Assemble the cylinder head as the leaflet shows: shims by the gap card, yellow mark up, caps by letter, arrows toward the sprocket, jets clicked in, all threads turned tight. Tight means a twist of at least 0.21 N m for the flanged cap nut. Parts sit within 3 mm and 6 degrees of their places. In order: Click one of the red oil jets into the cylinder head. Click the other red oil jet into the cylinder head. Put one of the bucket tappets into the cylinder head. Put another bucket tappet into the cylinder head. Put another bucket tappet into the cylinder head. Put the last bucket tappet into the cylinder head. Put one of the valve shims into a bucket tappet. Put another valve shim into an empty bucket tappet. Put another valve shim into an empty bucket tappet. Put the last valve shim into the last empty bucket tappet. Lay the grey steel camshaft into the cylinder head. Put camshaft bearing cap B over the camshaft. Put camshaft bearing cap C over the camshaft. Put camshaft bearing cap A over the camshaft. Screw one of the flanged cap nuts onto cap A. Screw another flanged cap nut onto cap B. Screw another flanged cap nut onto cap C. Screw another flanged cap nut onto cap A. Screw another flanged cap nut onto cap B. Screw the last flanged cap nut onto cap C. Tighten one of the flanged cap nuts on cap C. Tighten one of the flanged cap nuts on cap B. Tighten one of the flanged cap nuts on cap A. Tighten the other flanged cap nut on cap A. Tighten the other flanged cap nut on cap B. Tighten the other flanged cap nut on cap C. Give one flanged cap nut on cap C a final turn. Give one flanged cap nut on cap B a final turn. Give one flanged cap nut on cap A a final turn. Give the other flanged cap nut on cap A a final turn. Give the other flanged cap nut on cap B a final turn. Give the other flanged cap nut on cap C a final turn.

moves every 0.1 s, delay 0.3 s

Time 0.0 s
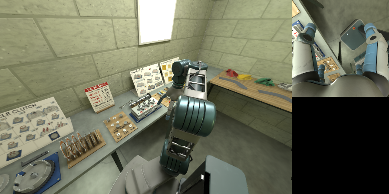C538 R542608360500600500452500412161t500407658i593500658m500593658r407500658e532552295 E439538

hold
B500500502
B500500509
B500500518
B500500527
R499500500 B500500535
B500500543
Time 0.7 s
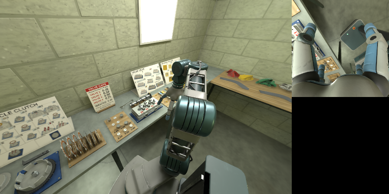C538 R542608360500600500452500412161t500407658i593500658m500593658r407500658e532552295 E439538

B500500550
B500500557
B500500562
B500500567
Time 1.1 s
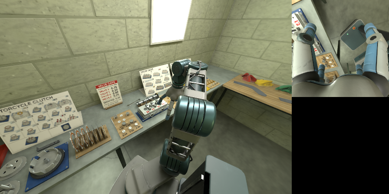C538 R542608360500600500452500412161t500407658i593500658m500593658r407500658e532552295 E439538

B500500572
B500500576
R499500501 B500500579
B500500580
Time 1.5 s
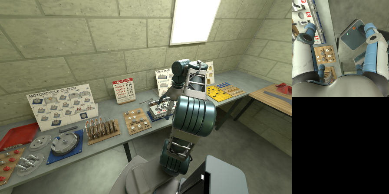C538 R542608360500600500452500412161t500407658i593500658m500593658r407500658e532552295 E439538

B500500581
B500500581
B500500581
B500500578
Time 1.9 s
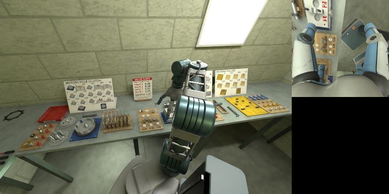C538 R542608361500600500452500412161t500407658i593500658m500593658r407500658e532552295 E439538

B500500575
B500500571
B500500567
B500500561
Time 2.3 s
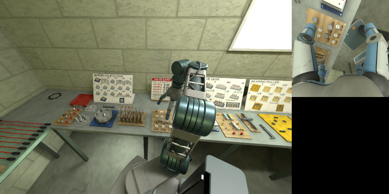C538 R542608361500600500452500412161t500407658i593500658m500593658r407500658e532552295 E439538

B500500554
R501500499 B500500547
B500500540
B500500532
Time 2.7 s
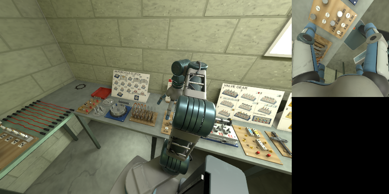C538 R542608361500600500452500412161t500407658i593500658m500593658r407500658e532552295 E439538

B500500524
B500500515
B500500507
B496500501
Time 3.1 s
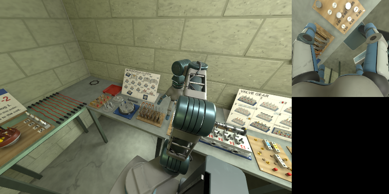C538 R542608360500600500452500412161t500407658i593500658m500593658r407500658e532552295 E439538

B487500500
R502500499 B475500499
B464500500
B455500500
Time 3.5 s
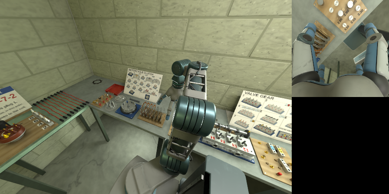C538 R542608360500600500452500412161t500407658i593500658m500593658r407500658e533552295 E439538

B448500500
B442500500
B438500501
B435500501
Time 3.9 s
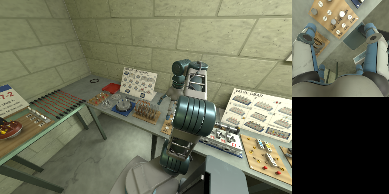C538 R542608360500600500452500412161t500407658i593500658m500593658r407500658e532552295 E439538

B435500501
B436500501
B440500501
B446500501
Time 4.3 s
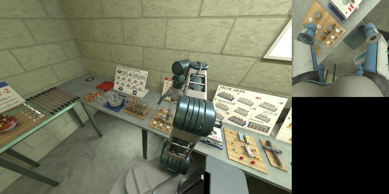C538 R542608360500600500452500412161t500407658i593500658m500593658r407500658e532552295 E439538

B453500501
B461500500
B471500500
B482500500
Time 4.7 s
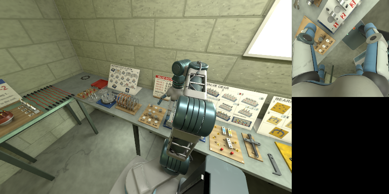C538 R542608360500600500452500412161t500407658i593500658m500593658r407500658e532552295 E439538

hold
B499500496
B501500488
B500500479
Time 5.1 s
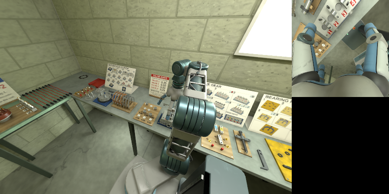C538 R542608360500600500452500412161t500407658i593500658m500593658r407500658e532552295 E439538

B500500470
B500500463
B500500456
B500500450
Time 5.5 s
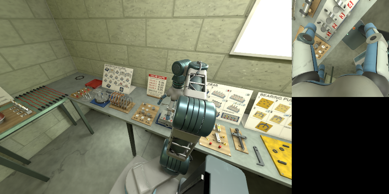C538 R542608360500600500452500412161t500407658i593500658m500593658r407500658e532552295 E439538

R501500499 B500500444
B500500438
B500500433
B500500428
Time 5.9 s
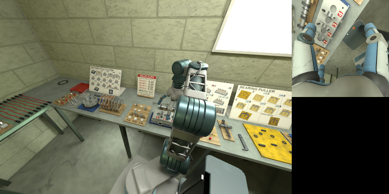C538 R542608360500600500452500412161t500407658i593500658m500593658r407500658e532552295 E439538

B500500424
B500500421
B500500420
B500500419
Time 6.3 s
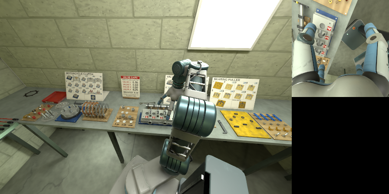C538 R542608360500600500452500412161t500407658i593500658m500593658r407500658e532552295 E439538

B500500418
B500500418
B500500420
B500500423
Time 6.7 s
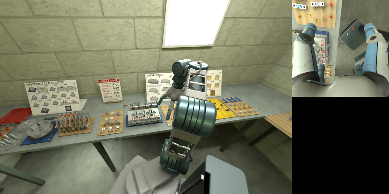C538 R542609360500600500452500412161t500407658i593500658m500593658r407500658e532552295 E439538

B500500426
B500500429
B500500434
B500500440
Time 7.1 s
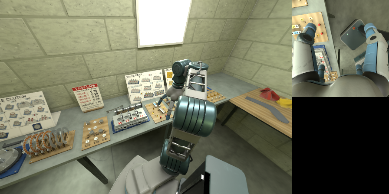C538 R542609360500600500452500412161t500407658i593500658m500593658r407500658e532552295 E439538

B500500446
B500500453
B500500460
B500500467
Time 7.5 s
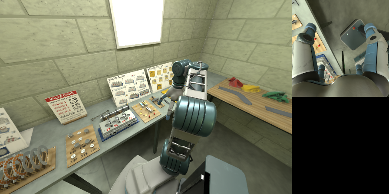C538 R542609360500600500452500412161t500407658i593500658m500593658r407500658e532552295 E439538

B500500474
B500500483
R499499501 B500500492
hold
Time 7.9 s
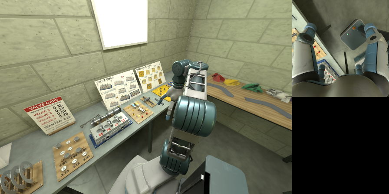C538 R542608360500600500452500412161t500407658i593500658m500593658r407500658e532552295 E439538

hold
R500500500
hold
hold
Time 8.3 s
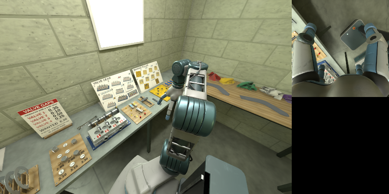C538 R542608360500600500452500412161t500407658i593500658m500593658r407500658e532552295 E439538

E509503
E533511
E565521
E592530
E603533
E593530
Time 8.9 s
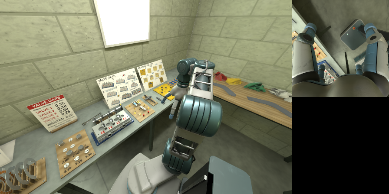C540 R557608355500600500442500419161t500407658i593500658m500593658r407500658e540551291 E446540

E565521
hold
hold
hold
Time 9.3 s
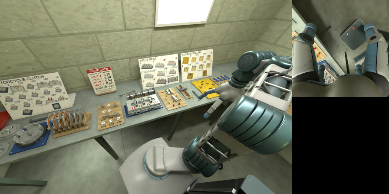C548 R603605324500600500415500448161t500407658i593500658m500593658r407500658e562549272 E469548

hold
hold
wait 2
Re496500501
Re491500500
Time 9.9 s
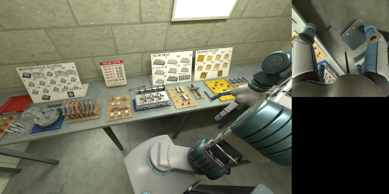C549 R607604319500600500412500452161t500407658i593500658m500593658r407500658e564548269 E472549

hold
Re493501495
hold
Re493501495
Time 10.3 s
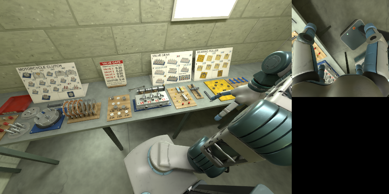C549 R607605319500600500412500452161t500407658i593500658m500593658r407500658e562548269 E472549

hold
R499498502t500511500i490500500m500490500r510500500
R497496505t500512500i488500500m500488500r512500500e501500497
R494497510t500511500i489500500m500489500r511500500e503500496
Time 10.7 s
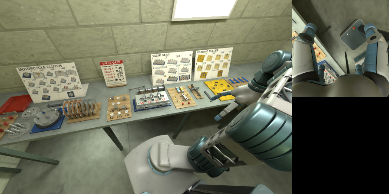C549 R607605319500600500412500452161t500407658i593500658m500593658r407500658e559548267 E472549

R490499514t500510499i490500499m500490499r510500499
R490501518t500511500i489500500m500490500r511500500
R489504521500499500500t500511500i489500500m500489500r511500500
R487505522t500512500i489500500m500489500r511500500
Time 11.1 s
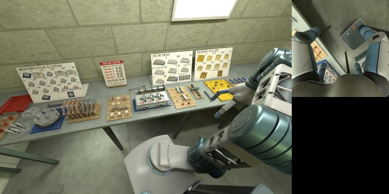C549 R605604323500600500412500452140t500421658i580500658m500580658r420500658e560548267 E472549

R486505523t500511500i489500500m500489500r511500500
R486506524t500511500i489500500m500489500r511500500
R486507524500499500500t500512500i489500500m500489500r511500500
R486507523t500512500i489500500m500489500r511500500
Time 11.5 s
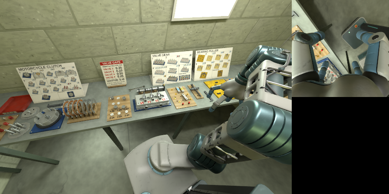C549 R600606332500600500413500451112t500436658i567500658m500567658r433500658e561548271 E472549

R486507523t500512500i488500500m500488500r512500500
R486508524500499500500t500512500i488500500m500488500r512500500
R486508524t500513500i488500500m500488500r512500500
R486508523501499500500t500513500i487500500m500487500r513500500
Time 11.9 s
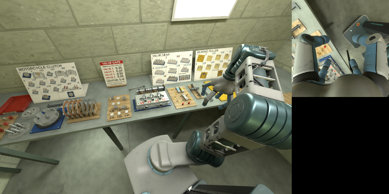C549 R594609342500600500413500451085t500451658i554500658m500554658r446500658e563548277 E472549

R487508523t500513500i487500500m500487500r513500500
R487508523500499500500t500513500i487500500m500487500r513500500
R487508523t500506500i487500500m500487500r513500500
R487508522t500506499i488500499m500487499r512500499
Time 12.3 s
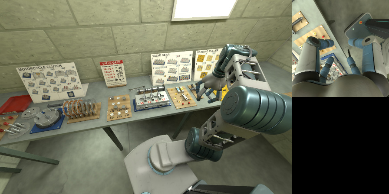C549 R588612352500600500414500450054t500467658i539500658m500539658r461500658e563548284 E472549

R488508520t500510496i486500495m500486495r514500495
R490508518501499500500t500503500i496500500m500496500r504500500
R491508515t500508497i486500494m500486494r514500494
R493507511t500497502i502500502m500502502r498500502
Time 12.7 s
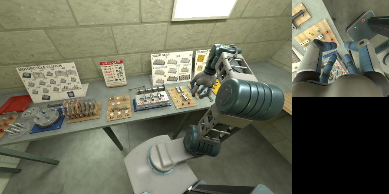C549 R582616361500600499414500449028t500477657i524500657m500524657r476500657e563549292 E472549

R495507508
R497506506i506500503r494500503
R498504503
hold
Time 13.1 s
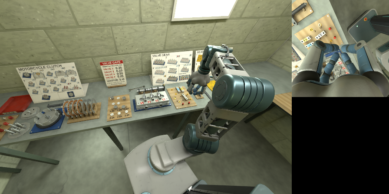C549 R579619366500600500414500448023t500479657i520500656m500520656r480500656e563549296 E472549

R500501499
hold
R500500500
hold
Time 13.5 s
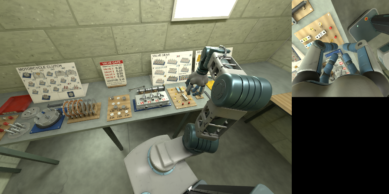C549 R579620367500600500414500448027t500477658i522500657m500523657r478500657e563549297 E472549

R500505502
R499515505500499500500
R497528508499497500500
R496541511500496499500e505505517
R497548512500495499500
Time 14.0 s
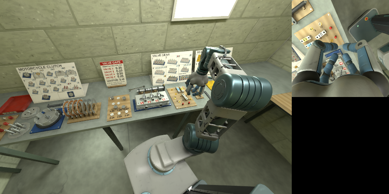C549 R579622368500600500415500448027t500477658i522500657m500523657r478500657e564549298 E472549

R497549511500495500500
R497544510501495500500
R498535507501497500500
R499523503501498500500
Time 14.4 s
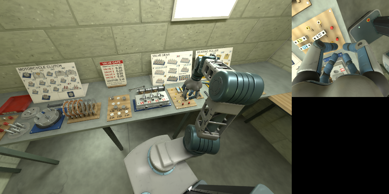C549 R577639372501600499418500443027t500477658i522500657m500523657r478500657e565552307 E472549

R500512501
R500505500
hold
hold
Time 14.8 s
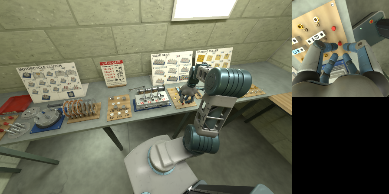C549 R577653375500600499421500439027t500477658i522500657m500523657r477500657e566553312 E472549

hold
R501509500500501500500
R502519500
R502519500
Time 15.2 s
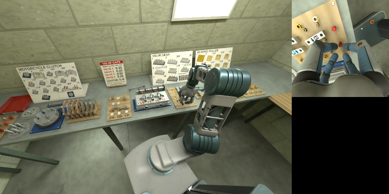C549 R577653375500600500421500439027t500477658i522500657m500523657r477500657e566554312 E472549

R501514499
R500510499
R500508500
hold
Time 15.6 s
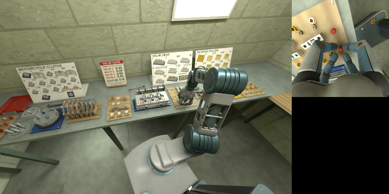C549 R577660375500600500420500440027t500477658i522500657m500523657r477500657e567555316 E472549

R500501500
hold
hold
Rt500505500i496500500m500495500r504500500
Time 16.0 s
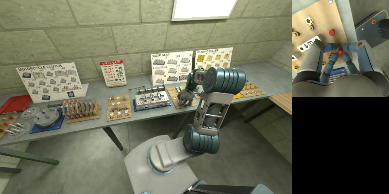C549 R577663375500600500420500440027t500477658i522500657m500523657r477500657e567556317 E472549

hold
Rt500506500i495500500m500495500r505500500
Rt500506500i495500500m500495500r505500500
Rt500505500i495500500m500495500r505500500
Rt500500499i495500500m500495500r505500500
Ri501500500m500495500r505500500
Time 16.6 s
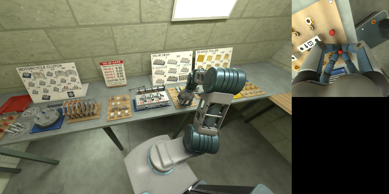C549 R577663375500600500420500440017t500483658i518500657m500518657r482500657e567556317 E472549

Ri501500500m500495500r505500500
Rm500497500r500500499
Rt500504499i492500497m500496498r504500498
Rt500507498i488500495m500492495r508500496
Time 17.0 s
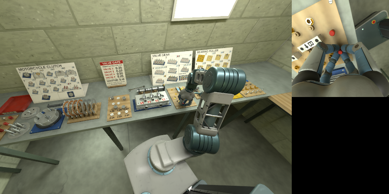C549 R577663375500600500420500440011t500483657i517500658m500513658r487500658e567556317 E472549

Rr508500496
hold
Rt500505497
Rr508500496
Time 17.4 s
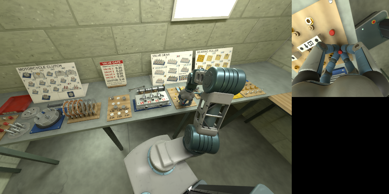C549 R577663375500600500420500440009t500484657i515500658m500512658r488500657e567556317 E472549

Rm500492495
hold
R498493500t500506497i489500494
R495481501m501491495r509500495
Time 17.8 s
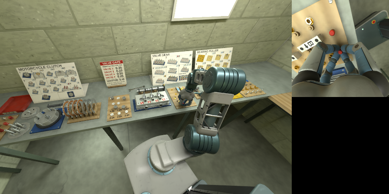C549 R577663375500600500420500440009t500484657i515500658m500512657r488500657e567556317 E472549

R484472502500499500500
R470468504500497500500i488499494
R459468505500496500500t500507497m501490495r510499495
R453470505500496500500i487499494
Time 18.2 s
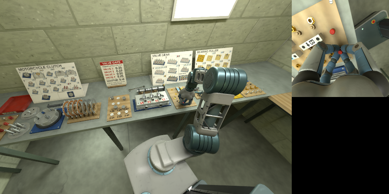C549 R576657375500600500420500440008t500484657i515500657m500511657r488500657e565554314 E472549

R452474505499497501500i487499494
R453478506499497501500m501490494r510499494
R459485505
R467492504500498500500
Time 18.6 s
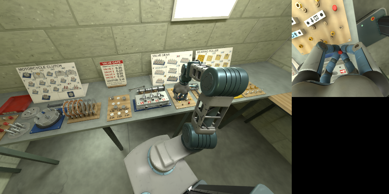C549 R558644377501600501423501436008t500484657i515500657m500511657r488500657e559551310 E472549

R479498503
R491502502
hold
hold
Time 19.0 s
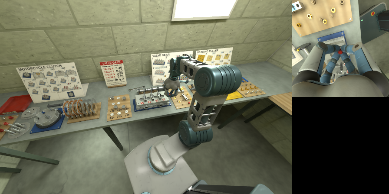C549 R543639378501600500425501433008t500484657i515500658m500511656r488500656e555550312 E472549

hold
Ri487499493m501490495r510499495
hold
R500505499
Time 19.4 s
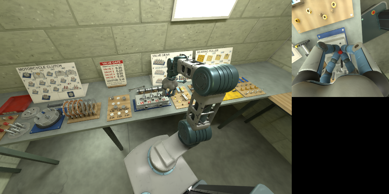C549 R541639379500600500425500433008t500484657i515500658m500511656r488500656e554550312 E472549

R501515499
R501519499500499500500i487499494m501490495r510499495
R501517500i487499494m501490495r510499495
R500512500i487499494m501490495r510499495
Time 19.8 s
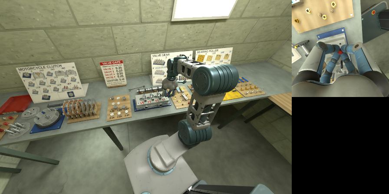C549 R541642379500600500425500433008t500484657i515500657m500511657r488500657e554550313 E472549

R500510500i487499493m501490495r510499495e502504502
R500506500i487499493m501490495r510499495
Ri487499493m501490495r510499495
R500504500i487498493m501491495r510498495
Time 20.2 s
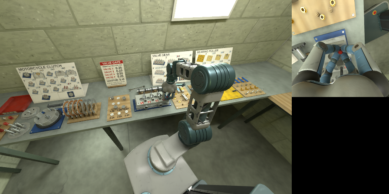C549 R542648378500600500426500433008t500485657i515500658m500511657r488500657e555551315 E472549

Ri487498493m501491495r510498495
Ri487498493m501491495r510498495
Rt500504498i493499497m501495498r505499498
Rt500501500i500500501m500500501r499500500
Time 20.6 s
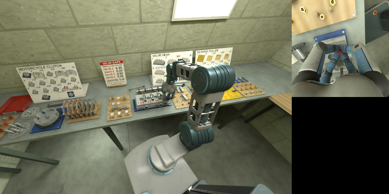C549 R542648379500600500426500433008t500484657i515500657m500511657r488500657e555552315 E472549

Rt500498500i502500500m500502500r498500500
Rt500497500i503500500m500503500r497500500
Rm500502499
hold
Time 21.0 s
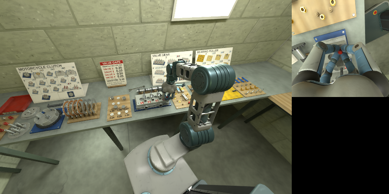C549 R542648379500600500426500433010t500483657i516500658m500513657r487500657e555552315 E472549

R501498499
R502490500i503500501
R503487500t500501500m500503500r498500500
Rt500501500r497500500
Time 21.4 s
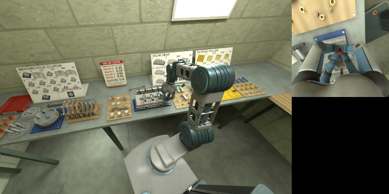C549 R542648378500600500426500433014t500482657i517500657m500514656r485500657e555552315 E472549

R500498500m500503501
Rt500500501m500502501r498500501
hold
hold
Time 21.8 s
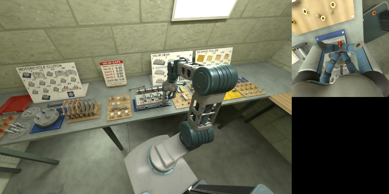C549 R542645378500600500426500433016t500482657i519500658m500517657r483500657e555551313 E472549

Rt500504500i496500500m500497500r503500500
Rt500506500i495500500m500495500r505500500
Rt500506500i495500500r505500500
Rt500506500i494500500m500495500r505500500
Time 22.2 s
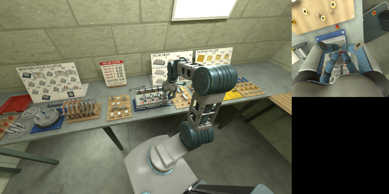C549 R542645378500600500426500433016t500483658i518500658m500517657r482500658e555551313 E472549

Rt500506500i494500500m500495500r505500500
Rt500506499i494500500m500495500r506500500
Rt500505499i493500499m500494500r506500499
Rt500505498i495500498m500496499r504500498
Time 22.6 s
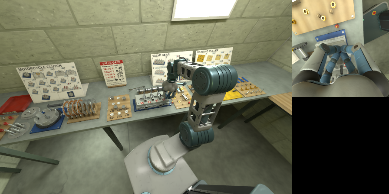C549 R542645378500600500426500433004t500489659i513500658m500512658r487500658e555551313 E472549

Rt500508496i491500495m500493496r508500495
R500502500t500508496i491500495m500493495
R500504500m500493496r509500496
R500506500
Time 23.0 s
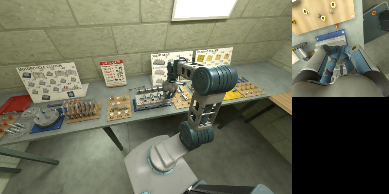C549 R542645378500600500426500433002t500490659i512500659m500511659r488500659e555551313 E472549

R500506500t500506497i492500496r508500497
R500506500
R500506500r507500496
R500505500i493500496
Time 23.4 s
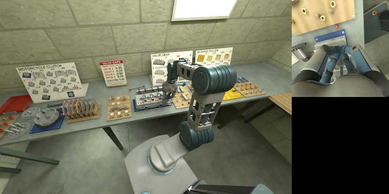C549 R542647378500600500426500433001t500491659i511500659m500511658r488500659e555552314 E472549

R500507500t500517490i477500485m500478486r523500485
R500509500t500530478i459500466m500460467r541500466
R499511499t500538467i449500447m500450448r551500447
R499511499r550500448
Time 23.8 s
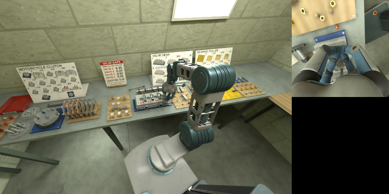C549 R542648379500600501426501433000t500492658i511500658m500510658r489500658e555552315 E472549

Rm500452450r550500449
Rt500537469i450500449
hold
R499510499
R499502499
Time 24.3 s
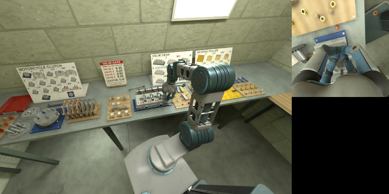C549 R543648379500600501426501433000t500493657i509500657m500508657r490500657e555552315 E472549

R499492499
R499483499
R500480500
R500488500
hold
R500499500
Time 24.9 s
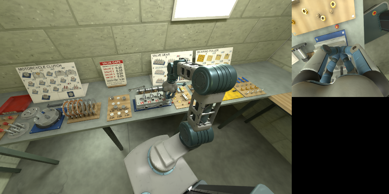C549 R542644378500600500426500433000t500493657i510500657m500508657r490500657e555551313 E472549

hold
R501500500500501500500t500536469m500453450r549500449
R512500500500507500500t500528477i458500461m500461462r541500461
R527499500500515500500t500507491i483500485m500485486r516500485
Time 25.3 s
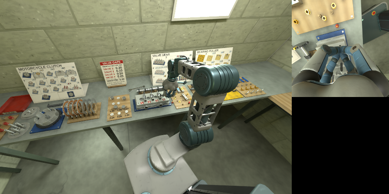C549 R542642378500600500426500433000t500493657i510500657m500508657r490500657e555551312 E472549

R543501500500527500500t500487499i510500498m500512499r490500498
R554506500500540500500t500483501i516500500m500517501r484500501
R558510500500548500500i514500502
R558512500500551500500r491500502
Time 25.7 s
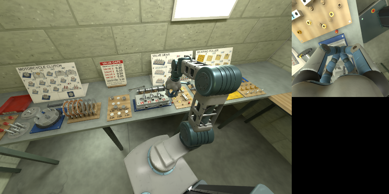C549 R553642379500600500413500451001t500490655i511500655m500510655r488500655e558551311 E472549

R556513500500549500500i503500501m500503501r497500501e520507508
R555514500500545500500t500500501
R546515499500534499500t500501500r501500500
R534514500500522499500i499500500m500499500
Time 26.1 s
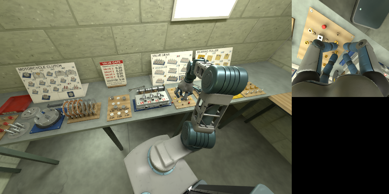C549 R577646379499600500402499520031t500475657i525500657m500524657r475500657e565553314 E472549

R518510501500511499500
R507506500r501500500
Rt500501500i499500500m500499500r501500500
hold
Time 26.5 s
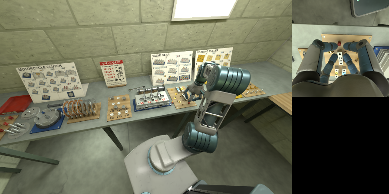C549 R592652379499600499416500554029t500476657i524500657m500524657r476500657e571556318 E472549

hold
hold
R498509499501500500500
R497518497
R498519497
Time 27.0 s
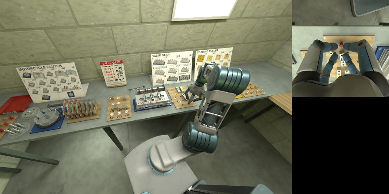C549 R593653379500600500416500554027t500477657i523500657m500523657r477500657e571556318 E472549

R499514499
R499510500
R499508500
hold
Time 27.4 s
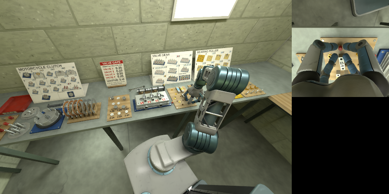C549 R592659378500600500416500554027t500477657i523500657m500523657r477500657e572557319 E472549

R500501500
hold
hold
Rt500505500i496500500m500496500r505500500
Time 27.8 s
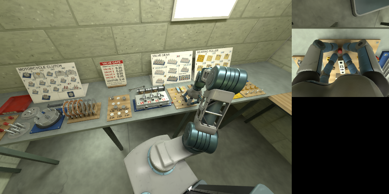C549 R592662378500600500416500554027t500477657i523500657m500523657r477500657e572557320 E472549

hold
Rt500505500i496500500m500496500
Rt500505500i495500500m500496500r505500500
Rt500505500m500496500r505500500
Rt500505500i495500500m500496500r505500500
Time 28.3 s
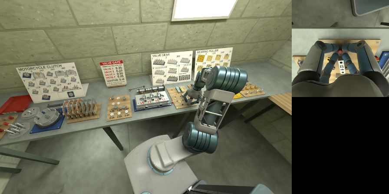C549 R592662378500600500416500554019t500482657i520500657m500520657r481500657e572557320 E472549

Rt500500499i495500500m500495500r505500500
Rt500499499i495500500m500495500r505500500
Ri501500500m500498500r501500500
Rt500505499i495500498m500497498r504500498
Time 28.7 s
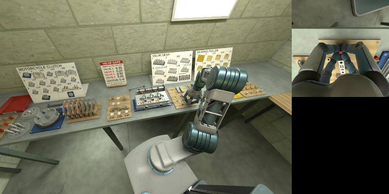C549 R592662378500600500416500554011t500485658i516500658m500515657r486500658e572557320 E472549

R500501500t500508497i490500494m500492495r509500494
Ri490500495r509500495
hold
Ri492500496r508500496
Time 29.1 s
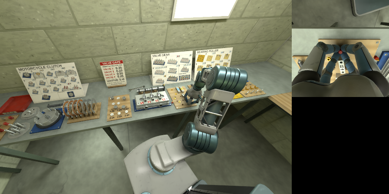C549 R592662378500600500416500554009t500486657i515500658m500514657r487500658e572557320 E472549

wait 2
R496485500
R489469499
R473461497
R458462496t500507497i490501495m500491495r509501495
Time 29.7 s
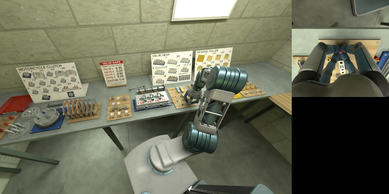C549 R591660378500600500416500555008t500486657i514500657m500513657r487500657e571557319 E472549

R448466495t500508496i489501494m500490495r511501494
R443471494i488501494r511501494
R440476493i488501494r511501494
R439479493t500508496i488501494r511501494
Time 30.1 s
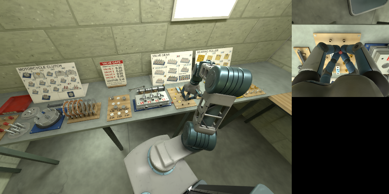C549 R576644376500600501416500554008t500487657i514500657m500513657r487500657e563551310 E472549

R438482494i488501494r511501494e490498492
R437484494
R437487494
R435489494
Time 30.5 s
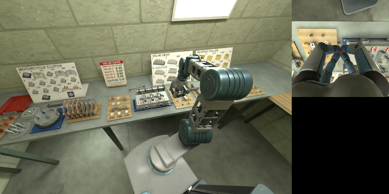C549 R551635373501600501416500554008t500487657i514500657m500513657r487500657e557549304 E472549

R435491494
R436493494i488501494r511501495
R436497494t500509496i488501494r511501495
R436501494i488501494r511501495
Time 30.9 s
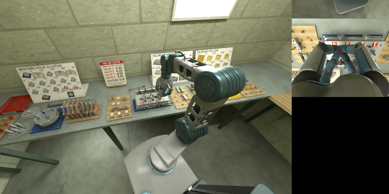C549 R523630371501600501416500554008t500487657i514500657m500513657r487500657e552548306 E472549

R438508494i488502494r511502494
R444514494i488502494r511502494
R460521496i488502494r511502494
R477523498i488502494r511502494
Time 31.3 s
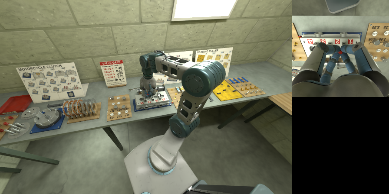C549 R497630368501600500416500555008t500487657i514500657m500513657r487500657e542549314 E472549

R491517499i488502494r511502494
R498508499i488502494r511502494
Rt500508496i490502495m499491496r509502495
Rt500506497i492502496m500493497r507502496
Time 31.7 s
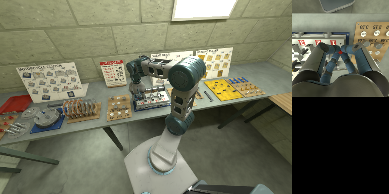C549 R485638366501600500416500555008t500487657i514500657m500513657r488500657e534550320 E472549

Ri492502496r507502496
Ri492502496r507502496
R501501501i492502496r507502496
R501510501i492502496r507502496
R502518502500501500500i492502496m499492496r507502496
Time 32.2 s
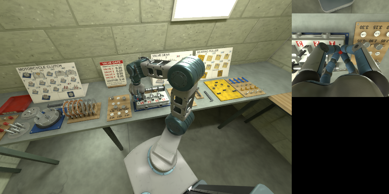C549 R485639366500600500416500554008t500487657i514500657m500514657r487500657e534550320 E472549

R501519501i492502496r507502497
R501515501i492502496m499492496r507502497
R501512500i492502496m499492496r507502497
R500509500i492502496m499492496r507502496
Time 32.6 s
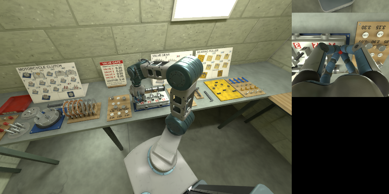C549 R485645367500600500417500555008t500487657i514500657m500514657r487500657e533550321 E472549

Ri492502496m499492496r507502496
R500501500i492503496m499492496r507502496
Ri492503496m499492496r508503496
Rt500508496i491503495m499491495r509503495
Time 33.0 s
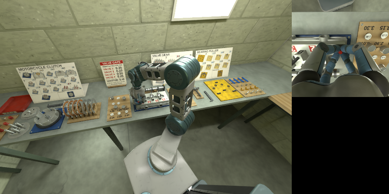C549 R485648367500600500417500555008t500487657i514500657m500514657r487500657e532551322 E472549

Rt500506497i493502496m499492496r507502496
Rt500502499i497501499m500497499r502501499
Rt500499500i501500500m500501500r499500500
Rt500497500i503500500m500503500r497500500
Rt500497500i504500500m500504500r497500500
Rm500503500
Rt500498500r498500500
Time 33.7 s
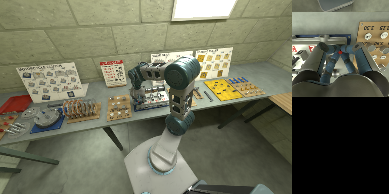C549 R485648367500600500417500555010t500486657i515500657m500515657r486500657e532551322 E472549

Rr498500500
R500499500t500498500
R500493500m500501500
R500487500
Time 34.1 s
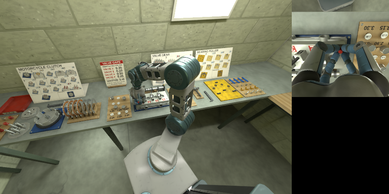C549 R485648367500600500417500555015t500483657i517500657m500517657r484500657e532551322 E472549

R500489500
hold
hold
Rt500500501r499500501
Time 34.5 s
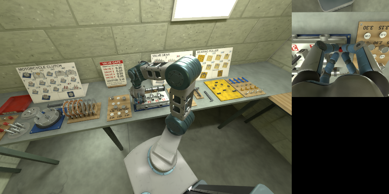C549 R485645367500600500417500555017t500482657i518500657m500518657r482500657e533550321 E472549

Rt500504501i496500501m500496501r504500501
Ri496500500
Rt500505500i495500500m500496500r505500500
Rt500506500i494500500m500494500r506500500
Rt500506500m500494500r506500500
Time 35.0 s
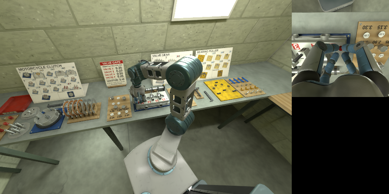C549 R485645367500600500417500555014t500484658i517500658m500517658r483500658e533550321 E472549

Rt500506500i495500500m500495500r506500500
Rt500506499i494500499m500493499r507500499
Rt500505498i495500498m500494498r506500497
Rt500507496i492500496m500491496r509500495
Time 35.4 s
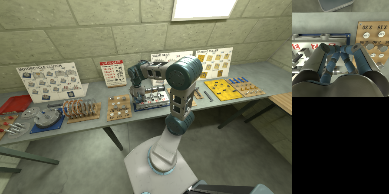C549 R485645367500600500417500555004t500489659i512500658m500512659r488500659e533550321 E472549

R500502500t500508496i491500496r510500495
R500504500
R500506500t500507497
R500506500t500509496i489500494m500488494r513500494
R500508500
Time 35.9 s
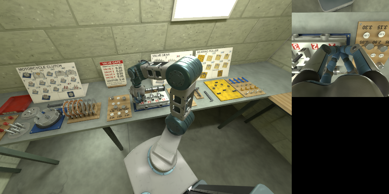C549 R485645367500600500417500555002t500490659i511500659m500511659r489500659e533550321 E472549

R500510500
R500511500
R500513501
R500515501
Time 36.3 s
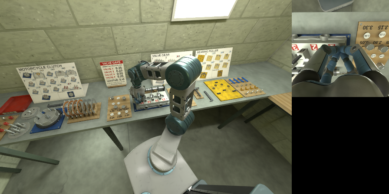C549 R485646367500600501417499555001t500490659i511500658m500510659r489500659e532550322 E472549

R500517501e496506506
R500517501499500499500
hold
hold
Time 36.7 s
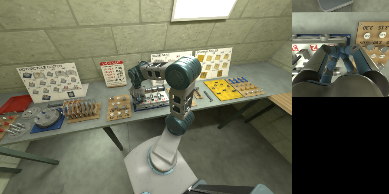C549 R485647368499600501417499555001t500490659i511500658m500510659r490500659e532551323 E472549

R500506501
R500496501
R499489501
R500485500
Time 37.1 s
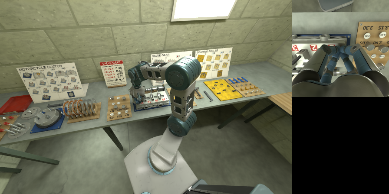C549 R485646368500600501417499555001t500490659i511500658m500510659r489500659e532551323 E472549

R500489500t500509495i488500494m500488494r513500493
Rt500510495i487500494m500487493r515500492
Rt500511494i485500493m500485492r516500491
Rt500512493i484500491m500484491r517500490
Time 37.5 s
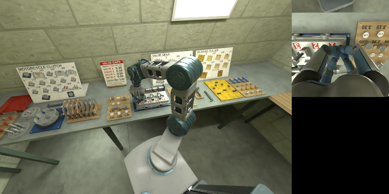C549 R485642367500600500417500555001t500490659i511500658m500510659r489500660e534550321 E472549

R502498500t500513493i483500490m500483490r518500489
R508485501500503500500i482500490m500482490r519500489
R517472503500507500500t500511494i485500492m500485492r516500491
R535468506500511500500t500506497i493500496m500493496r508500496
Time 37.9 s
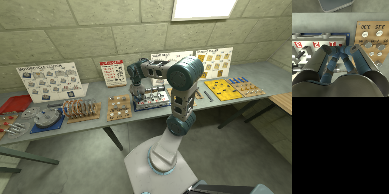C549 R485641367500600500417500555000t500491659i510500658m500510659r490500659e534550320 E472549

R552472509500515500500t500505497i494500496
R563480510500518500500m500493496r508500496
R566488511499520500500
R567495511499521500500m500493496r508500496
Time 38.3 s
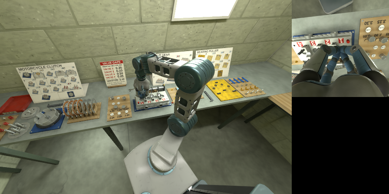C549 R499629370500600500426500567002t500490659i511500659m500511659r489500659e543549314 E472549

R567499512500521499500t500505497
R567503511500520499500r507500496
R565508511500519499500e514502500
R561516511500516499500i494500497
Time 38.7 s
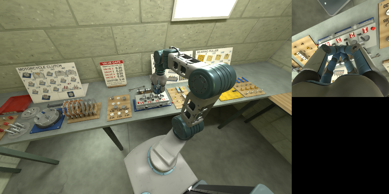C549 R527626374499600500449500586002t500490659i511500658m500511658r489500659e551548307 E472549

R554523510500512501500r507500496
R539528509498508509500
R527528508496506518500m500494496
R520525507496504522500t500504497
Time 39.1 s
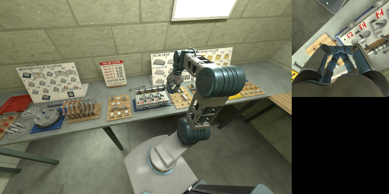C549 R553632379498600499471500596002t500490658i511500658m500511658r489500659e557549310 E472549

R516522506496503521500
R512518504496503517500
R509514503497502513500m500494497r506500496
R505508502499501507500i495500497
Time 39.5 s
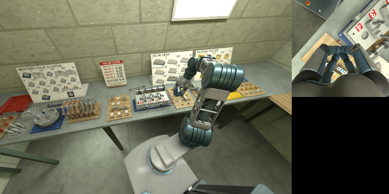C549 R562642382471596494477500597003t500489658i511500658m500511658r489500659e569555322 E472549

Rt500504498
Rr506500497
hold
Rt500501499i499500499m500498499r502500499
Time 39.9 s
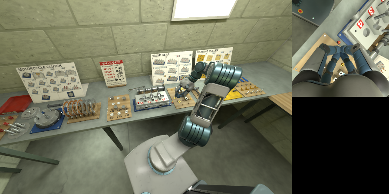C549 R565646383460591492480500598003t500490658i511500658m500511658r489500658e575559328 E472549

Rt500505498i501500500m500499500r501500500
Rt500518494i506500505m500503504r496500504
Rt500532487i513500509m500512508r489500508
Rt500533485i519500509m500515508r484500508
Rt500523487i506500504m500512505
Rm500502501r495500502
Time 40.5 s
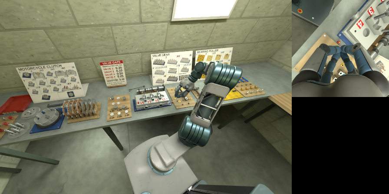C549 R565646383460591492480500598000t500496657i516500661m500513660r485500661e575559328 E472549

Rt500507494i497500500m500499500r503500500
Rt500502497i499500499m500495498r506500497
Rt500494503i496500489m500492488r508500487
Rt500488506i493500472m500492470r508500470
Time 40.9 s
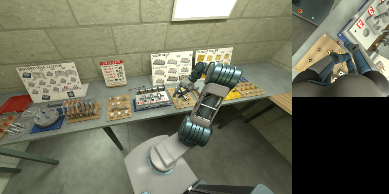C549 R565646383460591492480500598000t500520646i526500667m500530668r472500667e575559328 E472549

Rt500478511i498500462m500495463r501500462
Rt500482508i502500468m500496466r496500470
Rt500490504i503500481m500498481
Rt500495503i502500493m500502495
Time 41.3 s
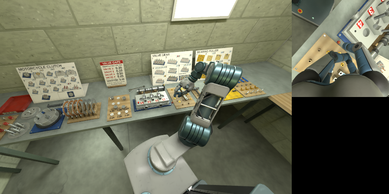C549 R565646383460591492480500598000t500514648i518500651m500528654r484500649e575559328 E472549

Rt500498502i501500497m500500496r499500497
hold
Rt500502500i500500499m500498496
hold
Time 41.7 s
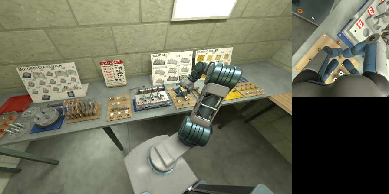C549 R565646383460591492480500598007t500498657i521500626m500524628r479500626e575559328 E472549

Rt500501500
Rm500499500
hold
Rt500501500m500499500
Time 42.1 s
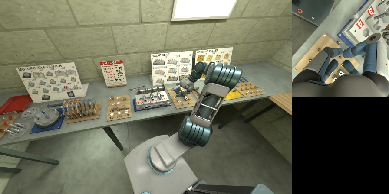C549 R565646383460591492480500598004t500499657i521500625m500522624r479500624e575559328 E472549

Rt500496500m500498501
Rm500498501
Rm500498501
Rt500496500m500498501
Rt500496500m500498501
Rt500496500m500498501
Rt500496500m500498501
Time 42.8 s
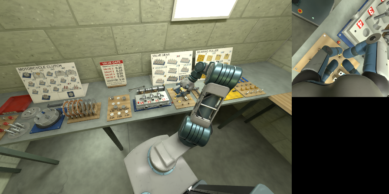C549 R565646383460591492480500598006t500495657i521500625m500520625r479500624e575559328 E472549

Rt500496500m500498501
Rt500496500m500498501
Rt500496500m500498501
Rt500496500m500498501
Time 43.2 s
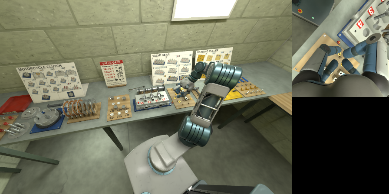C549 R565646383460591492480500598009t500490657i521500625m500518627r479500624e575559328 E472549

Rt500496499m500498501
Rt500496500m500498501
Rt500495500m500498501
Rt500495501m500498501
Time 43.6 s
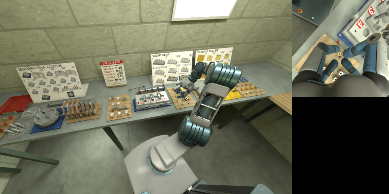C549 R565646383460591492480500598011t500485657i521500625m500515628r479500624e575559328 E472549

Rt500496501m500498501
Rm500498501
Rm500498501
Rm500498501
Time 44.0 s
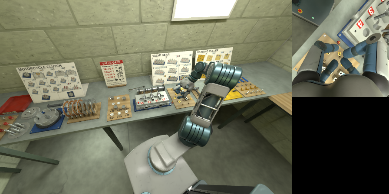C549 R565646383460591492480500598015t500479657i521500625m500513629r479500624e575559328 E472549

Rm500498501
Rm500498501
Rm500498501
Rm500498501
Rm500498500
Rm500498500
Rm500497500
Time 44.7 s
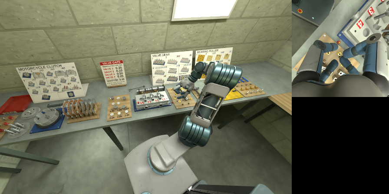C549 R565646383460591492480500598012t500478658i521500625m500509631r479500624e575559328 E472549

hold
Rm500497500
hold
Rm500497500
hold
Rm500497500
Rm500498501
Rm500499501
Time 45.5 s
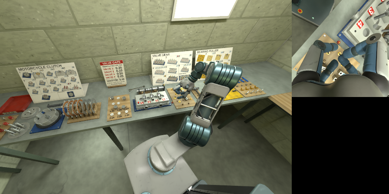C549 R565646383460591492480500598006t500478658i521500625m500503631r479500624e575559328 E472549

Rm500500502
Rm500501502
Rm500501502
Rm500501502
Rm500501502
Rm500497500
Rm500501502
Rm500502502
Rm500503503
hold
Rm500501502
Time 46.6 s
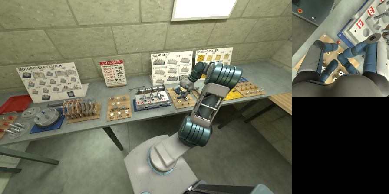C549 R565646383460591492480500598005t500478658i521500625m500502635r479500624e575559328 E472549

Rm500501502
Rm500501502
Rm500501502
Rm500501502
Rm500501502
Rm500502502
Rm500502502
R499501500m500503504
R497509500
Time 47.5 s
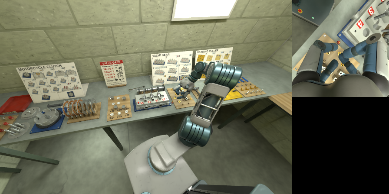C549 R565646383460591492480500598010t500478658i521500625m500507642r479500624e575559328 E472549

R495516499m500502503
R493520498m500502503
R493519499500500500500m500502503
R494515499m500502503
R497510499m500503503
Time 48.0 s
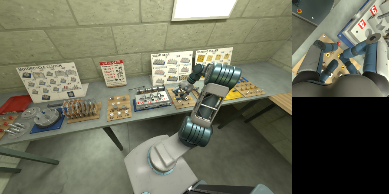C549 R563652382460591492479500598013t500478658i521500625m500510646r479500624e575560329 E472549

R498507499m500503503
R498505500m500503503
Rm500503503
R499501500m500503503
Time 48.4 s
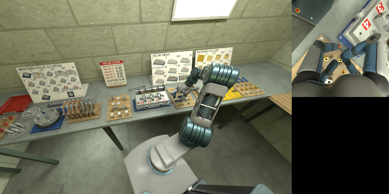C549 R561657382460591492479500598016t500478658i521500625m500513650r479500624e574561330 E472549

Rm500503503
Rm500503503
Rm500503503
Rm500503503
Rm500503502
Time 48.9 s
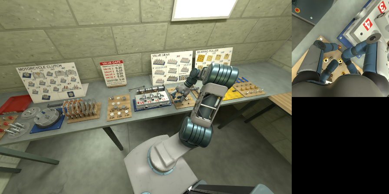C549 R561658382460591492479500598021t500478658i521500625m500518655r479500624e574561331 E472549

hold
hold
Rm500501501
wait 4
R499503499
R497506499
R497508499
R497507500
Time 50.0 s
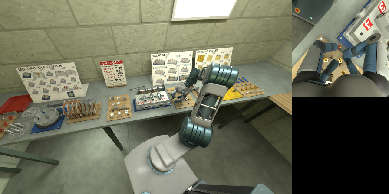C549 R560658382460591492479500598025t500478658i521500625m500522658r479500624e574561331 E472549

R497507500
R497507499
R497507499
R497506499
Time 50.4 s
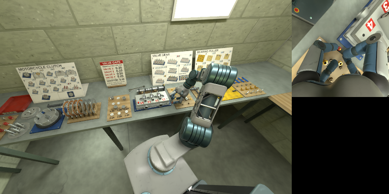C549 R559661382460591492479500598025t500478658i521500625m500522658r479500624e574562332 E472549

hold
hold
hold
Rt500507501m500495500
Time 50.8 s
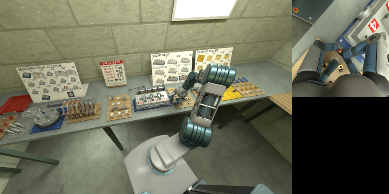C549 R558664381460591492479500598025t500478658i521500625m500522658r479500624e574562332 E472549

hold
Rt500508500m500495500
Rt500511497m500495500
Rm500494499
Rm500493498
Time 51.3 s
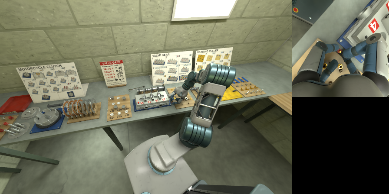C549 R558664381460591492479500598016t500484659i521500625m500518658r479500624e574562332 E472549

Rt500504499m500492498
Rt500505498
Rt500506497m500492497
Rt500508496m500491496
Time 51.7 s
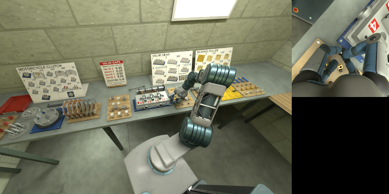C549 R558664381460591492479500598004t500492657i521500625m500514658r479500624e574562332 E472549

Rt500508495
Rt500509494
R500500500
R501496500
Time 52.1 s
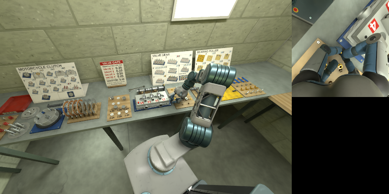C549 R558664381460591492479500598002t500493656i521500625m500514659r479500624e574562332 E472549

R501492500
R501491500500500499500
R501492500500500498500
R502493500500500497500e499498493
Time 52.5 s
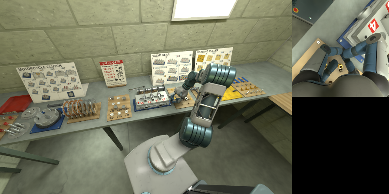C549 R558662381460591492480500598001t500495655i521500625m500515659r479500624e573561331 E472549

R502493500501500497500
R503493500501500497500
R502493501501500497500
R502493500500500497500
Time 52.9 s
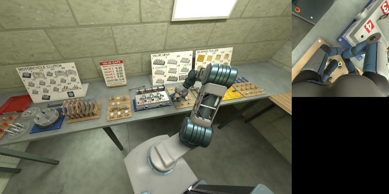C549 R559659381463593492479500598001t500495655i521500625m500515659r479500624e573560329 E472549

R502493499500500497500
R502493500501500497500
R501494500
R501497500500500499500
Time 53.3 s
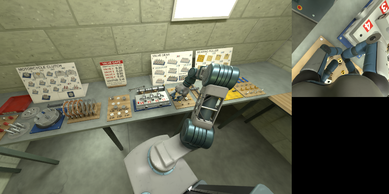C549 R560656381467594493480500598001t500495655i521500625m500515659r479500624e571559327 E472549

hold
hold
hold
R500491504502496497500
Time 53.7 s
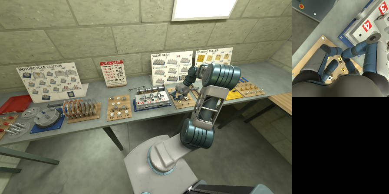C549 R561655381469595494480500598001t500495655i521500625m500515659r479500624e570558326 E472549

R499483509503492495500
R497476515505487493500
R497474521506483492500
R495473527506479491500
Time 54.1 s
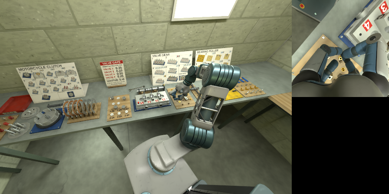C549 R561652383472596494476499597001t500495655i521500625m500515659r479500624e568557325 E472549

R492474532506476490500
R490475537505474490500
R489477540504472491500
R489480540503473492500
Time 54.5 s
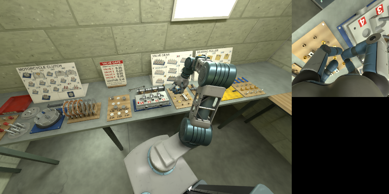C549 R560641392485599497451495587001t500495655i521500625m500515659r479500624e563556328 E472549

R490484535502477493500
R493491521502486496500
hold
hold
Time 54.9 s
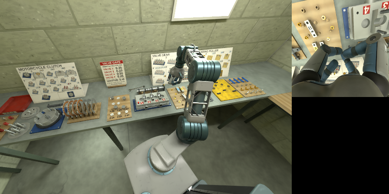C549 R556632408497600499421499561001t500495655i521500625m500515659r479500624e555560339 E472549

hold
hold
hold
hold
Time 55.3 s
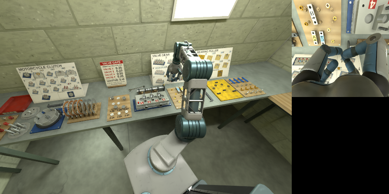C549 R554631412500600500416500555001t500495655i521500625m500515659r479500624e554561340 E472549

R501500500
hold
hold
hold
R509503492501513499500
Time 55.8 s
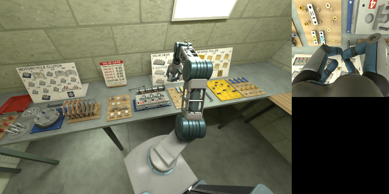C549 R555631412500600500416500555001t500495655i521500625m500515659r479500624e554561340 E472549

R519506485502526498500
R524506481502531498500
R523506481502532497500e508495481
R522506482502532497500
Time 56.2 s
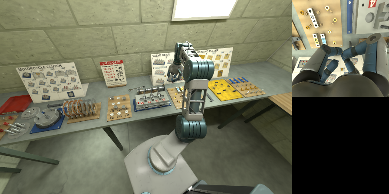C549 R559632409501600501428500569001t500495655i521500625m500515659r479500624e556559336 E472549

R523506482501532497500
R523507482501531497500
R523507483500531496500
R523506482500531496500
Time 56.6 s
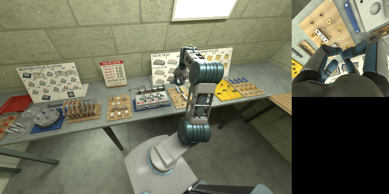C549 R569635401506600502467500594001t500495655i521500625m500515659r479500624e559557330 E472549

R522507483500531496500
R521511484499531497500
R520515486499530497500
R519518487498529496500
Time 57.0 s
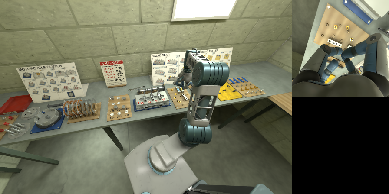C549 R579638394512599499513500599001t500495655i521500625m500515659r479500624e560556326 E472549

R519518487498529496500
R519518487498529497500e509509506
R520518487498529498500
R520517486498529498500
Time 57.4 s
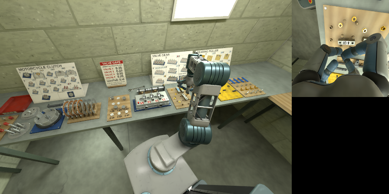C549 R587645388514599491554500584001t500495655i521500625m500515659r479500624e562557329 E472549

R519517487497529497500
R519518487497529498500
R519517488497527498500
R515512491498520499500
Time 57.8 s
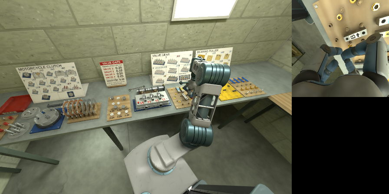C549 R596652382512598481584500554001t500495655i521500625m500515659r479500624e567561332 E472549

R508507495499512499500
R504504496499507500500
R503503497499506500500
R503502498
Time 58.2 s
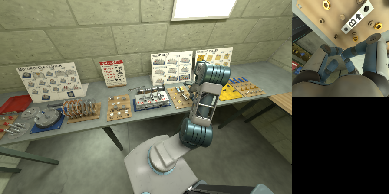C549 R602657378506597475597500526001t500495655i521500625m500515659r479500624e571564335 E472549

R501501500
hold
hold
hold
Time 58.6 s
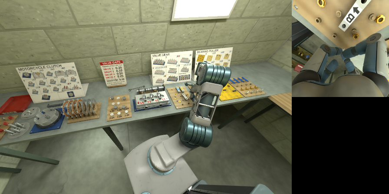C549 R603658377505596474598500520001t500495655i521500625m500515659r479500624e573564336 E472549

R499503500
R498506501
R499507501
R499506501
R500505501
R500504501
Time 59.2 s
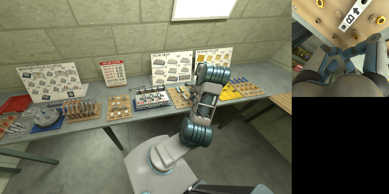C549 R602660377505596474598500520001t500495655i521500625m500515659r479500624e573565336 E472549

R500503502
R499502503
R499503503
R499503503
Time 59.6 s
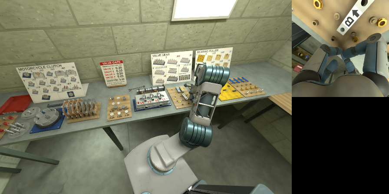C549 R602662378505596474598500520001t500495655i521500625m500515659r479500624e573566337 E472549

R500503503
R500503503
Rt500498502
R500504503t500496503
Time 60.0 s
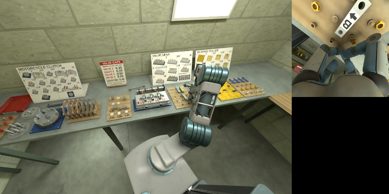C549 R602663379505596474598500520000t500496654i521500625m500515659r479500624e573567339 E472549

Rt500496503
Rt500499501
Rt500503499
Rt500506497
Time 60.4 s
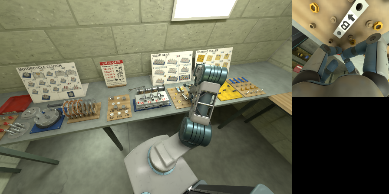C549 R602663380505596474598500520002t500491658i521500625m500512658r479500624e573567340 E472549

Rt500508495
Rt500510493
R499502500t500511492
Rt500512492
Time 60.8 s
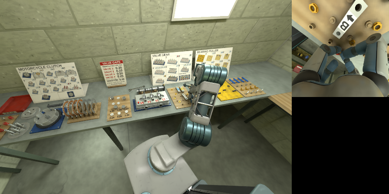C549 R602663380505596474598500520002t500492657i521500625m500512658r479500624e573567340 E472549

Rt500496499m500505500
Rt500493499m500505500
Rt500493499m500505500
R501502500t500492500m500505500
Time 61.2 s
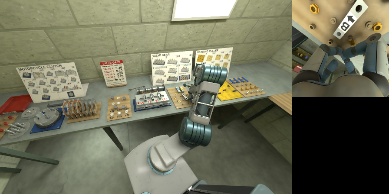C549 R602663380505596474598500520001t500494654i521500625m500514658r479500624e573567340 E472549

Rt500487504m500506500
Rt500490504m500508502
Rt500495503m500511504
Rt500496503m500508503
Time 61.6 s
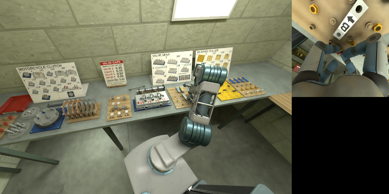C549 R602664380505596474598500521014t500482655i521500625m500515656r479500624e573567340 E472549

Rt500496504m500504503
Rt500496504m500500502
Rt500494504m500496501
R500503499500500500500t500493503m500495500
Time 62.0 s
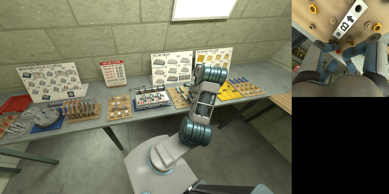C549 R602663380505597474598500520024t500479658i521500625m500521658r479500624e573567339 E472549

R499504499t500492502m500494499
R499504499t500492500m500499499
R499503499t500492499m500502500
R499498499t500492499m500503500
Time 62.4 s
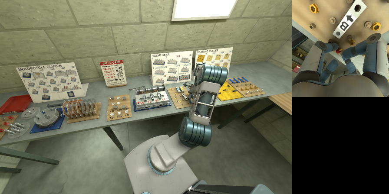C549 R602663381505597475598500520020t500478659i521500625m500517658r479500624e573567339 E472549

R499492499m500505501
R499484498505499500500t500499501m500503500
R500478498511500501500t500505501m500501500e504483467
R501476496513500503500t500508500
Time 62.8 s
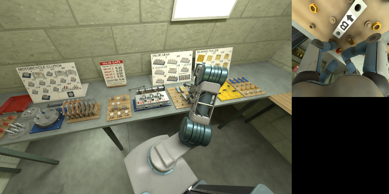C549 R602662380505597474598500520028t500472657i521500625m500518658r479500624e572566339 E472549

R501477496513500503500
R499483498510500503500t500504499
R499488498507500502500t500502500m500500499
R500493499505500502500
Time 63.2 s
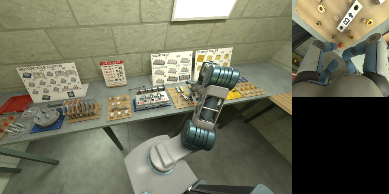C549 R602653379503600491598499521023t500478658i521500625m500520658r479500624e574559325 E472549

R501494500504500501500
hold
hold
hold
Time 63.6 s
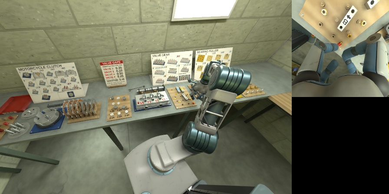C549 R602649379501600499598500521021t500480658i521500625m500519657r479500624e574557318 E472549

Ri500500501m500501501r499500501
Rt500490503i510500513m500511504r489500514
Rt500469507i543500530m500535508r456500531
Rt500445504i576500527m500548505r424500526
Rt500448499i584500506m500553499r415500504
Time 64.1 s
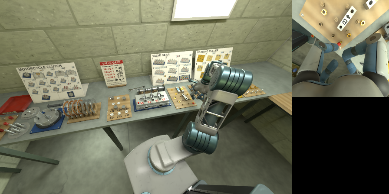C549 R602649379500600500598500521022t500480658i521500625m500520658r479500625e574557318 E472549

Rt500466496i562500488m500537496r434500485
Rt500477494i530500486m500530493
Ri513500491
Ri507500495r494500495
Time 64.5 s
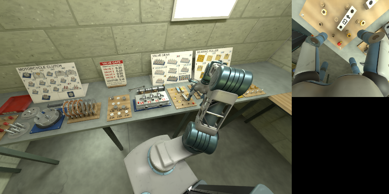C549 R602649379500600500598500521129t500423663i599500654m500571663r400500653e574557318 E472549

hold
Ri505500496
Re497498502
Rt500501500m500499500
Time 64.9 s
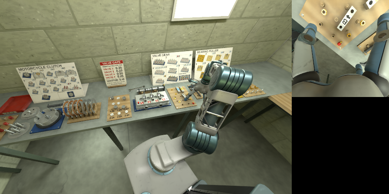C549 R602649379500600500598500521161t500407658i620500642m500593658r377500639e574557318 E472549

R499500500500492500500t500512500m500488500
R500500499500479500500i501500499
R500499499500470500500t500510499m500489499
R500499500500468500500t500510499m500490499
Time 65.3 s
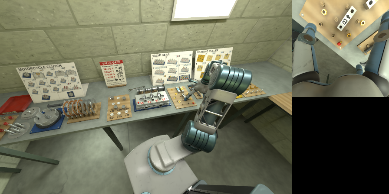C549 R602649379500600500598500522161t500408658i623500639m500592658r376500638e574556318 E472549

R500500500499468500500t500511500m500489500
R500500499499468500500t500512500m500488500
R500499500500467500500t500512500m500488500
R500499500500467500500t500511500m500488500
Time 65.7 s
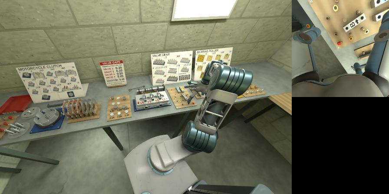C549 R602648379500600500580500560135t500424657i624500638m500577657r376500638e574556318 E472549

R500499500500468500500t500512500m500488500
R499500499500468500500t500512500m500488500
R500500499500468500500t500512500m500488500
R500499499500468500500t500512496m500488500
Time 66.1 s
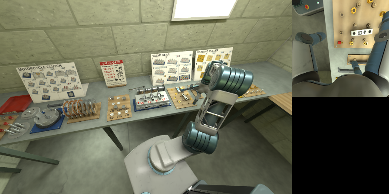C549 R602648379500600500542500591106t500438658i624500638m500563657r376500638e574557318 E472549

R500499500500468500500t500512486m500488493
R499499500500468500500t500511481m500488484
R500500499499468500500t500512475m500487474
R500500499499468500500t500511482m500488476
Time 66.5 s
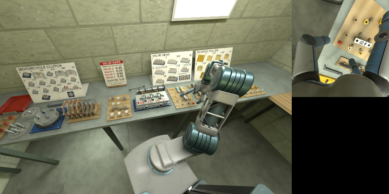C549 R602648378500600500496500600077t500454655i624500638m500549657r376500638e574557317 E472549

R500500499501468499500t500510490m500489484
R500501499502467497500t500509497m500490492
R500501498503467497500t500505499m500491497
R499502498503467497500t500505500m500494499
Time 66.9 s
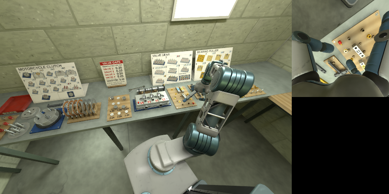C549 R601648378500600500450500587045t500469629i624500638m500533632r376500638e575557316 E472549

R500502497504467497500t500501500m500499500
R500502497504467498500t500504497i497500503m500495496r502500501e503500486
R501501497504468498500t500501499i500500501m500499499r500500499
R501502497505468499500t500504497i497500503m500493495r503500502
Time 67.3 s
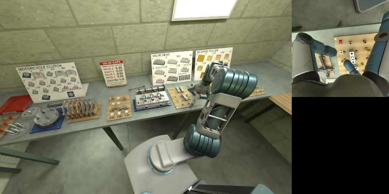C549 R601649378503600505415500553028t500477627i624500638m500524627r376500638e574556312 E472549

R500502498505467500500t500506496i495500505m500490493r505500504
R501502498505467500500t500507495i493500506m500489492
R502504499508476501500t500497503i503500497m500504504r499500499
R500507501514489502500m500508507r497500498
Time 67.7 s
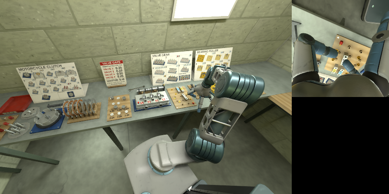C549 R602650377501599513400500508021t500480625i622500640m500520624r378500639e576556307 E472549

R500509501518497504500
R499510502520500504500r498500498
R500511502520501504500r498500498
R499511503520501505500
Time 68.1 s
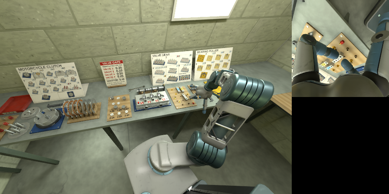C549 R602652377495596527402501479021t500479627i623500639m500519625r378500640e579556301 E472549

R500500500500500500500r499500499
hold
hold
hold
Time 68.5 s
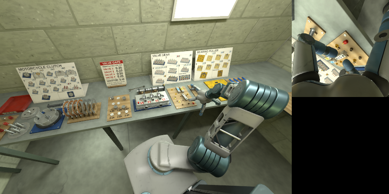C549 R602656379489586550402500479024t500479627i624500638m500522627r376500638e581556297 E472549

hold
R499501501
R499505501503500501500
R500509501506500502500
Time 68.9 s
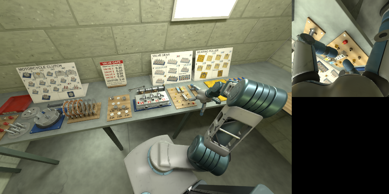C549 R602655378491589544402501479024t500479627i624500638m500522627r376500638e580556298 E472549

R500511502508501502500
R499510502508501502500
R499511502508501502500
R500511502508501502500
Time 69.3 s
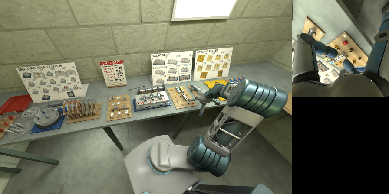C549 R602657379490587549402500479024t500479627i624500638m500522627r376500638e582557297 E472549

R500500500500500500500
hold
hold
hold
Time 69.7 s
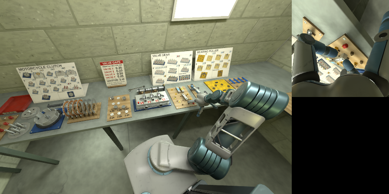C549 R601662380488581557402500480024t500479627i624500638m500522627r376500638e585559298 E472549

hold
hold
R500504500
R500508500499500500500
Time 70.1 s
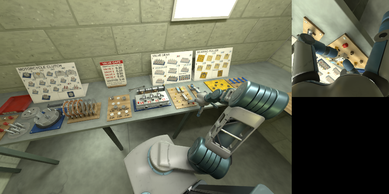C549 R601660380489583555402500480024t500479627i624500638m500522627r376500638e584558298 E472549

R500509501
R500509501
R500509500
R500509500499500500500
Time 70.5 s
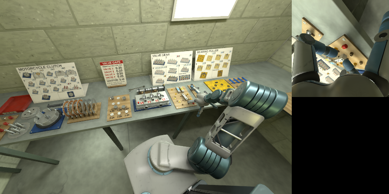C549 R601662380488583554402500479024t500479627i624500638m500522627r376500638e585559299 E472549

R500509500
R500509500
R499507500
R499505500
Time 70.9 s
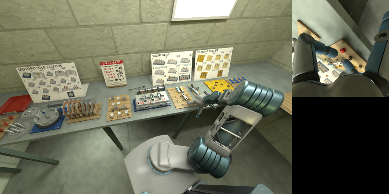C549 R601666380488584554402500479024t500479627i624500638m500522627r376500638e586561301 E472549

R499504500
R500504500
hold
hold
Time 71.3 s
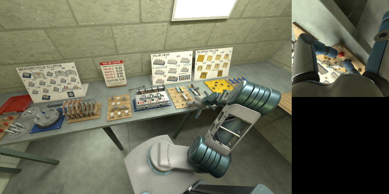C549 R601669380489584554402500479024t500479627i624500638m500522627r376500638e587562303 E472549

hold
hold
hold
hold
R499500501
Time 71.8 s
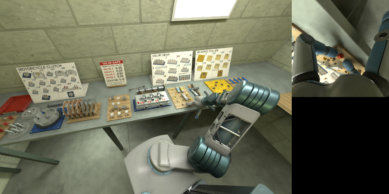C549 R601670380489584554402500479024t500479627i624500638m500522627r376500638e587562303 E472549

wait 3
Rt500505500m500496500
hold
Rt500505500m500495500
Rt500505500m500495500
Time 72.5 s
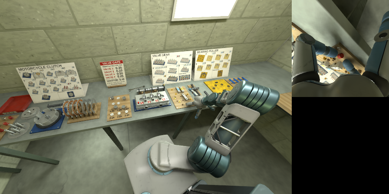C549 R601670380489584554402500479023t500479627i624500638m500521627r376500638e587562303 E472549

Rt500505500m500495500
Rt500505500m500495500
Rt500505500m500495500
Rt500500501m500500501
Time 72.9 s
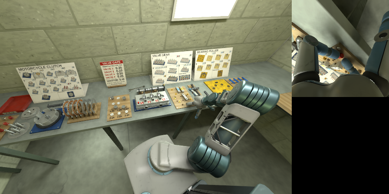C549 R601670380489584554402500479010t500486627i624500638m500515627r376500638e587562303 E472549

Rt500500498i498500502m500499498r501500501
R500500500t500501497i494500505m500498497r503500503
Rt500502498i493500506m500497497r505500504
Ri493500505r507500505
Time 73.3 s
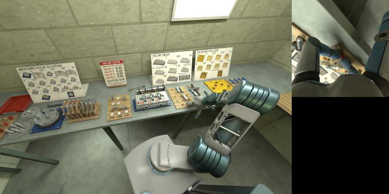C549 R601669380489584554402500479006t500488628i624500638m500513628r376500638e587562303 E472549

Ri493500505r507500505
Ri493500505m500498499r505500504
Rt500501500m500499500r502500502
Rr502500502
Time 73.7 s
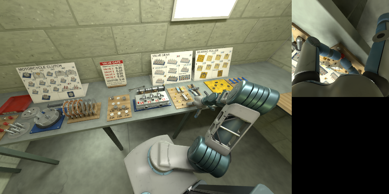C549 R601669380489584554402500479005t500489627i616500645m500513626r383500643e587562303 E472549

Rr502500502
Rm500498499r503500503
hold
hold
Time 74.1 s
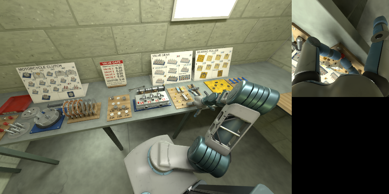C549 R601669380489584554402500479005t500489627i611500648m500513627r386500646e587562303 E472549

R500496500r500500499
R500493500r498500498
R500491500r499500499
R499490500499500500500r501500501
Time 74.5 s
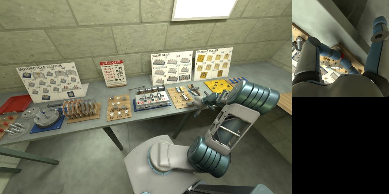C549 R601669380489584554402500479005t500489627i611500648m500513627r388500648e587562303 E472549

R498487501496500499500
R497486503493500498500
R497485504492500498500
R497485503491500498500
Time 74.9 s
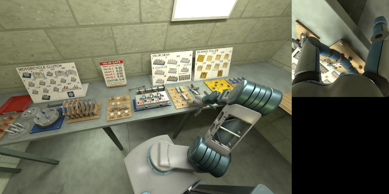C549 R601664380489585552402500480005t500489627i611500648m500513627r388500648e585560301 E472549

R497485503491500498500
R497486504492500499500
R498491503495500499500
hold
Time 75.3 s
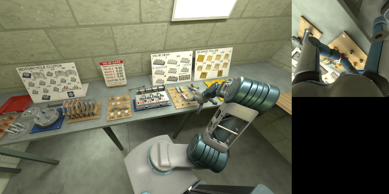C549 R599658381492591541402500480005t500489627i611500648m500513627r389500648e580557303 E472549

hold
hold
hold
R494487501493509499500
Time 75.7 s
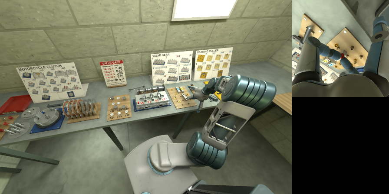C549 R599656382493593537402500480005t500489627i611500648m500513627r389500648e579556303 E472549

R487473503486519499500
R483467505483524499500
R484469504484525500500m500498498
R481476503488528501500t500502499i499500501m500497498r501500501
R476484501493531501500i497500502r502500501
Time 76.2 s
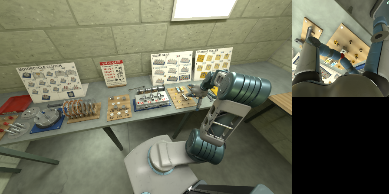C549 R595647382500597523400500501005t500489627i611500648m500513627r389500648e573554306 E472549

R474488500496533501500t500502498i495500503m500497497
R474489500496533502500i494500503m500496497r502500501e490499503
R475490500496533503500i495500503r504500502
R475490500497533503500i496500502r505500503
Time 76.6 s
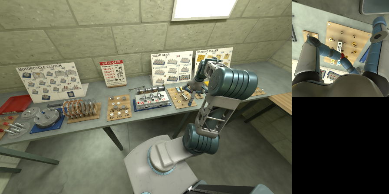C549 R586640382505599510410500544005t500489628i609500650m500513627r390500649e566552310 E472549

R475489500497533503500r506500503
R475489500498533503500
R476490499498533503500
R476491499498532504500
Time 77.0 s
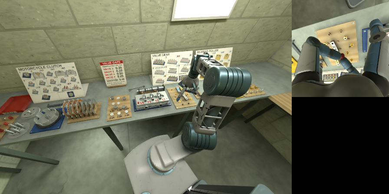C549 R575635382504600503442500581005t500489627i603500653m500512627r395500652e563551311 E472549

R477496498498531508500
R478501496499530511500
R479504494500530512500
R479504494501530513500
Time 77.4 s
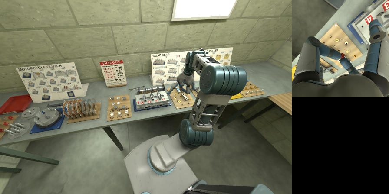C549 R565632381498600500485500599005t500489627i603500653m500512627r397500653e560550312 E472549

R479505494503529513500e506498485
R479505494504529512500
R478505493506530512500
R477506495507528512500
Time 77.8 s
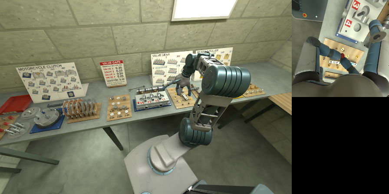C549 R556634379482598505529500596005t500489627i603500653m500512627r397500653e562550307 E472549

R481510499509522513500
R484516504511516514500
R485520507512512513500
R485520507512511512500
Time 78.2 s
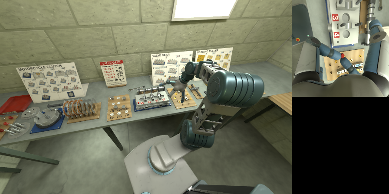C549 R546636378471593524563500577005t500489627i603500653m500512627r397500653e561548298 E472549

R491517504508507508500
R498515501
R501512500t500502499m500497497
R500510500t500501499i503500499m500498498r497500499
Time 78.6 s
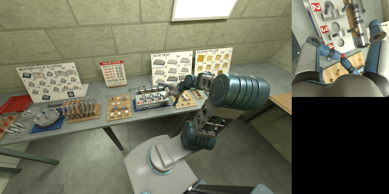C549 R540644381462583541574501567005t500489627i603500653m500512627r397500653e562549297 E472549

R500507500i505500497r495500497
R500506500i506500497r494500497
Ri505500497r495500497
R500501500
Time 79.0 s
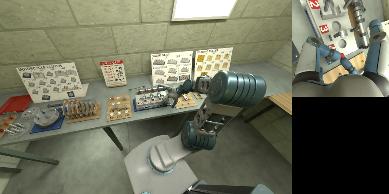C549 R540648381462582542574501567005t500489627i605500652m500512627r395500652e562549300 E472549

hold
Ri502500499r498500499
hold
R500502501501500500500
R501505502
R501506501
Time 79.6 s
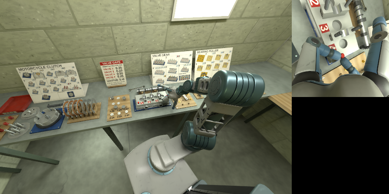C549 R540649381462582542574501567005t500489627i611500648m500512627r389500649e563549301 E472549

R500505501
R499504500
hold
R500501500
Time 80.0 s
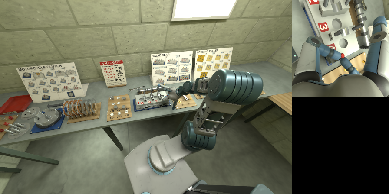C549 R540651382462582543574500567005t500489627i611500648m500512627r389500648e563549303 E472549

hold
hold
hold
R500501499e504502497
R501501499
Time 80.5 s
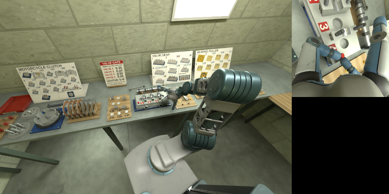C549 R540652382462582543574500567005t500489627i611500648m500512627r389500648e563550304 E472549

R501501499
R500502500
hold
R501502499
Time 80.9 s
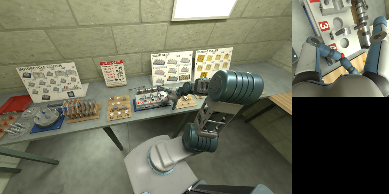C549 R541652381462582543575500567005t500489627i611500648m500512627r389500648e564550303 E472549

R501503499
Rt500502499i499500501m500497498
R501504499i498500501r501500500
R501504499501500501500i497500502m500497497r501500501
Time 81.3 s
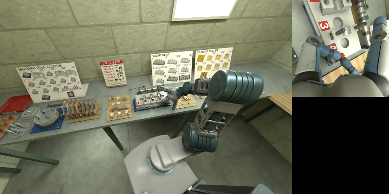C549 R541652381462582543575500567005t500489627i611500648m500512627r389500649e564550303 E472549

R501504498m500496497r503500502
Ri496500502r504500502
R500504499r501500500
R500504499i496500502r502500501
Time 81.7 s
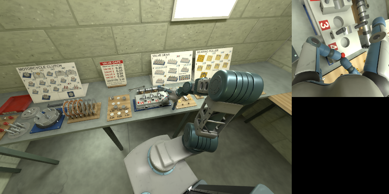C549 R541653381463583542575500566005t500489628i609500650m500512627r392500650e564550303 E472549

Ri496500502r505500503
hold
hold
R500500500
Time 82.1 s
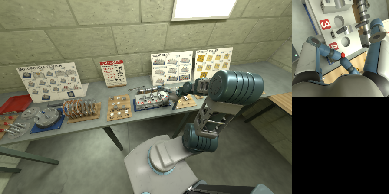C549 R541653381463583542575500567004t500489628i605500652m500512627r393500651e564550303 E472549

R500496500
R499492500
R500489499501501501500i501500500m500498498r500500499
R504482496498504498500i504500498m500498499r496500498
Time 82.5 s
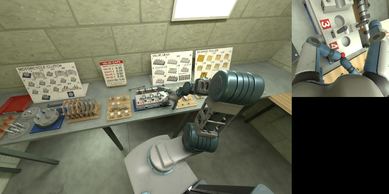C549 R541652380462582542575500567004t500489628i603500653m500512627r396500653e564550302 E472549

R510477493495507496500i506500497r494500496
R521481491495510497500i506500496r494500496
R533490492497512498500m500498498r496500497e503499481
R539495493498513498500e505500485
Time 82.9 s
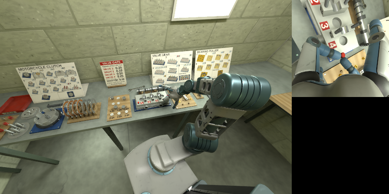C549 R544645379467584542578500562005t500489628i606500652m500512628r394500652e562549294 E472549

R539496492498512499500
R538496492498512499500
R539498493498513499500
R536504496501511500500i501500499r498500499
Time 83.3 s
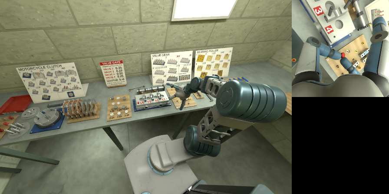C549 R559642376476587544588500548005t500489628i610500649m500512628r390500649e563548288 E472549

R533512499504509501500
R533517501505508502500
R533517501506508502500
R532516501506508501500
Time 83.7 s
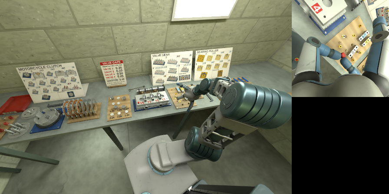C549 R574644374483586548594500533005t500489628i610500648m500512628r389500648e566549287 E472549

R530516500506507501500
R520515500505505500500
R510514500504502500500
R503513501503501500500
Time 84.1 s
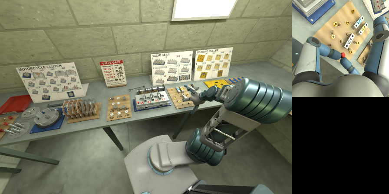C549 R588651375487581557597501522005t500489628i611500648m500512628r388500648e573550291 E472549

R503513501503500501500
R504513500503500501500
R504513500503500500500
R503513500503500500500
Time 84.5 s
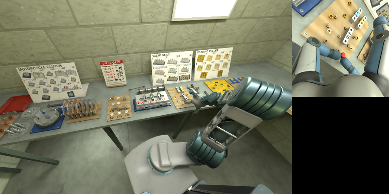C549 R591656375487578561598500520005t500489628i611500648m500513628r388500648e578552295 E472549

R502512500503500500500
R502508500
hold
hold
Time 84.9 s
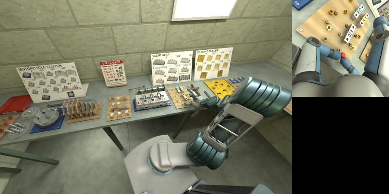C549 R593662375487575564598500521005t500489628i611500648m500513628r388500648e583555298 E472549

hold
R498500504505500502500
R497500507509500503500
R497501509508500502500
R497502509
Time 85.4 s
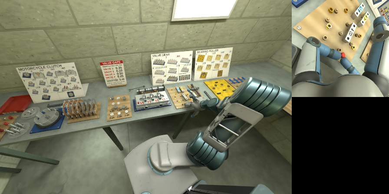C549 R593663375487574565598500521005t500489628i611500648m500513628r388500648e585556299 E472549

R498502508
R500502505
R500502502
R499502501
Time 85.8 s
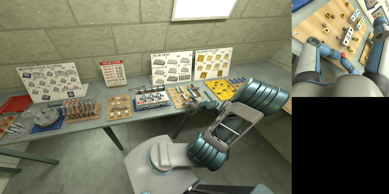C549 R591663379485568572598500521005t500489628i611500648m500513628r388500648e588558301 E472549

hold
hold
R500500500
hold
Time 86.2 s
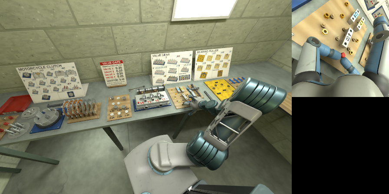C549 R591664380485568572598500521005t500489628i611500648m500513628r388500648e588559302 E472549

hold
R500501500
R500502499
R500502499
R500502499
R500502500
R500502500
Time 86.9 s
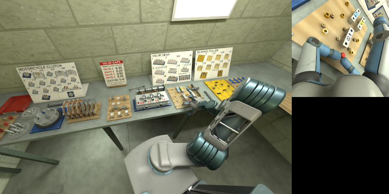C549 R591665380485568572598500521005t500489628i611500648m500513628r388500648e588559303 E472549

R500502500
hold
R500502500
hold
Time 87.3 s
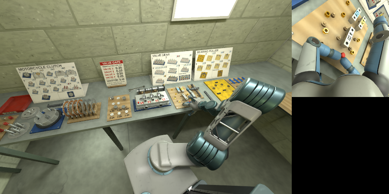C549 R591666380485568572598500521005t500489628i611500648m500513628r388500648e589560303 E472549

R500501500
hold
hold
R500501499
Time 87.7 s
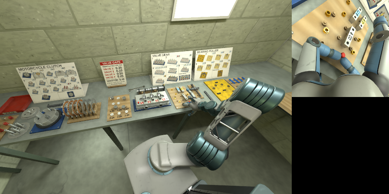C549 R591666380485568572598500521005t500489628i611500648m500513628r388500648e589560304 E472549

hold
R500501499
R500501499
hold
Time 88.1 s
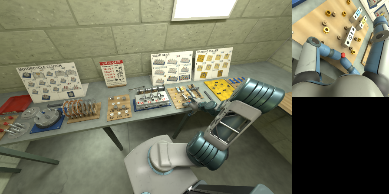C549 R591666380485568572598500521005t500489628i611500648m500513628r388500648e589560304 E472549

hold
Rt500501499
Rt500501500m500499500
Rt500499500m500501500
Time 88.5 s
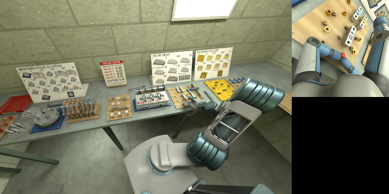C549 R591667379485568572598500521005t500489628i611500648m500513628r388500648e590560304 E472549

Rt500496500m500504500
Rt500494500m500506500
Rt500490500i506500496m500508500r494500496
Ri510500493r491500493
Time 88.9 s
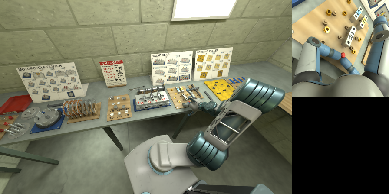C549 R591667379485568572598500521007t500488628i611500648m500514628r388500648e590560304 E472549

Ri510500492r491500493
Rt500499500i507500495r493500494
Ri505500496
hold
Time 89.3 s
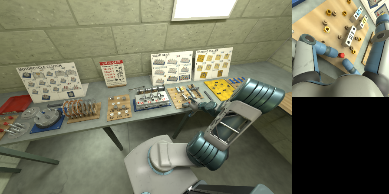C549 R591667379485568572598500521024t500479628i619500642m500521628r381500642e590560304 E472549

hold
Rr499500499
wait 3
R500499499
R501494496
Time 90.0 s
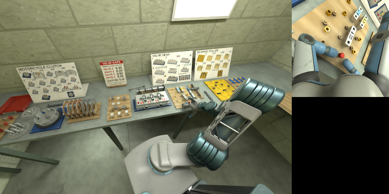C549 R591667379485568572598500521024t500479628i624500638m500521628r376500638e590560304 E472549

R502489492
R502486491
R502486491499500500500
R501487496493496499500
R500488500488492497500
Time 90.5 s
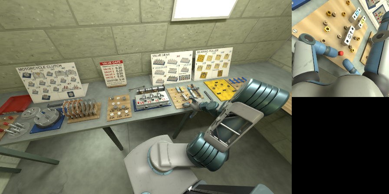C549 R592663377485568572598500521024t500479628i624500638m500521628r376500638e588558299 E472549

R500489503485490496500e486494498
R501489502484490495500e488496502
R501488501485490495500
R500489503485489494500
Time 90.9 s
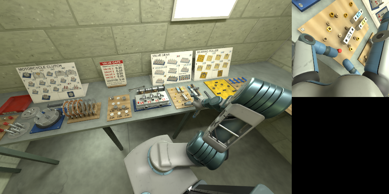C549 R592658375481578559596500530024t500479628i624500638m500521628r376500638e582554296 E472549

R500490503485489493500
R500490502485490493500
R499489502486490493500
R499490502486490492500
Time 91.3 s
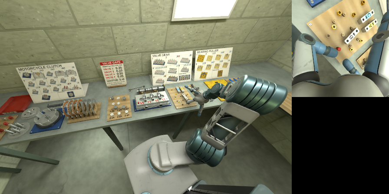C549 R593654375481591538590500544024t500479628i624500638m500521628r376500638e578553300 E472549

R499490502486490491500
R498490502487489491500
R498490502487489490500
R499491502488490490500
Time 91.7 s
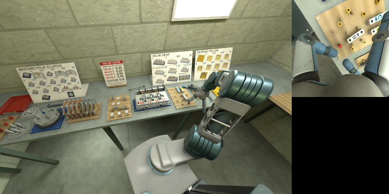C549 R593649375488598516583501556024t500479628i624500638m500521628r376500638e574553307 E472549

R498495502492494494500
hold
hold
hold
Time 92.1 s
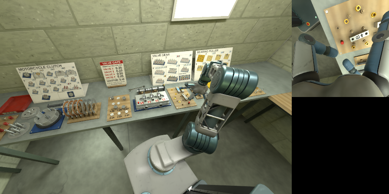C549 R593646375499600500575501566024t500479628i624500638m500521628r376500638e570553313 E472549

hold
hold
hold
R500501500
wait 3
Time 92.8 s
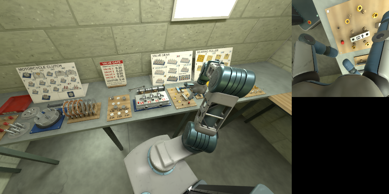C549 R592646376499600499575501567024t500479628i624500638m500521628r376500638e570553313 E472549

Rt500498504i499500501m500502504r501500501
Rt500484519i492500507m500516519r508500507
Rt500462530i481500514m500543531r519500514
Rt500440525i474500517m500559526r526500517
Rt500447511i477500513m500553513r523500513
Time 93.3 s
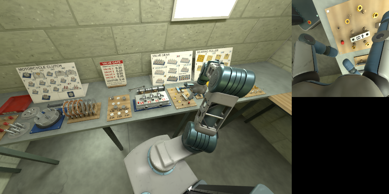C549 R592646376499600499575501567031t500475635i622500640m500525634r378500640e570553313 E472549

Rm500535501
Rt500486497m500519497
hold
hold
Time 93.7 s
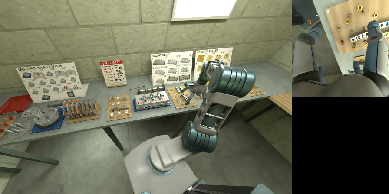C549 R592646376499600499575501567154t500412659i596500657m500585660r404500656e570553313 E472549

R500501501501492499500t500511499i487500500m500489499r513500500
R500502501501483499500t500512500
R500503501500479499500t500511500i489500500m500489500r512500500
R500503502500479499500t500511500i489500500m500489500r511500500
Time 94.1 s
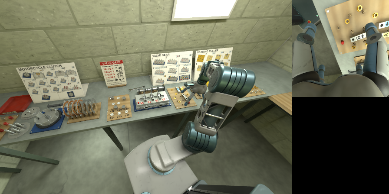C549 R592646376500600500572500570161t500410658i592500658m500591658r408500658e570553313 E472549

R500502502500479500500t500511500i489500500m500488500r512500500
R500501501500480500500t500511500i489500500m500489500r511500500
R500502500500480500500t500511500i489500500m500489500r511500500
R499502501500480500500t500511500i489500500m500489500r511500500
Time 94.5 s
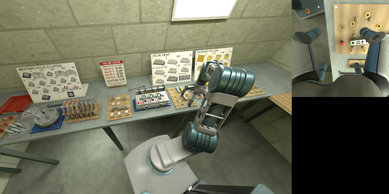C549 R593648376500600500547500588131t500426658i576500658m500576658r424500658e570554314 E472549

R500502501500479500500t500511500i489500500m500489500r511500500
R500502501500479500500t500511500i489500500m500489500r511500500
R500502501500480500500t500512500i489500500m500488500r512500500e503504499
R500501501500480500500t500512500i489500500m500488500r512500500
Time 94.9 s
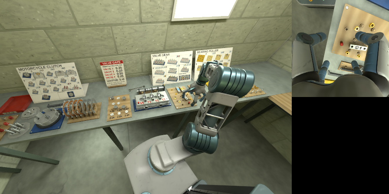C549 R592648377500600500518500598104t500440658i563500658m500563658r437500658e570554314 E472549

R500501500500480500500t500512500i488500500m500488500r512500500
R500502501500480500500t500513500i488500500m500488500r512500500
R500502502500479499500t500513500i487500500m500487500r513500500
R500501501500479499500t500513500i487500500m500487500r513500500
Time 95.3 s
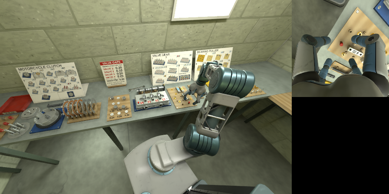C549 R593649377500600500488500599076t500454658i550500658m500549658r451500658e571555314 E472549

R500501501500480500500t500513500i487500500m500487500r513500500
R500502501500480500500t500506500i487500500m500487500r513500500
R500502501500480500500t500506499i488500499m500489499r511500499
R500502501500480500500t500505498i494500498m500495498r505500498
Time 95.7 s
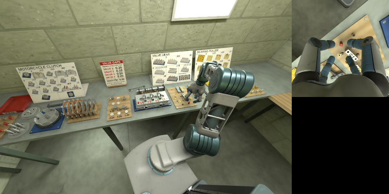C549 R593649378500600501458500591045t500471658i535500658m500534658r466500658e571555314 E472549

R500502501500480500500t500503500i495500500m500496500r504500500
R500503501499479500500t500502500i496500499m500496499r504500499
R500503501500479500500t500500501i498500501m500498501r502500501
R500503501500481500500t500503499i496500499m500496499r503500499
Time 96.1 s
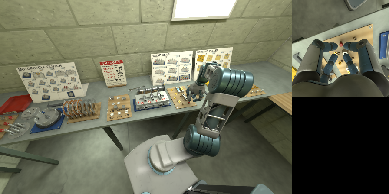C549 R593650378500600501433500575029t500477657i525500657m500525657r475500657e572556315 E472549

R500503500500488499500t500499500i500500501m500500501r499500500
R500502501t500499500i501500500r499500500
hold
R500501500i501500500m500501500
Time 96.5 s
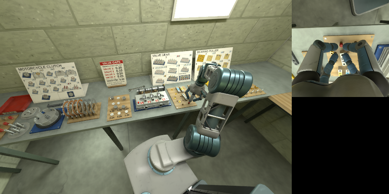C549 R593652378501600500416500555024t500479657i522500657m500521657r478500657e572556316 E472549

hold
hold
hold
hold
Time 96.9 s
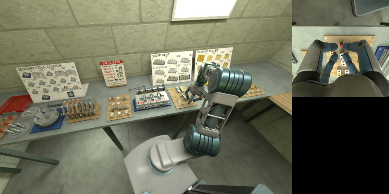C549 R593652378501600500416501555027t500477657i523500657m500523658r477500657e572557316 E472549

R500499500
hold
R500499500
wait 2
R498510499500500501500
R496519498
R497520498
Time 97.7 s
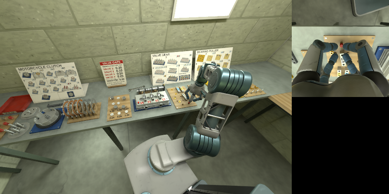C549 R593652378501600500416501555027t500477657i523500657m500523658r477500657e572557316 E472549

R499514499
R500510499
R500508500
R500505500
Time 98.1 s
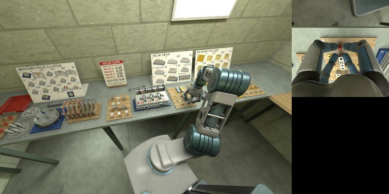C549 R592659378500600500416500555027t500477657i523500657m500523658r477500657e573558318 E472549

hold
hold
Rt500505500i495500500m500495500r504500500
hold
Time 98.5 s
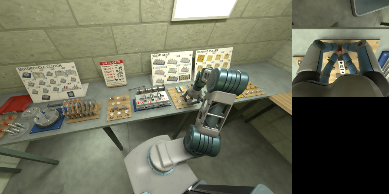C549 R592661378500600500416500555027t500477657i523500657m500523658r477500657e573559319 E472549

Rt500505500i495500500m500495500
Rt500505500i495500500m500495500r504500500
Rt500505500i495500500m500495500r504500500
Rt500505500i495500500m500495500
Rt500499500i495500500m500495500r504500501
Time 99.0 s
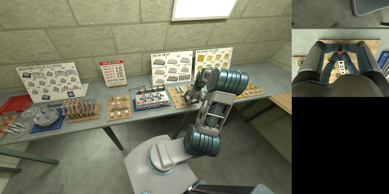C549 R592661378500600500416500555017t500482657i518500657m500518658r481500657e573559319 E472549

Rt500499500i499500500m500499500r504500501
Rm500500499r505500500
Rt500505498i494500497m500494497r504500497
Rt500508497i489500495m500489495r508500495
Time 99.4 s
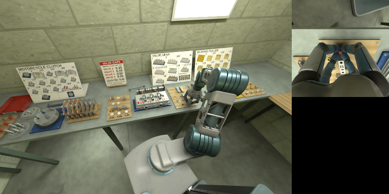C549 R592661378500600500416500555011t500484658i514500658m500514658r484500658e573558319 E472549

hold
hold
hold
R497486500e500500493
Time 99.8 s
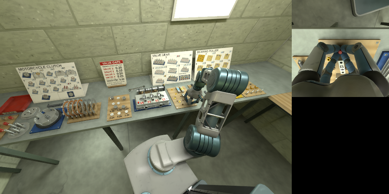C549 R592661378500600500416500555009t500486658i514500658m500513658r486500657e573559319 E472549

R492472500e496495488
R478464500
R464464501
R454467502t500507496i489500494m500488494r509500495
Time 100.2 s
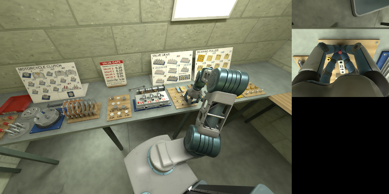C549 R591658378500600500416500555009t500486658i514500658m500513658r486500657e572558316 E472549

R450471501499500501500t500508496i487500493m500487493r510500494
R446476501t500509496r511500494
R444481502
R445486501m499487493r510500495
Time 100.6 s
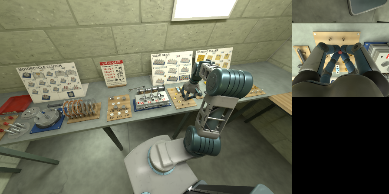C549 R575643378500600501416500555008t500486657i513500658m500513658r486500657e565553310 E472549

R449492501m499487493
R460500501
R473507501
R487508500t500507496i489500494m499488494r508500496
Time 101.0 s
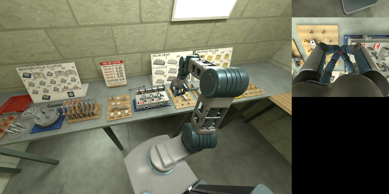C549 R552636378500600500416500555008t500486658i513500658m500513658r486500657e558551309 E472549

R496505500t500506497i491500495m499490495r506500497
Rm499490495
Rm499490495
R500500500m499490495
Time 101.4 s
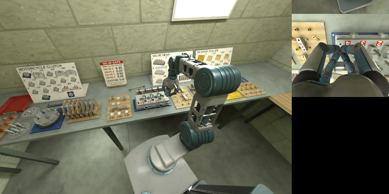C549 R542638378500600500416500555008t500486657i513500658m500513658r486500657e556551311 E472549

hold
R500502500m499490495
R500511501m499490495
R500519501500500499500m499490495
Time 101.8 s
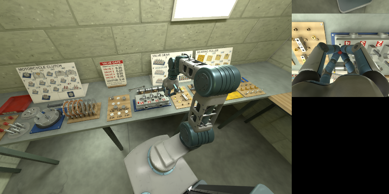C549 R542638378499600500416500555008t500486657i513500658m500513658r486500657e556551311 E472549

R500520501m499490495
R500516500m498490495
R500512499m498490494
R500508500m498490494
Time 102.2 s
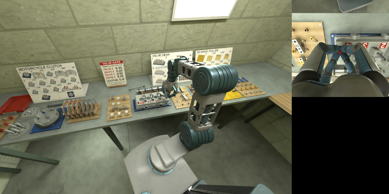C549 R542645379500600500416500555008t500486657i513500658m500513658r486500657e555551314 E472549

R500504501m498489494
Rm498489495
R500501500m498490495
Rt500507496i490500495m498488494
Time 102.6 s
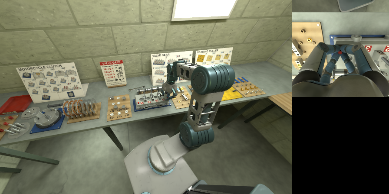C549 R542648379500600500416500555008t500486657i513500657m500513657r486500657e555552315 E472549

Rt500506497i492500496m499491495r506500497
Rt500502499i497500499m500497499r502500499
Rt500499500i501500500m500501500r499500500
Rt500497500i504500500m500503500r497500500
Rt500497500i504500500m500504500r496500500
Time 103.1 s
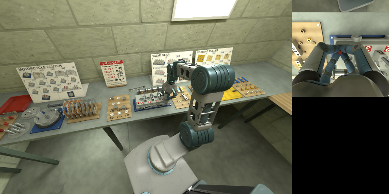C549 R542648379500600500416500555009t500486657i513500657m500513657r485500657e555552315 E472549

hold
Rt500498500r499500500
Rt500498500i502500500m500502500
R500500500m500502500
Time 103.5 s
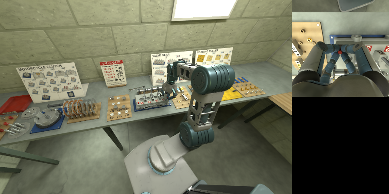C549 R542648379500600500416500555014t500483657i516500657m500516657r482500657e555552315 E472549

R500493500i502500501
R501487500
R501489500i501500500
R500495500
hold
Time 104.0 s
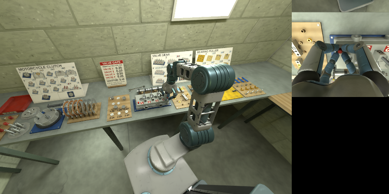C549 R542647379500600500416500555018t500481657i518500658m500518657r482500657e555551314 E472549

hold
Rt500504500i495500500m500496500r504500500
hold
Rt500505500m500496500r504500500
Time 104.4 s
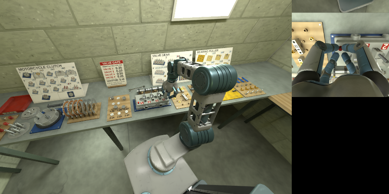C549 R543644379500600500416500555018t500481657i519500657m500518657r482500657e555551314 E472549

Rt500505500i495500500m500496500r504500500
Rt500505500i495500500m500496500r504500500
Rt500505500i495500500m500496500r505500500
Rt500505500i495500500m500495500r505500500
Rt500506500i494500500m500494500r506500500
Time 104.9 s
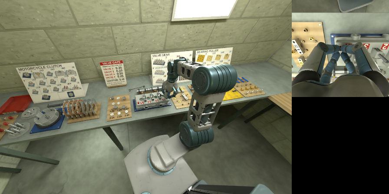C549 R543644379500600500416500555007t500487657i513500658m500513657r487500657e555551314 E472549

Rt500506499i494500499m500493499r506500499
Rt500506497i492500496m500493496r508500496
Rt500507496i491500495m500492496r509500496
R500503500i490500496m500492496
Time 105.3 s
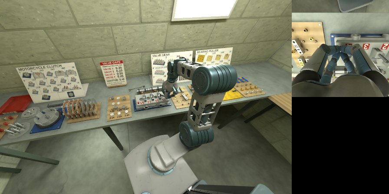C549 R543644379500600500416500555003t500489660i511500660m500512659r488500659e555551314 E472549

R500505500t500508497i490500496m500491496r510500496
R500506500
R500506500t500510495i487500493m500488494r513500493
R500508500
R500510500
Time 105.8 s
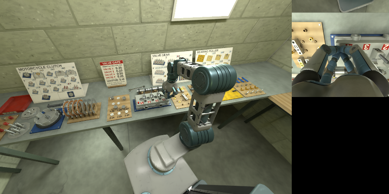C549 R543645379500600500416500555002t500490659i511500660m500511659r489500660e555551314 E472549

R500512500
R500513501
R500515501
R500517501
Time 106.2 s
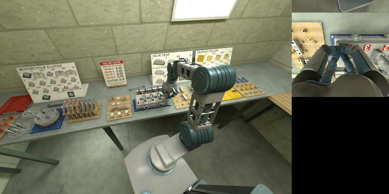C549 R543646379500600500416500555002t500490659i510500659m500511659r490500659e555552315 E472549

hold
R500517501
hold
hold
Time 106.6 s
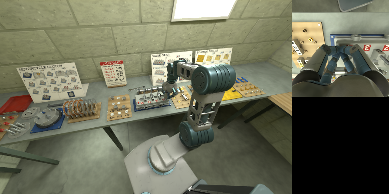C549 R543646380500600501416500555002t500490659i510500659m500510659r490500659e555551316 E472549

R500494501
R500472501
R499458500
R499459498t500511495i486500493m500487493r514500493e504498488
R500476500i484500492m500486492r515500492
Rt500512494i483500491m500484492r516500492
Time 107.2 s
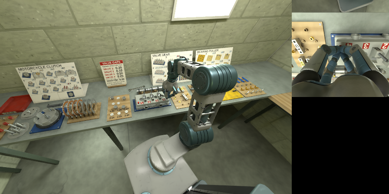C549 R543639379500600500416500555001t500490659i510500659m500510659r490500659e555550311 E472549

Rr517500491
Rt500513493i482500490m500484491
hold
Rt500507496i491500495m500492495r509500495
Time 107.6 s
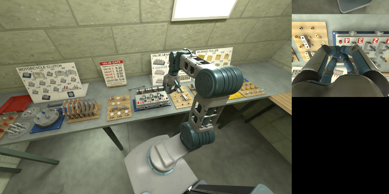C549 R543630379500600500416500555001t500490659i510500659m500510659r490500659e556550310 E472549

Rt500506497i492500496m500494496r507500496
Rm500493496
Ri491500495
Rt500502498i498500498m500497498r502500499
Rt500480505i525500507m500519505r475500507
Rt500454507i567500504m500545508r433500504
Rt500426500i599500487m500569502r402500487
Rt500439494i584500478m500563495r417500478
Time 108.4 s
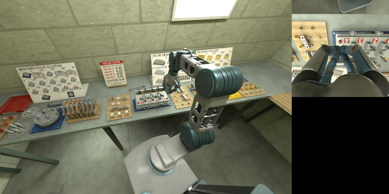C549 R543630379500600500416500555004t500489659i512500660m500512659r488500660e556550310 E472549

Rt500462492m500544492
Rt500484495i521500486m500523493r479500486
hold
Rt500499499i506500495r494500495
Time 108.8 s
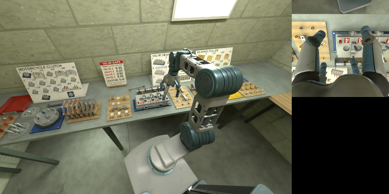C549 R543630379500600500416500555144t500416661i606500652m500578663r394500652e556550310 E472549

R495497500t500512499i507500494m500489499r493500494
R487493499
R476492497500500501500t500510499m500489499
R466496495500499501500t500511500m500490500
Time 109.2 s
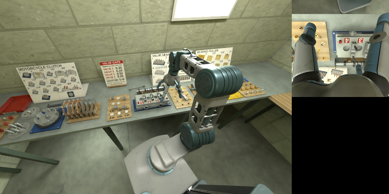C549 R542630379500600500416500555161t500407658i620500642m500593658r381500643e556550310 E472549

R459500494t500512500m500489500
R455502494500499500500t500512500m500488500
R454504493500498500500t500512500m500489500
R454505493t500512500m500489500
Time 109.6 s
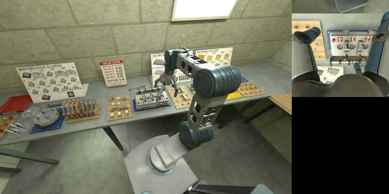C549 R531628377500600500416500554136t500423658i624500638m500578658r376500639e553550310 E472549

R454506494500498500500t500512500m500489500
R454508494t500512500m500489500
R454509494500498501500t500512500m500489500
R454509494500498501500t500512500m500488500
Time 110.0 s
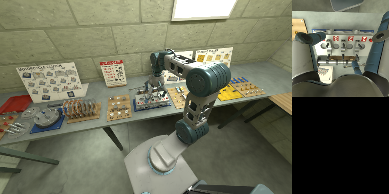C549 R512630374500600500415500553107t500439658i624500638m500565658r376500638e546550314 E472549

R454510494500498501500t500512500m500488500
R455511494t500512500m500488500
R456512493500498500500t500512500m500487500
R456513494t500511500m500487500
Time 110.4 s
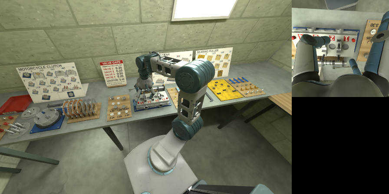C549 R492633372500600500414500550079t500454658i624500638m500552658r376500638e537551320 E472549

R456515494500498501500t500505500m500487500e473511513
R457517494t500503500m500494500
R461518494t500502499m500498499
R465520495500499500500t500507498i499500501m500492497r501500501
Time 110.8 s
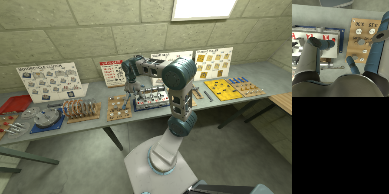C549 R473639369500600500413500548050t500468658i624500638m500537658r376500638e525554326 E472549

R473520497t500501500i500500499m500498500r500500499
R484519498i500500499
R492514499t500497501i501500499r499500499
R497508499
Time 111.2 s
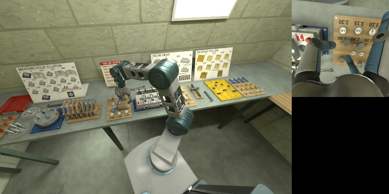C549 R457647366500600500412501547038t500473656i624500638m500529656r377500639e513558330 E472549

R500503500
R501501500
hold
hold
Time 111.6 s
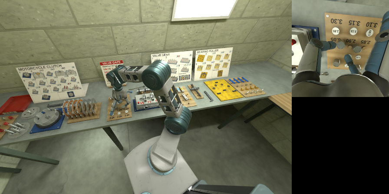C549 R454652366500600500412500547041t500470657i625500637m500530658r376500638e511560331 E472549

R499510499500499500500
R499519498
R499520498
R500514499
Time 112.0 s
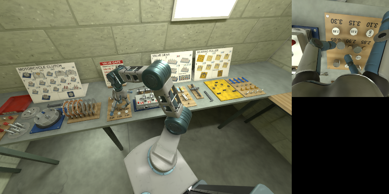C549 R454653366500600500412500547041t500470657i625500638m500530658r376500638e510560331 E472549

R500510500
R500508500
R500505500
hold
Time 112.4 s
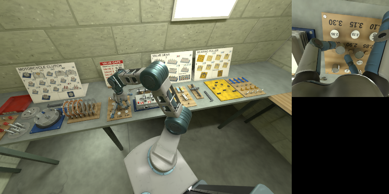C549 R453660365500600500411500546041t500470657i625500638m500530658r376500638e508562332 E472549

hold
Rt500505500m500495500
hold
Rt500505500m500494500
Rt500505500m500494500
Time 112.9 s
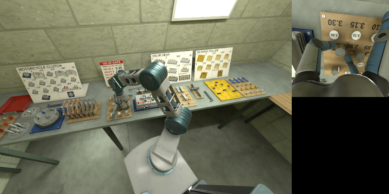C549 R453662365500600500411500546041t500470657i625500638m500530658r376500638e508562333 E472549

Rt500509496i497500503m500485494r502500502
Rt500502500i499500500m500497500r501500500
Rt500506497i497500503m500490495r503500502
Rt500512495i494500505m500481491r506500505
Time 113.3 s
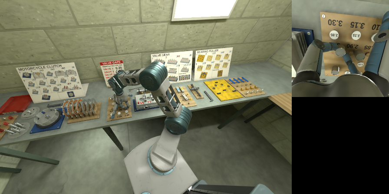C549 R453662365500600500411500546028t500477658i625500638m500523658r376500638e508562333 E472549

Rt500515492i493500505m500477487r506500505
Rt500514493i493500505m500479488r507500505
Ri493500505m500478489r507500505
Rt500514493i493500505m500476487r507500505
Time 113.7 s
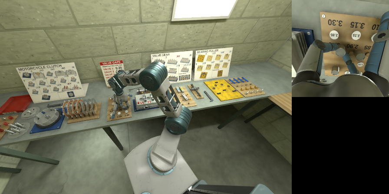C549 R453662365500600500411500546025t500478657i620500642m500522657r380500641e508562333 E472549

Rt500516492i493500505m500474485r507500505
Rt500515493i508500493r492500494
Ri516500487r485500488
Rr485500488
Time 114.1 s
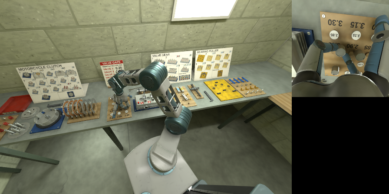C549 R453662365500600500411500546024t500479656i612500648m500522657r388500647e508562333 E472549

hold
hold
hold
hold
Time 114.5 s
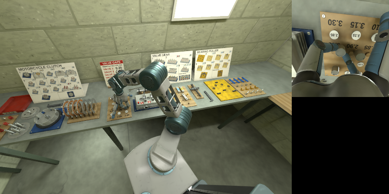C549 R453662365500600500411500546024t500479656i625500637m500521657r376500638e508562333 E472549

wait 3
R500482500
R503463501500502500500
R514451504500511500500
R528449509500522500500
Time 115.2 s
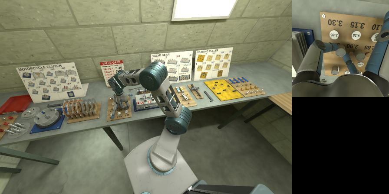C549 R453659365500600500411500546024t500479656i626500636m500521657r374500636e509561332 E472549

R544457514500533500500
R555469518500539500500
R560485520499540500500
R558499519499536500500
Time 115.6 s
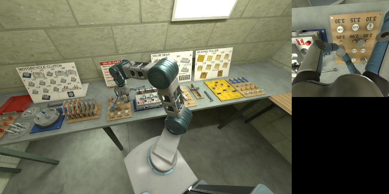C549 R464639369499600501428499570024t500479656i626500636m500521657r374500636e521555327 E472549

R543514513499527499500e519503498
R525522507500517499500
R510517503
R502508501500502500500
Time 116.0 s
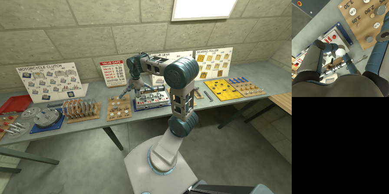C549 R487638376499600500472500596024t500479656i626500636m500521657r374500636e533553324 E472549

hold
hold
hold
R500506500
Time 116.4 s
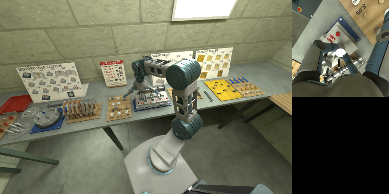C549 R490643377499600500479500598024t500479656i626500636m500521657r374500636e534554325 E472549

R501511499501500499500
R501511499
R501508499
R501507500
R500506500
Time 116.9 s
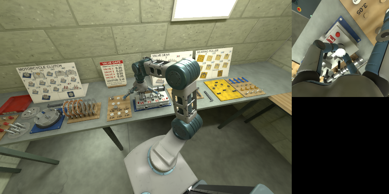C549 R490646377500600500479500598024t500479656i626500636m500521657r374500636e533554325 E472549

R500504500
hold
hold
Rt500511495m500480490
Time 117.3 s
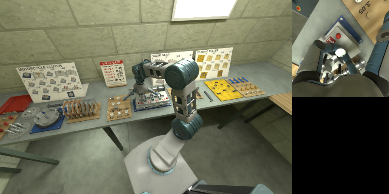C549 R490648377500600501479500598024t500479656i626500636m500521657r374500636e533555326 E472549

Rt500504498m500493497
Rt500499500m500501500
Rt500497500m500503500
Rt500495500m500505500
Rt500493500i499500501m500507500r501500501
Rt500493500i498500502m500508500
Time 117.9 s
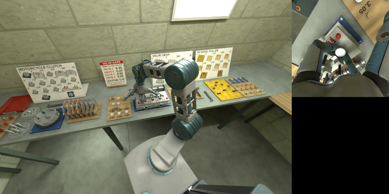C549 R490648377500600501479499598028t500476657i626500636m500523657r374500636e533555326 E472549

Rt500494501m500507501
R500498500t500496501r501500501
R500485500t500501500i499500501m500496499r502500502
R499469500t500510496i496500503m500483493r505500505
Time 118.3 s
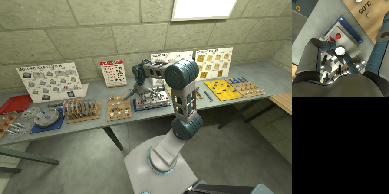C549 R490648377500600501479499598042t500469657i625500637m500530657r375500637e533555326 E472549

R498453501t500519492i494500505m500471486r507500506
R493446502t500501500i500500501m500498500r500500499
R479453506t500492504m500513506r497500497
R464469511499501500500t500489505i503500497
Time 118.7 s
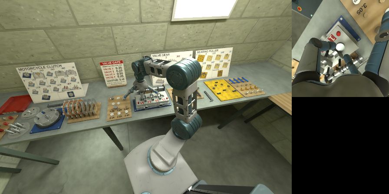C549 R490637377500600501479499598021t500478653i621500640m500517652r379500641e535553323 E472549

R454497514499511500500
R451522515500523500500m500504501
R455536514500537500500
R460541512500546500500e466519523
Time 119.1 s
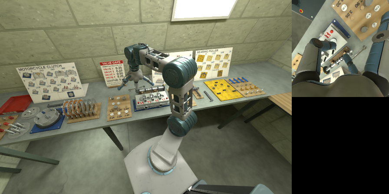C549 R477624381500600500485500599039t500470657i624500638m500529657r376500638e527553329 E472549

R464543511501549500500
R468543510501546501500
R474537508501535501500
R483530506501523501500
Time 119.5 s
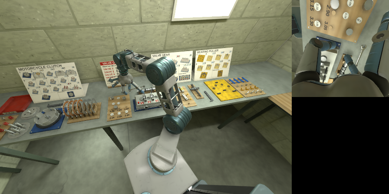C549 R460639386501600500545500589041t500470657i624500638m500530657r376500638e512561338 E472549

R492518503501512501500
R497508500
hold
R500501500
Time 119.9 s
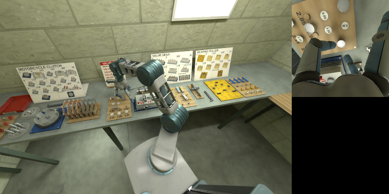C549 R452652388500600500574500567041t500470657i624500638m500530657r376500638e504565343 E472549

hold
hold
R500510501
R499519502
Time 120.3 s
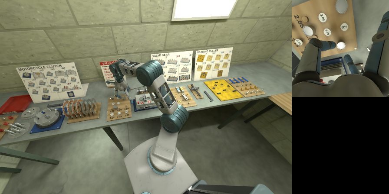C549 R452652388500600500575500567041t500470657i624500638m500530657r376500638e504565343 E472549

R499519502499501500500
R499513501
R500510500500500500500
R500508500
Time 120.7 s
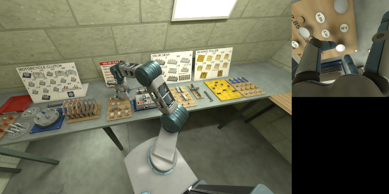C549 R452658389500600500575500566041t500470657i624500638m500530657r376500638e503567345 E472549

R500505500
hold
hold
hold
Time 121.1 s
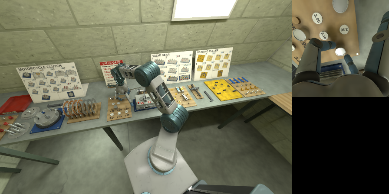C549 R452662389500600500575500566041t500470657i624500638m500530657r376500638e502569345 E472549

Rt500504500m500495500
hold
Rt500504500m500495500
Rt500504500m500495500
Rt500504500
Rt500504499m500494498r501500501
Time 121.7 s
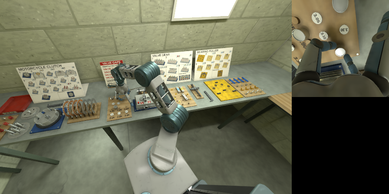C549 R452662389500600500575500566034t500473657i624500638m500526657r376500638e502569345 E472549

Rt500512494i497500503m500480490r504500504
Rt500520489i494500506m500469481r507500506
Ri493500506
Ri492500506r507500505
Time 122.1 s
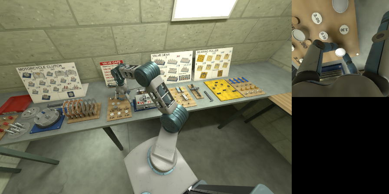C549 R452662389500600500575500566025t500477657i623500639m500522657r377500639e502569345 E472549

Rt500520489i493500506m500468479r507500505
Ri493500505m500467479r507500505
Ri493500505m500467478r507500505
Rt500519490i510500492r487500489
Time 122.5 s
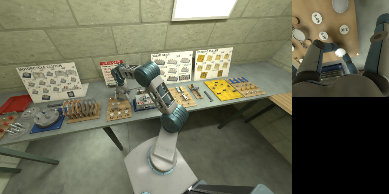C549 R452662389500600500575500566024t500479656i615500646m500521657r385500645e502569345 E472549

hold
hold
Ri508500492
hold
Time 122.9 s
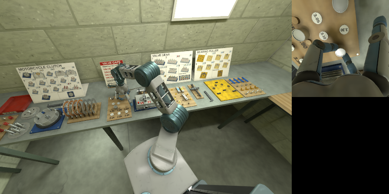C549 R452662389500600500575500566023t500479656i618500644m500521656r380500641e502569345 E472549

Ri504500496
hold
hold
hold
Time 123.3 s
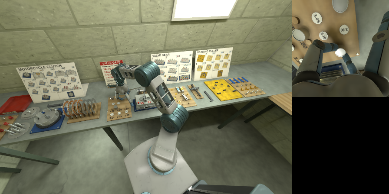C549 R452662389500600500575500566023t500479656i626500636m500521656r375500636e502569345 E472549

hold
R502485500
R505469499
R514457497e520486488
R524452495500498500500
R534452494500487500500
R540456493500473499500
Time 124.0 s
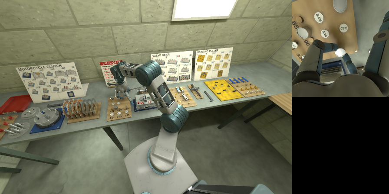C549 R453653389500600500575500566023t500479656i626500636m500521656r375500636e506565343 E472549

R543463492499461499500
R545468492499454499500
R548473491499451499500
R552478490499453499500
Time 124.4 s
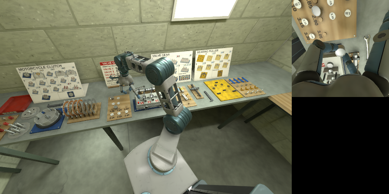C549 R468634386500600501555499584023t500479656i626500636m500521656r375500636e520557334 E472549

R555490490500466500500
R554505490500480500500
R542525492499491499500
R525539495
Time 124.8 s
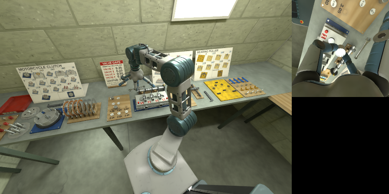C549 R488624383500600500491500600023t500479656i626500636m500521656r375500636e535552325 E472549

R511541498
R504532499
R501518500e499505504
R500508500
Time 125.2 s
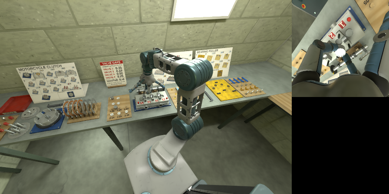C549 R504635380500600500479500598023t500479656i626500636m500521656r374500636e541552321 E472549

hold
hold
hold
hold
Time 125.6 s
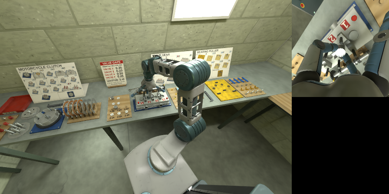C549 R504642380500600500479500598023t500479656i626500636m500521656r374500636e540553323 E472549

R500505500
R500511500501501501500
R500511500
R500508500500500500500
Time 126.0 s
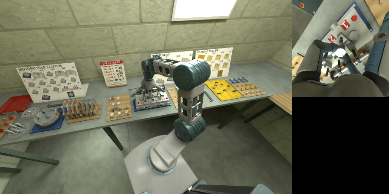C549 R504643380500600500479500598023t500479656i626500636m500521656r374500636e540553323 E472549

R500507500
R500506500
R500504500
hold
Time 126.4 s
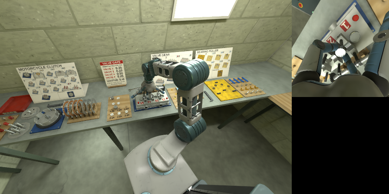C549 R504647380500600500480500598023t500478656i626500636m500521656r374500636e540554324 E472549

R500500500
hold
Rt500515493m500474485
Rt500505498m500491496
Rt500499500m500501500
Rt500497500m500503500
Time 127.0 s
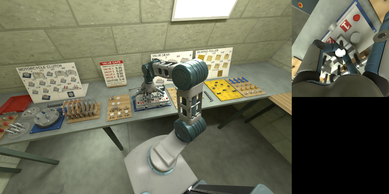C549 R504648380500600500480500598023t500478656i626500636m500521656r374500636e540554324 E472549

Rt500496500m500504500
hold
Rm500504500
Rt500498500i499500501m500504500r501500501
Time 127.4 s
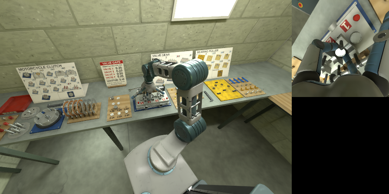C549 R504648380500600500480500598030t500475656i626500636m500524657r374500636e540554324 E472549

R500497500t500497501i498500502
R500483500m500503501
R499466500r501500501
R496451499
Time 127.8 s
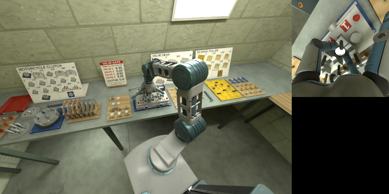C549 R504648380500600500480500598037t500472657i626500636m500528657r375500637e540554324 E472549

R489444497
R471453493
R453470490
R441492488499501500500
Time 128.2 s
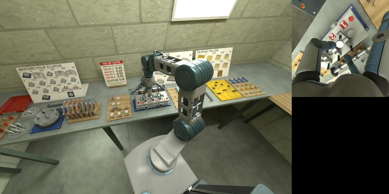C549 R502629379499600501480499598040t500471657i625500638m500530658r376500638e541551320 E472549

R438510486500503500500
R439522486500507500500e465508515
R441528486500512500500e463511515
R444533487500516501500e463514514
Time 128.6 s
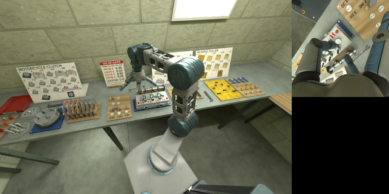C549 R480624374500600500482500598040t500471657i624500638m500530658r376500638e531551323 E472549

R446535488500518501500
R449537489500517501500
R452537490500515501500
R463533491500511501500
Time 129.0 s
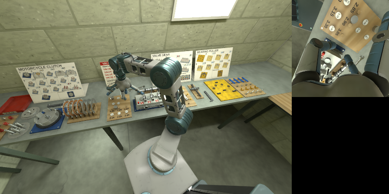C549 R456637369500600500503500600040t500471657i624500638m500530658r376500638e515557330 E472549

R475526494500507501500
R488516498
R496507500
hold
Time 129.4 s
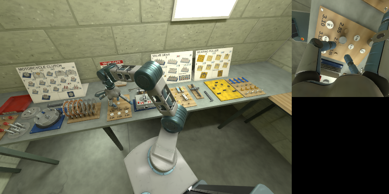C549 R440650365500600500520500598040t500471657i624500638m500530658r376500638e501563333 E472549

hold
hold
R498511501
R496520501
R497520501
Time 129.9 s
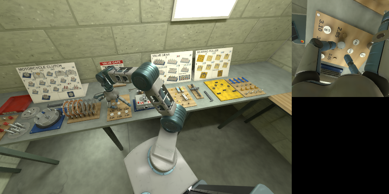C549 R439652365500600500521500598040t500471657i624500638m500530658r376500638e500563333 E472549

R499514500
R500510500
R500508500
R500505500
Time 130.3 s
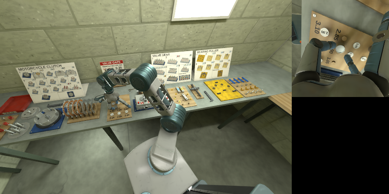C549 R438659365500600500521500598040t500471657i624500638m500530658r376500638e497566335 E472549

hold
hold
Rt500505500m500495500
hold
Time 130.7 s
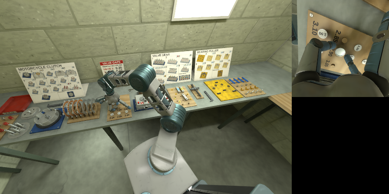C549 R438662365500600500521500598040t500471657i624500638m500530658r376500638e496566335 E472549

Rt500505500m500494500
Rm500497500
Rt500509496i498500502m500485494r501500501
Rt500503500i499500500m500497500r500500501
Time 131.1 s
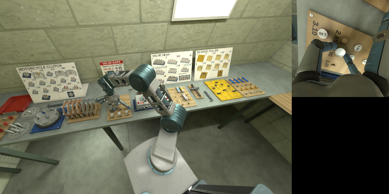C549 R438662365500600500521500598031t500475657i624500638m500525658r376500638e496566335 E472549

Rt500508496i498500502m500487494r501500502
Rt500515492i495500504m500476487r505500505
Rt500518490i493500506m500471483r507500506
Rt500516492m500474485r507500506
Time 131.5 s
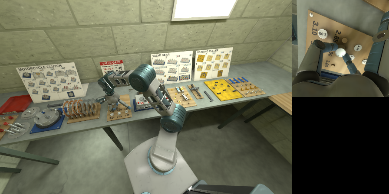C549 R438662365500600500521500598026t500478657i623500639m500522657r376500638e496566335 E472549

Rt500516492i493500505m500472483r507500505
Ri493500505m500471483r507500505
Ri493500505r507500505
Rt500516493i508500493r491500492
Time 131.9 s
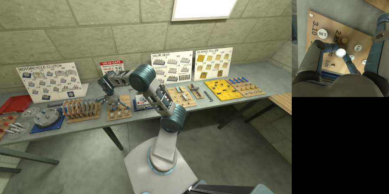C549 R438662365500600500521500598023t500479656i616500645m500521657r384500645e496566335 E472549

Ri514500488r487500489
Rr487500489
Rr493500493
hold
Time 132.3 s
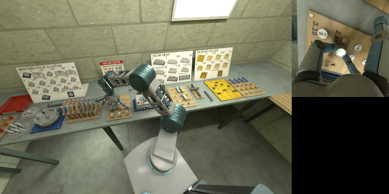C549 R438662365500600500521500598023t500479656i618500642m500521657r381500642e496566335 E472549

hold
hold
hold
hold
hold
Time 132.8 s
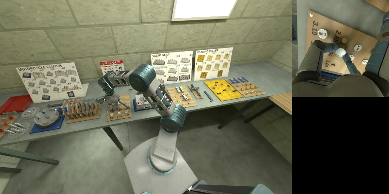C549 R438662365500600500521500598023t500479657i625500637m500520657r377500638e496566335 E472549

R503484501
R509467502500498500500
R523456505501496500500
R537454508500495500500
R548457510500493500500
R553462511500492499500
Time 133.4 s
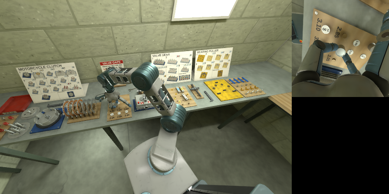C549 R442650366499600501518500598023t500479657i625500637m500520657r377500638e503561333 E472549

R556467512500492499500
R558471513499491499500
R561475513499491499500
R562479513500491499500
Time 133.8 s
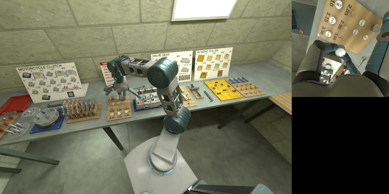C549 R463634371499600501507499600023t500479657i625500637m500520657r377500638e521554328 E472549

R563484513500491499500
R564488514500491499500
R564497514500492499500e527501489
R561507513500493499500
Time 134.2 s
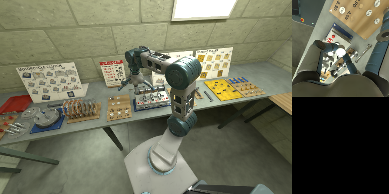C549 R490625376499600501493499600023t500479657i625500637m500520657r377500638e536551321 E472549

R551524511500494500500
R537539509500495500500
R519541505500497499500
R507534501
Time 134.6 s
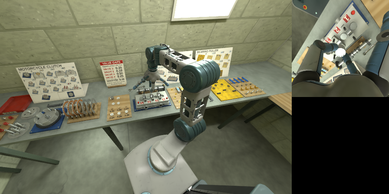C549 R514628382499600500482499598023t500479657i625500637m500520657r377500638e546551318 E472549

R500521500
R499509500
hold
hold
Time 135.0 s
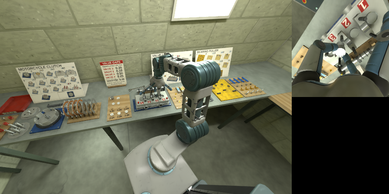C549 R520642383500600500479500598023t500479657i625500637m500520657r377500638e547552321 E472549

R500505499
R501510499
R501511500
R500508500
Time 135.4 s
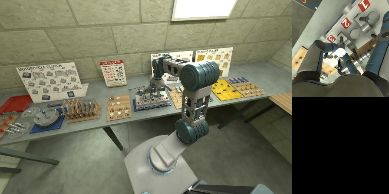C549 R520643383500600500480500598023t500479657i625500637m500520657r377500638e546552321 E472549

R500507500
R500506499
hold
hold
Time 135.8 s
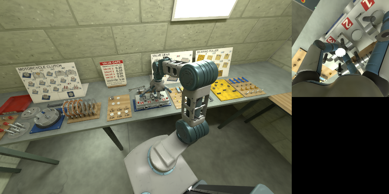C549 R520647383500600500480500598023t500479657i625500637m500520657r377500638e546553322 E472549

hold
Rt500509497m500485493r498500499
Rt500499500i500500499m500501500r499500500
R500500500499500500500t500498500i500500499m500502500r501500501
Rt500496500i501500499m500504500
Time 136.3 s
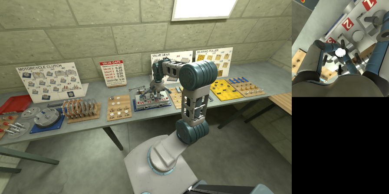C549 R520648383500600500480500598023t500478657i625500637m500521657r376500638e546553322 E472549

Rt500493500i503500498m500507500
Rt500493500i501500500m500508500r499500500
Rt500496500i500500501
Ri501500500m500503500
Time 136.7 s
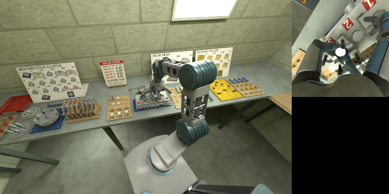C549 R520648383500600500480500598032t500474657i623500638m500525657r377500639e546553323 E472549

R500491500
R500476500t500502499i499500500m500496499
R496460501t500507497i497500503m500489496r503500503
R489450501500501500500t500499500i500500499m500501500r500500499
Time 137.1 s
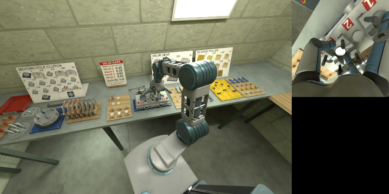C549 R520647383500600500480500598042t500470657i624500638m500530657r376500638e546553322 E472549

R474453502t500498501m500503501
R457465504500502500500
R443480506500502500500t500499501
R437493506499503499500m500501501e469508524
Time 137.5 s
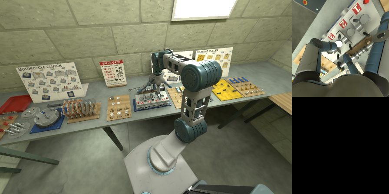C549 R515628383499600500481500598037t500471656i624500638m500527656r377500639e545551319 E472549

R436502505499503500500
R437508505500503500500
R437511506501503500500
R437514506501503500500
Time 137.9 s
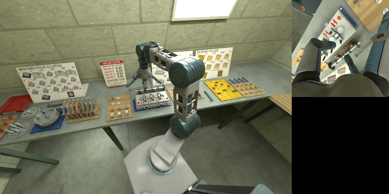C549 R490624385500600499485501599041t500470657i624500638m500530657r376500638e533554328 E472549

R439516505500504501500
R440519505500504501500
R440522505500503501500
R441525505501502501500
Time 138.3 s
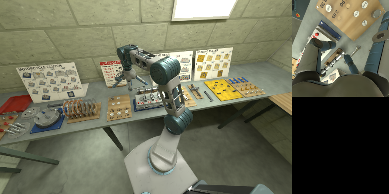C549 R464629388500600499490501599041t500470657i624500638m500530657r376500638e515559338 E472549

R444528505501502501500e455526516
R448530505501502501500
R458531504501502501500
R471529503
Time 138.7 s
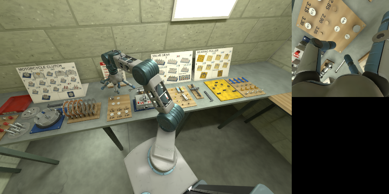C549 R439639390500600499494501600041t500470657i624500638m500530657r376500638e495568345 E472549

R486522502
R496511501
R500504500
R500501500500501500500
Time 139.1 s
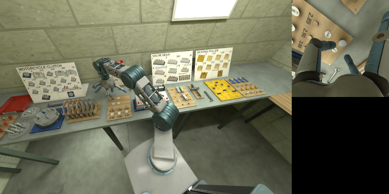C549 R426651391500600500496500600041t500470657i624500638m500530657r376500638e483576349 E472549

hold
R500499500500500500500
hold
R500505501
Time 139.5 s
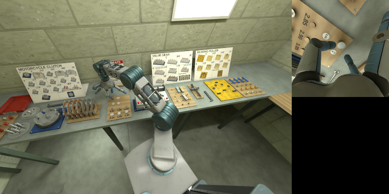C549 R425652391500600500497500600041t500470657i624500638m500530657r376500638e483576349 E472549

R498515501
R497520501
R498516500
R500511500
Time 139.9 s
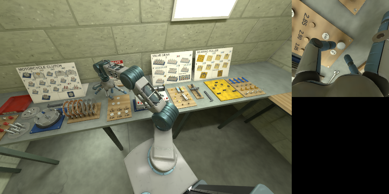C549 R425655391500600500496500600041t500470657i624500638m500530657r376500638e482577349 E472549

R501509500
R500507500
hold
hold
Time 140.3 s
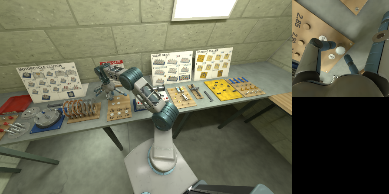C549 R424661391500600500496500600041t500470657i624500638m500530657r376500638e481579350 E472549

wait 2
Rt500505500m500495500
hold
Rt500505500m500495500
Rt500505500m500495500
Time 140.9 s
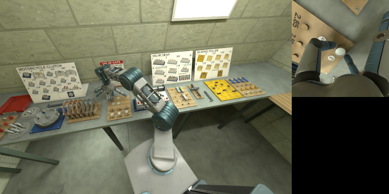C549 R424661391500600500496500600039t500471657i624500638m500529658r376500638e481579350 E472549

Rt500509496i498500501m500486494r501500501
Rt500521489i496500504m500469482r504500504
Ri493500506r507500506
Ri493500506m500471482r507500506
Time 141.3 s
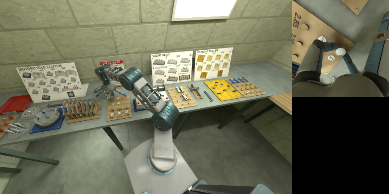C549 R424661391500600500496500600026t500478657i624500638m500523657r376500638e481579350 E472549

Rt500520489i493500505m500468480r507500505
Ri493500505m500467479r507500505
Rt500521488i493500505m500466478r507500505
Ri493500505r507500505
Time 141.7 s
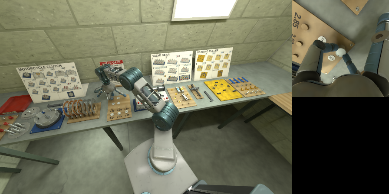C549 R424661391500600500496500600023t500479656i616500644m500521656r383500644e481579350 E472549

Ri493500505r507500505
Rt500520490i514500489r487500489
Ri515500488r486500489
Ri512500490r487500489
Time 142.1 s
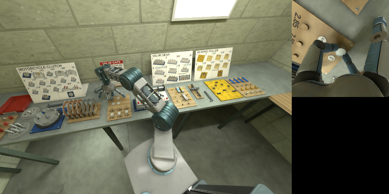C549 R424661391500600500496500600023t500479656i608500650m500521656r392500650e481579350 E472549

Ri508500492r491500492
hold
hold
hold
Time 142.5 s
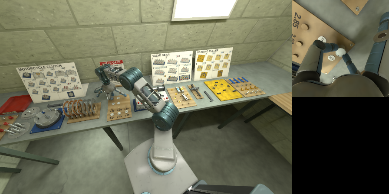C549 R424661391500600500496500600023t500479656i622500639m500521656r377500639e481579350 E472549

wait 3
R502485500500499500500
R506469500
R518457499500499500500
R531454499500499500500e529479492
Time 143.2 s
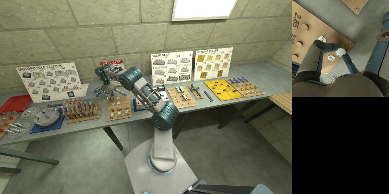C549 R424661391500600500496500600023t500479656i624500637m500521656r374500636e482578349 E472549

R541455498500498500500
R547460498
R551465497499498499500
R554469498499497499500
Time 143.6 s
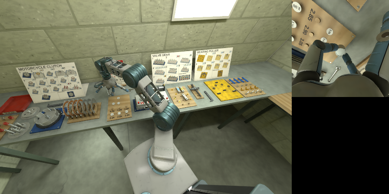C549 R434643391499600500494500600023t500479656i624500637m500521656r374500636e493569346 E472549

R557472498499497500500
R558475497500497500500
R559479497500497499500
R559482497499498499500
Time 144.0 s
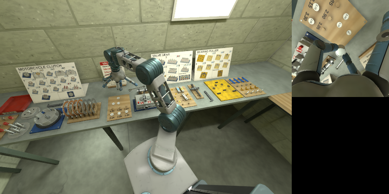C549 R455628390499600500491500600023t500479656i624500637m500521656r374500636e511560340 E472549

R560484497499498499500
R561487498499497499500
R561490497
R562494497500498500500
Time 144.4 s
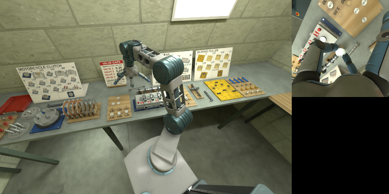C549 R480620389499600500487500599023t500479656i624500637m500521656r374500636e528554331 E472549

R562500497500497500500e532498481
R561506497e529500483
R557516498500498499500
R552526498500498499500
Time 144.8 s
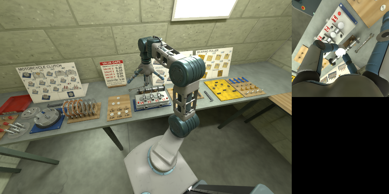C549 R506616388499600500483499599023t500479656i624500637m500521656r374500636e543551323 E472549

R539538498
R525546499500499500500
R511543499
R503533499
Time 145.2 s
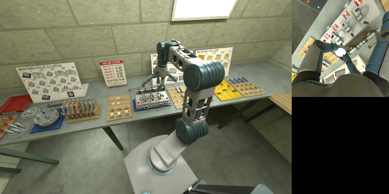C549 R530625387500600500480500598023t500479656i624500637m500521656r374500636e551552318 E472549

R500518500
R499508500
hold
hold
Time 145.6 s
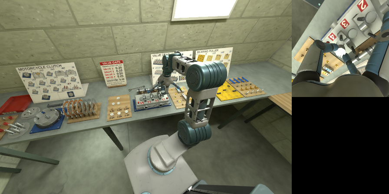C549 R534641386499600500479500598023t500479656i624500637m500521656r374500636e551553321 E472549

hold
R500505499
R500510498500501499500
R500511499
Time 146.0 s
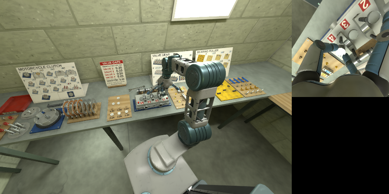C549 R534642386499600500479500598023t500479656i624500637m500521656r374500636e551553321 E472549

R500508500
R500507500
R500506500
hold
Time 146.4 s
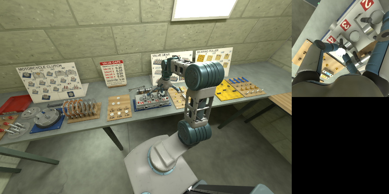C549 R534646386500600500480500598023t500479656i624500637m500521656r374500636e551553322 E472549

hold
hold
R500500500t500511496i501500499m500482491
Rt500501500i499500500m500501500
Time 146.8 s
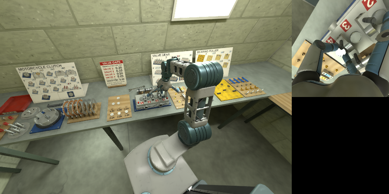C549 R534648386500600500480500598023t500479656i624500637m500521656r374500636e551554322 E472549

Rt500498500i500500499m500502500
Rt500496499i501500499m500504500
Rt500494500i503500498m500505500r501500501
Rt500494500i501500500m500506500
Rt500496501i500500501r502500502
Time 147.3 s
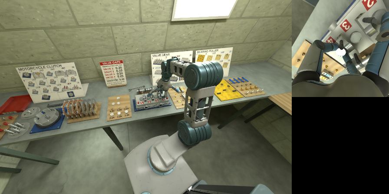C549 R534648386500600500480500598028t500477657i621500640m500524657r374500636e551554322 E472549

Ri501500500
R500491500
R500475500
R497458499
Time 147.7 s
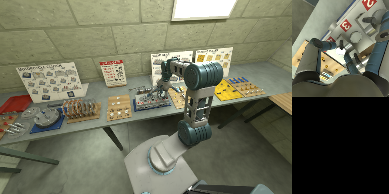C549 R534648386500600500480500598040t500471657i623500639m500529657r375500637e551554322 E472549

R493446497
R481447492499501500500
R464457486
R449472481499502500500
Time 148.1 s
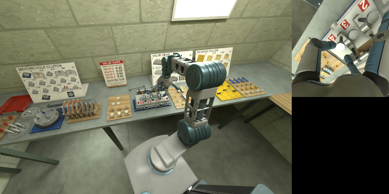C549 R533635386500600500480500598041t500470657i624500638m500530657r376500638e551551317 E472549

R441487478500502500500
R440500476500502500500
R440509476499502500500
R441515477499502500500
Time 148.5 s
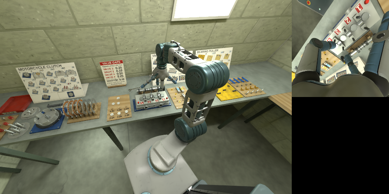C549 R517619379500600500482500598041t500470657i624500638m500530657r376500638e547549314 E472549

R441518478500502501500e480505511
R443521478500502501500
R445525477500502501500
R444528479500502501500
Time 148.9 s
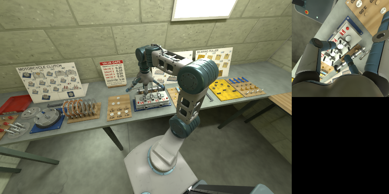C549 R492623369501600500485500599041t500470657i624500638m500530657r376500638e539550317 E472549

R445531479500502501500
R449533480500502501500
R453536482
R462535485500501501500
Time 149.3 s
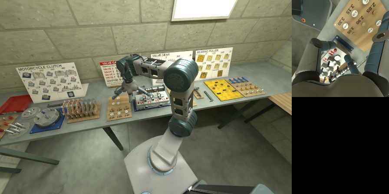C549 R468634360501600500489500599041t500470657i624500638m500530657r376500638e525553322 E472549

R474532490
R486523495
R495513499
hold
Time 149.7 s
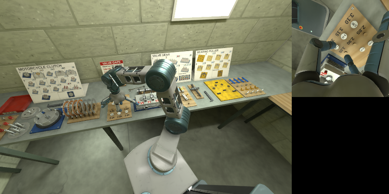C549 R450649352501600500491500600041t500470657i624500638m500530657r376500638e510557326 E472549

hold
hold
hold
R499509500t500505500m500496500
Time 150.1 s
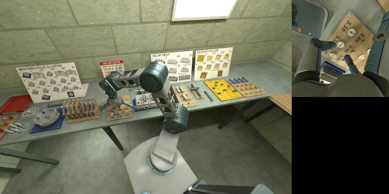C549 R448654352500600500491500600041t500470657i624500638m500530657r376500638e508558326 E472549

R497517499
R498517499499500500500t500505500
R499511500t500504500m500496500
R500508500
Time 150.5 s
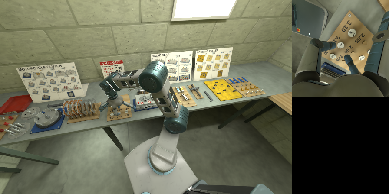C549 R447657351500600500491500600035t500474657i624500638m500528657r376500638e506559327 E472549

R500507500t500501500m500499500
Rt500507497i498500502m500490496r503500503
Rt500500501i499500500m500498500r500500501
R500500500t500505498i499500501m500492497r502500502
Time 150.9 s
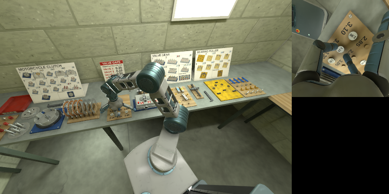C549 R447662351500600499491501600028t500478657i624500638m500524657r376500638e505561328 E472549

Rt500497501i501500499m500504502r499500499
Rt500504501m500499502
Rt500502501
Rt500504500m500498501
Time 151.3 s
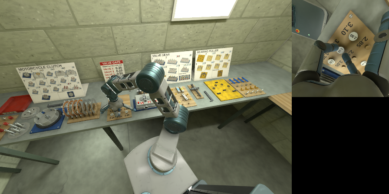C549 R447662351500600499491501600019t500481656i624500639m500519655r377500639e505561328 E472549

Rt500505500m500496500
Rm500495500
Rt500499500m500498500
Rt500502498i499500501m500496498r501500501
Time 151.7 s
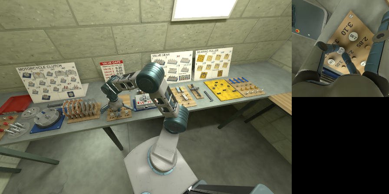C549 R447662351500600499491501600016t500484657i624500638m500519657r376500638e505561328 E472549

Rt500507496i497500503m500490495r505500505
Rt500508497i493500506m500489495r507500506
Rt500507498i493500506m500490496r507500506
Rt500506497i493500506m500490495r507500505
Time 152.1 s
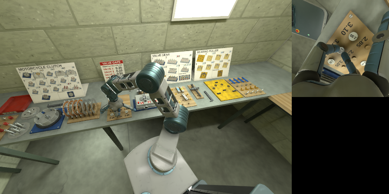C549 R447662351500600499491501600008t500487656i623500639m500514656r377500639e505561328 E472549

Ri493500505r507500505
Rt500506497i493500505r507500505
Ri502500498r498500498
Ri502500498r496500497
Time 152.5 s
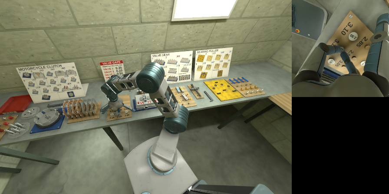C549 R447662351500600499491501600006t500488656i615500646m500513656r386500646e505561328 E472549

Ri503500498r496500497
Ri504500497r495500496
Ri504500497
Ri502500498r496500497
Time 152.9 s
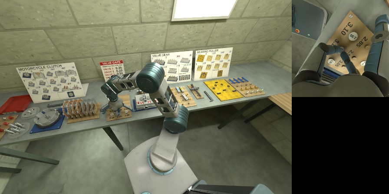C549 R447662351500600499491501600006t500488656i615500646m500513656r385500645e505561328 E472549

Ri502500498r496500497
hold
hold
hold
R500485500i507500493r495500495
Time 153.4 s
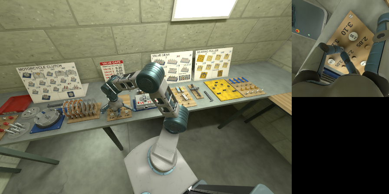C549 R447662351500600499491501600006t500488656i619500642m500513656r379500641e505561328 E472549

R502467501e515492494
R512454507500499500500e523489494
R525452515500498500500e531488494
R538459523500497500500
R548469528500496500500
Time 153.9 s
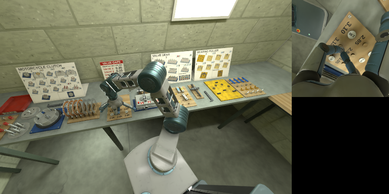C549 R448653352500600500491500600006t500488656i623500638m500513656r375500637e510557326 E472549

R553479531500496500500
R555487532500496499500
R554497532500496499500
R550505530500496499500
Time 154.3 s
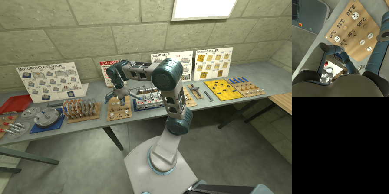C549 R465637362499600500486500599006t500488656i623500638m500513656r374500635e526553324 E472549

R537515522
R522521512500499499500
R509516505
R503508502
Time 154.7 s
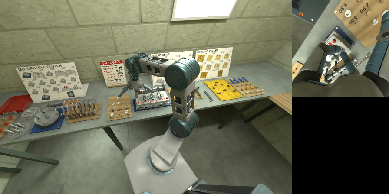C549 R486636375499600499480500598006t500488656i623500638m500513656r373500635e534552324 E472549

hold
hold
hold
hold
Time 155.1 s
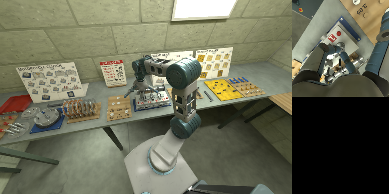C549 R490642377500600499480501598006t500488656i623500638m500513656r373500635e534553325 E472549

R500503499
R500507498501500501500
R500507499
R500505499
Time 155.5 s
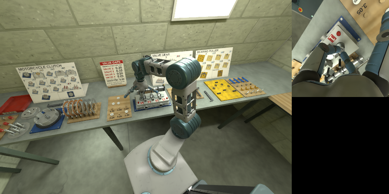C549 R490642377500600499480501598006t500488656i623500638m500513656r373500635e534553325 E472549

R499504500
R500504500
hold
hold
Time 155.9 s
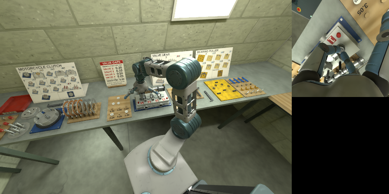C549 R490645377499600500480500598006t500488656i623500638m500513656r373500635e534553325 E472549

hold
Rt500503499i502500499m500495498
Rt500501500i501500500m500501500
Rt500498500i499500501m500502500
Rt500495500i499500501m500505500
Rt500491500i499500500m500507500r501500501
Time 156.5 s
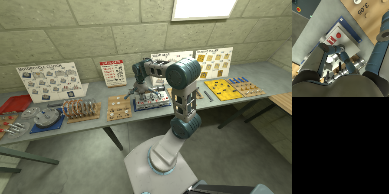C549 R490645377499600500480500598006t500488657i625500637m500513656r373500635e534553325 E472549

Rt500492501m500506501
Rt500494501m500505501r502500502
hold
R497493499500498500500i501500500
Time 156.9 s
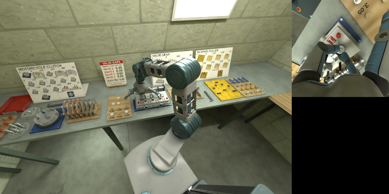C549 R490645377499600500480500598017t500482657i623500638m500518656r374500636e534553325 E472549

R492480496500496500500t500499500r501500501
R480471490500493500500
R464471482500488499500
R451478477500484499500
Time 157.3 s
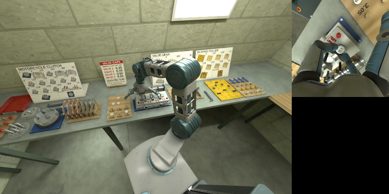C549 R489643376499600500478500598025t500478658i624500638m500522657r375500637e534553324 E472549

R445486474500481500500
R445493473500482500500e473506504
R445499473500484500500
R445508473500488500500
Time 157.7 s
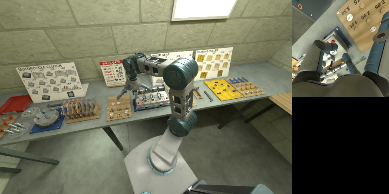C549 R473632368500600501460499592026t500477657i624500638m500522657r376500638e527552324 E472549

R445517474
R452526477
R461535481
R473539487
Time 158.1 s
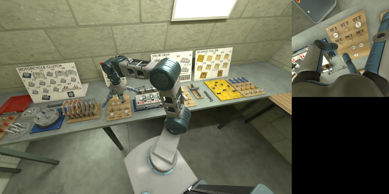C549 R450634357500600501442500581026t500477657i624500638m500522657r376500638e511556325 E472549

R485537493
R495527497
R500514500
hold
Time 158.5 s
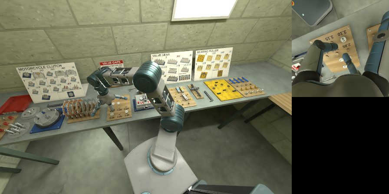C549 R435648349501600501442500581026t500477657i624500638m500522657r376500638e499560327 E472549

hold
R500500500
hold
hold
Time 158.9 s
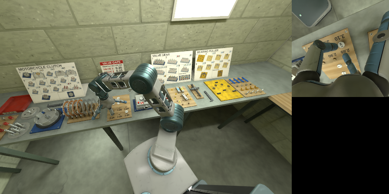C549 R434654349500600501442499581026t500477657i624500638m500522657r376500638e498561327 E472549

R498509499499499500500
R497517499
R497517499
R499511500
R500508500
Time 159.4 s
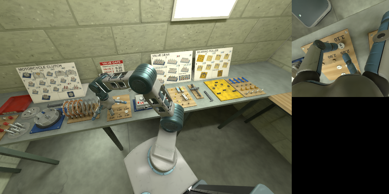C549 R434657349500600500441500581026t500477657i624500638m500522657r376500638e496563328 E472549

R500508500
hold
hold
hold
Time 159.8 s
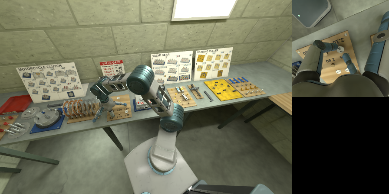C549 R433662348500600500441500581026t500477657i624500638m500522657r376500638e494564328 E472549

Rt500505500m500496500
hold
Rt500505500m500496500
Rt500505500m500496500
Rt500505500m500496500
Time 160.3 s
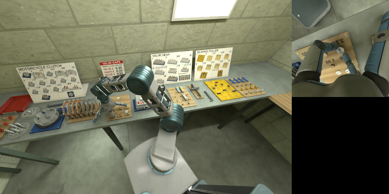C549 R433662348500600500441500581022t500480658i624500638m500521657r376500638e494564328 E472549

Rt500503500m500495500
Rt500502498m500497498r501500501
Rt500506497i497500503m500491496r504500504
Rt500508497i493500506m500489495r507500506
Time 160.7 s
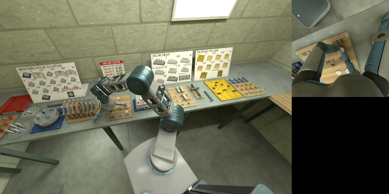C549 R433662348500600500441500581013t500485658i624500638m500517658r376500638e494564328 E472549

Rt500507498m500490496
Rt500507497i493500505m500490495r507500505
Ri493500505r507500505
Ri493500505r507500505
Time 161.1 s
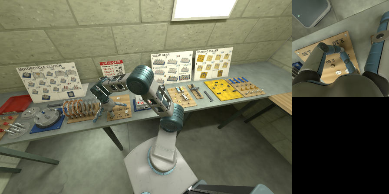C549 R433662348500600500441500581006t500488657i620500642m500513656r380500642e494564328 E472549

Rt500506497i504500497r495500496
Ri505500496r495500496
Ri504500497
Ri503500497r495500496
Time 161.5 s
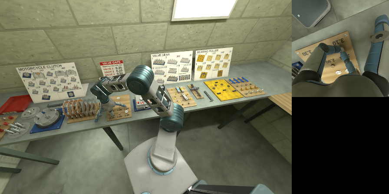C549 R433662348500600500441500581006t500489657i612500648m500513657r388500647e494564328 E472549

Ri504500497r495500496
Rr495500496
Ri504500496r496500497
hold
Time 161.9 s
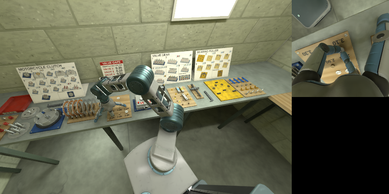C549 R433662348500600500441500581006t500489657i618500643m500513657r381500642e494564328 E472549

hold
hold
R502487502500501500500i504500496r498500497
R506472503500502500500i504500497r497500497e514493498
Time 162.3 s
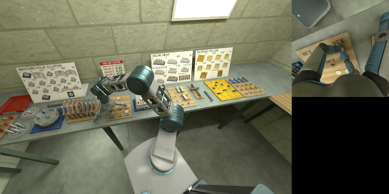C549 R433662348500600500441500581006t500489657i622500639m500513657r376500638e494564328 E472549

R518460508500503500500e526489495
R530458513500505500500
R540460518500507500500
R545466520500508500500
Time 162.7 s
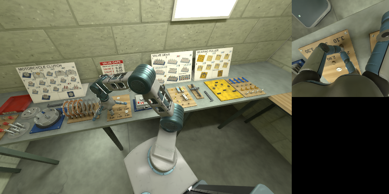C549 R435654349500600500443500582006t500489657i625500637m500513657r374500636e501561327 E472549

R548470522499509499500
R550474523499509499500
R551478523500509499500
R553481523500510499500
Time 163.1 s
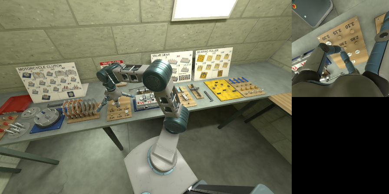C549 R452638357499600500451499587006t500489657i626500636m500513657r373500636e517555325 E472549

R554485523500510500500
R554489524500509500500
R555495525500508499500
R553502524500507499500
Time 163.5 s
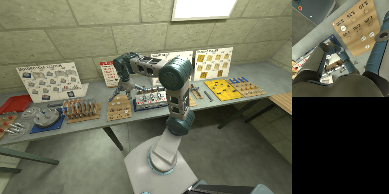C549 R474629367499600500464500593006t500489657i626500636m500513657r373500635e532551322 E472549

R545517520500507499500
R535530515500506499500
R519534509
R506530503e500507506
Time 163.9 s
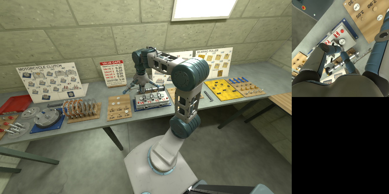C549 R497628377499600500475500597006t500489657i626500636m500513657r373500635e540551320 E472549

R500518500
R499508499
hold
hold
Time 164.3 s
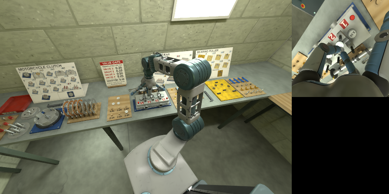C549 R504641380500600499479501598006t500489657i626500636m500513657r373500635e541553323 E472549

hold
R501503498
R501506497501501500500
R501506498
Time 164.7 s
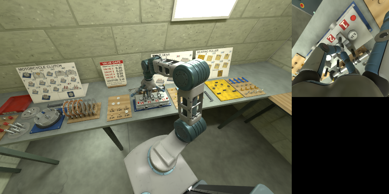C549 R504642380500600500479500598006t500489657i626500636m500513657r373500635e540553323 E472549

R500505499
R500505500
R500504500
hold
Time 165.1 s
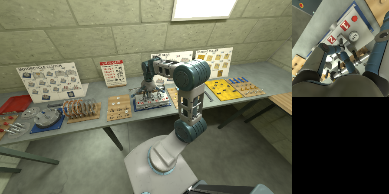C549 R504644380500600500480500598006t500489657i626500636m500513657r373500635e540553323 E472549

hold
hold
hold
R499500499
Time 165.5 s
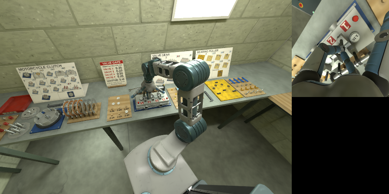C549 R504646379500600500480500598006t500489657i626500636m500513657r373500635e540553323 E472549

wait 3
Rt500503498m500495497
Rt500501500m500501500
Rt500498500m500502500
Rt500495500m500504500
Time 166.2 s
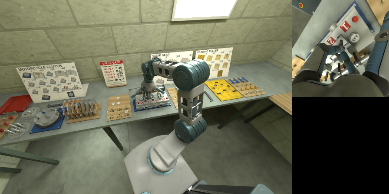C549 R504646379500600500480500598006t500489657i626500636m500513657r373500635e540553323 E472549

Rt500490500m500508500r501500501
Rt500491501i499500501m500507501
Ri498500502r502500502
hold
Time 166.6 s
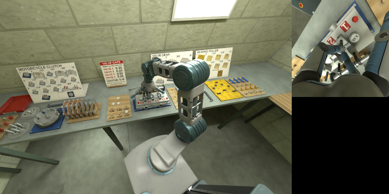C549 R504646379500600500480500598014t500484657i626500636m500517657r373500636e540553323 E472549

R500490500t500499500
R500473500m500501500r501500501
R499455501
R498443501
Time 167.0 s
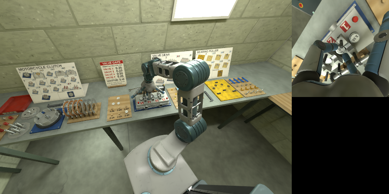C549 R504644379500600500480500598025t500478658i625500638m500522657r375500637e541553322 E472549

R486444503
R465455507
R447472511499500500500
R437490513
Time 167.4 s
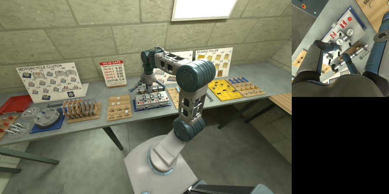C549 R502623380499600501480499598026t500478657i624500638m500522657r375500638e541551320 E472549

R435503514
R434512514
R435519513e452519528
R437524512501501500500
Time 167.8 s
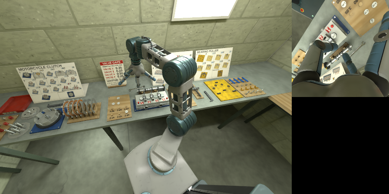C549 R478616385500600500480500598026t500478657i624500638m500522657r376500638e526554331 E472549

R441531512
R445538511
R457547509
R473555506
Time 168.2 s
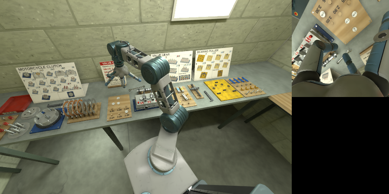C549 R452625390501600500481500598026t500478657i624500638m500522657r376500638e505562342 E472549

R486555503
R495546501
R500531500e499512504
R501516500
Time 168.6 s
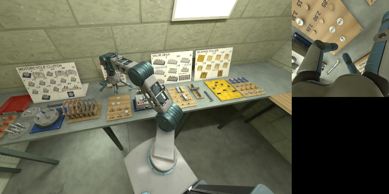C549 R438647393501600500481500598026t500478657i624500638m500522657r376500638e493570347 E472549

hold
R500501500
hold
hold
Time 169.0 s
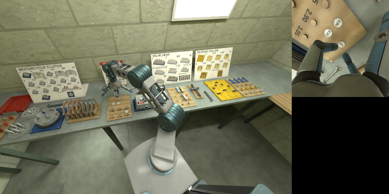C549 R438656393500600500481500598026t500478657i624500638m500522657r376500638e492574348 E472549

R498509500
R496517500499500501500
R497518500
R499513500
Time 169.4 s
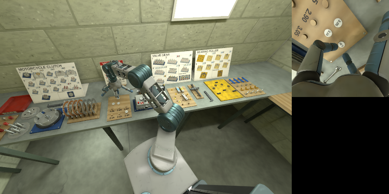C549 R438657393500600500481500598026t500478657i624500638m500522657r376500638e492574348 E472549

R500509500
R500507500
R500504500
hold
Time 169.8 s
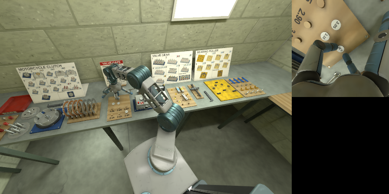C549 R437663393499600499481500598026t500478657i624500638m500522657r376500638e491577350 E472549

hold
R500501500t500505500m500495500
hold
Rt500505500
Rt500505500m500495500
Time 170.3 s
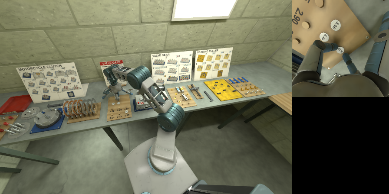C549 R437664393499600500481500598024t500479657i624500638m500522657r376500638e491577350 E472549

Rt500505500m500495500
Rt500505500m500495500
Rt500505500m500495500
Rt500506500m500494500
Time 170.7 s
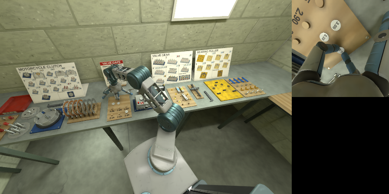C549 R437664393499600500481500598012t500485658i624500638m500516658r376500638e491577350 E472549

Rt500506500m500494500
Rt500502499m500498499
Rt500504497i498500502m500494496r501500501
Rt500507495i494500505m500489493r504500504
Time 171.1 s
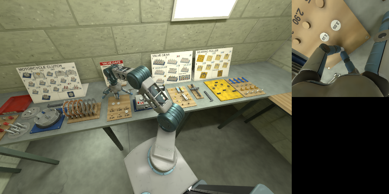C549 R437663393499600500481500598005t500489659i624500638m500513659r376500638e491577350 E472549

Rt500509494i493500506m500486492r507500506
Ri493500506r507500506
Ri493500505r507500505
Rt500510495i493500505r507500505
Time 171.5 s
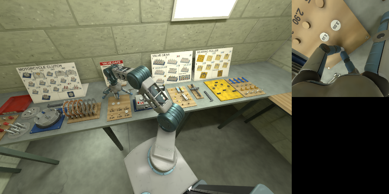C549 R437663393499600500481500598005t500489658i620500642m500513658r379500641e491577350 E472549

Ri493500505r507500505
Ri493500505r507500505
Ri493500505r507500505
Rt500506497i503500498m500491496r496500497
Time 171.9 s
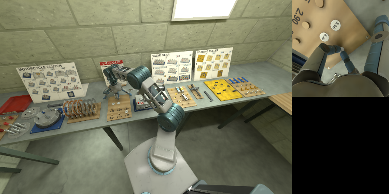C549 R437663393499600500481500598005t500489658i612500648m500512658r387500647e491577350 E472549

Ri503500498r496500497
Ri502500498r497500498
Ri502500498r496500497
Ri503500498r496500497
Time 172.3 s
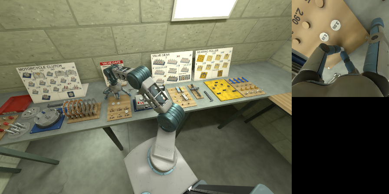C549 R437663393499600500481500598005t500488658i610500649m500512658r388500648e491577350 E472549

Ri505500496m500494497
Ri505500496r496500497
hold
hold
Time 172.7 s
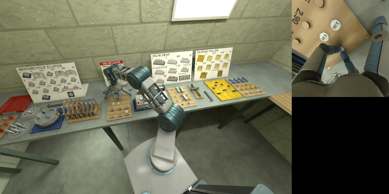C549 R437663393499600500481500598005t500488658i613500647m500512658r385500645e491577350 E472549

hold
R503487500i510500491r492500492
R509471499
R523458498
R537456496
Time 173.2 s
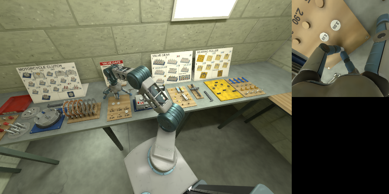C549 R437663393499600500481500598005t500489658i616500644m500513658r382500643e492576349 E472549

R547460494
R552465493
R556469493
R559473493
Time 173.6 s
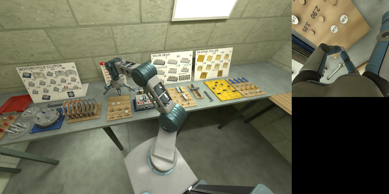C549 R448646392499600500481500598005t500489657i623500638m500513658r377500638e505566344 E472549

R560477493e544486478
R561480492500499499500e542490477
R562483492e539489476
R562487493
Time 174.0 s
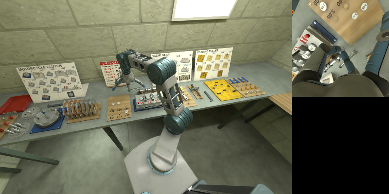C549 R472634389498600500481500598005t500489657i623500638m500513658r377500638e523557335 E472549

R562493493
R562500492
R555514493
R543528495
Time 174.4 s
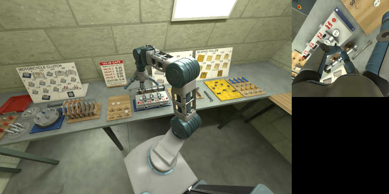C549 R498627386499600501480499598005t500489657i623500638m500513658r377500638e540553324 E472549

R524533498
R508530499
R500520499
R499509500
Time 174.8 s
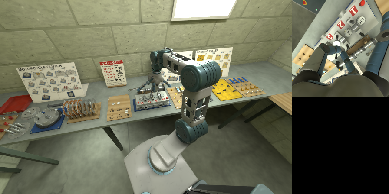C549 R519635383499600500480500598005t500489657i623500638m500513658r377500638e548552319 E472549

R500502500500500500500
hold
hold
R499503500
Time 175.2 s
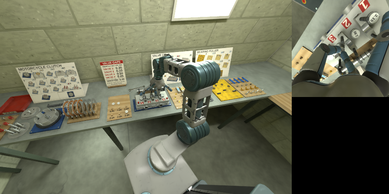C549 R520642383499600500480500598005t500489657i623500638m500513658r377500638e547553321 E472549

R499506500500499499500
R499507500
R500505499500500500500
R500504499
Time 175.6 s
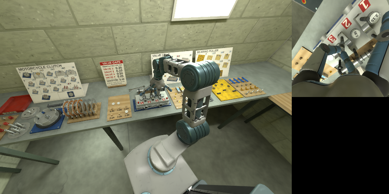C549 R520643383500600500479500598005t500489657i623500638m500513658r377500638e547553321 E472549

R500503500
hold
hold
R501502500
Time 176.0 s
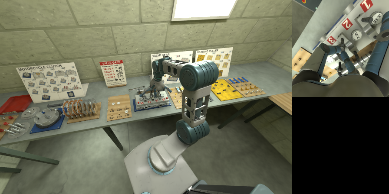C549 R520645383500600500479500598005t500489657i623500638m500513658r377500638e546553322 E472549

hold
hold
Rt500504498i502500498m500495498r498500498
Rt500501499i501500499m500498499r499500499
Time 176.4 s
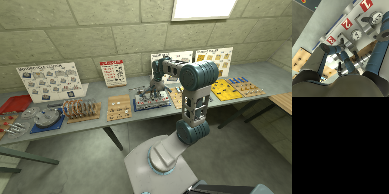C549 R520645383500600500479500598005t500489657i623500638m500513658r377500638e546553322 E472549

Rt500499500i501500500m500501500r499500500
Rt500497500i501500500m500504500r499500500
Rt500495500i499500500m500506500r501500500
Rt500489500i499500501m500512500r501500500
Rm500512500
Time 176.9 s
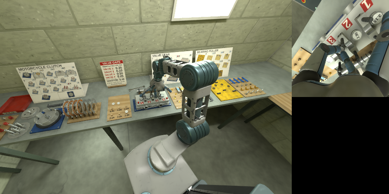C549 R520646383500600500479500598006t500488657i624500637m500513658r376500638e546553322 E472549

Rt500494500m500506500r499500500
Rm500501500
Rm500498500
R500497500
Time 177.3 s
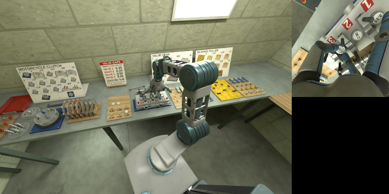C549 R520646383500600500479500598027t500478657i624500638m500524657r377500638e546553322 E472549

R500482500
R498466500
R487455499
R472454499
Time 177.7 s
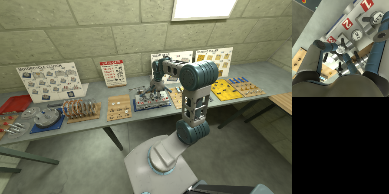C549 R520644383500600500479500598027t500477657i624500638m500523657r376500638e547553321 E472549

R453468498
R440487497500497500500
R434502496500489500500e470508520
R433510496500480500500
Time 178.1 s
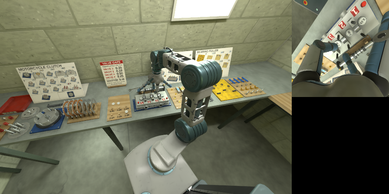C549 R512626383500600500479500598027t500477657i624500638m500523657r376500638e544551320 E472549

R435516496500472500500
R435519496500468500500
R437522496500467500500
R439524496500469501500
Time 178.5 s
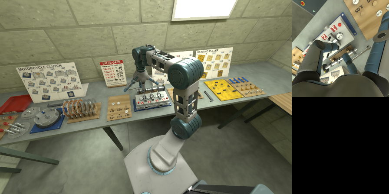C549 R485627381500600500460500592027t500477657i624500638m500523657r376500638e529554328 E472549

R439527497500477501500
R440529497500485501500
R443530497500492501500e455523515
R448531497e459525512
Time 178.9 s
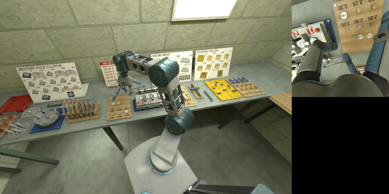C549 R458637379501600499423501564027t500477657i624500638m500523657r376500638e510560336 E472549

R460529497
R473525498501501501500
R487515500
R496507501
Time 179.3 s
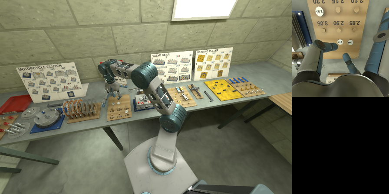C549 R435650377501600499417501556027t500477657i624500638m500523657r376500638e493570341 E472549

hold
hold
hold
R500508498
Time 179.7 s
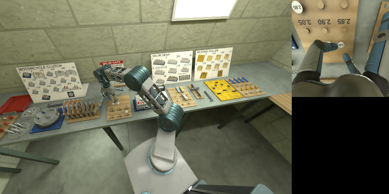C549 R430656377500600500417500556027t500477657i624500638m500523657r376500638e489572342 E472549

R499516497
R499517498
R500512499
R501509500
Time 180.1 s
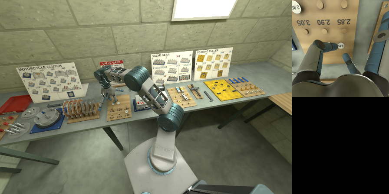C549 R429659377500600500417500556027t500477657i624500638m500523657r376500638e489573342 E472549

R500507500
R500504500
R500501500
hold
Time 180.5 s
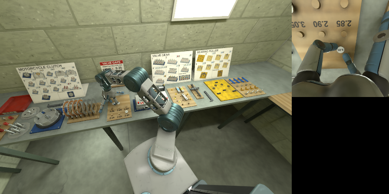C549 R429664376500600500417500556027t500477657i624500638m500523657r376500638e488574342 E472549

hold
Rt500504500m500496500
hold
Rt500505500m500495500
Rt500505500m500495500
Rt500505500m500495500
Rt500505500m500495500
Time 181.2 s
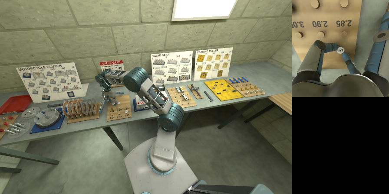C549 R429664376500600500417500556020t500481657i624500638m500520657r376500638e488574342 E472549

Rt500505500m500495500
Rt500505500m500495500
Rt500505500m500494500
Rt500501500m500497500
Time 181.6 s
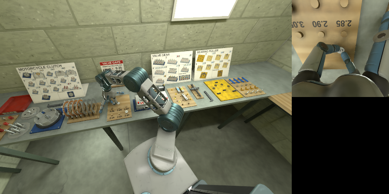C549 R429664376500600500417500556010t500486658i624500638m500515658r376500638e488574342 E472549

Rt500503498i499500501m500495497
Rt500506496i495500504m500491494r503500503
Rt500509495i493500506m500487492r507500506
Ri493500506r507500506
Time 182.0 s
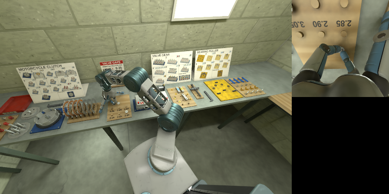C549 R429663376500600500417500556005t500488658i624500638m500512658r376500638e488574342 E472549

Ri493500505m500487493r507500506
Ri493500505r507500505
Ri493500505r507500505
Ri493500505r507500505
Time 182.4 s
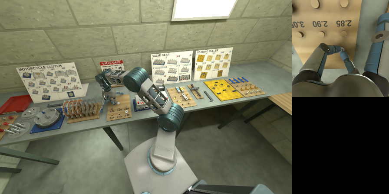C549 R429663376500600500417500556005t500488658i616500645m500512658r383500644e488574342 E472549

Ri493500505r507500505
Rt500507496i503500498m500489494r498500498
Ri503500498r498500499
Rt500507497i502500499r498500499
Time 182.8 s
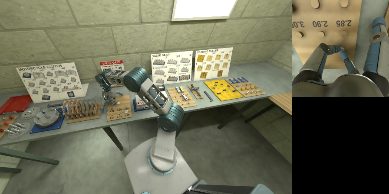C549 R429663376500600500417500556005t500488658i608500651m500512658r391500650e488574342 E472549

Ri502500498r498500498
hold
Rt500506497
Ri504500497r498500499
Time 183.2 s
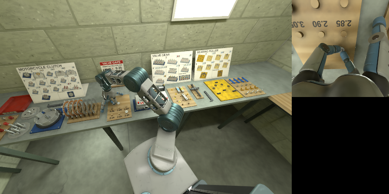C549 R429663376500600500417500556005t500488658i610500649m500512658r389500649e488574342 E472549

hold
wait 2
R503488500500501500500i512500490r492500494
R508473501500503500500
R521461502501505500500r493500493
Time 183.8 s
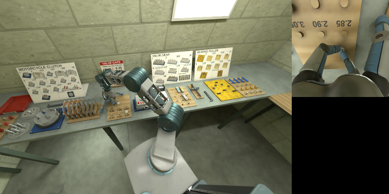C549 R429663376500600500417500556005t500488658i614500646m500512658r387500647e488574342 E472549

R535458503500507500500r493500493
R545460504500509500500r493500493
R550465504500510500500i501500499e541481489
R553469504499510499500e541485489
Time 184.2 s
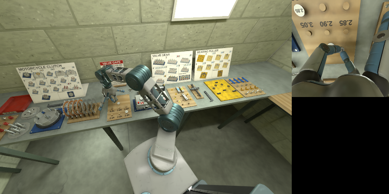C549 R436652377500600501420499561005t500488658i625500637m500512658r379500641e497566339 E472549

R555472504499511499500e541485487
R556475505499512499500e540486486
R557477505500513500500
R558480505500513500500
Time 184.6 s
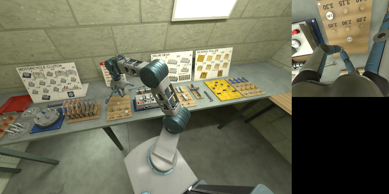C549 R457637379500600500430500571005t500488658i626500636m500512658r373500635e515559334 E472549

R558483505499513499500
R558486505499513499500
R559488505500513499500
R561492504500512499500
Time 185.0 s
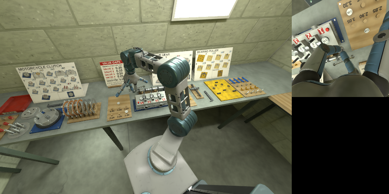C549 R481627381499600501445499583005t500488658i626500636m500512658r373500635e531553327 E472549

R561497505500512500500
R560504505500511500500
R558512505499510499500
R550524504500509499500
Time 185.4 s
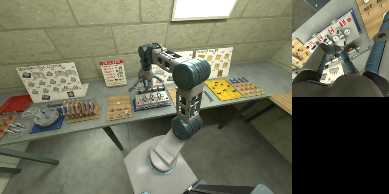C549 R507623383500600500461500592005t500488658i626500636m500512658r373500635e544551320 E472549

R539534504500508499500
R524535502500506500500e509506504
R511531501500504500500
R504519499
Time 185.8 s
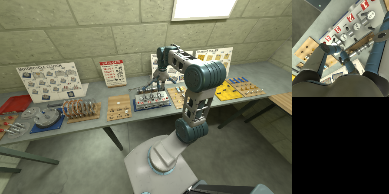C549 R529631385500600500475500597005t500488658i626500636m500512658r373500635e551551318 E472549

R500508500
hold
hold
hold
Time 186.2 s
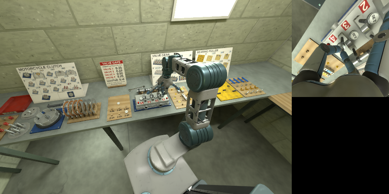C549 R534642385500600500480500598005t500488658i626500636m500512658r373500635e552553320 E472549

R499504501
R499507501
R499508501
R499506500
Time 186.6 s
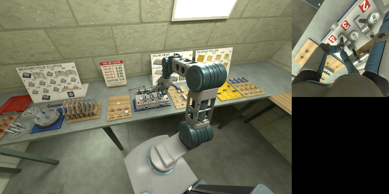C549 R534642386500600500479500598005t500488658i626500636m500512658r373500635e552553320 E472549

R499505500
R500503500
hold
R500501500
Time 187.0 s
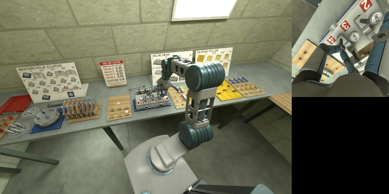C549 R534645386500600500479500598005t500488658i626500636m500512658r373500635e551554321 E472549

R500501500
hold
Rr501500501
hold
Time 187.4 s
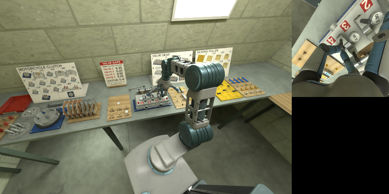C549 R534646386500600500479500598005t500488658i626500636m500512658r373500635e551554321 E472549

Rt500503498m500494497
Rt500501500m500501500r500500499
Rt500498500m500502500r499500499
Rt500495500m500505500r499500499
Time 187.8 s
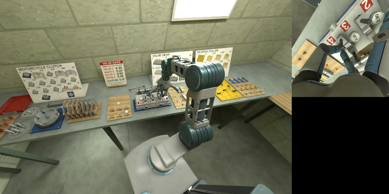C549 R534646386500600500479500598005t500488658i626500636m500512658r374500635e551554321 E472549

Rt500488500i499500501m500511500r498500499
Rr500500501
Rt500494500i498500502m500506500r502500502
hold
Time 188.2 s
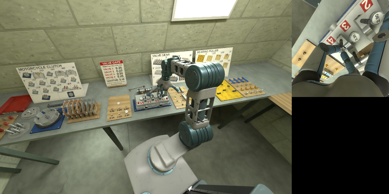C549 R534646386500600500479500598015t500483658i626500636m500517658r373500635e551554321 E472549

R500493500
R500481500r501500501
R500469500
R500462500
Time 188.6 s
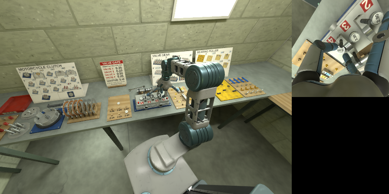C549 R534645386500600500479500598027t500477658i625500638m500523658r376500637e552554321 E472549

R500468500
R499484500
hold
hold
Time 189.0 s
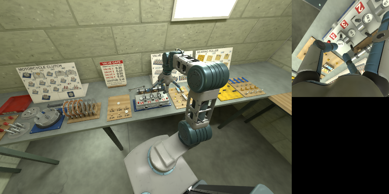C549 R534631386500600500479500598027t500477658i624500638m500523658r376500638e552552317 E472549

R500501500
hold
hold
Rt500497501i498500501m500503501r501500501
Rt500480506i491500507m500520506r508500507
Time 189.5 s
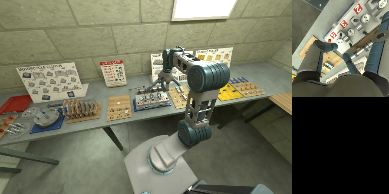C549 R534630386500600500479500598027t500477658i624500638m500523658r376500638e552552317 E472549

Rt500455506i481500514m500546506r519500514
Rt500444500i474500516m500561500r526500517
Rt500450494i477500513m500553494r523500513
Rm500532493
Rr507500503
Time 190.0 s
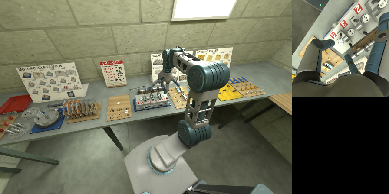C549 R534630386500600500479500598086t500446665i613500647m500551664r387500647e552552317 E472549

hold
hold
R499494501500499499500t500512500i487500501m500489500r513500501
R498489502500497499500
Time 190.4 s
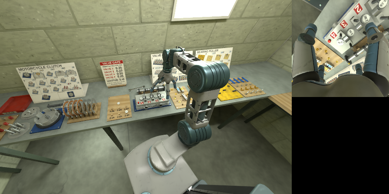C549 R534630386500600500479500598161t500407658i594500657m500592658r405500657e552552317 E472549

R494486506501495500500t500510499i488500500m500489499r511500499
R490487509500493500500t500510499i490500499m500491499r509500499
R485490514500491500500t500511499i490500499m500490499r510500499
R480495518500488500500t500512500i489500500m500489500r512500500
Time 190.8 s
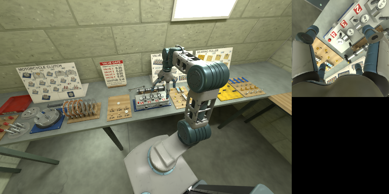C549 R533627386500600500477500597147t500418658i583500658m500583658r417500658e551552318 E472549

R479500520500486500500t500512500i488500500m500488500r512500500
R479504521500485500500t500513500i488500500m500488500r512500500
R479507520500484500500t500512500i488500500m500488500r512500500
R479509519500484500500t500512500i488500500m500488500r512500500
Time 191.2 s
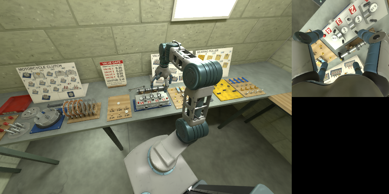C549 R526624393500600500462500593122t500431657i571500657m500572657r429500657e547553325 E472549

R480511519501484500500t500512500i488500500m500488500r512500500
R480514518501484500500t500512500i488500500m500488500r512500500e488512519
R481516517501484500500t500512500i488500500m500488500r512500500
R483517516500485500500t500505500i488500500m500488500r512500500
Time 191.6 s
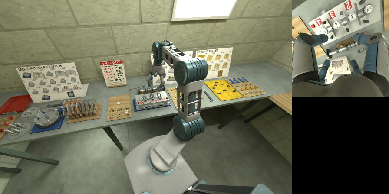C549 R517627401500600500442500581093t500446657i557500658m500558658r443500658e541557335 E472549

R485518515500487500500t500505500i495500500m500495500r505500500
R488519512501490500500i495500500m500495500r506500500
R491517508501492500500t500504499i494500498m500494498r506500498
R494515505500494500500t500512497i482500495m500482495r518500495
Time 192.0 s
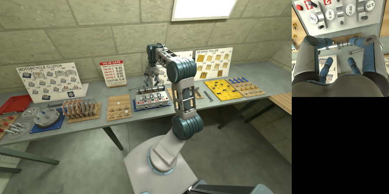C549 R510634408500600500425501566067t500458657i543500658m500544658r456500658e535562343 E472549

R496514503500495500500t500503499i495500499m500495499r505500499
R498512502t500497501i504500501m500503501r497500501
R500508500
R500504500500499500500i506500502
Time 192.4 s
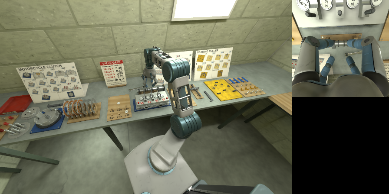C549 R506641412501600500418501557048t500467656i532500655m500533655r467500655e533564346 E472549

R500501500m500502501
hold
hold
R499514502
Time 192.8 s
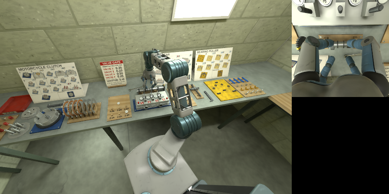C549 R506644412501600500416500555059t500461657i539500657m500539657r461500657e533565347 E472549

R499528503501501501500
R499529503
R500522501
R499517500
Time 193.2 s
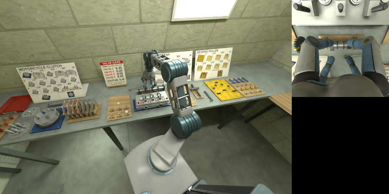C549 R506650413500600500417500555060t500461657i540500658m500539657r461500657e532566348 E472549

R499515500
R500509500
hold
hold
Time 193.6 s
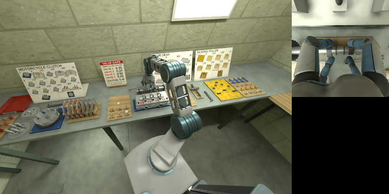C549 R505658413500600501417499555060t500461657i540500658m500539657r461500657e532569350 E472549

hold
Rt500505500i494500500m500495500r504500501
hold
Ri494500500m500495500r504500500
Rt500505500i498500500m500495500r505500500
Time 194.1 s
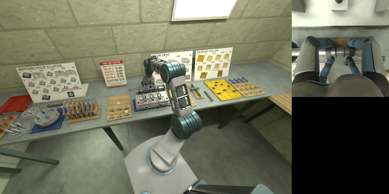C549 R505659413500600501417499555058t500462657i539500658m500539658r462500657e532569350 E472549

Rm500495500r506500500
Rt500499500i500500499m500495500
Rt500499500m500495500r500500499
Rt500508498i487500496m500489496r512500496
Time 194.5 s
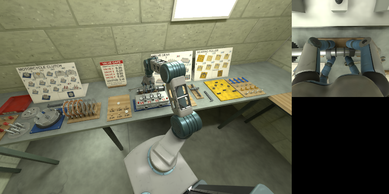C549 R505659413500600501417499555046t500468658i535500658m500532658r467500658e532569350 E472549

Rt500524489i465500483m500469483r533500482
Rt500535480i449500466m500454466r549500466
Rt500535478i447500460m500452461r549500461
Rt500533480i453500465m500452461
Rt500532480
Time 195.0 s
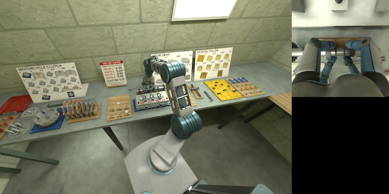C549 R505659413500600501417499555035t500472656i530500656m500526656r473500656e532569350 E472549

Rm500453462
Ri455500465
R500488500
R500472498e503493493
R502454489500501500500e508486482
R505438475
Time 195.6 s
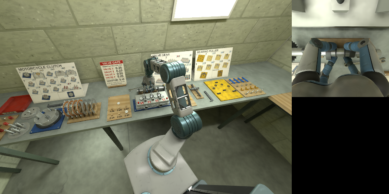C549 R505659413500600500416499555034t500473655i527500655m500526656r474500656e532569349 E472549

R508439461
R510447451
R511465446
R511485445i455501466m499453461r548501461
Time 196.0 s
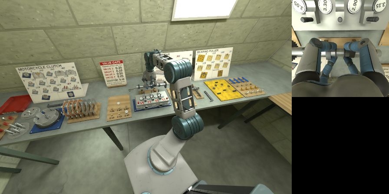C549 R507637404499600501417498555034t500473655i527500655m500526656r474500656e537560338 E472549

R508507457i455501466m499453461r548501461
R504522478i455501466m498453461r548501461
R501524495i455501466m498453461r548501461
R500513500i455501466m498453461r548501461
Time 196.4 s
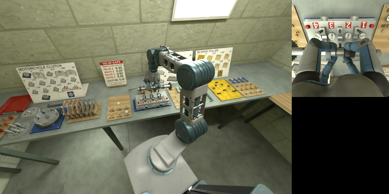C549 R511631383499600501417498555033t500473655i527500655m500526656r474500656e545552320 E472549

R500501499i455501466m498453461r548501461
Ri455501466m498453461r548501461
Ri455501466m498453461r548501461
Rt500532481i455501466m498453461r548501461
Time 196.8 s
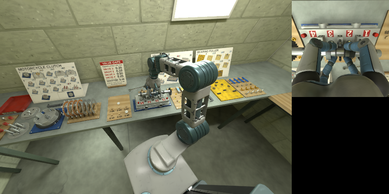C549 R512639381499600500417499555033t500473655i527500655m500526656r474500656e545553320 E472549

Ri455501467m498453462r548501461
Ri455502467m498453462r548501461
R500497500i455502467m498453461r548501461
R500503499500499498500i455502467m498453461r548501461
R500508499500498497500i455502467m497453461r548501461
R500509498i456502467m497453461r548502461
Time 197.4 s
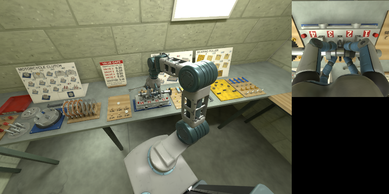C549 R512639381499600500417499555033t500473655i527500655m500526656r474500656e545553320 E472549

R500505499i456502467m497453461r548502460
R501503499i456502467m497453461r548502460
R500502499t499531481i456502467m497453461r548502460
R500501499i456502468m497453461r548502461
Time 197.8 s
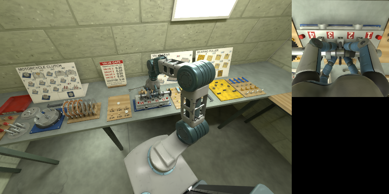C549 R512643381500600500416500554033t500473655i527500655m500526656r474500656e544553321 E472549

Ri456502468m497453461r548502461
Ri456502468m497453461r548502461
Ri456502468m497453461r548502461
R500501499t500524487i465502478m497461473r539502473
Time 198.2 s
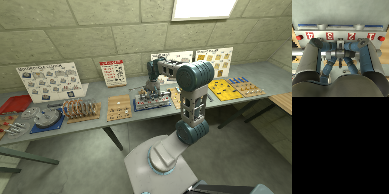C549 R512645381501600500416500554033t500473655i527500655m500526656r474500656e543554322 E472549

Rt500509496i487501494m499485493r515501493
Rt500499500i501500500m500501500r499500500
Rt500497500i503500500m500503500r497500500
Rt500495500i505500500m500505500r495500500
Rt500489502i510500501m500512501r490500501
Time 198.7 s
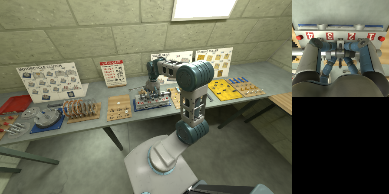C549 R512645381501600500416500554035t500472655i528500656m500527656r472500656e543554322 E472549

Rt500486503i511500502m500514502r489500501
R500500500500499500500t500486503i511500502m500515502r489500501
R500497500t500496501i504500501m500507501r496500500
R500483500t500502500m500501500r500500501
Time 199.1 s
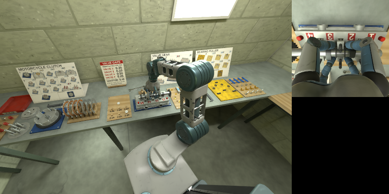C549 R512645381501600500416501554054t500463657i536500656m500536656r464500657e543554322 E472549

R500465500500501500500i498500500m500497500r502500500
R504450501500507500500
R511445502500516500500
R530457504500531500500
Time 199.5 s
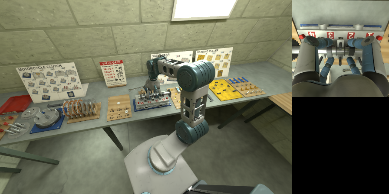C549 R512638381501600500416501554063t500460658i541500657m500541657r460500658e544552320 E472549

R549474505500544500500e517500491
R557490506500552500500e518502493
R556500506500554500500e516502495
R550506506500554500500e514501498
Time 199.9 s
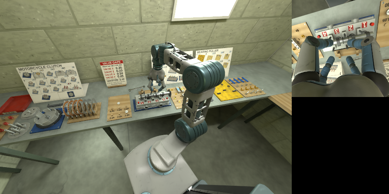C549 R524620383501600501445500583060t500460657i539500657m500539657r460500657e550551315 E472549

R547509506501555500500e513501499
R546511505501555500500
R545514505500554500500
R544516505500554499500
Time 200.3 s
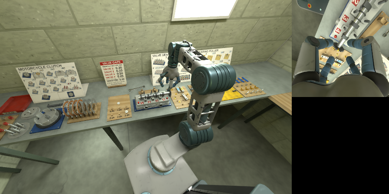C549 R546622385501600500521500598060t500460657i539500657m500539657r460500657e556551314 E472549

R544518505501555499500
R544521505501555499500
R545525505501554500500e516508510
R544532505501552500500e517511512
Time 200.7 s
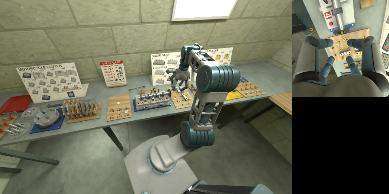C549 R565629388501600500585499552060t500460657i539500657m500539657r460500657e560553317 E472549

R541537504501548500500e517511514
R528537503501537499500e513510513
R516532502501524499500e508507510
R506520500501511499500
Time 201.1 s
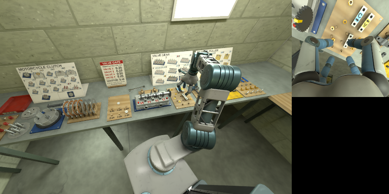C549 R583642390500600500598500479060t500460657i539500657m500539657r460500657e567557323 E472549

R501508501
R499502500500500500500
R499500500500500500500
hold
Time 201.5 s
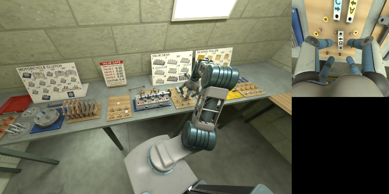C549 R588651390501600500590499457060t500460657i539500657m500539657r460500657e570559325 E472549

hold
R500512500t500505500i495500500m500496500r504500500
R501523500500500501500
R501523500t500505500i495500500m500496500r504500500
R501516500t500505500i495500500m500496500r504500500
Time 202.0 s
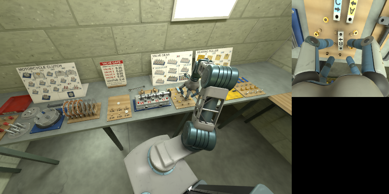C549 R588653390501600500590499457058t500461657i538500657m500539657r461500657e570559326 E472549

R500511500t500504500i496500500m500496500r504500500
R500509500t500503500i497500500m500496500r504500500
Rt500503499i495500499m500496499r505500499
Rt500510496i484500494m500486495r515500495
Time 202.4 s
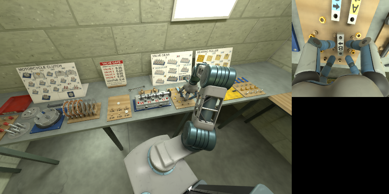C549 R588661390500600500590500457047t500468657i532500657m500534657r466500657e571562329 E472549

R499500500t500503499i496500499m500496499r504500499
Rt500497501i504500501m500502501r498500501
R500500500t500494503i508500503m500506503r493500503
Rt500501502i505500502m500500502r500500502
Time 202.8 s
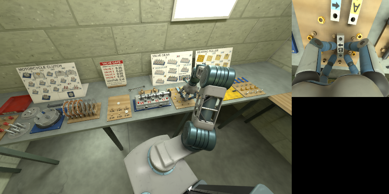C549 R588662390500600500590500457031t500475655i523500655m500525655r475500655e571562330 E472549

hold
Rt500506499m500496500r505500500
Rt500506499m500495500r505500500
Rt500506500m500495500r505500500
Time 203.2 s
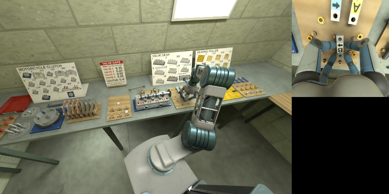C549 R588662390500600500590500457037t500472658i530500658m500528657r472500658e571562330 E472549

Rt500505500m500495500r505500500
Rt500502499i496500498m500496498r504500498
Rt500506496i487500495m500487494r512500494
Rt500511493i479500491m500479489r520500489
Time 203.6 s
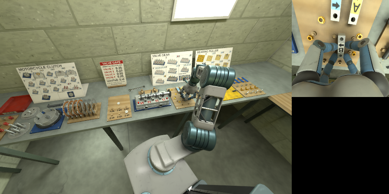C549 R588662390500600500590500457027t500479658i530500658m500525658r476500658e571562330 E472549

Rt500512493i480500491m500477488r522500488
Ri482500492r521500489
Rt500511495
Rt500510495
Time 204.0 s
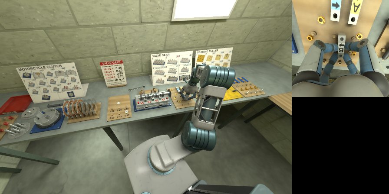C549 R588662390500600500590500457023t500481655i526500656m500523657r479500656e571562330 E472549

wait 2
R498483500500493500500
R496465500500485500500
R487450499500471500500
R476445498500458500500
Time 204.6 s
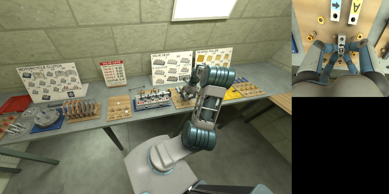C549 R588660390500600500592500461023t500481655i525500656m500523657r479500656e571561328 E472549

R465449498500450500500i483501492m499478488r520501489e486490481
R458457497499446500500i483501492m499478488r520501489
R455466497499444500500i483501492m498478488r520501489
R453473498499444500500i483501492m498478488r520501489
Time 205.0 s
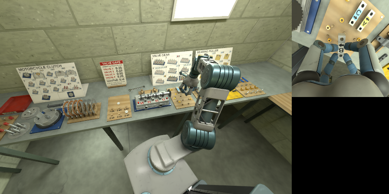C549 R579638390500600501599500514023t500481655i525500656m500523657r479500656e566555320 E472549

R451479497499444500500i483501492m498478488r520501489
R451482497499444500500i483501492m498478488r520501490
R450486496499445500500i483501492m498478488r520501490
R448490496500445501500i483501492m498478488r520501490
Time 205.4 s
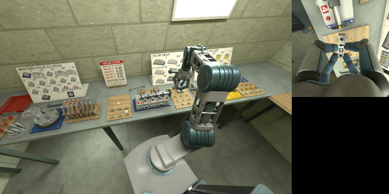C549 R559626388500600501557499582023t500481655i526500656m500523657r479500656e559552316 E472549

R446493496500445501500i483501492m498478488r520501489
R443497496499445500500i483501492m498478488r520501489
R440503496499448500500i483501493m497478488r520502490e483503510
R442510496500453500500t499510496i483502493m497478488r520502490e483506511
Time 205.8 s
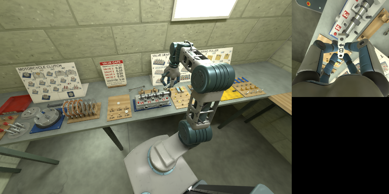C549 R537621386500600501479499598023t500481655i525500656m500523657r479500656e553551316 E472549

R457517497500465500500i483502493m497478488r520502490e485505510
R472520498500477501500i483502493m497478488r520502490
R487516500500489501500i483502492m497478488r520502490
R497507499t499510495i483502492m497478488r520502490
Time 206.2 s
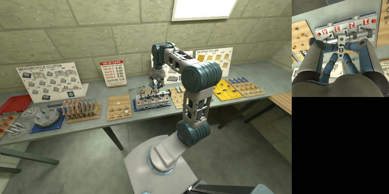C549 R515625385501600500423501564023t500481656i525500656m500523657r479500656e546553320 E472549

Rt499510495i483502492m497478488r520502489
R500500500t499510495i483502492m497478488r520502489
R500500501500500500500t499510495i483502492m497478488r520502489
Rt499510495i483502492m497478488r520502490
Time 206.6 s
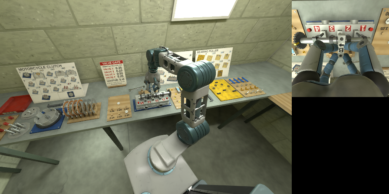C549 R511629384500600500417500556023t500481656i525500656m500523657r479500656e544553321 E472549

Rt499510495i483502492m496477488r520502490
R500500500t499510495i484502492m496477487r520502489
R501505501500502500500t499510495i484502492m496477487r520502489
R502511502499504500500t499510495i484502492m496477487r520502489
R502513502i484502493m496477488r520502490
R500512501i484502493m496477488r520502490
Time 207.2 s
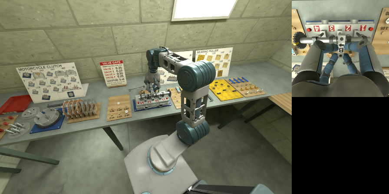C549 R511630385500600500417500556023t500481656i525500656m500523657r479500656e544553322 E472549

R500513499i485502493m496477487r520502489
R500515499500500500500t499509496i485502493m496477487r521502489
R501512498t499509496i486502494m496477487r520502489
R501508497t499509496i486502494m496477487r519502490
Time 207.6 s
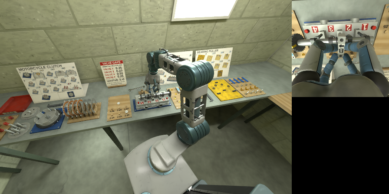C549 R511634386500600500419500559023t500481655i525500655m500523657r479500656e544554323 E472549

Rt499508496i488502495m496478488r519502490
Rt499508496i488502495m495478488r520502490
R500503498t499508496i489502495m495478488r520502490
R500494498t499508496i489502495m495478488r520502490
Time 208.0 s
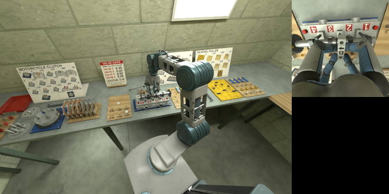C549 R511636386500600501419499559022t500482655i523500655m500522656r479500656e544554323 E472549

R501485498t499508496i489502495m495477488r520502490
R501486498t499508496i489502495m495477488r520502490
R501495498t499508497i490502496m495477488r520502490
Rt499507497i493503497m494477488r520503490
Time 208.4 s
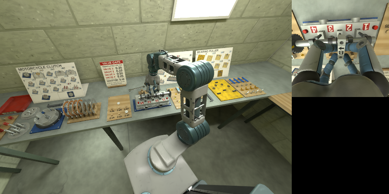C549 R511633385500600500419500559022t500482655i523500655m500522656r479500656e544554322 E472549

Rt499507497i494503498m494477488r520503490
R499499500t499503499i501503500m495484492r514503493
Rt499503499i501503500m495484492r514503493
R499500500t499503499i501503500m495484492r515503493
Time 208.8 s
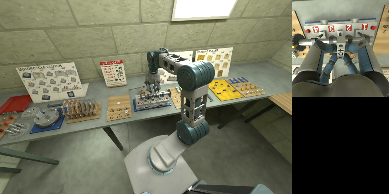C549 R512632385500600499419500559021t500482655i520500654m500522656r479500656e544554322 E472549

R499500499t499503499i499503500m495484493r517503492
Rt499503498i499503499m495483492r517503491
R500500499t499504498i498503499m495483491r517503491
R501500499t499504498i498503499m495481491r518503491
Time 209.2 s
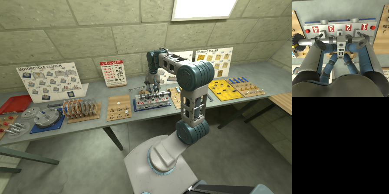C549 R511632385500600499419500559022t500482656i522500655m500523656r479500656e544554322 E472549

R502500500t499504498i498503499m495482491r517503491
Rt499504498i498503499m494481491r517503492
Rt499505498i497503499m494481490r517503491
R500504501t499505498i497503499m494481490r518503491
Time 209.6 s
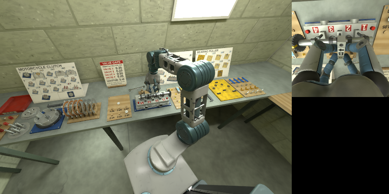C549 R512632385500600500419500559022t500482655i522500655m500523656r479500656e544554322 E472549

R499509500t499505498i497503499m494480490r518503491
R499512500t499505498i497504499m494480490r518503491
R500515499t499506497i495504498m494478489r520504490
R500513499t499505498i486500493m495478489r520504490
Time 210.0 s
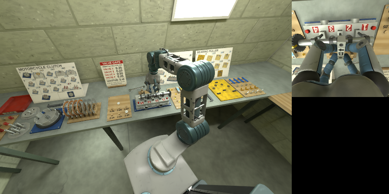C549 R511633385500600500419500559021t500482655i522500655m500522656r479500656e544554323 E472549

Rt499504498i491500495m494478488r520505489
Rt499504498i494500497m494478488r520505489
Rt499503498i496500498m493478488r521505489
Rt499503499i497500498m497483492r516503492
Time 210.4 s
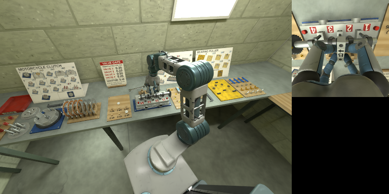C549 R511637385500600500419500559019t500485654i516500653m500522656r479500656e544554323 E472549

Rt500501500i499500500m498494498r505501498
Rt500499500i501500500m500501500r499500500
Rt500497500i503500500m500503500r497500500
Rt500495500i505500500m500505500r496500500
Rt500488501i511500502m500507500r493500500
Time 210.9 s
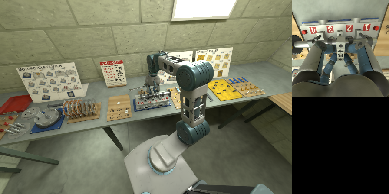C549 R511637385500600500419500559021t500484655i517500653m500524656r477500656e544554323 E472549

Rt500489503i513500504m500508501r492500501
Rt500491502m500504501r496500501
R500497500t500496502m500500501
R500486500i500500501
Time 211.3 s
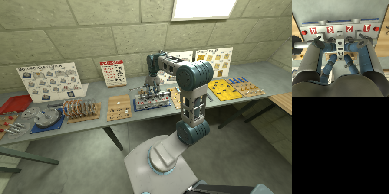C549 R511637385500600500419500559038t500473656i527500655m500530656r471500657e544554323 E472549

R500476500
R500482500
R500493500
hold
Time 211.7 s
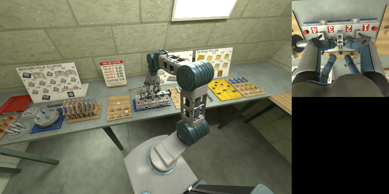C549 R512632385500600500419500559043t500469658i531500657m500531657r469500657e544553322 E472549

R500500500
Ri501500500r499500500
Rt500491503i514500504m500509503r487500503
Rt500471506i546500504m500529506r457500505
Rt500455503i574500492m500550503r429500494
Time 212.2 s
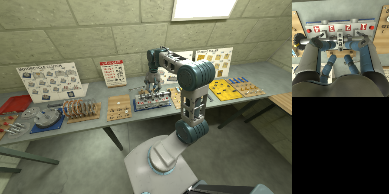C549 R512630385500600500419500559042t500469658i530500657m500531657r470500657e544553322 E472549

Rt500449496i577500479m500553497r424500480
Rt500464494m500538494r444500476
Rr471500483
Ri511500491r488500491
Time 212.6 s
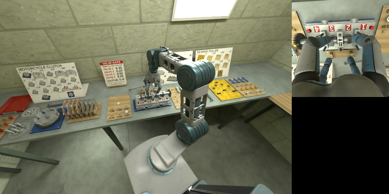C549 R512630385500600499419500559113t500433663i584500660m500565663r419500661e544553322 E472549

Rr495500496
R501499501t500506500m500494500
R508491504501502500500t500512500m500488500
R517485508501505500500t500511500m500488500
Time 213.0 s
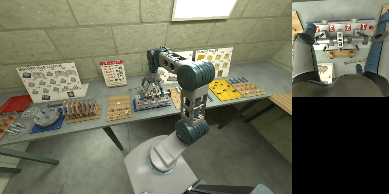C549 R512630385500600499419500559161t500406658i622500640m500593658r378500640e544553322 E472549

R532487515500508500500t500511499m500489499
R544495521500511500500t500511500m500489500
R550503525500514500500t500511500m500489500
R551508524500515500500t500512500m500488500e515510514
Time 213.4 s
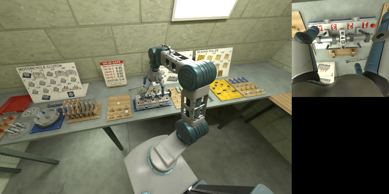C549 R516626388500600500422500562144t500418658i624500638m500581658r376500638e546553322 E472549

R550512524500516500500t500511500m500489500
R550515524501517500500t500511500m500489500
R548517524501518499500t500512500m500488500
R548519523500518499500t500512500m500488500
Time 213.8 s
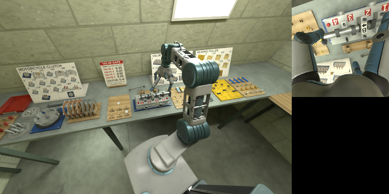C549 R537628398499600500436500577117t500433658i624500638m500568658r376500638e553557328 E472549

R547521523500517499500t500502500m500497500
R545524523501515500500t500507499i498500502m500489499r502500501
R541527520501513500500t500502500i500500499m500497500r500500499
R536529517501511499500t500509498i498500502m500488498r502500502e515521519
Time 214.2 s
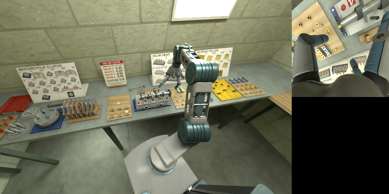C549 R558635408500600499458500591089t500447658i624500638m500555658r376500638e559562338 E472549

R525528513501508499500t500500501i501500499m500501500r499500499
R514524508501505499500t500499500m500501500
R506515503r499500499
R501507501
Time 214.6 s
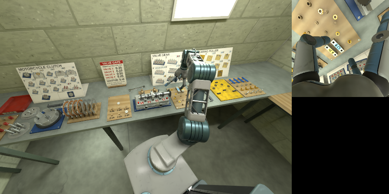C549 R575647416500600500475500597076t500452657i623500639m500547657r377500639e565571346 E472549

R500502500500500500500
hold
hold
hold
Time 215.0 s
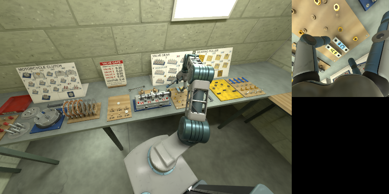C549 R578653417500600500478500598081t500450657i624500638m500550657r376500638e566572348 E472549

R497509499
R496519499500501500500
R497520499
R499514500
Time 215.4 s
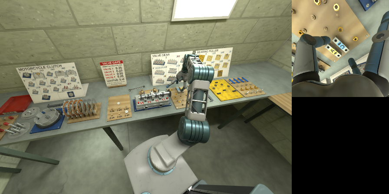C549 R577654417500600500478500598081t500450657i624500638m500550657r376500638e566572348 E472549

R500510500
R500508500
R500505500
hold
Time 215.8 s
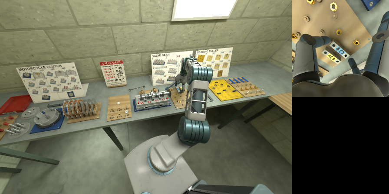C549 R576661417500600500479500598081t500450657i624500638m500550657r376500638e566574349 E472549

hold
hold
Rt500505500m500495500
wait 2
Rt500504500m500495500
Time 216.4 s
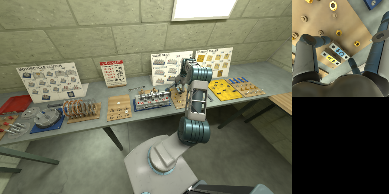C549 R576662417500600500479500598080t500451657i624500638m500549657r376500638e566575349 E472549

Rm500495499
Rt500516496i498500502m500476493r504500504
Rt500505499i499500500m500491498r501500501
Rt500515495i497500503m500477492r504500503
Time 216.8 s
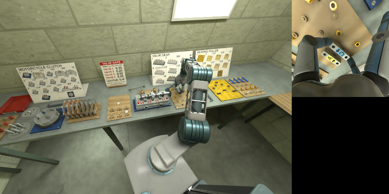C549 R576662417500600500479500598069t500456657i624500638m500544657r376500638e566575349 E472549

Rt500525491i494500505m500463484r505500504
Rt500523492i493500506m500465486r507500505
Ri493500505r507500505
Rt500520493i493500505m500468487r507500505
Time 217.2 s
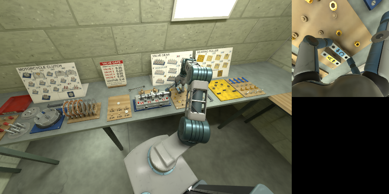C549 R576662417500600500479500598064t500459656i621500641m500541657r380500642e566575349 E472549

Rt500519494i493500505m500469488r507500505
Ri493500505m500471489r507500505
Rt500518495i493500505r507500505
Rt500517496i513500490r484500487
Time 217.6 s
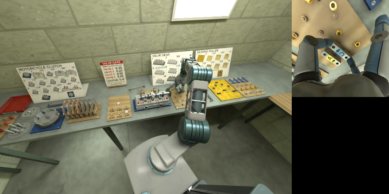C549 R576662417500600500479500598064t500459656i613500647m500541657r388500648e566575349 E472549

Ri513500490r484500487
Rr485500488
Ri509500492r493500493
hold
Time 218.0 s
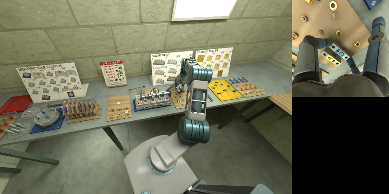C549 R576662417500600500479500598064t500458657i617500644m500541657r381500642e566575349 E472549

Rr498500498
hold
hold
hold
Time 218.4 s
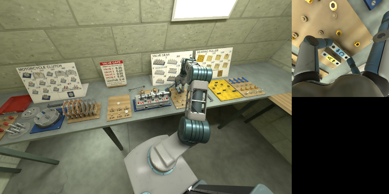C549 R576662417500600500479500598064t500458657i626500636m500541657r375500637e566575349 E472549

hold
R499484499
R496466497
R488452492
R478448486e490479478
R468451480500500500500
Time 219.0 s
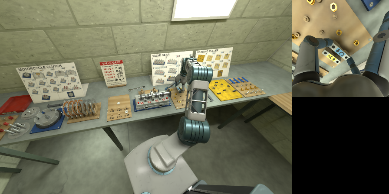C549 R576655417500600500479500598064t500458657i626500636m500541657r375500636e565572347 E472549

R462456475
R455463472
R451469470
R449476468
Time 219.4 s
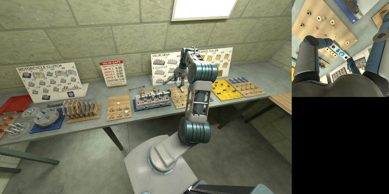C549 R564635409500600501479499598064t500458657i626500636m500541657r375500636e560562337 E472549

R448482466
R448491466
R451500469
R462511477
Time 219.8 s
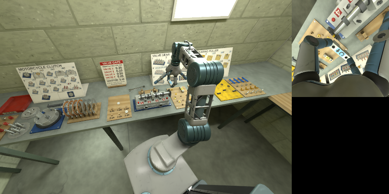C549 R543624395500600501479499598064t500458657i626500636m500541657r375500636e553554323 E472549

R476518485
R489515493
R497507498
hold
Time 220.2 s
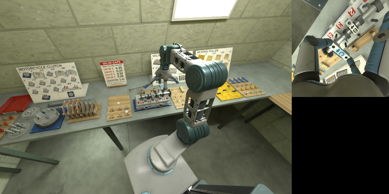C549 R527627385500600501480499598064t500458657i626500636m500541657r375500636e550551317 E472549

R500501500
R500500500500501500500
R500500500
hold
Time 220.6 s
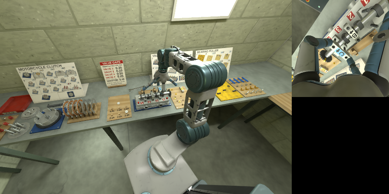C549 R526629384500600500479500598064t500458657i626500636m500541657r375500636e550551317 E472549

R500501500
R501507500500499500500
R501513500e502505503
R501515500499499500500
R501515500
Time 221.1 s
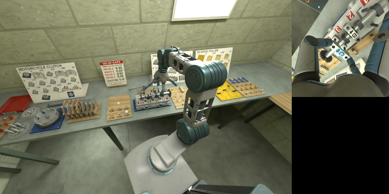C549 R527630385500600500480500598064t500458657i626500636m500541657r375500636e550551317 E472549

R499515500
R500514500
R501508499
hold
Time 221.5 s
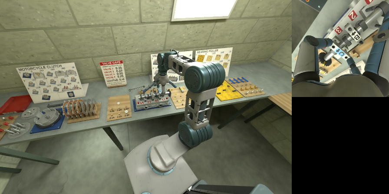C549 R527636385500600499479501598064t500458657i626500636m500541657r375500636e550553319 E472549

hold
hold
Rt500509498m500485496
Rt500501500m500501500
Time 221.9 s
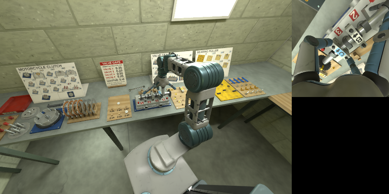C549 R527639384500600500479500598064t500458657i626500636m500541657r375500636e550553320 E472549

Rt500498500m500502500
Rt500496500m500504500
Rt500492500i499500500m500506500r500500501
Rt500493500i499500501m500507500r501500501
Rt500496500i499500501m500505500
Ri499500501r501500501
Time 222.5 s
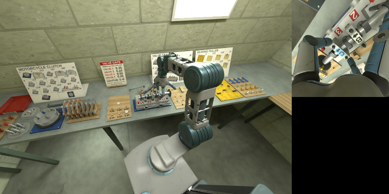C549 R527639384500600500479500598073t500454657i626500636m500546657r374500636e550553319 E472549

R499495500
R500486500
R500480500
R500479500
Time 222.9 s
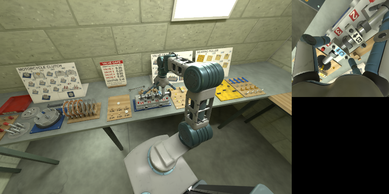C549 R527639384500600500479500598082t500450657i624500638m500550657r375500637e550553319 E472549

R499485501
R500492501
R500498500
hold
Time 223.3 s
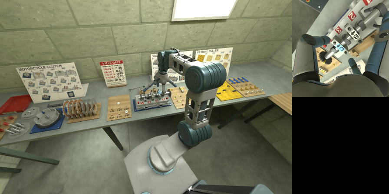C549 R527631385500600500479500598082t500450657i624500638m500550657r375500637e550552318 E472549

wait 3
Rt500493502i496500504m500506502r505500504
Rt500480504i486500511m500520504r514500512
Rt500469502i476500516m500534502r524500516
Rt500466498i474500516m500536499r526500516
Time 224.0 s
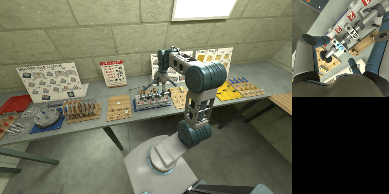C549 R527630384500600500479500598084t500448658i624500638m500551657r376500638e550552318 E472549

Rt500476496i481500510
Rm500513497r511500505
hold
hold
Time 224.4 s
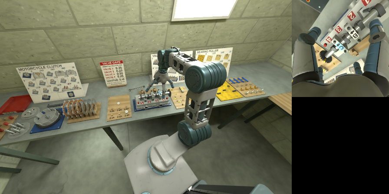C549 R527630384500600500479500598159t500411659i598500656m500588659r402500656e550552318 E472549

R509495505t500506500i493500500m500495499r507500500
R519491511501500500500t500512500i487500500m500489500r512500500
R531494517t500512500i488500500m500489500r512500500
R539501522t500511500i488500500m500489500r511500500
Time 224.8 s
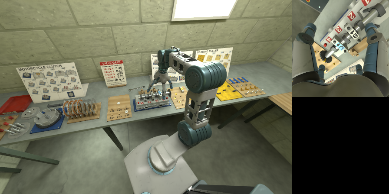C549 R528630385500600500479500598161t500408657i593500657m500592658r408500658e551552318 E472549

R544506525t500512500i488500500m500489500r511500500
R545509525500503500500t500512500i488500500m500489500r511500500
R542510523500515500500t500511500i488500500m500489500r511500500
R537510521500528500500t500511500i488500500m500489500r511500500
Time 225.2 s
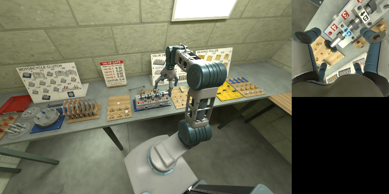C549 R543629394500600500479500598135t500424658i577500658m500578658r423500658e554554323 E472549

R531510518501537499500t500512500i488500500m500489500r511500500e510511516
R526509515501542499500t500512500i488500500m500489500r511500500e508510514
R522508512500544500500t500512500i488500500m500489500r511500500
R520508512500543500500t500512500i488500500m500489500r511500500
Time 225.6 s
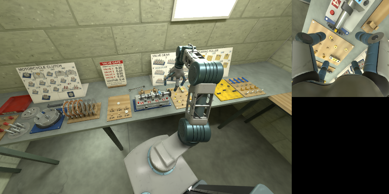C549 R559634403499600500514500599107t500439658i563500658m500565658r436500658e559558332 E472549

R519508512500543500500t500512500i488500500m500488500r512500500
R519509510501544500500t500512500i488500500m500488500r512500500
R518510511501544499500t500513500i488500500m500487500r513500500
R518510511500543499500t500512500i487500500m500487500r513500500e506509512
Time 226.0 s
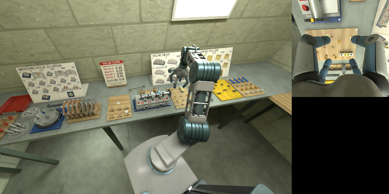C549 R569637408499600499571501571079t500454658i549500658m500552658r448500658e561561338 E472549

R519511511500543500500t500506500i489500500m500487500r513500500
R520512510500543500500t500504500i494500500m500493500r506500500
R519515511500544500500i496500500m500494500r506500500
R518518511500542500500t500506498i493500497m500493497r507500497
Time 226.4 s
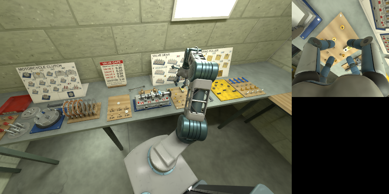C549 R577641413499600500599501514050t500468658i535500658m500537658r464500658e564565343 E472549

R515520508501535500500t500500499i498500500m500497500r503500500
R510520505501527499500t500499500m500499500r501500500
R504514502500515499500i502500501
R501507501
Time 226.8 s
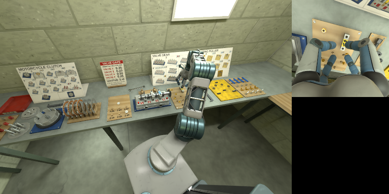C549 R584649417499600500590501456039t500472657i528500656m500529657r471500657e566569349 E472549

hold
R500500500
hold
hold
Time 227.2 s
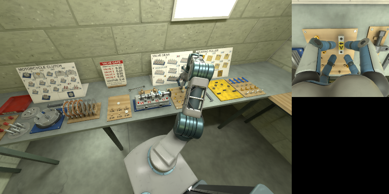C549 R585653418500600500583500445042t500470657i530500657m500530658r470500657e566570351 E472549

R501510501
R502519502
R501520501e504509503
R500514500
R500509499
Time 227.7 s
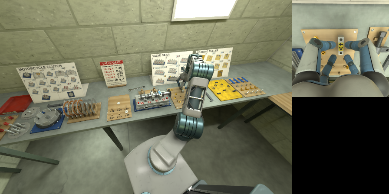C549 R586657418500600500583500445042t500470657i530500657m500530658r470500657e567572352 E472549

R500508500
R500505501
hold
hold
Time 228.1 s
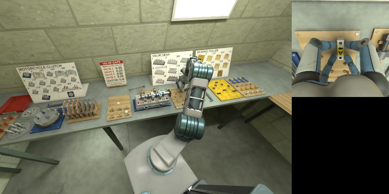C549 R586662418500600500583500445042t500470657i530500657m500530658r470500657e568574352 E472549

hold
Rt500505500i495500500m500495500r505500500
hold
Rt500505500i495500500m500495500r505500500
Rt500505500i495500500m500495500r505500500
Rt500505500i495500500m500495500r505500500
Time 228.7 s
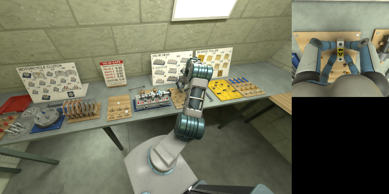C549 R586662419500600500583500445037t500472657i528500657m500528658r472500658e568574353 E472549

Rt500501500i499500500m500498500r501500500
Rt500505497i491500496m500490496r509500496
Rt500511494i482500491m500482491r517500491
Rt500515493i477500488m500477488r523500488
Rt500513494m500478488r521500489
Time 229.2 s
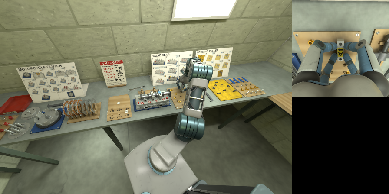C549 R586662419500600500583500445030t500476658i525500658m500524658r476500658e568574353 E472549

Ri479500489
R500500500
hold
hold
R498484499500495500500
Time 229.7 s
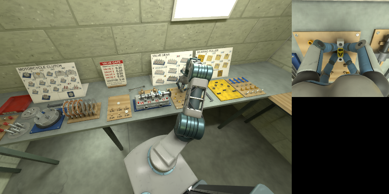C549 R586662419500600500583500445025t500478656i522500657m500522657r478500657e568574353 E472549

R494467497500488500500
R482455492500476500500
R469453486500465500500
R458457481500455500500
R453464478500450500500e484480472
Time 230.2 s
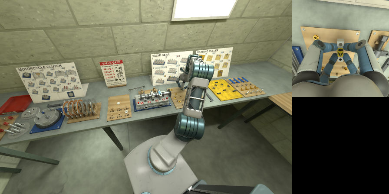C549 R583651417500600500592500461025t500478656i522500657m500522657r478500657e565569349 E472549

R451471478499447500500
R451476478499446500500
R451480478499446500500
R451483478499446500500
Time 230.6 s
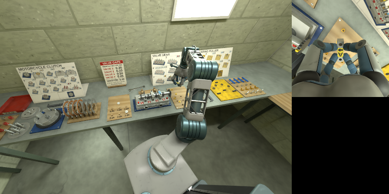C549 R564635409500600501595500530025t500478656i522500657m500522657r478500657e558559337 E472549

R452485478499446500500
R451487478499446500500
R450489478499446501500
R449491477499447501500
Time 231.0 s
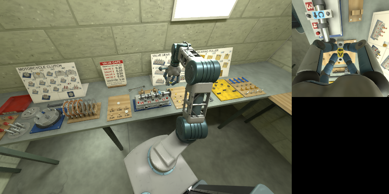C549 R544627399500600501546499589025t500478656i522500657m500522657r478500657e552554327 E472549

R446493476499447500500e490499490
R443496475500448500500
R444500475500453500500
R447505477500460500500
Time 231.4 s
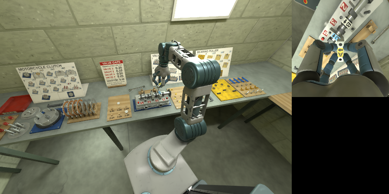C549 R522623389500600500469500595025t500478656i522500657m500522657r478500657e547552321 E472549

R459512482499470500500
R474517488499481501500
R488513495500491501500
R496506498
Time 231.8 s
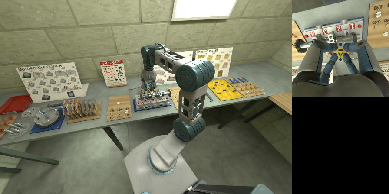C549 R501625379501600500421500561025t500478656i522500657m500522657r478500657e541552320 E472549

hold
R501501500
hold
hold
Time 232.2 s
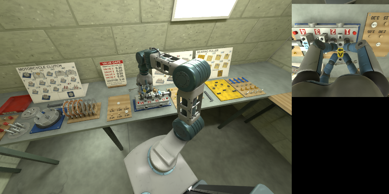C549 R497629378500600500416500554025t500478656i522500657m500522657r478500657e540552321 E472549

R500506501
R501513501499500500500
R501515501
R500513500
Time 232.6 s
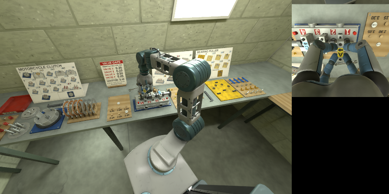C549 R497630378500600500416500555025t500478656i522500657m500522657r478500657e539552321 E472549

R500513499
R500513499
R500508500
hold
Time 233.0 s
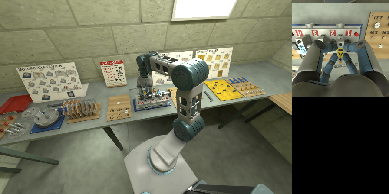C549 R497636378500600499416500555025t500478656i522500657m500522657r478500657e539553322 E472549

hold
Rt500509496i484500492m500484492r515500492
Rt500503499i495500498m500494498r505500498
Rt500499500i501500500m500501500r499500500
Rt500497500i503500500m500503500r497500500
Rt500495500i505500500m500505500r495500500
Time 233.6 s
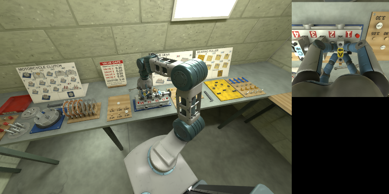C549 R497638378500600499416500555025t500478656i522500657m500522657r478500657e538553323 E472549

Rt500492501i506500500m500508500r494500500
Rt500491501i506500500m500509500r494500500
Rt500489502i503500500m500510501r497500500
R501499500500499500500t500489503m500510502
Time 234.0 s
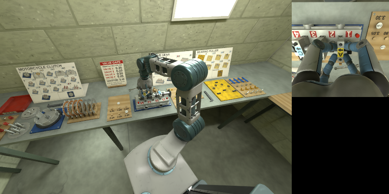C549 R497638378500600499416500555029t500476656i527500657m500524656r474500657e538553323 E472549

R501488501t500498501m500502501
R503475503t500503500m500498500
R511466511m500497500
R521464519
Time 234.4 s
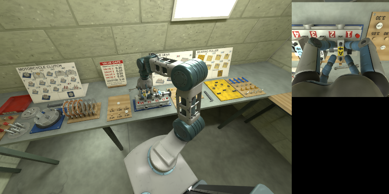C549 R498638378500600499416500554049t500466658i531500657m500534657r470500657e539553322 E472549

R529475526
R532490527
R526506522
R516514513
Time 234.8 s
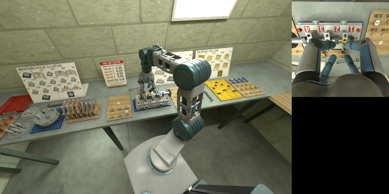C549 R504624384499600500416500554043t500469657i531500657m500531657r470500657e541552323 E472549

R507511506
hold
hold
hold
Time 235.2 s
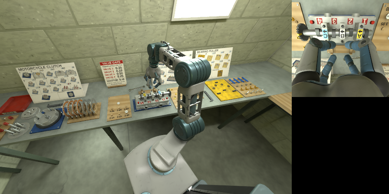C549 R513626392499600499416500554043t500469657i531500657m500531657r470500657e542553327 E472549

Rt500501500r500500501
Rt500505502i497500502m500497502r501500503
Rt500528499i503500508m500503508r497500508
Rt500548491i496500509m500496508r504500508
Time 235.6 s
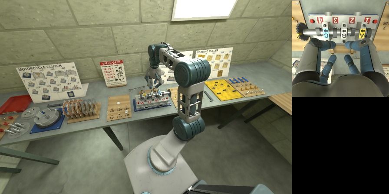C549 R513626392500600500416500554043t500469657i531500657m500531657r469500657e542553327 E472549

Rt500553481i495500507m500495507r506500507
Rm500494504
Rt500517489i496500501m500496502
Rt500505497i496500500m500498500r505500499
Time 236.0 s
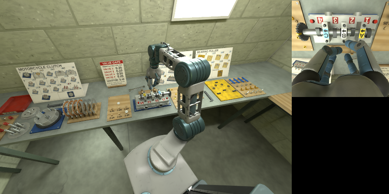C549 R513626392500600500416500554000t500514652i529500666m500529666r471500666e542553327 E472549

Rt500502498i495500497m500488495r505500497
Rt500494503i489500486m500488486r511500486
Rt500483509i496500470m500488469r504500471
Rt500482509i497500463m500489460r502500463
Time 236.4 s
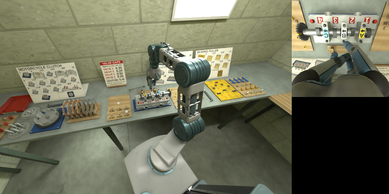C549 R513626392500600500416500554000t500521648i524500667m500532668r477500666e542553327 E472549

Rt500485506i505500472m500494467r495500473
Rt500493502i504500483m500495478
Rt500494502i502500492m500502492r495500496
Ri502500496m500501496r497500497
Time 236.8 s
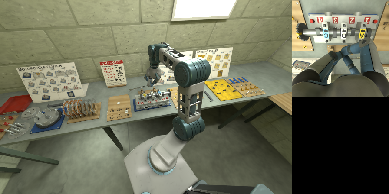C549 R513626392500600500416500554000t500505656i517500633m500520633r483500633e542553327 E472549

R502498500500502500500i501500498r499500496
R511490500501509500500m500500499r501500496
R525483500501518500500t500501500m500499500
R544488499500532500500t500501500e518499489
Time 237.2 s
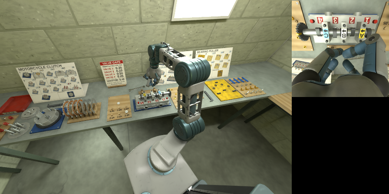C549 R513626392500600500416500555003t500500658i520500625m500521625r479500627e542553327 E472549

R558501500500545500500r500500499e523501489
R563512500500552500500
R561518499500554500500
R558525500500555500500
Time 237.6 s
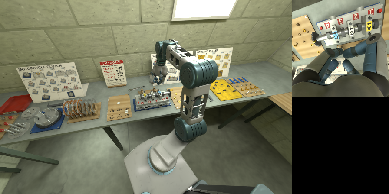C549 R530622392500600500448499585002t500500658i521500625m500521625r480500625e549553322 E472549

R556531500500554500500
R550539500500548500500
R541544500500539500500
R523542500500524499500e511510510
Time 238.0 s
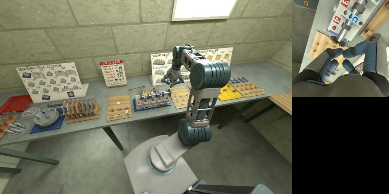C549 R555633392500600500525500597001t500500658i521500625m500521625r479500624e557553321 E472549

R508535500501510499500
R500521500
R498509500
R499502500
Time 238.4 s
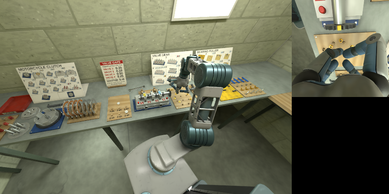C549 R566650392500600500560500580001t500500658i521500625m500521625r479500624e562557326 E472549

hold
hold
hold
R500484500499501500500
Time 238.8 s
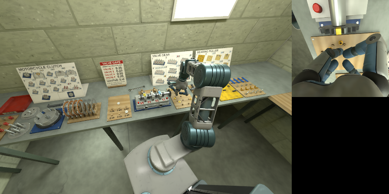C549 R566653392500600501560499580001t500500658i521500625m500521625r479500624e562558326 E472549

R500468500499505500500
R499459500500522500500
R500457500500540500500
R500460501499549500500
R499467501499551500500
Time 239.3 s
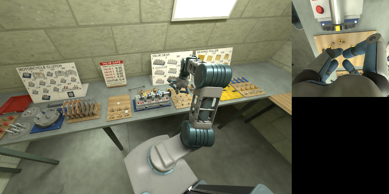C549 R566644392500600500565500576001t500500658i521500625m500521625r479500624e561555323 E472549

R498484500500552500500
R498502500500551500500e499500501
R498526500500547500500
R499544501500539500500
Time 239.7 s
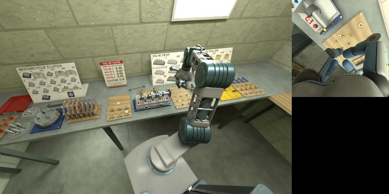C549 R566628392500600500599500515001t500500658i521500625m500521625r479500624e559553321 E472549

R498553500500524500500
R498554500
R499546499
R499535500
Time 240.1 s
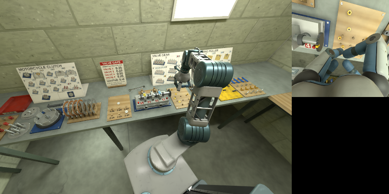C549 R565641393500600500589500454001t500500658i521500625m500521625r479500624e559554325 E472549

R499526500
R500520500
R504511499
R508504498t500498501
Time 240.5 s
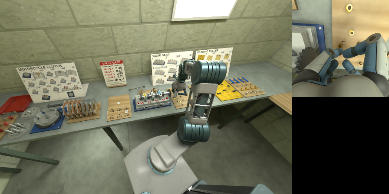C549 R565659392500600499587500451001t500500658i521500625m500521625r479500624e560557331 E472549

R507503499t500496502
R503501500t500495502
R501493499t500494503
R500483497t500494503e502497489
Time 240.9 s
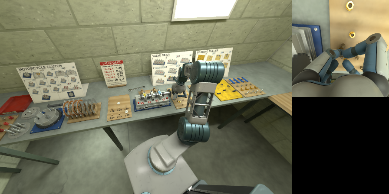C549 R567662393500600500587500451000t500504656i521500625m500521625r479500624e561558332 E472549

R501475496t500498501
R502475495t500501500
R501485497t500502499
R500494499
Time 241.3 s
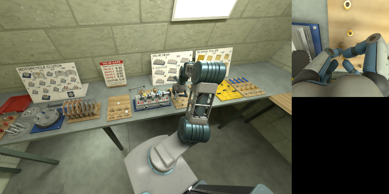C549 R567658392500600500587500451004t500498658i521500625m500521625r479500624e561557328 E472549

R500499500
hold
hold
hold
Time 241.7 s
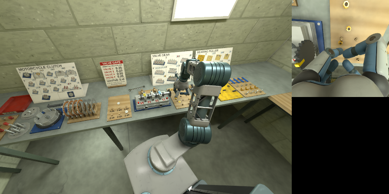C549 R567652391500600500587500451002t500500658i521500625m500521625r479500624e561555326 E472549

R500487500
R500473500
R500462500
R500459500
R500463500
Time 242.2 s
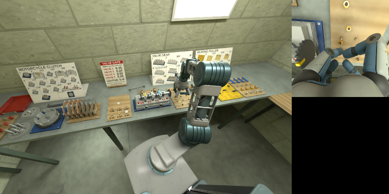C549 R567649391500600500587500451002t500500657i521500625m500521625r479500624e560554324 E472549

R500472500
R500485500
hold
hold
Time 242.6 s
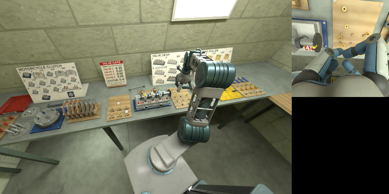C549 R568633391500600500587500451002t500500657i521500625m500521625r479500624e559552320 E472549

R500500500
Ri500500501r499500501
Rt500486505i510500514m500507511r489500514
Rt500456510i543500531m500528529r456500531
Rt500428505i578500525m500556533r421500525
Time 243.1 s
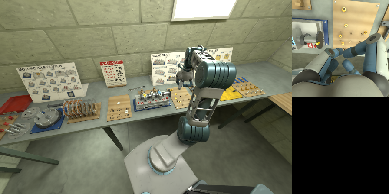C549 R568630390500600500587500451002t500500657i521500625m500521625r479500624e559552320 E472549

Rt500426495i587500503m500564521r411500502
Rt500448490i566500486r439500489
Ri535500483m500526498r469500485
Rr488500491
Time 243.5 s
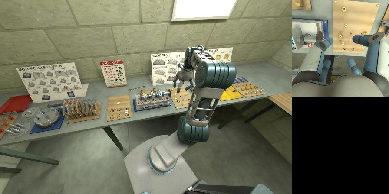C549 R568631391500600500587500451117t500432665i588500656m500567659r410500656e559552320 E472549

Ri506500495r492500493
R499497500t500505500m500494500
R499485500t500512500m500487500
R500470501t500512500r499500499
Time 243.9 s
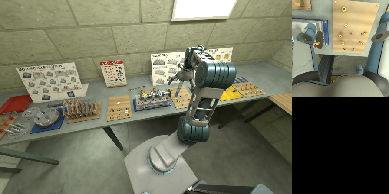C549 R568631391500600500587500451161t500407657i623500639m500593657r379500640e559552320 E472549

R500456500500497500500t500511500m500489500
R500448500500492500500t500511500m500489500e500500500
R500452500500481500500t500511500m500488500e499501504
R501460500499471500500t500511500m500489500
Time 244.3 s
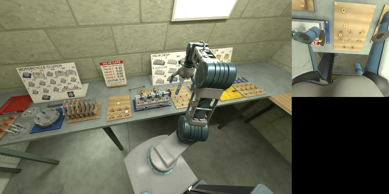C549 R567619391500600500588500453141t500420658i624500638m500580658r376500638e558551319 E472549

R500468501499464500500t500511500m500489500
R499481502499458500500t500511500m500489500
R500498502500453500500t500511500m500489500
R500516502500451500500t500511500m500489500
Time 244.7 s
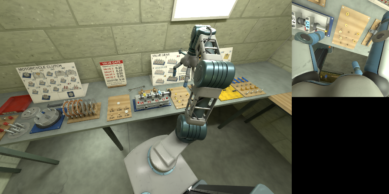C549 R568601391500600500599500488114t500434658i624500638m500567658r376500638e557551321 E472549

R500528502500451500500t500512500m500488500
R501533501500451500500t500512494m500488499
R501533501500451500500t500513483m500488490e503501497
R500532500500451500500t500512475m500488481
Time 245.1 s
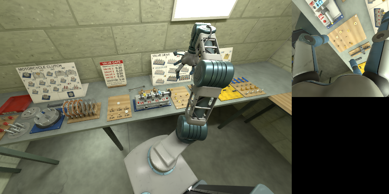C549 R568605392500600500583500556087t500448658i624500638m500554658r376500638e559552321 E472549

R499532501500451500500t500512477m500486472
R500533501500452500500t500511486m500488478
R500534501500451500500t500510494m500489487
R500534501501451500500t500507498m500491495
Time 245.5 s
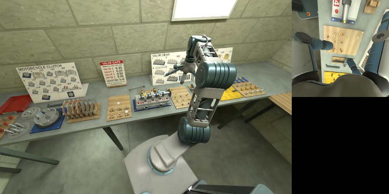C549 R568619392500600500525500597053t500466634i624500638m500538641r376500638e560553321 E472549

R500537500501451500500t500506499m500493498
R500541500500451500500m500494499
R500545501500455500500t500502498i499500501m500496497r501500501
R500549501500467500500t500501500i500500499m500499500r500500501
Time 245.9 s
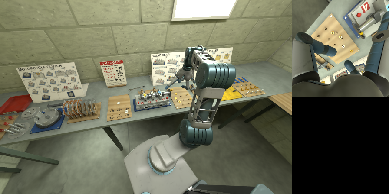C549 R568635392500600500455500589031t500476628i624500638m500526628r376500638e561555322 E472549

R500549500501479500500t500502499i499500501m500497498r501500501e504513513
R500541499501490500500t500505497i496500504m500492495r506500505e504513511
R500529499t500500501i498500502m500500501r503500502e503510507
R499516500i501500499m500501502r498500498e501505504
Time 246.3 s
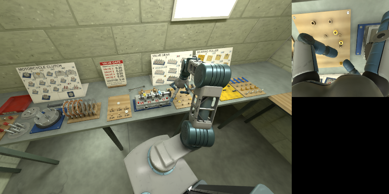C549 R568655393500600499417500555025t500479627i624500638m500522626r376500638e563559328 E472549

R500506500
R500501500r497500497
R500500500m500501501
hold
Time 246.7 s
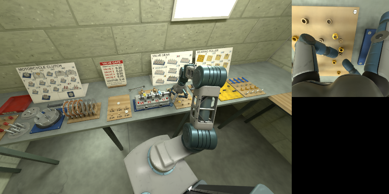C549 R568664392500600500415500553023t500479627i623500639m500521627r377500639e564562330 E472549

hold
R498507499
R497514499
R498514499r500500501
R499510500500500499500
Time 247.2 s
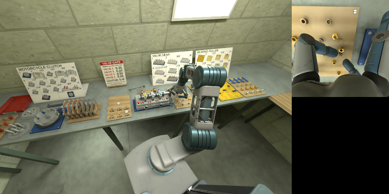C549 R567665392500600500416500554024t500479628i624500638m500521627r376500638e564562331 E472549

R500508499
R500507500
Rr500500499
hold
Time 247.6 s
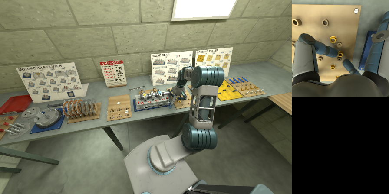C549 R567670392501600500416500554024t500479628i624500638m500521627r375500638e563564333 E472549

hold
Rt500505500m500495500r502500502
hold
Rt500505500m500495500
R500501500t500505500m500495500
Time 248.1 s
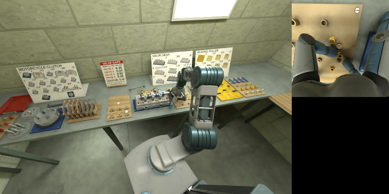C549 R567670392501600501416501554024t500479628i624500638m500521628r374500636e563564333 E472549

Rt500505500m500495500
Rt500505500m500495500
Rt500505500m500495500
Rt500501499m500499499
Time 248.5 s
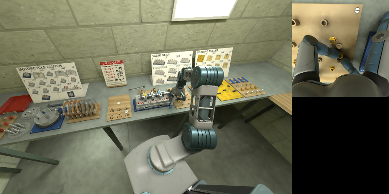C549 R567670392501600501416500554011t500486628i624500638m500515628r374500636e563564333 E472549

Rt500501498i497500502m500498497r505500504
Ri495500505r507500506
Rt500502499i493500506m500497498r506500506
Rt500502499i493500505
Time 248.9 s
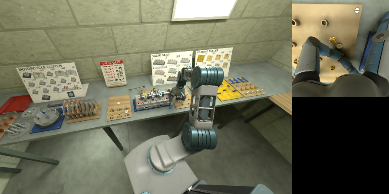C549 R567670392501600501416500554005t500489628i624500638m500513628r374500637e563564333 E472549

hold
Ri493500505r507500506
Ri493500505r507500507
R500500500
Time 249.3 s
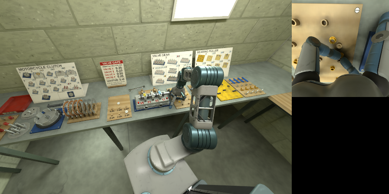C549 R567670392501600501416500554005t500489628i620500642m500513628r375500637e563564333 E472549

R500497500
R500494499
R500491499i495500504r508500506
R500489499
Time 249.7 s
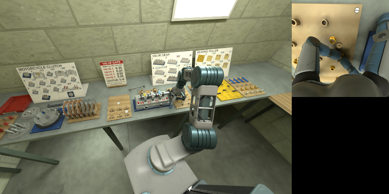C549 R567670393501600501416500554005t500489628i617500644m500513628r377500639e563564333 E472549

R500487500i496500503r504500503
R500482500i495500503r507500504
R500474501r507500505
R500462500
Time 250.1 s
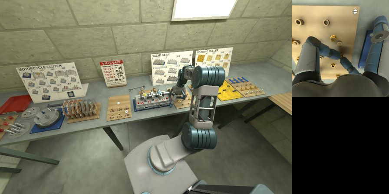C549 R567666392501600500416500554005t500489628i611500648m500513628r385500646e563562331 E472549

R499450500
R498442500
R495439500
R489440500
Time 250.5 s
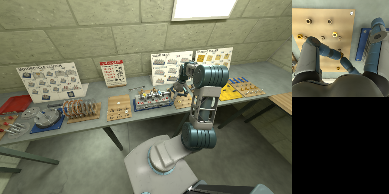C549 R567652392501600500416500554005t500489628i607500651m500513628r392500650e562557325 E472549

R481442499
R471447498499499500500e490496495
R460455496
R450468495499493500500
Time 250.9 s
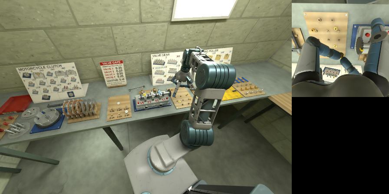C549 R564627392500600501416500554005t500489628i607500651m500513628r392500651e559553320 E472549

R442481496499482500500
R439494495499472500500
R439503494500465500500
R440511494500462500500
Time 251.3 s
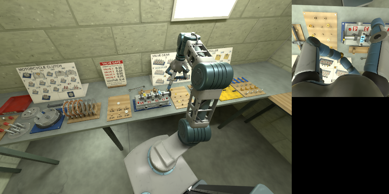C549 R546610390500600500412500547005t500489628i607500651m500513628r392500651e552551319 E472549

R441517494500461500500
R443523495500462501500
R445526495500465501500
R453533495500472500500
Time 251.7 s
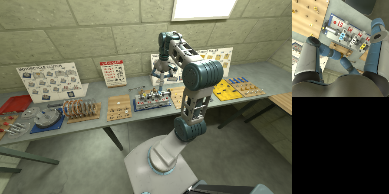C549 R520612387501600500400501497005t500489628i607500651m500513628r392500651e545551321 E472549

R465540497500481500500
R480542498500490501500
R493537499500496501500e496508507
R499526500
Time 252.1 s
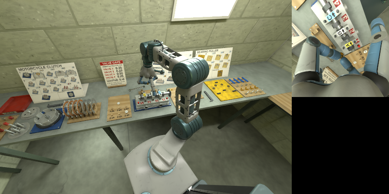C549 R499625385501600500412501452005t500489628i607500651m500513628r392500651e537553326 E472549

R501514500
hold
R501501500
hold
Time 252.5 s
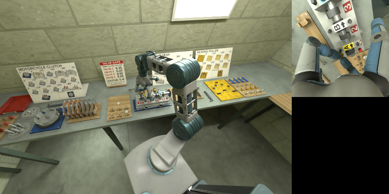C549 R495639385501600500415500447005t500489628i607500651m500513628r392500651e535555328 E472549

hold
hold
R501501500m500496497
R502502500
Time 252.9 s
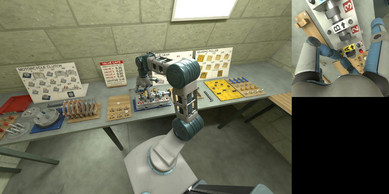C549 R495639385500600500415500447005t500489628i607500651m500513628r392500651e535555328 E472549

R502503500501501501500
R501504500
R500504500500500500500
R499504500499503500500
R500502500500518500500
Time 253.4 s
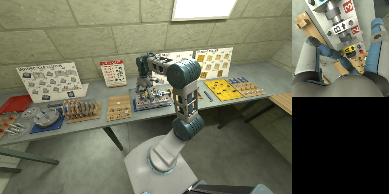C549 R496640385500600501415500448005t500489628i607500651m500512628r392500651e536555328 E472549

R500501500500535500500
R500501500500544500500
R500501500500546500500
R500501500500546500500
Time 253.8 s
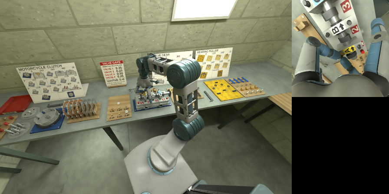C549 R496641385500600500407500463005t500489628i607500651m500512628r392500651e535555328 E472549

R500501500500542500500
R500501500500527500500
hold
hold
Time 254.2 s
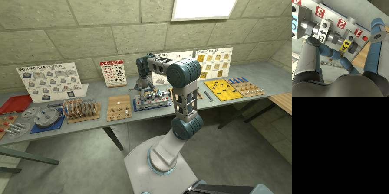C549 R496641385500600501404500528005t500489628i607500651m500512628r392500651e535554328 E472549

hold
Rt500501500m500498499
Rt500500499m500501500
Rt500498500m500502500
Rt500495500m500505500
Rt500490500i505500497m500510500r495500497
Rt500492500i510500493m500508500r490500493
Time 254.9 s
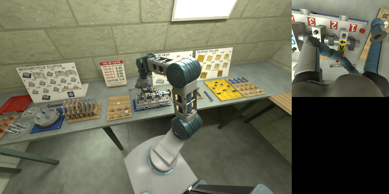C549 R496641385500600501410500543005t500489627i607500651m500513627r392500651e535554328 E472549

Ri512500492m500505500r489500492
Ri510500492
R504493501i508500493r494500495
R511480503500499500500i505500495r494500495
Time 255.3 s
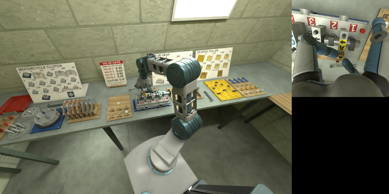C549 R496642385500600501409500543023t500479627i613500647m500521627r386500647e535554328 E472549

R524470507500498500500i504500497
R540468512500496500500i502500499
R552473515500495500500i501500499e522501495
R558479517499495500500r499500499
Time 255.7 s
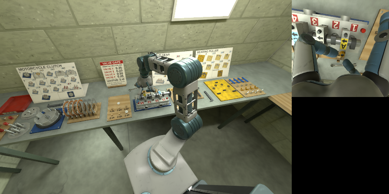C549 R499636386500600501409500541024t500479627i622500639m500522628r378500640e538553326 E472549

R560485517499494500500
R560491518500493500500
R561498518501493499500
R562504518501493499500
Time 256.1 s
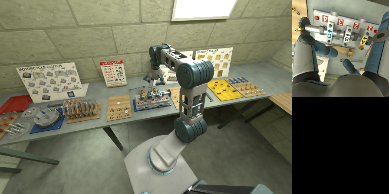C549 R521625392499600500406499535024t500479627i624500638m500522628r377500639e547553325 E472549

R559513518500494499500
R556523517500494499500
R550534515500494499500
R541545512501494500500e519518515
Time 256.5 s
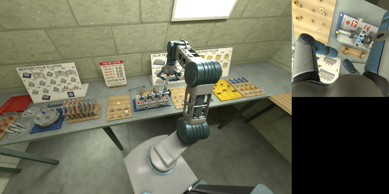C549 R547625400499600500403499524024t500479627i624500638m500522628r376500638e555556329 E472549

R530554509501495500500
R518558505501496499500
R508553503501497499500
R501544502
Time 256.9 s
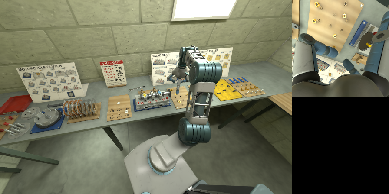C549 R567641406499600499401499515024t500479627i624500638m500522628r376500638e563563336 E472549

R499530500
R498515500
hold
hold
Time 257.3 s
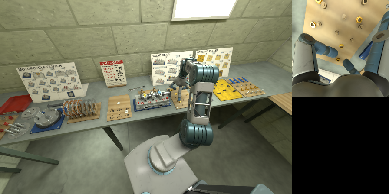C549 R571661407499600500401499512024t500479627i624500638m500522628r376500638e564568341 E472549

R500500500
hold
hold
R499508499
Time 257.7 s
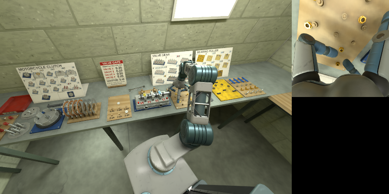C549 R571663407500600500401500512024t500479627i624500638m500522628r376500638e564568341 E472549

R498515498
R498515498
R500510499
R500507499
R500507500
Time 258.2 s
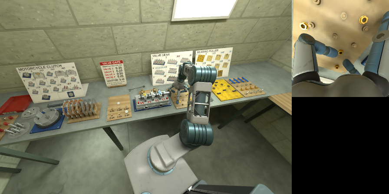C549 R570668406500600500401500512024t500479627i624500638m500522628r376500638e564569342 E472549

hold
hold
Ri498500502
hold
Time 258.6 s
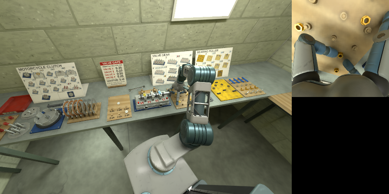C549 R570670406500600499401500512024t500479627i626500636m500522628r376500638e564571344 E472549

Rt500505500m500495500
hold
Rt500505500m500495500
Rt500505500m500495500
Rt500505500m500495500
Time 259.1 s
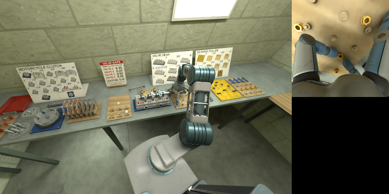C549 R570670406500600499401500512018t500482627i626500636m500519628r376500638e564571344 E472549

Rt500505500m500495500
Rt500505500m500495500
Rt500500499m500499499
Rt500501499i496500503m500498498r502500501
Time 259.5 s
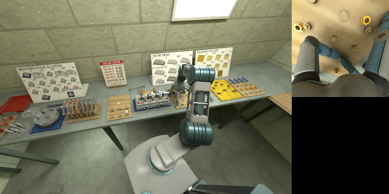C549 R570670406500600499401500512007t500488628i626500636m500513628r376500638e564571344 E472549

Rt500501498i493500506m500498497r505500504
Ri494500506m500497498r507500506
R500502500r507500505
Ri494500506r507500505
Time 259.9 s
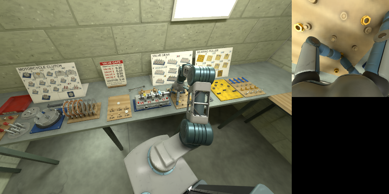C549 R570670406500600499401500512005t500489627i626500636m500513627r378500640e564571344 E472549

Ri493500506r507500505
hold
hold
R500499500
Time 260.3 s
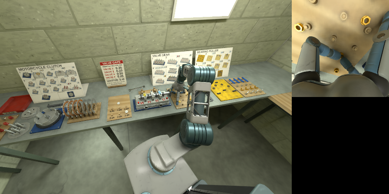C549 R570670406500600499401500512005t500489627i625500637m500512628r382500643e564570344 E472549

R500495500
R500492500r505500504
R500490500i493500505r505500504
R499488500i493500505r505500504
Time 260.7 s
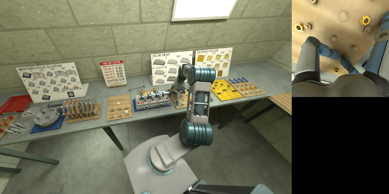C549 R570669406500600500401500512005t500489627i623500639m500512628r385500645e564570343 E472549

R499485500500499500500i493500505r505500503
R499478500500498500500
R497469499500496500500e499493490
R488458497500492500500i496500503
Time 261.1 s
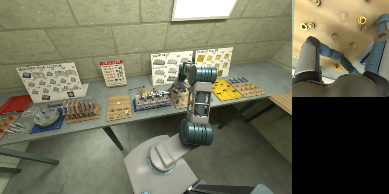C549 R570664406500600500401500511005t500489627i615500645m500512628r391500650e564568341 E472549

R479451494500488500500
R465453490499485500500i496500503
R454461486499483500500
R446473484499481500500
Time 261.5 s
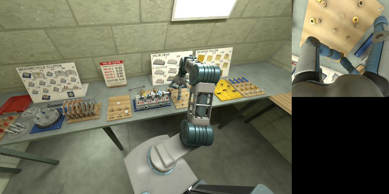C549 R565647405500600501400500500005t500489627i610500649m500512628r393500651e561562335 E472549

R442482483499481500500
R439491483499481500500
R439498482500482500500
R441504482500484500500
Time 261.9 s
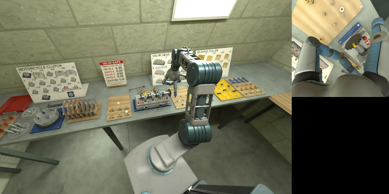C549 R544634398500600500403500474005t500489627i608500650m500512628r393500651e553556328 E472549

R445508483499487500500e483501499
R455511487499490501500e487504502
R469512491500494501500
R484509495
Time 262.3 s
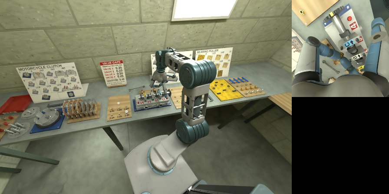C549 R519635391501600500412501452005t500489627i608500650m500512628r393500651e545554325 E472549

hold
R500501500
hold
hold
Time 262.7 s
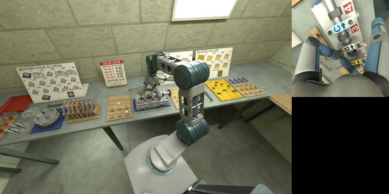C549 R510639388500600500415501448005t500489627i608500650m500512628r393500651e542555326 E472549

hold
R501501500500499500500
R501503500
R501504500
R500504500
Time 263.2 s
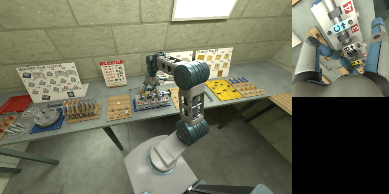C549 R510639388500600500415500447005t500489627i608500650m500512628r393500651e542555326 E472549

R500503500
R500503500500503500500
R500502500500518500500
R500502499500535500500
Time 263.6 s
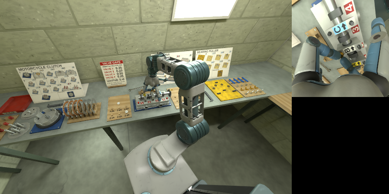C549 R511641388500600500415500447005t500489627i608500650m500512628r393500651e542556326 E472549

R500501499500544500500
R500501500500546500500
R500501499500546500500
R500501499500542500500
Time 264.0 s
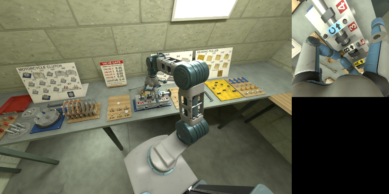C549 R511641388500600500403500478005t500488627i608500650m500512627r393500651e542555326 E472549

R500501500499526500500
hold
R500501500500501500500
hold
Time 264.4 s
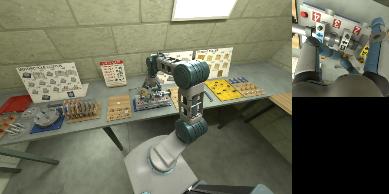C549 R511641388500600500408500539005t500488627i608500650m500512627r393500651e542555326 E472549

Ri499500500m500498498
Rt500501500i499500500m500499500
Rt500499500i501500500m500501500
Rt500496500i501500500m500503500
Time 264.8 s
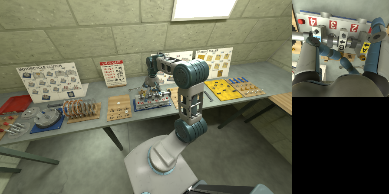C549 R511641388500600500409500542005t500488627i607500651m500512627r393500651e542555326 E472549

Rt500494500m500506500
R500500500t500491500i507500495m500510500r492500495
Ri511500492m500507500r489500492
Ri512500491r487500490
R501497500i510500492r490500492
R504484502r494500496
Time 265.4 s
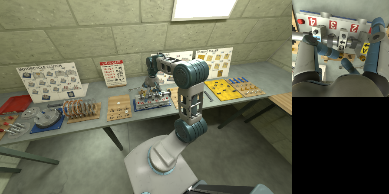C549 R511642388500600500409500542020t500481627i611500648m500519627r389500649e542555326 E472549

R509469506500501501500r497500498
R524465515500502500500i502500498r498500498
R539470524500507500500e512504507
R548485529500524500500
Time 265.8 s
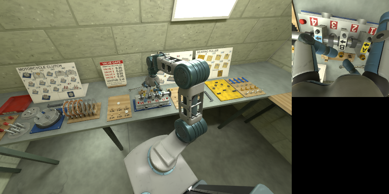C549 R512637388500600500409500542025t500478627i622500640m500522627r378500640e543554325 E472549

R550498529500542500500
R545508527500552500500
R540513525500555500500
R539518523500555499500
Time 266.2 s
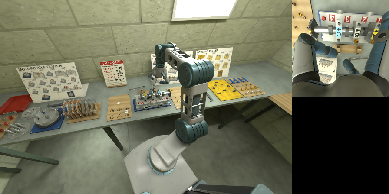C549 R528627399500600500422500563025t500478627i624500638m500522627r376500639e548556330 E472549

R539523523500552499500e511514522
R541530525500542500500
R543538525501529500500
R535547521501515500500
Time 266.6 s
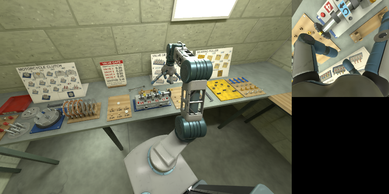C549 R546633409500600499490501600025t500478627i624500638m500522627r376500638e552560339 E472549

R525551515
R514545508
R505536503501499499500
R499521500
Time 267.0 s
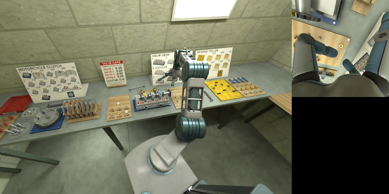C549 R562651418499600499528501596025t500478627i624500638m500522627r376500638e558570350 E472549

R499509499
hold
R500500500
hold
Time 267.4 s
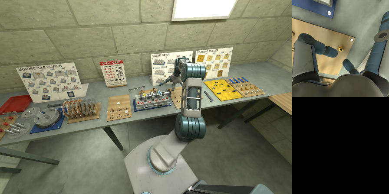C549 R564663420500600500527500596025t500478627i624500638m500522627r376500638e559573353 E472549

hold
R498508501
R497515501
R498515501
R499510500
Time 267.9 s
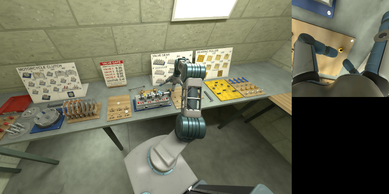C549 R564664420500600500527500596025t500478627i624500638m500522627r376500638e558573353 E472549

R500507499
R500507499e502505500
Rr499500499
hold
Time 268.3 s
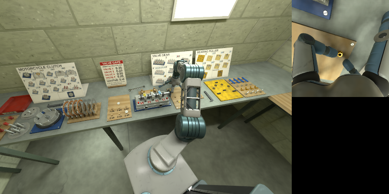C549 R563669420500600500527500596025t500478627i624500638m500522627r376500638e558575355 E472549

hold
Rt500505500m500495500r502500502
hold
Rt500505500
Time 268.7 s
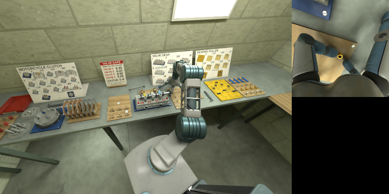C549 R563670420501600500527500596025t500478627i624500638m500522627r374500636e558576355 E472549

R500501500t500505500m500495500
Rt500505500m500495500
Rt500505500m500495500
Rt500505500m500495500
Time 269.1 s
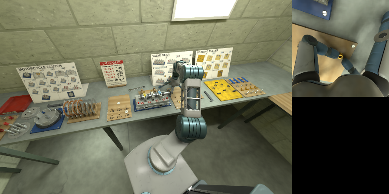C549 R563670420501600500527500596013t500484627i624500638m500517627r374500636e558576355 E472549

Rt500499500m500499500
Rt500501498i497500503m500498498r504500504
Ri493500506m500498497r507500506
Rm500498498r507500507
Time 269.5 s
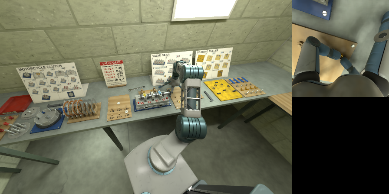C549 R563670420501600500527500596006t500488628i624500638m500513628r374500636e558576355 E472549

Ri493500505
Ri493500505
Ri493500505r507500507
Ri493500505
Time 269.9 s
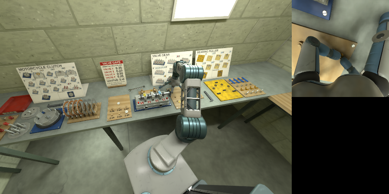C549 R563670420501600500527500596005t500488627i620500642m500512626r375500637e558576355 E472549

Rr507500507
R500503500
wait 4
R499500500
R499496500
R500492500i495500504r508500506
R500490500i495500503r507500506
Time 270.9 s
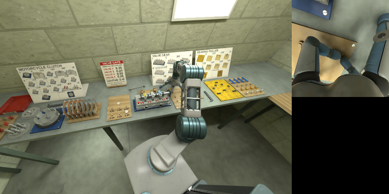C549 R563670420501600500527500596005t500488627i617500643m500512626r376500638e558576355 E472549

R500488500i495500503r505500504
R499485500500499501500i495500503r506500504
R499477499500492501500r502500502
R498469498500483500500
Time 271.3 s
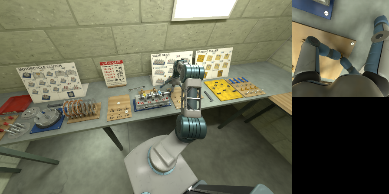C549 R563666420500600500527500596005t500488627i611500648m500512626r384500645e558574353 E472549

R494462496500472500500i499500501r502500501
R490458493500464500500r500500499
R487460491500460500500
R485465488500459500500t500502499r503500502e496489484
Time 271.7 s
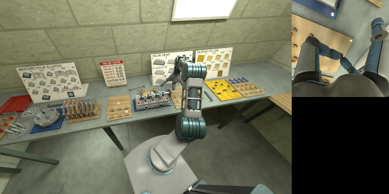C549 R563656420500600500510500600005t500488627i607500650m500512626r387500647e558569350 E472549

R482471486499459500500r505500503e495491484
R480475484499459500500e495491484
R477480483500459500500
R476484482500459500500
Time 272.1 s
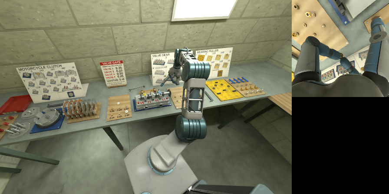C549 R557639415500600501453499588005t500488627i607500651m500512627r389500648e556564342 E472549

R474487480500459500500
R473490479499459500500
R471494478499459500500
R469499477500459500500
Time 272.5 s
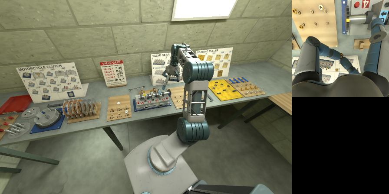C549 R547631408500600501411499546005t500489627i607500651m500513627r393500651e553559335 E472549

R467507475500460500500
R468514475500462500500
R476520481500469500500
R485523488500478500500
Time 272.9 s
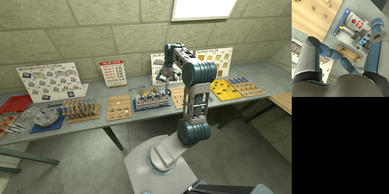C549 R535630398500600500401500487005t500489627i607500651m500513627r393500651e550556327 E472549

R493517495500488500500
R498508499
hold
hold
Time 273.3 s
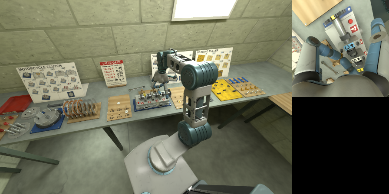C549 R526638391500600500415500448005t500489627i607500651m500513627r393500651e548555325 E472549

hold
R500500500
R500498500
R500489499499500500500
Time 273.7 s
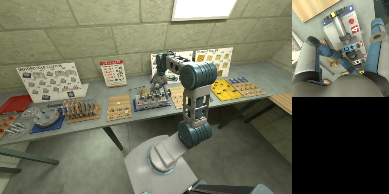C549 R525639391500600501415500447005t500489627i607500651m500513627r393500651e548555325 E472549

R501481497
R503487488
R505499480500501500500
R504511483e506501487
R502517492
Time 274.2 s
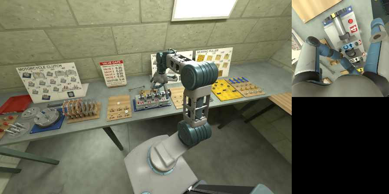C549 R526634390500600500415500447005t500489627i607500651m500513627r393500651e549554322 E472549

R501514498
R500508500
R500505500
R500506500
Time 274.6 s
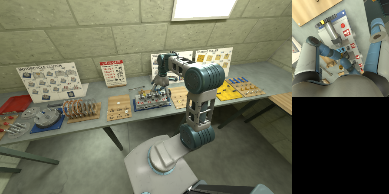C549 R527639384500600500415500448005t500489627i607500651m500513627r393500651e550554319 E472549

R500507500
R500507500
hold
R500500500
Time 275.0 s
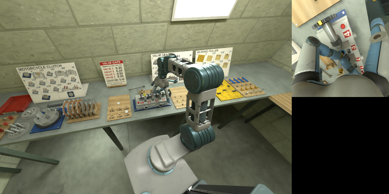C549 R527641384500600500415500448005t500489627i607500651m500513627r393500651e550555320 E472549

R499494504
R498488508
R497490514
R497496517
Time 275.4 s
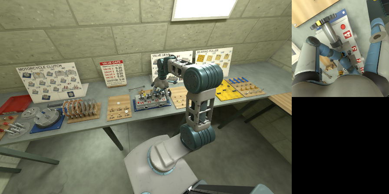C549 R527642384500600500415500448005t500489627i607500651m500513627r393500651e550555320 E472549

R498499513
hold
hold
hold
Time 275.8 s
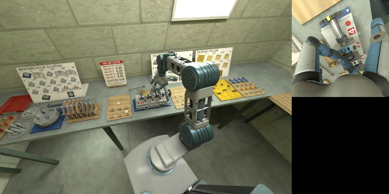C549 R526639390500600500415500448005t500489627i607500651m500513627r393500651e549556324 E472549

R499502500
R499504499500499500500
R500504499
R500504499
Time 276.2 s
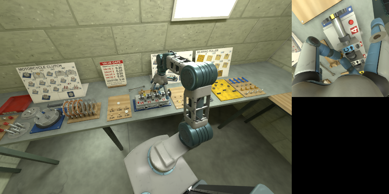C549 R526639391500600500415500448005t500489627i607500651m500513627r393500651e548556325 E472549

R500504500
R500504500500503500500
R499502500500518500500t500501499
R499501499500535500500
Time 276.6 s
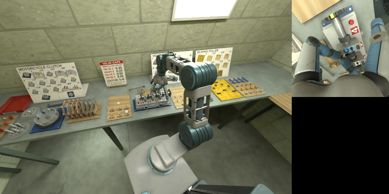C549 R526641390500600500415500447005t500489627i607500651m500513627r393500651e548556325 E472549

R499501499500544500500
R499501499500545500500
R499501500500545500500
R499501500500542500500e500502500
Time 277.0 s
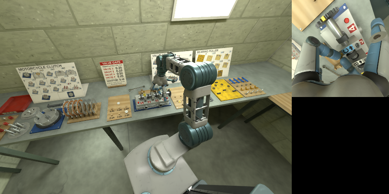C549 R526641390500600500402500479005t500488627i607500651m500512627r393500651e548556325 E472549

R499501500500527500500
hold
hold
hold
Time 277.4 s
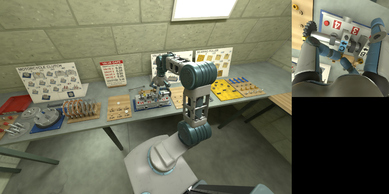C549 R525641390500600500408500539005t500488626i607500651m500512626r393500651e548556325 E472549

Rm500499500
Rt500499500m500499500
Rt500498500m500502500
Rt500495500m500505500
Rt500491501i505500497m500510501r495500497
Rt500492501i511500493m500508501r490500493
R500499500i512500491r487500491
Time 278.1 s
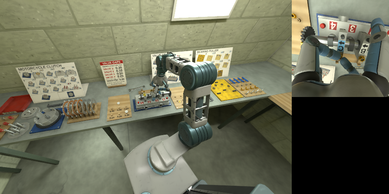C549 R525641390500600500409500542007t500487626i607500651m500513626r393500651e548556325 E472549

Ri511500491r489500492
R505492500500503500500i508500493
R514480500500509500500r495500496
R530472500500516500500
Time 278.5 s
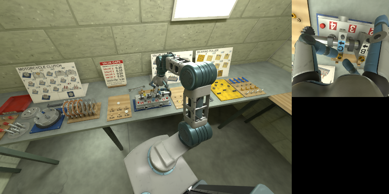C549 R525641390500600500409500542024t500479627i617500644m500521627r383500644e548556325 E472549

R547472499500524500500r498500498
R560477499499531500500i501500499
R565484499499536500500
R566492499500540500500
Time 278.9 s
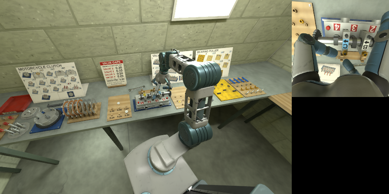C549 R534633390500600500418500557025t500478627i623500639m500522627r377500639e553554321 E472549

R566499498500542499500e522505498
R566507499500543499500e522507502
R565516499500543500500
R559527500500542500500
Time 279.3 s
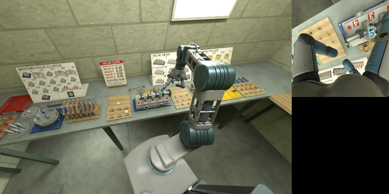C549 R562627390499600500460500592025t500478627i624500638m500522627r376500638e562554318 E472549

R553537499500540499500
R544547499500537499500
R532554499500532499500
R519554500501526499500
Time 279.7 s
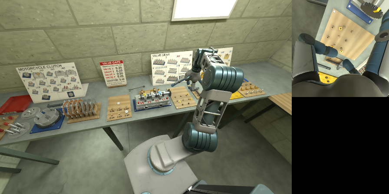C549 R588636390499600500521501598025t500478627i624500638m500522627r376500638e571558322 E472549

R508546500501518499500e509514511
R502531500501510499500e506512507
R500515500e502506503
R499505500
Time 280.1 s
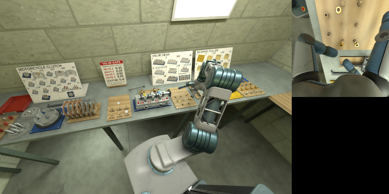C549 R600657389499600499562501579025t500478627i624500638m500522627r376500638e577564328 E472549

hold
R499500500500500500500
hold
hold
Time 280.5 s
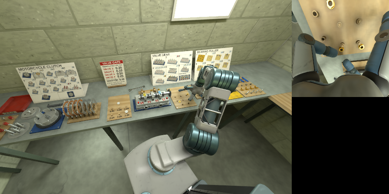C549 R601663389500600500566500575025t500478627i624500638m500522627r376500638e578566329 E472549

R498507502
R497514503
R498514503
R499510501
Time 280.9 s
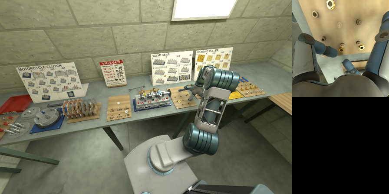C549 R600664390500600500566500575025t500478627i624500638m500522627r376500638e578566330 E472549

R500508500
R500507500
Ri499500502
Ri498500502
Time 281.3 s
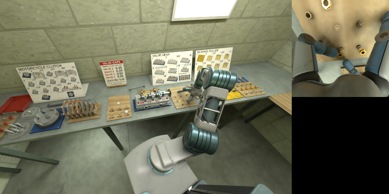C549 R600669390500600500566500575025t500478627i624500637m500522627r376500638e578568332 E472549

hold
hold
Rt500505500i498500502m500495500
hold
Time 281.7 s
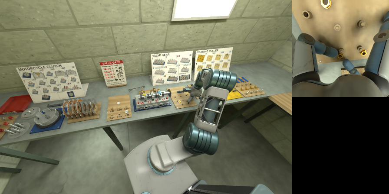C549 R600670390499600501566500575025t500478627i626500636m500522627r376500638e579568332 E472549

Rt500505500m500495500
Rt500505500m500495500
Rt500505500m500495500
Rt500505500m500495500
Rt500505500m500495500
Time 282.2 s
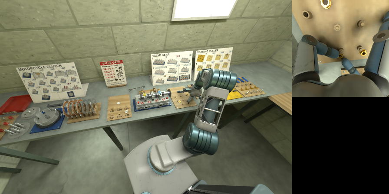C549 R600670390499600501566500575015t500484627i626500636m500517627r376500638e579568332 E472549

Rt500503500m500498500
R499502500t500501499i497500502m500498498r501500501
Rt500501497i494500505m500497496r504500504
Ri494500506r506500505
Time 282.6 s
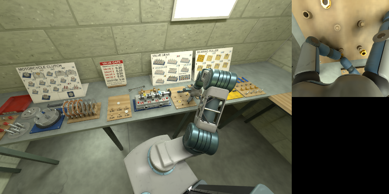C549 R600670390499600501566500575006t500489628i626500637m500513628r376500638e579568332 E472549

Rr506500505
Rt500502499m500498499r506500505
Rr507500505
Ri493500507r507500505
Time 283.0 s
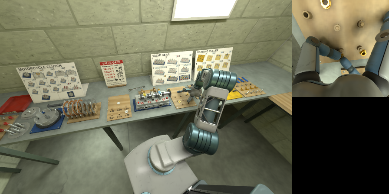C549 R600670391499600501566500575005t500488627i625500637m500512627r379500641e579568332 E472549

R500502500
R501501500m500497498r507500505
R502499500
R502496499i492500506r507500505
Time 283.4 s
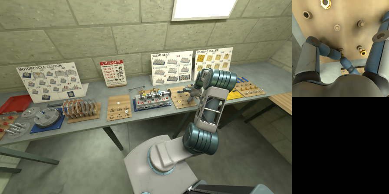C549 R600670391500600501566500575005t500489627i625500638m500513628r382500643e579568332 E472549

R501493499i492500506r507500505
R500490500i493500505r506500504
R500488500i493500505r505500503
R500487500i494500504
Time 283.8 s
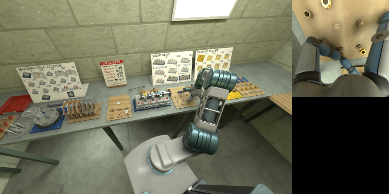C549 R601668390500600500566500575005t500489627i620500642m500513628r388500647e578567331 E472549

R499481500500495500500
R498473500500485500500i495500503m500497497
R494467499500474500500
R489464498500465500500
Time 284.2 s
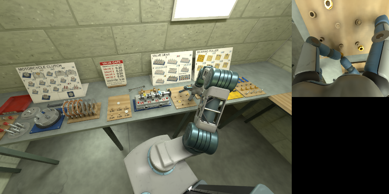C549 R600663390500600500565500576005t500489627i612500648m500513628r393500651e577565329 E472549

R485465497499461500500
R482469497499459500500
R479474497500459500500e492494488
R477479496500459500500
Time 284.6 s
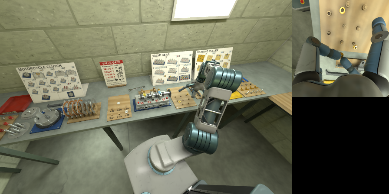C549 R597649390500600501529499596005t500489627i608500650m500513628r393500651e574560324 E472549

R476482495499459500500
R474485496499459500500
R473487496500459500500
R473489495500459501500
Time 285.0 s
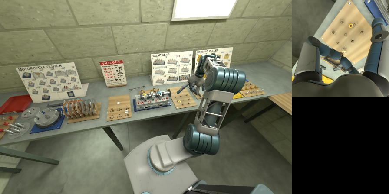C549 R588638388500600501470499595005t500489627i608500650m500513628r393500651e570557319 E472549

R473491495499459500500
R471492495499459500500
R470493495500460500500
R469494494500460501500
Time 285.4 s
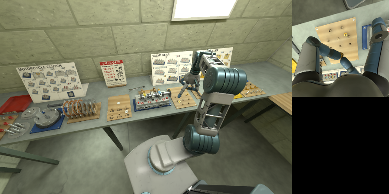C549 R577633386500600500421500561005t500489627i608500650m500513628r393500651e566555315 E472549

R467495495500459501500
R464496494500459500500
R458497493500461500500e491500494
R450499491500465500500
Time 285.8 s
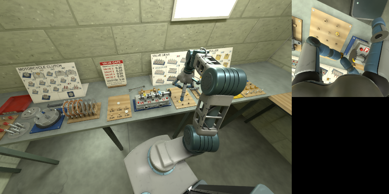C549 R564630384500600500400500505005t500489627i608500650m500513628r393500651e562553312 E472549

R445501490500474500500
R440504490
R438506490500497501500
R438508489
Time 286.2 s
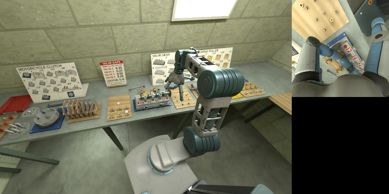C549 R545629380500600500412500453005t500489627i608500650m500513628r393500651e557552310 E472549

R439510489
R441512490
R450513491
R462513493
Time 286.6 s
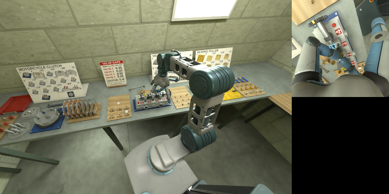C549 R519632376500600500415500447005t500489627i608500650m500513628r393500651e549552313 E472549

R476510496
R490506499
R498503500
hold
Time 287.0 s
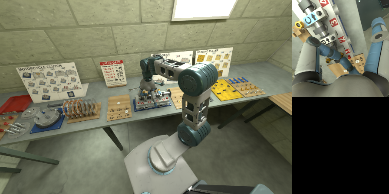C549 R500638372500600500415500447005t500489627i608500650m500513628r393500651e542553317 E472549

hold
hold
R501501501e499504501
R502503501500500499500
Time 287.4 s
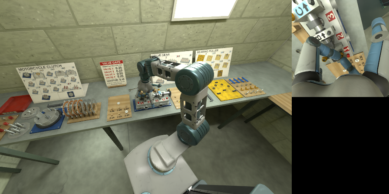C549 R498639372499600500415500447005t500489627i608500650m500513628r393500651e541553317 E472549

R502504500
R500504500
R500504500
R500503500500503500500
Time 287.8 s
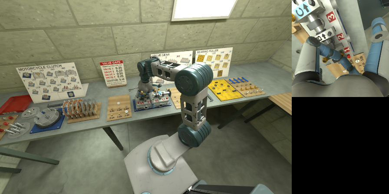C549 R499640372500600500415500447005t500489627i608500650m500512627r393500651e541554318 E472549

R500502500500518500500
R500501500500535500500
R500501500500543500500
R500501500500545500500
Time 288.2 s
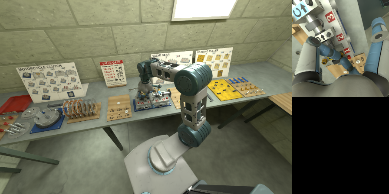C549 R499641372500600500410500457005t500489627i608500650m500513627r393500651e541554318 E472549

R500501500500545500500
R500501500500542500500e500503499
R500501500500526500500
R500500500500510500500
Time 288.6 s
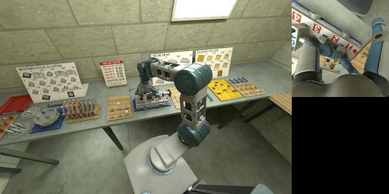C549 R499641372500600500402500520005t500489627i608500650m500513627r393500651e541554318 E472549

hold
hold
Rt500501500i499500501
Rm500499499
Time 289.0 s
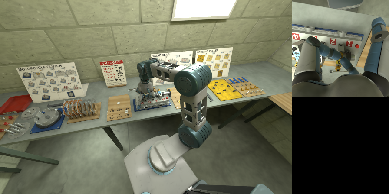C549 R499641372501600500410501543005t500489627i608500650m500513627r393500651e541555318 E472549

Rt500499500i501500500m500501500
Rt500496500i501500499m500504500
Rt500494500m500506500
Rt500491500i508500495m500508500r492500495
Ri510500493r489500492
Ri511500492r488500491
Ri509500493r490500493
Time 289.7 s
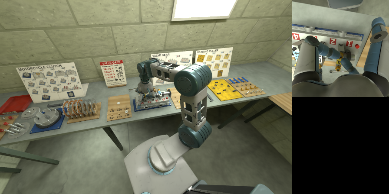C549 R499641372501600500409501542014t500484628i608500650m500517627r393500651e541555318 E472549

hold
R501498500i504500496r495500496
R507485501500497500500
R516472502500492500500
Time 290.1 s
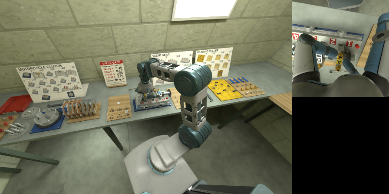C549 R499641372501600500409501542024t500479627i621500641m500521627r380500641e541555318 E472549

R534469505500486500500
R551474508500482500500
R562484510499478500500
R565493510499475500500
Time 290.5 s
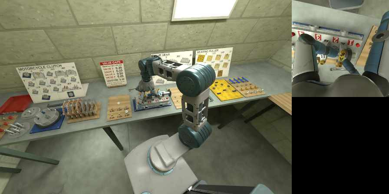C549 R503633372500600500406500535024t500479627i624500638m500522627r376500639e545552314 E472549

R566502511500473499500
R566508510500472499500
R564515510500472499500
R562522510500472500500e517509505
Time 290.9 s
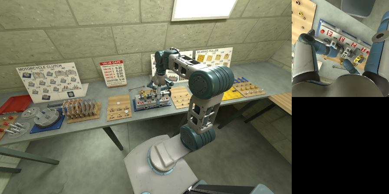C549 R529628377500600500400500502024t500479627i624500638m500522627r376500638e555551310 E472549

R559530510501474499500
R554538508501476499500
R541547507501479499500
R528553505501483499500
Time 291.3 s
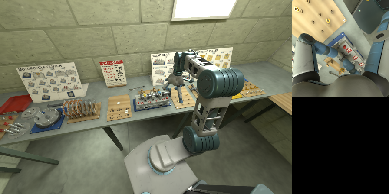C549 R557635381499600499408499462024t500479627i624500638m500522627r376500638e562554312 E472549

R515548502501490499500
R505539501
R499523501
R498510500
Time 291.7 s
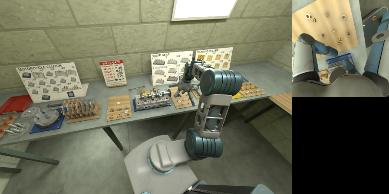C549 R572654383500600499422499437024t500479627i624500638m500522627r376500638e567560319 E472549

R499502500
R500501500500500500500
hold
hold
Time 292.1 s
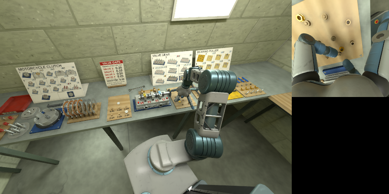C549 R573663384500600500423500436024t500479627i624500638m500522627r376500638e567561322 E472549

R500507498
R500513497
R501514497e502507501
R500510499
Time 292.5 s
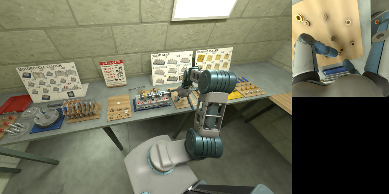C549 R573663384500600500423500436024t500479627i624500638m500522627r376500638e567562322 E472549

R500508499
R500507500
R500504500
Rr499500499
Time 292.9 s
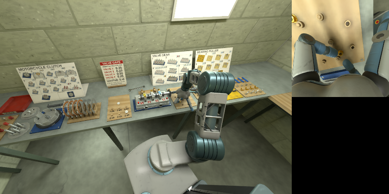C549 R573669383500600500423500436024t500479627i624500638m500522627r376500638e567564323 E472549

Rr499500499
hold
hold
R500501500
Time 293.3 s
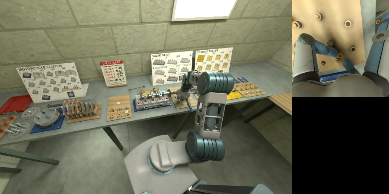C549 R573670383500600500423500436024t500479627i624500638m500522627r374500636e567564323 E472549

hold
R500501500r501500501
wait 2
Rt500505500m500495500r502500502
hold
Rt500505500m500495500
Rt500505500m500495500
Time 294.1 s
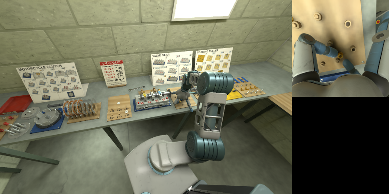C549 R573670383500600500423500436024t500479627i624500638m500521627r374500636e567565323 E472549

Rt500505500m500495500
Rt500505500m500495500
Rt500505500m500495500
Rt500501500m500499500
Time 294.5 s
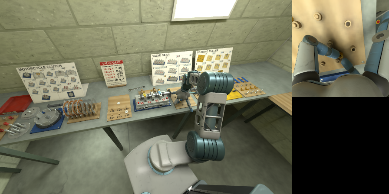C549 R573670383500600500423500436011t500486628i624500638m500515627r374500636e567564323 E472549

Rt500501498i499500501m500498498r503500503
Ri496500504m500497497r506500505
Ri494500505r507500507
Ri494500505m500498498
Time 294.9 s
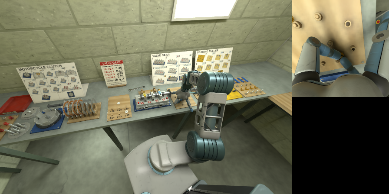C549 R573670383500600500423500436005t500489628i624500638m500513628r375500637e567564323 E472549

Ri495500504
Ri494500505r507500506
Ri494500505r508500506
R501499499
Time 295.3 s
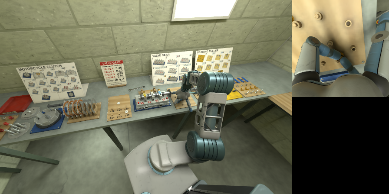C549 R573670383500600501423500436005t500489627i618500643m500512628r376500638e568564323 E472549

R501496500i499500501r507500506
R501493500
R500491500t500501499r507500505
R500488500r507500505
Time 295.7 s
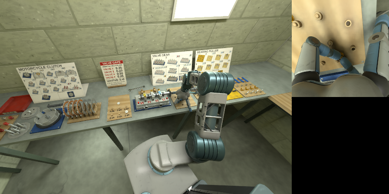C549 R573670383500600501423500436005t500489627i614500647m500512628r378500640e568564323 E472549

R500487501m500497497r507500505
R500482501r506500504
R500474500r506500504
R498461499
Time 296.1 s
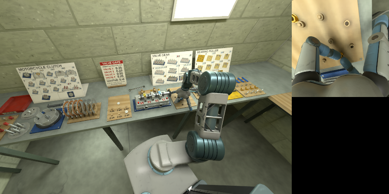C549 R573665383500600500423500436005t500489627i614500647m500512627r386500646e567562321 E472549

R495448499500501500500
R488441499500502500500
R479441498499503500500
R467447497499503500500
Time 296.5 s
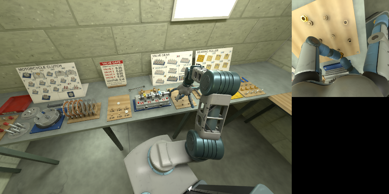C549 R573652383500600500423500437005t500488627i614500647m500512627r392500650e566557315 E472549

R454457495499503500500
R444470494499503501500
R438483493499503501500e486498498
R436497493499503500500e485501502
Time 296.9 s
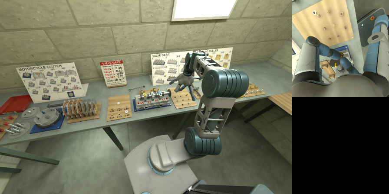C549 R562628381501600501420501440005t500488627i614500646m500512627r393500651e561552309 E472549

R436508492500503500500
R438518493500503501500
R444526494500503501500
R456531495
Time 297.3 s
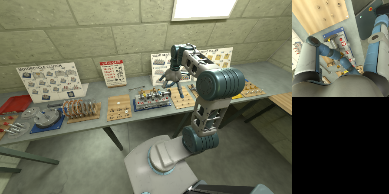C549 R536623378501600500417501444005t500488627i614500646m500512627r393500651e554552309 E472549

R471531496
R486524498500501501500
R496513500
R499504500
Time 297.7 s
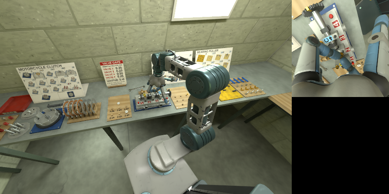C549 R515634375501600500415501447005t500488627i614500646m500512627r393500651e548553314 E472549

hold
hold
hold
R502502500
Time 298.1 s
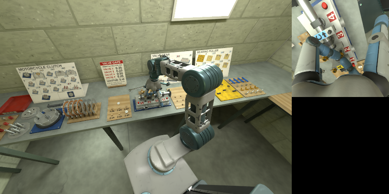C549 R513639375500600500415500447005t500488627i614500646m500512627r393500651e547553315 E472549

R503504500499499500500
R502504500
R500504500
R500504500
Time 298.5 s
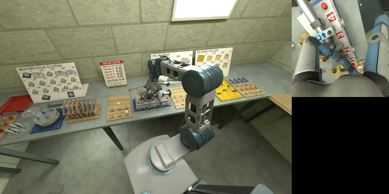C549 R513640375500600500415500447005t500488627i614500646m500512627r393500651e547553315 E472549

R500504500500503500500
R500502500500519500500
R500501500500535499500
R500501500500543499500
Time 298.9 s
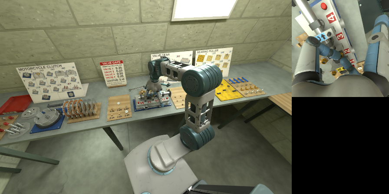C549 R513641375500600499415500448005t500488627i614500646m500512627r393500651e547554316 E472549

R500501500500545500500e501502498
R500501500500545500500
R500501500500542500500
R500501500500527500500
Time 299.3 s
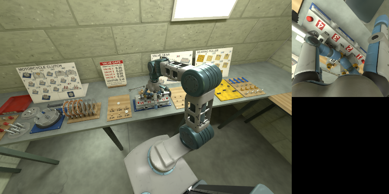C549 R513641375500600500400500503005t500488627i614500646m500512627r393500651e547553315 E472549

hold
hold
hold
R500501500500500500500t500501500m500499500
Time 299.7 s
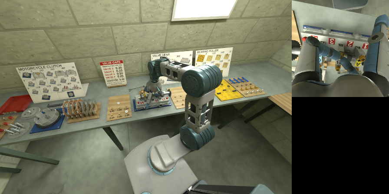C549 R513641375500600500409500542005t500488627i614500646m500512627r393500651e547553315 E472549

Rt500499500m500500499
Rt500498500m500502500
Rt500495500m500505500
Rt500490500i503500498m500509500r495500497
Ri506500495m500507501r490500493
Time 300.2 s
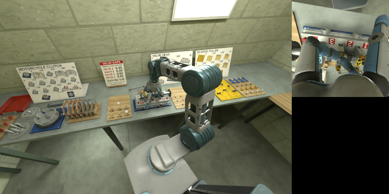C549 R513641375500600500410500543006t500488627i614500646m500512626r393500651e547554315 E472549

Rt500495501i506500495m500505501r488500491
Ri506500495r489500491
R504493502500499500500i505500496r492500494
R510481504500498500500r495500496
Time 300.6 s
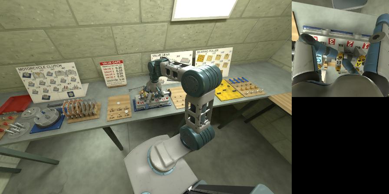C549 R513641375500600500409500542023t500478627i619500643m500520627r385500645e547554315 E472549

R523476509500497500500i502500498
R540479514500495500500r499500499
R552488519500494500500i501500499
R557496521500493500500e515505507
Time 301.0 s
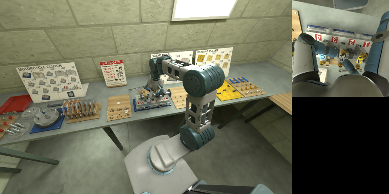C549 R518635377500600500408500540025t500478628i623500639m500521627r376500639e549553314 E472549

R557503521500492500500e516510510
R557507520500491499500e515509512
R556511521500491499500e515510515
R555514521501491499500
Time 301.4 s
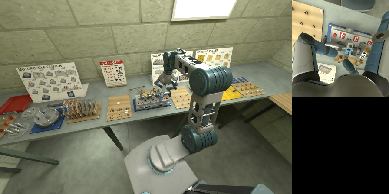C549 R541633385499600499405500530025t500478628i624500638m500521627r376500638e556555316 E472549

R555517520501491500500
R555519520501491500500
R553523521501492499500
R551527520501492499500
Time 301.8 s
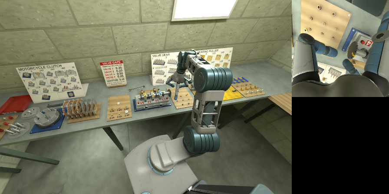C549 R565638394500600499401500516025t500478628i624500638m500521627r376500638e563559324 E472549

R547530518500493499500
R543534516500494499500
R532535513501495499500
R519533508501497499500e510520511
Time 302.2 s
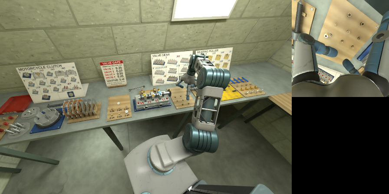C549 R587649402499600499400499504025t500478628i624500638m500521627r376500638e572568334 E472549

R508524504501498499500
R502513502
hold
hold
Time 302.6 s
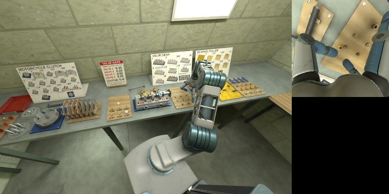C549 R597662406500600499400500499025t500478628i624500638m500521627r376500638e577576340 E472549

hold
hold
R499508498
R498515496501501500500
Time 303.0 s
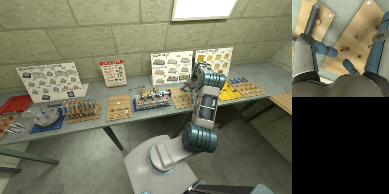C549 R597663406500600499400500499025t500478628i624500638m500521627r376500638e577576341 E472549

R498515497
R500511499
R500509500
R500507500
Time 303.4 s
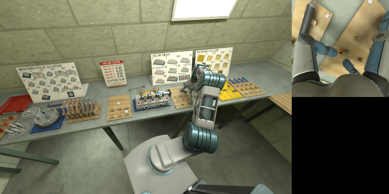C549 R596668405500600500400500499025t500478628i624500638m500521627r376500638e577577340 E472549

R500504499i501500499
hold
R500503499
Ri499500501r501500500
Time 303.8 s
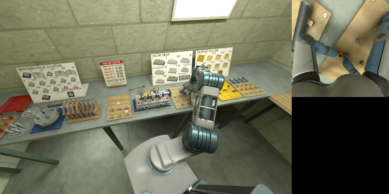C549 R597670405500600500400500499025t500478628i626500636m500521627r375500638e577578341 E472549

Rt500505500i497500503m500495500
hold
Rt500505500m500495500
Rt500505500m500495500
Rt500505500m500495500
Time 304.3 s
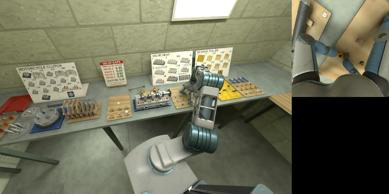C549 R596670405500600500400500499020t500480628i627500635m500519627r375500637e577578341 E472549

Rt500505500m500495500
Rt500505500m500495500
Rt500501499m500499499
Rt500501497i495500504m500498497r503500503
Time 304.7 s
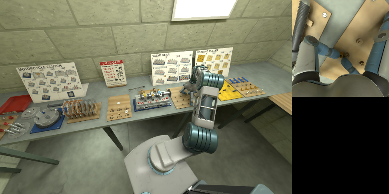C549 R596670405500600499400500499008t500487628i627500635m500513627r375500637e577578341 E472549

Ri493500507r506500506
Rt500502498i494500506m500497498r507500507
hold
Ri493500507r507500506
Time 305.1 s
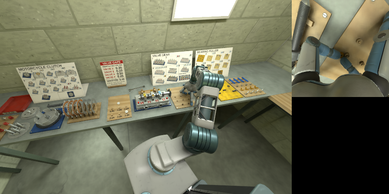C549 R596670405500600500400500499006t500488627i627500635m500512627r375500637e577578341 E472549

Rr508500506
hold
R500502499i493500507r507500506
R500499499
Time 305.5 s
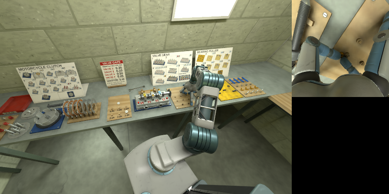C549 R596670405500600500400500499005t500488627i626500636m500512627r376500638e577578341 E472549

R501495499
R501492499i493500507
R501490499i492500506r507500505
R500488500r507500505
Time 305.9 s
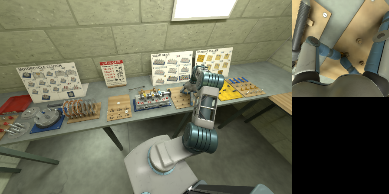C549 R596669405500600500400500499005t500488627i623500639m500512627r377500639e577577341 E472549

R499486500t500501500r507500505
R496480499500499500500i495500504
R492473497500497500500i496500503
R480466492500494500500
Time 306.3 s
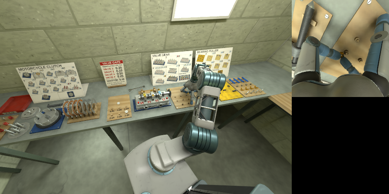C549 R597665405500600500400500500005t500488627i615500646m500512627r386500646e577575339 E472549

R468463488500492500500i500500499e486482481
R458465484500490500500i500500499
R453469482499489501500
R449474481499487501500
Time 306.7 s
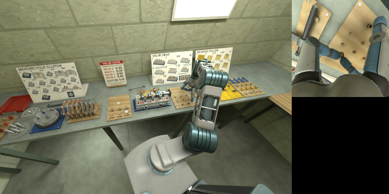C549 R591653403500600501400500493005t500488628i611500649m500512627r389500649e572568333 E472549

R447477481499487500500
R446480480499487500500t500502498i500500501
R445484480499486501500i499500501r501500501
R444488479499487501500i498500502r502500501
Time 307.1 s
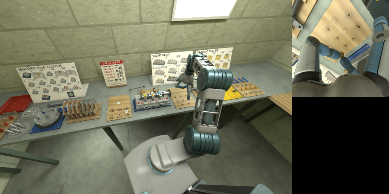C549 R571640395500600501403500477005t500488628i611500648m500512627r389500649e564559323 E472549

R444492479500488500500i497500502r503500502
R446497480500490500500i497500502
R450504482499491501500
R463512486499493501500
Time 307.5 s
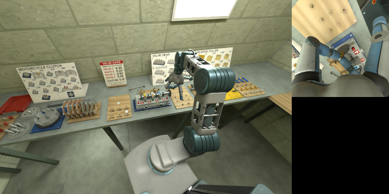C549 R547634386500600501409501459005t500488628i610500649m500512627r391500649e556554315 E472549

R477516492i501500500r499500499
R490512496500498500500
R497506499i501500499r498500499
Ri503500497r498500499
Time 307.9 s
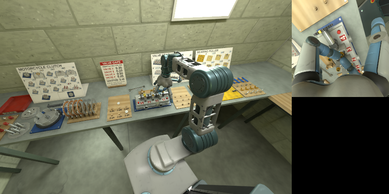C549 R529637379500600501414501448005t500488628i608500650m500512627r392500651e552553313 E472549

R500501500i504500497r498500499
Ri502500499
hold
hold
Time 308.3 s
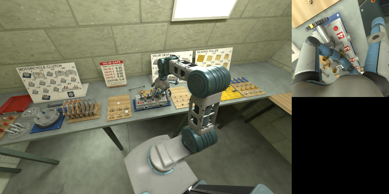C549 R527639379500600501415501447005t500488628i610500649m500512627r390500649e552553314 E472549

R501501500499500501500
R501503500i501500499r499500499
R502504501
R501504500
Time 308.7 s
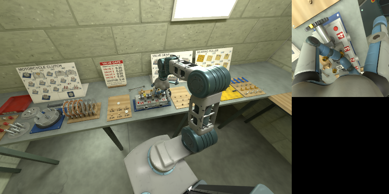C549 R527639378500600500415500447005t500488628i611500648m500512627r389500649e552553314 E472549

R500504500i499500500
R500503500500503500500
R500502500500518500500
R500502500500535500500
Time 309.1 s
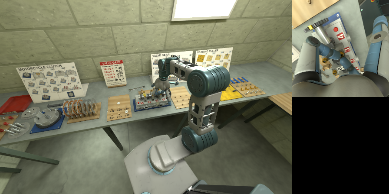C549 R528641379500600500415499447005t500488627i612500648m500512627r389500648e552554314 E472549

R500501500500544500500
R500501500500546500500
R500501500499545500500
R500501500499542500500i499500501r502500501
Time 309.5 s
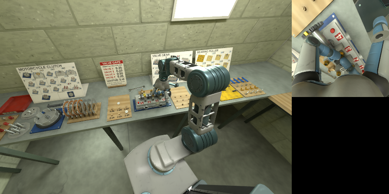C549 R528641379499600500402499478005t500488627i611500648m500512627r389500648e552553314 E472549

R500501500500527500500i498500502r503500502
R500501500500511500500i497500502r503500502
Ri497500502
Rr502500501
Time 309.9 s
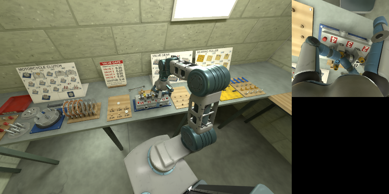C549 R528641379499600500408500539005t500488627i611500648m500512627r390500648e552553314 E472549

hold
Rt500501500i501500500m500499500r499500500
Rt500499500i501500499m500501500
Rt500496500m500504500
Rt500494500m500506500
Rt500491500i508500495m500509500r493500495
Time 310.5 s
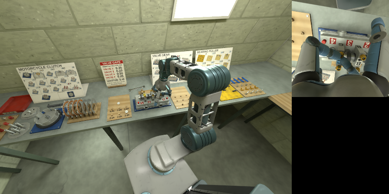C549 R528641379499600500410500543005t500488627i608500650m500512627r392500650e552553315 E472549

Ri512500492r491500493
Ri511500492r491500493
R500498500i508500493r491500493
R500488500i505500495r493500494
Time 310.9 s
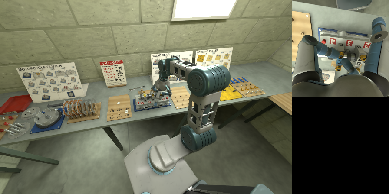C549 R528642379499600500410500543020t500481627i612500648m500519627r388500648e552553315 E472549

R500477500
R500474500i502500498
R500477500
R500486500
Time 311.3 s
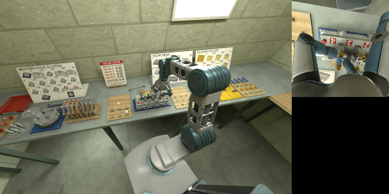C549 R528638379499600500410499543025t500478627i622500640m500522627r378500640e552552313 E472549

R500495500
hold
hold
hold
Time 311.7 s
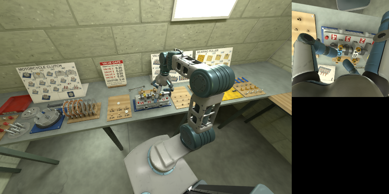C549 R529630379499600500410499543025t500478627i624500638m500522627r377500639e553551312 E472549

Rt500500501m500500501
Rt500493511i496500503m500507511r504500503
Rt500474526i487500510m500528527r513500510
Rt500451530i477500516m500555531r523500516
Rt500442519i474500516m500563519r525500515
Rt500454504r519500510
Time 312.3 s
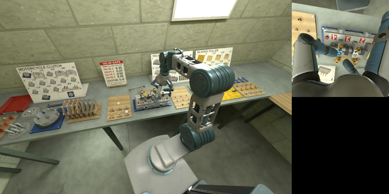C549 R528630379499600500410500543032t500474634i622500640m500525633r379500640e553551312 E472549

Rm500525498
Rt500491498
hold
R500500500500499500500t500506500i493500500m500495499r507500500
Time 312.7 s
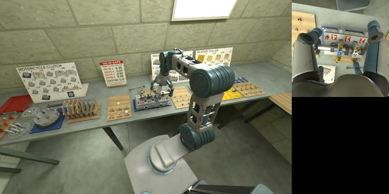C549 R528630379499600500410500543158t500411659i596500657m500588659r404500656e553551312 E472549

R500500500500492500500t500512500i487500500m500488499r513500500
R500500500500485499500t500511500r512500500
R499500500501482499500t500511500i489500500m500489500r512500500
R499500500501481500500t500511500i489500500m500488500r512500500
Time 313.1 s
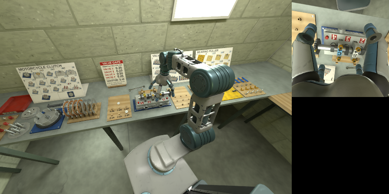C549 R529630379499600500408500539156t500413658i588500658m500588658r412500658e553551312 E472549

R500500499500481500500t500511500i489500500m500488500r512500500
R500500499500481500500t500511500i489500500m500488500r512500500
R500500500500481500500t500511500i489500500m500488500r512500500
R500500500500482500500t500511500i489500500m500488500r512500500
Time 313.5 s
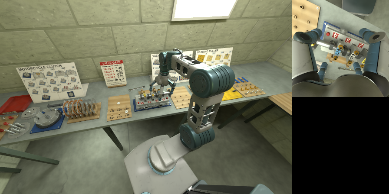C549 R528630379500600500401500512127t500427658i574500658m500574658r427500658e553551312 E472549

R500500500500482500500t500511500i489500500m500488500r512500500
R499500500500481500500t500511500i489500500m500488500r512500500
R500500500500481500500t500512500i489500500m500488500r512500500
R500501500500482499500t500512500i488500500m500488500r512500500
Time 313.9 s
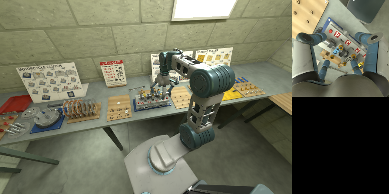C549 R528630378500600500401500484100t500441658i562500658m500560658r441500658e553551312 E472549

R500500500500482499500t500513500i488500500m500488500r512500500
R499500499500481500500t500513500i487500500m500488500r512500500
R500500500500481500500t500513500i487500500m500487500r513500500
R500500500500482500500t500513500i487500500m500487500r513500500
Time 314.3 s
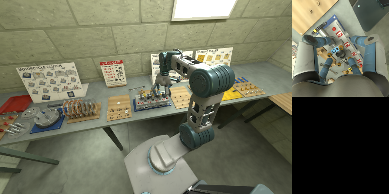C549 R528631378500600500409500458071t500456658i548500658m500546658r455500658e552551312 E472549

R500500500500482500500t500513500i487500500m500487500r513500500
R500500500500481500500t500513500i487500500m500487500r513500500
R500500500500481500500t500513500i486500500m500487500r513500500
R500500500500481500500t500507499i486500499m500487499r513500499
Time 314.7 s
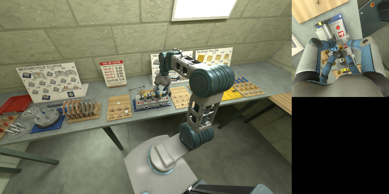C549 R528631378500600500425500434040t500472658i533500658m500531658r470500658e552551312 E472549

R500500499500482500500t500507499i487500499m500492499r506500499
R500500500500482500500i494500500m500494500r506500500
R500500500500481500500t500501500i499500500m500499500r501500500
R500500500500481500500t500507496i489500494m500488494r513500494
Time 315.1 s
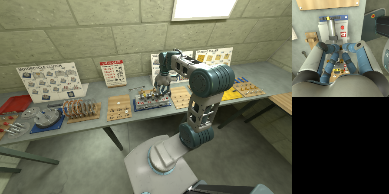C549 R528631378500600500446500416013t500484657i517500658m500517657r484500657e552551312 E472549

R500500500500482500500t500501500i498500499m500499499r501500499
R500500500500482500500t500507496i488500494m500489494r511500494
R500500500500481500500t500501500i497500499m500498499r503500499
R500500499500482500500i498500499r502500499
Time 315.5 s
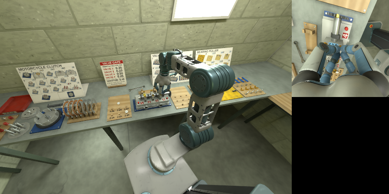C549 R528631378500600500471500404004t500489656i512500656m500512656r488500656e552551312 E472549

R500500500500489500500m500499500
hold
Rr502500499
hold
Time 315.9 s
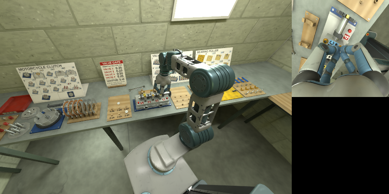C549 R528631378500600500494500400005t500488657i512500656m500512656r488500656e552551312 E472549

R500501499
R500505500
R500509500e501505501
R500511500
R500510499500504500500
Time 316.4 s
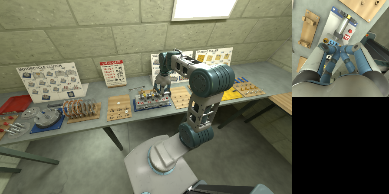C549 R528632378500600500494500400005t500488657i512500656m500512656r488500656e552551312 E472549

R499506500500525500500
R500504500500548500500t500503499i494500498m500495498r505500498
R500504500500559500500
R500504500500561500500
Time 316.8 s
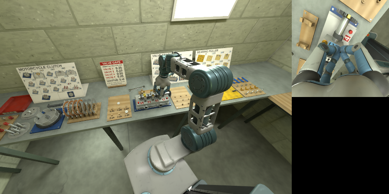C549 R528635378500600500480500402005t500488656i512500656m500512656r488500656e552552313 E472549

R500504500500562500500
R499504500500562500500
R499504500499562500500
R500504501499562500500i495500497
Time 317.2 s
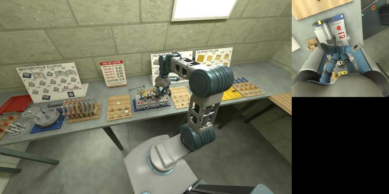C549 R528634378500600501412500452004t500489656i511500656m500511656r489500656e552552313 E472549

R500504501500562500500e500502501
R500504500500562500500e501504500
R500504500500562501500
R500504501500562501500
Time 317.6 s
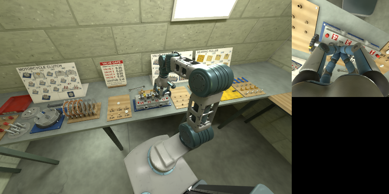C549 R528634378501600500408500539004t500489656i511500656m500511656r489500656e552551313 E472549

R500504500500562500500
R500504500500563500500
R500504500499563500500
R500504501499562501500
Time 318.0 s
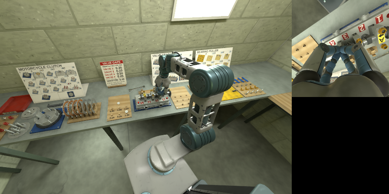C549 R528634378500600501473499596004t500489656i511500656m500511656r489500656e552551313 E472549

R500504501500562500500
R500504500500562500500
R500504500500562500500e501503500
R500504500500562500500
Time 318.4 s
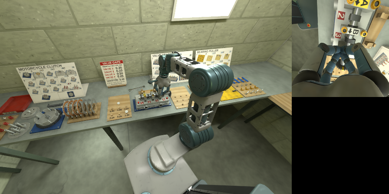C549 R528634378500600500559500581004t500489657i511500656m500511656r489500656e552551313 E472549

R501504500500562500500
R500504500500562500500
R500504500500562500500t500503498
R500504500500558500500
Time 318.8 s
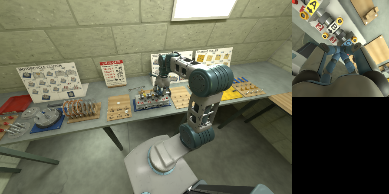C549 R528634378500600500600500504004t500489657i511500656m500511656r489500656e552551313 E472549

R500503500500537500500
R500503500500515500500
hold
hold
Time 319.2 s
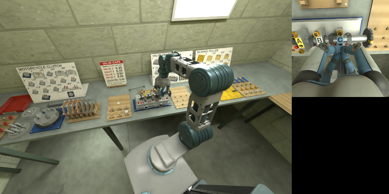C549 R528634378500600500576500435004t500489656i511500656m500511656r489500656e552551313 E472549

R500500500
R500496500499496500500
R500497500500475500500
R500499500500452500500m500495497r505500497
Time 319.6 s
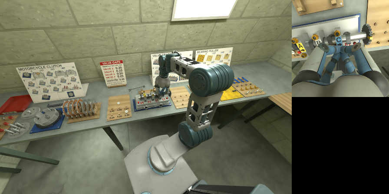C549 R528634378500600500574500433004t500489656i511500656m500511656r489500656e552551312 E472549

R500500500500441500500t500504498i493500497m500494497r507500497
R500500500500439500500t500505498i492500496m500492496r508500496
R500500500500439500500t500506497i491500495m500491495r509500495e502503500
R500500500500439500500t500507497i490500495m500490495r510500495
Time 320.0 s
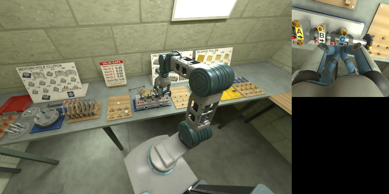C549 R528633378500600500599500484004t500489656i511500656m500511656r489500656e552551312 E472549

R500500499500438500500t500507496i489500494m500489494r511500494
R499500501500438500500t500505498i492500496m500492496r508500496
R500500501500439500500t500501500i499500500m500499500r501500500
R501500500500439500500
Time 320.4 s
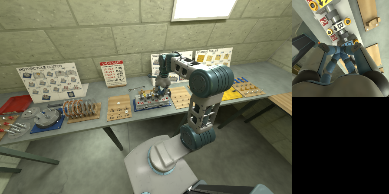C549 R528634378500600500574500567002t500489656i510500656m500510656r490500656e552552312 E472549

R500500499500439500500t500498501i502500501m500502501r498500501
R499500500500439499500
R500500500500438499500m500501501
R500500500500438500500e501503500
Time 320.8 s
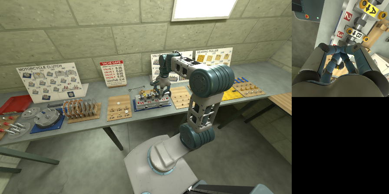C549 R528634378500600500494500600005t500488657i512500657m500512657r488500657e553551312 E472549

R500500500500439500500t500501500m500499500
R500500499500439500500m500499500
R499500500500439499500
R500500501500438499500
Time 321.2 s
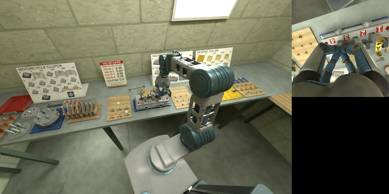C549 R528634378500600500418500557008t500487658i513500657m500513658r487500657e552552312 E472549

R500500500500438500500
R500500500500439500500
R500500500500446500500
R500500500500469500500
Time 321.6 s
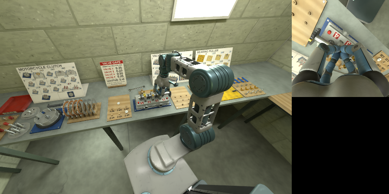C549 R528634378500600500404500471007t500487658i513500657m500513658r487500657e552551312 E472549

hold
hold
hold
R500500500500480500500
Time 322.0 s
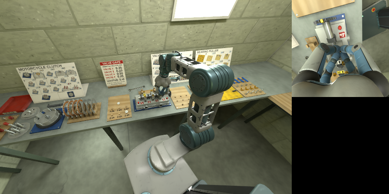C549 R528634378500600500430500429007t500487658i513500657m500513658r487500657e552551312 E472549

R500500500500460500500
R500500500500451500500
R500501500500454500500
R500504500500471500500
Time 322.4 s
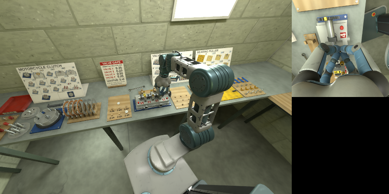C549 R528634378500600500452500412007t500487658i513500657m500513658r487500657e552551312 E472549

R500507500500493500500
R500506500500523500500
R500504500500548500500i499500500
R500504500500560500500r501500500
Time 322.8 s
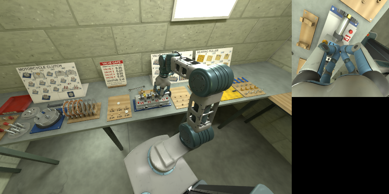C549 R528635378500600500492500400007t500487658i513500657m500513658r487500657e552551313 E472549

R500504500500563500500
R500504500500563500500i499500500m500498499
R500504500499563500500t500501499r501500500e500502502
R500504500499563500500e501503501
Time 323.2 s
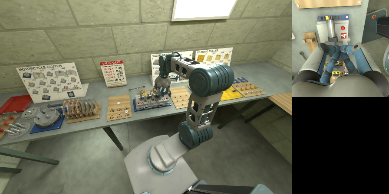C549 R528635378500600501425500434008t500487658i513500658m500514658r487500657e552551313 E472549

R500504500499563500500i498500500
R500503500500562500500
R500503500500562500500m500497499r502500500
R500503500500563500500
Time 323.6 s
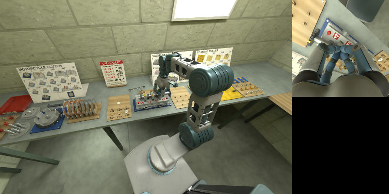C549 R528635378500600500402500518008t500487657i513500658m500513658r487500658e552551313 E472549

R500504500499563500500i498500499
R500504500499563500500t500502500
R500503500500563500500
R500503500500563500500e501502500
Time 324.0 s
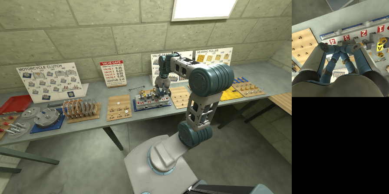C549 R528635378500600500452500588008t500487657i513500658m500513658r487500658e552551313 E472549

R500504500500562500500t500502499i497500499m500497499
R500504500500562501500
R500504500500563500500i497500498r502500499
R500503500500563500500t500502499m500496499
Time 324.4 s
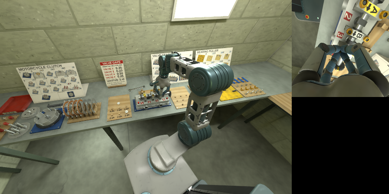C549 R528635378500600500539500592007t500487658i513500658m500513658r487500658e552551313 E472549

R500503500500563500500r503500498
R500503500500563500500
R500503500500562500500t500503499
R500503500500562500500i497500499m500496498e502502501
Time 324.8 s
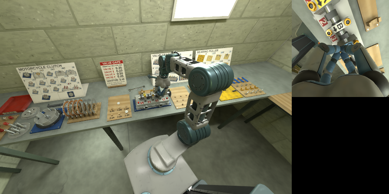C549 R528635378500600500596500527007t500487658i513500658m500513658r487500658e551550313 E472549

R500503500500559500500
R500503500500538500500i496500499
R500503500500515500500m500496498
R500503500
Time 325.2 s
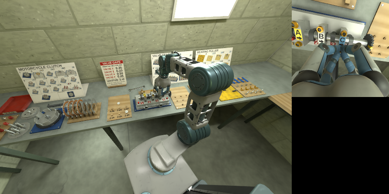C549 R528635378500600500582500443007t500487658i513500658m500513658r487500658e551550313 E472549

Rm500495498
R500503500i497500498
R500499500
R500496500499497500500
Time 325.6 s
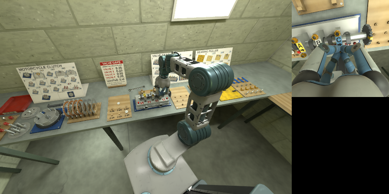C549 R528635378500600500574500433007t500487658i513500658m500513658r487500658e552550313 E472549

R500497500500476500500m500495498
R500499500500453500500t500500499i499500500m500499499r501500500
R500500500500442500500t500499500i501500500m500501500r500500501
R500500500500439500500r499500500
R500500500500438500500r500500499
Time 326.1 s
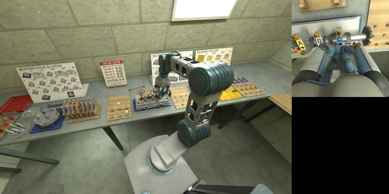C549 R528634378500600500588500452004t500488657i512500657m500512657r488500657e552550312 E472549

R500500500500438500500r500500499
R500500500500439500500
R500500500500439500500
R500500500500439500500
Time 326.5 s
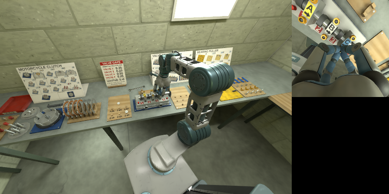C549 R528634378500600500592500539007t500487657i513500657m500513658r487500657e552550312 E472549

R500500500500439499500
R500500500500438499500
R500500500500438500500e502504501
R500500500499439500500
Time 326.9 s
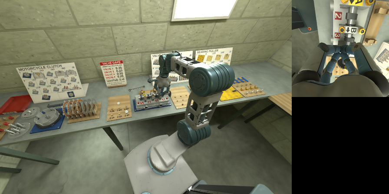C549 R528634378500600500528500596007t500487657i513500657m500513658r487500657e552550312 E472549

R500500499500439500500
R499500500500439500500
R500500500500439500500
R500500500500438500500
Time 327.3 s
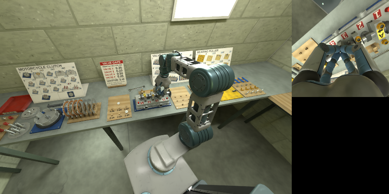C549 R528634378500600500442500581007t500487657i513500657m500513658r487500657e552551313 E472549

R500500500500438500500
R500500500500439499500
R500500500501439500500
R499500500500438500500
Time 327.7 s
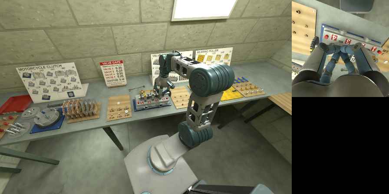C549 R528634378500600500400500505007t500487657i513500657m500513658r487500657e552551312 E472549

R500500500500439500500
R500500500500439500500
R500501500500443500500
R500504500500463500500
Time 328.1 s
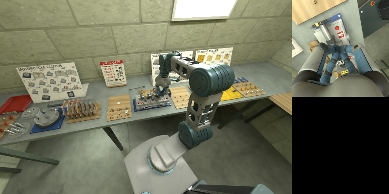C549 R528634378500600500434500425007t500487657i513500657m500513658r487500657e552551313 E472549

R500507500501490500500
R500506500501523500500e502504499
R500504500500548500500r501500500
R500504500500560500500i499500500m500499500
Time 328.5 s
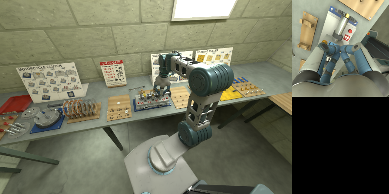C549 R528635378500600500493500400007t500487657i513500657m500513658r487500657e552551313 E472549

R500504500499562500500t500501500
R500503500500563500500m500498500r501500500
R500503500500563500500i498500500
R500503500500563500500t500502500m500497499
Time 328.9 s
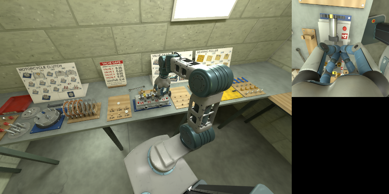C549 R528635378500600501433501426009t500487658i514500657m500514658r487500657e552551313 E472549

R500503500499563501500r502500500
R500504500499563501500i498500500
R500504500500562500500t500502499
R500504500500562500500i497500499m500496498e500502501
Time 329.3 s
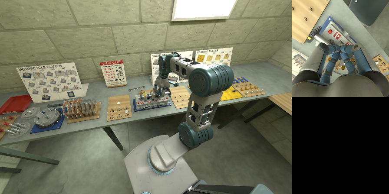C549 R528635378500600501400500506008t500487658i513500658m500514658r487500658e552551313 E472549

R500504500500563500500r502500499e501503501
R500503500499563500500
R500503500499563500500t500503499m500496498
R500504500500562500500
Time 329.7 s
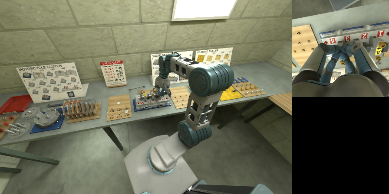C549 R528635378500600501443500582008t500487658i513500658m500514658r487500658e552551313 E472549

R500503500501562500500t500503498i497500498
R500503500500563500500m500495498r503500498
R500503500500563501500
R500503500500563501500
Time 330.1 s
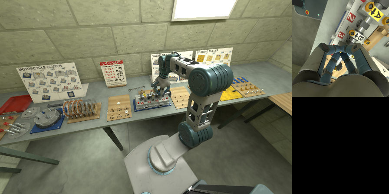C549 R528635378500600500528500596008t500487658i513500658m500514658r487500658e552551313 E472549

R500503500500563500500
R500503500500563500500e501502501
R500503500500562500500i496500499
R500503500500562500500t500503499m500494497
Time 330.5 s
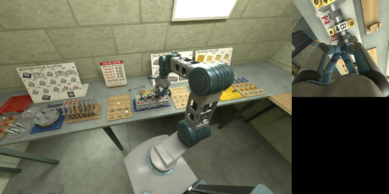C549 R528635378500600500593500537008t500487657i513500658m500514658r487500657e551550313 E472549

R500503501499559500500i496500498
R500503500500538500500m500494497
R500503500500515500500
hold
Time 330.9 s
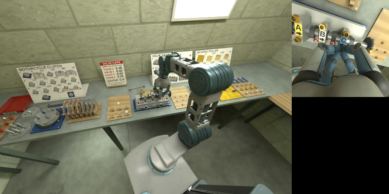C549 R528636378500600500587500451007t500487657i513500658m500513658r487500657e552550313 E472549

Rm500494497
R500502500500501500500m500493497r504500499
R500499500
R500496500500497500500
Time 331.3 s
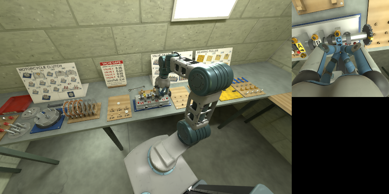C549 R528636378500600500574500433007t500487657i513500657m500513658r487500657e551550313 E472549

R500496500500476500500t500503499
R500499500500453500500t500501500i499500500m500499500r500500499
R500500500500441500500t500499500i500500501m500501500r499500500
R500500500500439500500m500501500
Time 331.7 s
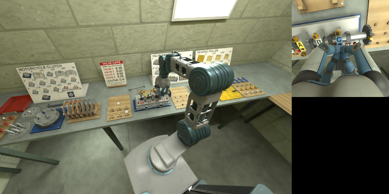C549 R528634378500600500583500444004t500488657i512500657m500511657r488500658e552550312 E472549

R500500500500439500500
R500500500500438500500i500500499
R500500501500438500500
R500500501500439500500e502504501
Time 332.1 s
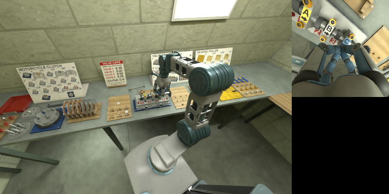C549 R528634378500600500596500527007t500487657i513500658m500513657r487500658e552550312 E472549

R500500500500439500500
R500500499500439500500
R500500500500438500500
R500500500500438499500
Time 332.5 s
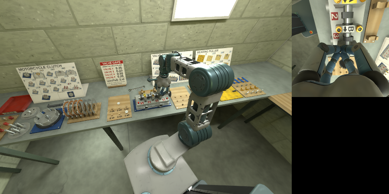C549 R528634378500600500538500592007t500487657i513500657m500513657r487500658e552551313 E472549

R500500500500439499500
R499500500500439500500
R500500500500439500500
R501500500500439500500
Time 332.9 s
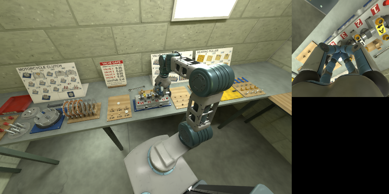C549 R528634378500600500451500587007t500487657i513500657m500513657r487500658e552551312 E472549

R500500500500438499500
R499500500500438499500
R499500499500439500500
R500500499500439500500e502505500
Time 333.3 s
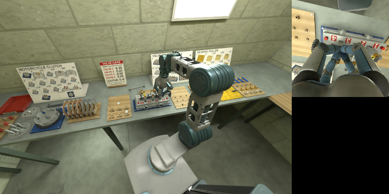C549 R528634378500600500401500516007t500487657i513500657m500513657r487500658e552551312 E472549

R500500500500439500500
R500500500500439500500
R500500501500438500500
R500501501500442500500
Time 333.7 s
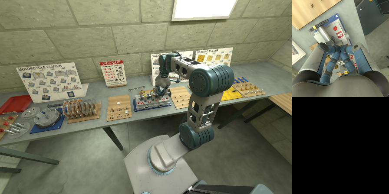C549 R528634378500600500426500433007t500487657i513500657m500513657r487500658e552552313 E472549

R500504499501464500500
R500507500501491500500
R500505500500523500500
R500504500499548500500
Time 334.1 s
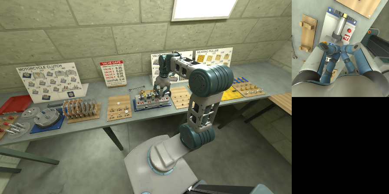C549 R528635378500600500492500400007t500487657i513500657m500513657r487500658e552552313 E472549

R500504500500559500500t500501500i499500500
R500504500500562500500m500499500
R500503500500563500500r501500499
R500503500499563500500i498500500
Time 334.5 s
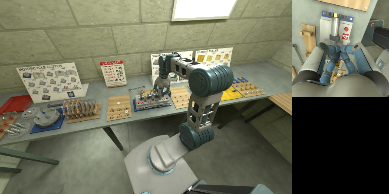C549 R528635378500600500442500419008t500487657i513500657m500513657r487500658e552551313 E472549

R500504500499563500500t500502500e500502502
R500504500499563500500r502500500e501503501
R500503500500563500500m500498500
R500504500500562500500
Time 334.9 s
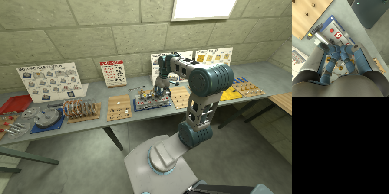C549 R528635378500600500400500495008t500487658i513500658m500513658r487500657e552551313 E472549

R500504500500562500500
R500504500500563500500t500502499i497500499r502500499
R500504500500563501500
R500504500500563501500m500497499
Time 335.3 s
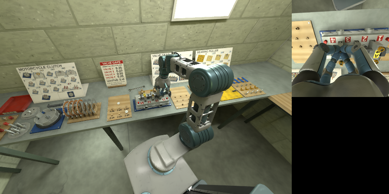C549 R528635378500600501434500575008t500487658i513500658m500513658r487500658e552551313 E472549

R500504500499563500500
R500504500499562500500t500502499
R500504500500562500500r503500499e501503501
R500503500500563500500t500503499
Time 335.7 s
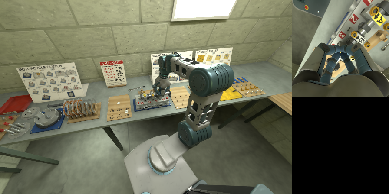C549 R528635378500600500518500598007t500487658i513500658m500513658r487500658e552550313 E472549

R500503500500563501500i497500498
R500504501500563501500m500497498
R500504500500563500500t500503498m500496498r503500498
R500503500500563500500
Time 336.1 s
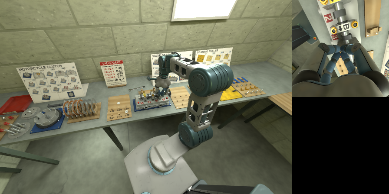C549 R528635378500600500588500547007t500487658i513500658m500513658r487500658e552551313 E472549

R500503500499562500500
R500503500500558500500
R500503500500538500500
R500503500
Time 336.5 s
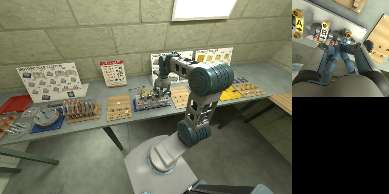C549 R528635378500600500592500461007t500488657i513500657m500513658r487500657e551550313 E472549

Rt500502499
R500503500499501500500
Rm500495498
hold
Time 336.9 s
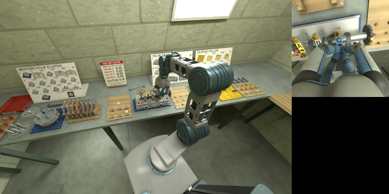C549 R528636378500600501574500433007t500488657i513500657m500513658r487500657e551550313 E472549

R500502500i496500499
R500499500
R500496500500497500500t500502500r504500499
R500497500500476500500
R500499500500453500500t500501500i500500499m500499499r501500500
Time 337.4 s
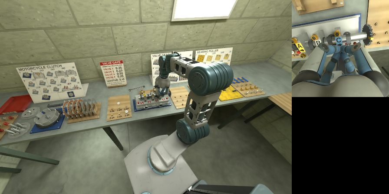C549 R528635378500600500574500433006t500488657i512500658m500513658r487500657e551550313 E472549

R499500500500441500500t500499500i501500500m500501500r499500500
R500500500500439500500e503503500
R500500500500439500500
R501500499500439500500
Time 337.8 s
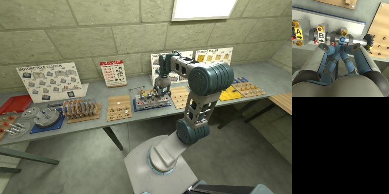C549 R528634378500600500599500483006t500488658i513500657m500512657r488500658e551550313 E472549

R499500500500438500500
R499500500500438500500
R500500500500439500500
R500500500500439500500
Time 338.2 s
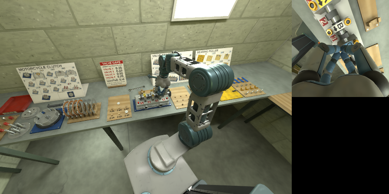C549 R528634378500600500574500567007t500487658i513500658m500513658r487500658e552551312 E472549

R500500501500439500500
R500500500500438500500
R500500500500438500500
R500500500500439499500
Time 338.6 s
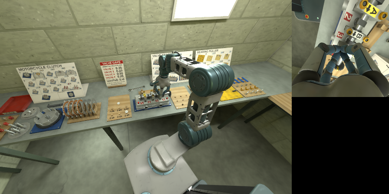C549 R528634378500600500494500600007t500487658i513500658m500513658r487500658e552550312 E472549

R500500500500439499500e501504500
R500500500500439500500
R501500499500439500500
R500500501500438500500
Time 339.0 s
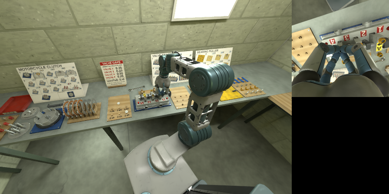C549 R528634378500600500418500558007t500487658i513500658m500513658r487500658e552551312 E472549

R499500500500438499500
R500500499500439500500
R500500500500439500500
R500500501500439500500
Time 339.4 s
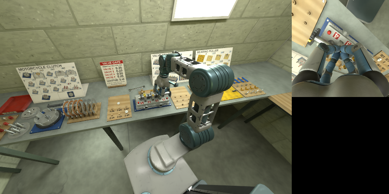C549 R528634378500600500404500472007t500487658i513500658m500513658r487500658e552551312 E472549

R500500500500439500500
R500501499500442500500
R500504499500463500500
R500507500501490500500
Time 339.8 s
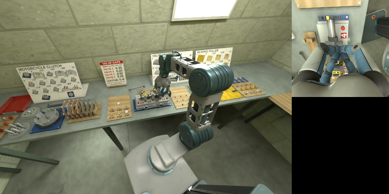C549 R528634378500600500462500408007t500487658i513500658m500513658r487500658e552551313 E472549

R500506500501523500500
R500504500500548500500t500501500m500499500r501500500e501503500
R500504500499560500500
R500504500499563500500
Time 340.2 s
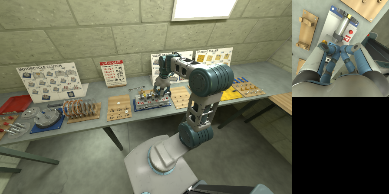C549 R528636378500600501481501402008t500487658i513500658m500513658r487500658e552551313 E472549

R500504500500563500500i499500499
R500503500500563500500i498500499m500498499r502500499
R500503500499563500500t500502499
R500504500499563500500m500497499
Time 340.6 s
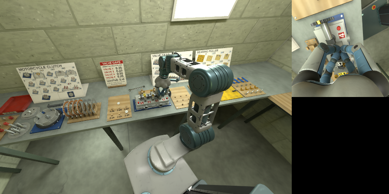C549 R528636378500600500412500452008t500487658i514500658m500514658r487500658e552551313 E472549

R500503500500562500500r502500499
R500503500500562500500i497500499
R500503500499563500500r503500499e501503501
R500503500499563500500m500496499
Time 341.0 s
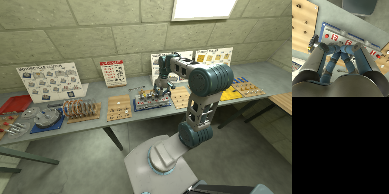C549 R528636378500600501408500539008t500487658i514500658m500514658r487500658e552551313 E472549

R500503500500563500500t500503499
R500504500500563500500i497500499m500496498
R500503500500563500500m500496498
R500503500500562501500
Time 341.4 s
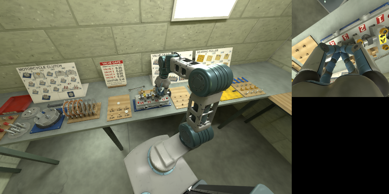C549 R528636378500600500473500596008t500487658i513500658m500514658r487500658e552551313 E472549

R500503500500562500500i496500499
R500503500500563500500m500495498r504500498
R500503500500563500500
R500503500500563500500i496500498e502502499
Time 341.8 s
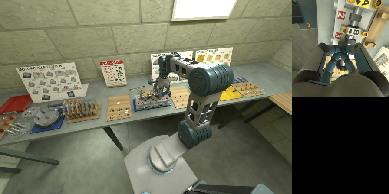C549 R528636378500600500558500581007t500487658i513500658m500513658r487500658e551550313 E472549

R500503500500563500500
R500503500500563500500m500496498r505500498
R500504500500563500500i495500498
R500503500500558500500
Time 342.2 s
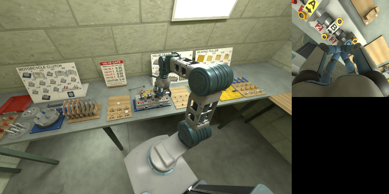C549 R528636378500600500600500504006t500487658i513500658m500513658r487500658e552551313 E472549

R500503500500538500500i496500498m500495497
hold
hold
hold
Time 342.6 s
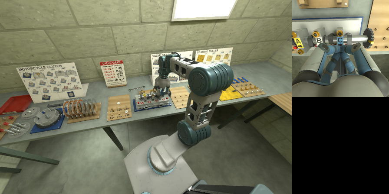C549 R528636378500600500576500435006t500488657i513500658m500513658r487500658e551550313 E472549

R500496500
R500489500500497500500m500496499
R499491500500477500500t500501500i497500499m500499500r502500499
R498496499500456500500t500499500i499500500m500501501r500500499
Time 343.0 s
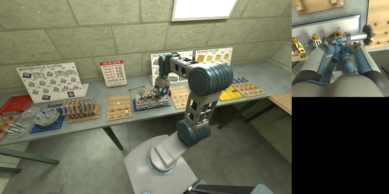C549 R528635378500600500574500433005t500488657i512500657m500511656r488500657e551550313 E472549

R495499499500445500500i501500500r499500500
R493500499500442500500
R493500499499442500500
R493500499499442500500i499500500r501500500
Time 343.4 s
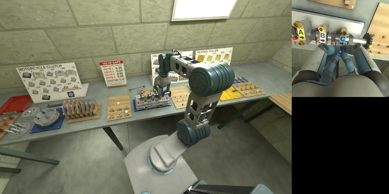C549 R527633378500600500598500480006t500487657i513500658m500512657r487500657e551550312 E472549

R493500499500442500500
R493500498500442500500
R493500498500442500500e500503500
R492500499500442500500e500504501
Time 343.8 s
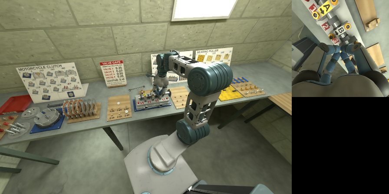C549 R524633377500600500579500561007t500487657i513500658m500512658r487500658e550550312 E472549

R493500498500442500500
R493500498500442500500
R493501499500442500500
R493500499500443500500
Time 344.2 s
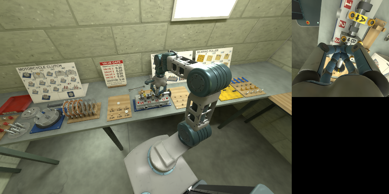C549 R521632377500600500507500600007t500487657i513500658m500513658r487500658e550551313 E472549

R493500499500443500500
R492500499500442500500
R493500499500442500500
R493500498500442499500
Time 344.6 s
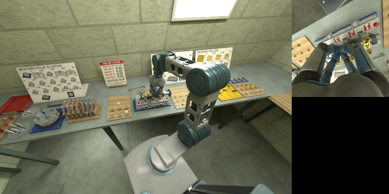C549 R518633376500600500430500571007t500487657i513500658m500513658r487500658e549551313 E472549

R492500498500442499500
R493500498500442500500
R495500499500442500500
R497500499500442500500
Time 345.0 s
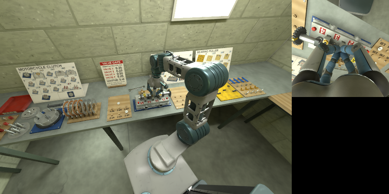C549 R515633375500600500400500494007t500487657i513500658m500513658r487500658e548550314 E472549

R498500500500442500500
R499500500500442500500
R500500500500442500500
R500501500500446500500e501504501
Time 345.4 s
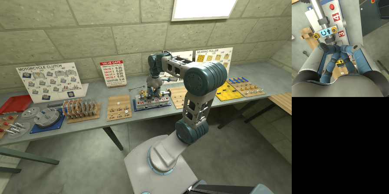C549 R513633375500600500438500421007t500487657i513500658m500513658r487500658e548550314 E472549

R500506500500466500500
R501510499500491500500
R500508500500523500500
R500504500500548500500
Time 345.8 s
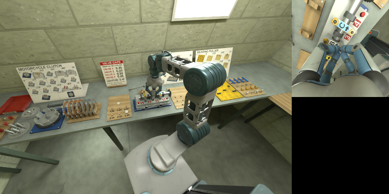C549 R513634375500600500505500400007t500487657i513500658m500513658r487500658e547551314 E472549

R500504500500560500500i499500499
R500504500500563500500t500501500
R500504500500563500500i498500499
R500504500499562500500
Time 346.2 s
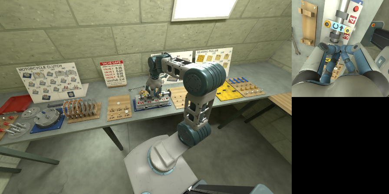C549 R513635375500600500453500412007t500487657i514500658m500513658r487500658e548551314 E472549

R500504500499562500500
R500504500499563500500r502500499
R500504500500563500500e500503501
R500504500500563500500i497500499e500504501
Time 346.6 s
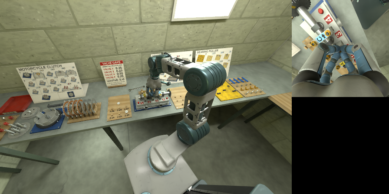C549 R513635375500600500402500482007t500487658i514500658m500513658r487500658e547551314 E472549

R500503500500563500500
R500504500499562500500t500502500m500498499
R500504500499562500500
R500503500500563500500i497500499
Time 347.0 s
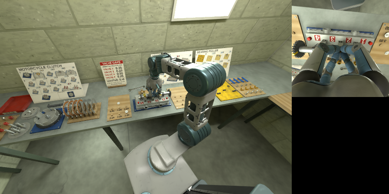C549 R513635375500600501425500566008t500487658i513500658m500513658r487500657e547551314 E472549

R500503500500563500500r503500499
R500504500500562501500
R500504500500562501500t500502499i496500499
R500503500500563500500m500497499
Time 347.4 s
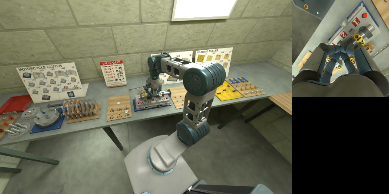C549 R513635375501600500505500600007t500487658i513500658m500513658r487500658e547551314 E472549

R500503500500563500500i496500498
R500504500500563500500e501503500
R500504500500563500500t500501498r504500499
R500503500500562500500
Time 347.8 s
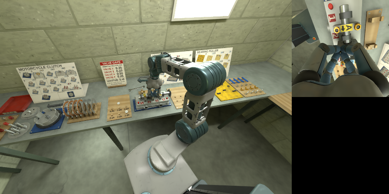C549 R513635375500600501581500558007t500488658i513500658m500513658r487500658e547550314 E472549

R500503500499562500500m500497498
R500503500500558501500
R500503500500538500500t500502500i496500498
Rt500501500m500496498r505500498
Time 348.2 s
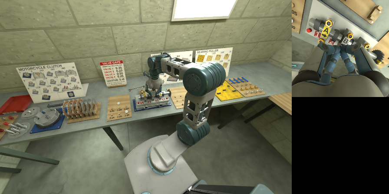C549 R513635375500600500596500473007t500487657i513500658m500513658r487500658e547551314 E472549

R500503500500504500500t500504498i491500496m500492496r509500495
R500503500
Ri492500496
Rm500494497
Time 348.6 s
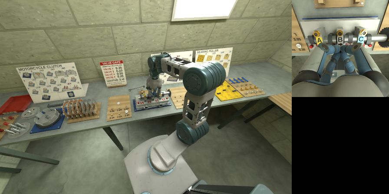C549 R513635375500600500582500443006t500488657i513500657m500513657r487500658e547551314 E472549

R500500500t500502499m500495498r507500497
R500496500500496500500
R500497501500475500500m500494497
R500499500500453500500t500503498i492500496m500493496r508500496
R500500500500442500500t500498501i501500500m500501500r499500500
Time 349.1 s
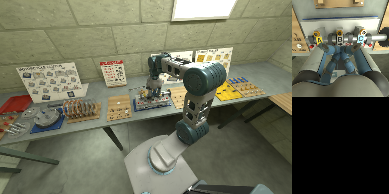C549 R513634375500600500582500443003t500489656i511500657m500511656r489500657e548550314 E472549

R500500500500439500500t500502499i495500497m500495497r505500497
R500500500500438500500t500506497i488500494m500488494r512500494
R500500500500438499500t500511494i481500489m500481489r519500489
R500500500500439499500t500511494i481500489m500481489r519500488
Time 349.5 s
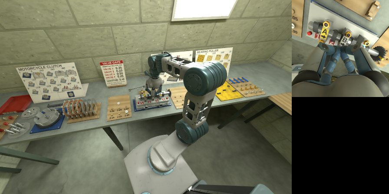C549 R513634375500600500600500507005t500488656i512500657m500512657r488500657e548550314 E472549

R500500500500439500500t500508496i485500492m500485492r515500491
R500500500499438500500t500501499i495500497m500495497r505500497e502504500
R500500500500438500500t500498500i499500499m500499499r501500499
R500500499500439500500t500499500i499500499m500499499
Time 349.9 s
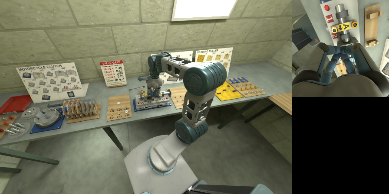C549 R513634375500600500557500582001t500490655i510500656m500510656r490500656e547550314 E472549

R499500501500439500500
R499500501500439500500t500501500
R500500500500439500500
R500500499500438500500
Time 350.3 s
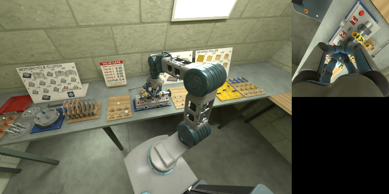C549 R513634375500600500471500596006t500487656i512500657m500512656r489500657e548551314 E472549

R500500500500438499500
R500500500500439499500
R500500500500439500500
R500500500500439500500
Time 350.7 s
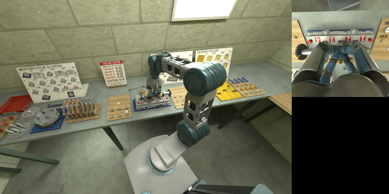C549 R513634375500600500407500536006t500487656i512500657m500512656r488500657e548551314 E472549

R500500500500439500500m500497499
R500500500500438500500
R500500500500438500500i497500499
R500500500500439500500e502503498
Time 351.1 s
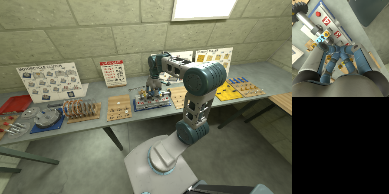C549 R513634375500600500413500450006t500487656i512500657m500512656r488500657e547551314 E472549

R500501500500443500500r504500499
R500504499500464500500
R499507500501490500500
R500506500501522500500r504500498
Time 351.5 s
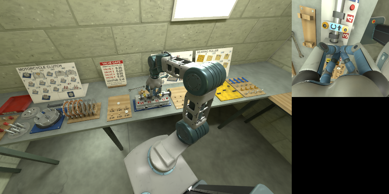C549 R513634375500600500485500401006t500487656i512500657m500512657r488500657e548551314 E472549

R501505500500548500500t500504499i493500497m500493497r507500497
R500505501499560500500
R500504501499563500500r506500497
R500505500500563500500
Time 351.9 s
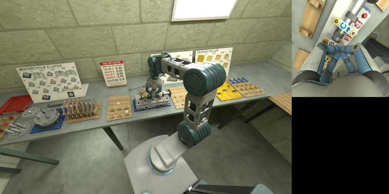C549 R513635375500600501484501401005t500487656i512500657m500512657r489500657e547551315 E472549

R501505500500563500500
R501505500500563500500
R500505500499563500500e500503502
R500504500499563500500e500504502
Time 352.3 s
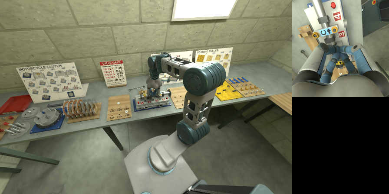C549 R513635375500600501413500451004t500488657i511500657m500511656r490500656e547551314 E472549

R500505500499562500500
R500505500500562500500
R500504500500563500500
R500504500500563500500
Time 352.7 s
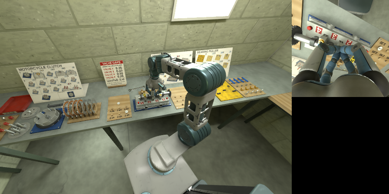C549 R513635375500600501407500538004t500488657i511500657m500511657r489500657e547551315 E472549

R500504500499563500500
R500504500499563501500
R500504500500562501500
R500504500500562500500
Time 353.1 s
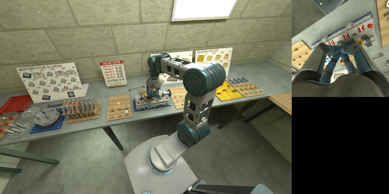C549 R513635375500600501472500596004t500488657i511500657m500511657r489500657e547551315 E472549

R500504500500563500500e500503501
R500504500500563500500
R500504499500563500500
R500504500499563500500
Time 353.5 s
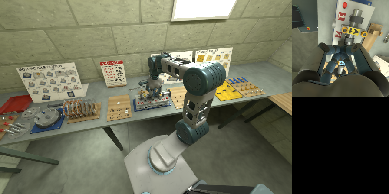C549 R513635375500600500557500582004t500488657i511500657m500511657r489500657e547551314 E472549

R500504500500562500500
R500504500500562500500
R500504500500559500500m500494497
R500504500500538500500
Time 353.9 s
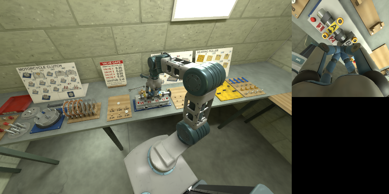C549 R513635375500600500600500506004t500489656i511500657m500511657r490500656e547551315 E472549

R500504500500515500500
hold
hold
R500500500
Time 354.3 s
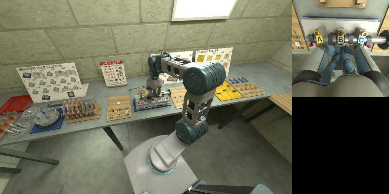C549 R513635375500600500583500444004t500489656i511500657m500511657r490500656e547550315 E472549

R500497500500497500500
R500497500500476500500r507500497
R500499500500453500500r506500497
R500500500500441500500t500499501i502500501m500501501r498500501
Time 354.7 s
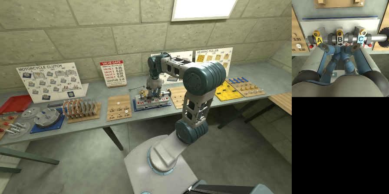C549 R513634375500600500582500443004t500488657i511500657m500511657r490500656e547550314 E472549

R500500500500439500500
R500500500500439500500e501504501
R500500500500439500500
R500500499500438500500
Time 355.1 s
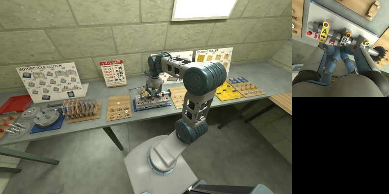C549 R513634375500600500600500507006t500487657i512500657m500512657r488500657e547550314 E472549

R499500500500438500500
R500500501500439500500
R500500500500439500500
R500500500500439499500
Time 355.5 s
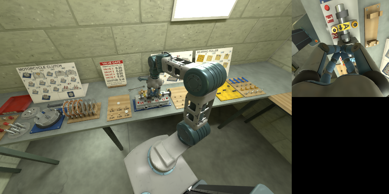C549 R513634375500600500556500583007t500487658i513500658m500513658r487500658e548551314 E472549

R500500500500438499500
R500500500500438500500
R500500500500439500500
R500500500500439499500
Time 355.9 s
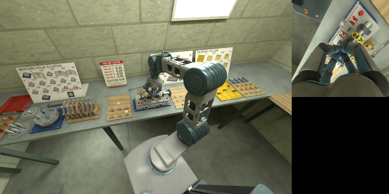C549 R513634375500600500471500596007t500487658i513500658m500513658r487500658e548551314 E472549

R500500500500439499500
R500500500500439500500
R500500500500439500500
R500500500500438500500e501504501
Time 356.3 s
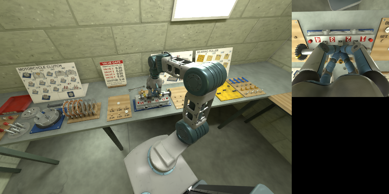C549 R513634375500600500407500536007t500487658i513500658m500513658r487500658e547550314 E472549

R499500500500438500500
R500500499500439500500
R499501500500439500500
R500501500500439500500
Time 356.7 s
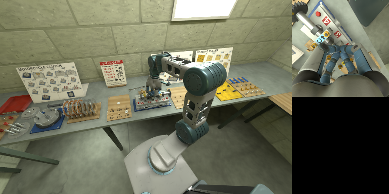C549 R514634375500600500414500450007t500487658i513500658m500513658r487500658e548551314 E472549

R501500500501443500500
R500503500501463500500
R500507500500490500500
R500506500500523500500
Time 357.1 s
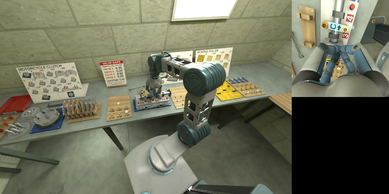C549 R513634375500600500484500401007t500487658i513500658m500513658r487500658e548551314 E472549

R500505500500548500500
R500504500500560500500i499500499m500499499
R500504500499562500500
R500504500499563500500t500501499i498500499e500504502
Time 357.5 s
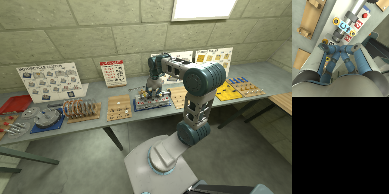C549 R513635375500600501483500401008t500487658i513500658m500513658r487500658e547551314 E472549

R500504500499563500500t500502499
R500503500500563500500
R500504500500563500500m500498499
R500503500499563500500r502500499
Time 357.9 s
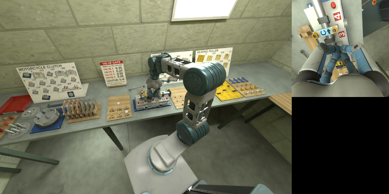C549 R513635375500600500413500451008t500487657i514500658m500514658r487500658e548551314 E472549

R500503500499562500500i498500499
R500504500500562500500
R500503500500563500500i497500499m500497499
R500503500500563500500r502500499
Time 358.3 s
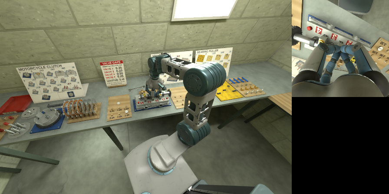C549 R513635375500600500407500538008t500487657i513500658m500514657r487500658e547551315 E472549

R500503500499563500500t500502500e500503502
R500503500500563500500
R500503500500562500500i497500499
R500503500500562501500m500496499r503500499
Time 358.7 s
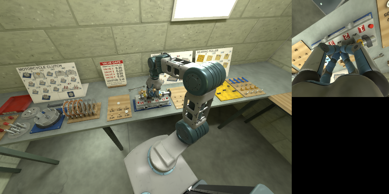C549 R513635375500600500472500596008t500487657i513500658m500513657r487500658e547551314 E472549

R500503500500563501500
R500503500500563500500t500503499i497500499
R500504500500563500500
R500503500500563500500
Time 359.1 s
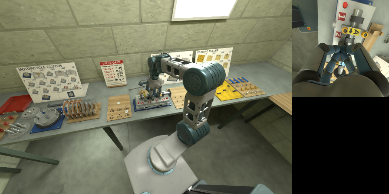C549 R513635375500600500557500582008t500487658i513500658m500513658r487500658e548551314 E472549

R500503500500563500500t500502498m500495498r503500498e500503501
R500504500499563500500i496500498
R500503500500558500500
R500503500500537500500t500503499r503500499
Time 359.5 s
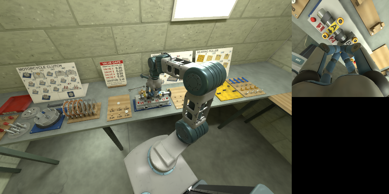C549 R513635375500600500600500506007t500487658i513500658m500513658r487500658e547551314 E472549

R500503500500515500500m500495498
hold
hold
R500499500
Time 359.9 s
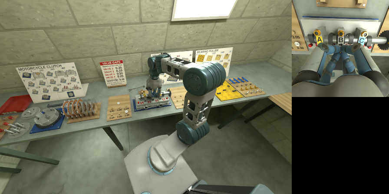C549 R513635375500600500583500444007t500487657i513500658m500513658r487500657e547551314 E472549

R500496500500497500500r504500498
R500497500500476500500
R500499500500453500500t500501500i499500500m500498499r501500500
R500500500500441500500t500499500i501500500m500500499r499500500
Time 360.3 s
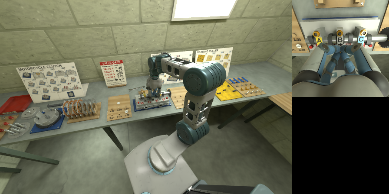C549 R513634375500600500582500443005t500488657i512500657m500512658r488500657e548551314 E472549

R500500500500439500500m500501500
R500500500500439500500
R500500500500439499500
R500500500500438499500
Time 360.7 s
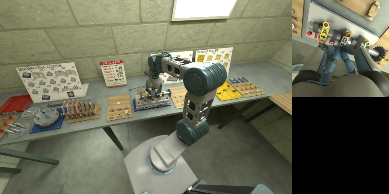C549 R513634375500600500600500507006t500488657i513500658m500512657r487500658e548550314 E472549

R500500500500438500500
R500500500499439500500
R500500500500439500500
R499500500500439500500
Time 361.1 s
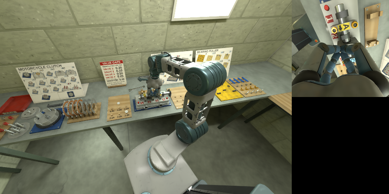C549 R513634375500600500556500583007t500487657i513500657m500513658r487500657e548550314 E472549

R500500500500438500500e501503501
R500500500500438499500
R500500500500439500500
R499500500500439500500
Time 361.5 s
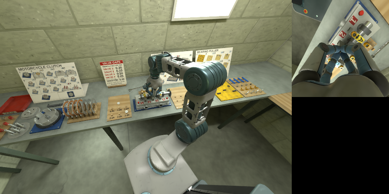C549 R513634375500600500471500596007t500487657i513500657m500513658r487500657e548551314 E472549

R500500500500439500500
R501500500500439500500
R500500500500438500500
R499500500500438500500
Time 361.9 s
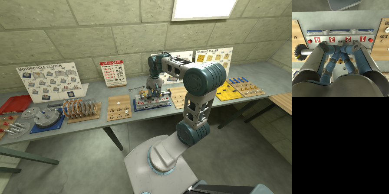C549 R513634375500600500407500537007t500487657i513500657m500513658r487500657e548551314 E472549

R500500500500439500500
R500500500501439500500
R500500500501439500500
R500500499500438500500
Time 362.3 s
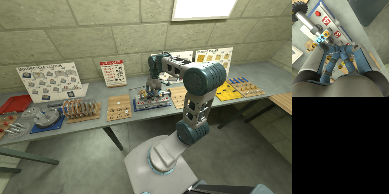C549 R513634375500600500414499450007t500487657i513500657m500513658r487500657e547551314 E472549

R500501500500443499500e501504500
R500504500500464500500
R500507499500490500500
R500506501501522500500
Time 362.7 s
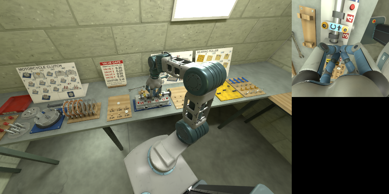C549 R513634375500600500485500401007t500487657i513500657m500513658r487500657e548551314 E472549

R500504500500548500500i499500500r501500500
R500503500500560500500
R500504500500562500500m500498499
R500503500500563500500t500501500
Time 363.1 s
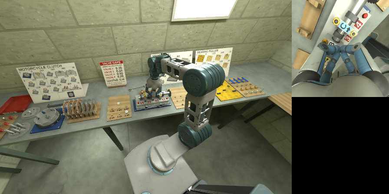C549 R513636375500600500484500401008t500487657i513500657m500514658r486500657e548552314 E472549

R500503500499563500500m500497499r502500500
R500503500499563500500i498500499
R500503500500563500500t500502500
R500503500500563500500i497500499m500497499
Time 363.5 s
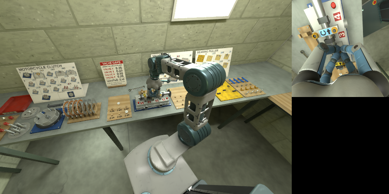C549 R513636375500600501413500451008t500487657i514500658m500514658r486500658e547551315 E472549

R500504500500562500500e500503501
R500504500500562500500m500496499r503500499e500504501
R500503500500563501500
R500504500499563501500i497500499r503500498
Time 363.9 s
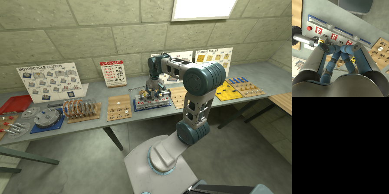C549 R513635375500600500407500538008t500487658i513500658m500514658r487500658e547551314 E472549

R500504500499563500500t500502499m500495498
R500504500500563500500
R500503500500562500500
R500503500500562500500t500503499i496500498m500495497
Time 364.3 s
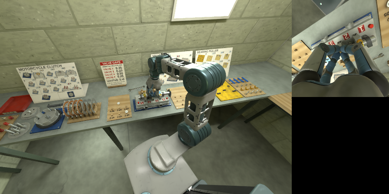C549 R513635375500600500472500596008t500487658i513500658m500514658r487500658e547551315 E472549

R500503500500563500500
R500503500500563500500m500495497
R500503500500563500500r504500498e501503500
R500503500500563500500m500494497
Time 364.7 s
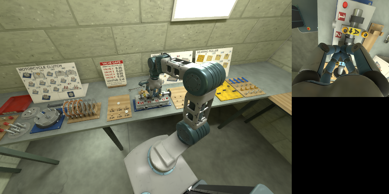C549 R513635375500600500557500582008t500487658i513500658m500513658r487500658e547551314 E472549

R500503500500562500500
R500503500500562500500
R500503500500559500500t500503498
R500503500500538500500
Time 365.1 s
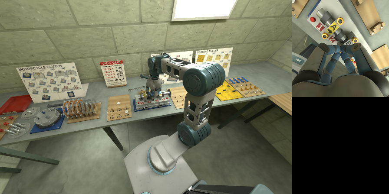C549 R513635375500600500600500506007t500487658i513500658m500513657r487500657e547551315 E472549

R500503500500515500500
Rm500494498
Ri496500498
hold
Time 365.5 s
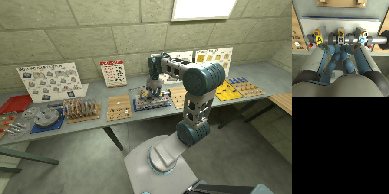C549 R513636375500600500583500444007t500487657i513500658m500513657r487500657e547551315 E472549

R500499500t500503499i495500498
R500496500500497500500
R500497500500476500500r503500499
R500499500500453500500t500501500i499500500m500499499r501500500
R500500500500441500500t500499500i501500500m500501500r500500501
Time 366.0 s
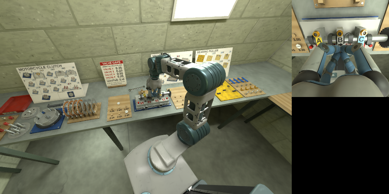C549 R513635375500600500582500443005t500488657i512500657m500512657r488500657e547551314 E472549

R500500500500439500500
R500500500500439500500
R500500501500438500500r500500499
R500500501500438500500
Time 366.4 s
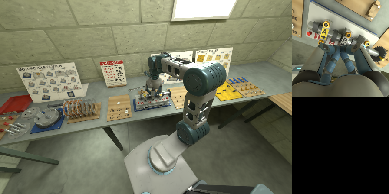C549 R513634375500600500600500507006t500487657i513500658m500513657r487500658e548551314 E472549

R500500500500439500500e501503500
R500500500500439499500
R500500499500439499500
R499500500500438500500
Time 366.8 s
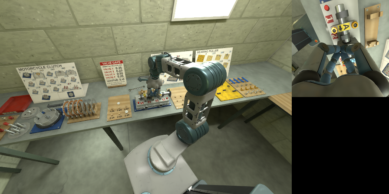C549 R513635375500600500556500583007t500487657i513500658m500513657r487500657e548551314 E472549

R500500500499438500500
R501500500500439500500
R500500500500439500500
R500500500500439500500
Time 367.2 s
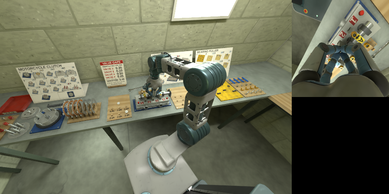C549 R513634375500600500470500595007t500487657i513500658m500513657r487500657e548551314 E472549

R500500500500439499500
R500500500500438499500
R499500500500438500500
R500500500500439500500
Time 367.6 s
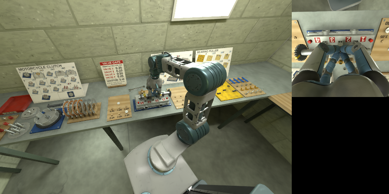C549 R513634375500600500407500537007t500487657i513500658m500513657r487500657e547551314 E472549

R500500500500439500500e501503500
R500500500500439500500
R500500499500439500500
R499500500501438500500
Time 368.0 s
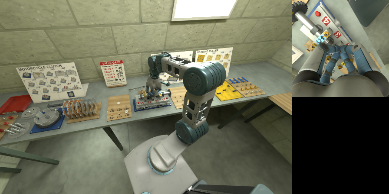C549 R513634375500600500413500450007t500487657i513500658m500513657r487500657e548551314 E472549

R500501500500442500500
R501504500500464500500
R500507500500491500500
R499505500500523500500
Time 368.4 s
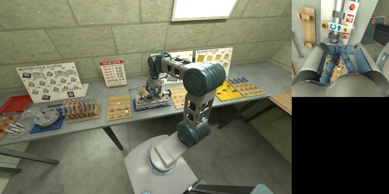C549 R513634375500600500485500401007t500487657i513500658m500513657r487500657e548551314 E472549

R500504500500548500500
R500504500500559500500t500501500i499500500r501500500
R500504500500562500500e501503500
R500504500500563500500e500504501
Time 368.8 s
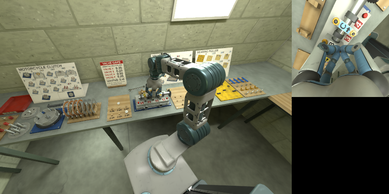C549 R513636375500600500483500401008t500487657i513500658m500513658r487500657e547551315 E472549

R500503500500563500500i498500499
R500504500499563500500m500498500
R500503500499563500500t500502500r502500500
R500503500500563500500i498500499
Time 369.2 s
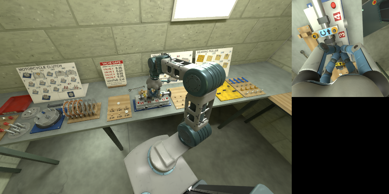C549 R513636375500600501413500451008t500487658i514500658m500514658r487500658e547552315 E472549

R500504500500563500500m500497499
R500504500500562500500i497500499
R500504500499562500500
R500504500499563500500t500502499r503500499
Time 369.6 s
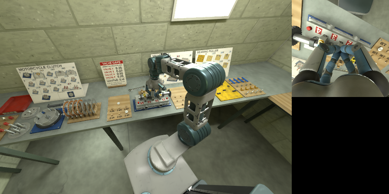C549 R513636375500600501407500538008t500487658i513500658m500514658r487500658e547551314 E472549

R500504500500563500500i497500499e501503500
R500504500500563500500m500496498
R500503500500563501500r503500498
R500504500500562501500t500502499i496500499
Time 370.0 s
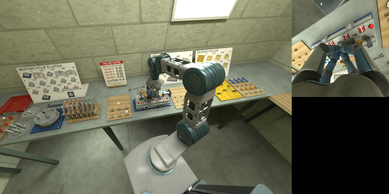C549 R513636375500600500472500596008t500487658i513500658m500514658r487500658e547551315 E472549

R500503500500562500500t500503499
R500503500500563500500
R500503500500563500500m500496498
R500503500500563500500t500502498i496500498r504500498
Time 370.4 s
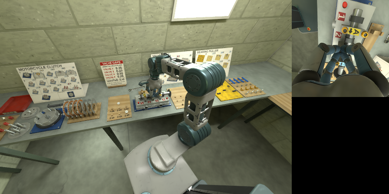C549 R513636375500600500557500582007t500487658i514500658m500513658r487500658e547551315 E472549

R500504500499563500500i496500498e500504502
R500504500499563500500t500503498
R500503499500559500500
R500503500500538500500i495500497r504500498
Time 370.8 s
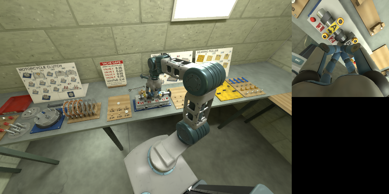C549 R513636375500600500600500506007t500487657i513500658m500513658r487500658e547551315 E472549

R500503500500515500500
hold
Rt500502500r505500499
R500502500m500496498
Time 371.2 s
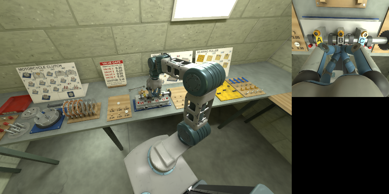C549 R513636375500600500582500443006t500488657i513500658m500513657r487500657e547551315 E472549

R500496500
R500490500500497500500
R499491500500477500500t500501500i499500500m500498500r502500499
R497495499500456500500t500499500i500500501m500500501r500500499
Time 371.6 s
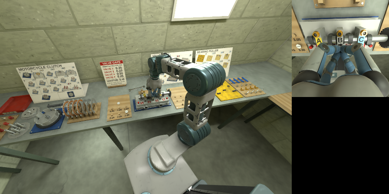C549 R513635375500600500582500443005t500488657i512500657m500512657r488500658e548551314 E472549

R495499499500445500500r499500500
R494501499500442500500
R493501499500442500500i500500499
R493500499500442500500m500500499
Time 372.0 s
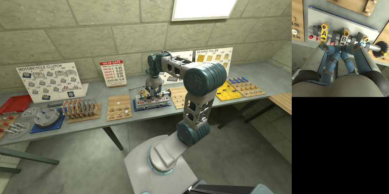C549 R512632375500600500600500493007t500487658i513500658m500513658r487500658e548551314 E472549

R493500498500442500500
R493500498500442500500
R492500499500442500500
R492500499500442500500
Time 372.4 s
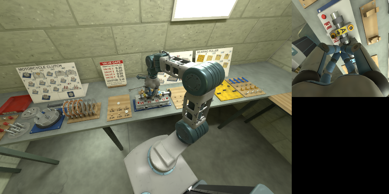C549 R509633374500600500571500570007t500487658i513500657m500513658r487500658e546550314 E472549

R493500498500443500500
R493500498500443500500
R492500499500442500500e498503502
R492500499500442500500e498504502
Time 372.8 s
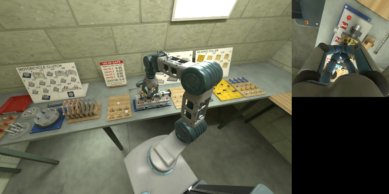C549 R506633373500600500495500600007t500487658i513500657m500513657r487500658e545550315 E472549

R494500498500442500500
R493500498500442500500
R492500499500442500500
R493500499500442500500
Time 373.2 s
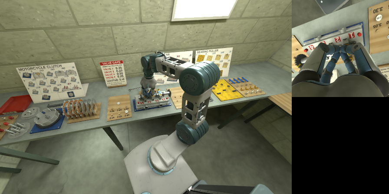C549 R503632373500600500422500562007t500487658i513500657m500513657r487500658e544551316 E472549

R493500498500442500500
R493500498500442500500
R494500499501442500500
R496500499501443500500
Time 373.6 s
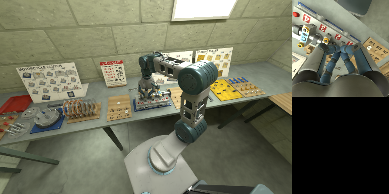C549 R500633372500600500402500482007t500487658i513500657m500513657r487500658e543551317 E472549

R499500500500443500500
R500500500500442500500
R500500500500442500500
R500501500501446500500
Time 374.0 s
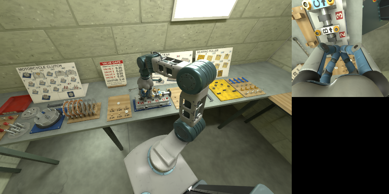C549 R498633372500600500448500415007t500487658i513500657m500513657r487500658e542551317 E472549

R500506500500466500500
R500510500500491500500e500505502
R500508500500523500500
R500504499500548500500i499500500m500499500
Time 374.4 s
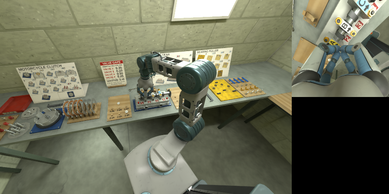C549 R498634372500600500516500401007t500487658i513500657m500513657r487500658e542551317 E472549

R500504500500560500500t500501500
R500503500500562500500r502500499
R500503500500562500500i498500500m500498500
R500503500499563500500
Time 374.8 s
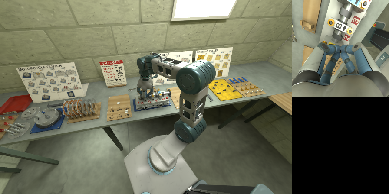C549 R498634372500600500463500407008t500487658i514500658m500514658r486500658e542551317 E472549

R500503500499563500500t500502499i497500500
R500503500499563500500i497500499m500498499
R500503500500563500500i496500499r503500499e500503501
R500504500500562500500
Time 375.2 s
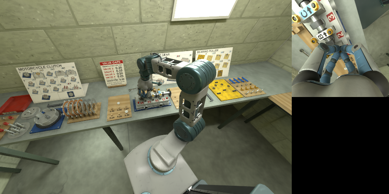C549 R498634372500600500404500471008t500487658i514500658m500513658r486500658e542551317 E472549

R500503500500562500500i496500498m500498499r503500498
R500503500499563500500t500502499i496500498r504500498
R500503500499563500500m500497499
R500503500500563500500t500503499
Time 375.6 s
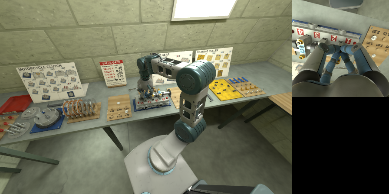C549 R498634372500600501417500556008t500487658i514500658m500513658r486500658e542551317 E472549

R500503500500563500500i496500498
R500503500500562500500i495500498r505500498e501503501
R500503500500562500500m500497498
R500503500500563500500
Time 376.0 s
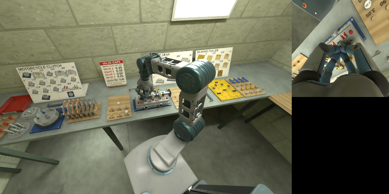C549 R498634372500600500494500600007t500487658i513500658m500513658r486500658e542551317 E472549

R500503500500563500500r505500498
R500503500500562501500
R500503500500562501500m500496499
R500503500500563500500t500503498i494500497
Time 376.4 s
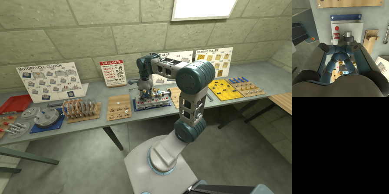C549 R498634372501600500574499567007t500487658i513500658m500513657r486500658e542551317 E472549

R500503500500563500500r506500498e500503501
R500503500500559500500
R500503500500538500500m500495498
R500503500499515500500r506500497
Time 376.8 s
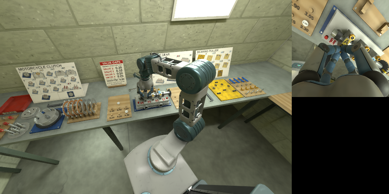C549 R498634372500600500599500484007t500488657i513500658m500514658r486500658e542551317 E472549

Rt500502499i494500497
hold
R500502500r507500497
R500499500m500495497
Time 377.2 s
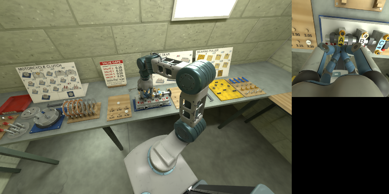C549 R498634372500600500588500453007t500488657i513500658m500513658r487500658e542551317 E472549

R500496500500496500500
R500496500500476500500t500502500i494500497r506500497
R500499500500453500500t500500501i498500499m500499500r502500499
R500500500500442500500i501500500m500501500r499500500
R500500500500439500500
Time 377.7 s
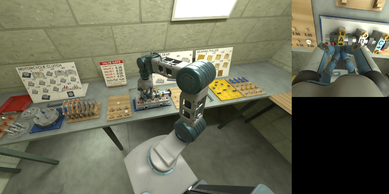C549 R498633372500600500591500459005t500488657i512500657m500512657r489500657e542551317 E472549

R500500500500438500500
R500500501500438500500
R500500500500439500500
R500500500500439500500
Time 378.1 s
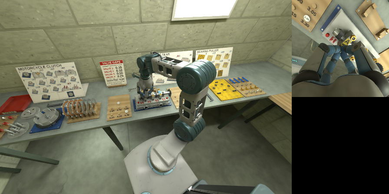C549 R498633372500600500592500540007t500488658i513500657m500513657r487500658e542551317 E472549

R500500500500439500500
R500500500500439500500
R500500500500438500500
R500500500500438500500
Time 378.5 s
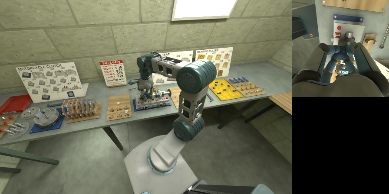C549 R498633372500600500525500597007t500488658i513500657m500513657r487500658e542551317 E472549

R499500500500439500500
R500500500500439499500
R500500500500439499500
R500500500500439500500
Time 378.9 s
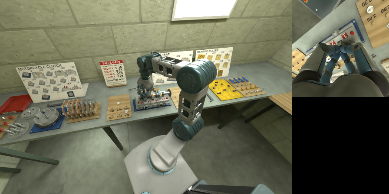C549 R498633372500600500440500580007t500488658i513500657m500513657r487500658e542550317 E472549

R500500500500438500500e501502501
R500500500500438500500
R500500499500439500500
R499501500500439500500
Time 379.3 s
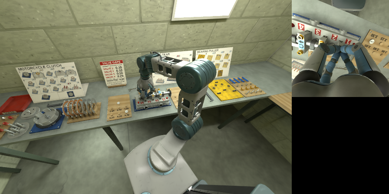C549 R499633372500600500400500503007t500488658i513500657m500513657r487500658e542551317 E472549

R500500500500439500500
R501499500500439500500
R500500500500438500500
R499501500500442500500
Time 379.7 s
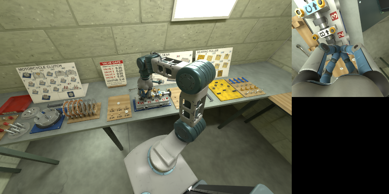C549 R498634372500600500435500424007t500488658i513500657m500513657r487500658e542551317 E472549

R500504500500464500500
R500507500501491500500e501503501
R500506500500522500500e501503500
R500504499500547500500t500500499i499500500m500499500e500502499
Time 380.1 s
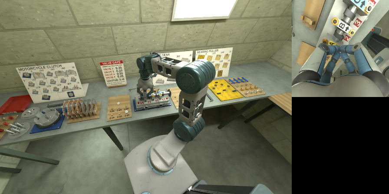C549 R498634372500600500513500401007t500488658i513500657m500513657r487500658e541551317 E472549

R500504500500560500500e500502499
R500504500500563500500
R500504500500563500500i498500500m500499500
R500504500499563500500
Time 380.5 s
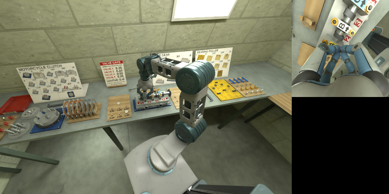C549 R498635372500600500474500403007t500487658i514500657m500513657r487500658e542552317 E472549

R500503500499563500500m500498500
R500503500500562500500t500501500i497500500r502500500
R500503500500562500500
R500503500500563500500r502500499
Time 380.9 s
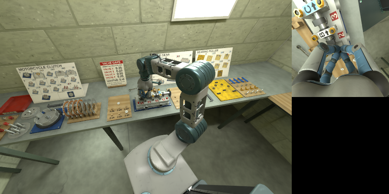C549 R498635372500600500408500461008t500487657i514500658m500513658r487500658e542552317 E472549

R500504500499563500500i496500499
R500504500500563500500i496500498r503500499e501503501
R500504500500562500500t500502500r503500499e500503501
R500503500500562500500e499502500
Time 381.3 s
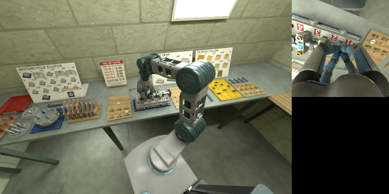C549 R498635372500600500412500547007t500487658i514500659m500513658r487500658e541551317 E472549

R500504500499563500500i496500497m500498499
R500504500500563501500t500502499i495500497
R500503500500562500500r504500498
R500503500500562500500
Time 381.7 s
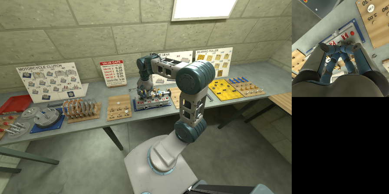C549 R498635372500600500482500598007t500487658i514500658m500513658r486500658e542552317 E472549

R500503500500563500500t500502499
R500503500500563500500m500497499
R500503500500563500500e501503501
R500503500500563500500r504500498
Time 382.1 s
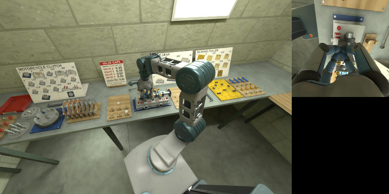C549 R498635372500600500566500576007t500487658i513500658m500513658r487500658e542551317 E472549

R500503500500563501500i494500497r505500498
R500503500500558500500m500497498
R500503500500537500500t500502498
R500503500500515500500
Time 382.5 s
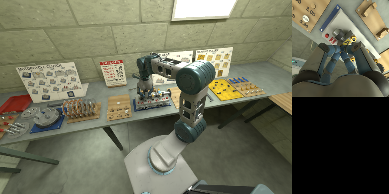C549 R498634372500600500600500495007t500487658i513500658m500513658r487500658e542551317 E472549

Rr505500498
hold
R500502500t500501500i495500498
R500499500t500504498i492500496m500492496r509500496
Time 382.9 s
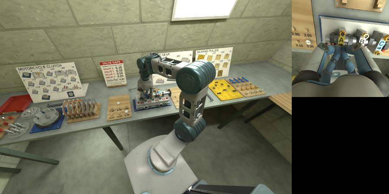C549 R498634372500600500588500453007t500487657i513500657m500513657r487500658e542551317 E472549

R500496500500497500500
R500496500500476500500r508500496
R500499500500453500500t500499501i501500501m500501501r498500500
R500500500500441500500
R500500500500439500500m500501501
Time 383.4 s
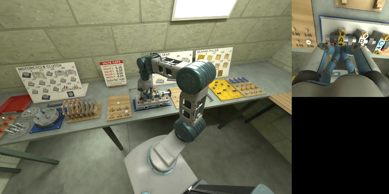C549 R498633372500600500591500459004t500489656i511500657m500511656r489500657e542551317 E472549

R500500500500439499500
R500500500500439499500r501500500
R499500500500438500500
R500500500500438500500
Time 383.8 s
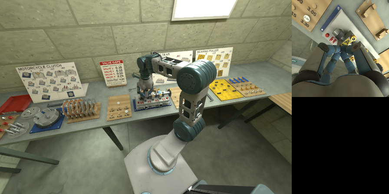C549 R498633372500600500592500540007t500487657i513500658m500513658r487500657e542551317 E472549

R500500500500439500500
R500500500500439500500e501503501
R500500500500439499500
R501500500500439499500
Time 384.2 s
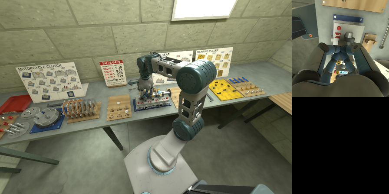C549 R498633372500600501525500597007t500487657i513500658m500513658r487500657e542550317 E472549

R499501500500438500500
R499500500499438500500
R500499500500439500500
R500500500500439500500
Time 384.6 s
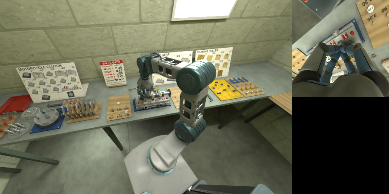C549 R499633372500600500440500580007t500487657i513500658m500513658r487500658e542551317 E472549

R500501500500439500500
R500500500500438500500
R500500500500438500500
R500500500500439500500
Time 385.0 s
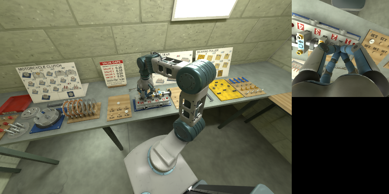C549 R498633372500600500400500503007t500487657i513500658m500513658r487500658e542551317 E472549

R500500500501439500500
R500500500501439500500
R500500500500438500500
R500500500500443500500
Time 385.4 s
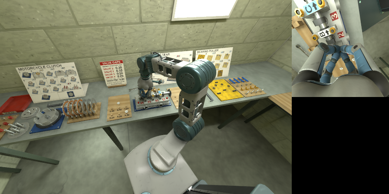C549 R498633372500600499435499424007t500487657i513500658m500513658r487500658e542551317 E472549

R500504500500464500500
R500507499500490500500e500504501
R500506500500522500500e501504501
R500504500500548500500e500502501
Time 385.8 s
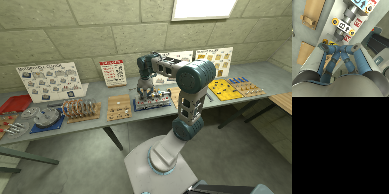C549 R498634372500600500513500401007t500487657i513500658m500513658r487500658e542550317 E472549

R500504500500560500500e498501500
R500504500500563500500m500499499e499501501
R500504500500563500500e499501501
R500504500499563500500e499501502
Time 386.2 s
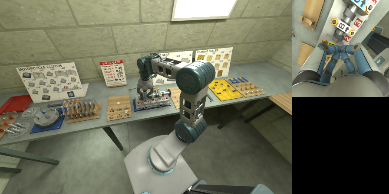C549 R498635372500600500474500403007t500487657i513500658m500513658r487500658e542552317 E472549

R500504500499563500500t500501500i498500499r502500500e499501502
R500504500500563500500e499500501
R500504500500562500500e499500501
R500504500499562500500e499502501
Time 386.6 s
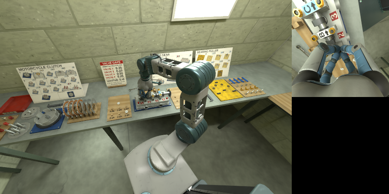C549 R498635372500600500408500460007t500487657i514500658m500513657r487500658e542552317 E472549

R500504500499563500500i497500499m500498500r502500499
R500504500499563500500
R500504500500563500500r503500499
R500504500500563500500
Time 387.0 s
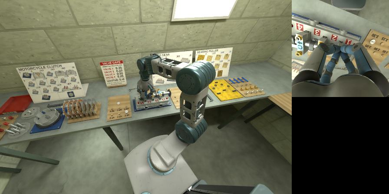C549 R498635372500600500412500547007t500487658i514500658m500513657r487500658e542552317 E472549

R500503500500563500500m500498499r503500499
R500504500499562500500t500502500
R500504500499562500500
R500503500500563500500i496500498r503500498e500503501
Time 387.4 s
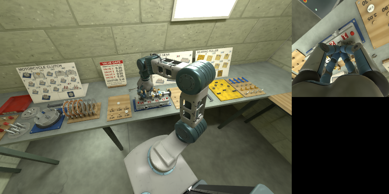C549 R498635372500600501482499598007t500487658i513500658m500513658r487500658e542551317 E472549

R500504500500563500500
R500504500500563500500t500501499
R500504500500553500500
R500503500500530500500r504500499
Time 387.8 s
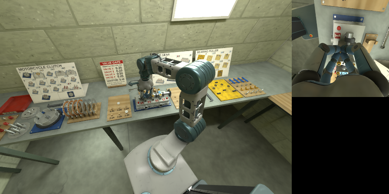C549 R498634372500600500566500575007t500487658i513500658m500513658r487500658e542551317 E472549

Rt500501499m500497499
hold
R500500500500500500500m500497498r504500498
hold
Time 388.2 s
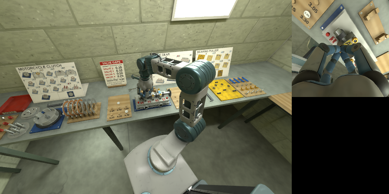C549 R498634372500600500597500526007t500487658i513500657m500513658r487500658e542551317 E472549

hold
hold
hold
hold
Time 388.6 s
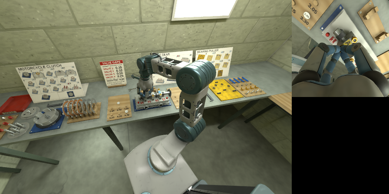C549 R498634372500600500597500526006t500487657i513500657m500512657r488500657e542551317 E472549

R500497500
R500494500500497500500i496500499
R500496501500477500500i498500500m500499500r502500499
R499500501500456500500t500500501i500500501m500500501r500500501
R499502500500445500500i501500500
R500501500500443500500
R501500500500442500500t500500499r500500499
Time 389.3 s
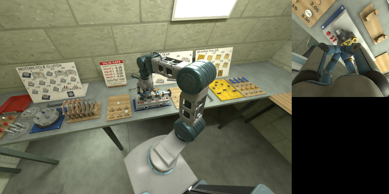C549 R498633372500600500588500547006t500488657i512500658m500512657r488500657e542551317 E472549

R500500500500442500500
R500500500500442499500
R500500500500443499500
R500500500500443500500
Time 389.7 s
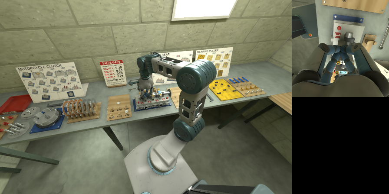C549 R498633372499600500524500597007t500487658i513500658m500513658r487500658e542551317 E472549

R500500500500442500500
R500500500500442500500
R500500500500443500500
R500500500500443500500
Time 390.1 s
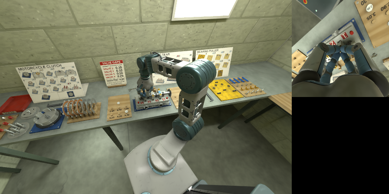C549 R498633372500600500444500583007t500487657i513500658m500513658r487500657e542550317 E472549

R500500500500442499500e501504500
R500500500500442499500
R500500499500443500500
R499500500500443500500
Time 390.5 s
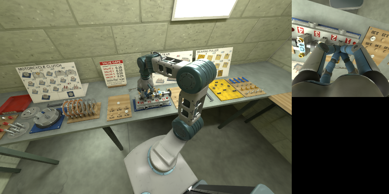C549 R498633372499600500401499513007t500487657i513500658m500513658r487500657e542551317 E472549

R500501500500443500500
R500500500500442500500
R500500500501442500500
R500500500501443500500
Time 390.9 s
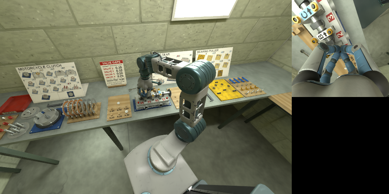C549 R498633372500600500424500435007t500487657i513500658m500513658r487500657e542551317 E472549

R500500500500447500500
R500504500500466500500
R500508500500491500500
R500506500500523500500
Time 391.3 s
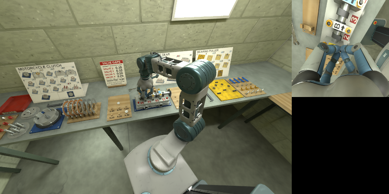C549 R498633372500600500497500400007t500487657i513500658m500513658r487500657e542551317 E472549

R500504500500548500500
R500503500500560500500t500501500i499500500m500500499r501500500
R500503500500562500500m500499499e500504501
R500503501500562500500
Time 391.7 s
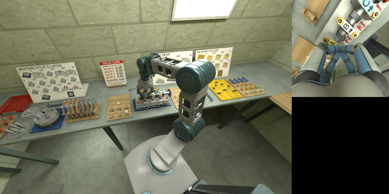C549 R498635372500600500495500400007t500487657i513500658m500513658r487500657e541551317 E472549

R500503500500563500500t500501500i498500499r502500500
R499503500499563500500i497500499
R500502500499563501500m500498499
R500503500500562500500t500502500
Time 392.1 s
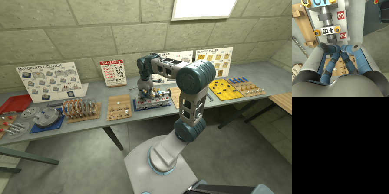C549 R498634372500600501419501441008t500487658i514500658m500514658r486500658e541551317 E472549

R500503500500563500500i496500499r503500499
R499503500500563500500i496500498m500497499
R499503500499562500500t500502499
R500503501499562500500i496500498
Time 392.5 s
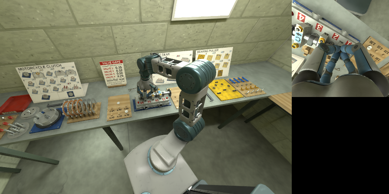C549 R498635372500600501404500526008t500487658i514500658m500513658r486500658e542551317 E472549

R500503501500563500500i496500498r504500498e502503500
R500502500500563500500i495500498
R500502500500563501500t500503498
R499503501500563500500m500497499r504500498
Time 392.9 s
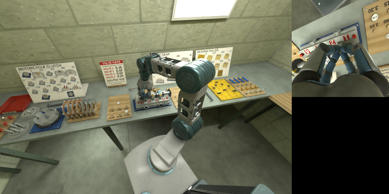C549 R498635372500600500461500592007t500487658i514500658m500513658r486500658e541551317 E472549

R500502500500563500500i495500498
R500502500500562500500i495500498
R500502501500562500500
R500502501500563500500m500496499r505500498
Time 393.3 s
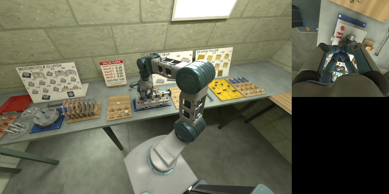C549 R498635372500600500548500588007t500487657i513500658m500513658r486500658e541551318 E472549

R500502500500563500500r505500497
R500502500500563500500i494500497
R500502500500559500500m500496498e501503500
R500502500500538500500r506500497
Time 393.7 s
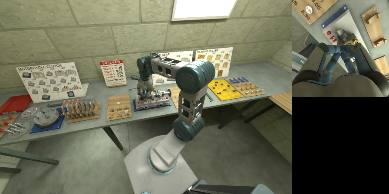C549 R498635372500600500598500517007t500487657i513500658m500513658r486500658e541551318 E472549

R500502500
R499503500500503500500m500496498
Rr505500498
R500502500
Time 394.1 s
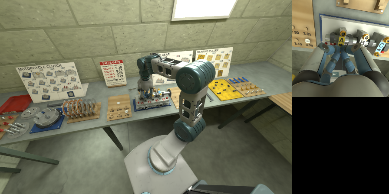C549 R498635372500600500588500453006t500488657i513500657m500513658r487500657e541551318 E472549

R500499500
R500496500500497500500t500502500i495500498m500496497
R500496500500476500500t500501500
R500498500500453500500t500500501i499500500m500499499r501500500
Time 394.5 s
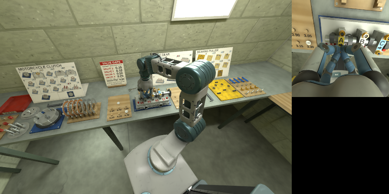C549 R498635372500600500588500453006t500488657i512500657m500513658r487500657e542551317 E472549

R500500500500441500500t500499500i501500500m500500501r499500500
R500500500500439500500r499500501
R500500500500439500500
R500500500500438500500
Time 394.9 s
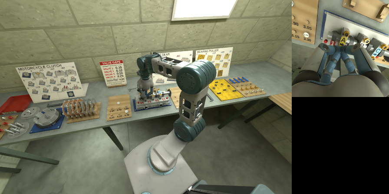C549 R498633372500600500600500496006t500488658i512500657m500512657r488500657e542551317 E472549

R499500500500438500500
R499500500500439500500
R500500500500439500500
R501500500500439500500
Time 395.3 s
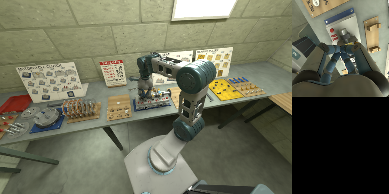C549 R498634372500600500565500576007t500487658i513500657m500513658r487500658e542551317 E472549

R500500500500438500500
R500500500500438500500
R500500500500439500500e501503500
R500500500501439500500
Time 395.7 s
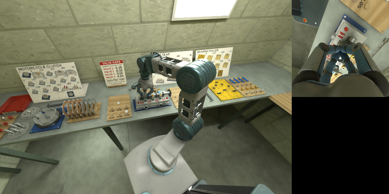C549 R498633372500600500482500598007t500487658i513500657m500513658r487500658e542550317 E472549

R500500500501439500500
R499500500500438499500m500500499
R500500500500438499500
R500500500500439500500
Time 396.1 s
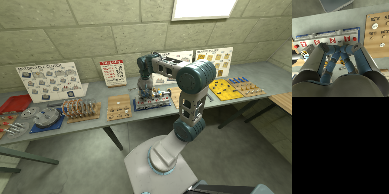C549 R498633372499600500412499547007t500487658i513500657m500513658r487500658e542551317 E472549

R500500500500439500500
R500500500500439500500
R500500500500439500500
R500500500501438500500
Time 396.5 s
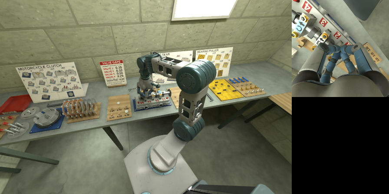C549 R498633372500600500408500460007t500487658i513500657m500513657r487500658e542551317 E472549

R499500500501438500500
R500500500500443500500
R500504500500464500500
R500507500500490500500
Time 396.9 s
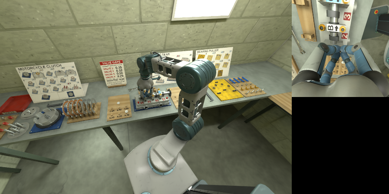C549 R498633372500600500475500403007t500487658i513500657m500513657r487500658e542550317 E472549

R500506500500523500500e501504501
R500504500500548500500r501500499
R500503500500560500500t500501500i499500500m500499500
R500503500500562500500
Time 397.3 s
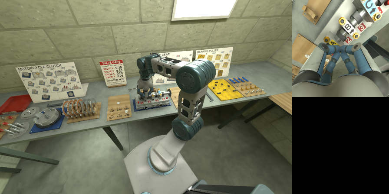C549 R498635372500600500512500401007t500487658i513500657m500513657r487500658e542551317 E472549

R500503500500563500500
R500503500500563500500i498500500m500498500r502500499
R499503500499563500500
R500503500499563500500i498500500
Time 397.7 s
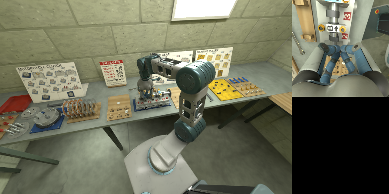C549 R498635372500600501434500424008t500487658i514500658m500514658r486500658e542551317 E472549

R500503500500562500500t500502499r503500499
R500503500500562500500i497500499m500498499e501503500
R500503501500563500500
R500503500500563500500
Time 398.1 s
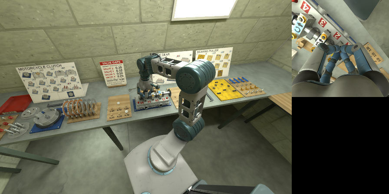C549 R498635372500600500400500505008t500487658i514500658m500513658r486500658e541551317 E472549

R499503501499563500500t500502499
R500503500500562501500i496500499m500498499r504500499
R500503500500562501500
R500503500500563500500t500503498i496500498
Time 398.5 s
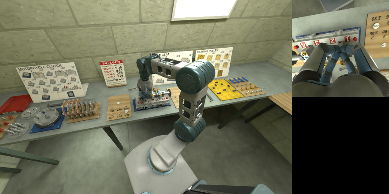C549 R498635372500600500442500581007t500487658i514500658m500513658r486500658e541551318 E472549

R500503501499563500500m500497499r504500498
R500503500500563500500
R500503500500563500500r505500498e501503500
R500503500500563500500i496500498r505500498
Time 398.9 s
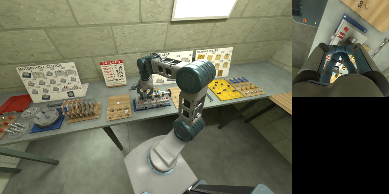C549 R498635372500600500527500596007t500487657i513500658m500513658r486500658e541551318 E472549

R500503500500562500500t500503500
R499503501500562500500
R500503500500563500500
R500503500500559500500t500502499m500496498r505500497
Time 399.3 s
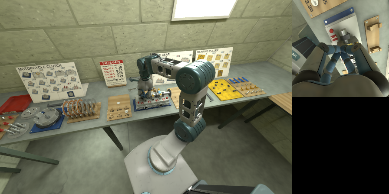C549 R498635372500600500592500539007t500488657i513500658m500513658r487500658e541551318 E472549

R500503500500538500500
R500503500500515500500
hold
Rt500501499m500496498
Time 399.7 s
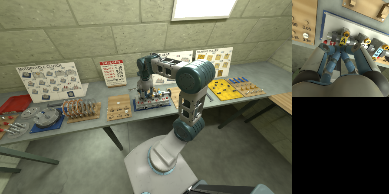C549 R498635372500600500591500458006t500488658i512500657m500513658r488500657e541551317 E472549

R500502500
R500495500r503500499
R500489501500497500500t500501500m500496498
R500491501500476500500t500500501i499500499m500498499r501500500
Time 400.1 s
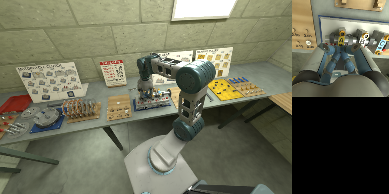C549 R498635372500600500588500453006t500488657i512500657m500513658r488500657e541551317 E472549

R499496502500453500500i501500500m500499500r499500500
R499499505500442500500m500500501
R499500506500439500500t500500499m500501500
R499500506500439500500m500500499
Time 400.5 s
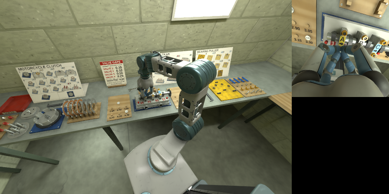C549 R498632372500600500599500485006t500488658i513500657m500512657r488500657e542550317 E472549

R498500507500439500500m500500499e498504505
R498500507500439500500e498506506
R499500506500439500500
R499500507500439500500
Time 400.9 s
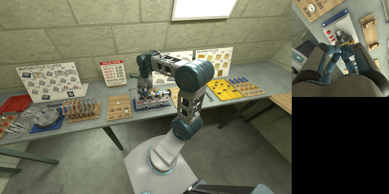C549 R498632375500600500574500567007t500487657i513500657m500513657r487500657e541551319 E472549

R498501507500439500500
R499500507500439500500
R499500506501439500500
R499500506501439500500
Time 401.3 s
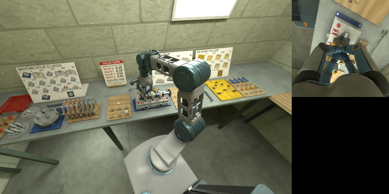C549 R497632378500600500494500600007t500487657i513500657m500513657r487500657e539552321 E472549

R498500507500439499500
R498500507500439499500
R498501507500439500500
R499500506500439500500e499506504
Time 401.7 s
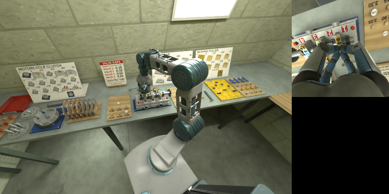C549 R496632381500600500418500558007t500487657i513500657m500513657r487500657e538553323 E472549

R499500506500439500500
R499500505500439500500
R499500505501439500500
R499500503501439500500
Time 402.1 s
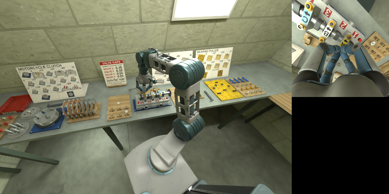C549 R496632384500600500404500472007t500487657i513500657m500513657r487500657e537555326 E472549

R500499500500439500500
R500500500500439500500
R500501500500443500500
R500506500500464500500
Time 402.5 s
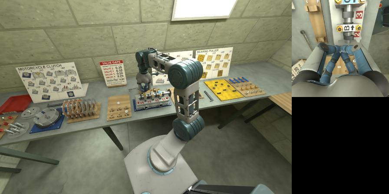C549 R496632385500600500461500408007t500487657i513500657m500513657r487500657e536554327 E472549

R500510500500491500500
R500508500500523500500
R500503499501548500500i499500500m500499500e501502498
R500503500500560500500t500502499i495500498m500496498r504500498
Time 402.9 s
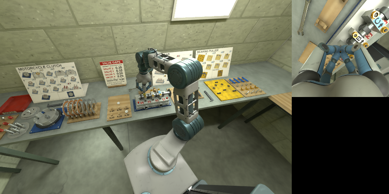C549 R496634385500600500513500401007t500487657i513500657m500513657r487500657e536555327 E472549

R500503500500562500500t500505498i492500496m500493497r508500497
R500503500500562500500
R500503500500563500500t500504498r507500497
R500503500499563500500
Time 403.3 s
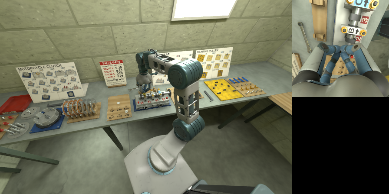C549 R496634385500600500440500420006t500488657i513500657m500513657r487500657e536555327 E472549

R500504500499562500500e500504502
R500504500499562500500
R500504500500563500500m500495497
R500504501500563500500
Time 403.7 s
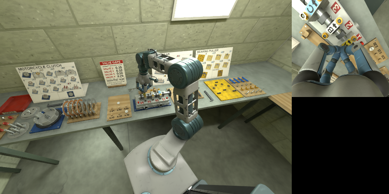C549 R496634385500600500400500497003t500489656i511500656m500511656r489500657e536555326 E472549

R500503500500563500500
R500503500499562500500
R500504500499562501500
R499504500500563500500
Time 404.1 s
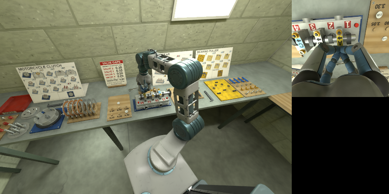C549 R496634385500600501436500576004t500489656i511500656m500511656r489500657e536554327 E472549

R500503500500563500500e500503501
R499503501500562500500
R500503500500562500500
R500503500500563500500
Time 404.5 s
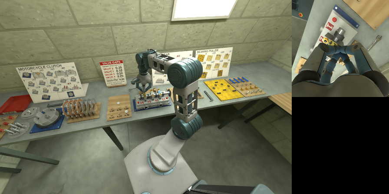C549 R496634385500600500520500598004t500489656i511500656m500511656r489500657e536554327 E472549

R500503500500563500500
R500503501500563501500
R499503501500562500500
R500503500500562500500
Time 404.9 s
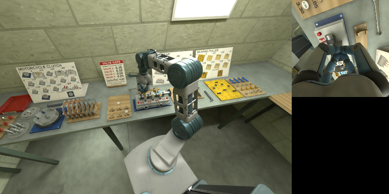C549 R496634385500600500589500546004t500489656i511500656m500511656r489500657e536554327 E472549

R500503500500559500500
R500503500500538500500e501504501
R500503501500515500500
hold
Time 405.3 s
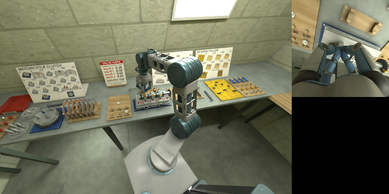C549 R496634385500600500592500461003t500489656i511500656m500511656r489500656e536553327 E472549

hold
R500499500
R500496500500497500500
R500496501500476500500i494500497r506500497
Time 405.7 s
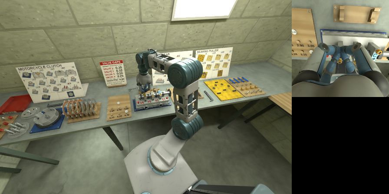C549 R496634385500600500586500450003t500489656i511500656m500511656r489500656e536554327 E472549

R500498500500453500500t500504498i493500497m500493497r507500496
R500500500500441500500t500505498i492500496m500492496r508500496
R500500500500439500500t500506497i490500495m500490495r509500495
R500500500500439500500i489500494m500489494r510500494
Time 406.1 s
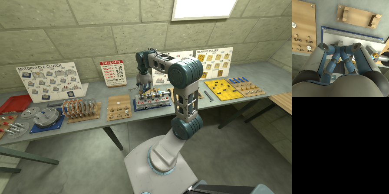C549 R496633385500600500598500482003t500489656i511500656m500511656r489500656e536554326 E472549

R500500500500438500500t500498501i502500501m500502501r498500501
R500500500500438500500
R500500500500439500500
R500500500500439500500
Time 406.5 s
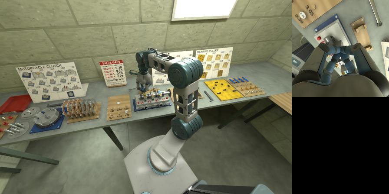C549 R496633385500600500576500565003t500489656i511500656m500511656r489500656e536554326 E472549

R500500500500438500500
R500501500500438499500e500504500
R500501500500439499500
R500500500500439500500
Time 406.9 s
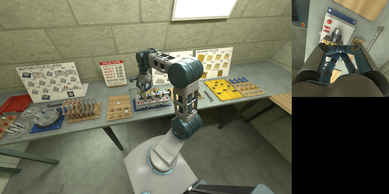C549 R496633385499600500496500600007t500487657i513500657m500513657r487500657e536553326 E472549

R499499500500439500500
R499500500500439500500
R500500500500438500500
R500500500500438500500
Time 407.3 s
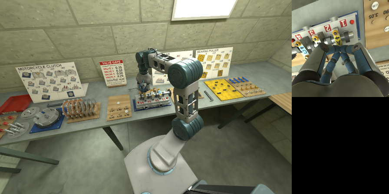C549 R496633385500600500419500559007t500487657i513500657m500513657r487500657e536554326 E472549

R500500500500439500500
R500500500500439500500e502503499
R500500500500439500500
R501500499501439500500
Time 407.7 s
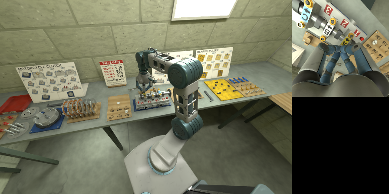C549 R496633385500600500404500473007t500487657i513500657m500513657r487500657e536554327 E472549

R499500500501438500500
R499500500500438500500
R500500500500443500500
R500504500500464500500
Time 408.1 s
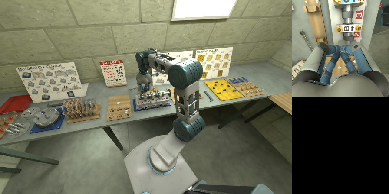C549 R496633385500600500461500408007t500487657i513500657m500513657r487500657e537555326 E472549

R500507500500490500500
R500506500500523500500
R500504500500548500500e501502499
R500503500500560500500e501503499
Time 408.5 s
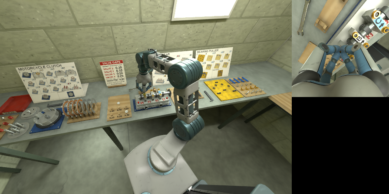C549 R496634385500600500513500401007t500487657i513500657m500513657r487500657e536555327 E472549

R500503500500562500500t500501500m500499500
R500503500499563500500m500499501r501500500
R500503500499563500500i499500500
R500503500500562500500m500498501
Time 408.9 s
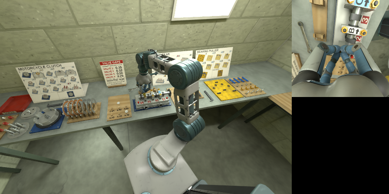C549 R496634385500600501440500420008t500487657i513500657m500513657r487500657e536555327 E472549

R500503500500562500500
R500503500499563500500e500503502
R500503500499563500500t500502500i498500500m500498499r502500500
R500504500500563500500
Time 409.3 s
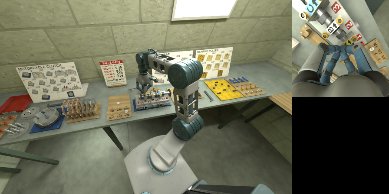C549 R496634385500600501400500496008t500487658i513500658m500513659r487500658e536554327 E472549

R499504500500563500500m500498498r502500499
R500503500500562500500t500502499i497500500
R500503500499559500500
R500503501500537500500i497500499
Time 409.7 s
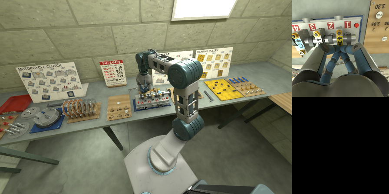C549 R496634385500600501436500576008t500487658i513500658m500513658r487500658e536554327 E472549

R500503501500514500500t500502499m500497499
hold
Rt500502498m500497498r503500498
R500500501500500500500i497500498
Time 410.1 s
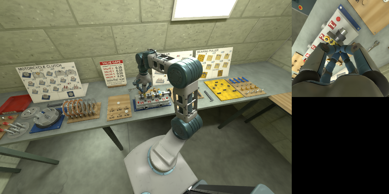C549 R496634385500600500484500599008t500487658i513500658m500513658r487500658e536554327 E472549

Rt500503498
Rm500497499r503500499
R500501500m500499500
Rm500500501
Rt500502500
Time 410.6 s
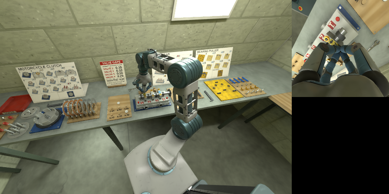C549 R496634385500600500484500599006t500488657i513500658m500512657r488500657e536554327 E472549

R500498500
R500495500500499500500t500501500
R500496500500480500500i498500499
R500499500500456500500t500499500i500500499r501500500
R500501500500443500500i501500500r499500500
R500501500500440500500i500500501
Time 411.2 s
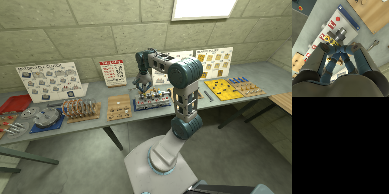C549 R496632385500600500474500596006t500488657i512500657m500513658r488500657e536553326 E472549

R500501500500439500500i499500500
R500500500500438500500i499500500
R500500500500438500500r501500500
R500500500500439499500
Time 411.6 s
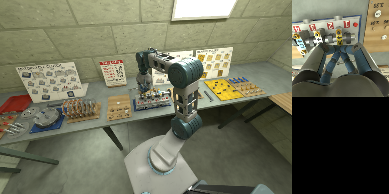C549 R496633385500600500410500543007t500487657i513500658m500513658r487500657e536553326 E472549

R500500500500439499500e501504499
R499500500500439500500
R500500499500439500500
R500500500500439500500
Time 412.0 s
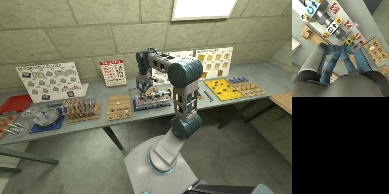C549 R496633385500600500410500456007t500487657i513500658m500513658r487500658e536554327 E472549

R500500500500439500500
R500500500500440500500
R500503500501459500500
R500507500
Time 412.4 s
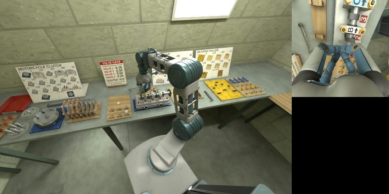C549 R496633385500600500478500402007t500487657i513500658m500513658r487500658e536554327 E472549

R500506500500517500500
R500504500499544500500m500500499
R500504500500558500500e501504500
R500504500500562500500i499500499e501503500
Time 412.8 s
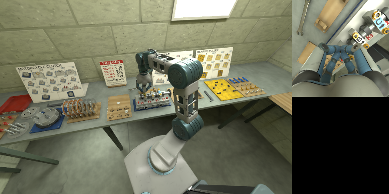C549 R496634385500600501504500400007t500487657i513500658m500513658r487500658e536554327 E472549

R500503500500563500500e500500500
R500503500499563500500t500501500m500499500
R500503500500563500500i498500499r502500499
R500503500500563500500i497500499m500498500
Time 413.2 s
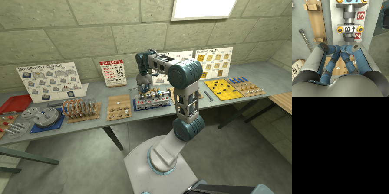C549 R496634385500600500427500431008t500487657i514500658m500513657r486500658e536555327 E472549

R500503500500563500500r503500499
R500502500500562500500
R500502500499562500500i496500499r503500499e501503501
R500503500499563501500m500497499
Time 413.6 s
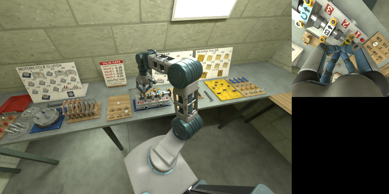C549 R496634385500600501401500515008t500487658i514500658m500513658r486500658e536554327 E472549

R500503500500563501500t500502500
R500503500500563500500t500502499r504500498
R500503500499563500500i496500498
R500503500499562500500m500497498
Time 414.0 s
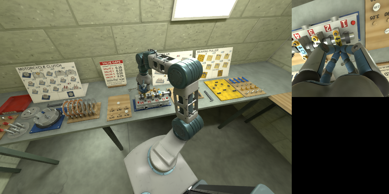C549 R496634385500600500450499587008t500487658i514500658m500513658r486500658e536554327 E472549

R500503500500562500500
R500503500500563500500t500502499i496500498r504500498
R500502500500563500500r505500498e500502501
R500502500500563500500i495500498
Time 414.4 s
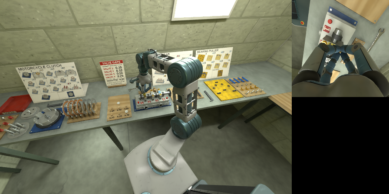C549 R496634385500600500536500593007t500487658i513500658m500513658r486500658e536553327 E472549

R500502500500563500500
R500503500499563500500
R500502500500562500500
R500502500500561500500t500502499m500496499r505500498
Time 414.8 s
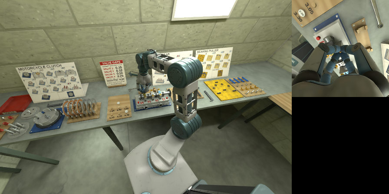C549 R496634385500600500596500529007t500487658i513500658m500513657r487500658e536553327 E472549

R500502500500543500500r506500497
R500502500500519500500
hold
Ri494500497m500496498
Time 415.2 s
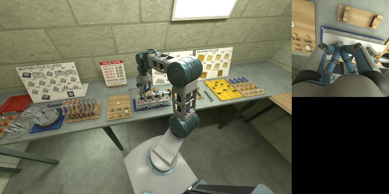C549 R496634385500600500588500453007t500487657i513500658m500513658r487500658e535552327 E472549

hold
R500499500
R500496500500499500500
R500496500500480500500
R500498500500457500500t500501500i499500500m500499500r501500500
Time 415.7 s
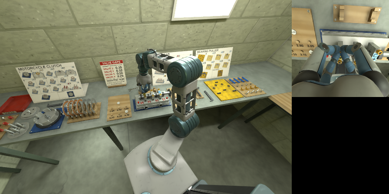C549 R496634385500600500586500450006t500487657i513500657m500513658r487500657e535552326 E472549

R500499500500443500500t500500501i501500500m500501500r499500500e502504501
R500500500500439500500
R501500500500438500500
R499500501500438500500t500500499
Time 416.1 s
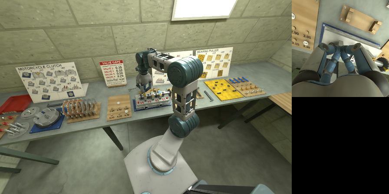C549 R496633385500600500600500499006t500488658i512500657m500512658r488500657e536553326 E472549

R499500500500439500500
R500500500500439500500
R500500500500439500500
R500500500500439500500
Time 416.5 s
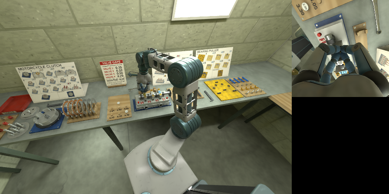C549 R496633385500600500562500578007t500487657i513500657m500513657r487500657e536553326 E472549

R500500500500438500500
R500500500500438499500
R500500500500439499500e501504500
R500500500500439500500
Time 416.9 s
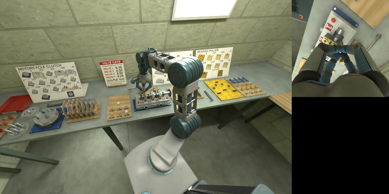C549 R496633385499600500478500598007t500487657i513500657m500513657r487500657e536553326 E472549

R501500499500439500500
R500500500500439500500
R499500500500438500500
R500500500500438500500
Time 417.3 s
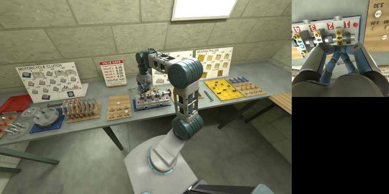C549 R496633385500600500410500544007t500487657i513500657m500513657r487500657e536554326 E472549

R500500500500439500500
R500500500500439500500
R500500500501439500500
R500500500501439500500e501503499
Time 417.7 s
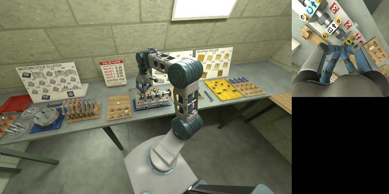C549 R496633385500600500410500457007t500487657i513500657m500513657r487500657e536554327 E472549

R500500500500438500500
R500500500500440500500
R500504500500459500500
R500507500
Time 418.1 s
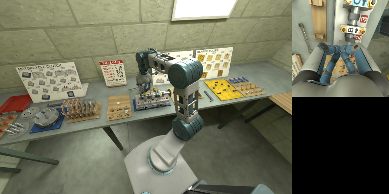C549 R496633385500600500478500402007t500487657i513500657m500513657r487500657e536555327 E472549

R500506500500516500500
R500504500500544500500
R500503500500559500500i499500500m500499500r501500500
R500503500500563500500
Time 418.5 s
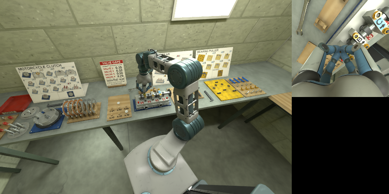C549 R496634385500600500505500400007t500487657i513500657m500513657r487500657e536555327 E472549

R500503500500563500500e500503501
R500503500500563500500i499500501r501500501
R500503500500563500500
R500503500499563500500t500501500
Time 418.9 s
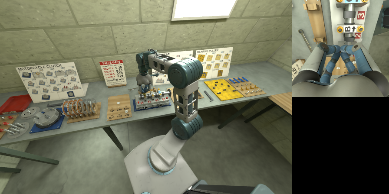C549 R496634385500600500427500432008t500487657i513500657m500513658r487500657e536554327 E472549

R500503500499562500500i498500500m500498500
R500503500499562500500i497500499r502500499
R500503500499563500500t500502500m500497499
R500503500500563500500i497500498r503500498e499501501
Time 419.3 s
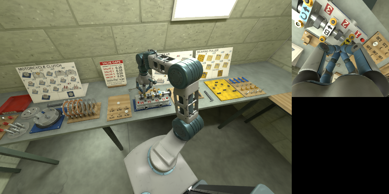C549 R496635385500600500401500514008t500487658i514500659m500514658r486500659e536554327 E472549

R500503500500563500500
R500503500500563500500r503500498
R500503500499563500500t500502499i497500498
R500503500499562500500m500497498r504500498
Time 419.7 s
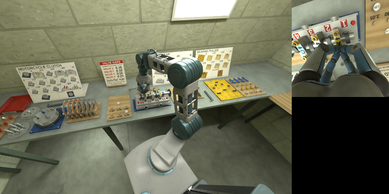C549 R496634385500600501450499587008t500487658i513500658m500513658r486500658e536554327 E472549

R500503500500562500500i496500498e500502501
R500503500500563500500t500502499
R500503500500563500500m500496498
R500503501500563500500
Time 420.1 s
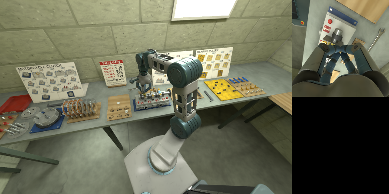C549 R496634385500600500536500593008t500487658i513500658m500513658r487500658e536553327 E472549

R500502500500563500500
R500502500500563500500i496500498
R500502500500562500500t500503498
R500502500500561500500r504500498e501502500
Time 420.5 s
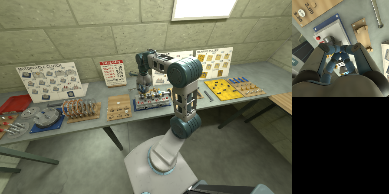C549 R496635385500600500596500529007t500487658i513500658m500513658r487500658e535553327 E472549

R500502500500543500500m500495498
R500502500500519500500i495500498
hold
Rr504500499
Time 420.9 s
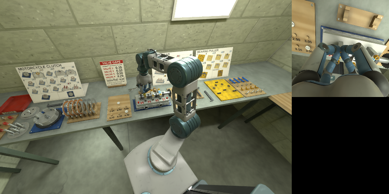C549 R496634385500600500588500453007t500487657i513500658m500513658r487500657e535553327 E472549

hold
R500499500m500495498
R500496500500499500500
R500496500500481500500m500495498r504500498
R500498500500457500500t500500501i499500499m500499499r501500499
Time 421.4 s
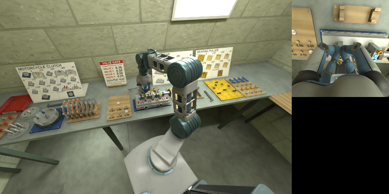C549 R496634385500600500587500450006t500488657i512500657m500513657r487500658e536553327 E472549

R500500500500443500500i501500500m500501500r499500500
R500500500500439500500
R500500500500438500500
R500500500500438500500
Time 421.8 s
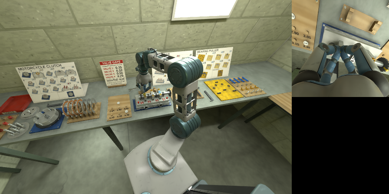C549 R496633385500600500600500499006t500488658i512500657m500512657r488500658e536553326 E472549

R500500500500439500500
R500500500500439500500
R500500500500439500500e501504502
R500500500500438500500
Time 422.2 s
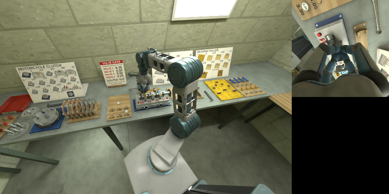C549 R496633385500600500563500578007t500488658i513500657m500513657r487500658e536553326 E472549

R500500500500438500500
R500500500500439500500
R500500500500439500500
R500500500500439500500
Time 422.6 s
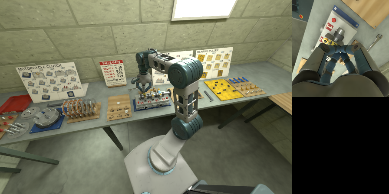C549 R496633385500600500478500597007t500488658i513500657m500513657r487500658e536554327 E472549

R500500500500438500500
R499500500500438500500
R500500500501439500500
R500500500501439500500e501504500
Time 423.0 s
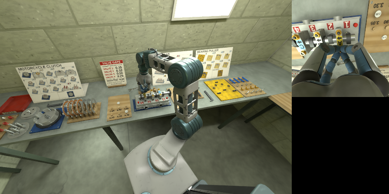C549 R496633385500600500410500543007t500488658i513500657m500513657r487500658e536554327 E472549

R500500500500439499500
R500500500500439500500
R499500500500438500500
R500500500501438500500
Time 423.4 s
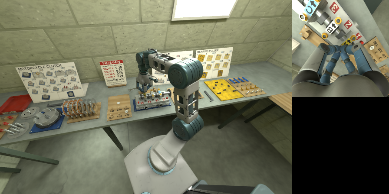C549 R496633385500600500410500457007t500488658i513500657m500513657r487500658e536555327 E472549

R501500500501439500500
R500500500500441500500
R500503500500459500500
R500507500
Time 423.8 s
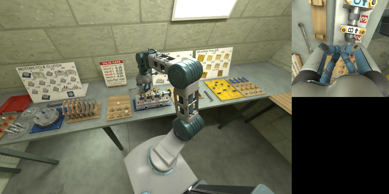C549 R496633385500600500478500402007t500488658i513500657m500513657r487500658e536554327 E472549

R500506500500516500500
R500504500500544500500t500500499e500504501
R500504500500559500500m500499500
R500503499500563500500i499500500
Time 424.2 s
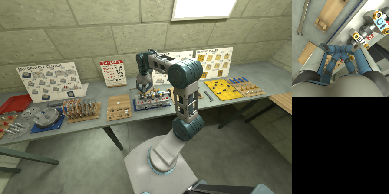C549 R496635385500600500505500400007t500488658i513500657m500513657r487500658e536554327 E472549

R500503500499563500500r501500499
R500503500499563500500r502500499
R500503500500563500500i498500500m500498500
R500503500500562500500
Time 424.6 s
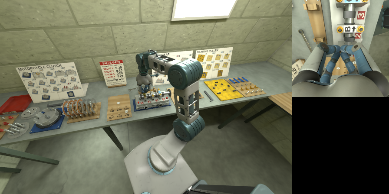C549 R496635385500600500427500432008t500487657i514500658m500514658r487500658e536555327 E472549

R500503500499562500500
R500503500499563500500i498500499e500502501
R500503500499563500500t500502500m500498499
R500503500500563500500r502500499
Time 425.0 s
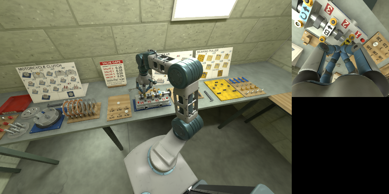C549 R496635385500600500401500514008t500487657i513500658m500513658r487500658e536554327 E472549

R500503500500563500500i497500499m500497499r503500499
R500503500500563500500
R500503500499562500500m500497499
R500503500499562500500t500502499e501503501
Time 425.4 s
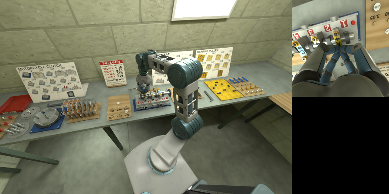C549 R496635385500600501450500587008t500487658i513500658m500513658r487500658e536554327 E472549

R500503500500563500500i497500498r503500499
R500503500500563500500t500503499
R500503500500563500500m500496498r503500499
R500503500500563500500
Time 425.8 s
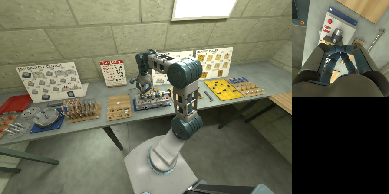C549 R496635385500600500536500593008t500487658i513500658m500513658r487500658e536554327 E472549

R500503500500563500500
R500503500500562500500m500496498
R500503500500562500500
R500503500500561500500t500503499r504500499e501502500
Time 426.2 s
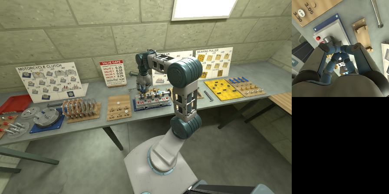C549 R496635385500600500596500529007t500487658i513500657m500513658r487500658e535553327 E472549

R500503500500543500500t500503498
R500502500500519500500r504500498
Rm500495498
hold
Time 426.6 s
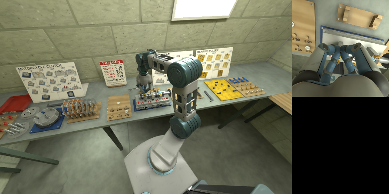C549 R496635385500600500588500453007t500487658i513500657m500513658r487500658e535553327 E472549

hold
R500500500
R500496500500499500500i497500499m500495497
R500496500500481500500r503500498
R500498500500457500500t500501500i499500500m500498499r501500499
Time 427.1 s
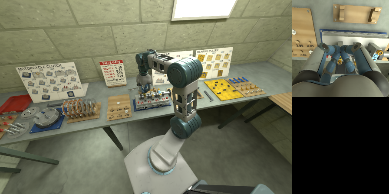C549 R496635385500600500587500450007t500488657i513500657m500513658r488500658e536553327 E472549

R500499500500443500500t500499500i501500500m500500501r499500500
R500500500500439500500
R500500500500438500500m500501500
R500500500500438500500
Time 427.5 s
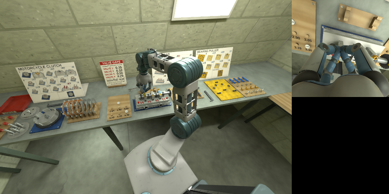C549 R496633385500600500599500488005t500488657i512500657m500512657r488500657e536553326 E472549

R500500500500439500500
R500500500500439500500
R500500500500439500500m500499500e502505501
R500500500500438499500
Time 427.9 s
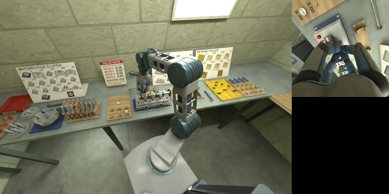C549 R496633385500600500571500571007t500487657i513500657m500513658r487500657e536553326 E472549

R500500500500438500500
R499500500500439500500
R500501500500439500500
R501500500500439500500
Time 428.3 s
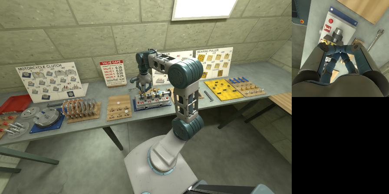C549 R496633385500600500489500599007t500487657i513500657m500513658r487500657e536554327 E472549

R500500501500439500500
R499500500500438500500
R500500500500438500500
R500500500501439500500
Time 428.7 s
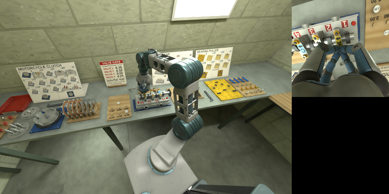C549 R496634385500600500416500554007t500487657i513500657m500513658r487500657e536554327 E472549

R500500500501439500500
R500499500500439499500e500504500
R500500500500439499500
R500500499500438500500
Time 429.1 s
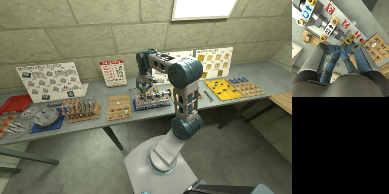C549 R496634385499600500406499467007t500487657i513500657m500513658r487500657e536554326 E472549

R499500500500438500500
R500500500500440500500
R500504500500459500500
R501507500
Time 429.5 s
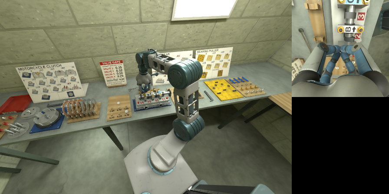C549 R496633385500600500467500405007t500487657i513500657m500513658r487500657e536555327 E472549

R500506500500517500500
R500504500500545500500i499500500
R500503500500559500500t500501500e501501499
R500503500500562500500r501500500
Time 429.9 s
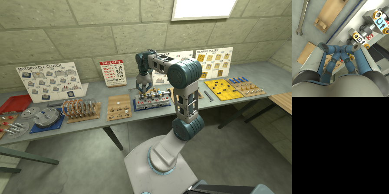C549 R496635385500600500512500401007t500487657i513500657m500513658r487500657e536555327 E472549

R500503500500562500500
R500503500500563500500t500502500
R500503500500563500500i498500500
R500503500499563500500t500502500e500503502
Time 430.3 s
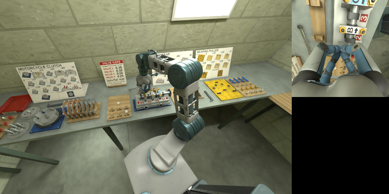C549 R496635385500600500435500424008t500487657i513500658m500513658r487500658e536554327 E472549

R500503500499563500500m500498499r502500500
R500503500500563500500i498500499
R500503501500562500500
R500503500499562500500r502500499
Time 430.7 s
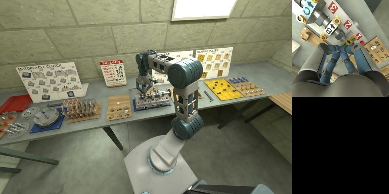C549 R496635385500600500400500504008t500487658i513500658m500513658r487500658e536555327 E472549

R500503500499563501500t500502499
R500503500500563500500i497500498
R500503500500563500500m500497499r503500498e500503501
R499503501500563500500i496500499
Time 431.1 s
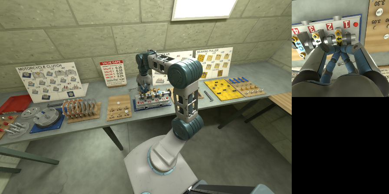C549 R496635385500600500440500580007t500487658i514500658m500513658r486500658e536554327 E472549

R500502500500562500500i497500499
R500503500500562500500r504500498
R500503500500563500500t500503498i496500498
R500503500500563501500m500496498
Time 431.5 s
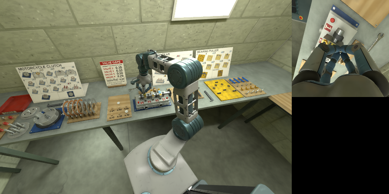C549 R495635385500600500526500597008t500487658i514500658m500513658r486500658e535554327 E472549

R500503500500563501500
R500503500499563500500
R500503500499563500500r505500498e500502502
R500503500500561500500i496500498m500496498
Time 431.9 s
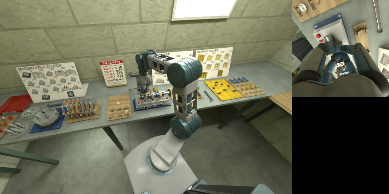C549 R496635385500600501592500540007t500487657i513500658m500514658r487500658e536553327 E472549

R500502499500542500500m500495498
R500503500500519500500m500495498r504500499
Rr504500499
Rm500495498
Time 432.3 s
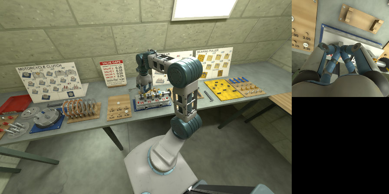C549 R495635385500600500590501457007t500488657i513500657m500513658r488500657e535553327 E472549

hold
R500497500
R500490500499499500500t500502500
R501489501500481500500t500501500m500498499r502500499
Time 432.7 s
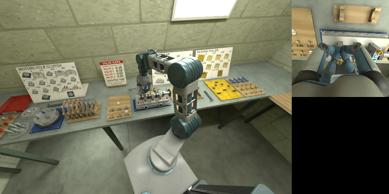C549 R496635385500600501586501450006t500488657i513500657m500513657r488500658e536553327 E472549

R502494501500458500500t500500501i499500500m500500501r500500499
R504499501500444499500i500500501m500501500r499500500
R506500501500440499500
R508500501500439500500
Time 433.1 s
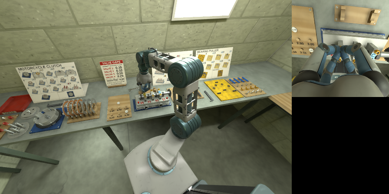C549 R496632385499600500594501467005t500488657i512500657m500512657r488500658e536553326 E472549

R508500501500440500500t500500499i500500499
R508500502500440500500e505504500
R508500502500440500500
R509500501500440500500
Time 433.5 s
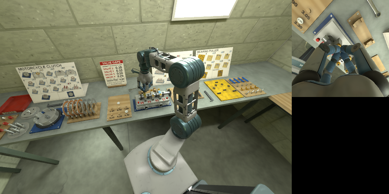C549 R499632385500600500586500551007t500488658i513500658m500513657r487500658e537553326 E472549

R507501502500440500500
R507501502500440500500
R508500502500440500500
R508499501500440499500
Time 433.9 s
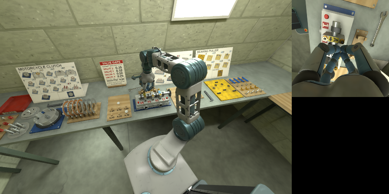C549 R502632386500600500516500599007t500487657i513500657m500513657r487500658e539553325 E472549

R507500501500439499500
R507500501500439500500
R508500502500440500500e505504499
R509500502500440500500
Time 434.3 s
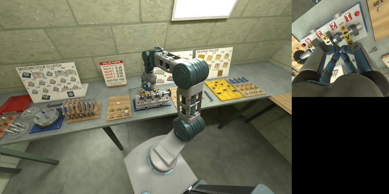C549 R505632387500600500434500575007t500487657i513500657m500513657r487500658e541553325 E472549

R508500501500440500500
R506500502500440500500
R505500501500440500500
R503500500501440500500
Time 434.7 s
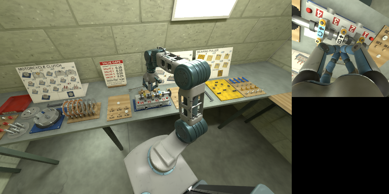C549 R509632387500600500400500496007t500487657i513500657m500513657r487500658e542554325 E472549

R501500500501440500500
R500500500501440500500
R500500500500441500500
R500504500500459500500
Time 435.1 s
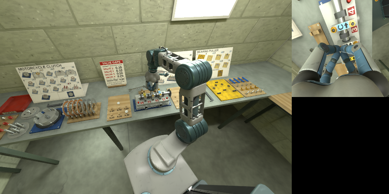C549 R511632388500600500439500421007t500487657i513500657m500513657r487500658e543554324 E472549

R500510500500484500500
R500509500500517500500e501506501
R500504500500544500500e501504500
R500503500500559500500i499500500m500499500
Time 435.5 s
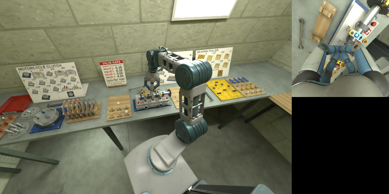C549 R511633388500600500503500400007t500487657i513500657m500513657r487500658e543554325 E472549

R500503500500562499500
R500503500499563500500
R500503500499563500500i498500500r502500499
R500503500499563500500t500501500
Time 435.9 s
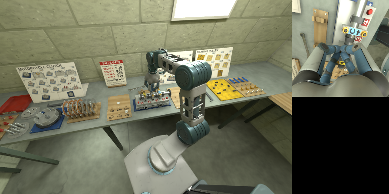C549 R511634388500600500444500417008t500487657i514500658m500513657r487500658e543555325 E472549

R500503500500563500500m500498500
R500503500500562500500e500501500
R500503500499562500500i497500499
R500503500499563500500
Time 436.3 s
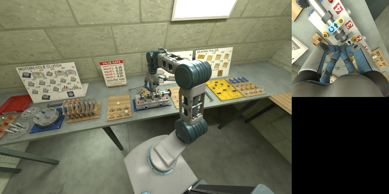C549 R511634388500600500400500492008t500487658i514500658m500513658r487500658e543554325 E472549

R500503500500563500500m500498499r503500499
R500503500500563500500t500502500
R500503500499563500500e500502502
R500503500499562500500t500502499
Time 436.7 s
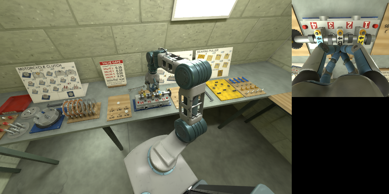C549 R511634388500600500432500573007t500487658i513500658m500513658r487500658e542553325 E472549

R500503500500562500500i497500498m500498499
R500503500500563500500r503500499
R500503500500563500500i496500498
R500503500500563500500
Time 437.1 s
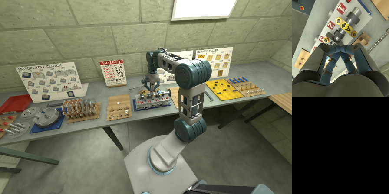C549 R511634388500600500514500599007t500487658i513500658m500513658r487500658e542553325 E472549

R500503500500563500500r504500498e501502501
R500503500500562500500m500497498
R500502500500562501500
R500503500500563500500
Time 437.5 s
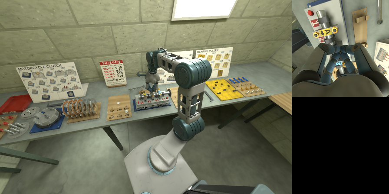C549 R511634388500600500587500550007t500487658i513500658m500513658r487500658e542553325 E472549

R500502500500561500500
R500502500500543500500t500502499
R500503500499519500500m500496499
hold
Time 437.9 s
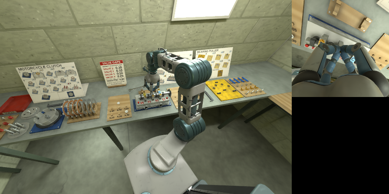C549 R511634388500600501593500464007t500487658i513500658m500513657r487500658e542553325 E472549

hold
R500498500i496500498r504500498
R500495500500496500500
R500496500500476500500r503500499
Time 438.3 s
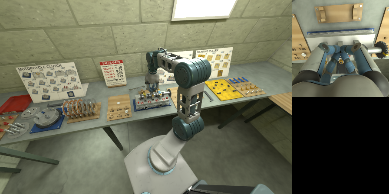C549 R511634388500600500580500441007t500487657i513500658m500513658r487500658e542553325 E472549

R500499500500453500500t500501500i499500500m500499500r501500500
R500500500500441500500t500499500i501500500m500501500r499500500
R500500500500439500500
R500500500500439500500e503504499
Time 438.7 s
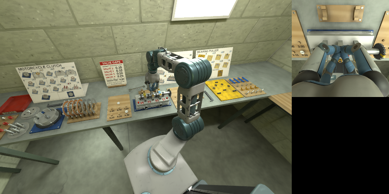C549 R511633388500600500592500461005t500488657i512500657m500512657r488500657e542552325 E472549

R500500500500439500500
R501500500500438500500
R500500500500438500500
R500500500500439500500
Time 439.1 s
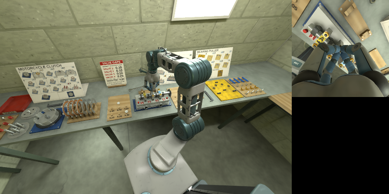C549 R511633388500600500588500547007t500487657i513500657m500513658r487500657e542553324 E472549

R500500500500439500500
R500500500500439500500
R499500500500439500500
R500500500500438500500
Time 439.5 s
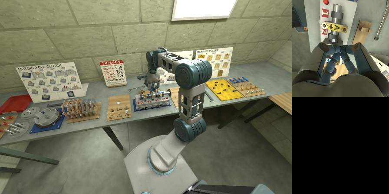C549 R511633388500600500518500598007t500487657i513500657m500513658r487500657e543553324 E472549

R500500500500438499500e500504501
R500500500500439499500
R500500500500439500500
R500500500500439500500
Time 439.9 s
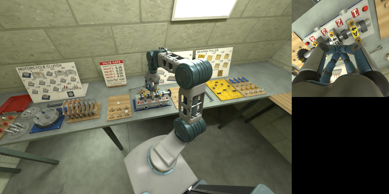C549 R511633388500600500434500575007t500487657i513500657m500513658r487500657e543554324 E472549

R500500500500439500500
R500500500500438500500
R500500500500438500500
R500500500500439500500
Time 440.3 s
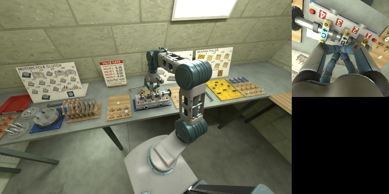C549 R511633388500600500400500495007t500487657i513500657m500513658r487500657e543554324 E472549

R500500499501439500500e501503499
R500500500501439500500
R500500500500443500500
R499504500500463500500
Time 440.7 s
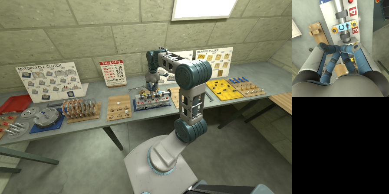C549 R511633388500600500442499419007t500487657i513500657m500513658r487500657e543554325 E472549

R500508500500490500500
R501506500500523500500t500501500
R500503500500548500500r501500500
R500503500500560500500t500503499i496500498m500495498r505500498
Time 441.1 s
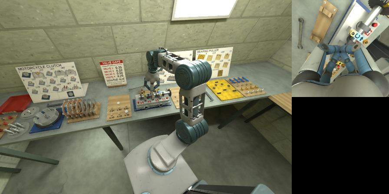C549 R511633388500600500503500400007t500487657i513500657m500513658r487500657e543554325 E472549

R500503500500562500500t500505497i492500496m500491495r508500496e500502501
R500503500500563500500
R500503500499563500500i493500497m500492496
R500503500499563500500t500503499i495500498
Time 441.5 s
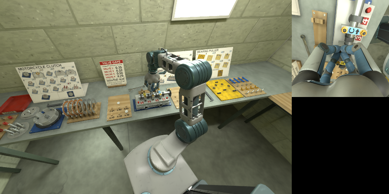C549 R511634388499600500441500419007t500487657i513500657m500513657r487500657e543554325 E472549

R500503500499563500500
R500503500500562500500
R500503500500562500500e499502502
R500503500499563500500
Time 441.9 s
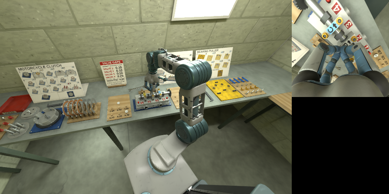C549 R511634388500600500400500496004t500488656i511500656m500511656r489500656e543554325 E472549

R500503500499563500500
R500503500500563500500
R500503500500563500500
R500503500500563500500
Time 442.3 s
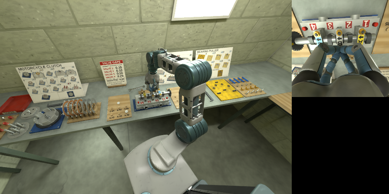C549 R511634388500600500435500576004t500488657i511500656m500511656r489500656e542554325 E472549

R500503500499562500500e501502501
R500503500500562500500
R501503500500563500500
R500503500500563500500i495500497
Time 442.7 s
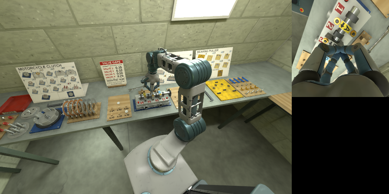C549 R511634388500600500519500598004t500489657i511500656m500511656r489500656e542553325 E472549

R500503500500563500500
R500503500500563500500
R500503500500562500500
R500503500500562500500e501502500
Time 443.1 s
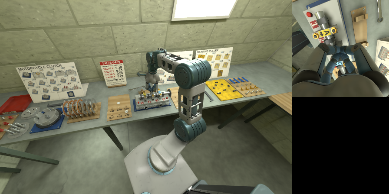C549 R511634388500600500589500546003t500489656i511500656m500511656r489500656e542553325 E472549

R500503500500559500500
R500503500500538500500
R500503500500515500500
R500503500
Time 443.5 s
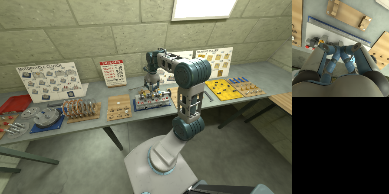C549 R511634388500600500592500460003t500489657i511500656m500511656r489500656e542553325 E472549

hold
R500502500
R500499500
R500496500500497500500
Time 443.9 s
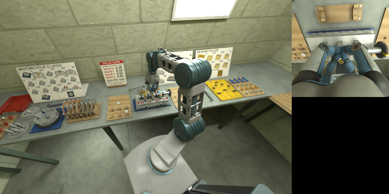C549 R511634388500600500581500441003t500489657i511500656m500511656r489500656e542553325 E472549

R500496500500476500500
R500498500500453500500t500499501i501500501m500502501r498500501
R500500500500441500500
R500501500500439500500i501500501m500501501r499500501
R500500500500439500500
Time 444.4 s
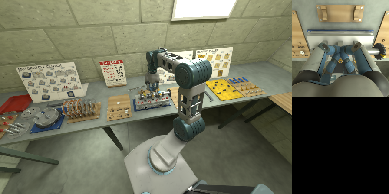C549 R511633388500600500592500461004t500489657i511500656m500511656r489500656e542553324 E472549

R500500500500439500500
R500500501500438500500e501504502
R500500500500438500500
R501500500500439500500
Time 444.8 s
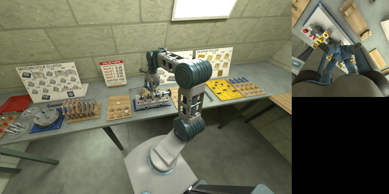C549 R511633388500600500588500547007t500487658i513500657m500513658r487500657e542553324 E472549

R500500500500439499500
R499500500500439499500
R500500500500439500500
R500500500500438500500
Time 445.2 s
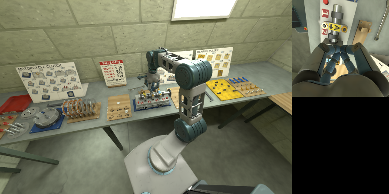C549 R511633388500600500518500598007t500487658i513500657m500513658r487500657e543553324 E472549

R500500500500438500500
R500500500500439500500e502504500
R500500500500439500500
R500500499500438500500
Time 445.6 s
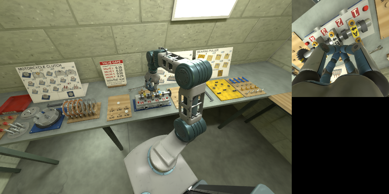C549 R511633388500600500434500575007t500487658i513500657m500513658r487500657e542553324 E472549

R499500500500438499500
R500500500500439499500
R500500500500439500500
R500500500500439500500
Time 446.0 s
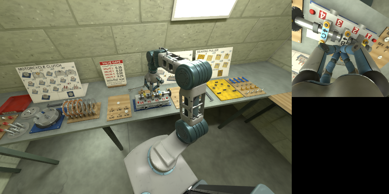C549 R511633388500600500400500495007t500487658i513500657m500513658r487500657e543554325 E472549

R500500500500439500500
R500500500500439500500
R500501500500442500500e501502499
R500504500501463500500
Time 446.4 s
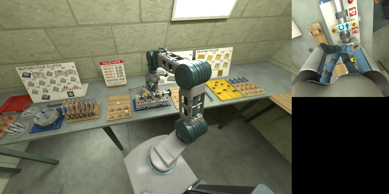C549 R511633388500600500442500419007t500487658i513500657m500513658r487500657e543554325 E472549

R500507500501490500500
R500506500500523500500
R500504500499548500500
R500503500500560501500i499500500
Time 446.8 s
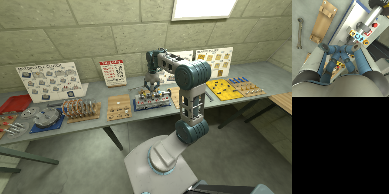C549 R511634388500600500503500400007t500487658i513500657m500513658r487500657e543555325 E472549

R500503500500563500500e501502499
R500503500500563500500r501500500
R500503500499562500500
R500503500499562500500t500501499i498500500
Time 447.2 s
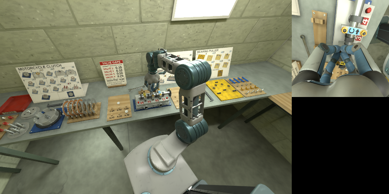C549 R511634388500600501441500419007t500487658i513500658m500513658r487500658e543554325 E472549

R500503500499563500500m500498499
R500503500500563500500
R500503500500563500500r502500499e500502501
R500503500500563500500
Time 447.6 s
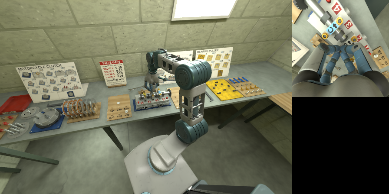C549 R511634388500600500400500496008t500487658i513500658m500513658r487500658e543554325 E472549

R500503500500563500500i497500499
R500503500499562500500m500498499
R500503500499562501500r503500500
R500503500500563500500t500502500i497500498r503500499
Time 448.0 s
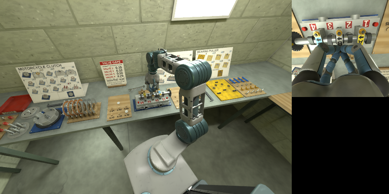C549 R511634388500600501435500576007t500487657i513500658m500513658r487500658e542554325 E472549

R500503500500563500500
R500503500500563500500m500497499e501502500
R500503500500562500500r503500499
R500503500500562500500r504500499
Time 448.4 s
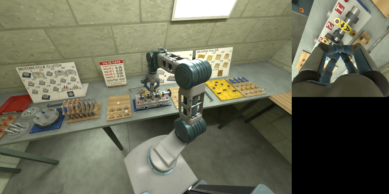C549 R511634388500600500519500598007t500487658i513500658m500513658r487500658e542553325 E472549

R500503500499563501500
R500503500500563501500
R500503500500563500500i496500499r504500498
R500503500500563500500t500502499
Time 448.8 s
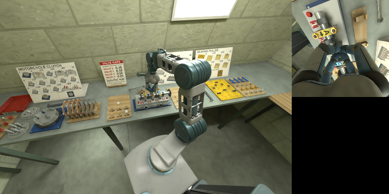C549 R511634388500600500589500547007t500487658i513500658m500513658r487500658e542553325 E472549

R500503500500557500500
R500503500499534500500i496500498r504500498e500502502
R500503500499513500500
Rm500497498r504500498
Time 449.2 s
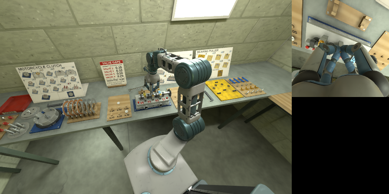C549 R511634388500600501592501460007t500487658i513500658m500513658r487500658e542552325 E472549

Ri496500498
R500500500500500500500t500501499m500497498
hold
Rm500497499r504500498
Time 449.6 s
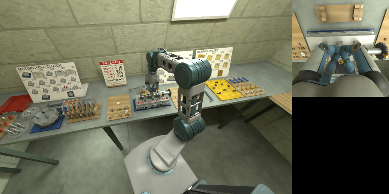C549 R511634388500600500582500443007t500488658i513500658m500513658r487500658e542553325 E472549

Rt500501499i496500498m500499500
Rr504500498
hold
R500498500
R500494500500499500500t500500501
R499496501500480500500i498500499r502500499
R499500500500456500500i500500501m500499500r499500500
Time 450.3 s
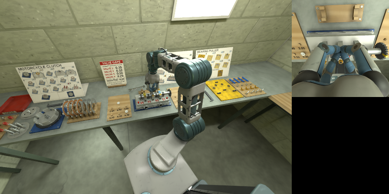C549 R511634388500600500582500443006t500488657i512500657m500512657r488500657e542553325 E472549

R500502500500443500500i501500500m500500501
R500501500500440500500m500499500
R500500500500439500500m500500499
R500500500500439500500m500500499
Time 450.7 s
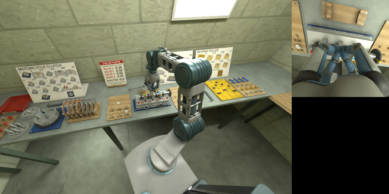C549 R511633388500600500598500481007t500487658i512500658m500513658r487500657e542553324 E472549

R500500500500439500500
R500500500500439500500e502504500
R500500500500439500500
R501500500500439500500
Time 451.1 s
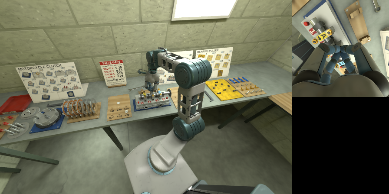C549 R511633388500600500577500564007t500487658i513500657m500513657r487500657e542553325 E472549

R500500500500439500500
R499500500500439500500
R500500500500439500500
R500500500500439500500
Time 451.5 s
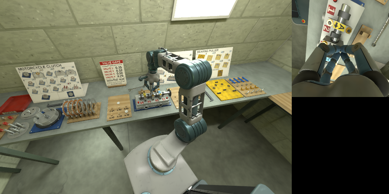C549 R511633388500600500498500600007t500487658i513500657m500513657r487500657e543554325 E472549

R500500500500439500500
R500500500500439500500
R500500500500439500500e501504501
R500500500500439500500
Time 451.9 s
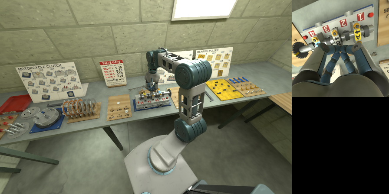C549 R511633388500600500421500561007t500487658i513500657m500513657r487500657e543553325 E472549

R500500499501439500500
R499500500501439500500
R499500500500439500500
R501500500500439500500
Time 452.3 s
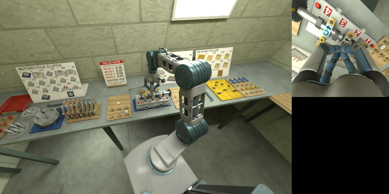C549 R511633388500600500403500477007t500487658i513500657m500513657r487500657e543554325 E472549

R500500500500439500500
R500500500500440500500
R500503500500458500500
R500507500501484500500
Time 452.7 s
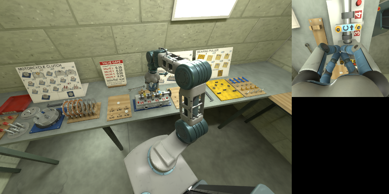C549 R511633388500600500457500410007t500487658i513500657m500513657r487500657e543554325 E472549

R500506500501517500500e500504501
R500504500500544500500i499500500e501504500
R500504500499559500500m500499500r501500500
R500503500499562500500t500500499
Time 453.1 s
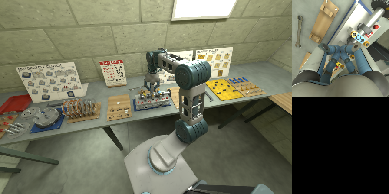C549 R511634388500600500501500400007t500487658i513500657m500513657r487500657e543555325 E472549

R500503500500563500500
R500503500500563500500t500501499i498500500
R500503500500563500500r502500500
R499503500499563500500m500498500
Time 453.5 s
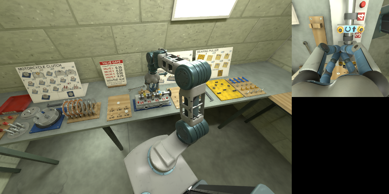C549 R511634388500600500428500431008t500487658i514500658m500513657r487500658e543554325 E472549

R500503500499563500500e501503501
R500503500499562500500i497500499
R500503500500562500500t500502500
R500503501500563500500r503500499
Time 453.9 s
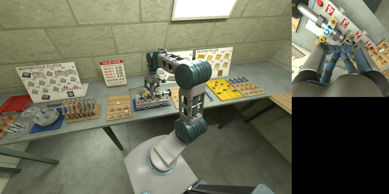C549 R511634388500600500401500514007t500487657i514500658m500513658r487500658e543554325 E472549

R500503500499563500500i497500499
R500503500499563500500
R500503500500563500500t500502499
R500503500500563500500i496500498m500498499r504500498
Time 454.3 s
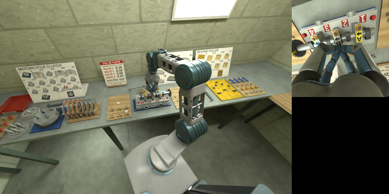C549 R511634388500600500449500586007t500487658i513500658m500513658r486500658e542554325 E472549

R500503500500563500500e501502500
R500503501499562500500
R500503500500562500500
R500503500500563500500t500502499r504500498
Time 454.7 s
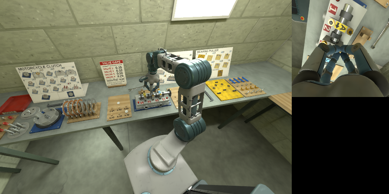C549 R511634388500600500536500593007t500487658i513500658m500513658r487500658e542553325 E472549

R500503500500563500500i496500498
R500503500500563500500
R500503500500563500500m500497498
R500503500500561500500e501502500
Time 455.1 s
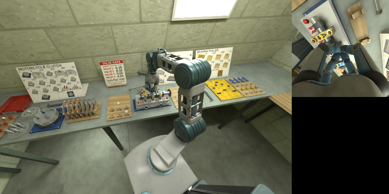C549 R511635388500600500595500530007t500487658i513500658m500513658r487500658e542553325 E472549

R500503500500542500500
R500502500500519500500r505500498
Ri495500498
hold
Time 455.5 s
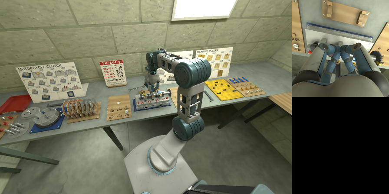C549 R511635388500600500585500447007t500487658i513500658m500513657r487500658e542553325 E472549

hold
R500500500m500496499
R500496500500499500500i495500497
R500496500500480500500
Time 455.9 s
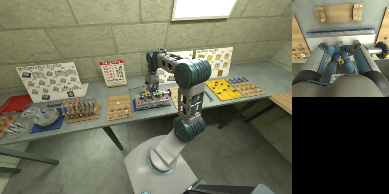C549 R511635388500600500580500441007t500487657i513500658m500513657r487500658e542553325 E472549

R500498500500457500500t500501500i497500499m500499500r502500499
R500500500500443500500t500499500i500500501m500500499r500500499
R500500500500439500500i501500500m500501500r499500500
R500500500500439500500
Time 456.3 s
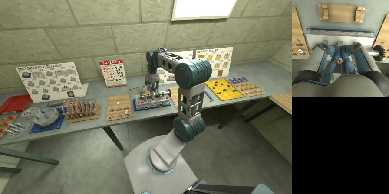C549 R511633388500600500595500467005t500488657i512500657m500512658r488500657e542553325 E472549

R500500500500439500500
R500500501500438500500
R500500500500438500500e502504501
R500500500500439500500
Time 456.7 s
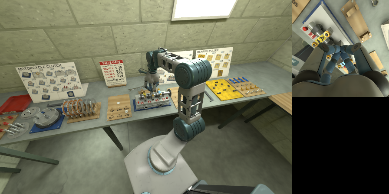C549 R511633388500600500585500553007t500487657i513500657m500513658r487500657e542553325 E472549

R500500500500439500500
R499500501500439500500
R500500500500438500500
R501499499500438500500
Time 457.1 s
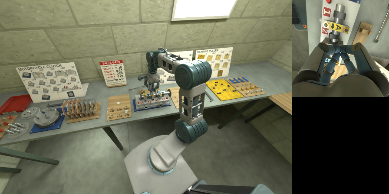C549 R510634388500600500511500599007t500487657i513500657m500513658r487500657e542554325 E472549

R500500500500439500500
R499500501500439500500
R500500500500439500500e501504500
R500500500500439500500
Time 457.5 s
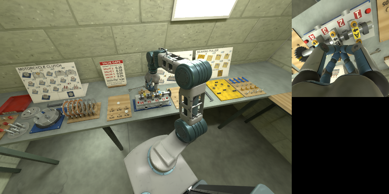C549 R511634388500600500429500570007t500487657i513500657m500513658r487500657e543554325 E472549

R500500499500438500500
R499500500501438500500
R500500500501439500500
R500500500500439500500
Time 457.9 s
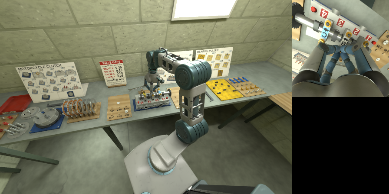C549 R511633388500600499401499488007t500487657i513500657m500513658r487500657e543554325 E472549

R500500500500439500500
R500500500500438500500
R500500499501440500500
R500504500501459500500
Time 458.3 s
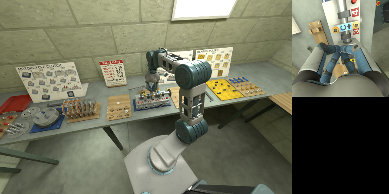C549 R511633388500600500447499415007t500487657i513500657m500513658r487500657e543554325 E472549

R500507500e500505502
R500506500500517500500
R500504500500544500500t500501500i499500500m500499500
R500504500499558500500r501500500
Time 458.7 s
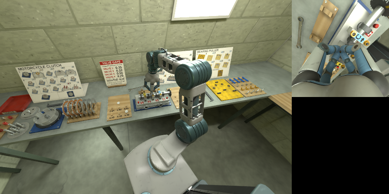C549 R511634388500600500504500400007t500487657i513500657m500513658r487500657e543555325 E472549

R500503500499562500500
R500503500500563500500
R500503500500563500500
R500503500499563500500i498500500m500498499e500502502
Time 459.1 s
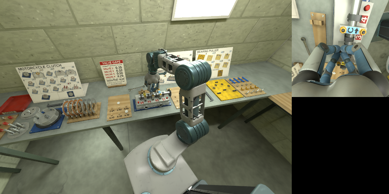C549 R511635388499600500436500423008t500487658i513500657m500513658r487500658e543555325 E472549

R500503500499563500500
R500503500499563500500t500502499r502500499
R500503500499563500500
R500503500499563500500i498500499m500498499
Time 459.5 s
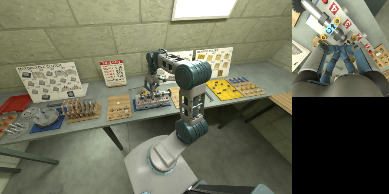C549 R511635388500600500400500503008t500487658i513500658m500513658r487500658e543555325 E472549

R500503500500563500500e500502501
R500503500500562500500i497500499
R500503500500562500500r503500499
R500503501499563500500
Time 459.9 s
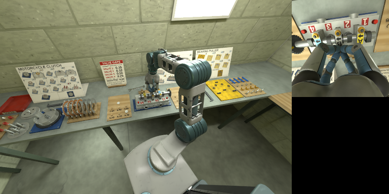C549 R511635388500600500440500580007t500487658i513500658m500513658r487500658e543554325 E472549

R500503500499563500500t500502499m500497499
R500503500500563500500
R500503500500563500500t500503500
R500503500500563500500e500502501
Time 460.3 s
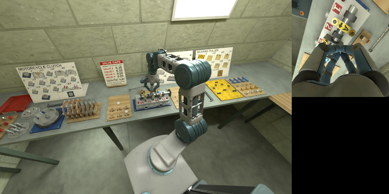C549 R511635388500600500525500597007t500487658i513500658m500513658r487500658e542554325 E472549

R500503500500563500500
R500503500500563500500t500502499r504500499
R500503501499562500500
R500503500499562500500t500502498m500496498
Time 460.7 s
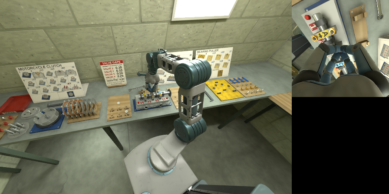C549 R511635388500600500592500540007t500487658i513500658m500513658r487500658e542554325 E472549

R500503500500561500500i497500498
R500503500500543500500r503500498
R500503500500519500500m500496498
hold
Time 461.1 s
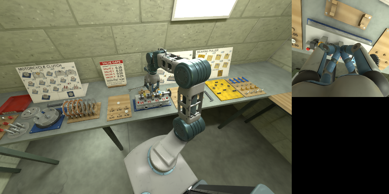C549 R511635388500600500589500455007t500488657i513500658m500513658r487500658e542553325 E472549

hold
R500495500
R500489500500497500500m500496499
R501490501500477500500t500501500i498500499m500498499r502500499e503502499
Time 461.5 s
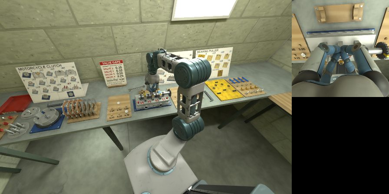C549 R511635388500600500581500441006t500488657i513500657m500513657r487500658e542553325 E472549

R503495501500454500500t500500501i499500500m500500501r501500500e503503500
R506500501500443500500t500499500i500500501m500501500r499500500e503502500
R506501501500440500500e503501499
R507500501500440500500e503501500
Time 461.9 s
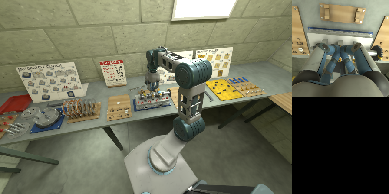C549 R511632388500600500596500471005t500488657i512500657m500512657r488500657e543553325 E472549

R508499502500440500500i500500499r501500500e503501500
R508500502500440500500e503501500
R508500502500440500500e504503500
R508500502500440500500e504502499
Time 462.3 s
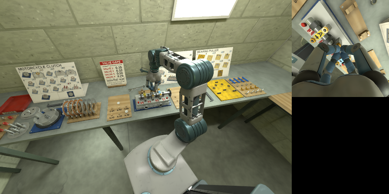C549 R514631389500600500584500555007t500487657i513500658m500513657r487500657e544553324 E472549

R508500501500440500500
R507500502500440500500
R508500502500440500500
R508500502500440500500
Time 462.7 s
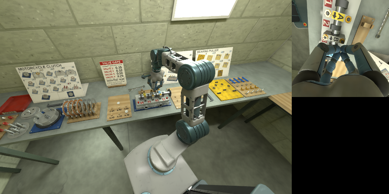C549 R518631389500600500511500599007t500487657i513500657m500513657r487500658e545554324 E472549

R508500501500440500500
R507500501500440500500
R508500501500439500500
R508500502500439500500
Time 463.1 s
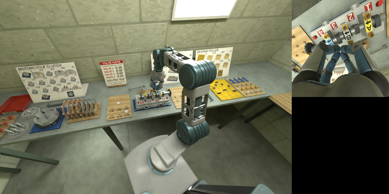C549 R521632390500600500431500572007t500487657i513500657m500513657r487500658e547554324 E472549

R508500502501440500500e504504500
R506500501501440500500
R505500500500440500500
R502500501500440500500
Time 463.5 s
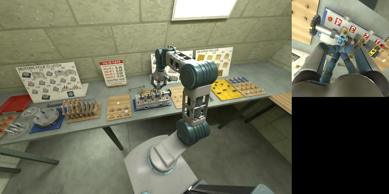C549 R524631391499600500400499492007t500487657i513500657m500513657r487500658e548555324 E472549

R500501501500440500500
R500500499501440500500
R500501499501444500500
R500505500500464500500
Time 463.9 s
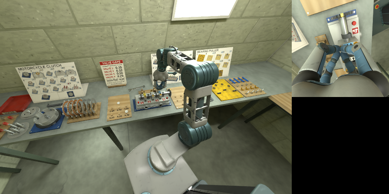C549 R525632391499600499443499418007t500487657i513500657m500513657r487500658e549555324 E472549

R500510500500491500500
R500508500500523500500e501503500
R500503500500548500500i499500500e501503500
R500504500500560500500t500501500
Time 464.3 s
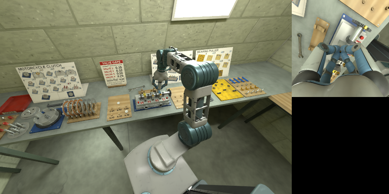C549 R526634391500600500491500400007t500487657i513500657m500513657r487500658e548555324 E472549

R500503500500562500500m500499500
R500503500499562500500i498500500
R500503500499563500500r501500499
R500503500499563500500t500502500m500498500
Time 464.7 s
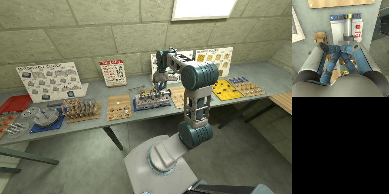C549 R526634391499600501424500435008t500487657i514500658m500514658r487500658e549555324 E472549

R500503500499563500500e501503501
R500503500499562500500i497500499
R500503500500562500500r502500499
R499503500500563500500m500497499
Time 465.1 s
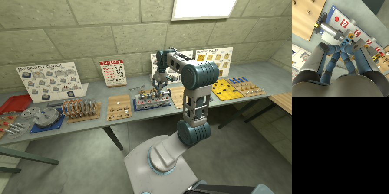C549 R526634391500600500402500519008t500487658i514500658m500513658r487500658e549555324 E472549

R500503500499563500500t500502499
R500503501499562500500
R500503501500562500500
R500503500500563500500t500503499m500496498
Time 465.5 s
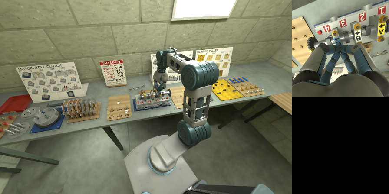C549 R526634391500600500454500589008t500487658i513500658m500514658r487500657e548554324 E472549

R500503500500563500500e501502500
R500503501499563500500r502500500
R500503500500563500500t500503498i497500498m500496498
R500503501500562500500r503500500
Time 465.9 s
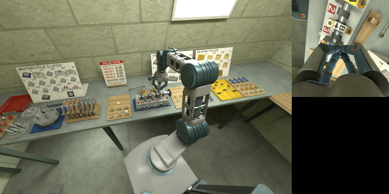C549 R526634391500600500540500591008t500487658i513500658m500513658r487500657e548554324 E472549

R500503500500562500500r503500499
R500503500500563500500
R500503500500563500500m500495498
R500503500500563500500e500501501
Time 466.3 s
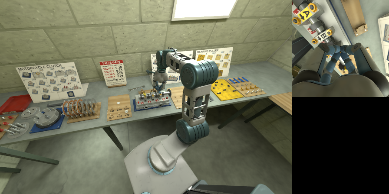C549 R526634391500600500597500526007t500487657i513500657m500513658r487500658e547553324 E472549

R500503500500558500500
R500502500500537500500m500495497r503500498
R500503500499515500500
hold
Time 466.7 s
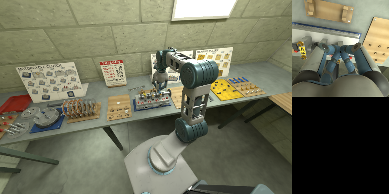C549 R526634391500600500581500442007t500487657i513500657m500513658r487500658e547553324 E472549

R500502500500501500500m500495498
hold
R500499500
R500496500500497500500i497500499
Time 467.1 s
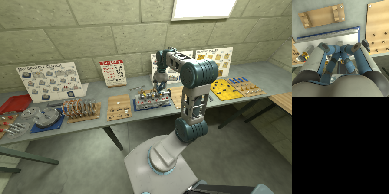C549 R526634391500600500573500432007t500487657i513500657m500513657r487500657e547553324 E472549

R500496500500476500500
R500498500500453500500t500501500i499500500m500499500r501500500
R500500501500441500500t500499500i501500500m500501500r500500501
R500500500500439500500
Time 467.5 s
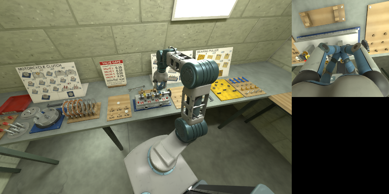C549 R526633391500600500582500443005t500488657i512500657m500511657r488500657e547553324 E472549

R500500500500439500500
R500500500500438500500r500500499e502503500
R500500500500438500500
R500500500500439500500
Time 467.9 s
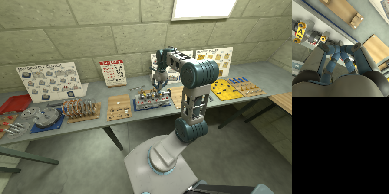C549 R526633391500600500597500526007t500487657i513500657m500513657r487500658e547553324 E472549

R499500500500439500500
R500500500500439500500
R500500500500438500500
R500500500500438500500e502504501
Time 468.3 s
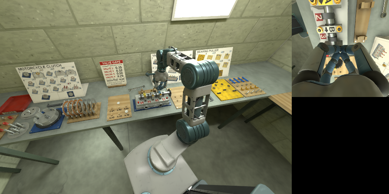C549 R526633391500600500539500592007t500487657i513500657m500513657r487500657e548553324 E472549

R500500500500439500500
R501500499500439500500
R499500500500439500500
R499500501500438500500
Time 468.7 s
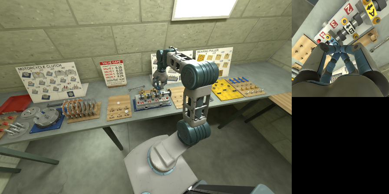C549 R526633391500600500453500588007t500487657i513500657m500513657r487500657e548555324 E472549

R500500500500438500500
R500500500500439500500
R500500500501439500500e501503499
R500500500501439500500
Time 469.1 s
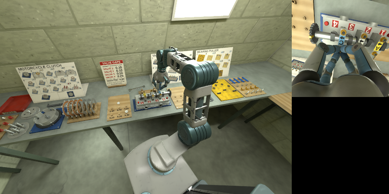C549 R526633391499600500402500517007t500487657i513500657m500513657r487500657e548555324 E472549

R500500499500439500500
R499500500500438500500
R500500501500438500500
R501500500501443500500
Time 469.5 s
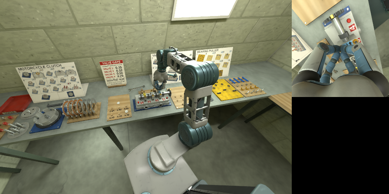C549 R525633391500600500425500434007t500487657i513500657m500513657r487500657e548555324 E472549

R500504500501464500500
R499507500500490500500
R500506500500523500500e500503502
R500504500500548500500t500503499i495500498m500495498r505500498e501503500
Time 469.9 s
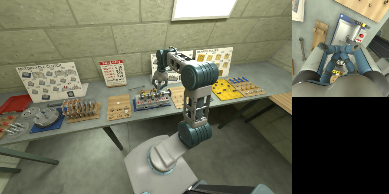C549 R526633391500600500491500400007t500487657i513500657m500513657r487500657e549555324 E472549

R500503500500560500500t500504498i492500496m500492496r508500496
R500503500499562500500
R500503500499563500500t500504498
R500503500500563500500i494500497m500494497r506500497
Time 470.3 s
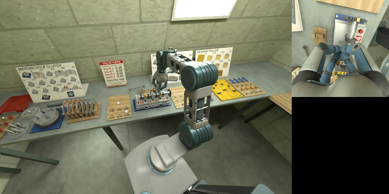C549 R525634391500600500441500420006t500487657i513500657m500512657r488500657e549556324 E472549

R500503500500563500500
R500504500499563500500e500502501
R500504500499562500500i495500498e500503502
R500503500499562500500e500501501
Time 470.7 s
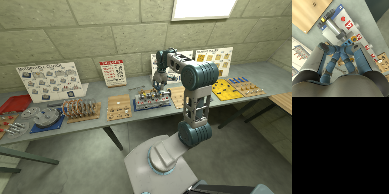C549 R526634391500600501400500497004t500489656i511500656m500511656r489500656e548555324 E472549

R500503500500563500500r506500497
R500503500500563500500
R500503500499563500500
R500504500499563500500
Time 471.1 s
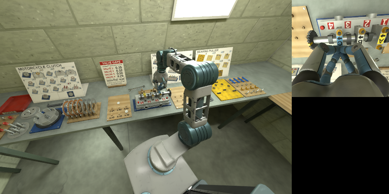C549 R526634391500600500435500576004t500489656i511500656m500511656r489500656e548555324 E472549

R500503500500562500500
R500503500500562500500i496500498e501502500
R500503500500563500500
R500503500500563500500
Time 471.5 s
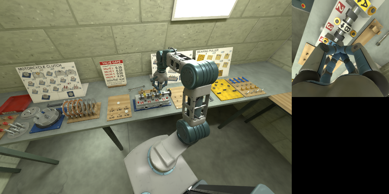C549 R526634391500600500519500598004t500489656i511500656m500511656r489500656e548554324 E472549

R500503501500563500500
R500503500500563500500
R500503500500563500500i494500498
R500503500500562500500
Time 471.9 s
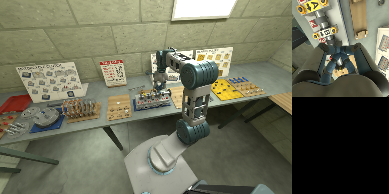C549 R526634391500600500589500546004t500489656i511500656m500511656r489500656e548553324 E472549

R500503500500562500500e501501501
R500503500500559500500
R500503500500538501500
R499503500500515500500
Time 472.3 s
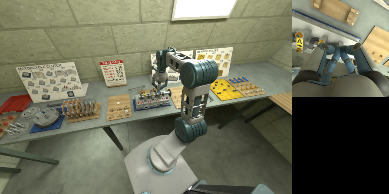C549 R526634391500600500591500460004t500489656i511500657m500511656r489500656e547553324 E472549

R500503500
R500503500499501500500i494500497r505500498
hold
hold
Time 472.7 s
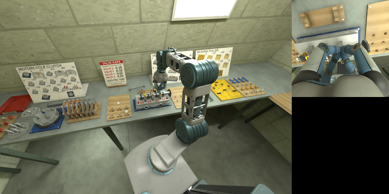C549 R526634391500600501573500432004t500489656i511500657m500511656r489500656e547553324 E472549

R500499500i495500497
R500496500500496500500
R500497500500476500500i494500497m500494497r506500497
R500498500500453500500t500504498i493500496m500493497r507500496
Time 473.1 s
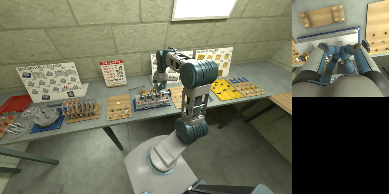C549 R526634391500600500573500432004t500489656i511500657m500511656r489500656e547553324 E472549

R499500500500441500500t500505498i492500496m500491496r508500496
R499500500500439500500t500506497i491500495m500490495r509500495
R500500500500439500500i489500494m500489494r511500494
R501500500500439500500t500498501i502500501m500502501r498500501e502504500
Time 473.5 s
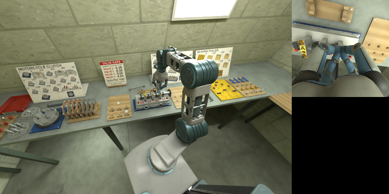C549 R526633391500600500598500482003t500489656i511500656m500511656r489500656e547553324 E472549

R500500500500438500500
R500500499500438500500t500499501
R500500500500439500500
R500500500500439500500
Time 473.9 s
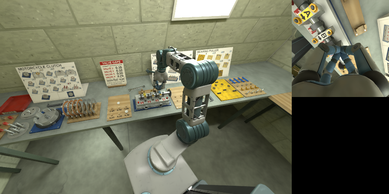C549 R526633391500600500575500566006t500487657i512500657m500512657r488500657e548554324 E472549

R500500500500439500500
R500500500500438500500
R500500500499438500500e502504501
R500500500500439500500
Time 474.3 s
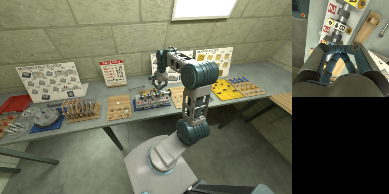C549 R525633391500600500496500600007t500487658i513500657m500513657r487500657e548554323 E472549

R500500500500439500500
R499500500500439500500
R500500500500439500500
R501500500500438500500
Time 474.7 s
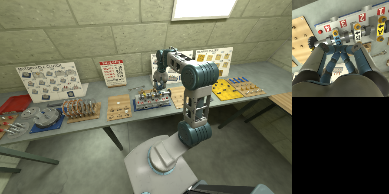C549 R525633391499600500419500559007t500487658i513500657m500513657r487500657e548555324 E472549

R500500500501438500500
R499500500501439500500e501503499
R500500500500439500500
R500500500500439500500
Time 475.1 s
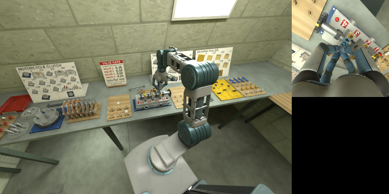C549 R526633391499600500404499473007t500487658i513500657m500513657r487500657e549555324 E472549

R499500501500438500500
R500501500501442500500
R501504499501464500500
R500507499500491500500
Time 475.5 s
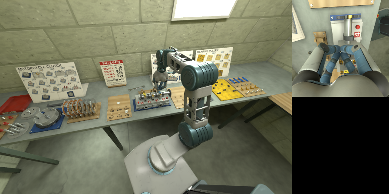C549 R525633391500600499461499408007t500487658i513500657m500513657r487500657e549556324 E472549

R500506500500523500500
R500504500500548500500e500503501
R500503500499560500500i499500500m500499500
R500503500499562500500r501500500
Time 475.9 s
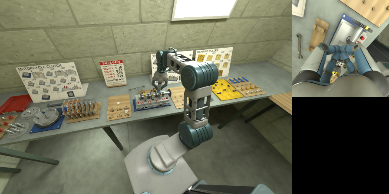C549 R526634391500600500479500402007t500487658i513500657m500513657r487500657e549555324 E472549

R500504500499562500500
R500503500500563500500i498500500
R500503500500563500500
R499503500499563500500e500502501
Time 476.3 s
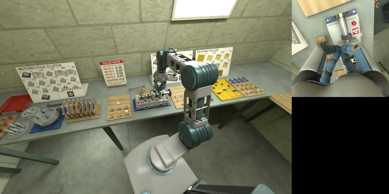C549 R526634391500600500412500453007t500487658i514500658m500513658r487500657e549555324 E472549

R499503500499563500500t500501500r502500500
R500503500499562500500i498500499m500498500
R500503500499562500500i497500499
R500503500500563500500
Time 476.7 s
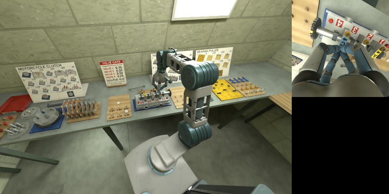C549 R525634391500600500409500540007t500487658i513500658m500513658r487500658e548555324 E472549

R500504500500563500500
R500504500499562500500t500502499r503500499e501502501
R500503501499542500500
Rm500498499
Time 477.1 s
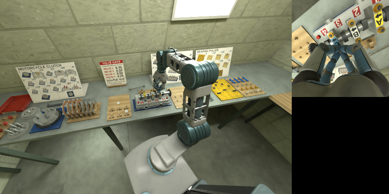C549 R526634391500600501475499597007t500487658i513500658m500513658r487500658e548554324 E472549

R500504500500504500500i497500498
R500503500t500502499
Rr503500498
R500500501500500500500i496500498
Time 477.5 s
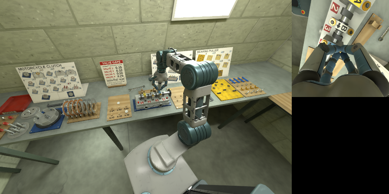C549 R526634391500600500511500599007t500487658i513500658m500513658r487500658e548555324 E472549

hold
R500501500m500498499
hold
Rr503500499
R500500500m500498498
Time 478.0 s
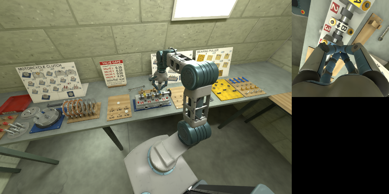C549 R526634391500600500511500599006t500488657i512500657m500513658r487500657e548555324 E472549

R500497500
R500494500500495500500
R500497500500476500500t500501500i499500500m500499500r501500499
R500501500499457500500t500499500i500500501m500500501r500500499
R500502501499448500500r499500500
R500500501500446500500
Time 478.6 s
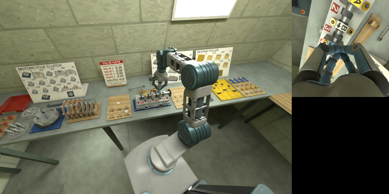C549 R526632391500600500504500600006t500488657i512500657m500512657r488500657e548554323 E472549

R500500500501446500500i500500499
R499500499500446500500t500501500
R499500500500446500500
R500500500500446500500e501504501
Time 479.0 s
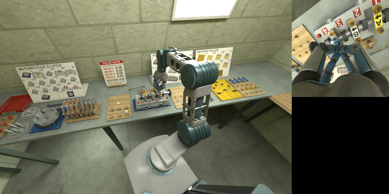C549 R526633391500600500435500576008t500487657i513500658m500513658r487500657e548554324 E472549

R500500500500446500500
R500500500500446500500r501500500
R500500500500445500500
R500500500500446500500
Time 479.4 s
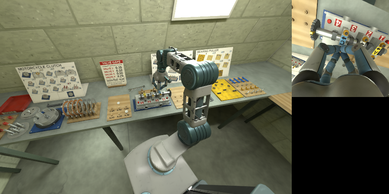C549 R526633391500600500400500507007t500487658i513500657m500513658r487500657e549555324 E472549

R500500499501446500500
R500500500501446500500
R500500500500446500500
R500501500500451500500e501505501
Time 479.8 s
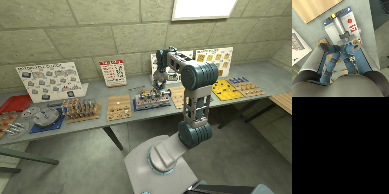C549 R526633391500600500425500433007t500487658i513500657m500513658r487500658e548555324 E472549

R500505500500470500500
R501507499500495500500
R500505500500526500500
R500504501500549500500m500499499
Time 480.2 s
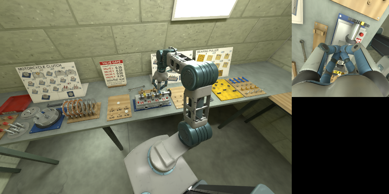C549 R526633391500600500488500401007t500487658i513500657m500513658r487500658e549556324 E472549

R500504500500560500500i499500500
R500503500500563500500
R500503500499563500500
R500503500499563500500
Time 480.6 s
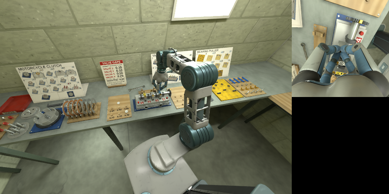C549 R526634391500600500448500414007t500487658i513500657m500513658r487500658e549556324 E472549

R500503500499563500500
R500503500500563500500m500498499e500502501
R500503500500562500500i498500500
R500503500500562500500
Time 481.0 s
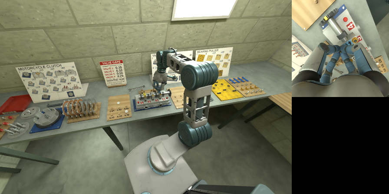C549 R526634391500600500401500488007t500487658i513500657m500513658r487500658e548555324 E472549

R500503501499563500500
R500503500499563500500
R500503500500563500500r502500499
R500503500500563500500t500501499m500497499e501502500
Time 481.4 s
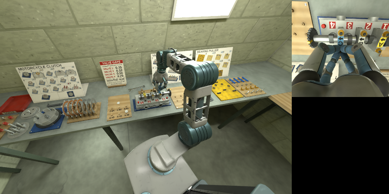C549 R526634391500600500428500570007t500487658i513500658m500513658r487500658e548555324 E472549

R500503501500562500500
R500503500500562500500
R500503500500563500500
R500503500500563500500t500502500i498500499
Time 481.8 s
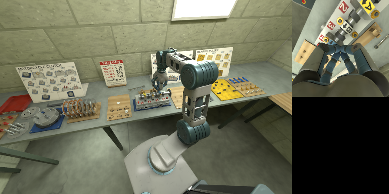C549 R526634391500600500511500599007t500487658i513500658m500513658r487500658e548555324 E472549

R500503500500563500500
R500503500500563500500e500501501
R500503500500562500500t500502499m500497499
R500503500500562500500i498500499
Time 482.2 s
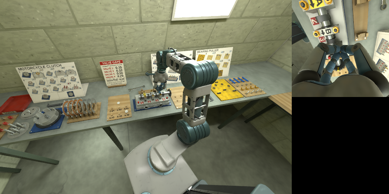C549 R526634391500600500584500554007t500487658i513500658m500513658r487500658e548554324 E472549

R500503501500563500500
R500503500500557500500t500502499r503500499
R500503500500535500500m500496499
R500503500500514500500
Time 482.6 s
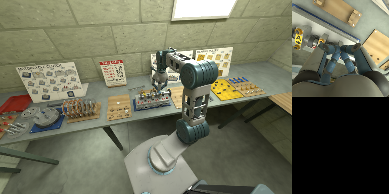C549 R526634391500600500595500468007t500487658i513500658m500513658r487500658e547553324 E472549

hold
Ri497500498m500496498
R500502501
R500498500
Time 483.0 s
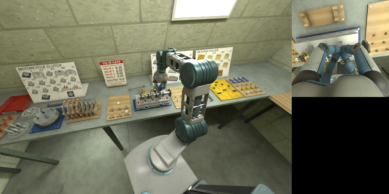C549 R526634391500600500573500432007t500487657i513500658m500513658r487500658e547553324 E472549

R500496500500495500500m500496498
R500496500500473500500i499500500
R500498500500451500500t500501500i500500501m500499499r500500499e502503501
R500500501500441500500t500499500m500501500r499500500
R500501500500439500500
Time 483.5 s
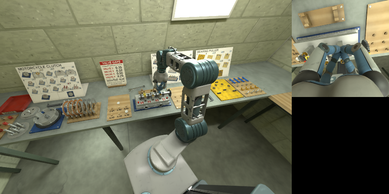C549 R526633391500600500578500437005t500488657i512500657m500512657r488500657e547553324 E472549

R499500500500438500500
R499500500500438500500t500501500r501500500
R500500500500439500500t500501500
R500500500499439500500
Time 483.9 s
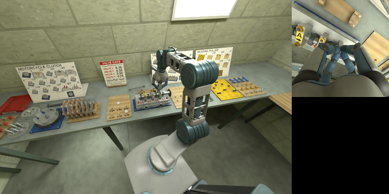C549 R526633391500600500598500517007t500487657i513500658m500513658r487500657e548553324 E472549

R500500500499439500500i500500499e502504501
R500500500500439500500
R501500499500438500500
R500500500500438500500
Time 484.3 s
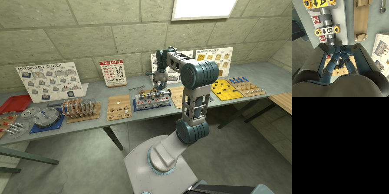C549 R526633391500600500548500588007t500487658i513500658m500513658r487500658e548554324 E472549

R500500501500439500500
R500500500500439500500
R499500500500439500500
R499500500500439500500e501504500
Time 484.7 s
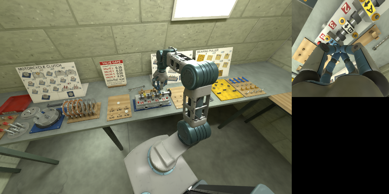C549 R526633391500600500461500592007t500487658i513500657m500513658r487500658e548554324 E472549

R500500500500438500500
R501500499500438500500
R500500500500439500500
R500500500500439500500
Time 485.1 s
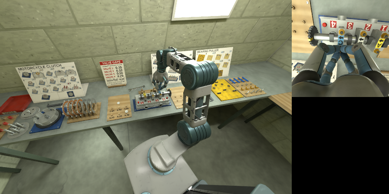C549 R526633391500600500404500527007t500487658i513500657m500513658r487500658e549555324 E472549

R500500500500439500500
R500500500500439500500
R500500500500438500500e501503499
R500501500500444500500
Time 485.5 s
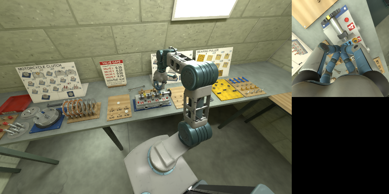C549 R526633391500600500419500441007t500487658i513500657m500513658r487500658e548555324 E472549

R500505500500466500500
R499507500500493500500
R500505500500526500500
R500504500501550500500i499500500m500499500
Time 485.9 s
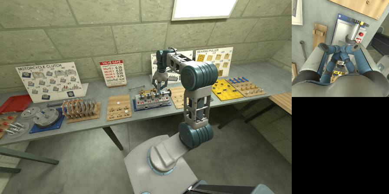C549 R526633391500600500488500401007t500487658i513500657m500513658r487500658e548556324 E472549

R500504500500560500500
R500503500500562500500
R500503500500563500500e500502501
R500503500500563500500
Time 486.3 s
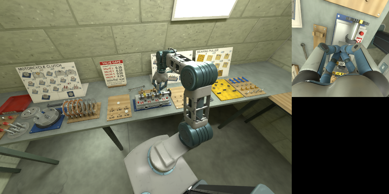C549 R526635391500600500448500415008t500487658i513500658m500514658r487500658e548555324 E472549

R500503500500563500500i498500500m500497499
R500503500499563500500
R500503500499563500500
R500503500500562500500i497500499m500497499
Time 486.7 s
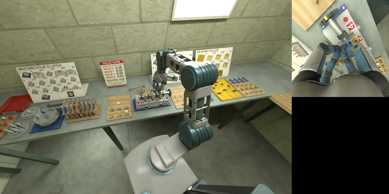C549 R525635391500600501401500488008t500487658i514500658m500514658r487500658e548555324 E472549

R500503500500562500500t500502500e501502500
R500503500500563500500t500502499
R500503500500563500500i497500498m500496498
R500503501500563500500t500502499r502500499
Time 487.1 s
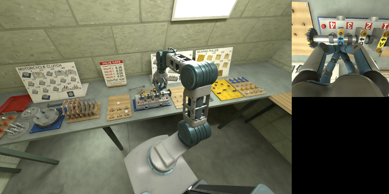C549 R526635391500600500428500570008t500487658i513500658m500513658r487500658e548555324 E472549

R500503500500563500500
R500503500500562500500
R500503500500562500500t500503499e501502500
R500502501500563500500
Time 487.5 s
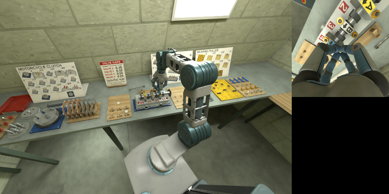C549 R526635391501600500511500599008t500487658i513500658m500513658r487500658e548554324 E472549

R500502500500563500500i496500499m500496498
R500503501500563500500
R500502500501562500500
R500502500501562500500i497500498m500495498r503500499
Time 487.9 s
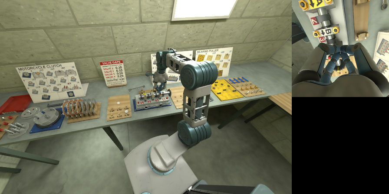C549 R525635391500600500584500554007t500487658i513500658m500513658r487500658e548555325 E472549

R500503500500563500500
R500503500500557500500
R500502500500535500500e501503501
R500502500500514500500
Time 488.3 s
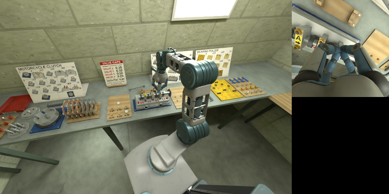C549 R526635391500600500595500468007t500487658i513500658m500513658r487500658e547553324 E472549

Rt500503498
Rr503500498
R500502500
R500498500m500495498
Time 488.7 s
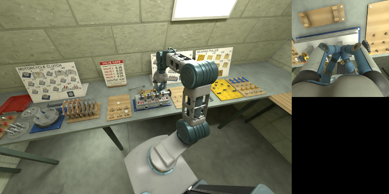C549 R525635391500600500573500432007t500487658i513500657m500513658r487500658e548554324 E472549

R500495500499495500500i497500499
R500496501500473500500t500501500i498500500
R500499501500451500500t500500501i500500501m500500499r501500500
R500500500500441500500m500501500r500500501
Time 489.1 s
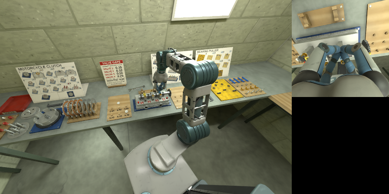C549 R526634391500600500573500432005t500488657i512500657m500512657r488500657e548554324 E472549

R500500500500439500500t500499500
R500500500500439500500i500500499
R500500500500438500500
R500500500500438500500
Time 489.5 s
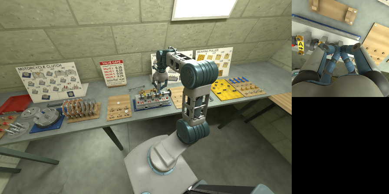C549 R526633391500600500600500495006t500488658i513500658m500513657r487500658e548554324 E472549

R500500500500439500500t500501500e502504500
R500500500499439500500
R500500500499439500500
R499500500500438500500
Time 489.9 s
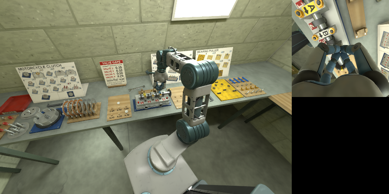C549 R526633391500600500566500575007t500487657i513500657m500513657r487500658e548554324 E472549

R500500500500438500500
R500500499500439500500
R500500500500439500500
R500500500500439500500e501504501
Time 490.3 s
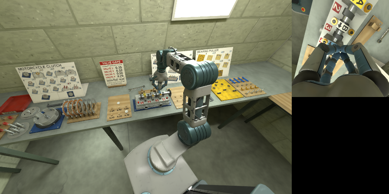C549 R526633391500600500482500598007t500487658i513500657m500513657r487500658e548554324 E472549

R500500500500439500500
R500500500500439500500
R499500500500438500500
R500500500500438500500
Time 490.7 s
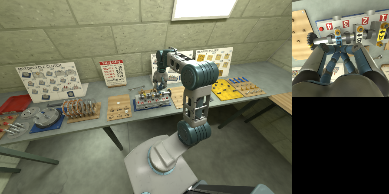C549 R526633391500600500412500548007t500487658i513500657m500513657r487500658e549555324 E472549

R500500500500439500500
R500500500500439500500
R500500500500438500500e501503499
R500500500501438500500
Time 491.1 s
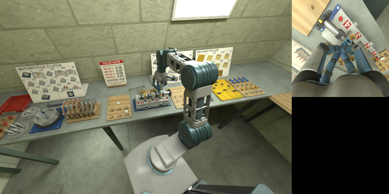C549 R526633391500600500408500461007t500487658i513500657m500513657r487500658e548555324 E472549

R500501499500445500500
R500505500500466500500
R500507501500493500500
R501505500500526500500
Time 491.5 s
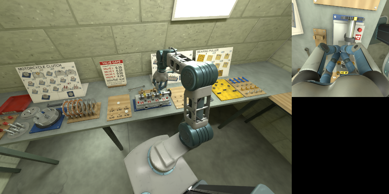C549 R526633391500600500473500404007t500487658i513500657m500513657r487500658e548556324 E472549

R500504500500550500500i499500500
R500504500500561500500r501500499
R500503500500563500500m500499500e500502501
R500503500500563500500
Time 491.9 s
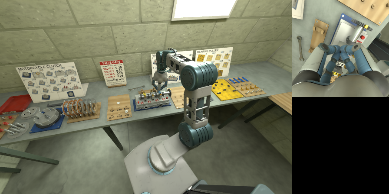C549 R526635391500600500468500405007t500487658i513500657m500513657r487500658e548555324 E472549

R500503500500562500500r501500499
R500503500499562500500i498500500m500498500
R500503500499563500500
R500503500500563500500e500502501
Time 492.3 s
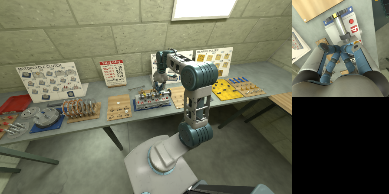C549 R526635391500600501406500466008t500487658i513500658m500513658r487500658e548555324 E472549

R499503500500563500500
R500503500500563500500i497500499r502500499
R500503501499563500500m500497499
R500503500500562500500
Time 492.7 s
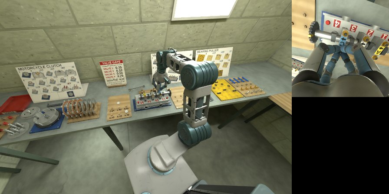C549 R526635391500600500415500552008t500487658i514500658m500513658r487500657e548555324 E472549

R500503500500562500500t500502499i496500498
R500502500500563500500m500496498e501502500
R500502500500563500500t500503499
R500502500500563500500i496500498
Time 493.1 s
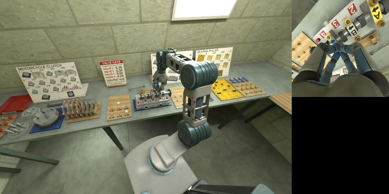C549 R526635391500600500487500599009t500486658i514500658m500514659r487500657e548554324 E472549

R500503500500563500500t500503499m500496498r504500500
R500503500500563500500r503500499
R500502500500563500500t500504498i496500498r504500499
R500503500500562500500m500496498
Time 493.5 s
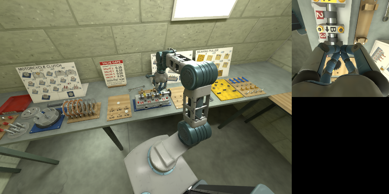C549 R526635391500600500570500571009t500486658i513500658m500514658r486500657e548555324 E472549

R500503500500562500500r505500498e501501499
R500503500500563500500
R500503500500557500500m500495497
R500503500500536500500
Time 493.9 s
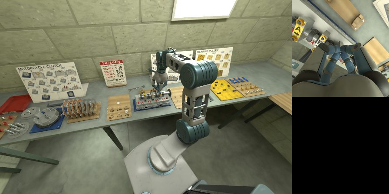C549 R526635391500600500599500490007t500487657i513500658m500513658r486500658e548554324 E472549

Rr505500497
hold
Rr506500497
R500500500
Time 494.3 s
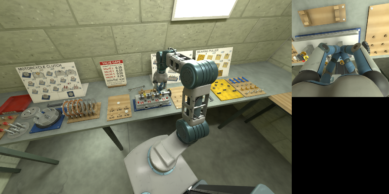C549 R526635391500600500574500432006t500488657i512500657m500512657r486500658e548554324 E472549

R500490500
R500481500m500497499
R500484500t500499500i500500499m500500501r501500499
Ri501500500m500501501r499500500
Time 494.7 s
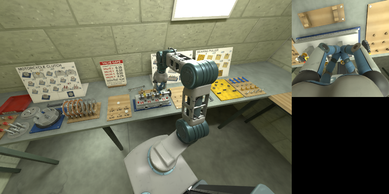C549 R526633391500600500573500432004t500489657i512500657m500511656r488500657e548553324 E472549

hold
hold
Rt500499501i501500501m500501501r499500501
Rt500486505i519500507m500514505r482500506
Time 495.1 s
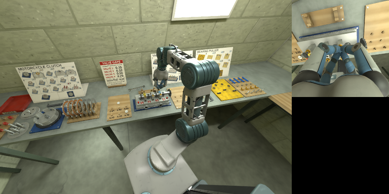C549 R526629391500600500573500432007t500487657i513500657m500513658r487500657e548553323 E472549

Rt500459508i550500508m500541508r443500507
Rt500436503i591500492m500565503r412500493
Rt500437496i586500481m500567495r416500481
Rt500458492i558500479
Ri526500485r476500487
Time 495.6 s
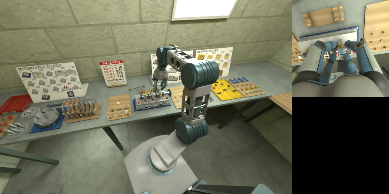C549 R526629391500600500573500432080t500449665i558500666m500547666r439500666e548553323 E472549

Ri511500492r483500487
Ri507500495r488500491
R500500500500496500500t500507500i508500493m500494500
R500502500500480500500t500512500m500489500
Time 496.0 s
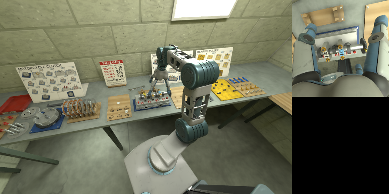C549 R526629391500600500573500432161t500407658i616500645m500592658r385500645e548553323 E472549

R500503500500463500500t500511500m500489500
R500504500500455500500t500511499m500490499
R500503500500453500500t500511499m500490499
R500503500500453500500t500511500m500489500e502504501
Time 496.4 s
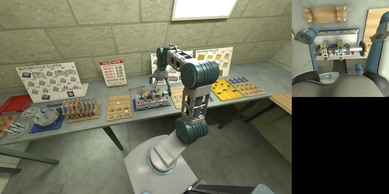C549 R526630391500600500589500454147t500418658i623500639m500583658r376500638e548553323 E472549

R500503500500454500500t500512500m500489500
R500503499500454500500t500513500m500488500
R499502500500454500500t500512500m500489500
R499502500500454500500t500512500m500489500
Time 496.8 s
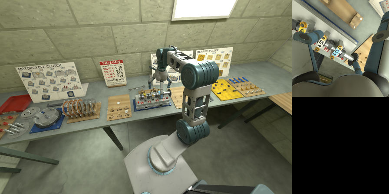C549 R526631391500600500598500521121t500431657i624500639m500571658r376500638e548554324 E472549

R500502500500454500500t500512500m500488500
R500502500500454500500t500512499m500488500
R500502500500454500500t500512489m500488500
R500502500500454500500t500512480m500488491
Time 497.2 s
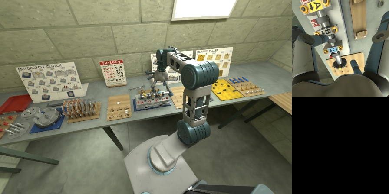C549 R526632391500600500562500578092t500447657i624500638m500558658r376500638e548554324 E472549

R500503500500454500500t500513474m500488482e501504501
R500503500500453500500t500511480m500487473
R500502500500453500500t500510489m500488477
R500502500500454500500t500509496m500489485
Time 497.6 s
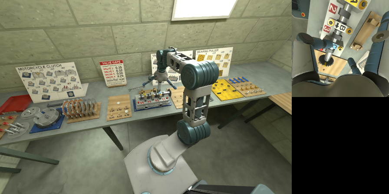C549 R526633391500600500499500600060t500464638i624500638m500542650r376500638e548554324 E472549

R500502500500454499500t500505500m500490494
R500502500500454500500t500505500
R499502500500454500500t500504500m500494499
R500503500500454500500m500495500
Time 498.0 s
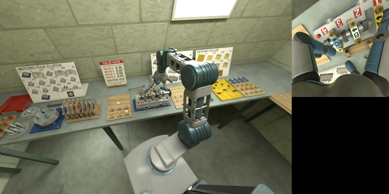C549 R526634391500600500436500577034t500476627i624500638m500528628r376500638e548555324 E472549

R500503500500454500500t500502499m500496498r501500501e501503500
R500503500500454500500t500505496i497500503m500491494r504500503
R500503499500453500500t500502499i499500500m500497498r501500501
R499503500501453500500t500499502i501500499m500500502r499500499
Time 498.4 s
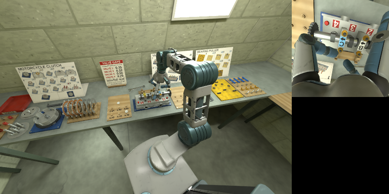C549 R526635391500600500402500519024t500479627i624500638m500522627r376500638e549555324 E472549

R500503500501458500500
R500502500500475500500t500498501
R500501500
Rm500501500
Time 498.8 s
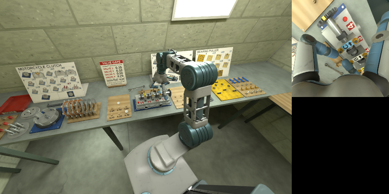C549 R525637391500600500411500454020t500480627i623500639m500519627r376500638e548556324 E472549

hold
R500500499500497500500
R500502499501486499500
R500504499501475499500
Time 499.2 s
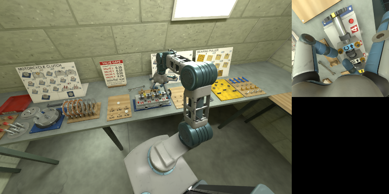C549 R525637391500600500415500448022t500480627i624500638m500520627r376500638e548556325 E472549

R500505500500470500500
R501506500500472500500e501504501
R501508500500481500500
R500509499500491500500
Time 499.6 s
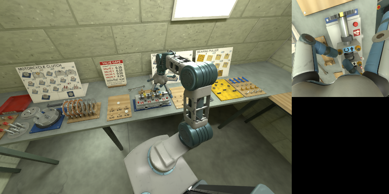C549 R525638391500600500435500424022t500480627i624500638m500521627r376500638e548556324 E472549

R499506500500497500500
hold
hold
hold
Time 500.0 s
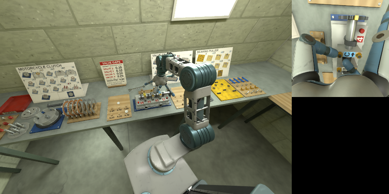C549 R526642390500600500450500414022t500480627i624500638m500521627r376500638e548557325 E472549

R500500501
hold
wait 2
Rt500505500m500495500
hold
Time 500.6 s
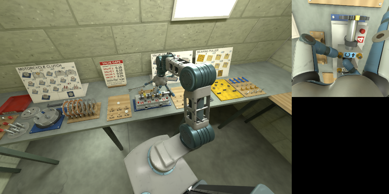C549 R526642391500600500450500414022t500480627i624500638m500521627r376500638e548557325 E472549

Rt500505500m500495500
Rt500505500m500495500
Rt500505500m500495500
Rt500505500m500495500
Rt500501500m500495500
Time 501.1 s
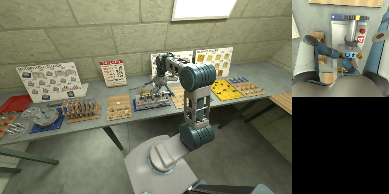C549 R526642391500600500450500414011t500486627i624500638m500515627r376500638e548557325 E472549

Rt500503497m500495496
Rt500509491i497500503m500487486r503500503
Rt500514484i494500506m500481475r506500506
R499500500500504500500t500515482i493500506m500479472r507500506
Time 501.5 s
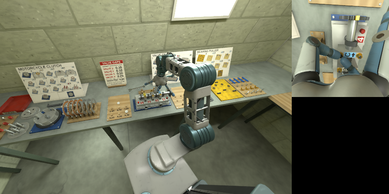C549 R526641391500600500450500414006t500487628i624500638m500512629r376500638e548557325 E472549

R499500500500511500500t500516483i492500506m500478472r508500506
R499500500500515500500i493500506r507500506
R500500500500517500500i493500505r507500505
R500500500500517500500i493500505r507500505
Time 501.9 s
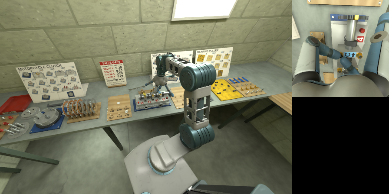C549 R526642391500600500444500417005t500488628i617500644m500512628r383500644e548557325 E472549

R500500500500518500500
R500500500501518500500i494500504r506500504
R500500500501517500500
R500500500500513500500
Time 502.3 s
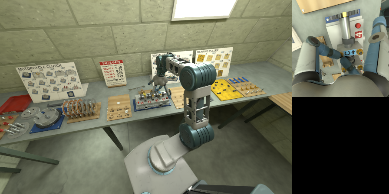C549 R526642391500600500425500434005t500488628i609500650m500512628r391500650e548557325 E472549

R500500500499507500500
hold
hold
R500500500500506500500
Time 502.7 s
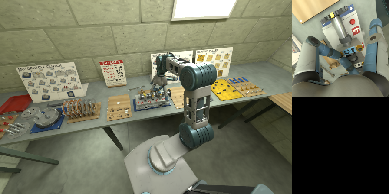C549 R526642391500600500414500448006t500488628i605500653m500512628r395500653e548557325 E472549

R499500500500511500500
R499500500501513500500
R500500500501512500500
R500500500500508500500
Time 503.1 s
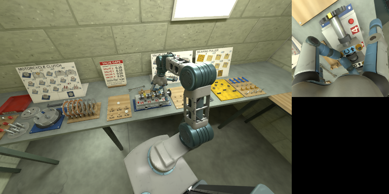C549 R526642391500600500411500455006t500488628i605500653m500512628r395500653e548557325 E472549

hold
hold
Rt500512488m500482479
Rt500505496m500493493
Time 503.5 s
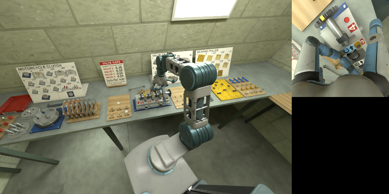C549 R526642391500600501406500465006t500488628i605500653m500512629r395500653e548556325 E472549

Rt500499500m500501500
Rt500496500m500504500
Rt500494500m500506500
Rt500492500i509500494m500508500r491500494
Ri510500493m500506499r486500490
Rt500498499i510500493m500503499r487500490
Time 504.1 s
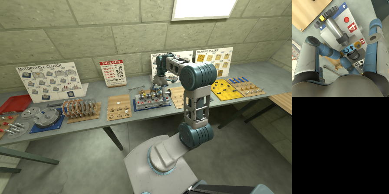C549 R526642391500600501406500465010t500485628i605500653m500514628r395500653e548556325 E472549

R498499500i508500494r490500491
R492493498i508500493r493500494
R484487497i507500494
R472490494500499500500i506500495r497500497
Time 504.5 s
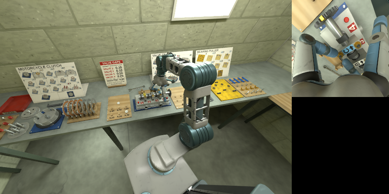C549 R526642391500600501406500465022t500479627i615500646m500520628r383500644e548556325 E472549

R465499493500498500500e487504503
R471508494r499500499
R484512497500499500500
R494509499i501500499
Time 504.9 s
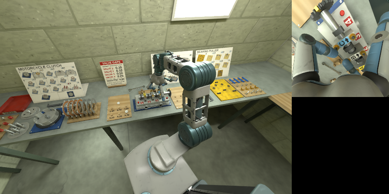C549 R517638389500600501407500464022t500480627i622500640m500520628r377500639e544556325 E472549

hold
hold
hold
R500500500
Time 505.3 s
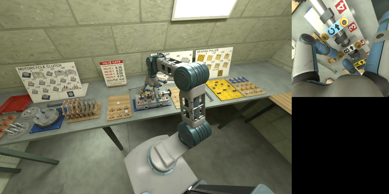C549 R511642388500600500407500463022t500480627i624500639m500520628r376500638e543557325 E472549

hold
R500500500500504500500
R500500500500511500500
R500500500500513500500
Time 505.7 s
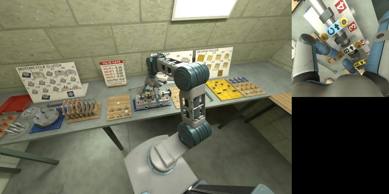C549 R511641388500600501407500463022t500480627i624500638m500520628r376500638e543557326 E472549

hold
hold
hold
Rt500505500m500495500
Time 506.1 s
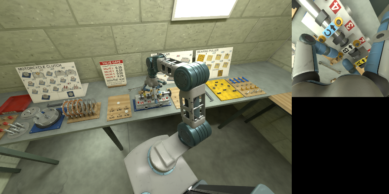C549 R511642388500600501403500476022t500480627i624500638m500520628r376500638e543557326 E472549

hold
Rt500505500m500495500
Rt500505500m500495500
Rt500505500m500495500
Rt500505500m500495500
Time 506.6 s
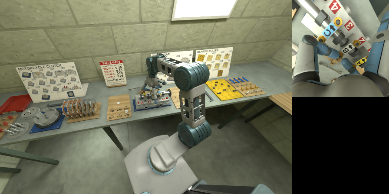C549 R511642388500600501403500476013t500485627i624500638m500516628r376500638e543557326 E472549

Rt500501500m500495500
R499500500t500502497m500496496r501500501
Rt500508491i497500503m500487486r505500505
Rt500514485i494500505m500481476r507500506
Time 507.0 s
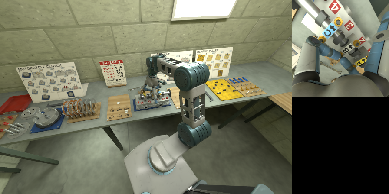C549 R511641388500600501403500476005t500488628i624500638m500512629r376500638e543557326 E472549

R500500500500504500500t500515483i493500506m500479473r507500506
R500500500500510500500t500516483i493500506r507500505
R500500500500514500500i493500505r507500505
R500500500500515500500i493500505r507500505
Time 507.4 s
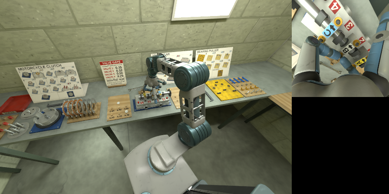C549 R511641388500600501402500478005t500488627i619500642m500511628r382500643e542557326 E472549

R500500500499515500500i493500505r507500505
R500500500499516500500i493500505r507500505
R500500500500516500500i493500505r507500504
R500500500501515500500
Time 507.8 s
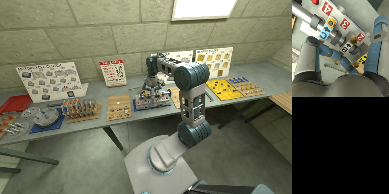C549 R511641388500600500400500499005t500488628i611500648m500511628r390500649e542557326 E472549

R500500500500515500500i499500500
R500500500500516500500i503500498r504500502
R500500500500516500500i503500498r505500502
R500500500500516500500i499500501r505500502
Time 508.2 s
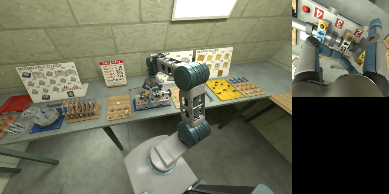C549 R511641388500600500402500521005t500488628i605500653m500511628r397500653e542556326 E472549

R500500500499512500500
R500500500500506500500i499500500r502500501
Ri503500498
R500500500500501500500
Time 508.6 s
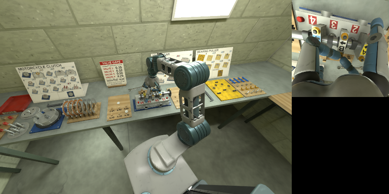C549 R511641388500600500409500541005t500488628i606500652m500511628r402500655e542556326 E472549

hold
hold
Rt500509492m500487487
Rt500500499i499500500m500501500
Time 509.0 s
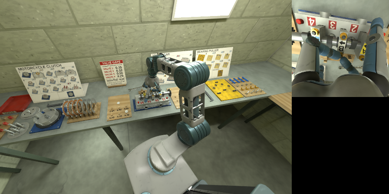C549 R511641388500600500409500542005t500488628i609500651m500511628r403500656e542556326 E472549

Rt500498500m500502500
Rt500495500m500505500
Rt500491500i504500497m500509500r492500496
Rt500493500i511500493r485500492
Ri513500491r485500491
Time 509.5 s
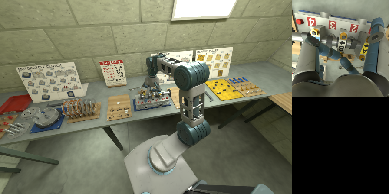C549 R511642388500600500409500542009t500486627i607500651m500513628r403500656e542556326 E472549

Rt500499500i511500491r486500490
R497496500500494500500i507500494r487500490
R492489499500484500500i504500496
R485487497500473500500r493500494
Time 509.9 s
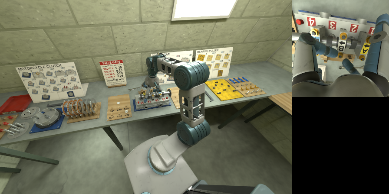C549 R511642388500600500409500542023t500479627i619500642m500521628r387500647e542556326 E472549

R479493495500462500500i502500498r496500497
R476499495500456500500e491504502
R476502495500454500500
R480506496500460500500
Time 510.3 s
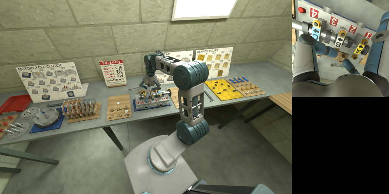C549 R505638386500600500400500506023t500479627i623500639m500521628r377500639e540556326 E472549

R485510497500472500500
R492511498500485500500
R497506499501494500500
hold
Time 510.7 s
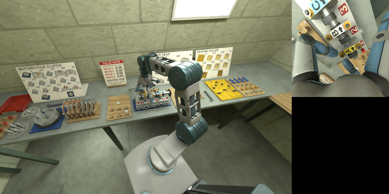C549 R497640385500600500412500452023t500479627i624500638m500521628r376500638e537557327 E472549

R500499500500500500500
hold
R500500500
R500500500500510500500
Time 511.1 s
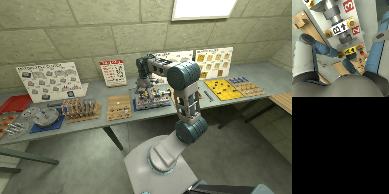C549 R496641385500600500415500447023t500479627i624500638m500521628r376500638e536557328 E472549

R500500500500527500500
R501500501500530500500
R501500501500517500500
hold
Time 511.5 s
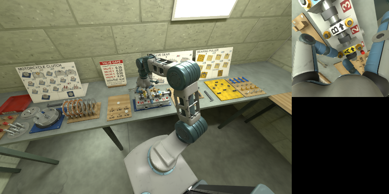C549 R496641384500600500407500463023t500479627i624500638m500521628r376500638e536557328 E472549

hold
Rt500505500m500494499
hold
Rt500505500
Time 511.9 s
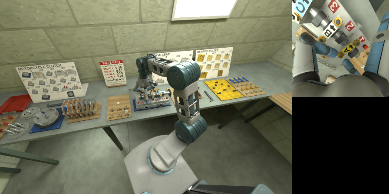C549 R496641385500600500403500477023t500479627i624500638m500521628r376500638e536557328 E472549

Rt500505500m500495500
Rt500505500m500495500
Rt500505500m500495500
Rt500505500m500495500
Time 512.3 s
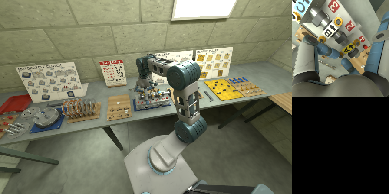C549 R496641385500600500403500477011t500485627i624500638m500515627r376500638e536557328 E472549

Rt500500499m500499500
Rt500506493i498500501m500491490r502500501
Rt500511487i495500504m500483480r505500504
R500500500500501500500t500515483i493500506m500478472r507500506
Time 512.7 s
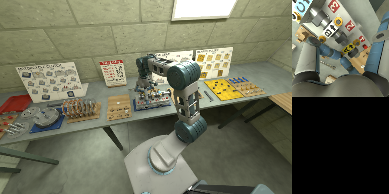C549 R496641385500600500403500477005t500489629i624500638m500512629r376500638e536557328 E472549

R500500500500507500500i493500505r507500505
R500500500500513500500i493500505r507500505
R500500500500516500500i493500505r507500505
R500500500500517500500i493500505r507500505
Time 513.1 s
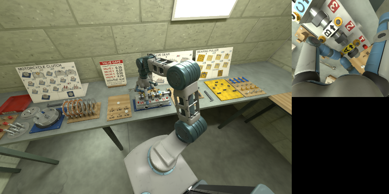C549 R496641385500600500402500481005t500489627i618500643m500512628r382500644e536557328 E472549

R500500500500517500500i493500505r507500505
R500500500500516500500i493500504r507500504
R500500500500516500500i493500504r507500504e500504501
R500500500500517500500i492500504r508500504
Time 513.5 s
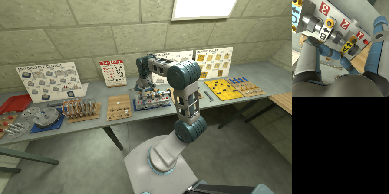C549 R496641385500600500400500504005t500489627i610500649m500512628r391500649e536557328 E472549

R500500500500517500500
R500500500500517500500i494500503r506500503
R500500500500517500500
R500500500500515500500
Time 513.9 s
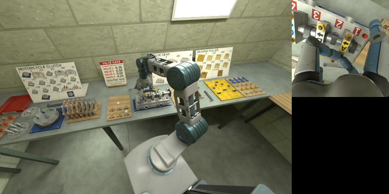C549 R496641385500600500404500528005t500489627i601500654m500512628r399500654e536558328 E472549

R500500500500510500500
hold
hold
Rt500512488m500482479
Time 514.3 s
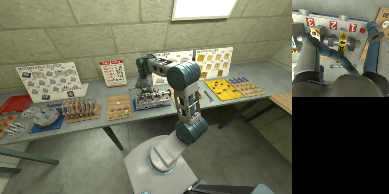C549 R496641385500600500411500546005t500489628i598500655m500512628r402500655e536557327 E472549

Rt500504496m500493494
Rt500499500m500501500
Rt500496500m500504500
Rt500494500m500506500
Rt500492500i512500494m500508500r488500493
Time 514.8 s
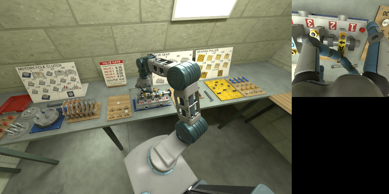C549 R496641385500600500412500547005t500488628i598500655m500512628r402500656e536557327 E472549

Ri515500491r485500491
Ri518500489r481500488
Ri516500489r485500490
Ri512500491r489500492
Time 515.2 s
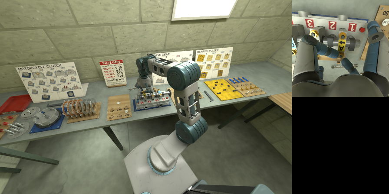C549 R496641385500600500412500547020t500480627i606500651m500519628r394500651e536557327 E472549

R500499499500498500500r493500495
R500494497500487500500i504500496r495500496
R501489494500475500500m500500499
R502490491500462500500
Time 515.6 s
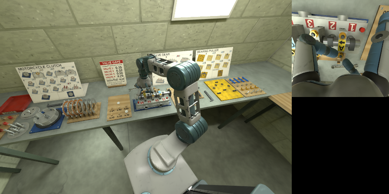C549 R496641385500600500411500547022t500480627i622500640m500521628r379500641e536557327 E472549

R502494489500453500500
R502497488500450499500
R502499488500449499500
R502500488500449500500
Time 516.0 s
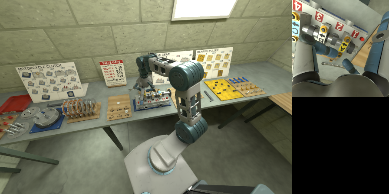C549 R496638381499600500400499497022t500479627i624500638m500521627r376500638e538555324 E472549

R503501488499449500500e505501490
R503502488500449500500
R502504488500451500500
R501508491500461500500
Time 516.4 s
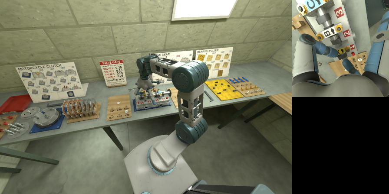C549 R498638376500600500429500429022t500479627i624500638m500521627r376500638e540554320 E472549

R501511495500473500500
R501507497500486500500
hold
hold
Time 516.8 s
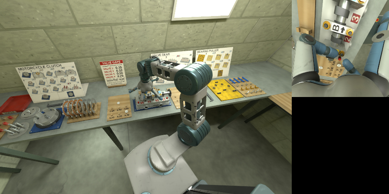C549 R498641372500600500479500402022t500479627i624500638m500521627r376500638e541554318 E472549

hold
Rt500505500m500495500
hold
Rt500505500m500495500
Rt500505500m500495500
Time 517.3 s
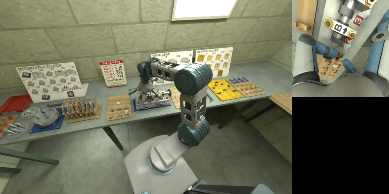C549 R498641372500600500483500401021t500480627i624500638m500520627r376500638e541554318 E472549

Rt500505500m500495500
Rt500505500m500495500
Rt500505500m500495500
Rt500500499m500499499
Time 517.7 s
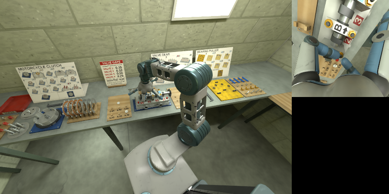C549 R498641372500600500483500401007t500487628i624500638m500513627r376500638e541554318 E472549

Rt500506493i498500501m500491490r502500502
Rt500511487i495500504m500483480r505500504
R500500500500501500500t500515483i493500506m500479473r507500506
R500500500500506499500i493500505r507500506
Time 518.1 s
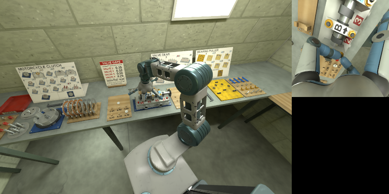C549 R498641372500600500483500401005t500489628i624500639m500512628r376500638e541554318 E472549

R500500500500512499500i493500505m500478473r507500505
R500500500500515500500i493500505r507500505
R500500500501516500500i493500505r507500505
R501500500501516500500i493500505r507500505
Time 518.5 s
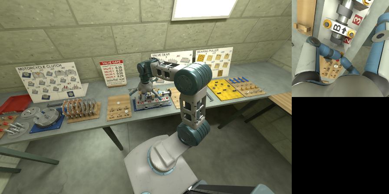C549 R498641372500600500475500403005t500489628i615500645m500512628r384500645e541554318 E472549

R501500499500516500500i493500504r507500505
R501500499499516500500i493500504r506500504
R501500499500516500500i492500504r503500502
R500500499500515500500
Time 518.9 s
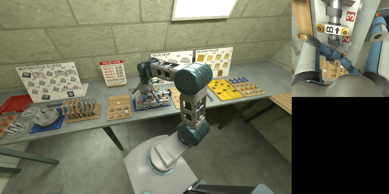C549 R498641372500600501453501412005t500489628i608500650m500512628r392500651e541553318 E472549

R500500499500515500500i494500503
R500500499500516500500
R500500499500516500500
R501500499500516500500
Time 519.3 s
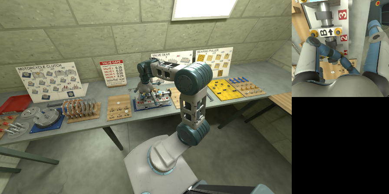C549 R498641372500600500434500425005t500489628i600500654m500512628r395500653e541553318 E472549

R501500499500515500500
R501500499500510500500
hold
hold
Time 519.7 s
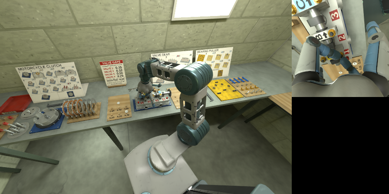C549 R498641372500600500419500441005t500489628i598500655m500512628r395500653e541553318 E472549

Rt500512488m500482481r499500500
Rt500504496m500493494
Rt500499500m500501500r501500500
Rt500496500m500504500r501500500
Rt500494500m500506500
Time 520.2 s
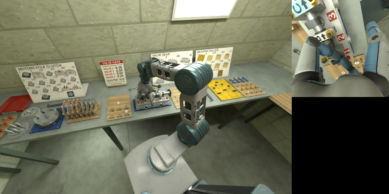C549 R498641372500600500417500444005t500489628i598500655m500512628r394500652e541553318 E472549

R500500500t500492500i512500493m500508500r490500494
Ri515500491r486500490
Ri519500488r487500491
R501499500i515500490r489500491
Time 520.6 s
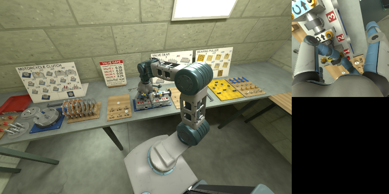C549 R499641372500600500417500444016t500483628i599500654m500517628r394500652e541553318 E472549

R507493502500497500500i509500494
R516487503500494500500i507500495r495500495
R528491505500490500500i505500496
R535499507500487499500r498500498
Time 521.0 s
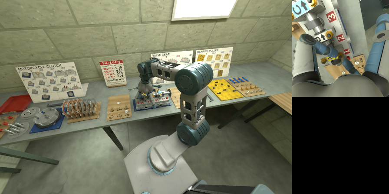C549 R500640372500600500418500443022t500480628i619500642m500521628r379500641e542553317 E472549

R529507506500490499500
R516512504500494500500
R506509501
hold
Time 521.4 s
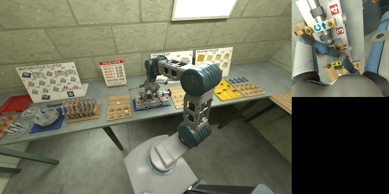C549 R512639374500600500428500431022t500480628i624500639m500521628r376500639e546552315 E472549

R500500500
hold
R500500500500499500500
R499500500500496500500e499504499
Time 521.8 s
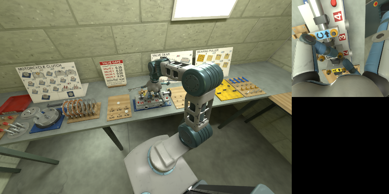C549 R514641375500600500429500429022t500480628i624500638m500521628r376500638e547552315 E472549

R499500501500493500500
R499500500500494500500
hold
hold
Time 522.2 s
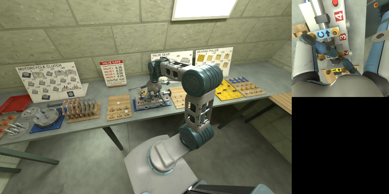C549 R513642375500600500433500426022t500480628i624500638m500521628r376500638e547554316 E472549

hold
Rt500505500m500495500
hold
Rt500505500m500495500
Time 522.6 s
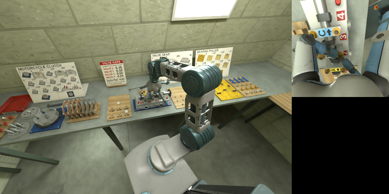C549 R513642375500600500435500424022t500480628i624500638m500521628r376500638e547553315 E472549

Rt500505500m500495500
Rt500505500m500495500
Rt500505500m500495500
Rt500501500m500495500
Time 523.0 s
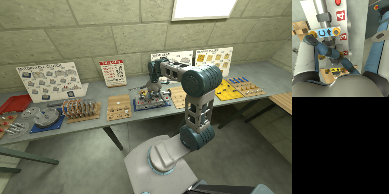C549 R513642375500600500435500424011t500486628i624500638m500515628r376500638e547553315 E472549

Rm500497500
R500501500500503500500t500506494i499500501m500491491r501500501
R500501500500509500500t500512487i496500504m500484481r504500504
R500501500500514500500t500516481i493500506m500479472r507500506
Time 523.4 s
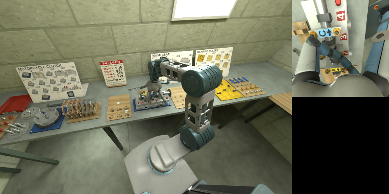C549 R513641375500600500435500424005t500488629i624500638m500511629r376500638e547553315 E472549

R500501500500515500500t500516482i493500506r507500506
R500500500500515500500i493500506r507500506
R500500500500515500500i493500505r507500505
R500501500500515500500i494500505r507500505
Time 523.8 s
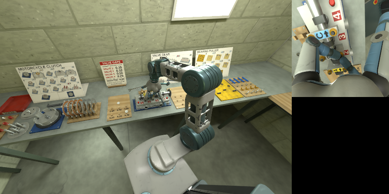C549 R513642375500600500423500436004t500488628i618500643m500511628r382500643e547553315 E472549

R500501500500515500500i495500504
R500500500500515500500i494500504r506500504
R500500500500515500500i498500502r506500503
R500500500500515500500
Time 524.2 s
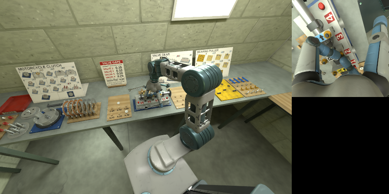C549 R513642375500600500411500455004t500488628i611500649m500511628r389500649e547553315 E472549

R500500500500515500500i499500500r504500502
R500500500500515500500i501500500r506500503
R500500500500515500500i499500500r507500503
R500500500500512500500i497500502
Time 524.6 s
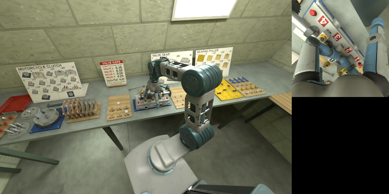C549 R513642375500600500403500476004t500488628i608500651m500511628r395500652e547553315 E472549

Ri498500501
Ri497500502r501500501
hold
hold
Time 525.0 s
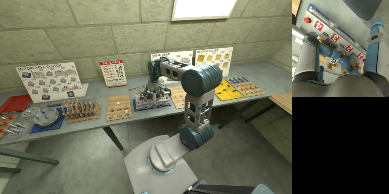C549 R513642375500600500400500492004t500488628i606500652m500511628r402500655e547553316 E472549

R500500500500507500500
R500500500500515500500
R500500500500518500500i501500499
R500500500500518500500
R500500500500518500500
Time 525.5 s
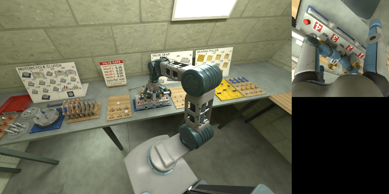C549 R513642375500600500400500502004t500488628i604500653m500511628r402500656e547553316 E472549

R500500500500518500500t500516483i498500501
R500500500500517500500i496500502
R500500500500516500500
R500500500500511500500e500503499
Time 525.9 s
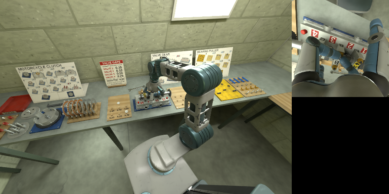C549 R513642375500600500404500528004t500488628i605500652m500511628r402500656e547553316 E472549

Ri497500501
hold
Ri497500501
Rt500513487m500482479
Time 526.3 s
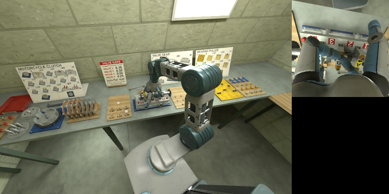C549 R513641375500600500409500542004t500488628i601500654m500511628r402500656e547554316 E472549

Rt500505496i501500500m500493494
Rt500499500m500501500
Rt500496500m500504500
Rt500494500m500506500
Rt500492500i512500493m500509500r487500493
Ri517500489r483500490
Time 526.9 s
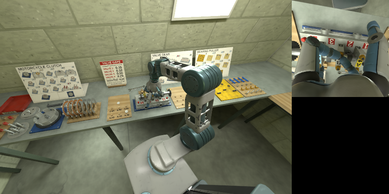C549 R513641375500600500409500542005t500488628i600500655m500511628r402500656e547554316 E472549

Ri518500488m500504499r483500490
Rt500500499i513500491r487500490
Ri509500493r489500491
R500500500500497500500
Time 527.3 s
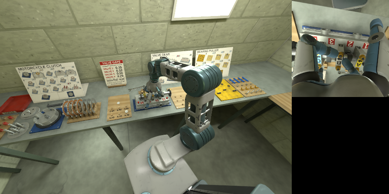C549 R513641375500600500410500543022t500479628i612500648m500520628r390500649e547554315 E472549

R500500500500479500500i503500497r495500495
R500500500500461500500i502500498
R500500500500451500500
R499500499500450500500
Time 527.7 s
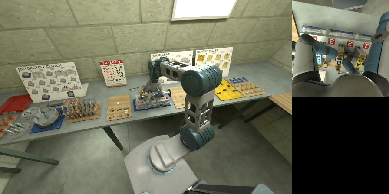C549 R513641375500600500407500538022t500480627i622500640m500520627r378500640e547553316 E472549

R499500500500450499500
R500500500500453499500
R500500500500470500500
R500500500500489500500
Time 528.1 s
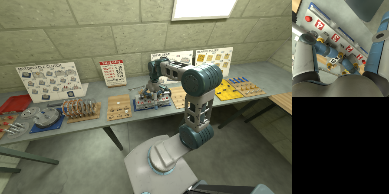C549 R513642375500600500405500469022t500480627i624500638m500520627r376500638e547553316 E472549

hold
R500500500500500500500
hold
hold
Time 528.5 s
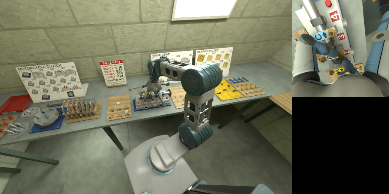C549 R513642375500600500422500437022t500480627i624500638m500520627r376500638e546553316 E472549

Rt500505500m500495500
hold
Rt500505500m500495500
Rt500505500m500495500
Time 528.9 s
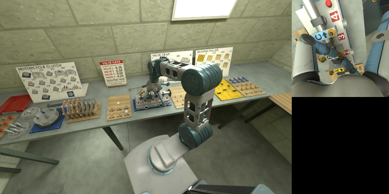C549 R513642375500600500422500437022t500480627i624500638m500520627r376500638e547553316 E472549

Rt500505500m500495500
Rt500505500m500495500
Rt500503500m500495500
Rt500500499m500499499
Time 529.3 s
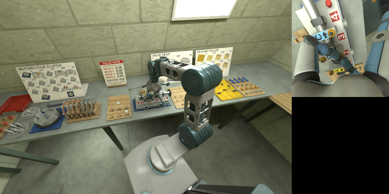C549 R513642375500600500422500437009t500487627i624500638m500514627r376500638e547553316 E472549

Rt500506493i498500501m500491490r502500501
Rt500511487i495500504m500483480r505500504
R500500500500501500500t500515483i493500506m500479473r507500506
R500500500500507500500i493500505r507500505
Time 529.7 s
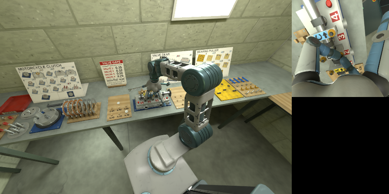C549 R513641375500600500422500437005t500488628i624500638m500512628r376500638e547553316 E472549

R500500500501513500500i493500505r507500505
R500500500501517500500i493500505r507500505
R500500499500517500500i493500505r507500505e500503498
R500500499500511500500i493500505r507500505
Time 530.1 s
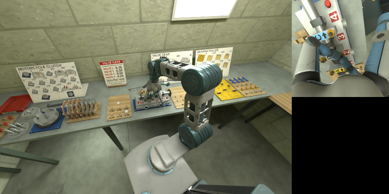C549 R513642375500600500418500443005t500488628i616500644m500512628r384500644e547553316 E472549

Ri493500504r507500504
Ri493500504r507500504
Ri492500504r508500504
Rt500512488i495500503m500482480r505500503
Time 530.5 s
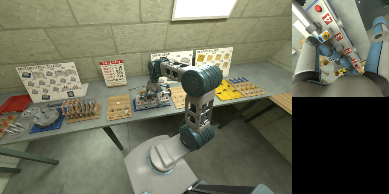C549 R513642375500600501409500458005t500488628i608500650m500512628r392500650e547553315 E472549

Rt500504496i501500499m500493494r499500499
Rt500499500i505500497m500501500r495500497
Rt500497500m500504500
Rt500494500m500506500
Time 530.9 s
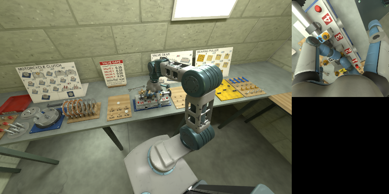C549 R513642375500600501409500458005t500488628i601500654m500512628r399500654e547553315 E472549

Rt500492500i509500495m500509500r491500495
Ri514500491m500506500r486500491
Ri514500490r486500490
R501499501i510500492r490500492
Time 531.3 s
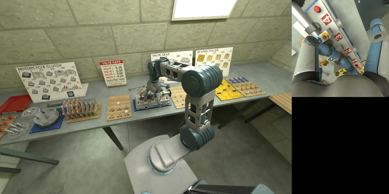C549 R513642375500600501409501459013t500484628i606500651m500516628r394500651e547553315 E472549

R507492502500502500500i506500495r494500495
R516487503500504500500i504500497r496500497
R528490505500507500500
R535499507500508500500i501500499r499500499
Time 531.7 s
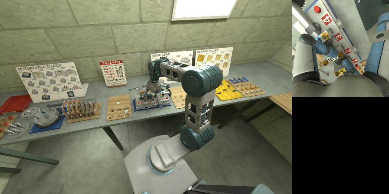C549 R514641375500600501409501459023t500479628i621500641m500521628r379500641e547553315 E472549

R529508506499506500500
R517512503500504500500
R506509501
hold
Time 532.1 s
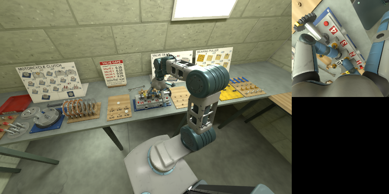C549 R526639377500600501405500468023t500479628i624500638m500521628r376500638e552553313 E472549

hold
hold
Rt500505500m500495500
hold
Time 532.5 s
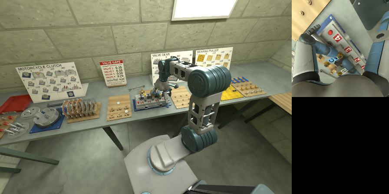C549 R528642378500600501404500471023t500479628i624500638m500521628r376500638e552553314 E472549

Rt500505500m500495500
Rt500505500m500495500
Rt500505500m500495500
Rt500505500m500495500
Rt500505500m500495500
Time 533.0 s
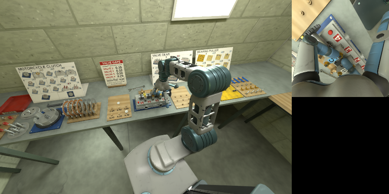C549 R528642378500600501404500470012t500485628i624500638m500516628r376500638e552553314 E472549

R500500500t500500499m500497500
R500501500499503500500t500506493i499500501m500491490r502500501
R500501500499510500500t500511487i496500504m500483480r504500504
R500501501500514500500t500516482i493500506m500478472r507500506
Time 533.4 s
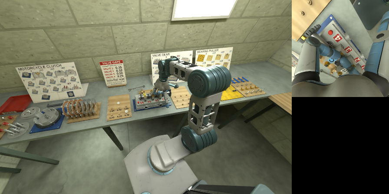C549 R528641378500600501404500471005t500489629i624500638m500512629r376500638e552553313 E472549

R500500501500515500500i493500506r507500505
R500500501500515500500i493500506r507500505
R500500501500515500500i493500505r507500505
R500500501500516500500i493500505r507500505
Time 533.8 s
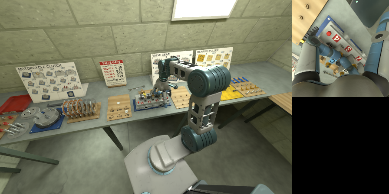C549 R528641378500600500401500485004t500488628i619500642m500511628r381500642e552553314 E472549

R500500501500516500500i494500504r507500505
R500500501500515500500i493500504r507500505
R500500501500515500500i494500504r507500504
R500500501500516500500i494500503r507500504
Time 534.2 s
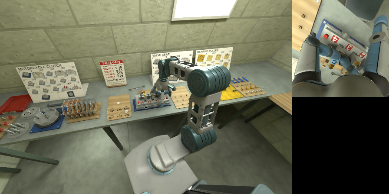C549 R528641378500600500400500507004t500488628i611500649m500511628r389500648e552553314 E472549

R500500501500516500500i495500503
R500500501500516500500r505500502
R500500501500516500500i496500502
R500500501500512500500
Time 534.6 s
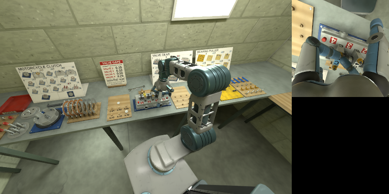C549 R528642378500600500404500529004t500488628i604500653m500511628r397500653e552553314 E472549

R500500501500506500500i499500500r502500501
Ri498500500
hold
Ri498500501m500478472
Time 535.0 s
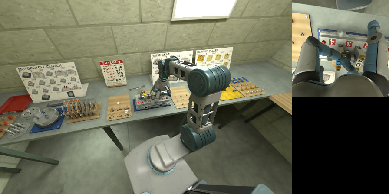C549 R528642378500600500411500546004t500488628i600500655m500511628r401500655e552553314 E472549

Rt500509492i500500501m500487487
Rt500500501i501500500m500500501
Rt500498500m500502500
Rt500495500m500505500
Rt500489499i508500496m500511499r492500496
Rt500489499i515500491m500512499r483500490
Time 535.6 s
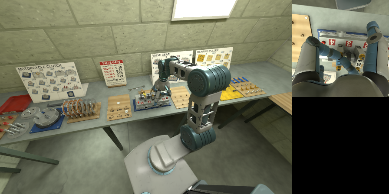C549 R528641378500600500412500547005t500488628i599500655m500512629r403500656e552553314 E472549

Ri515500491r480500487
Rt500497500i513500491r484500489
Ri511500491r489500492
Ri508500493r493500495
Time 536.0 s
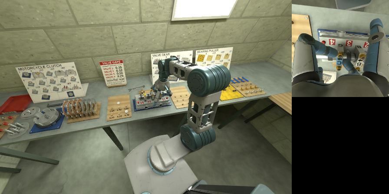C549 R528642378500600500412500547028t500476627i611500649m500523628r389500648e552553314 E472549

R500492500i506500494r495500496
R499478501i504500497
R494464507500499500500e499501501
R487456517500497500500
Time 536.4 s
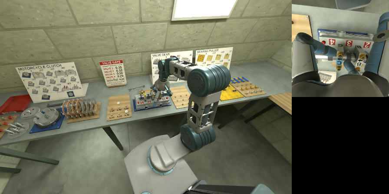C549 R528640378500600500412500547031t500475627i622500640m500525628r378500640e552552314 E472549

R481454525499496500500
R477455529499495500500
R478463526500496500500
R482474521500497500500
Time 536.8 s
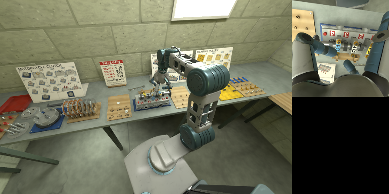C549 R523623384500600500410500544031t500475627i624500638m500525627r376500639e550553318 E472549

R488485514500498500500
R494494508
hold
hold
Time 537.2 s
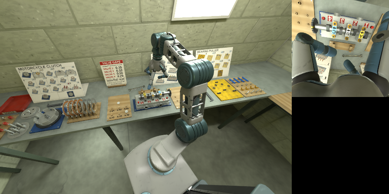C549 R516611393500600500408500540031t500475627i624500638m500525627r376500638e544554327 E472549

hold
hold
hold
hold
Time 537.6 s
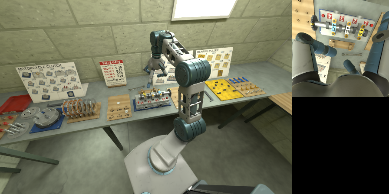C549 R516611394500600500408500539031t500475627i624500638m500525627r376500638e543554328 E472549

hold
hold
hold
hold
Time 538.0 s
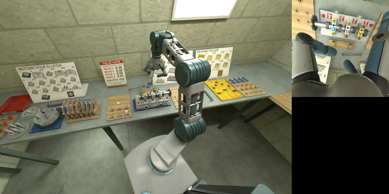C549 R516611394500600500408500539031t500475627i624500638m500525627r376500638e543554328 E472549

hold
hold
hold
hold
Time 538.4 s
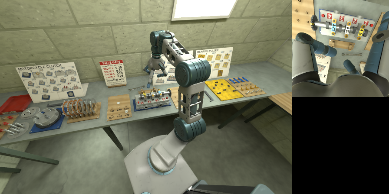C549 R516611394500600500408500539031t500475627i624500638m500525627r376500638e543554328 E472549

done
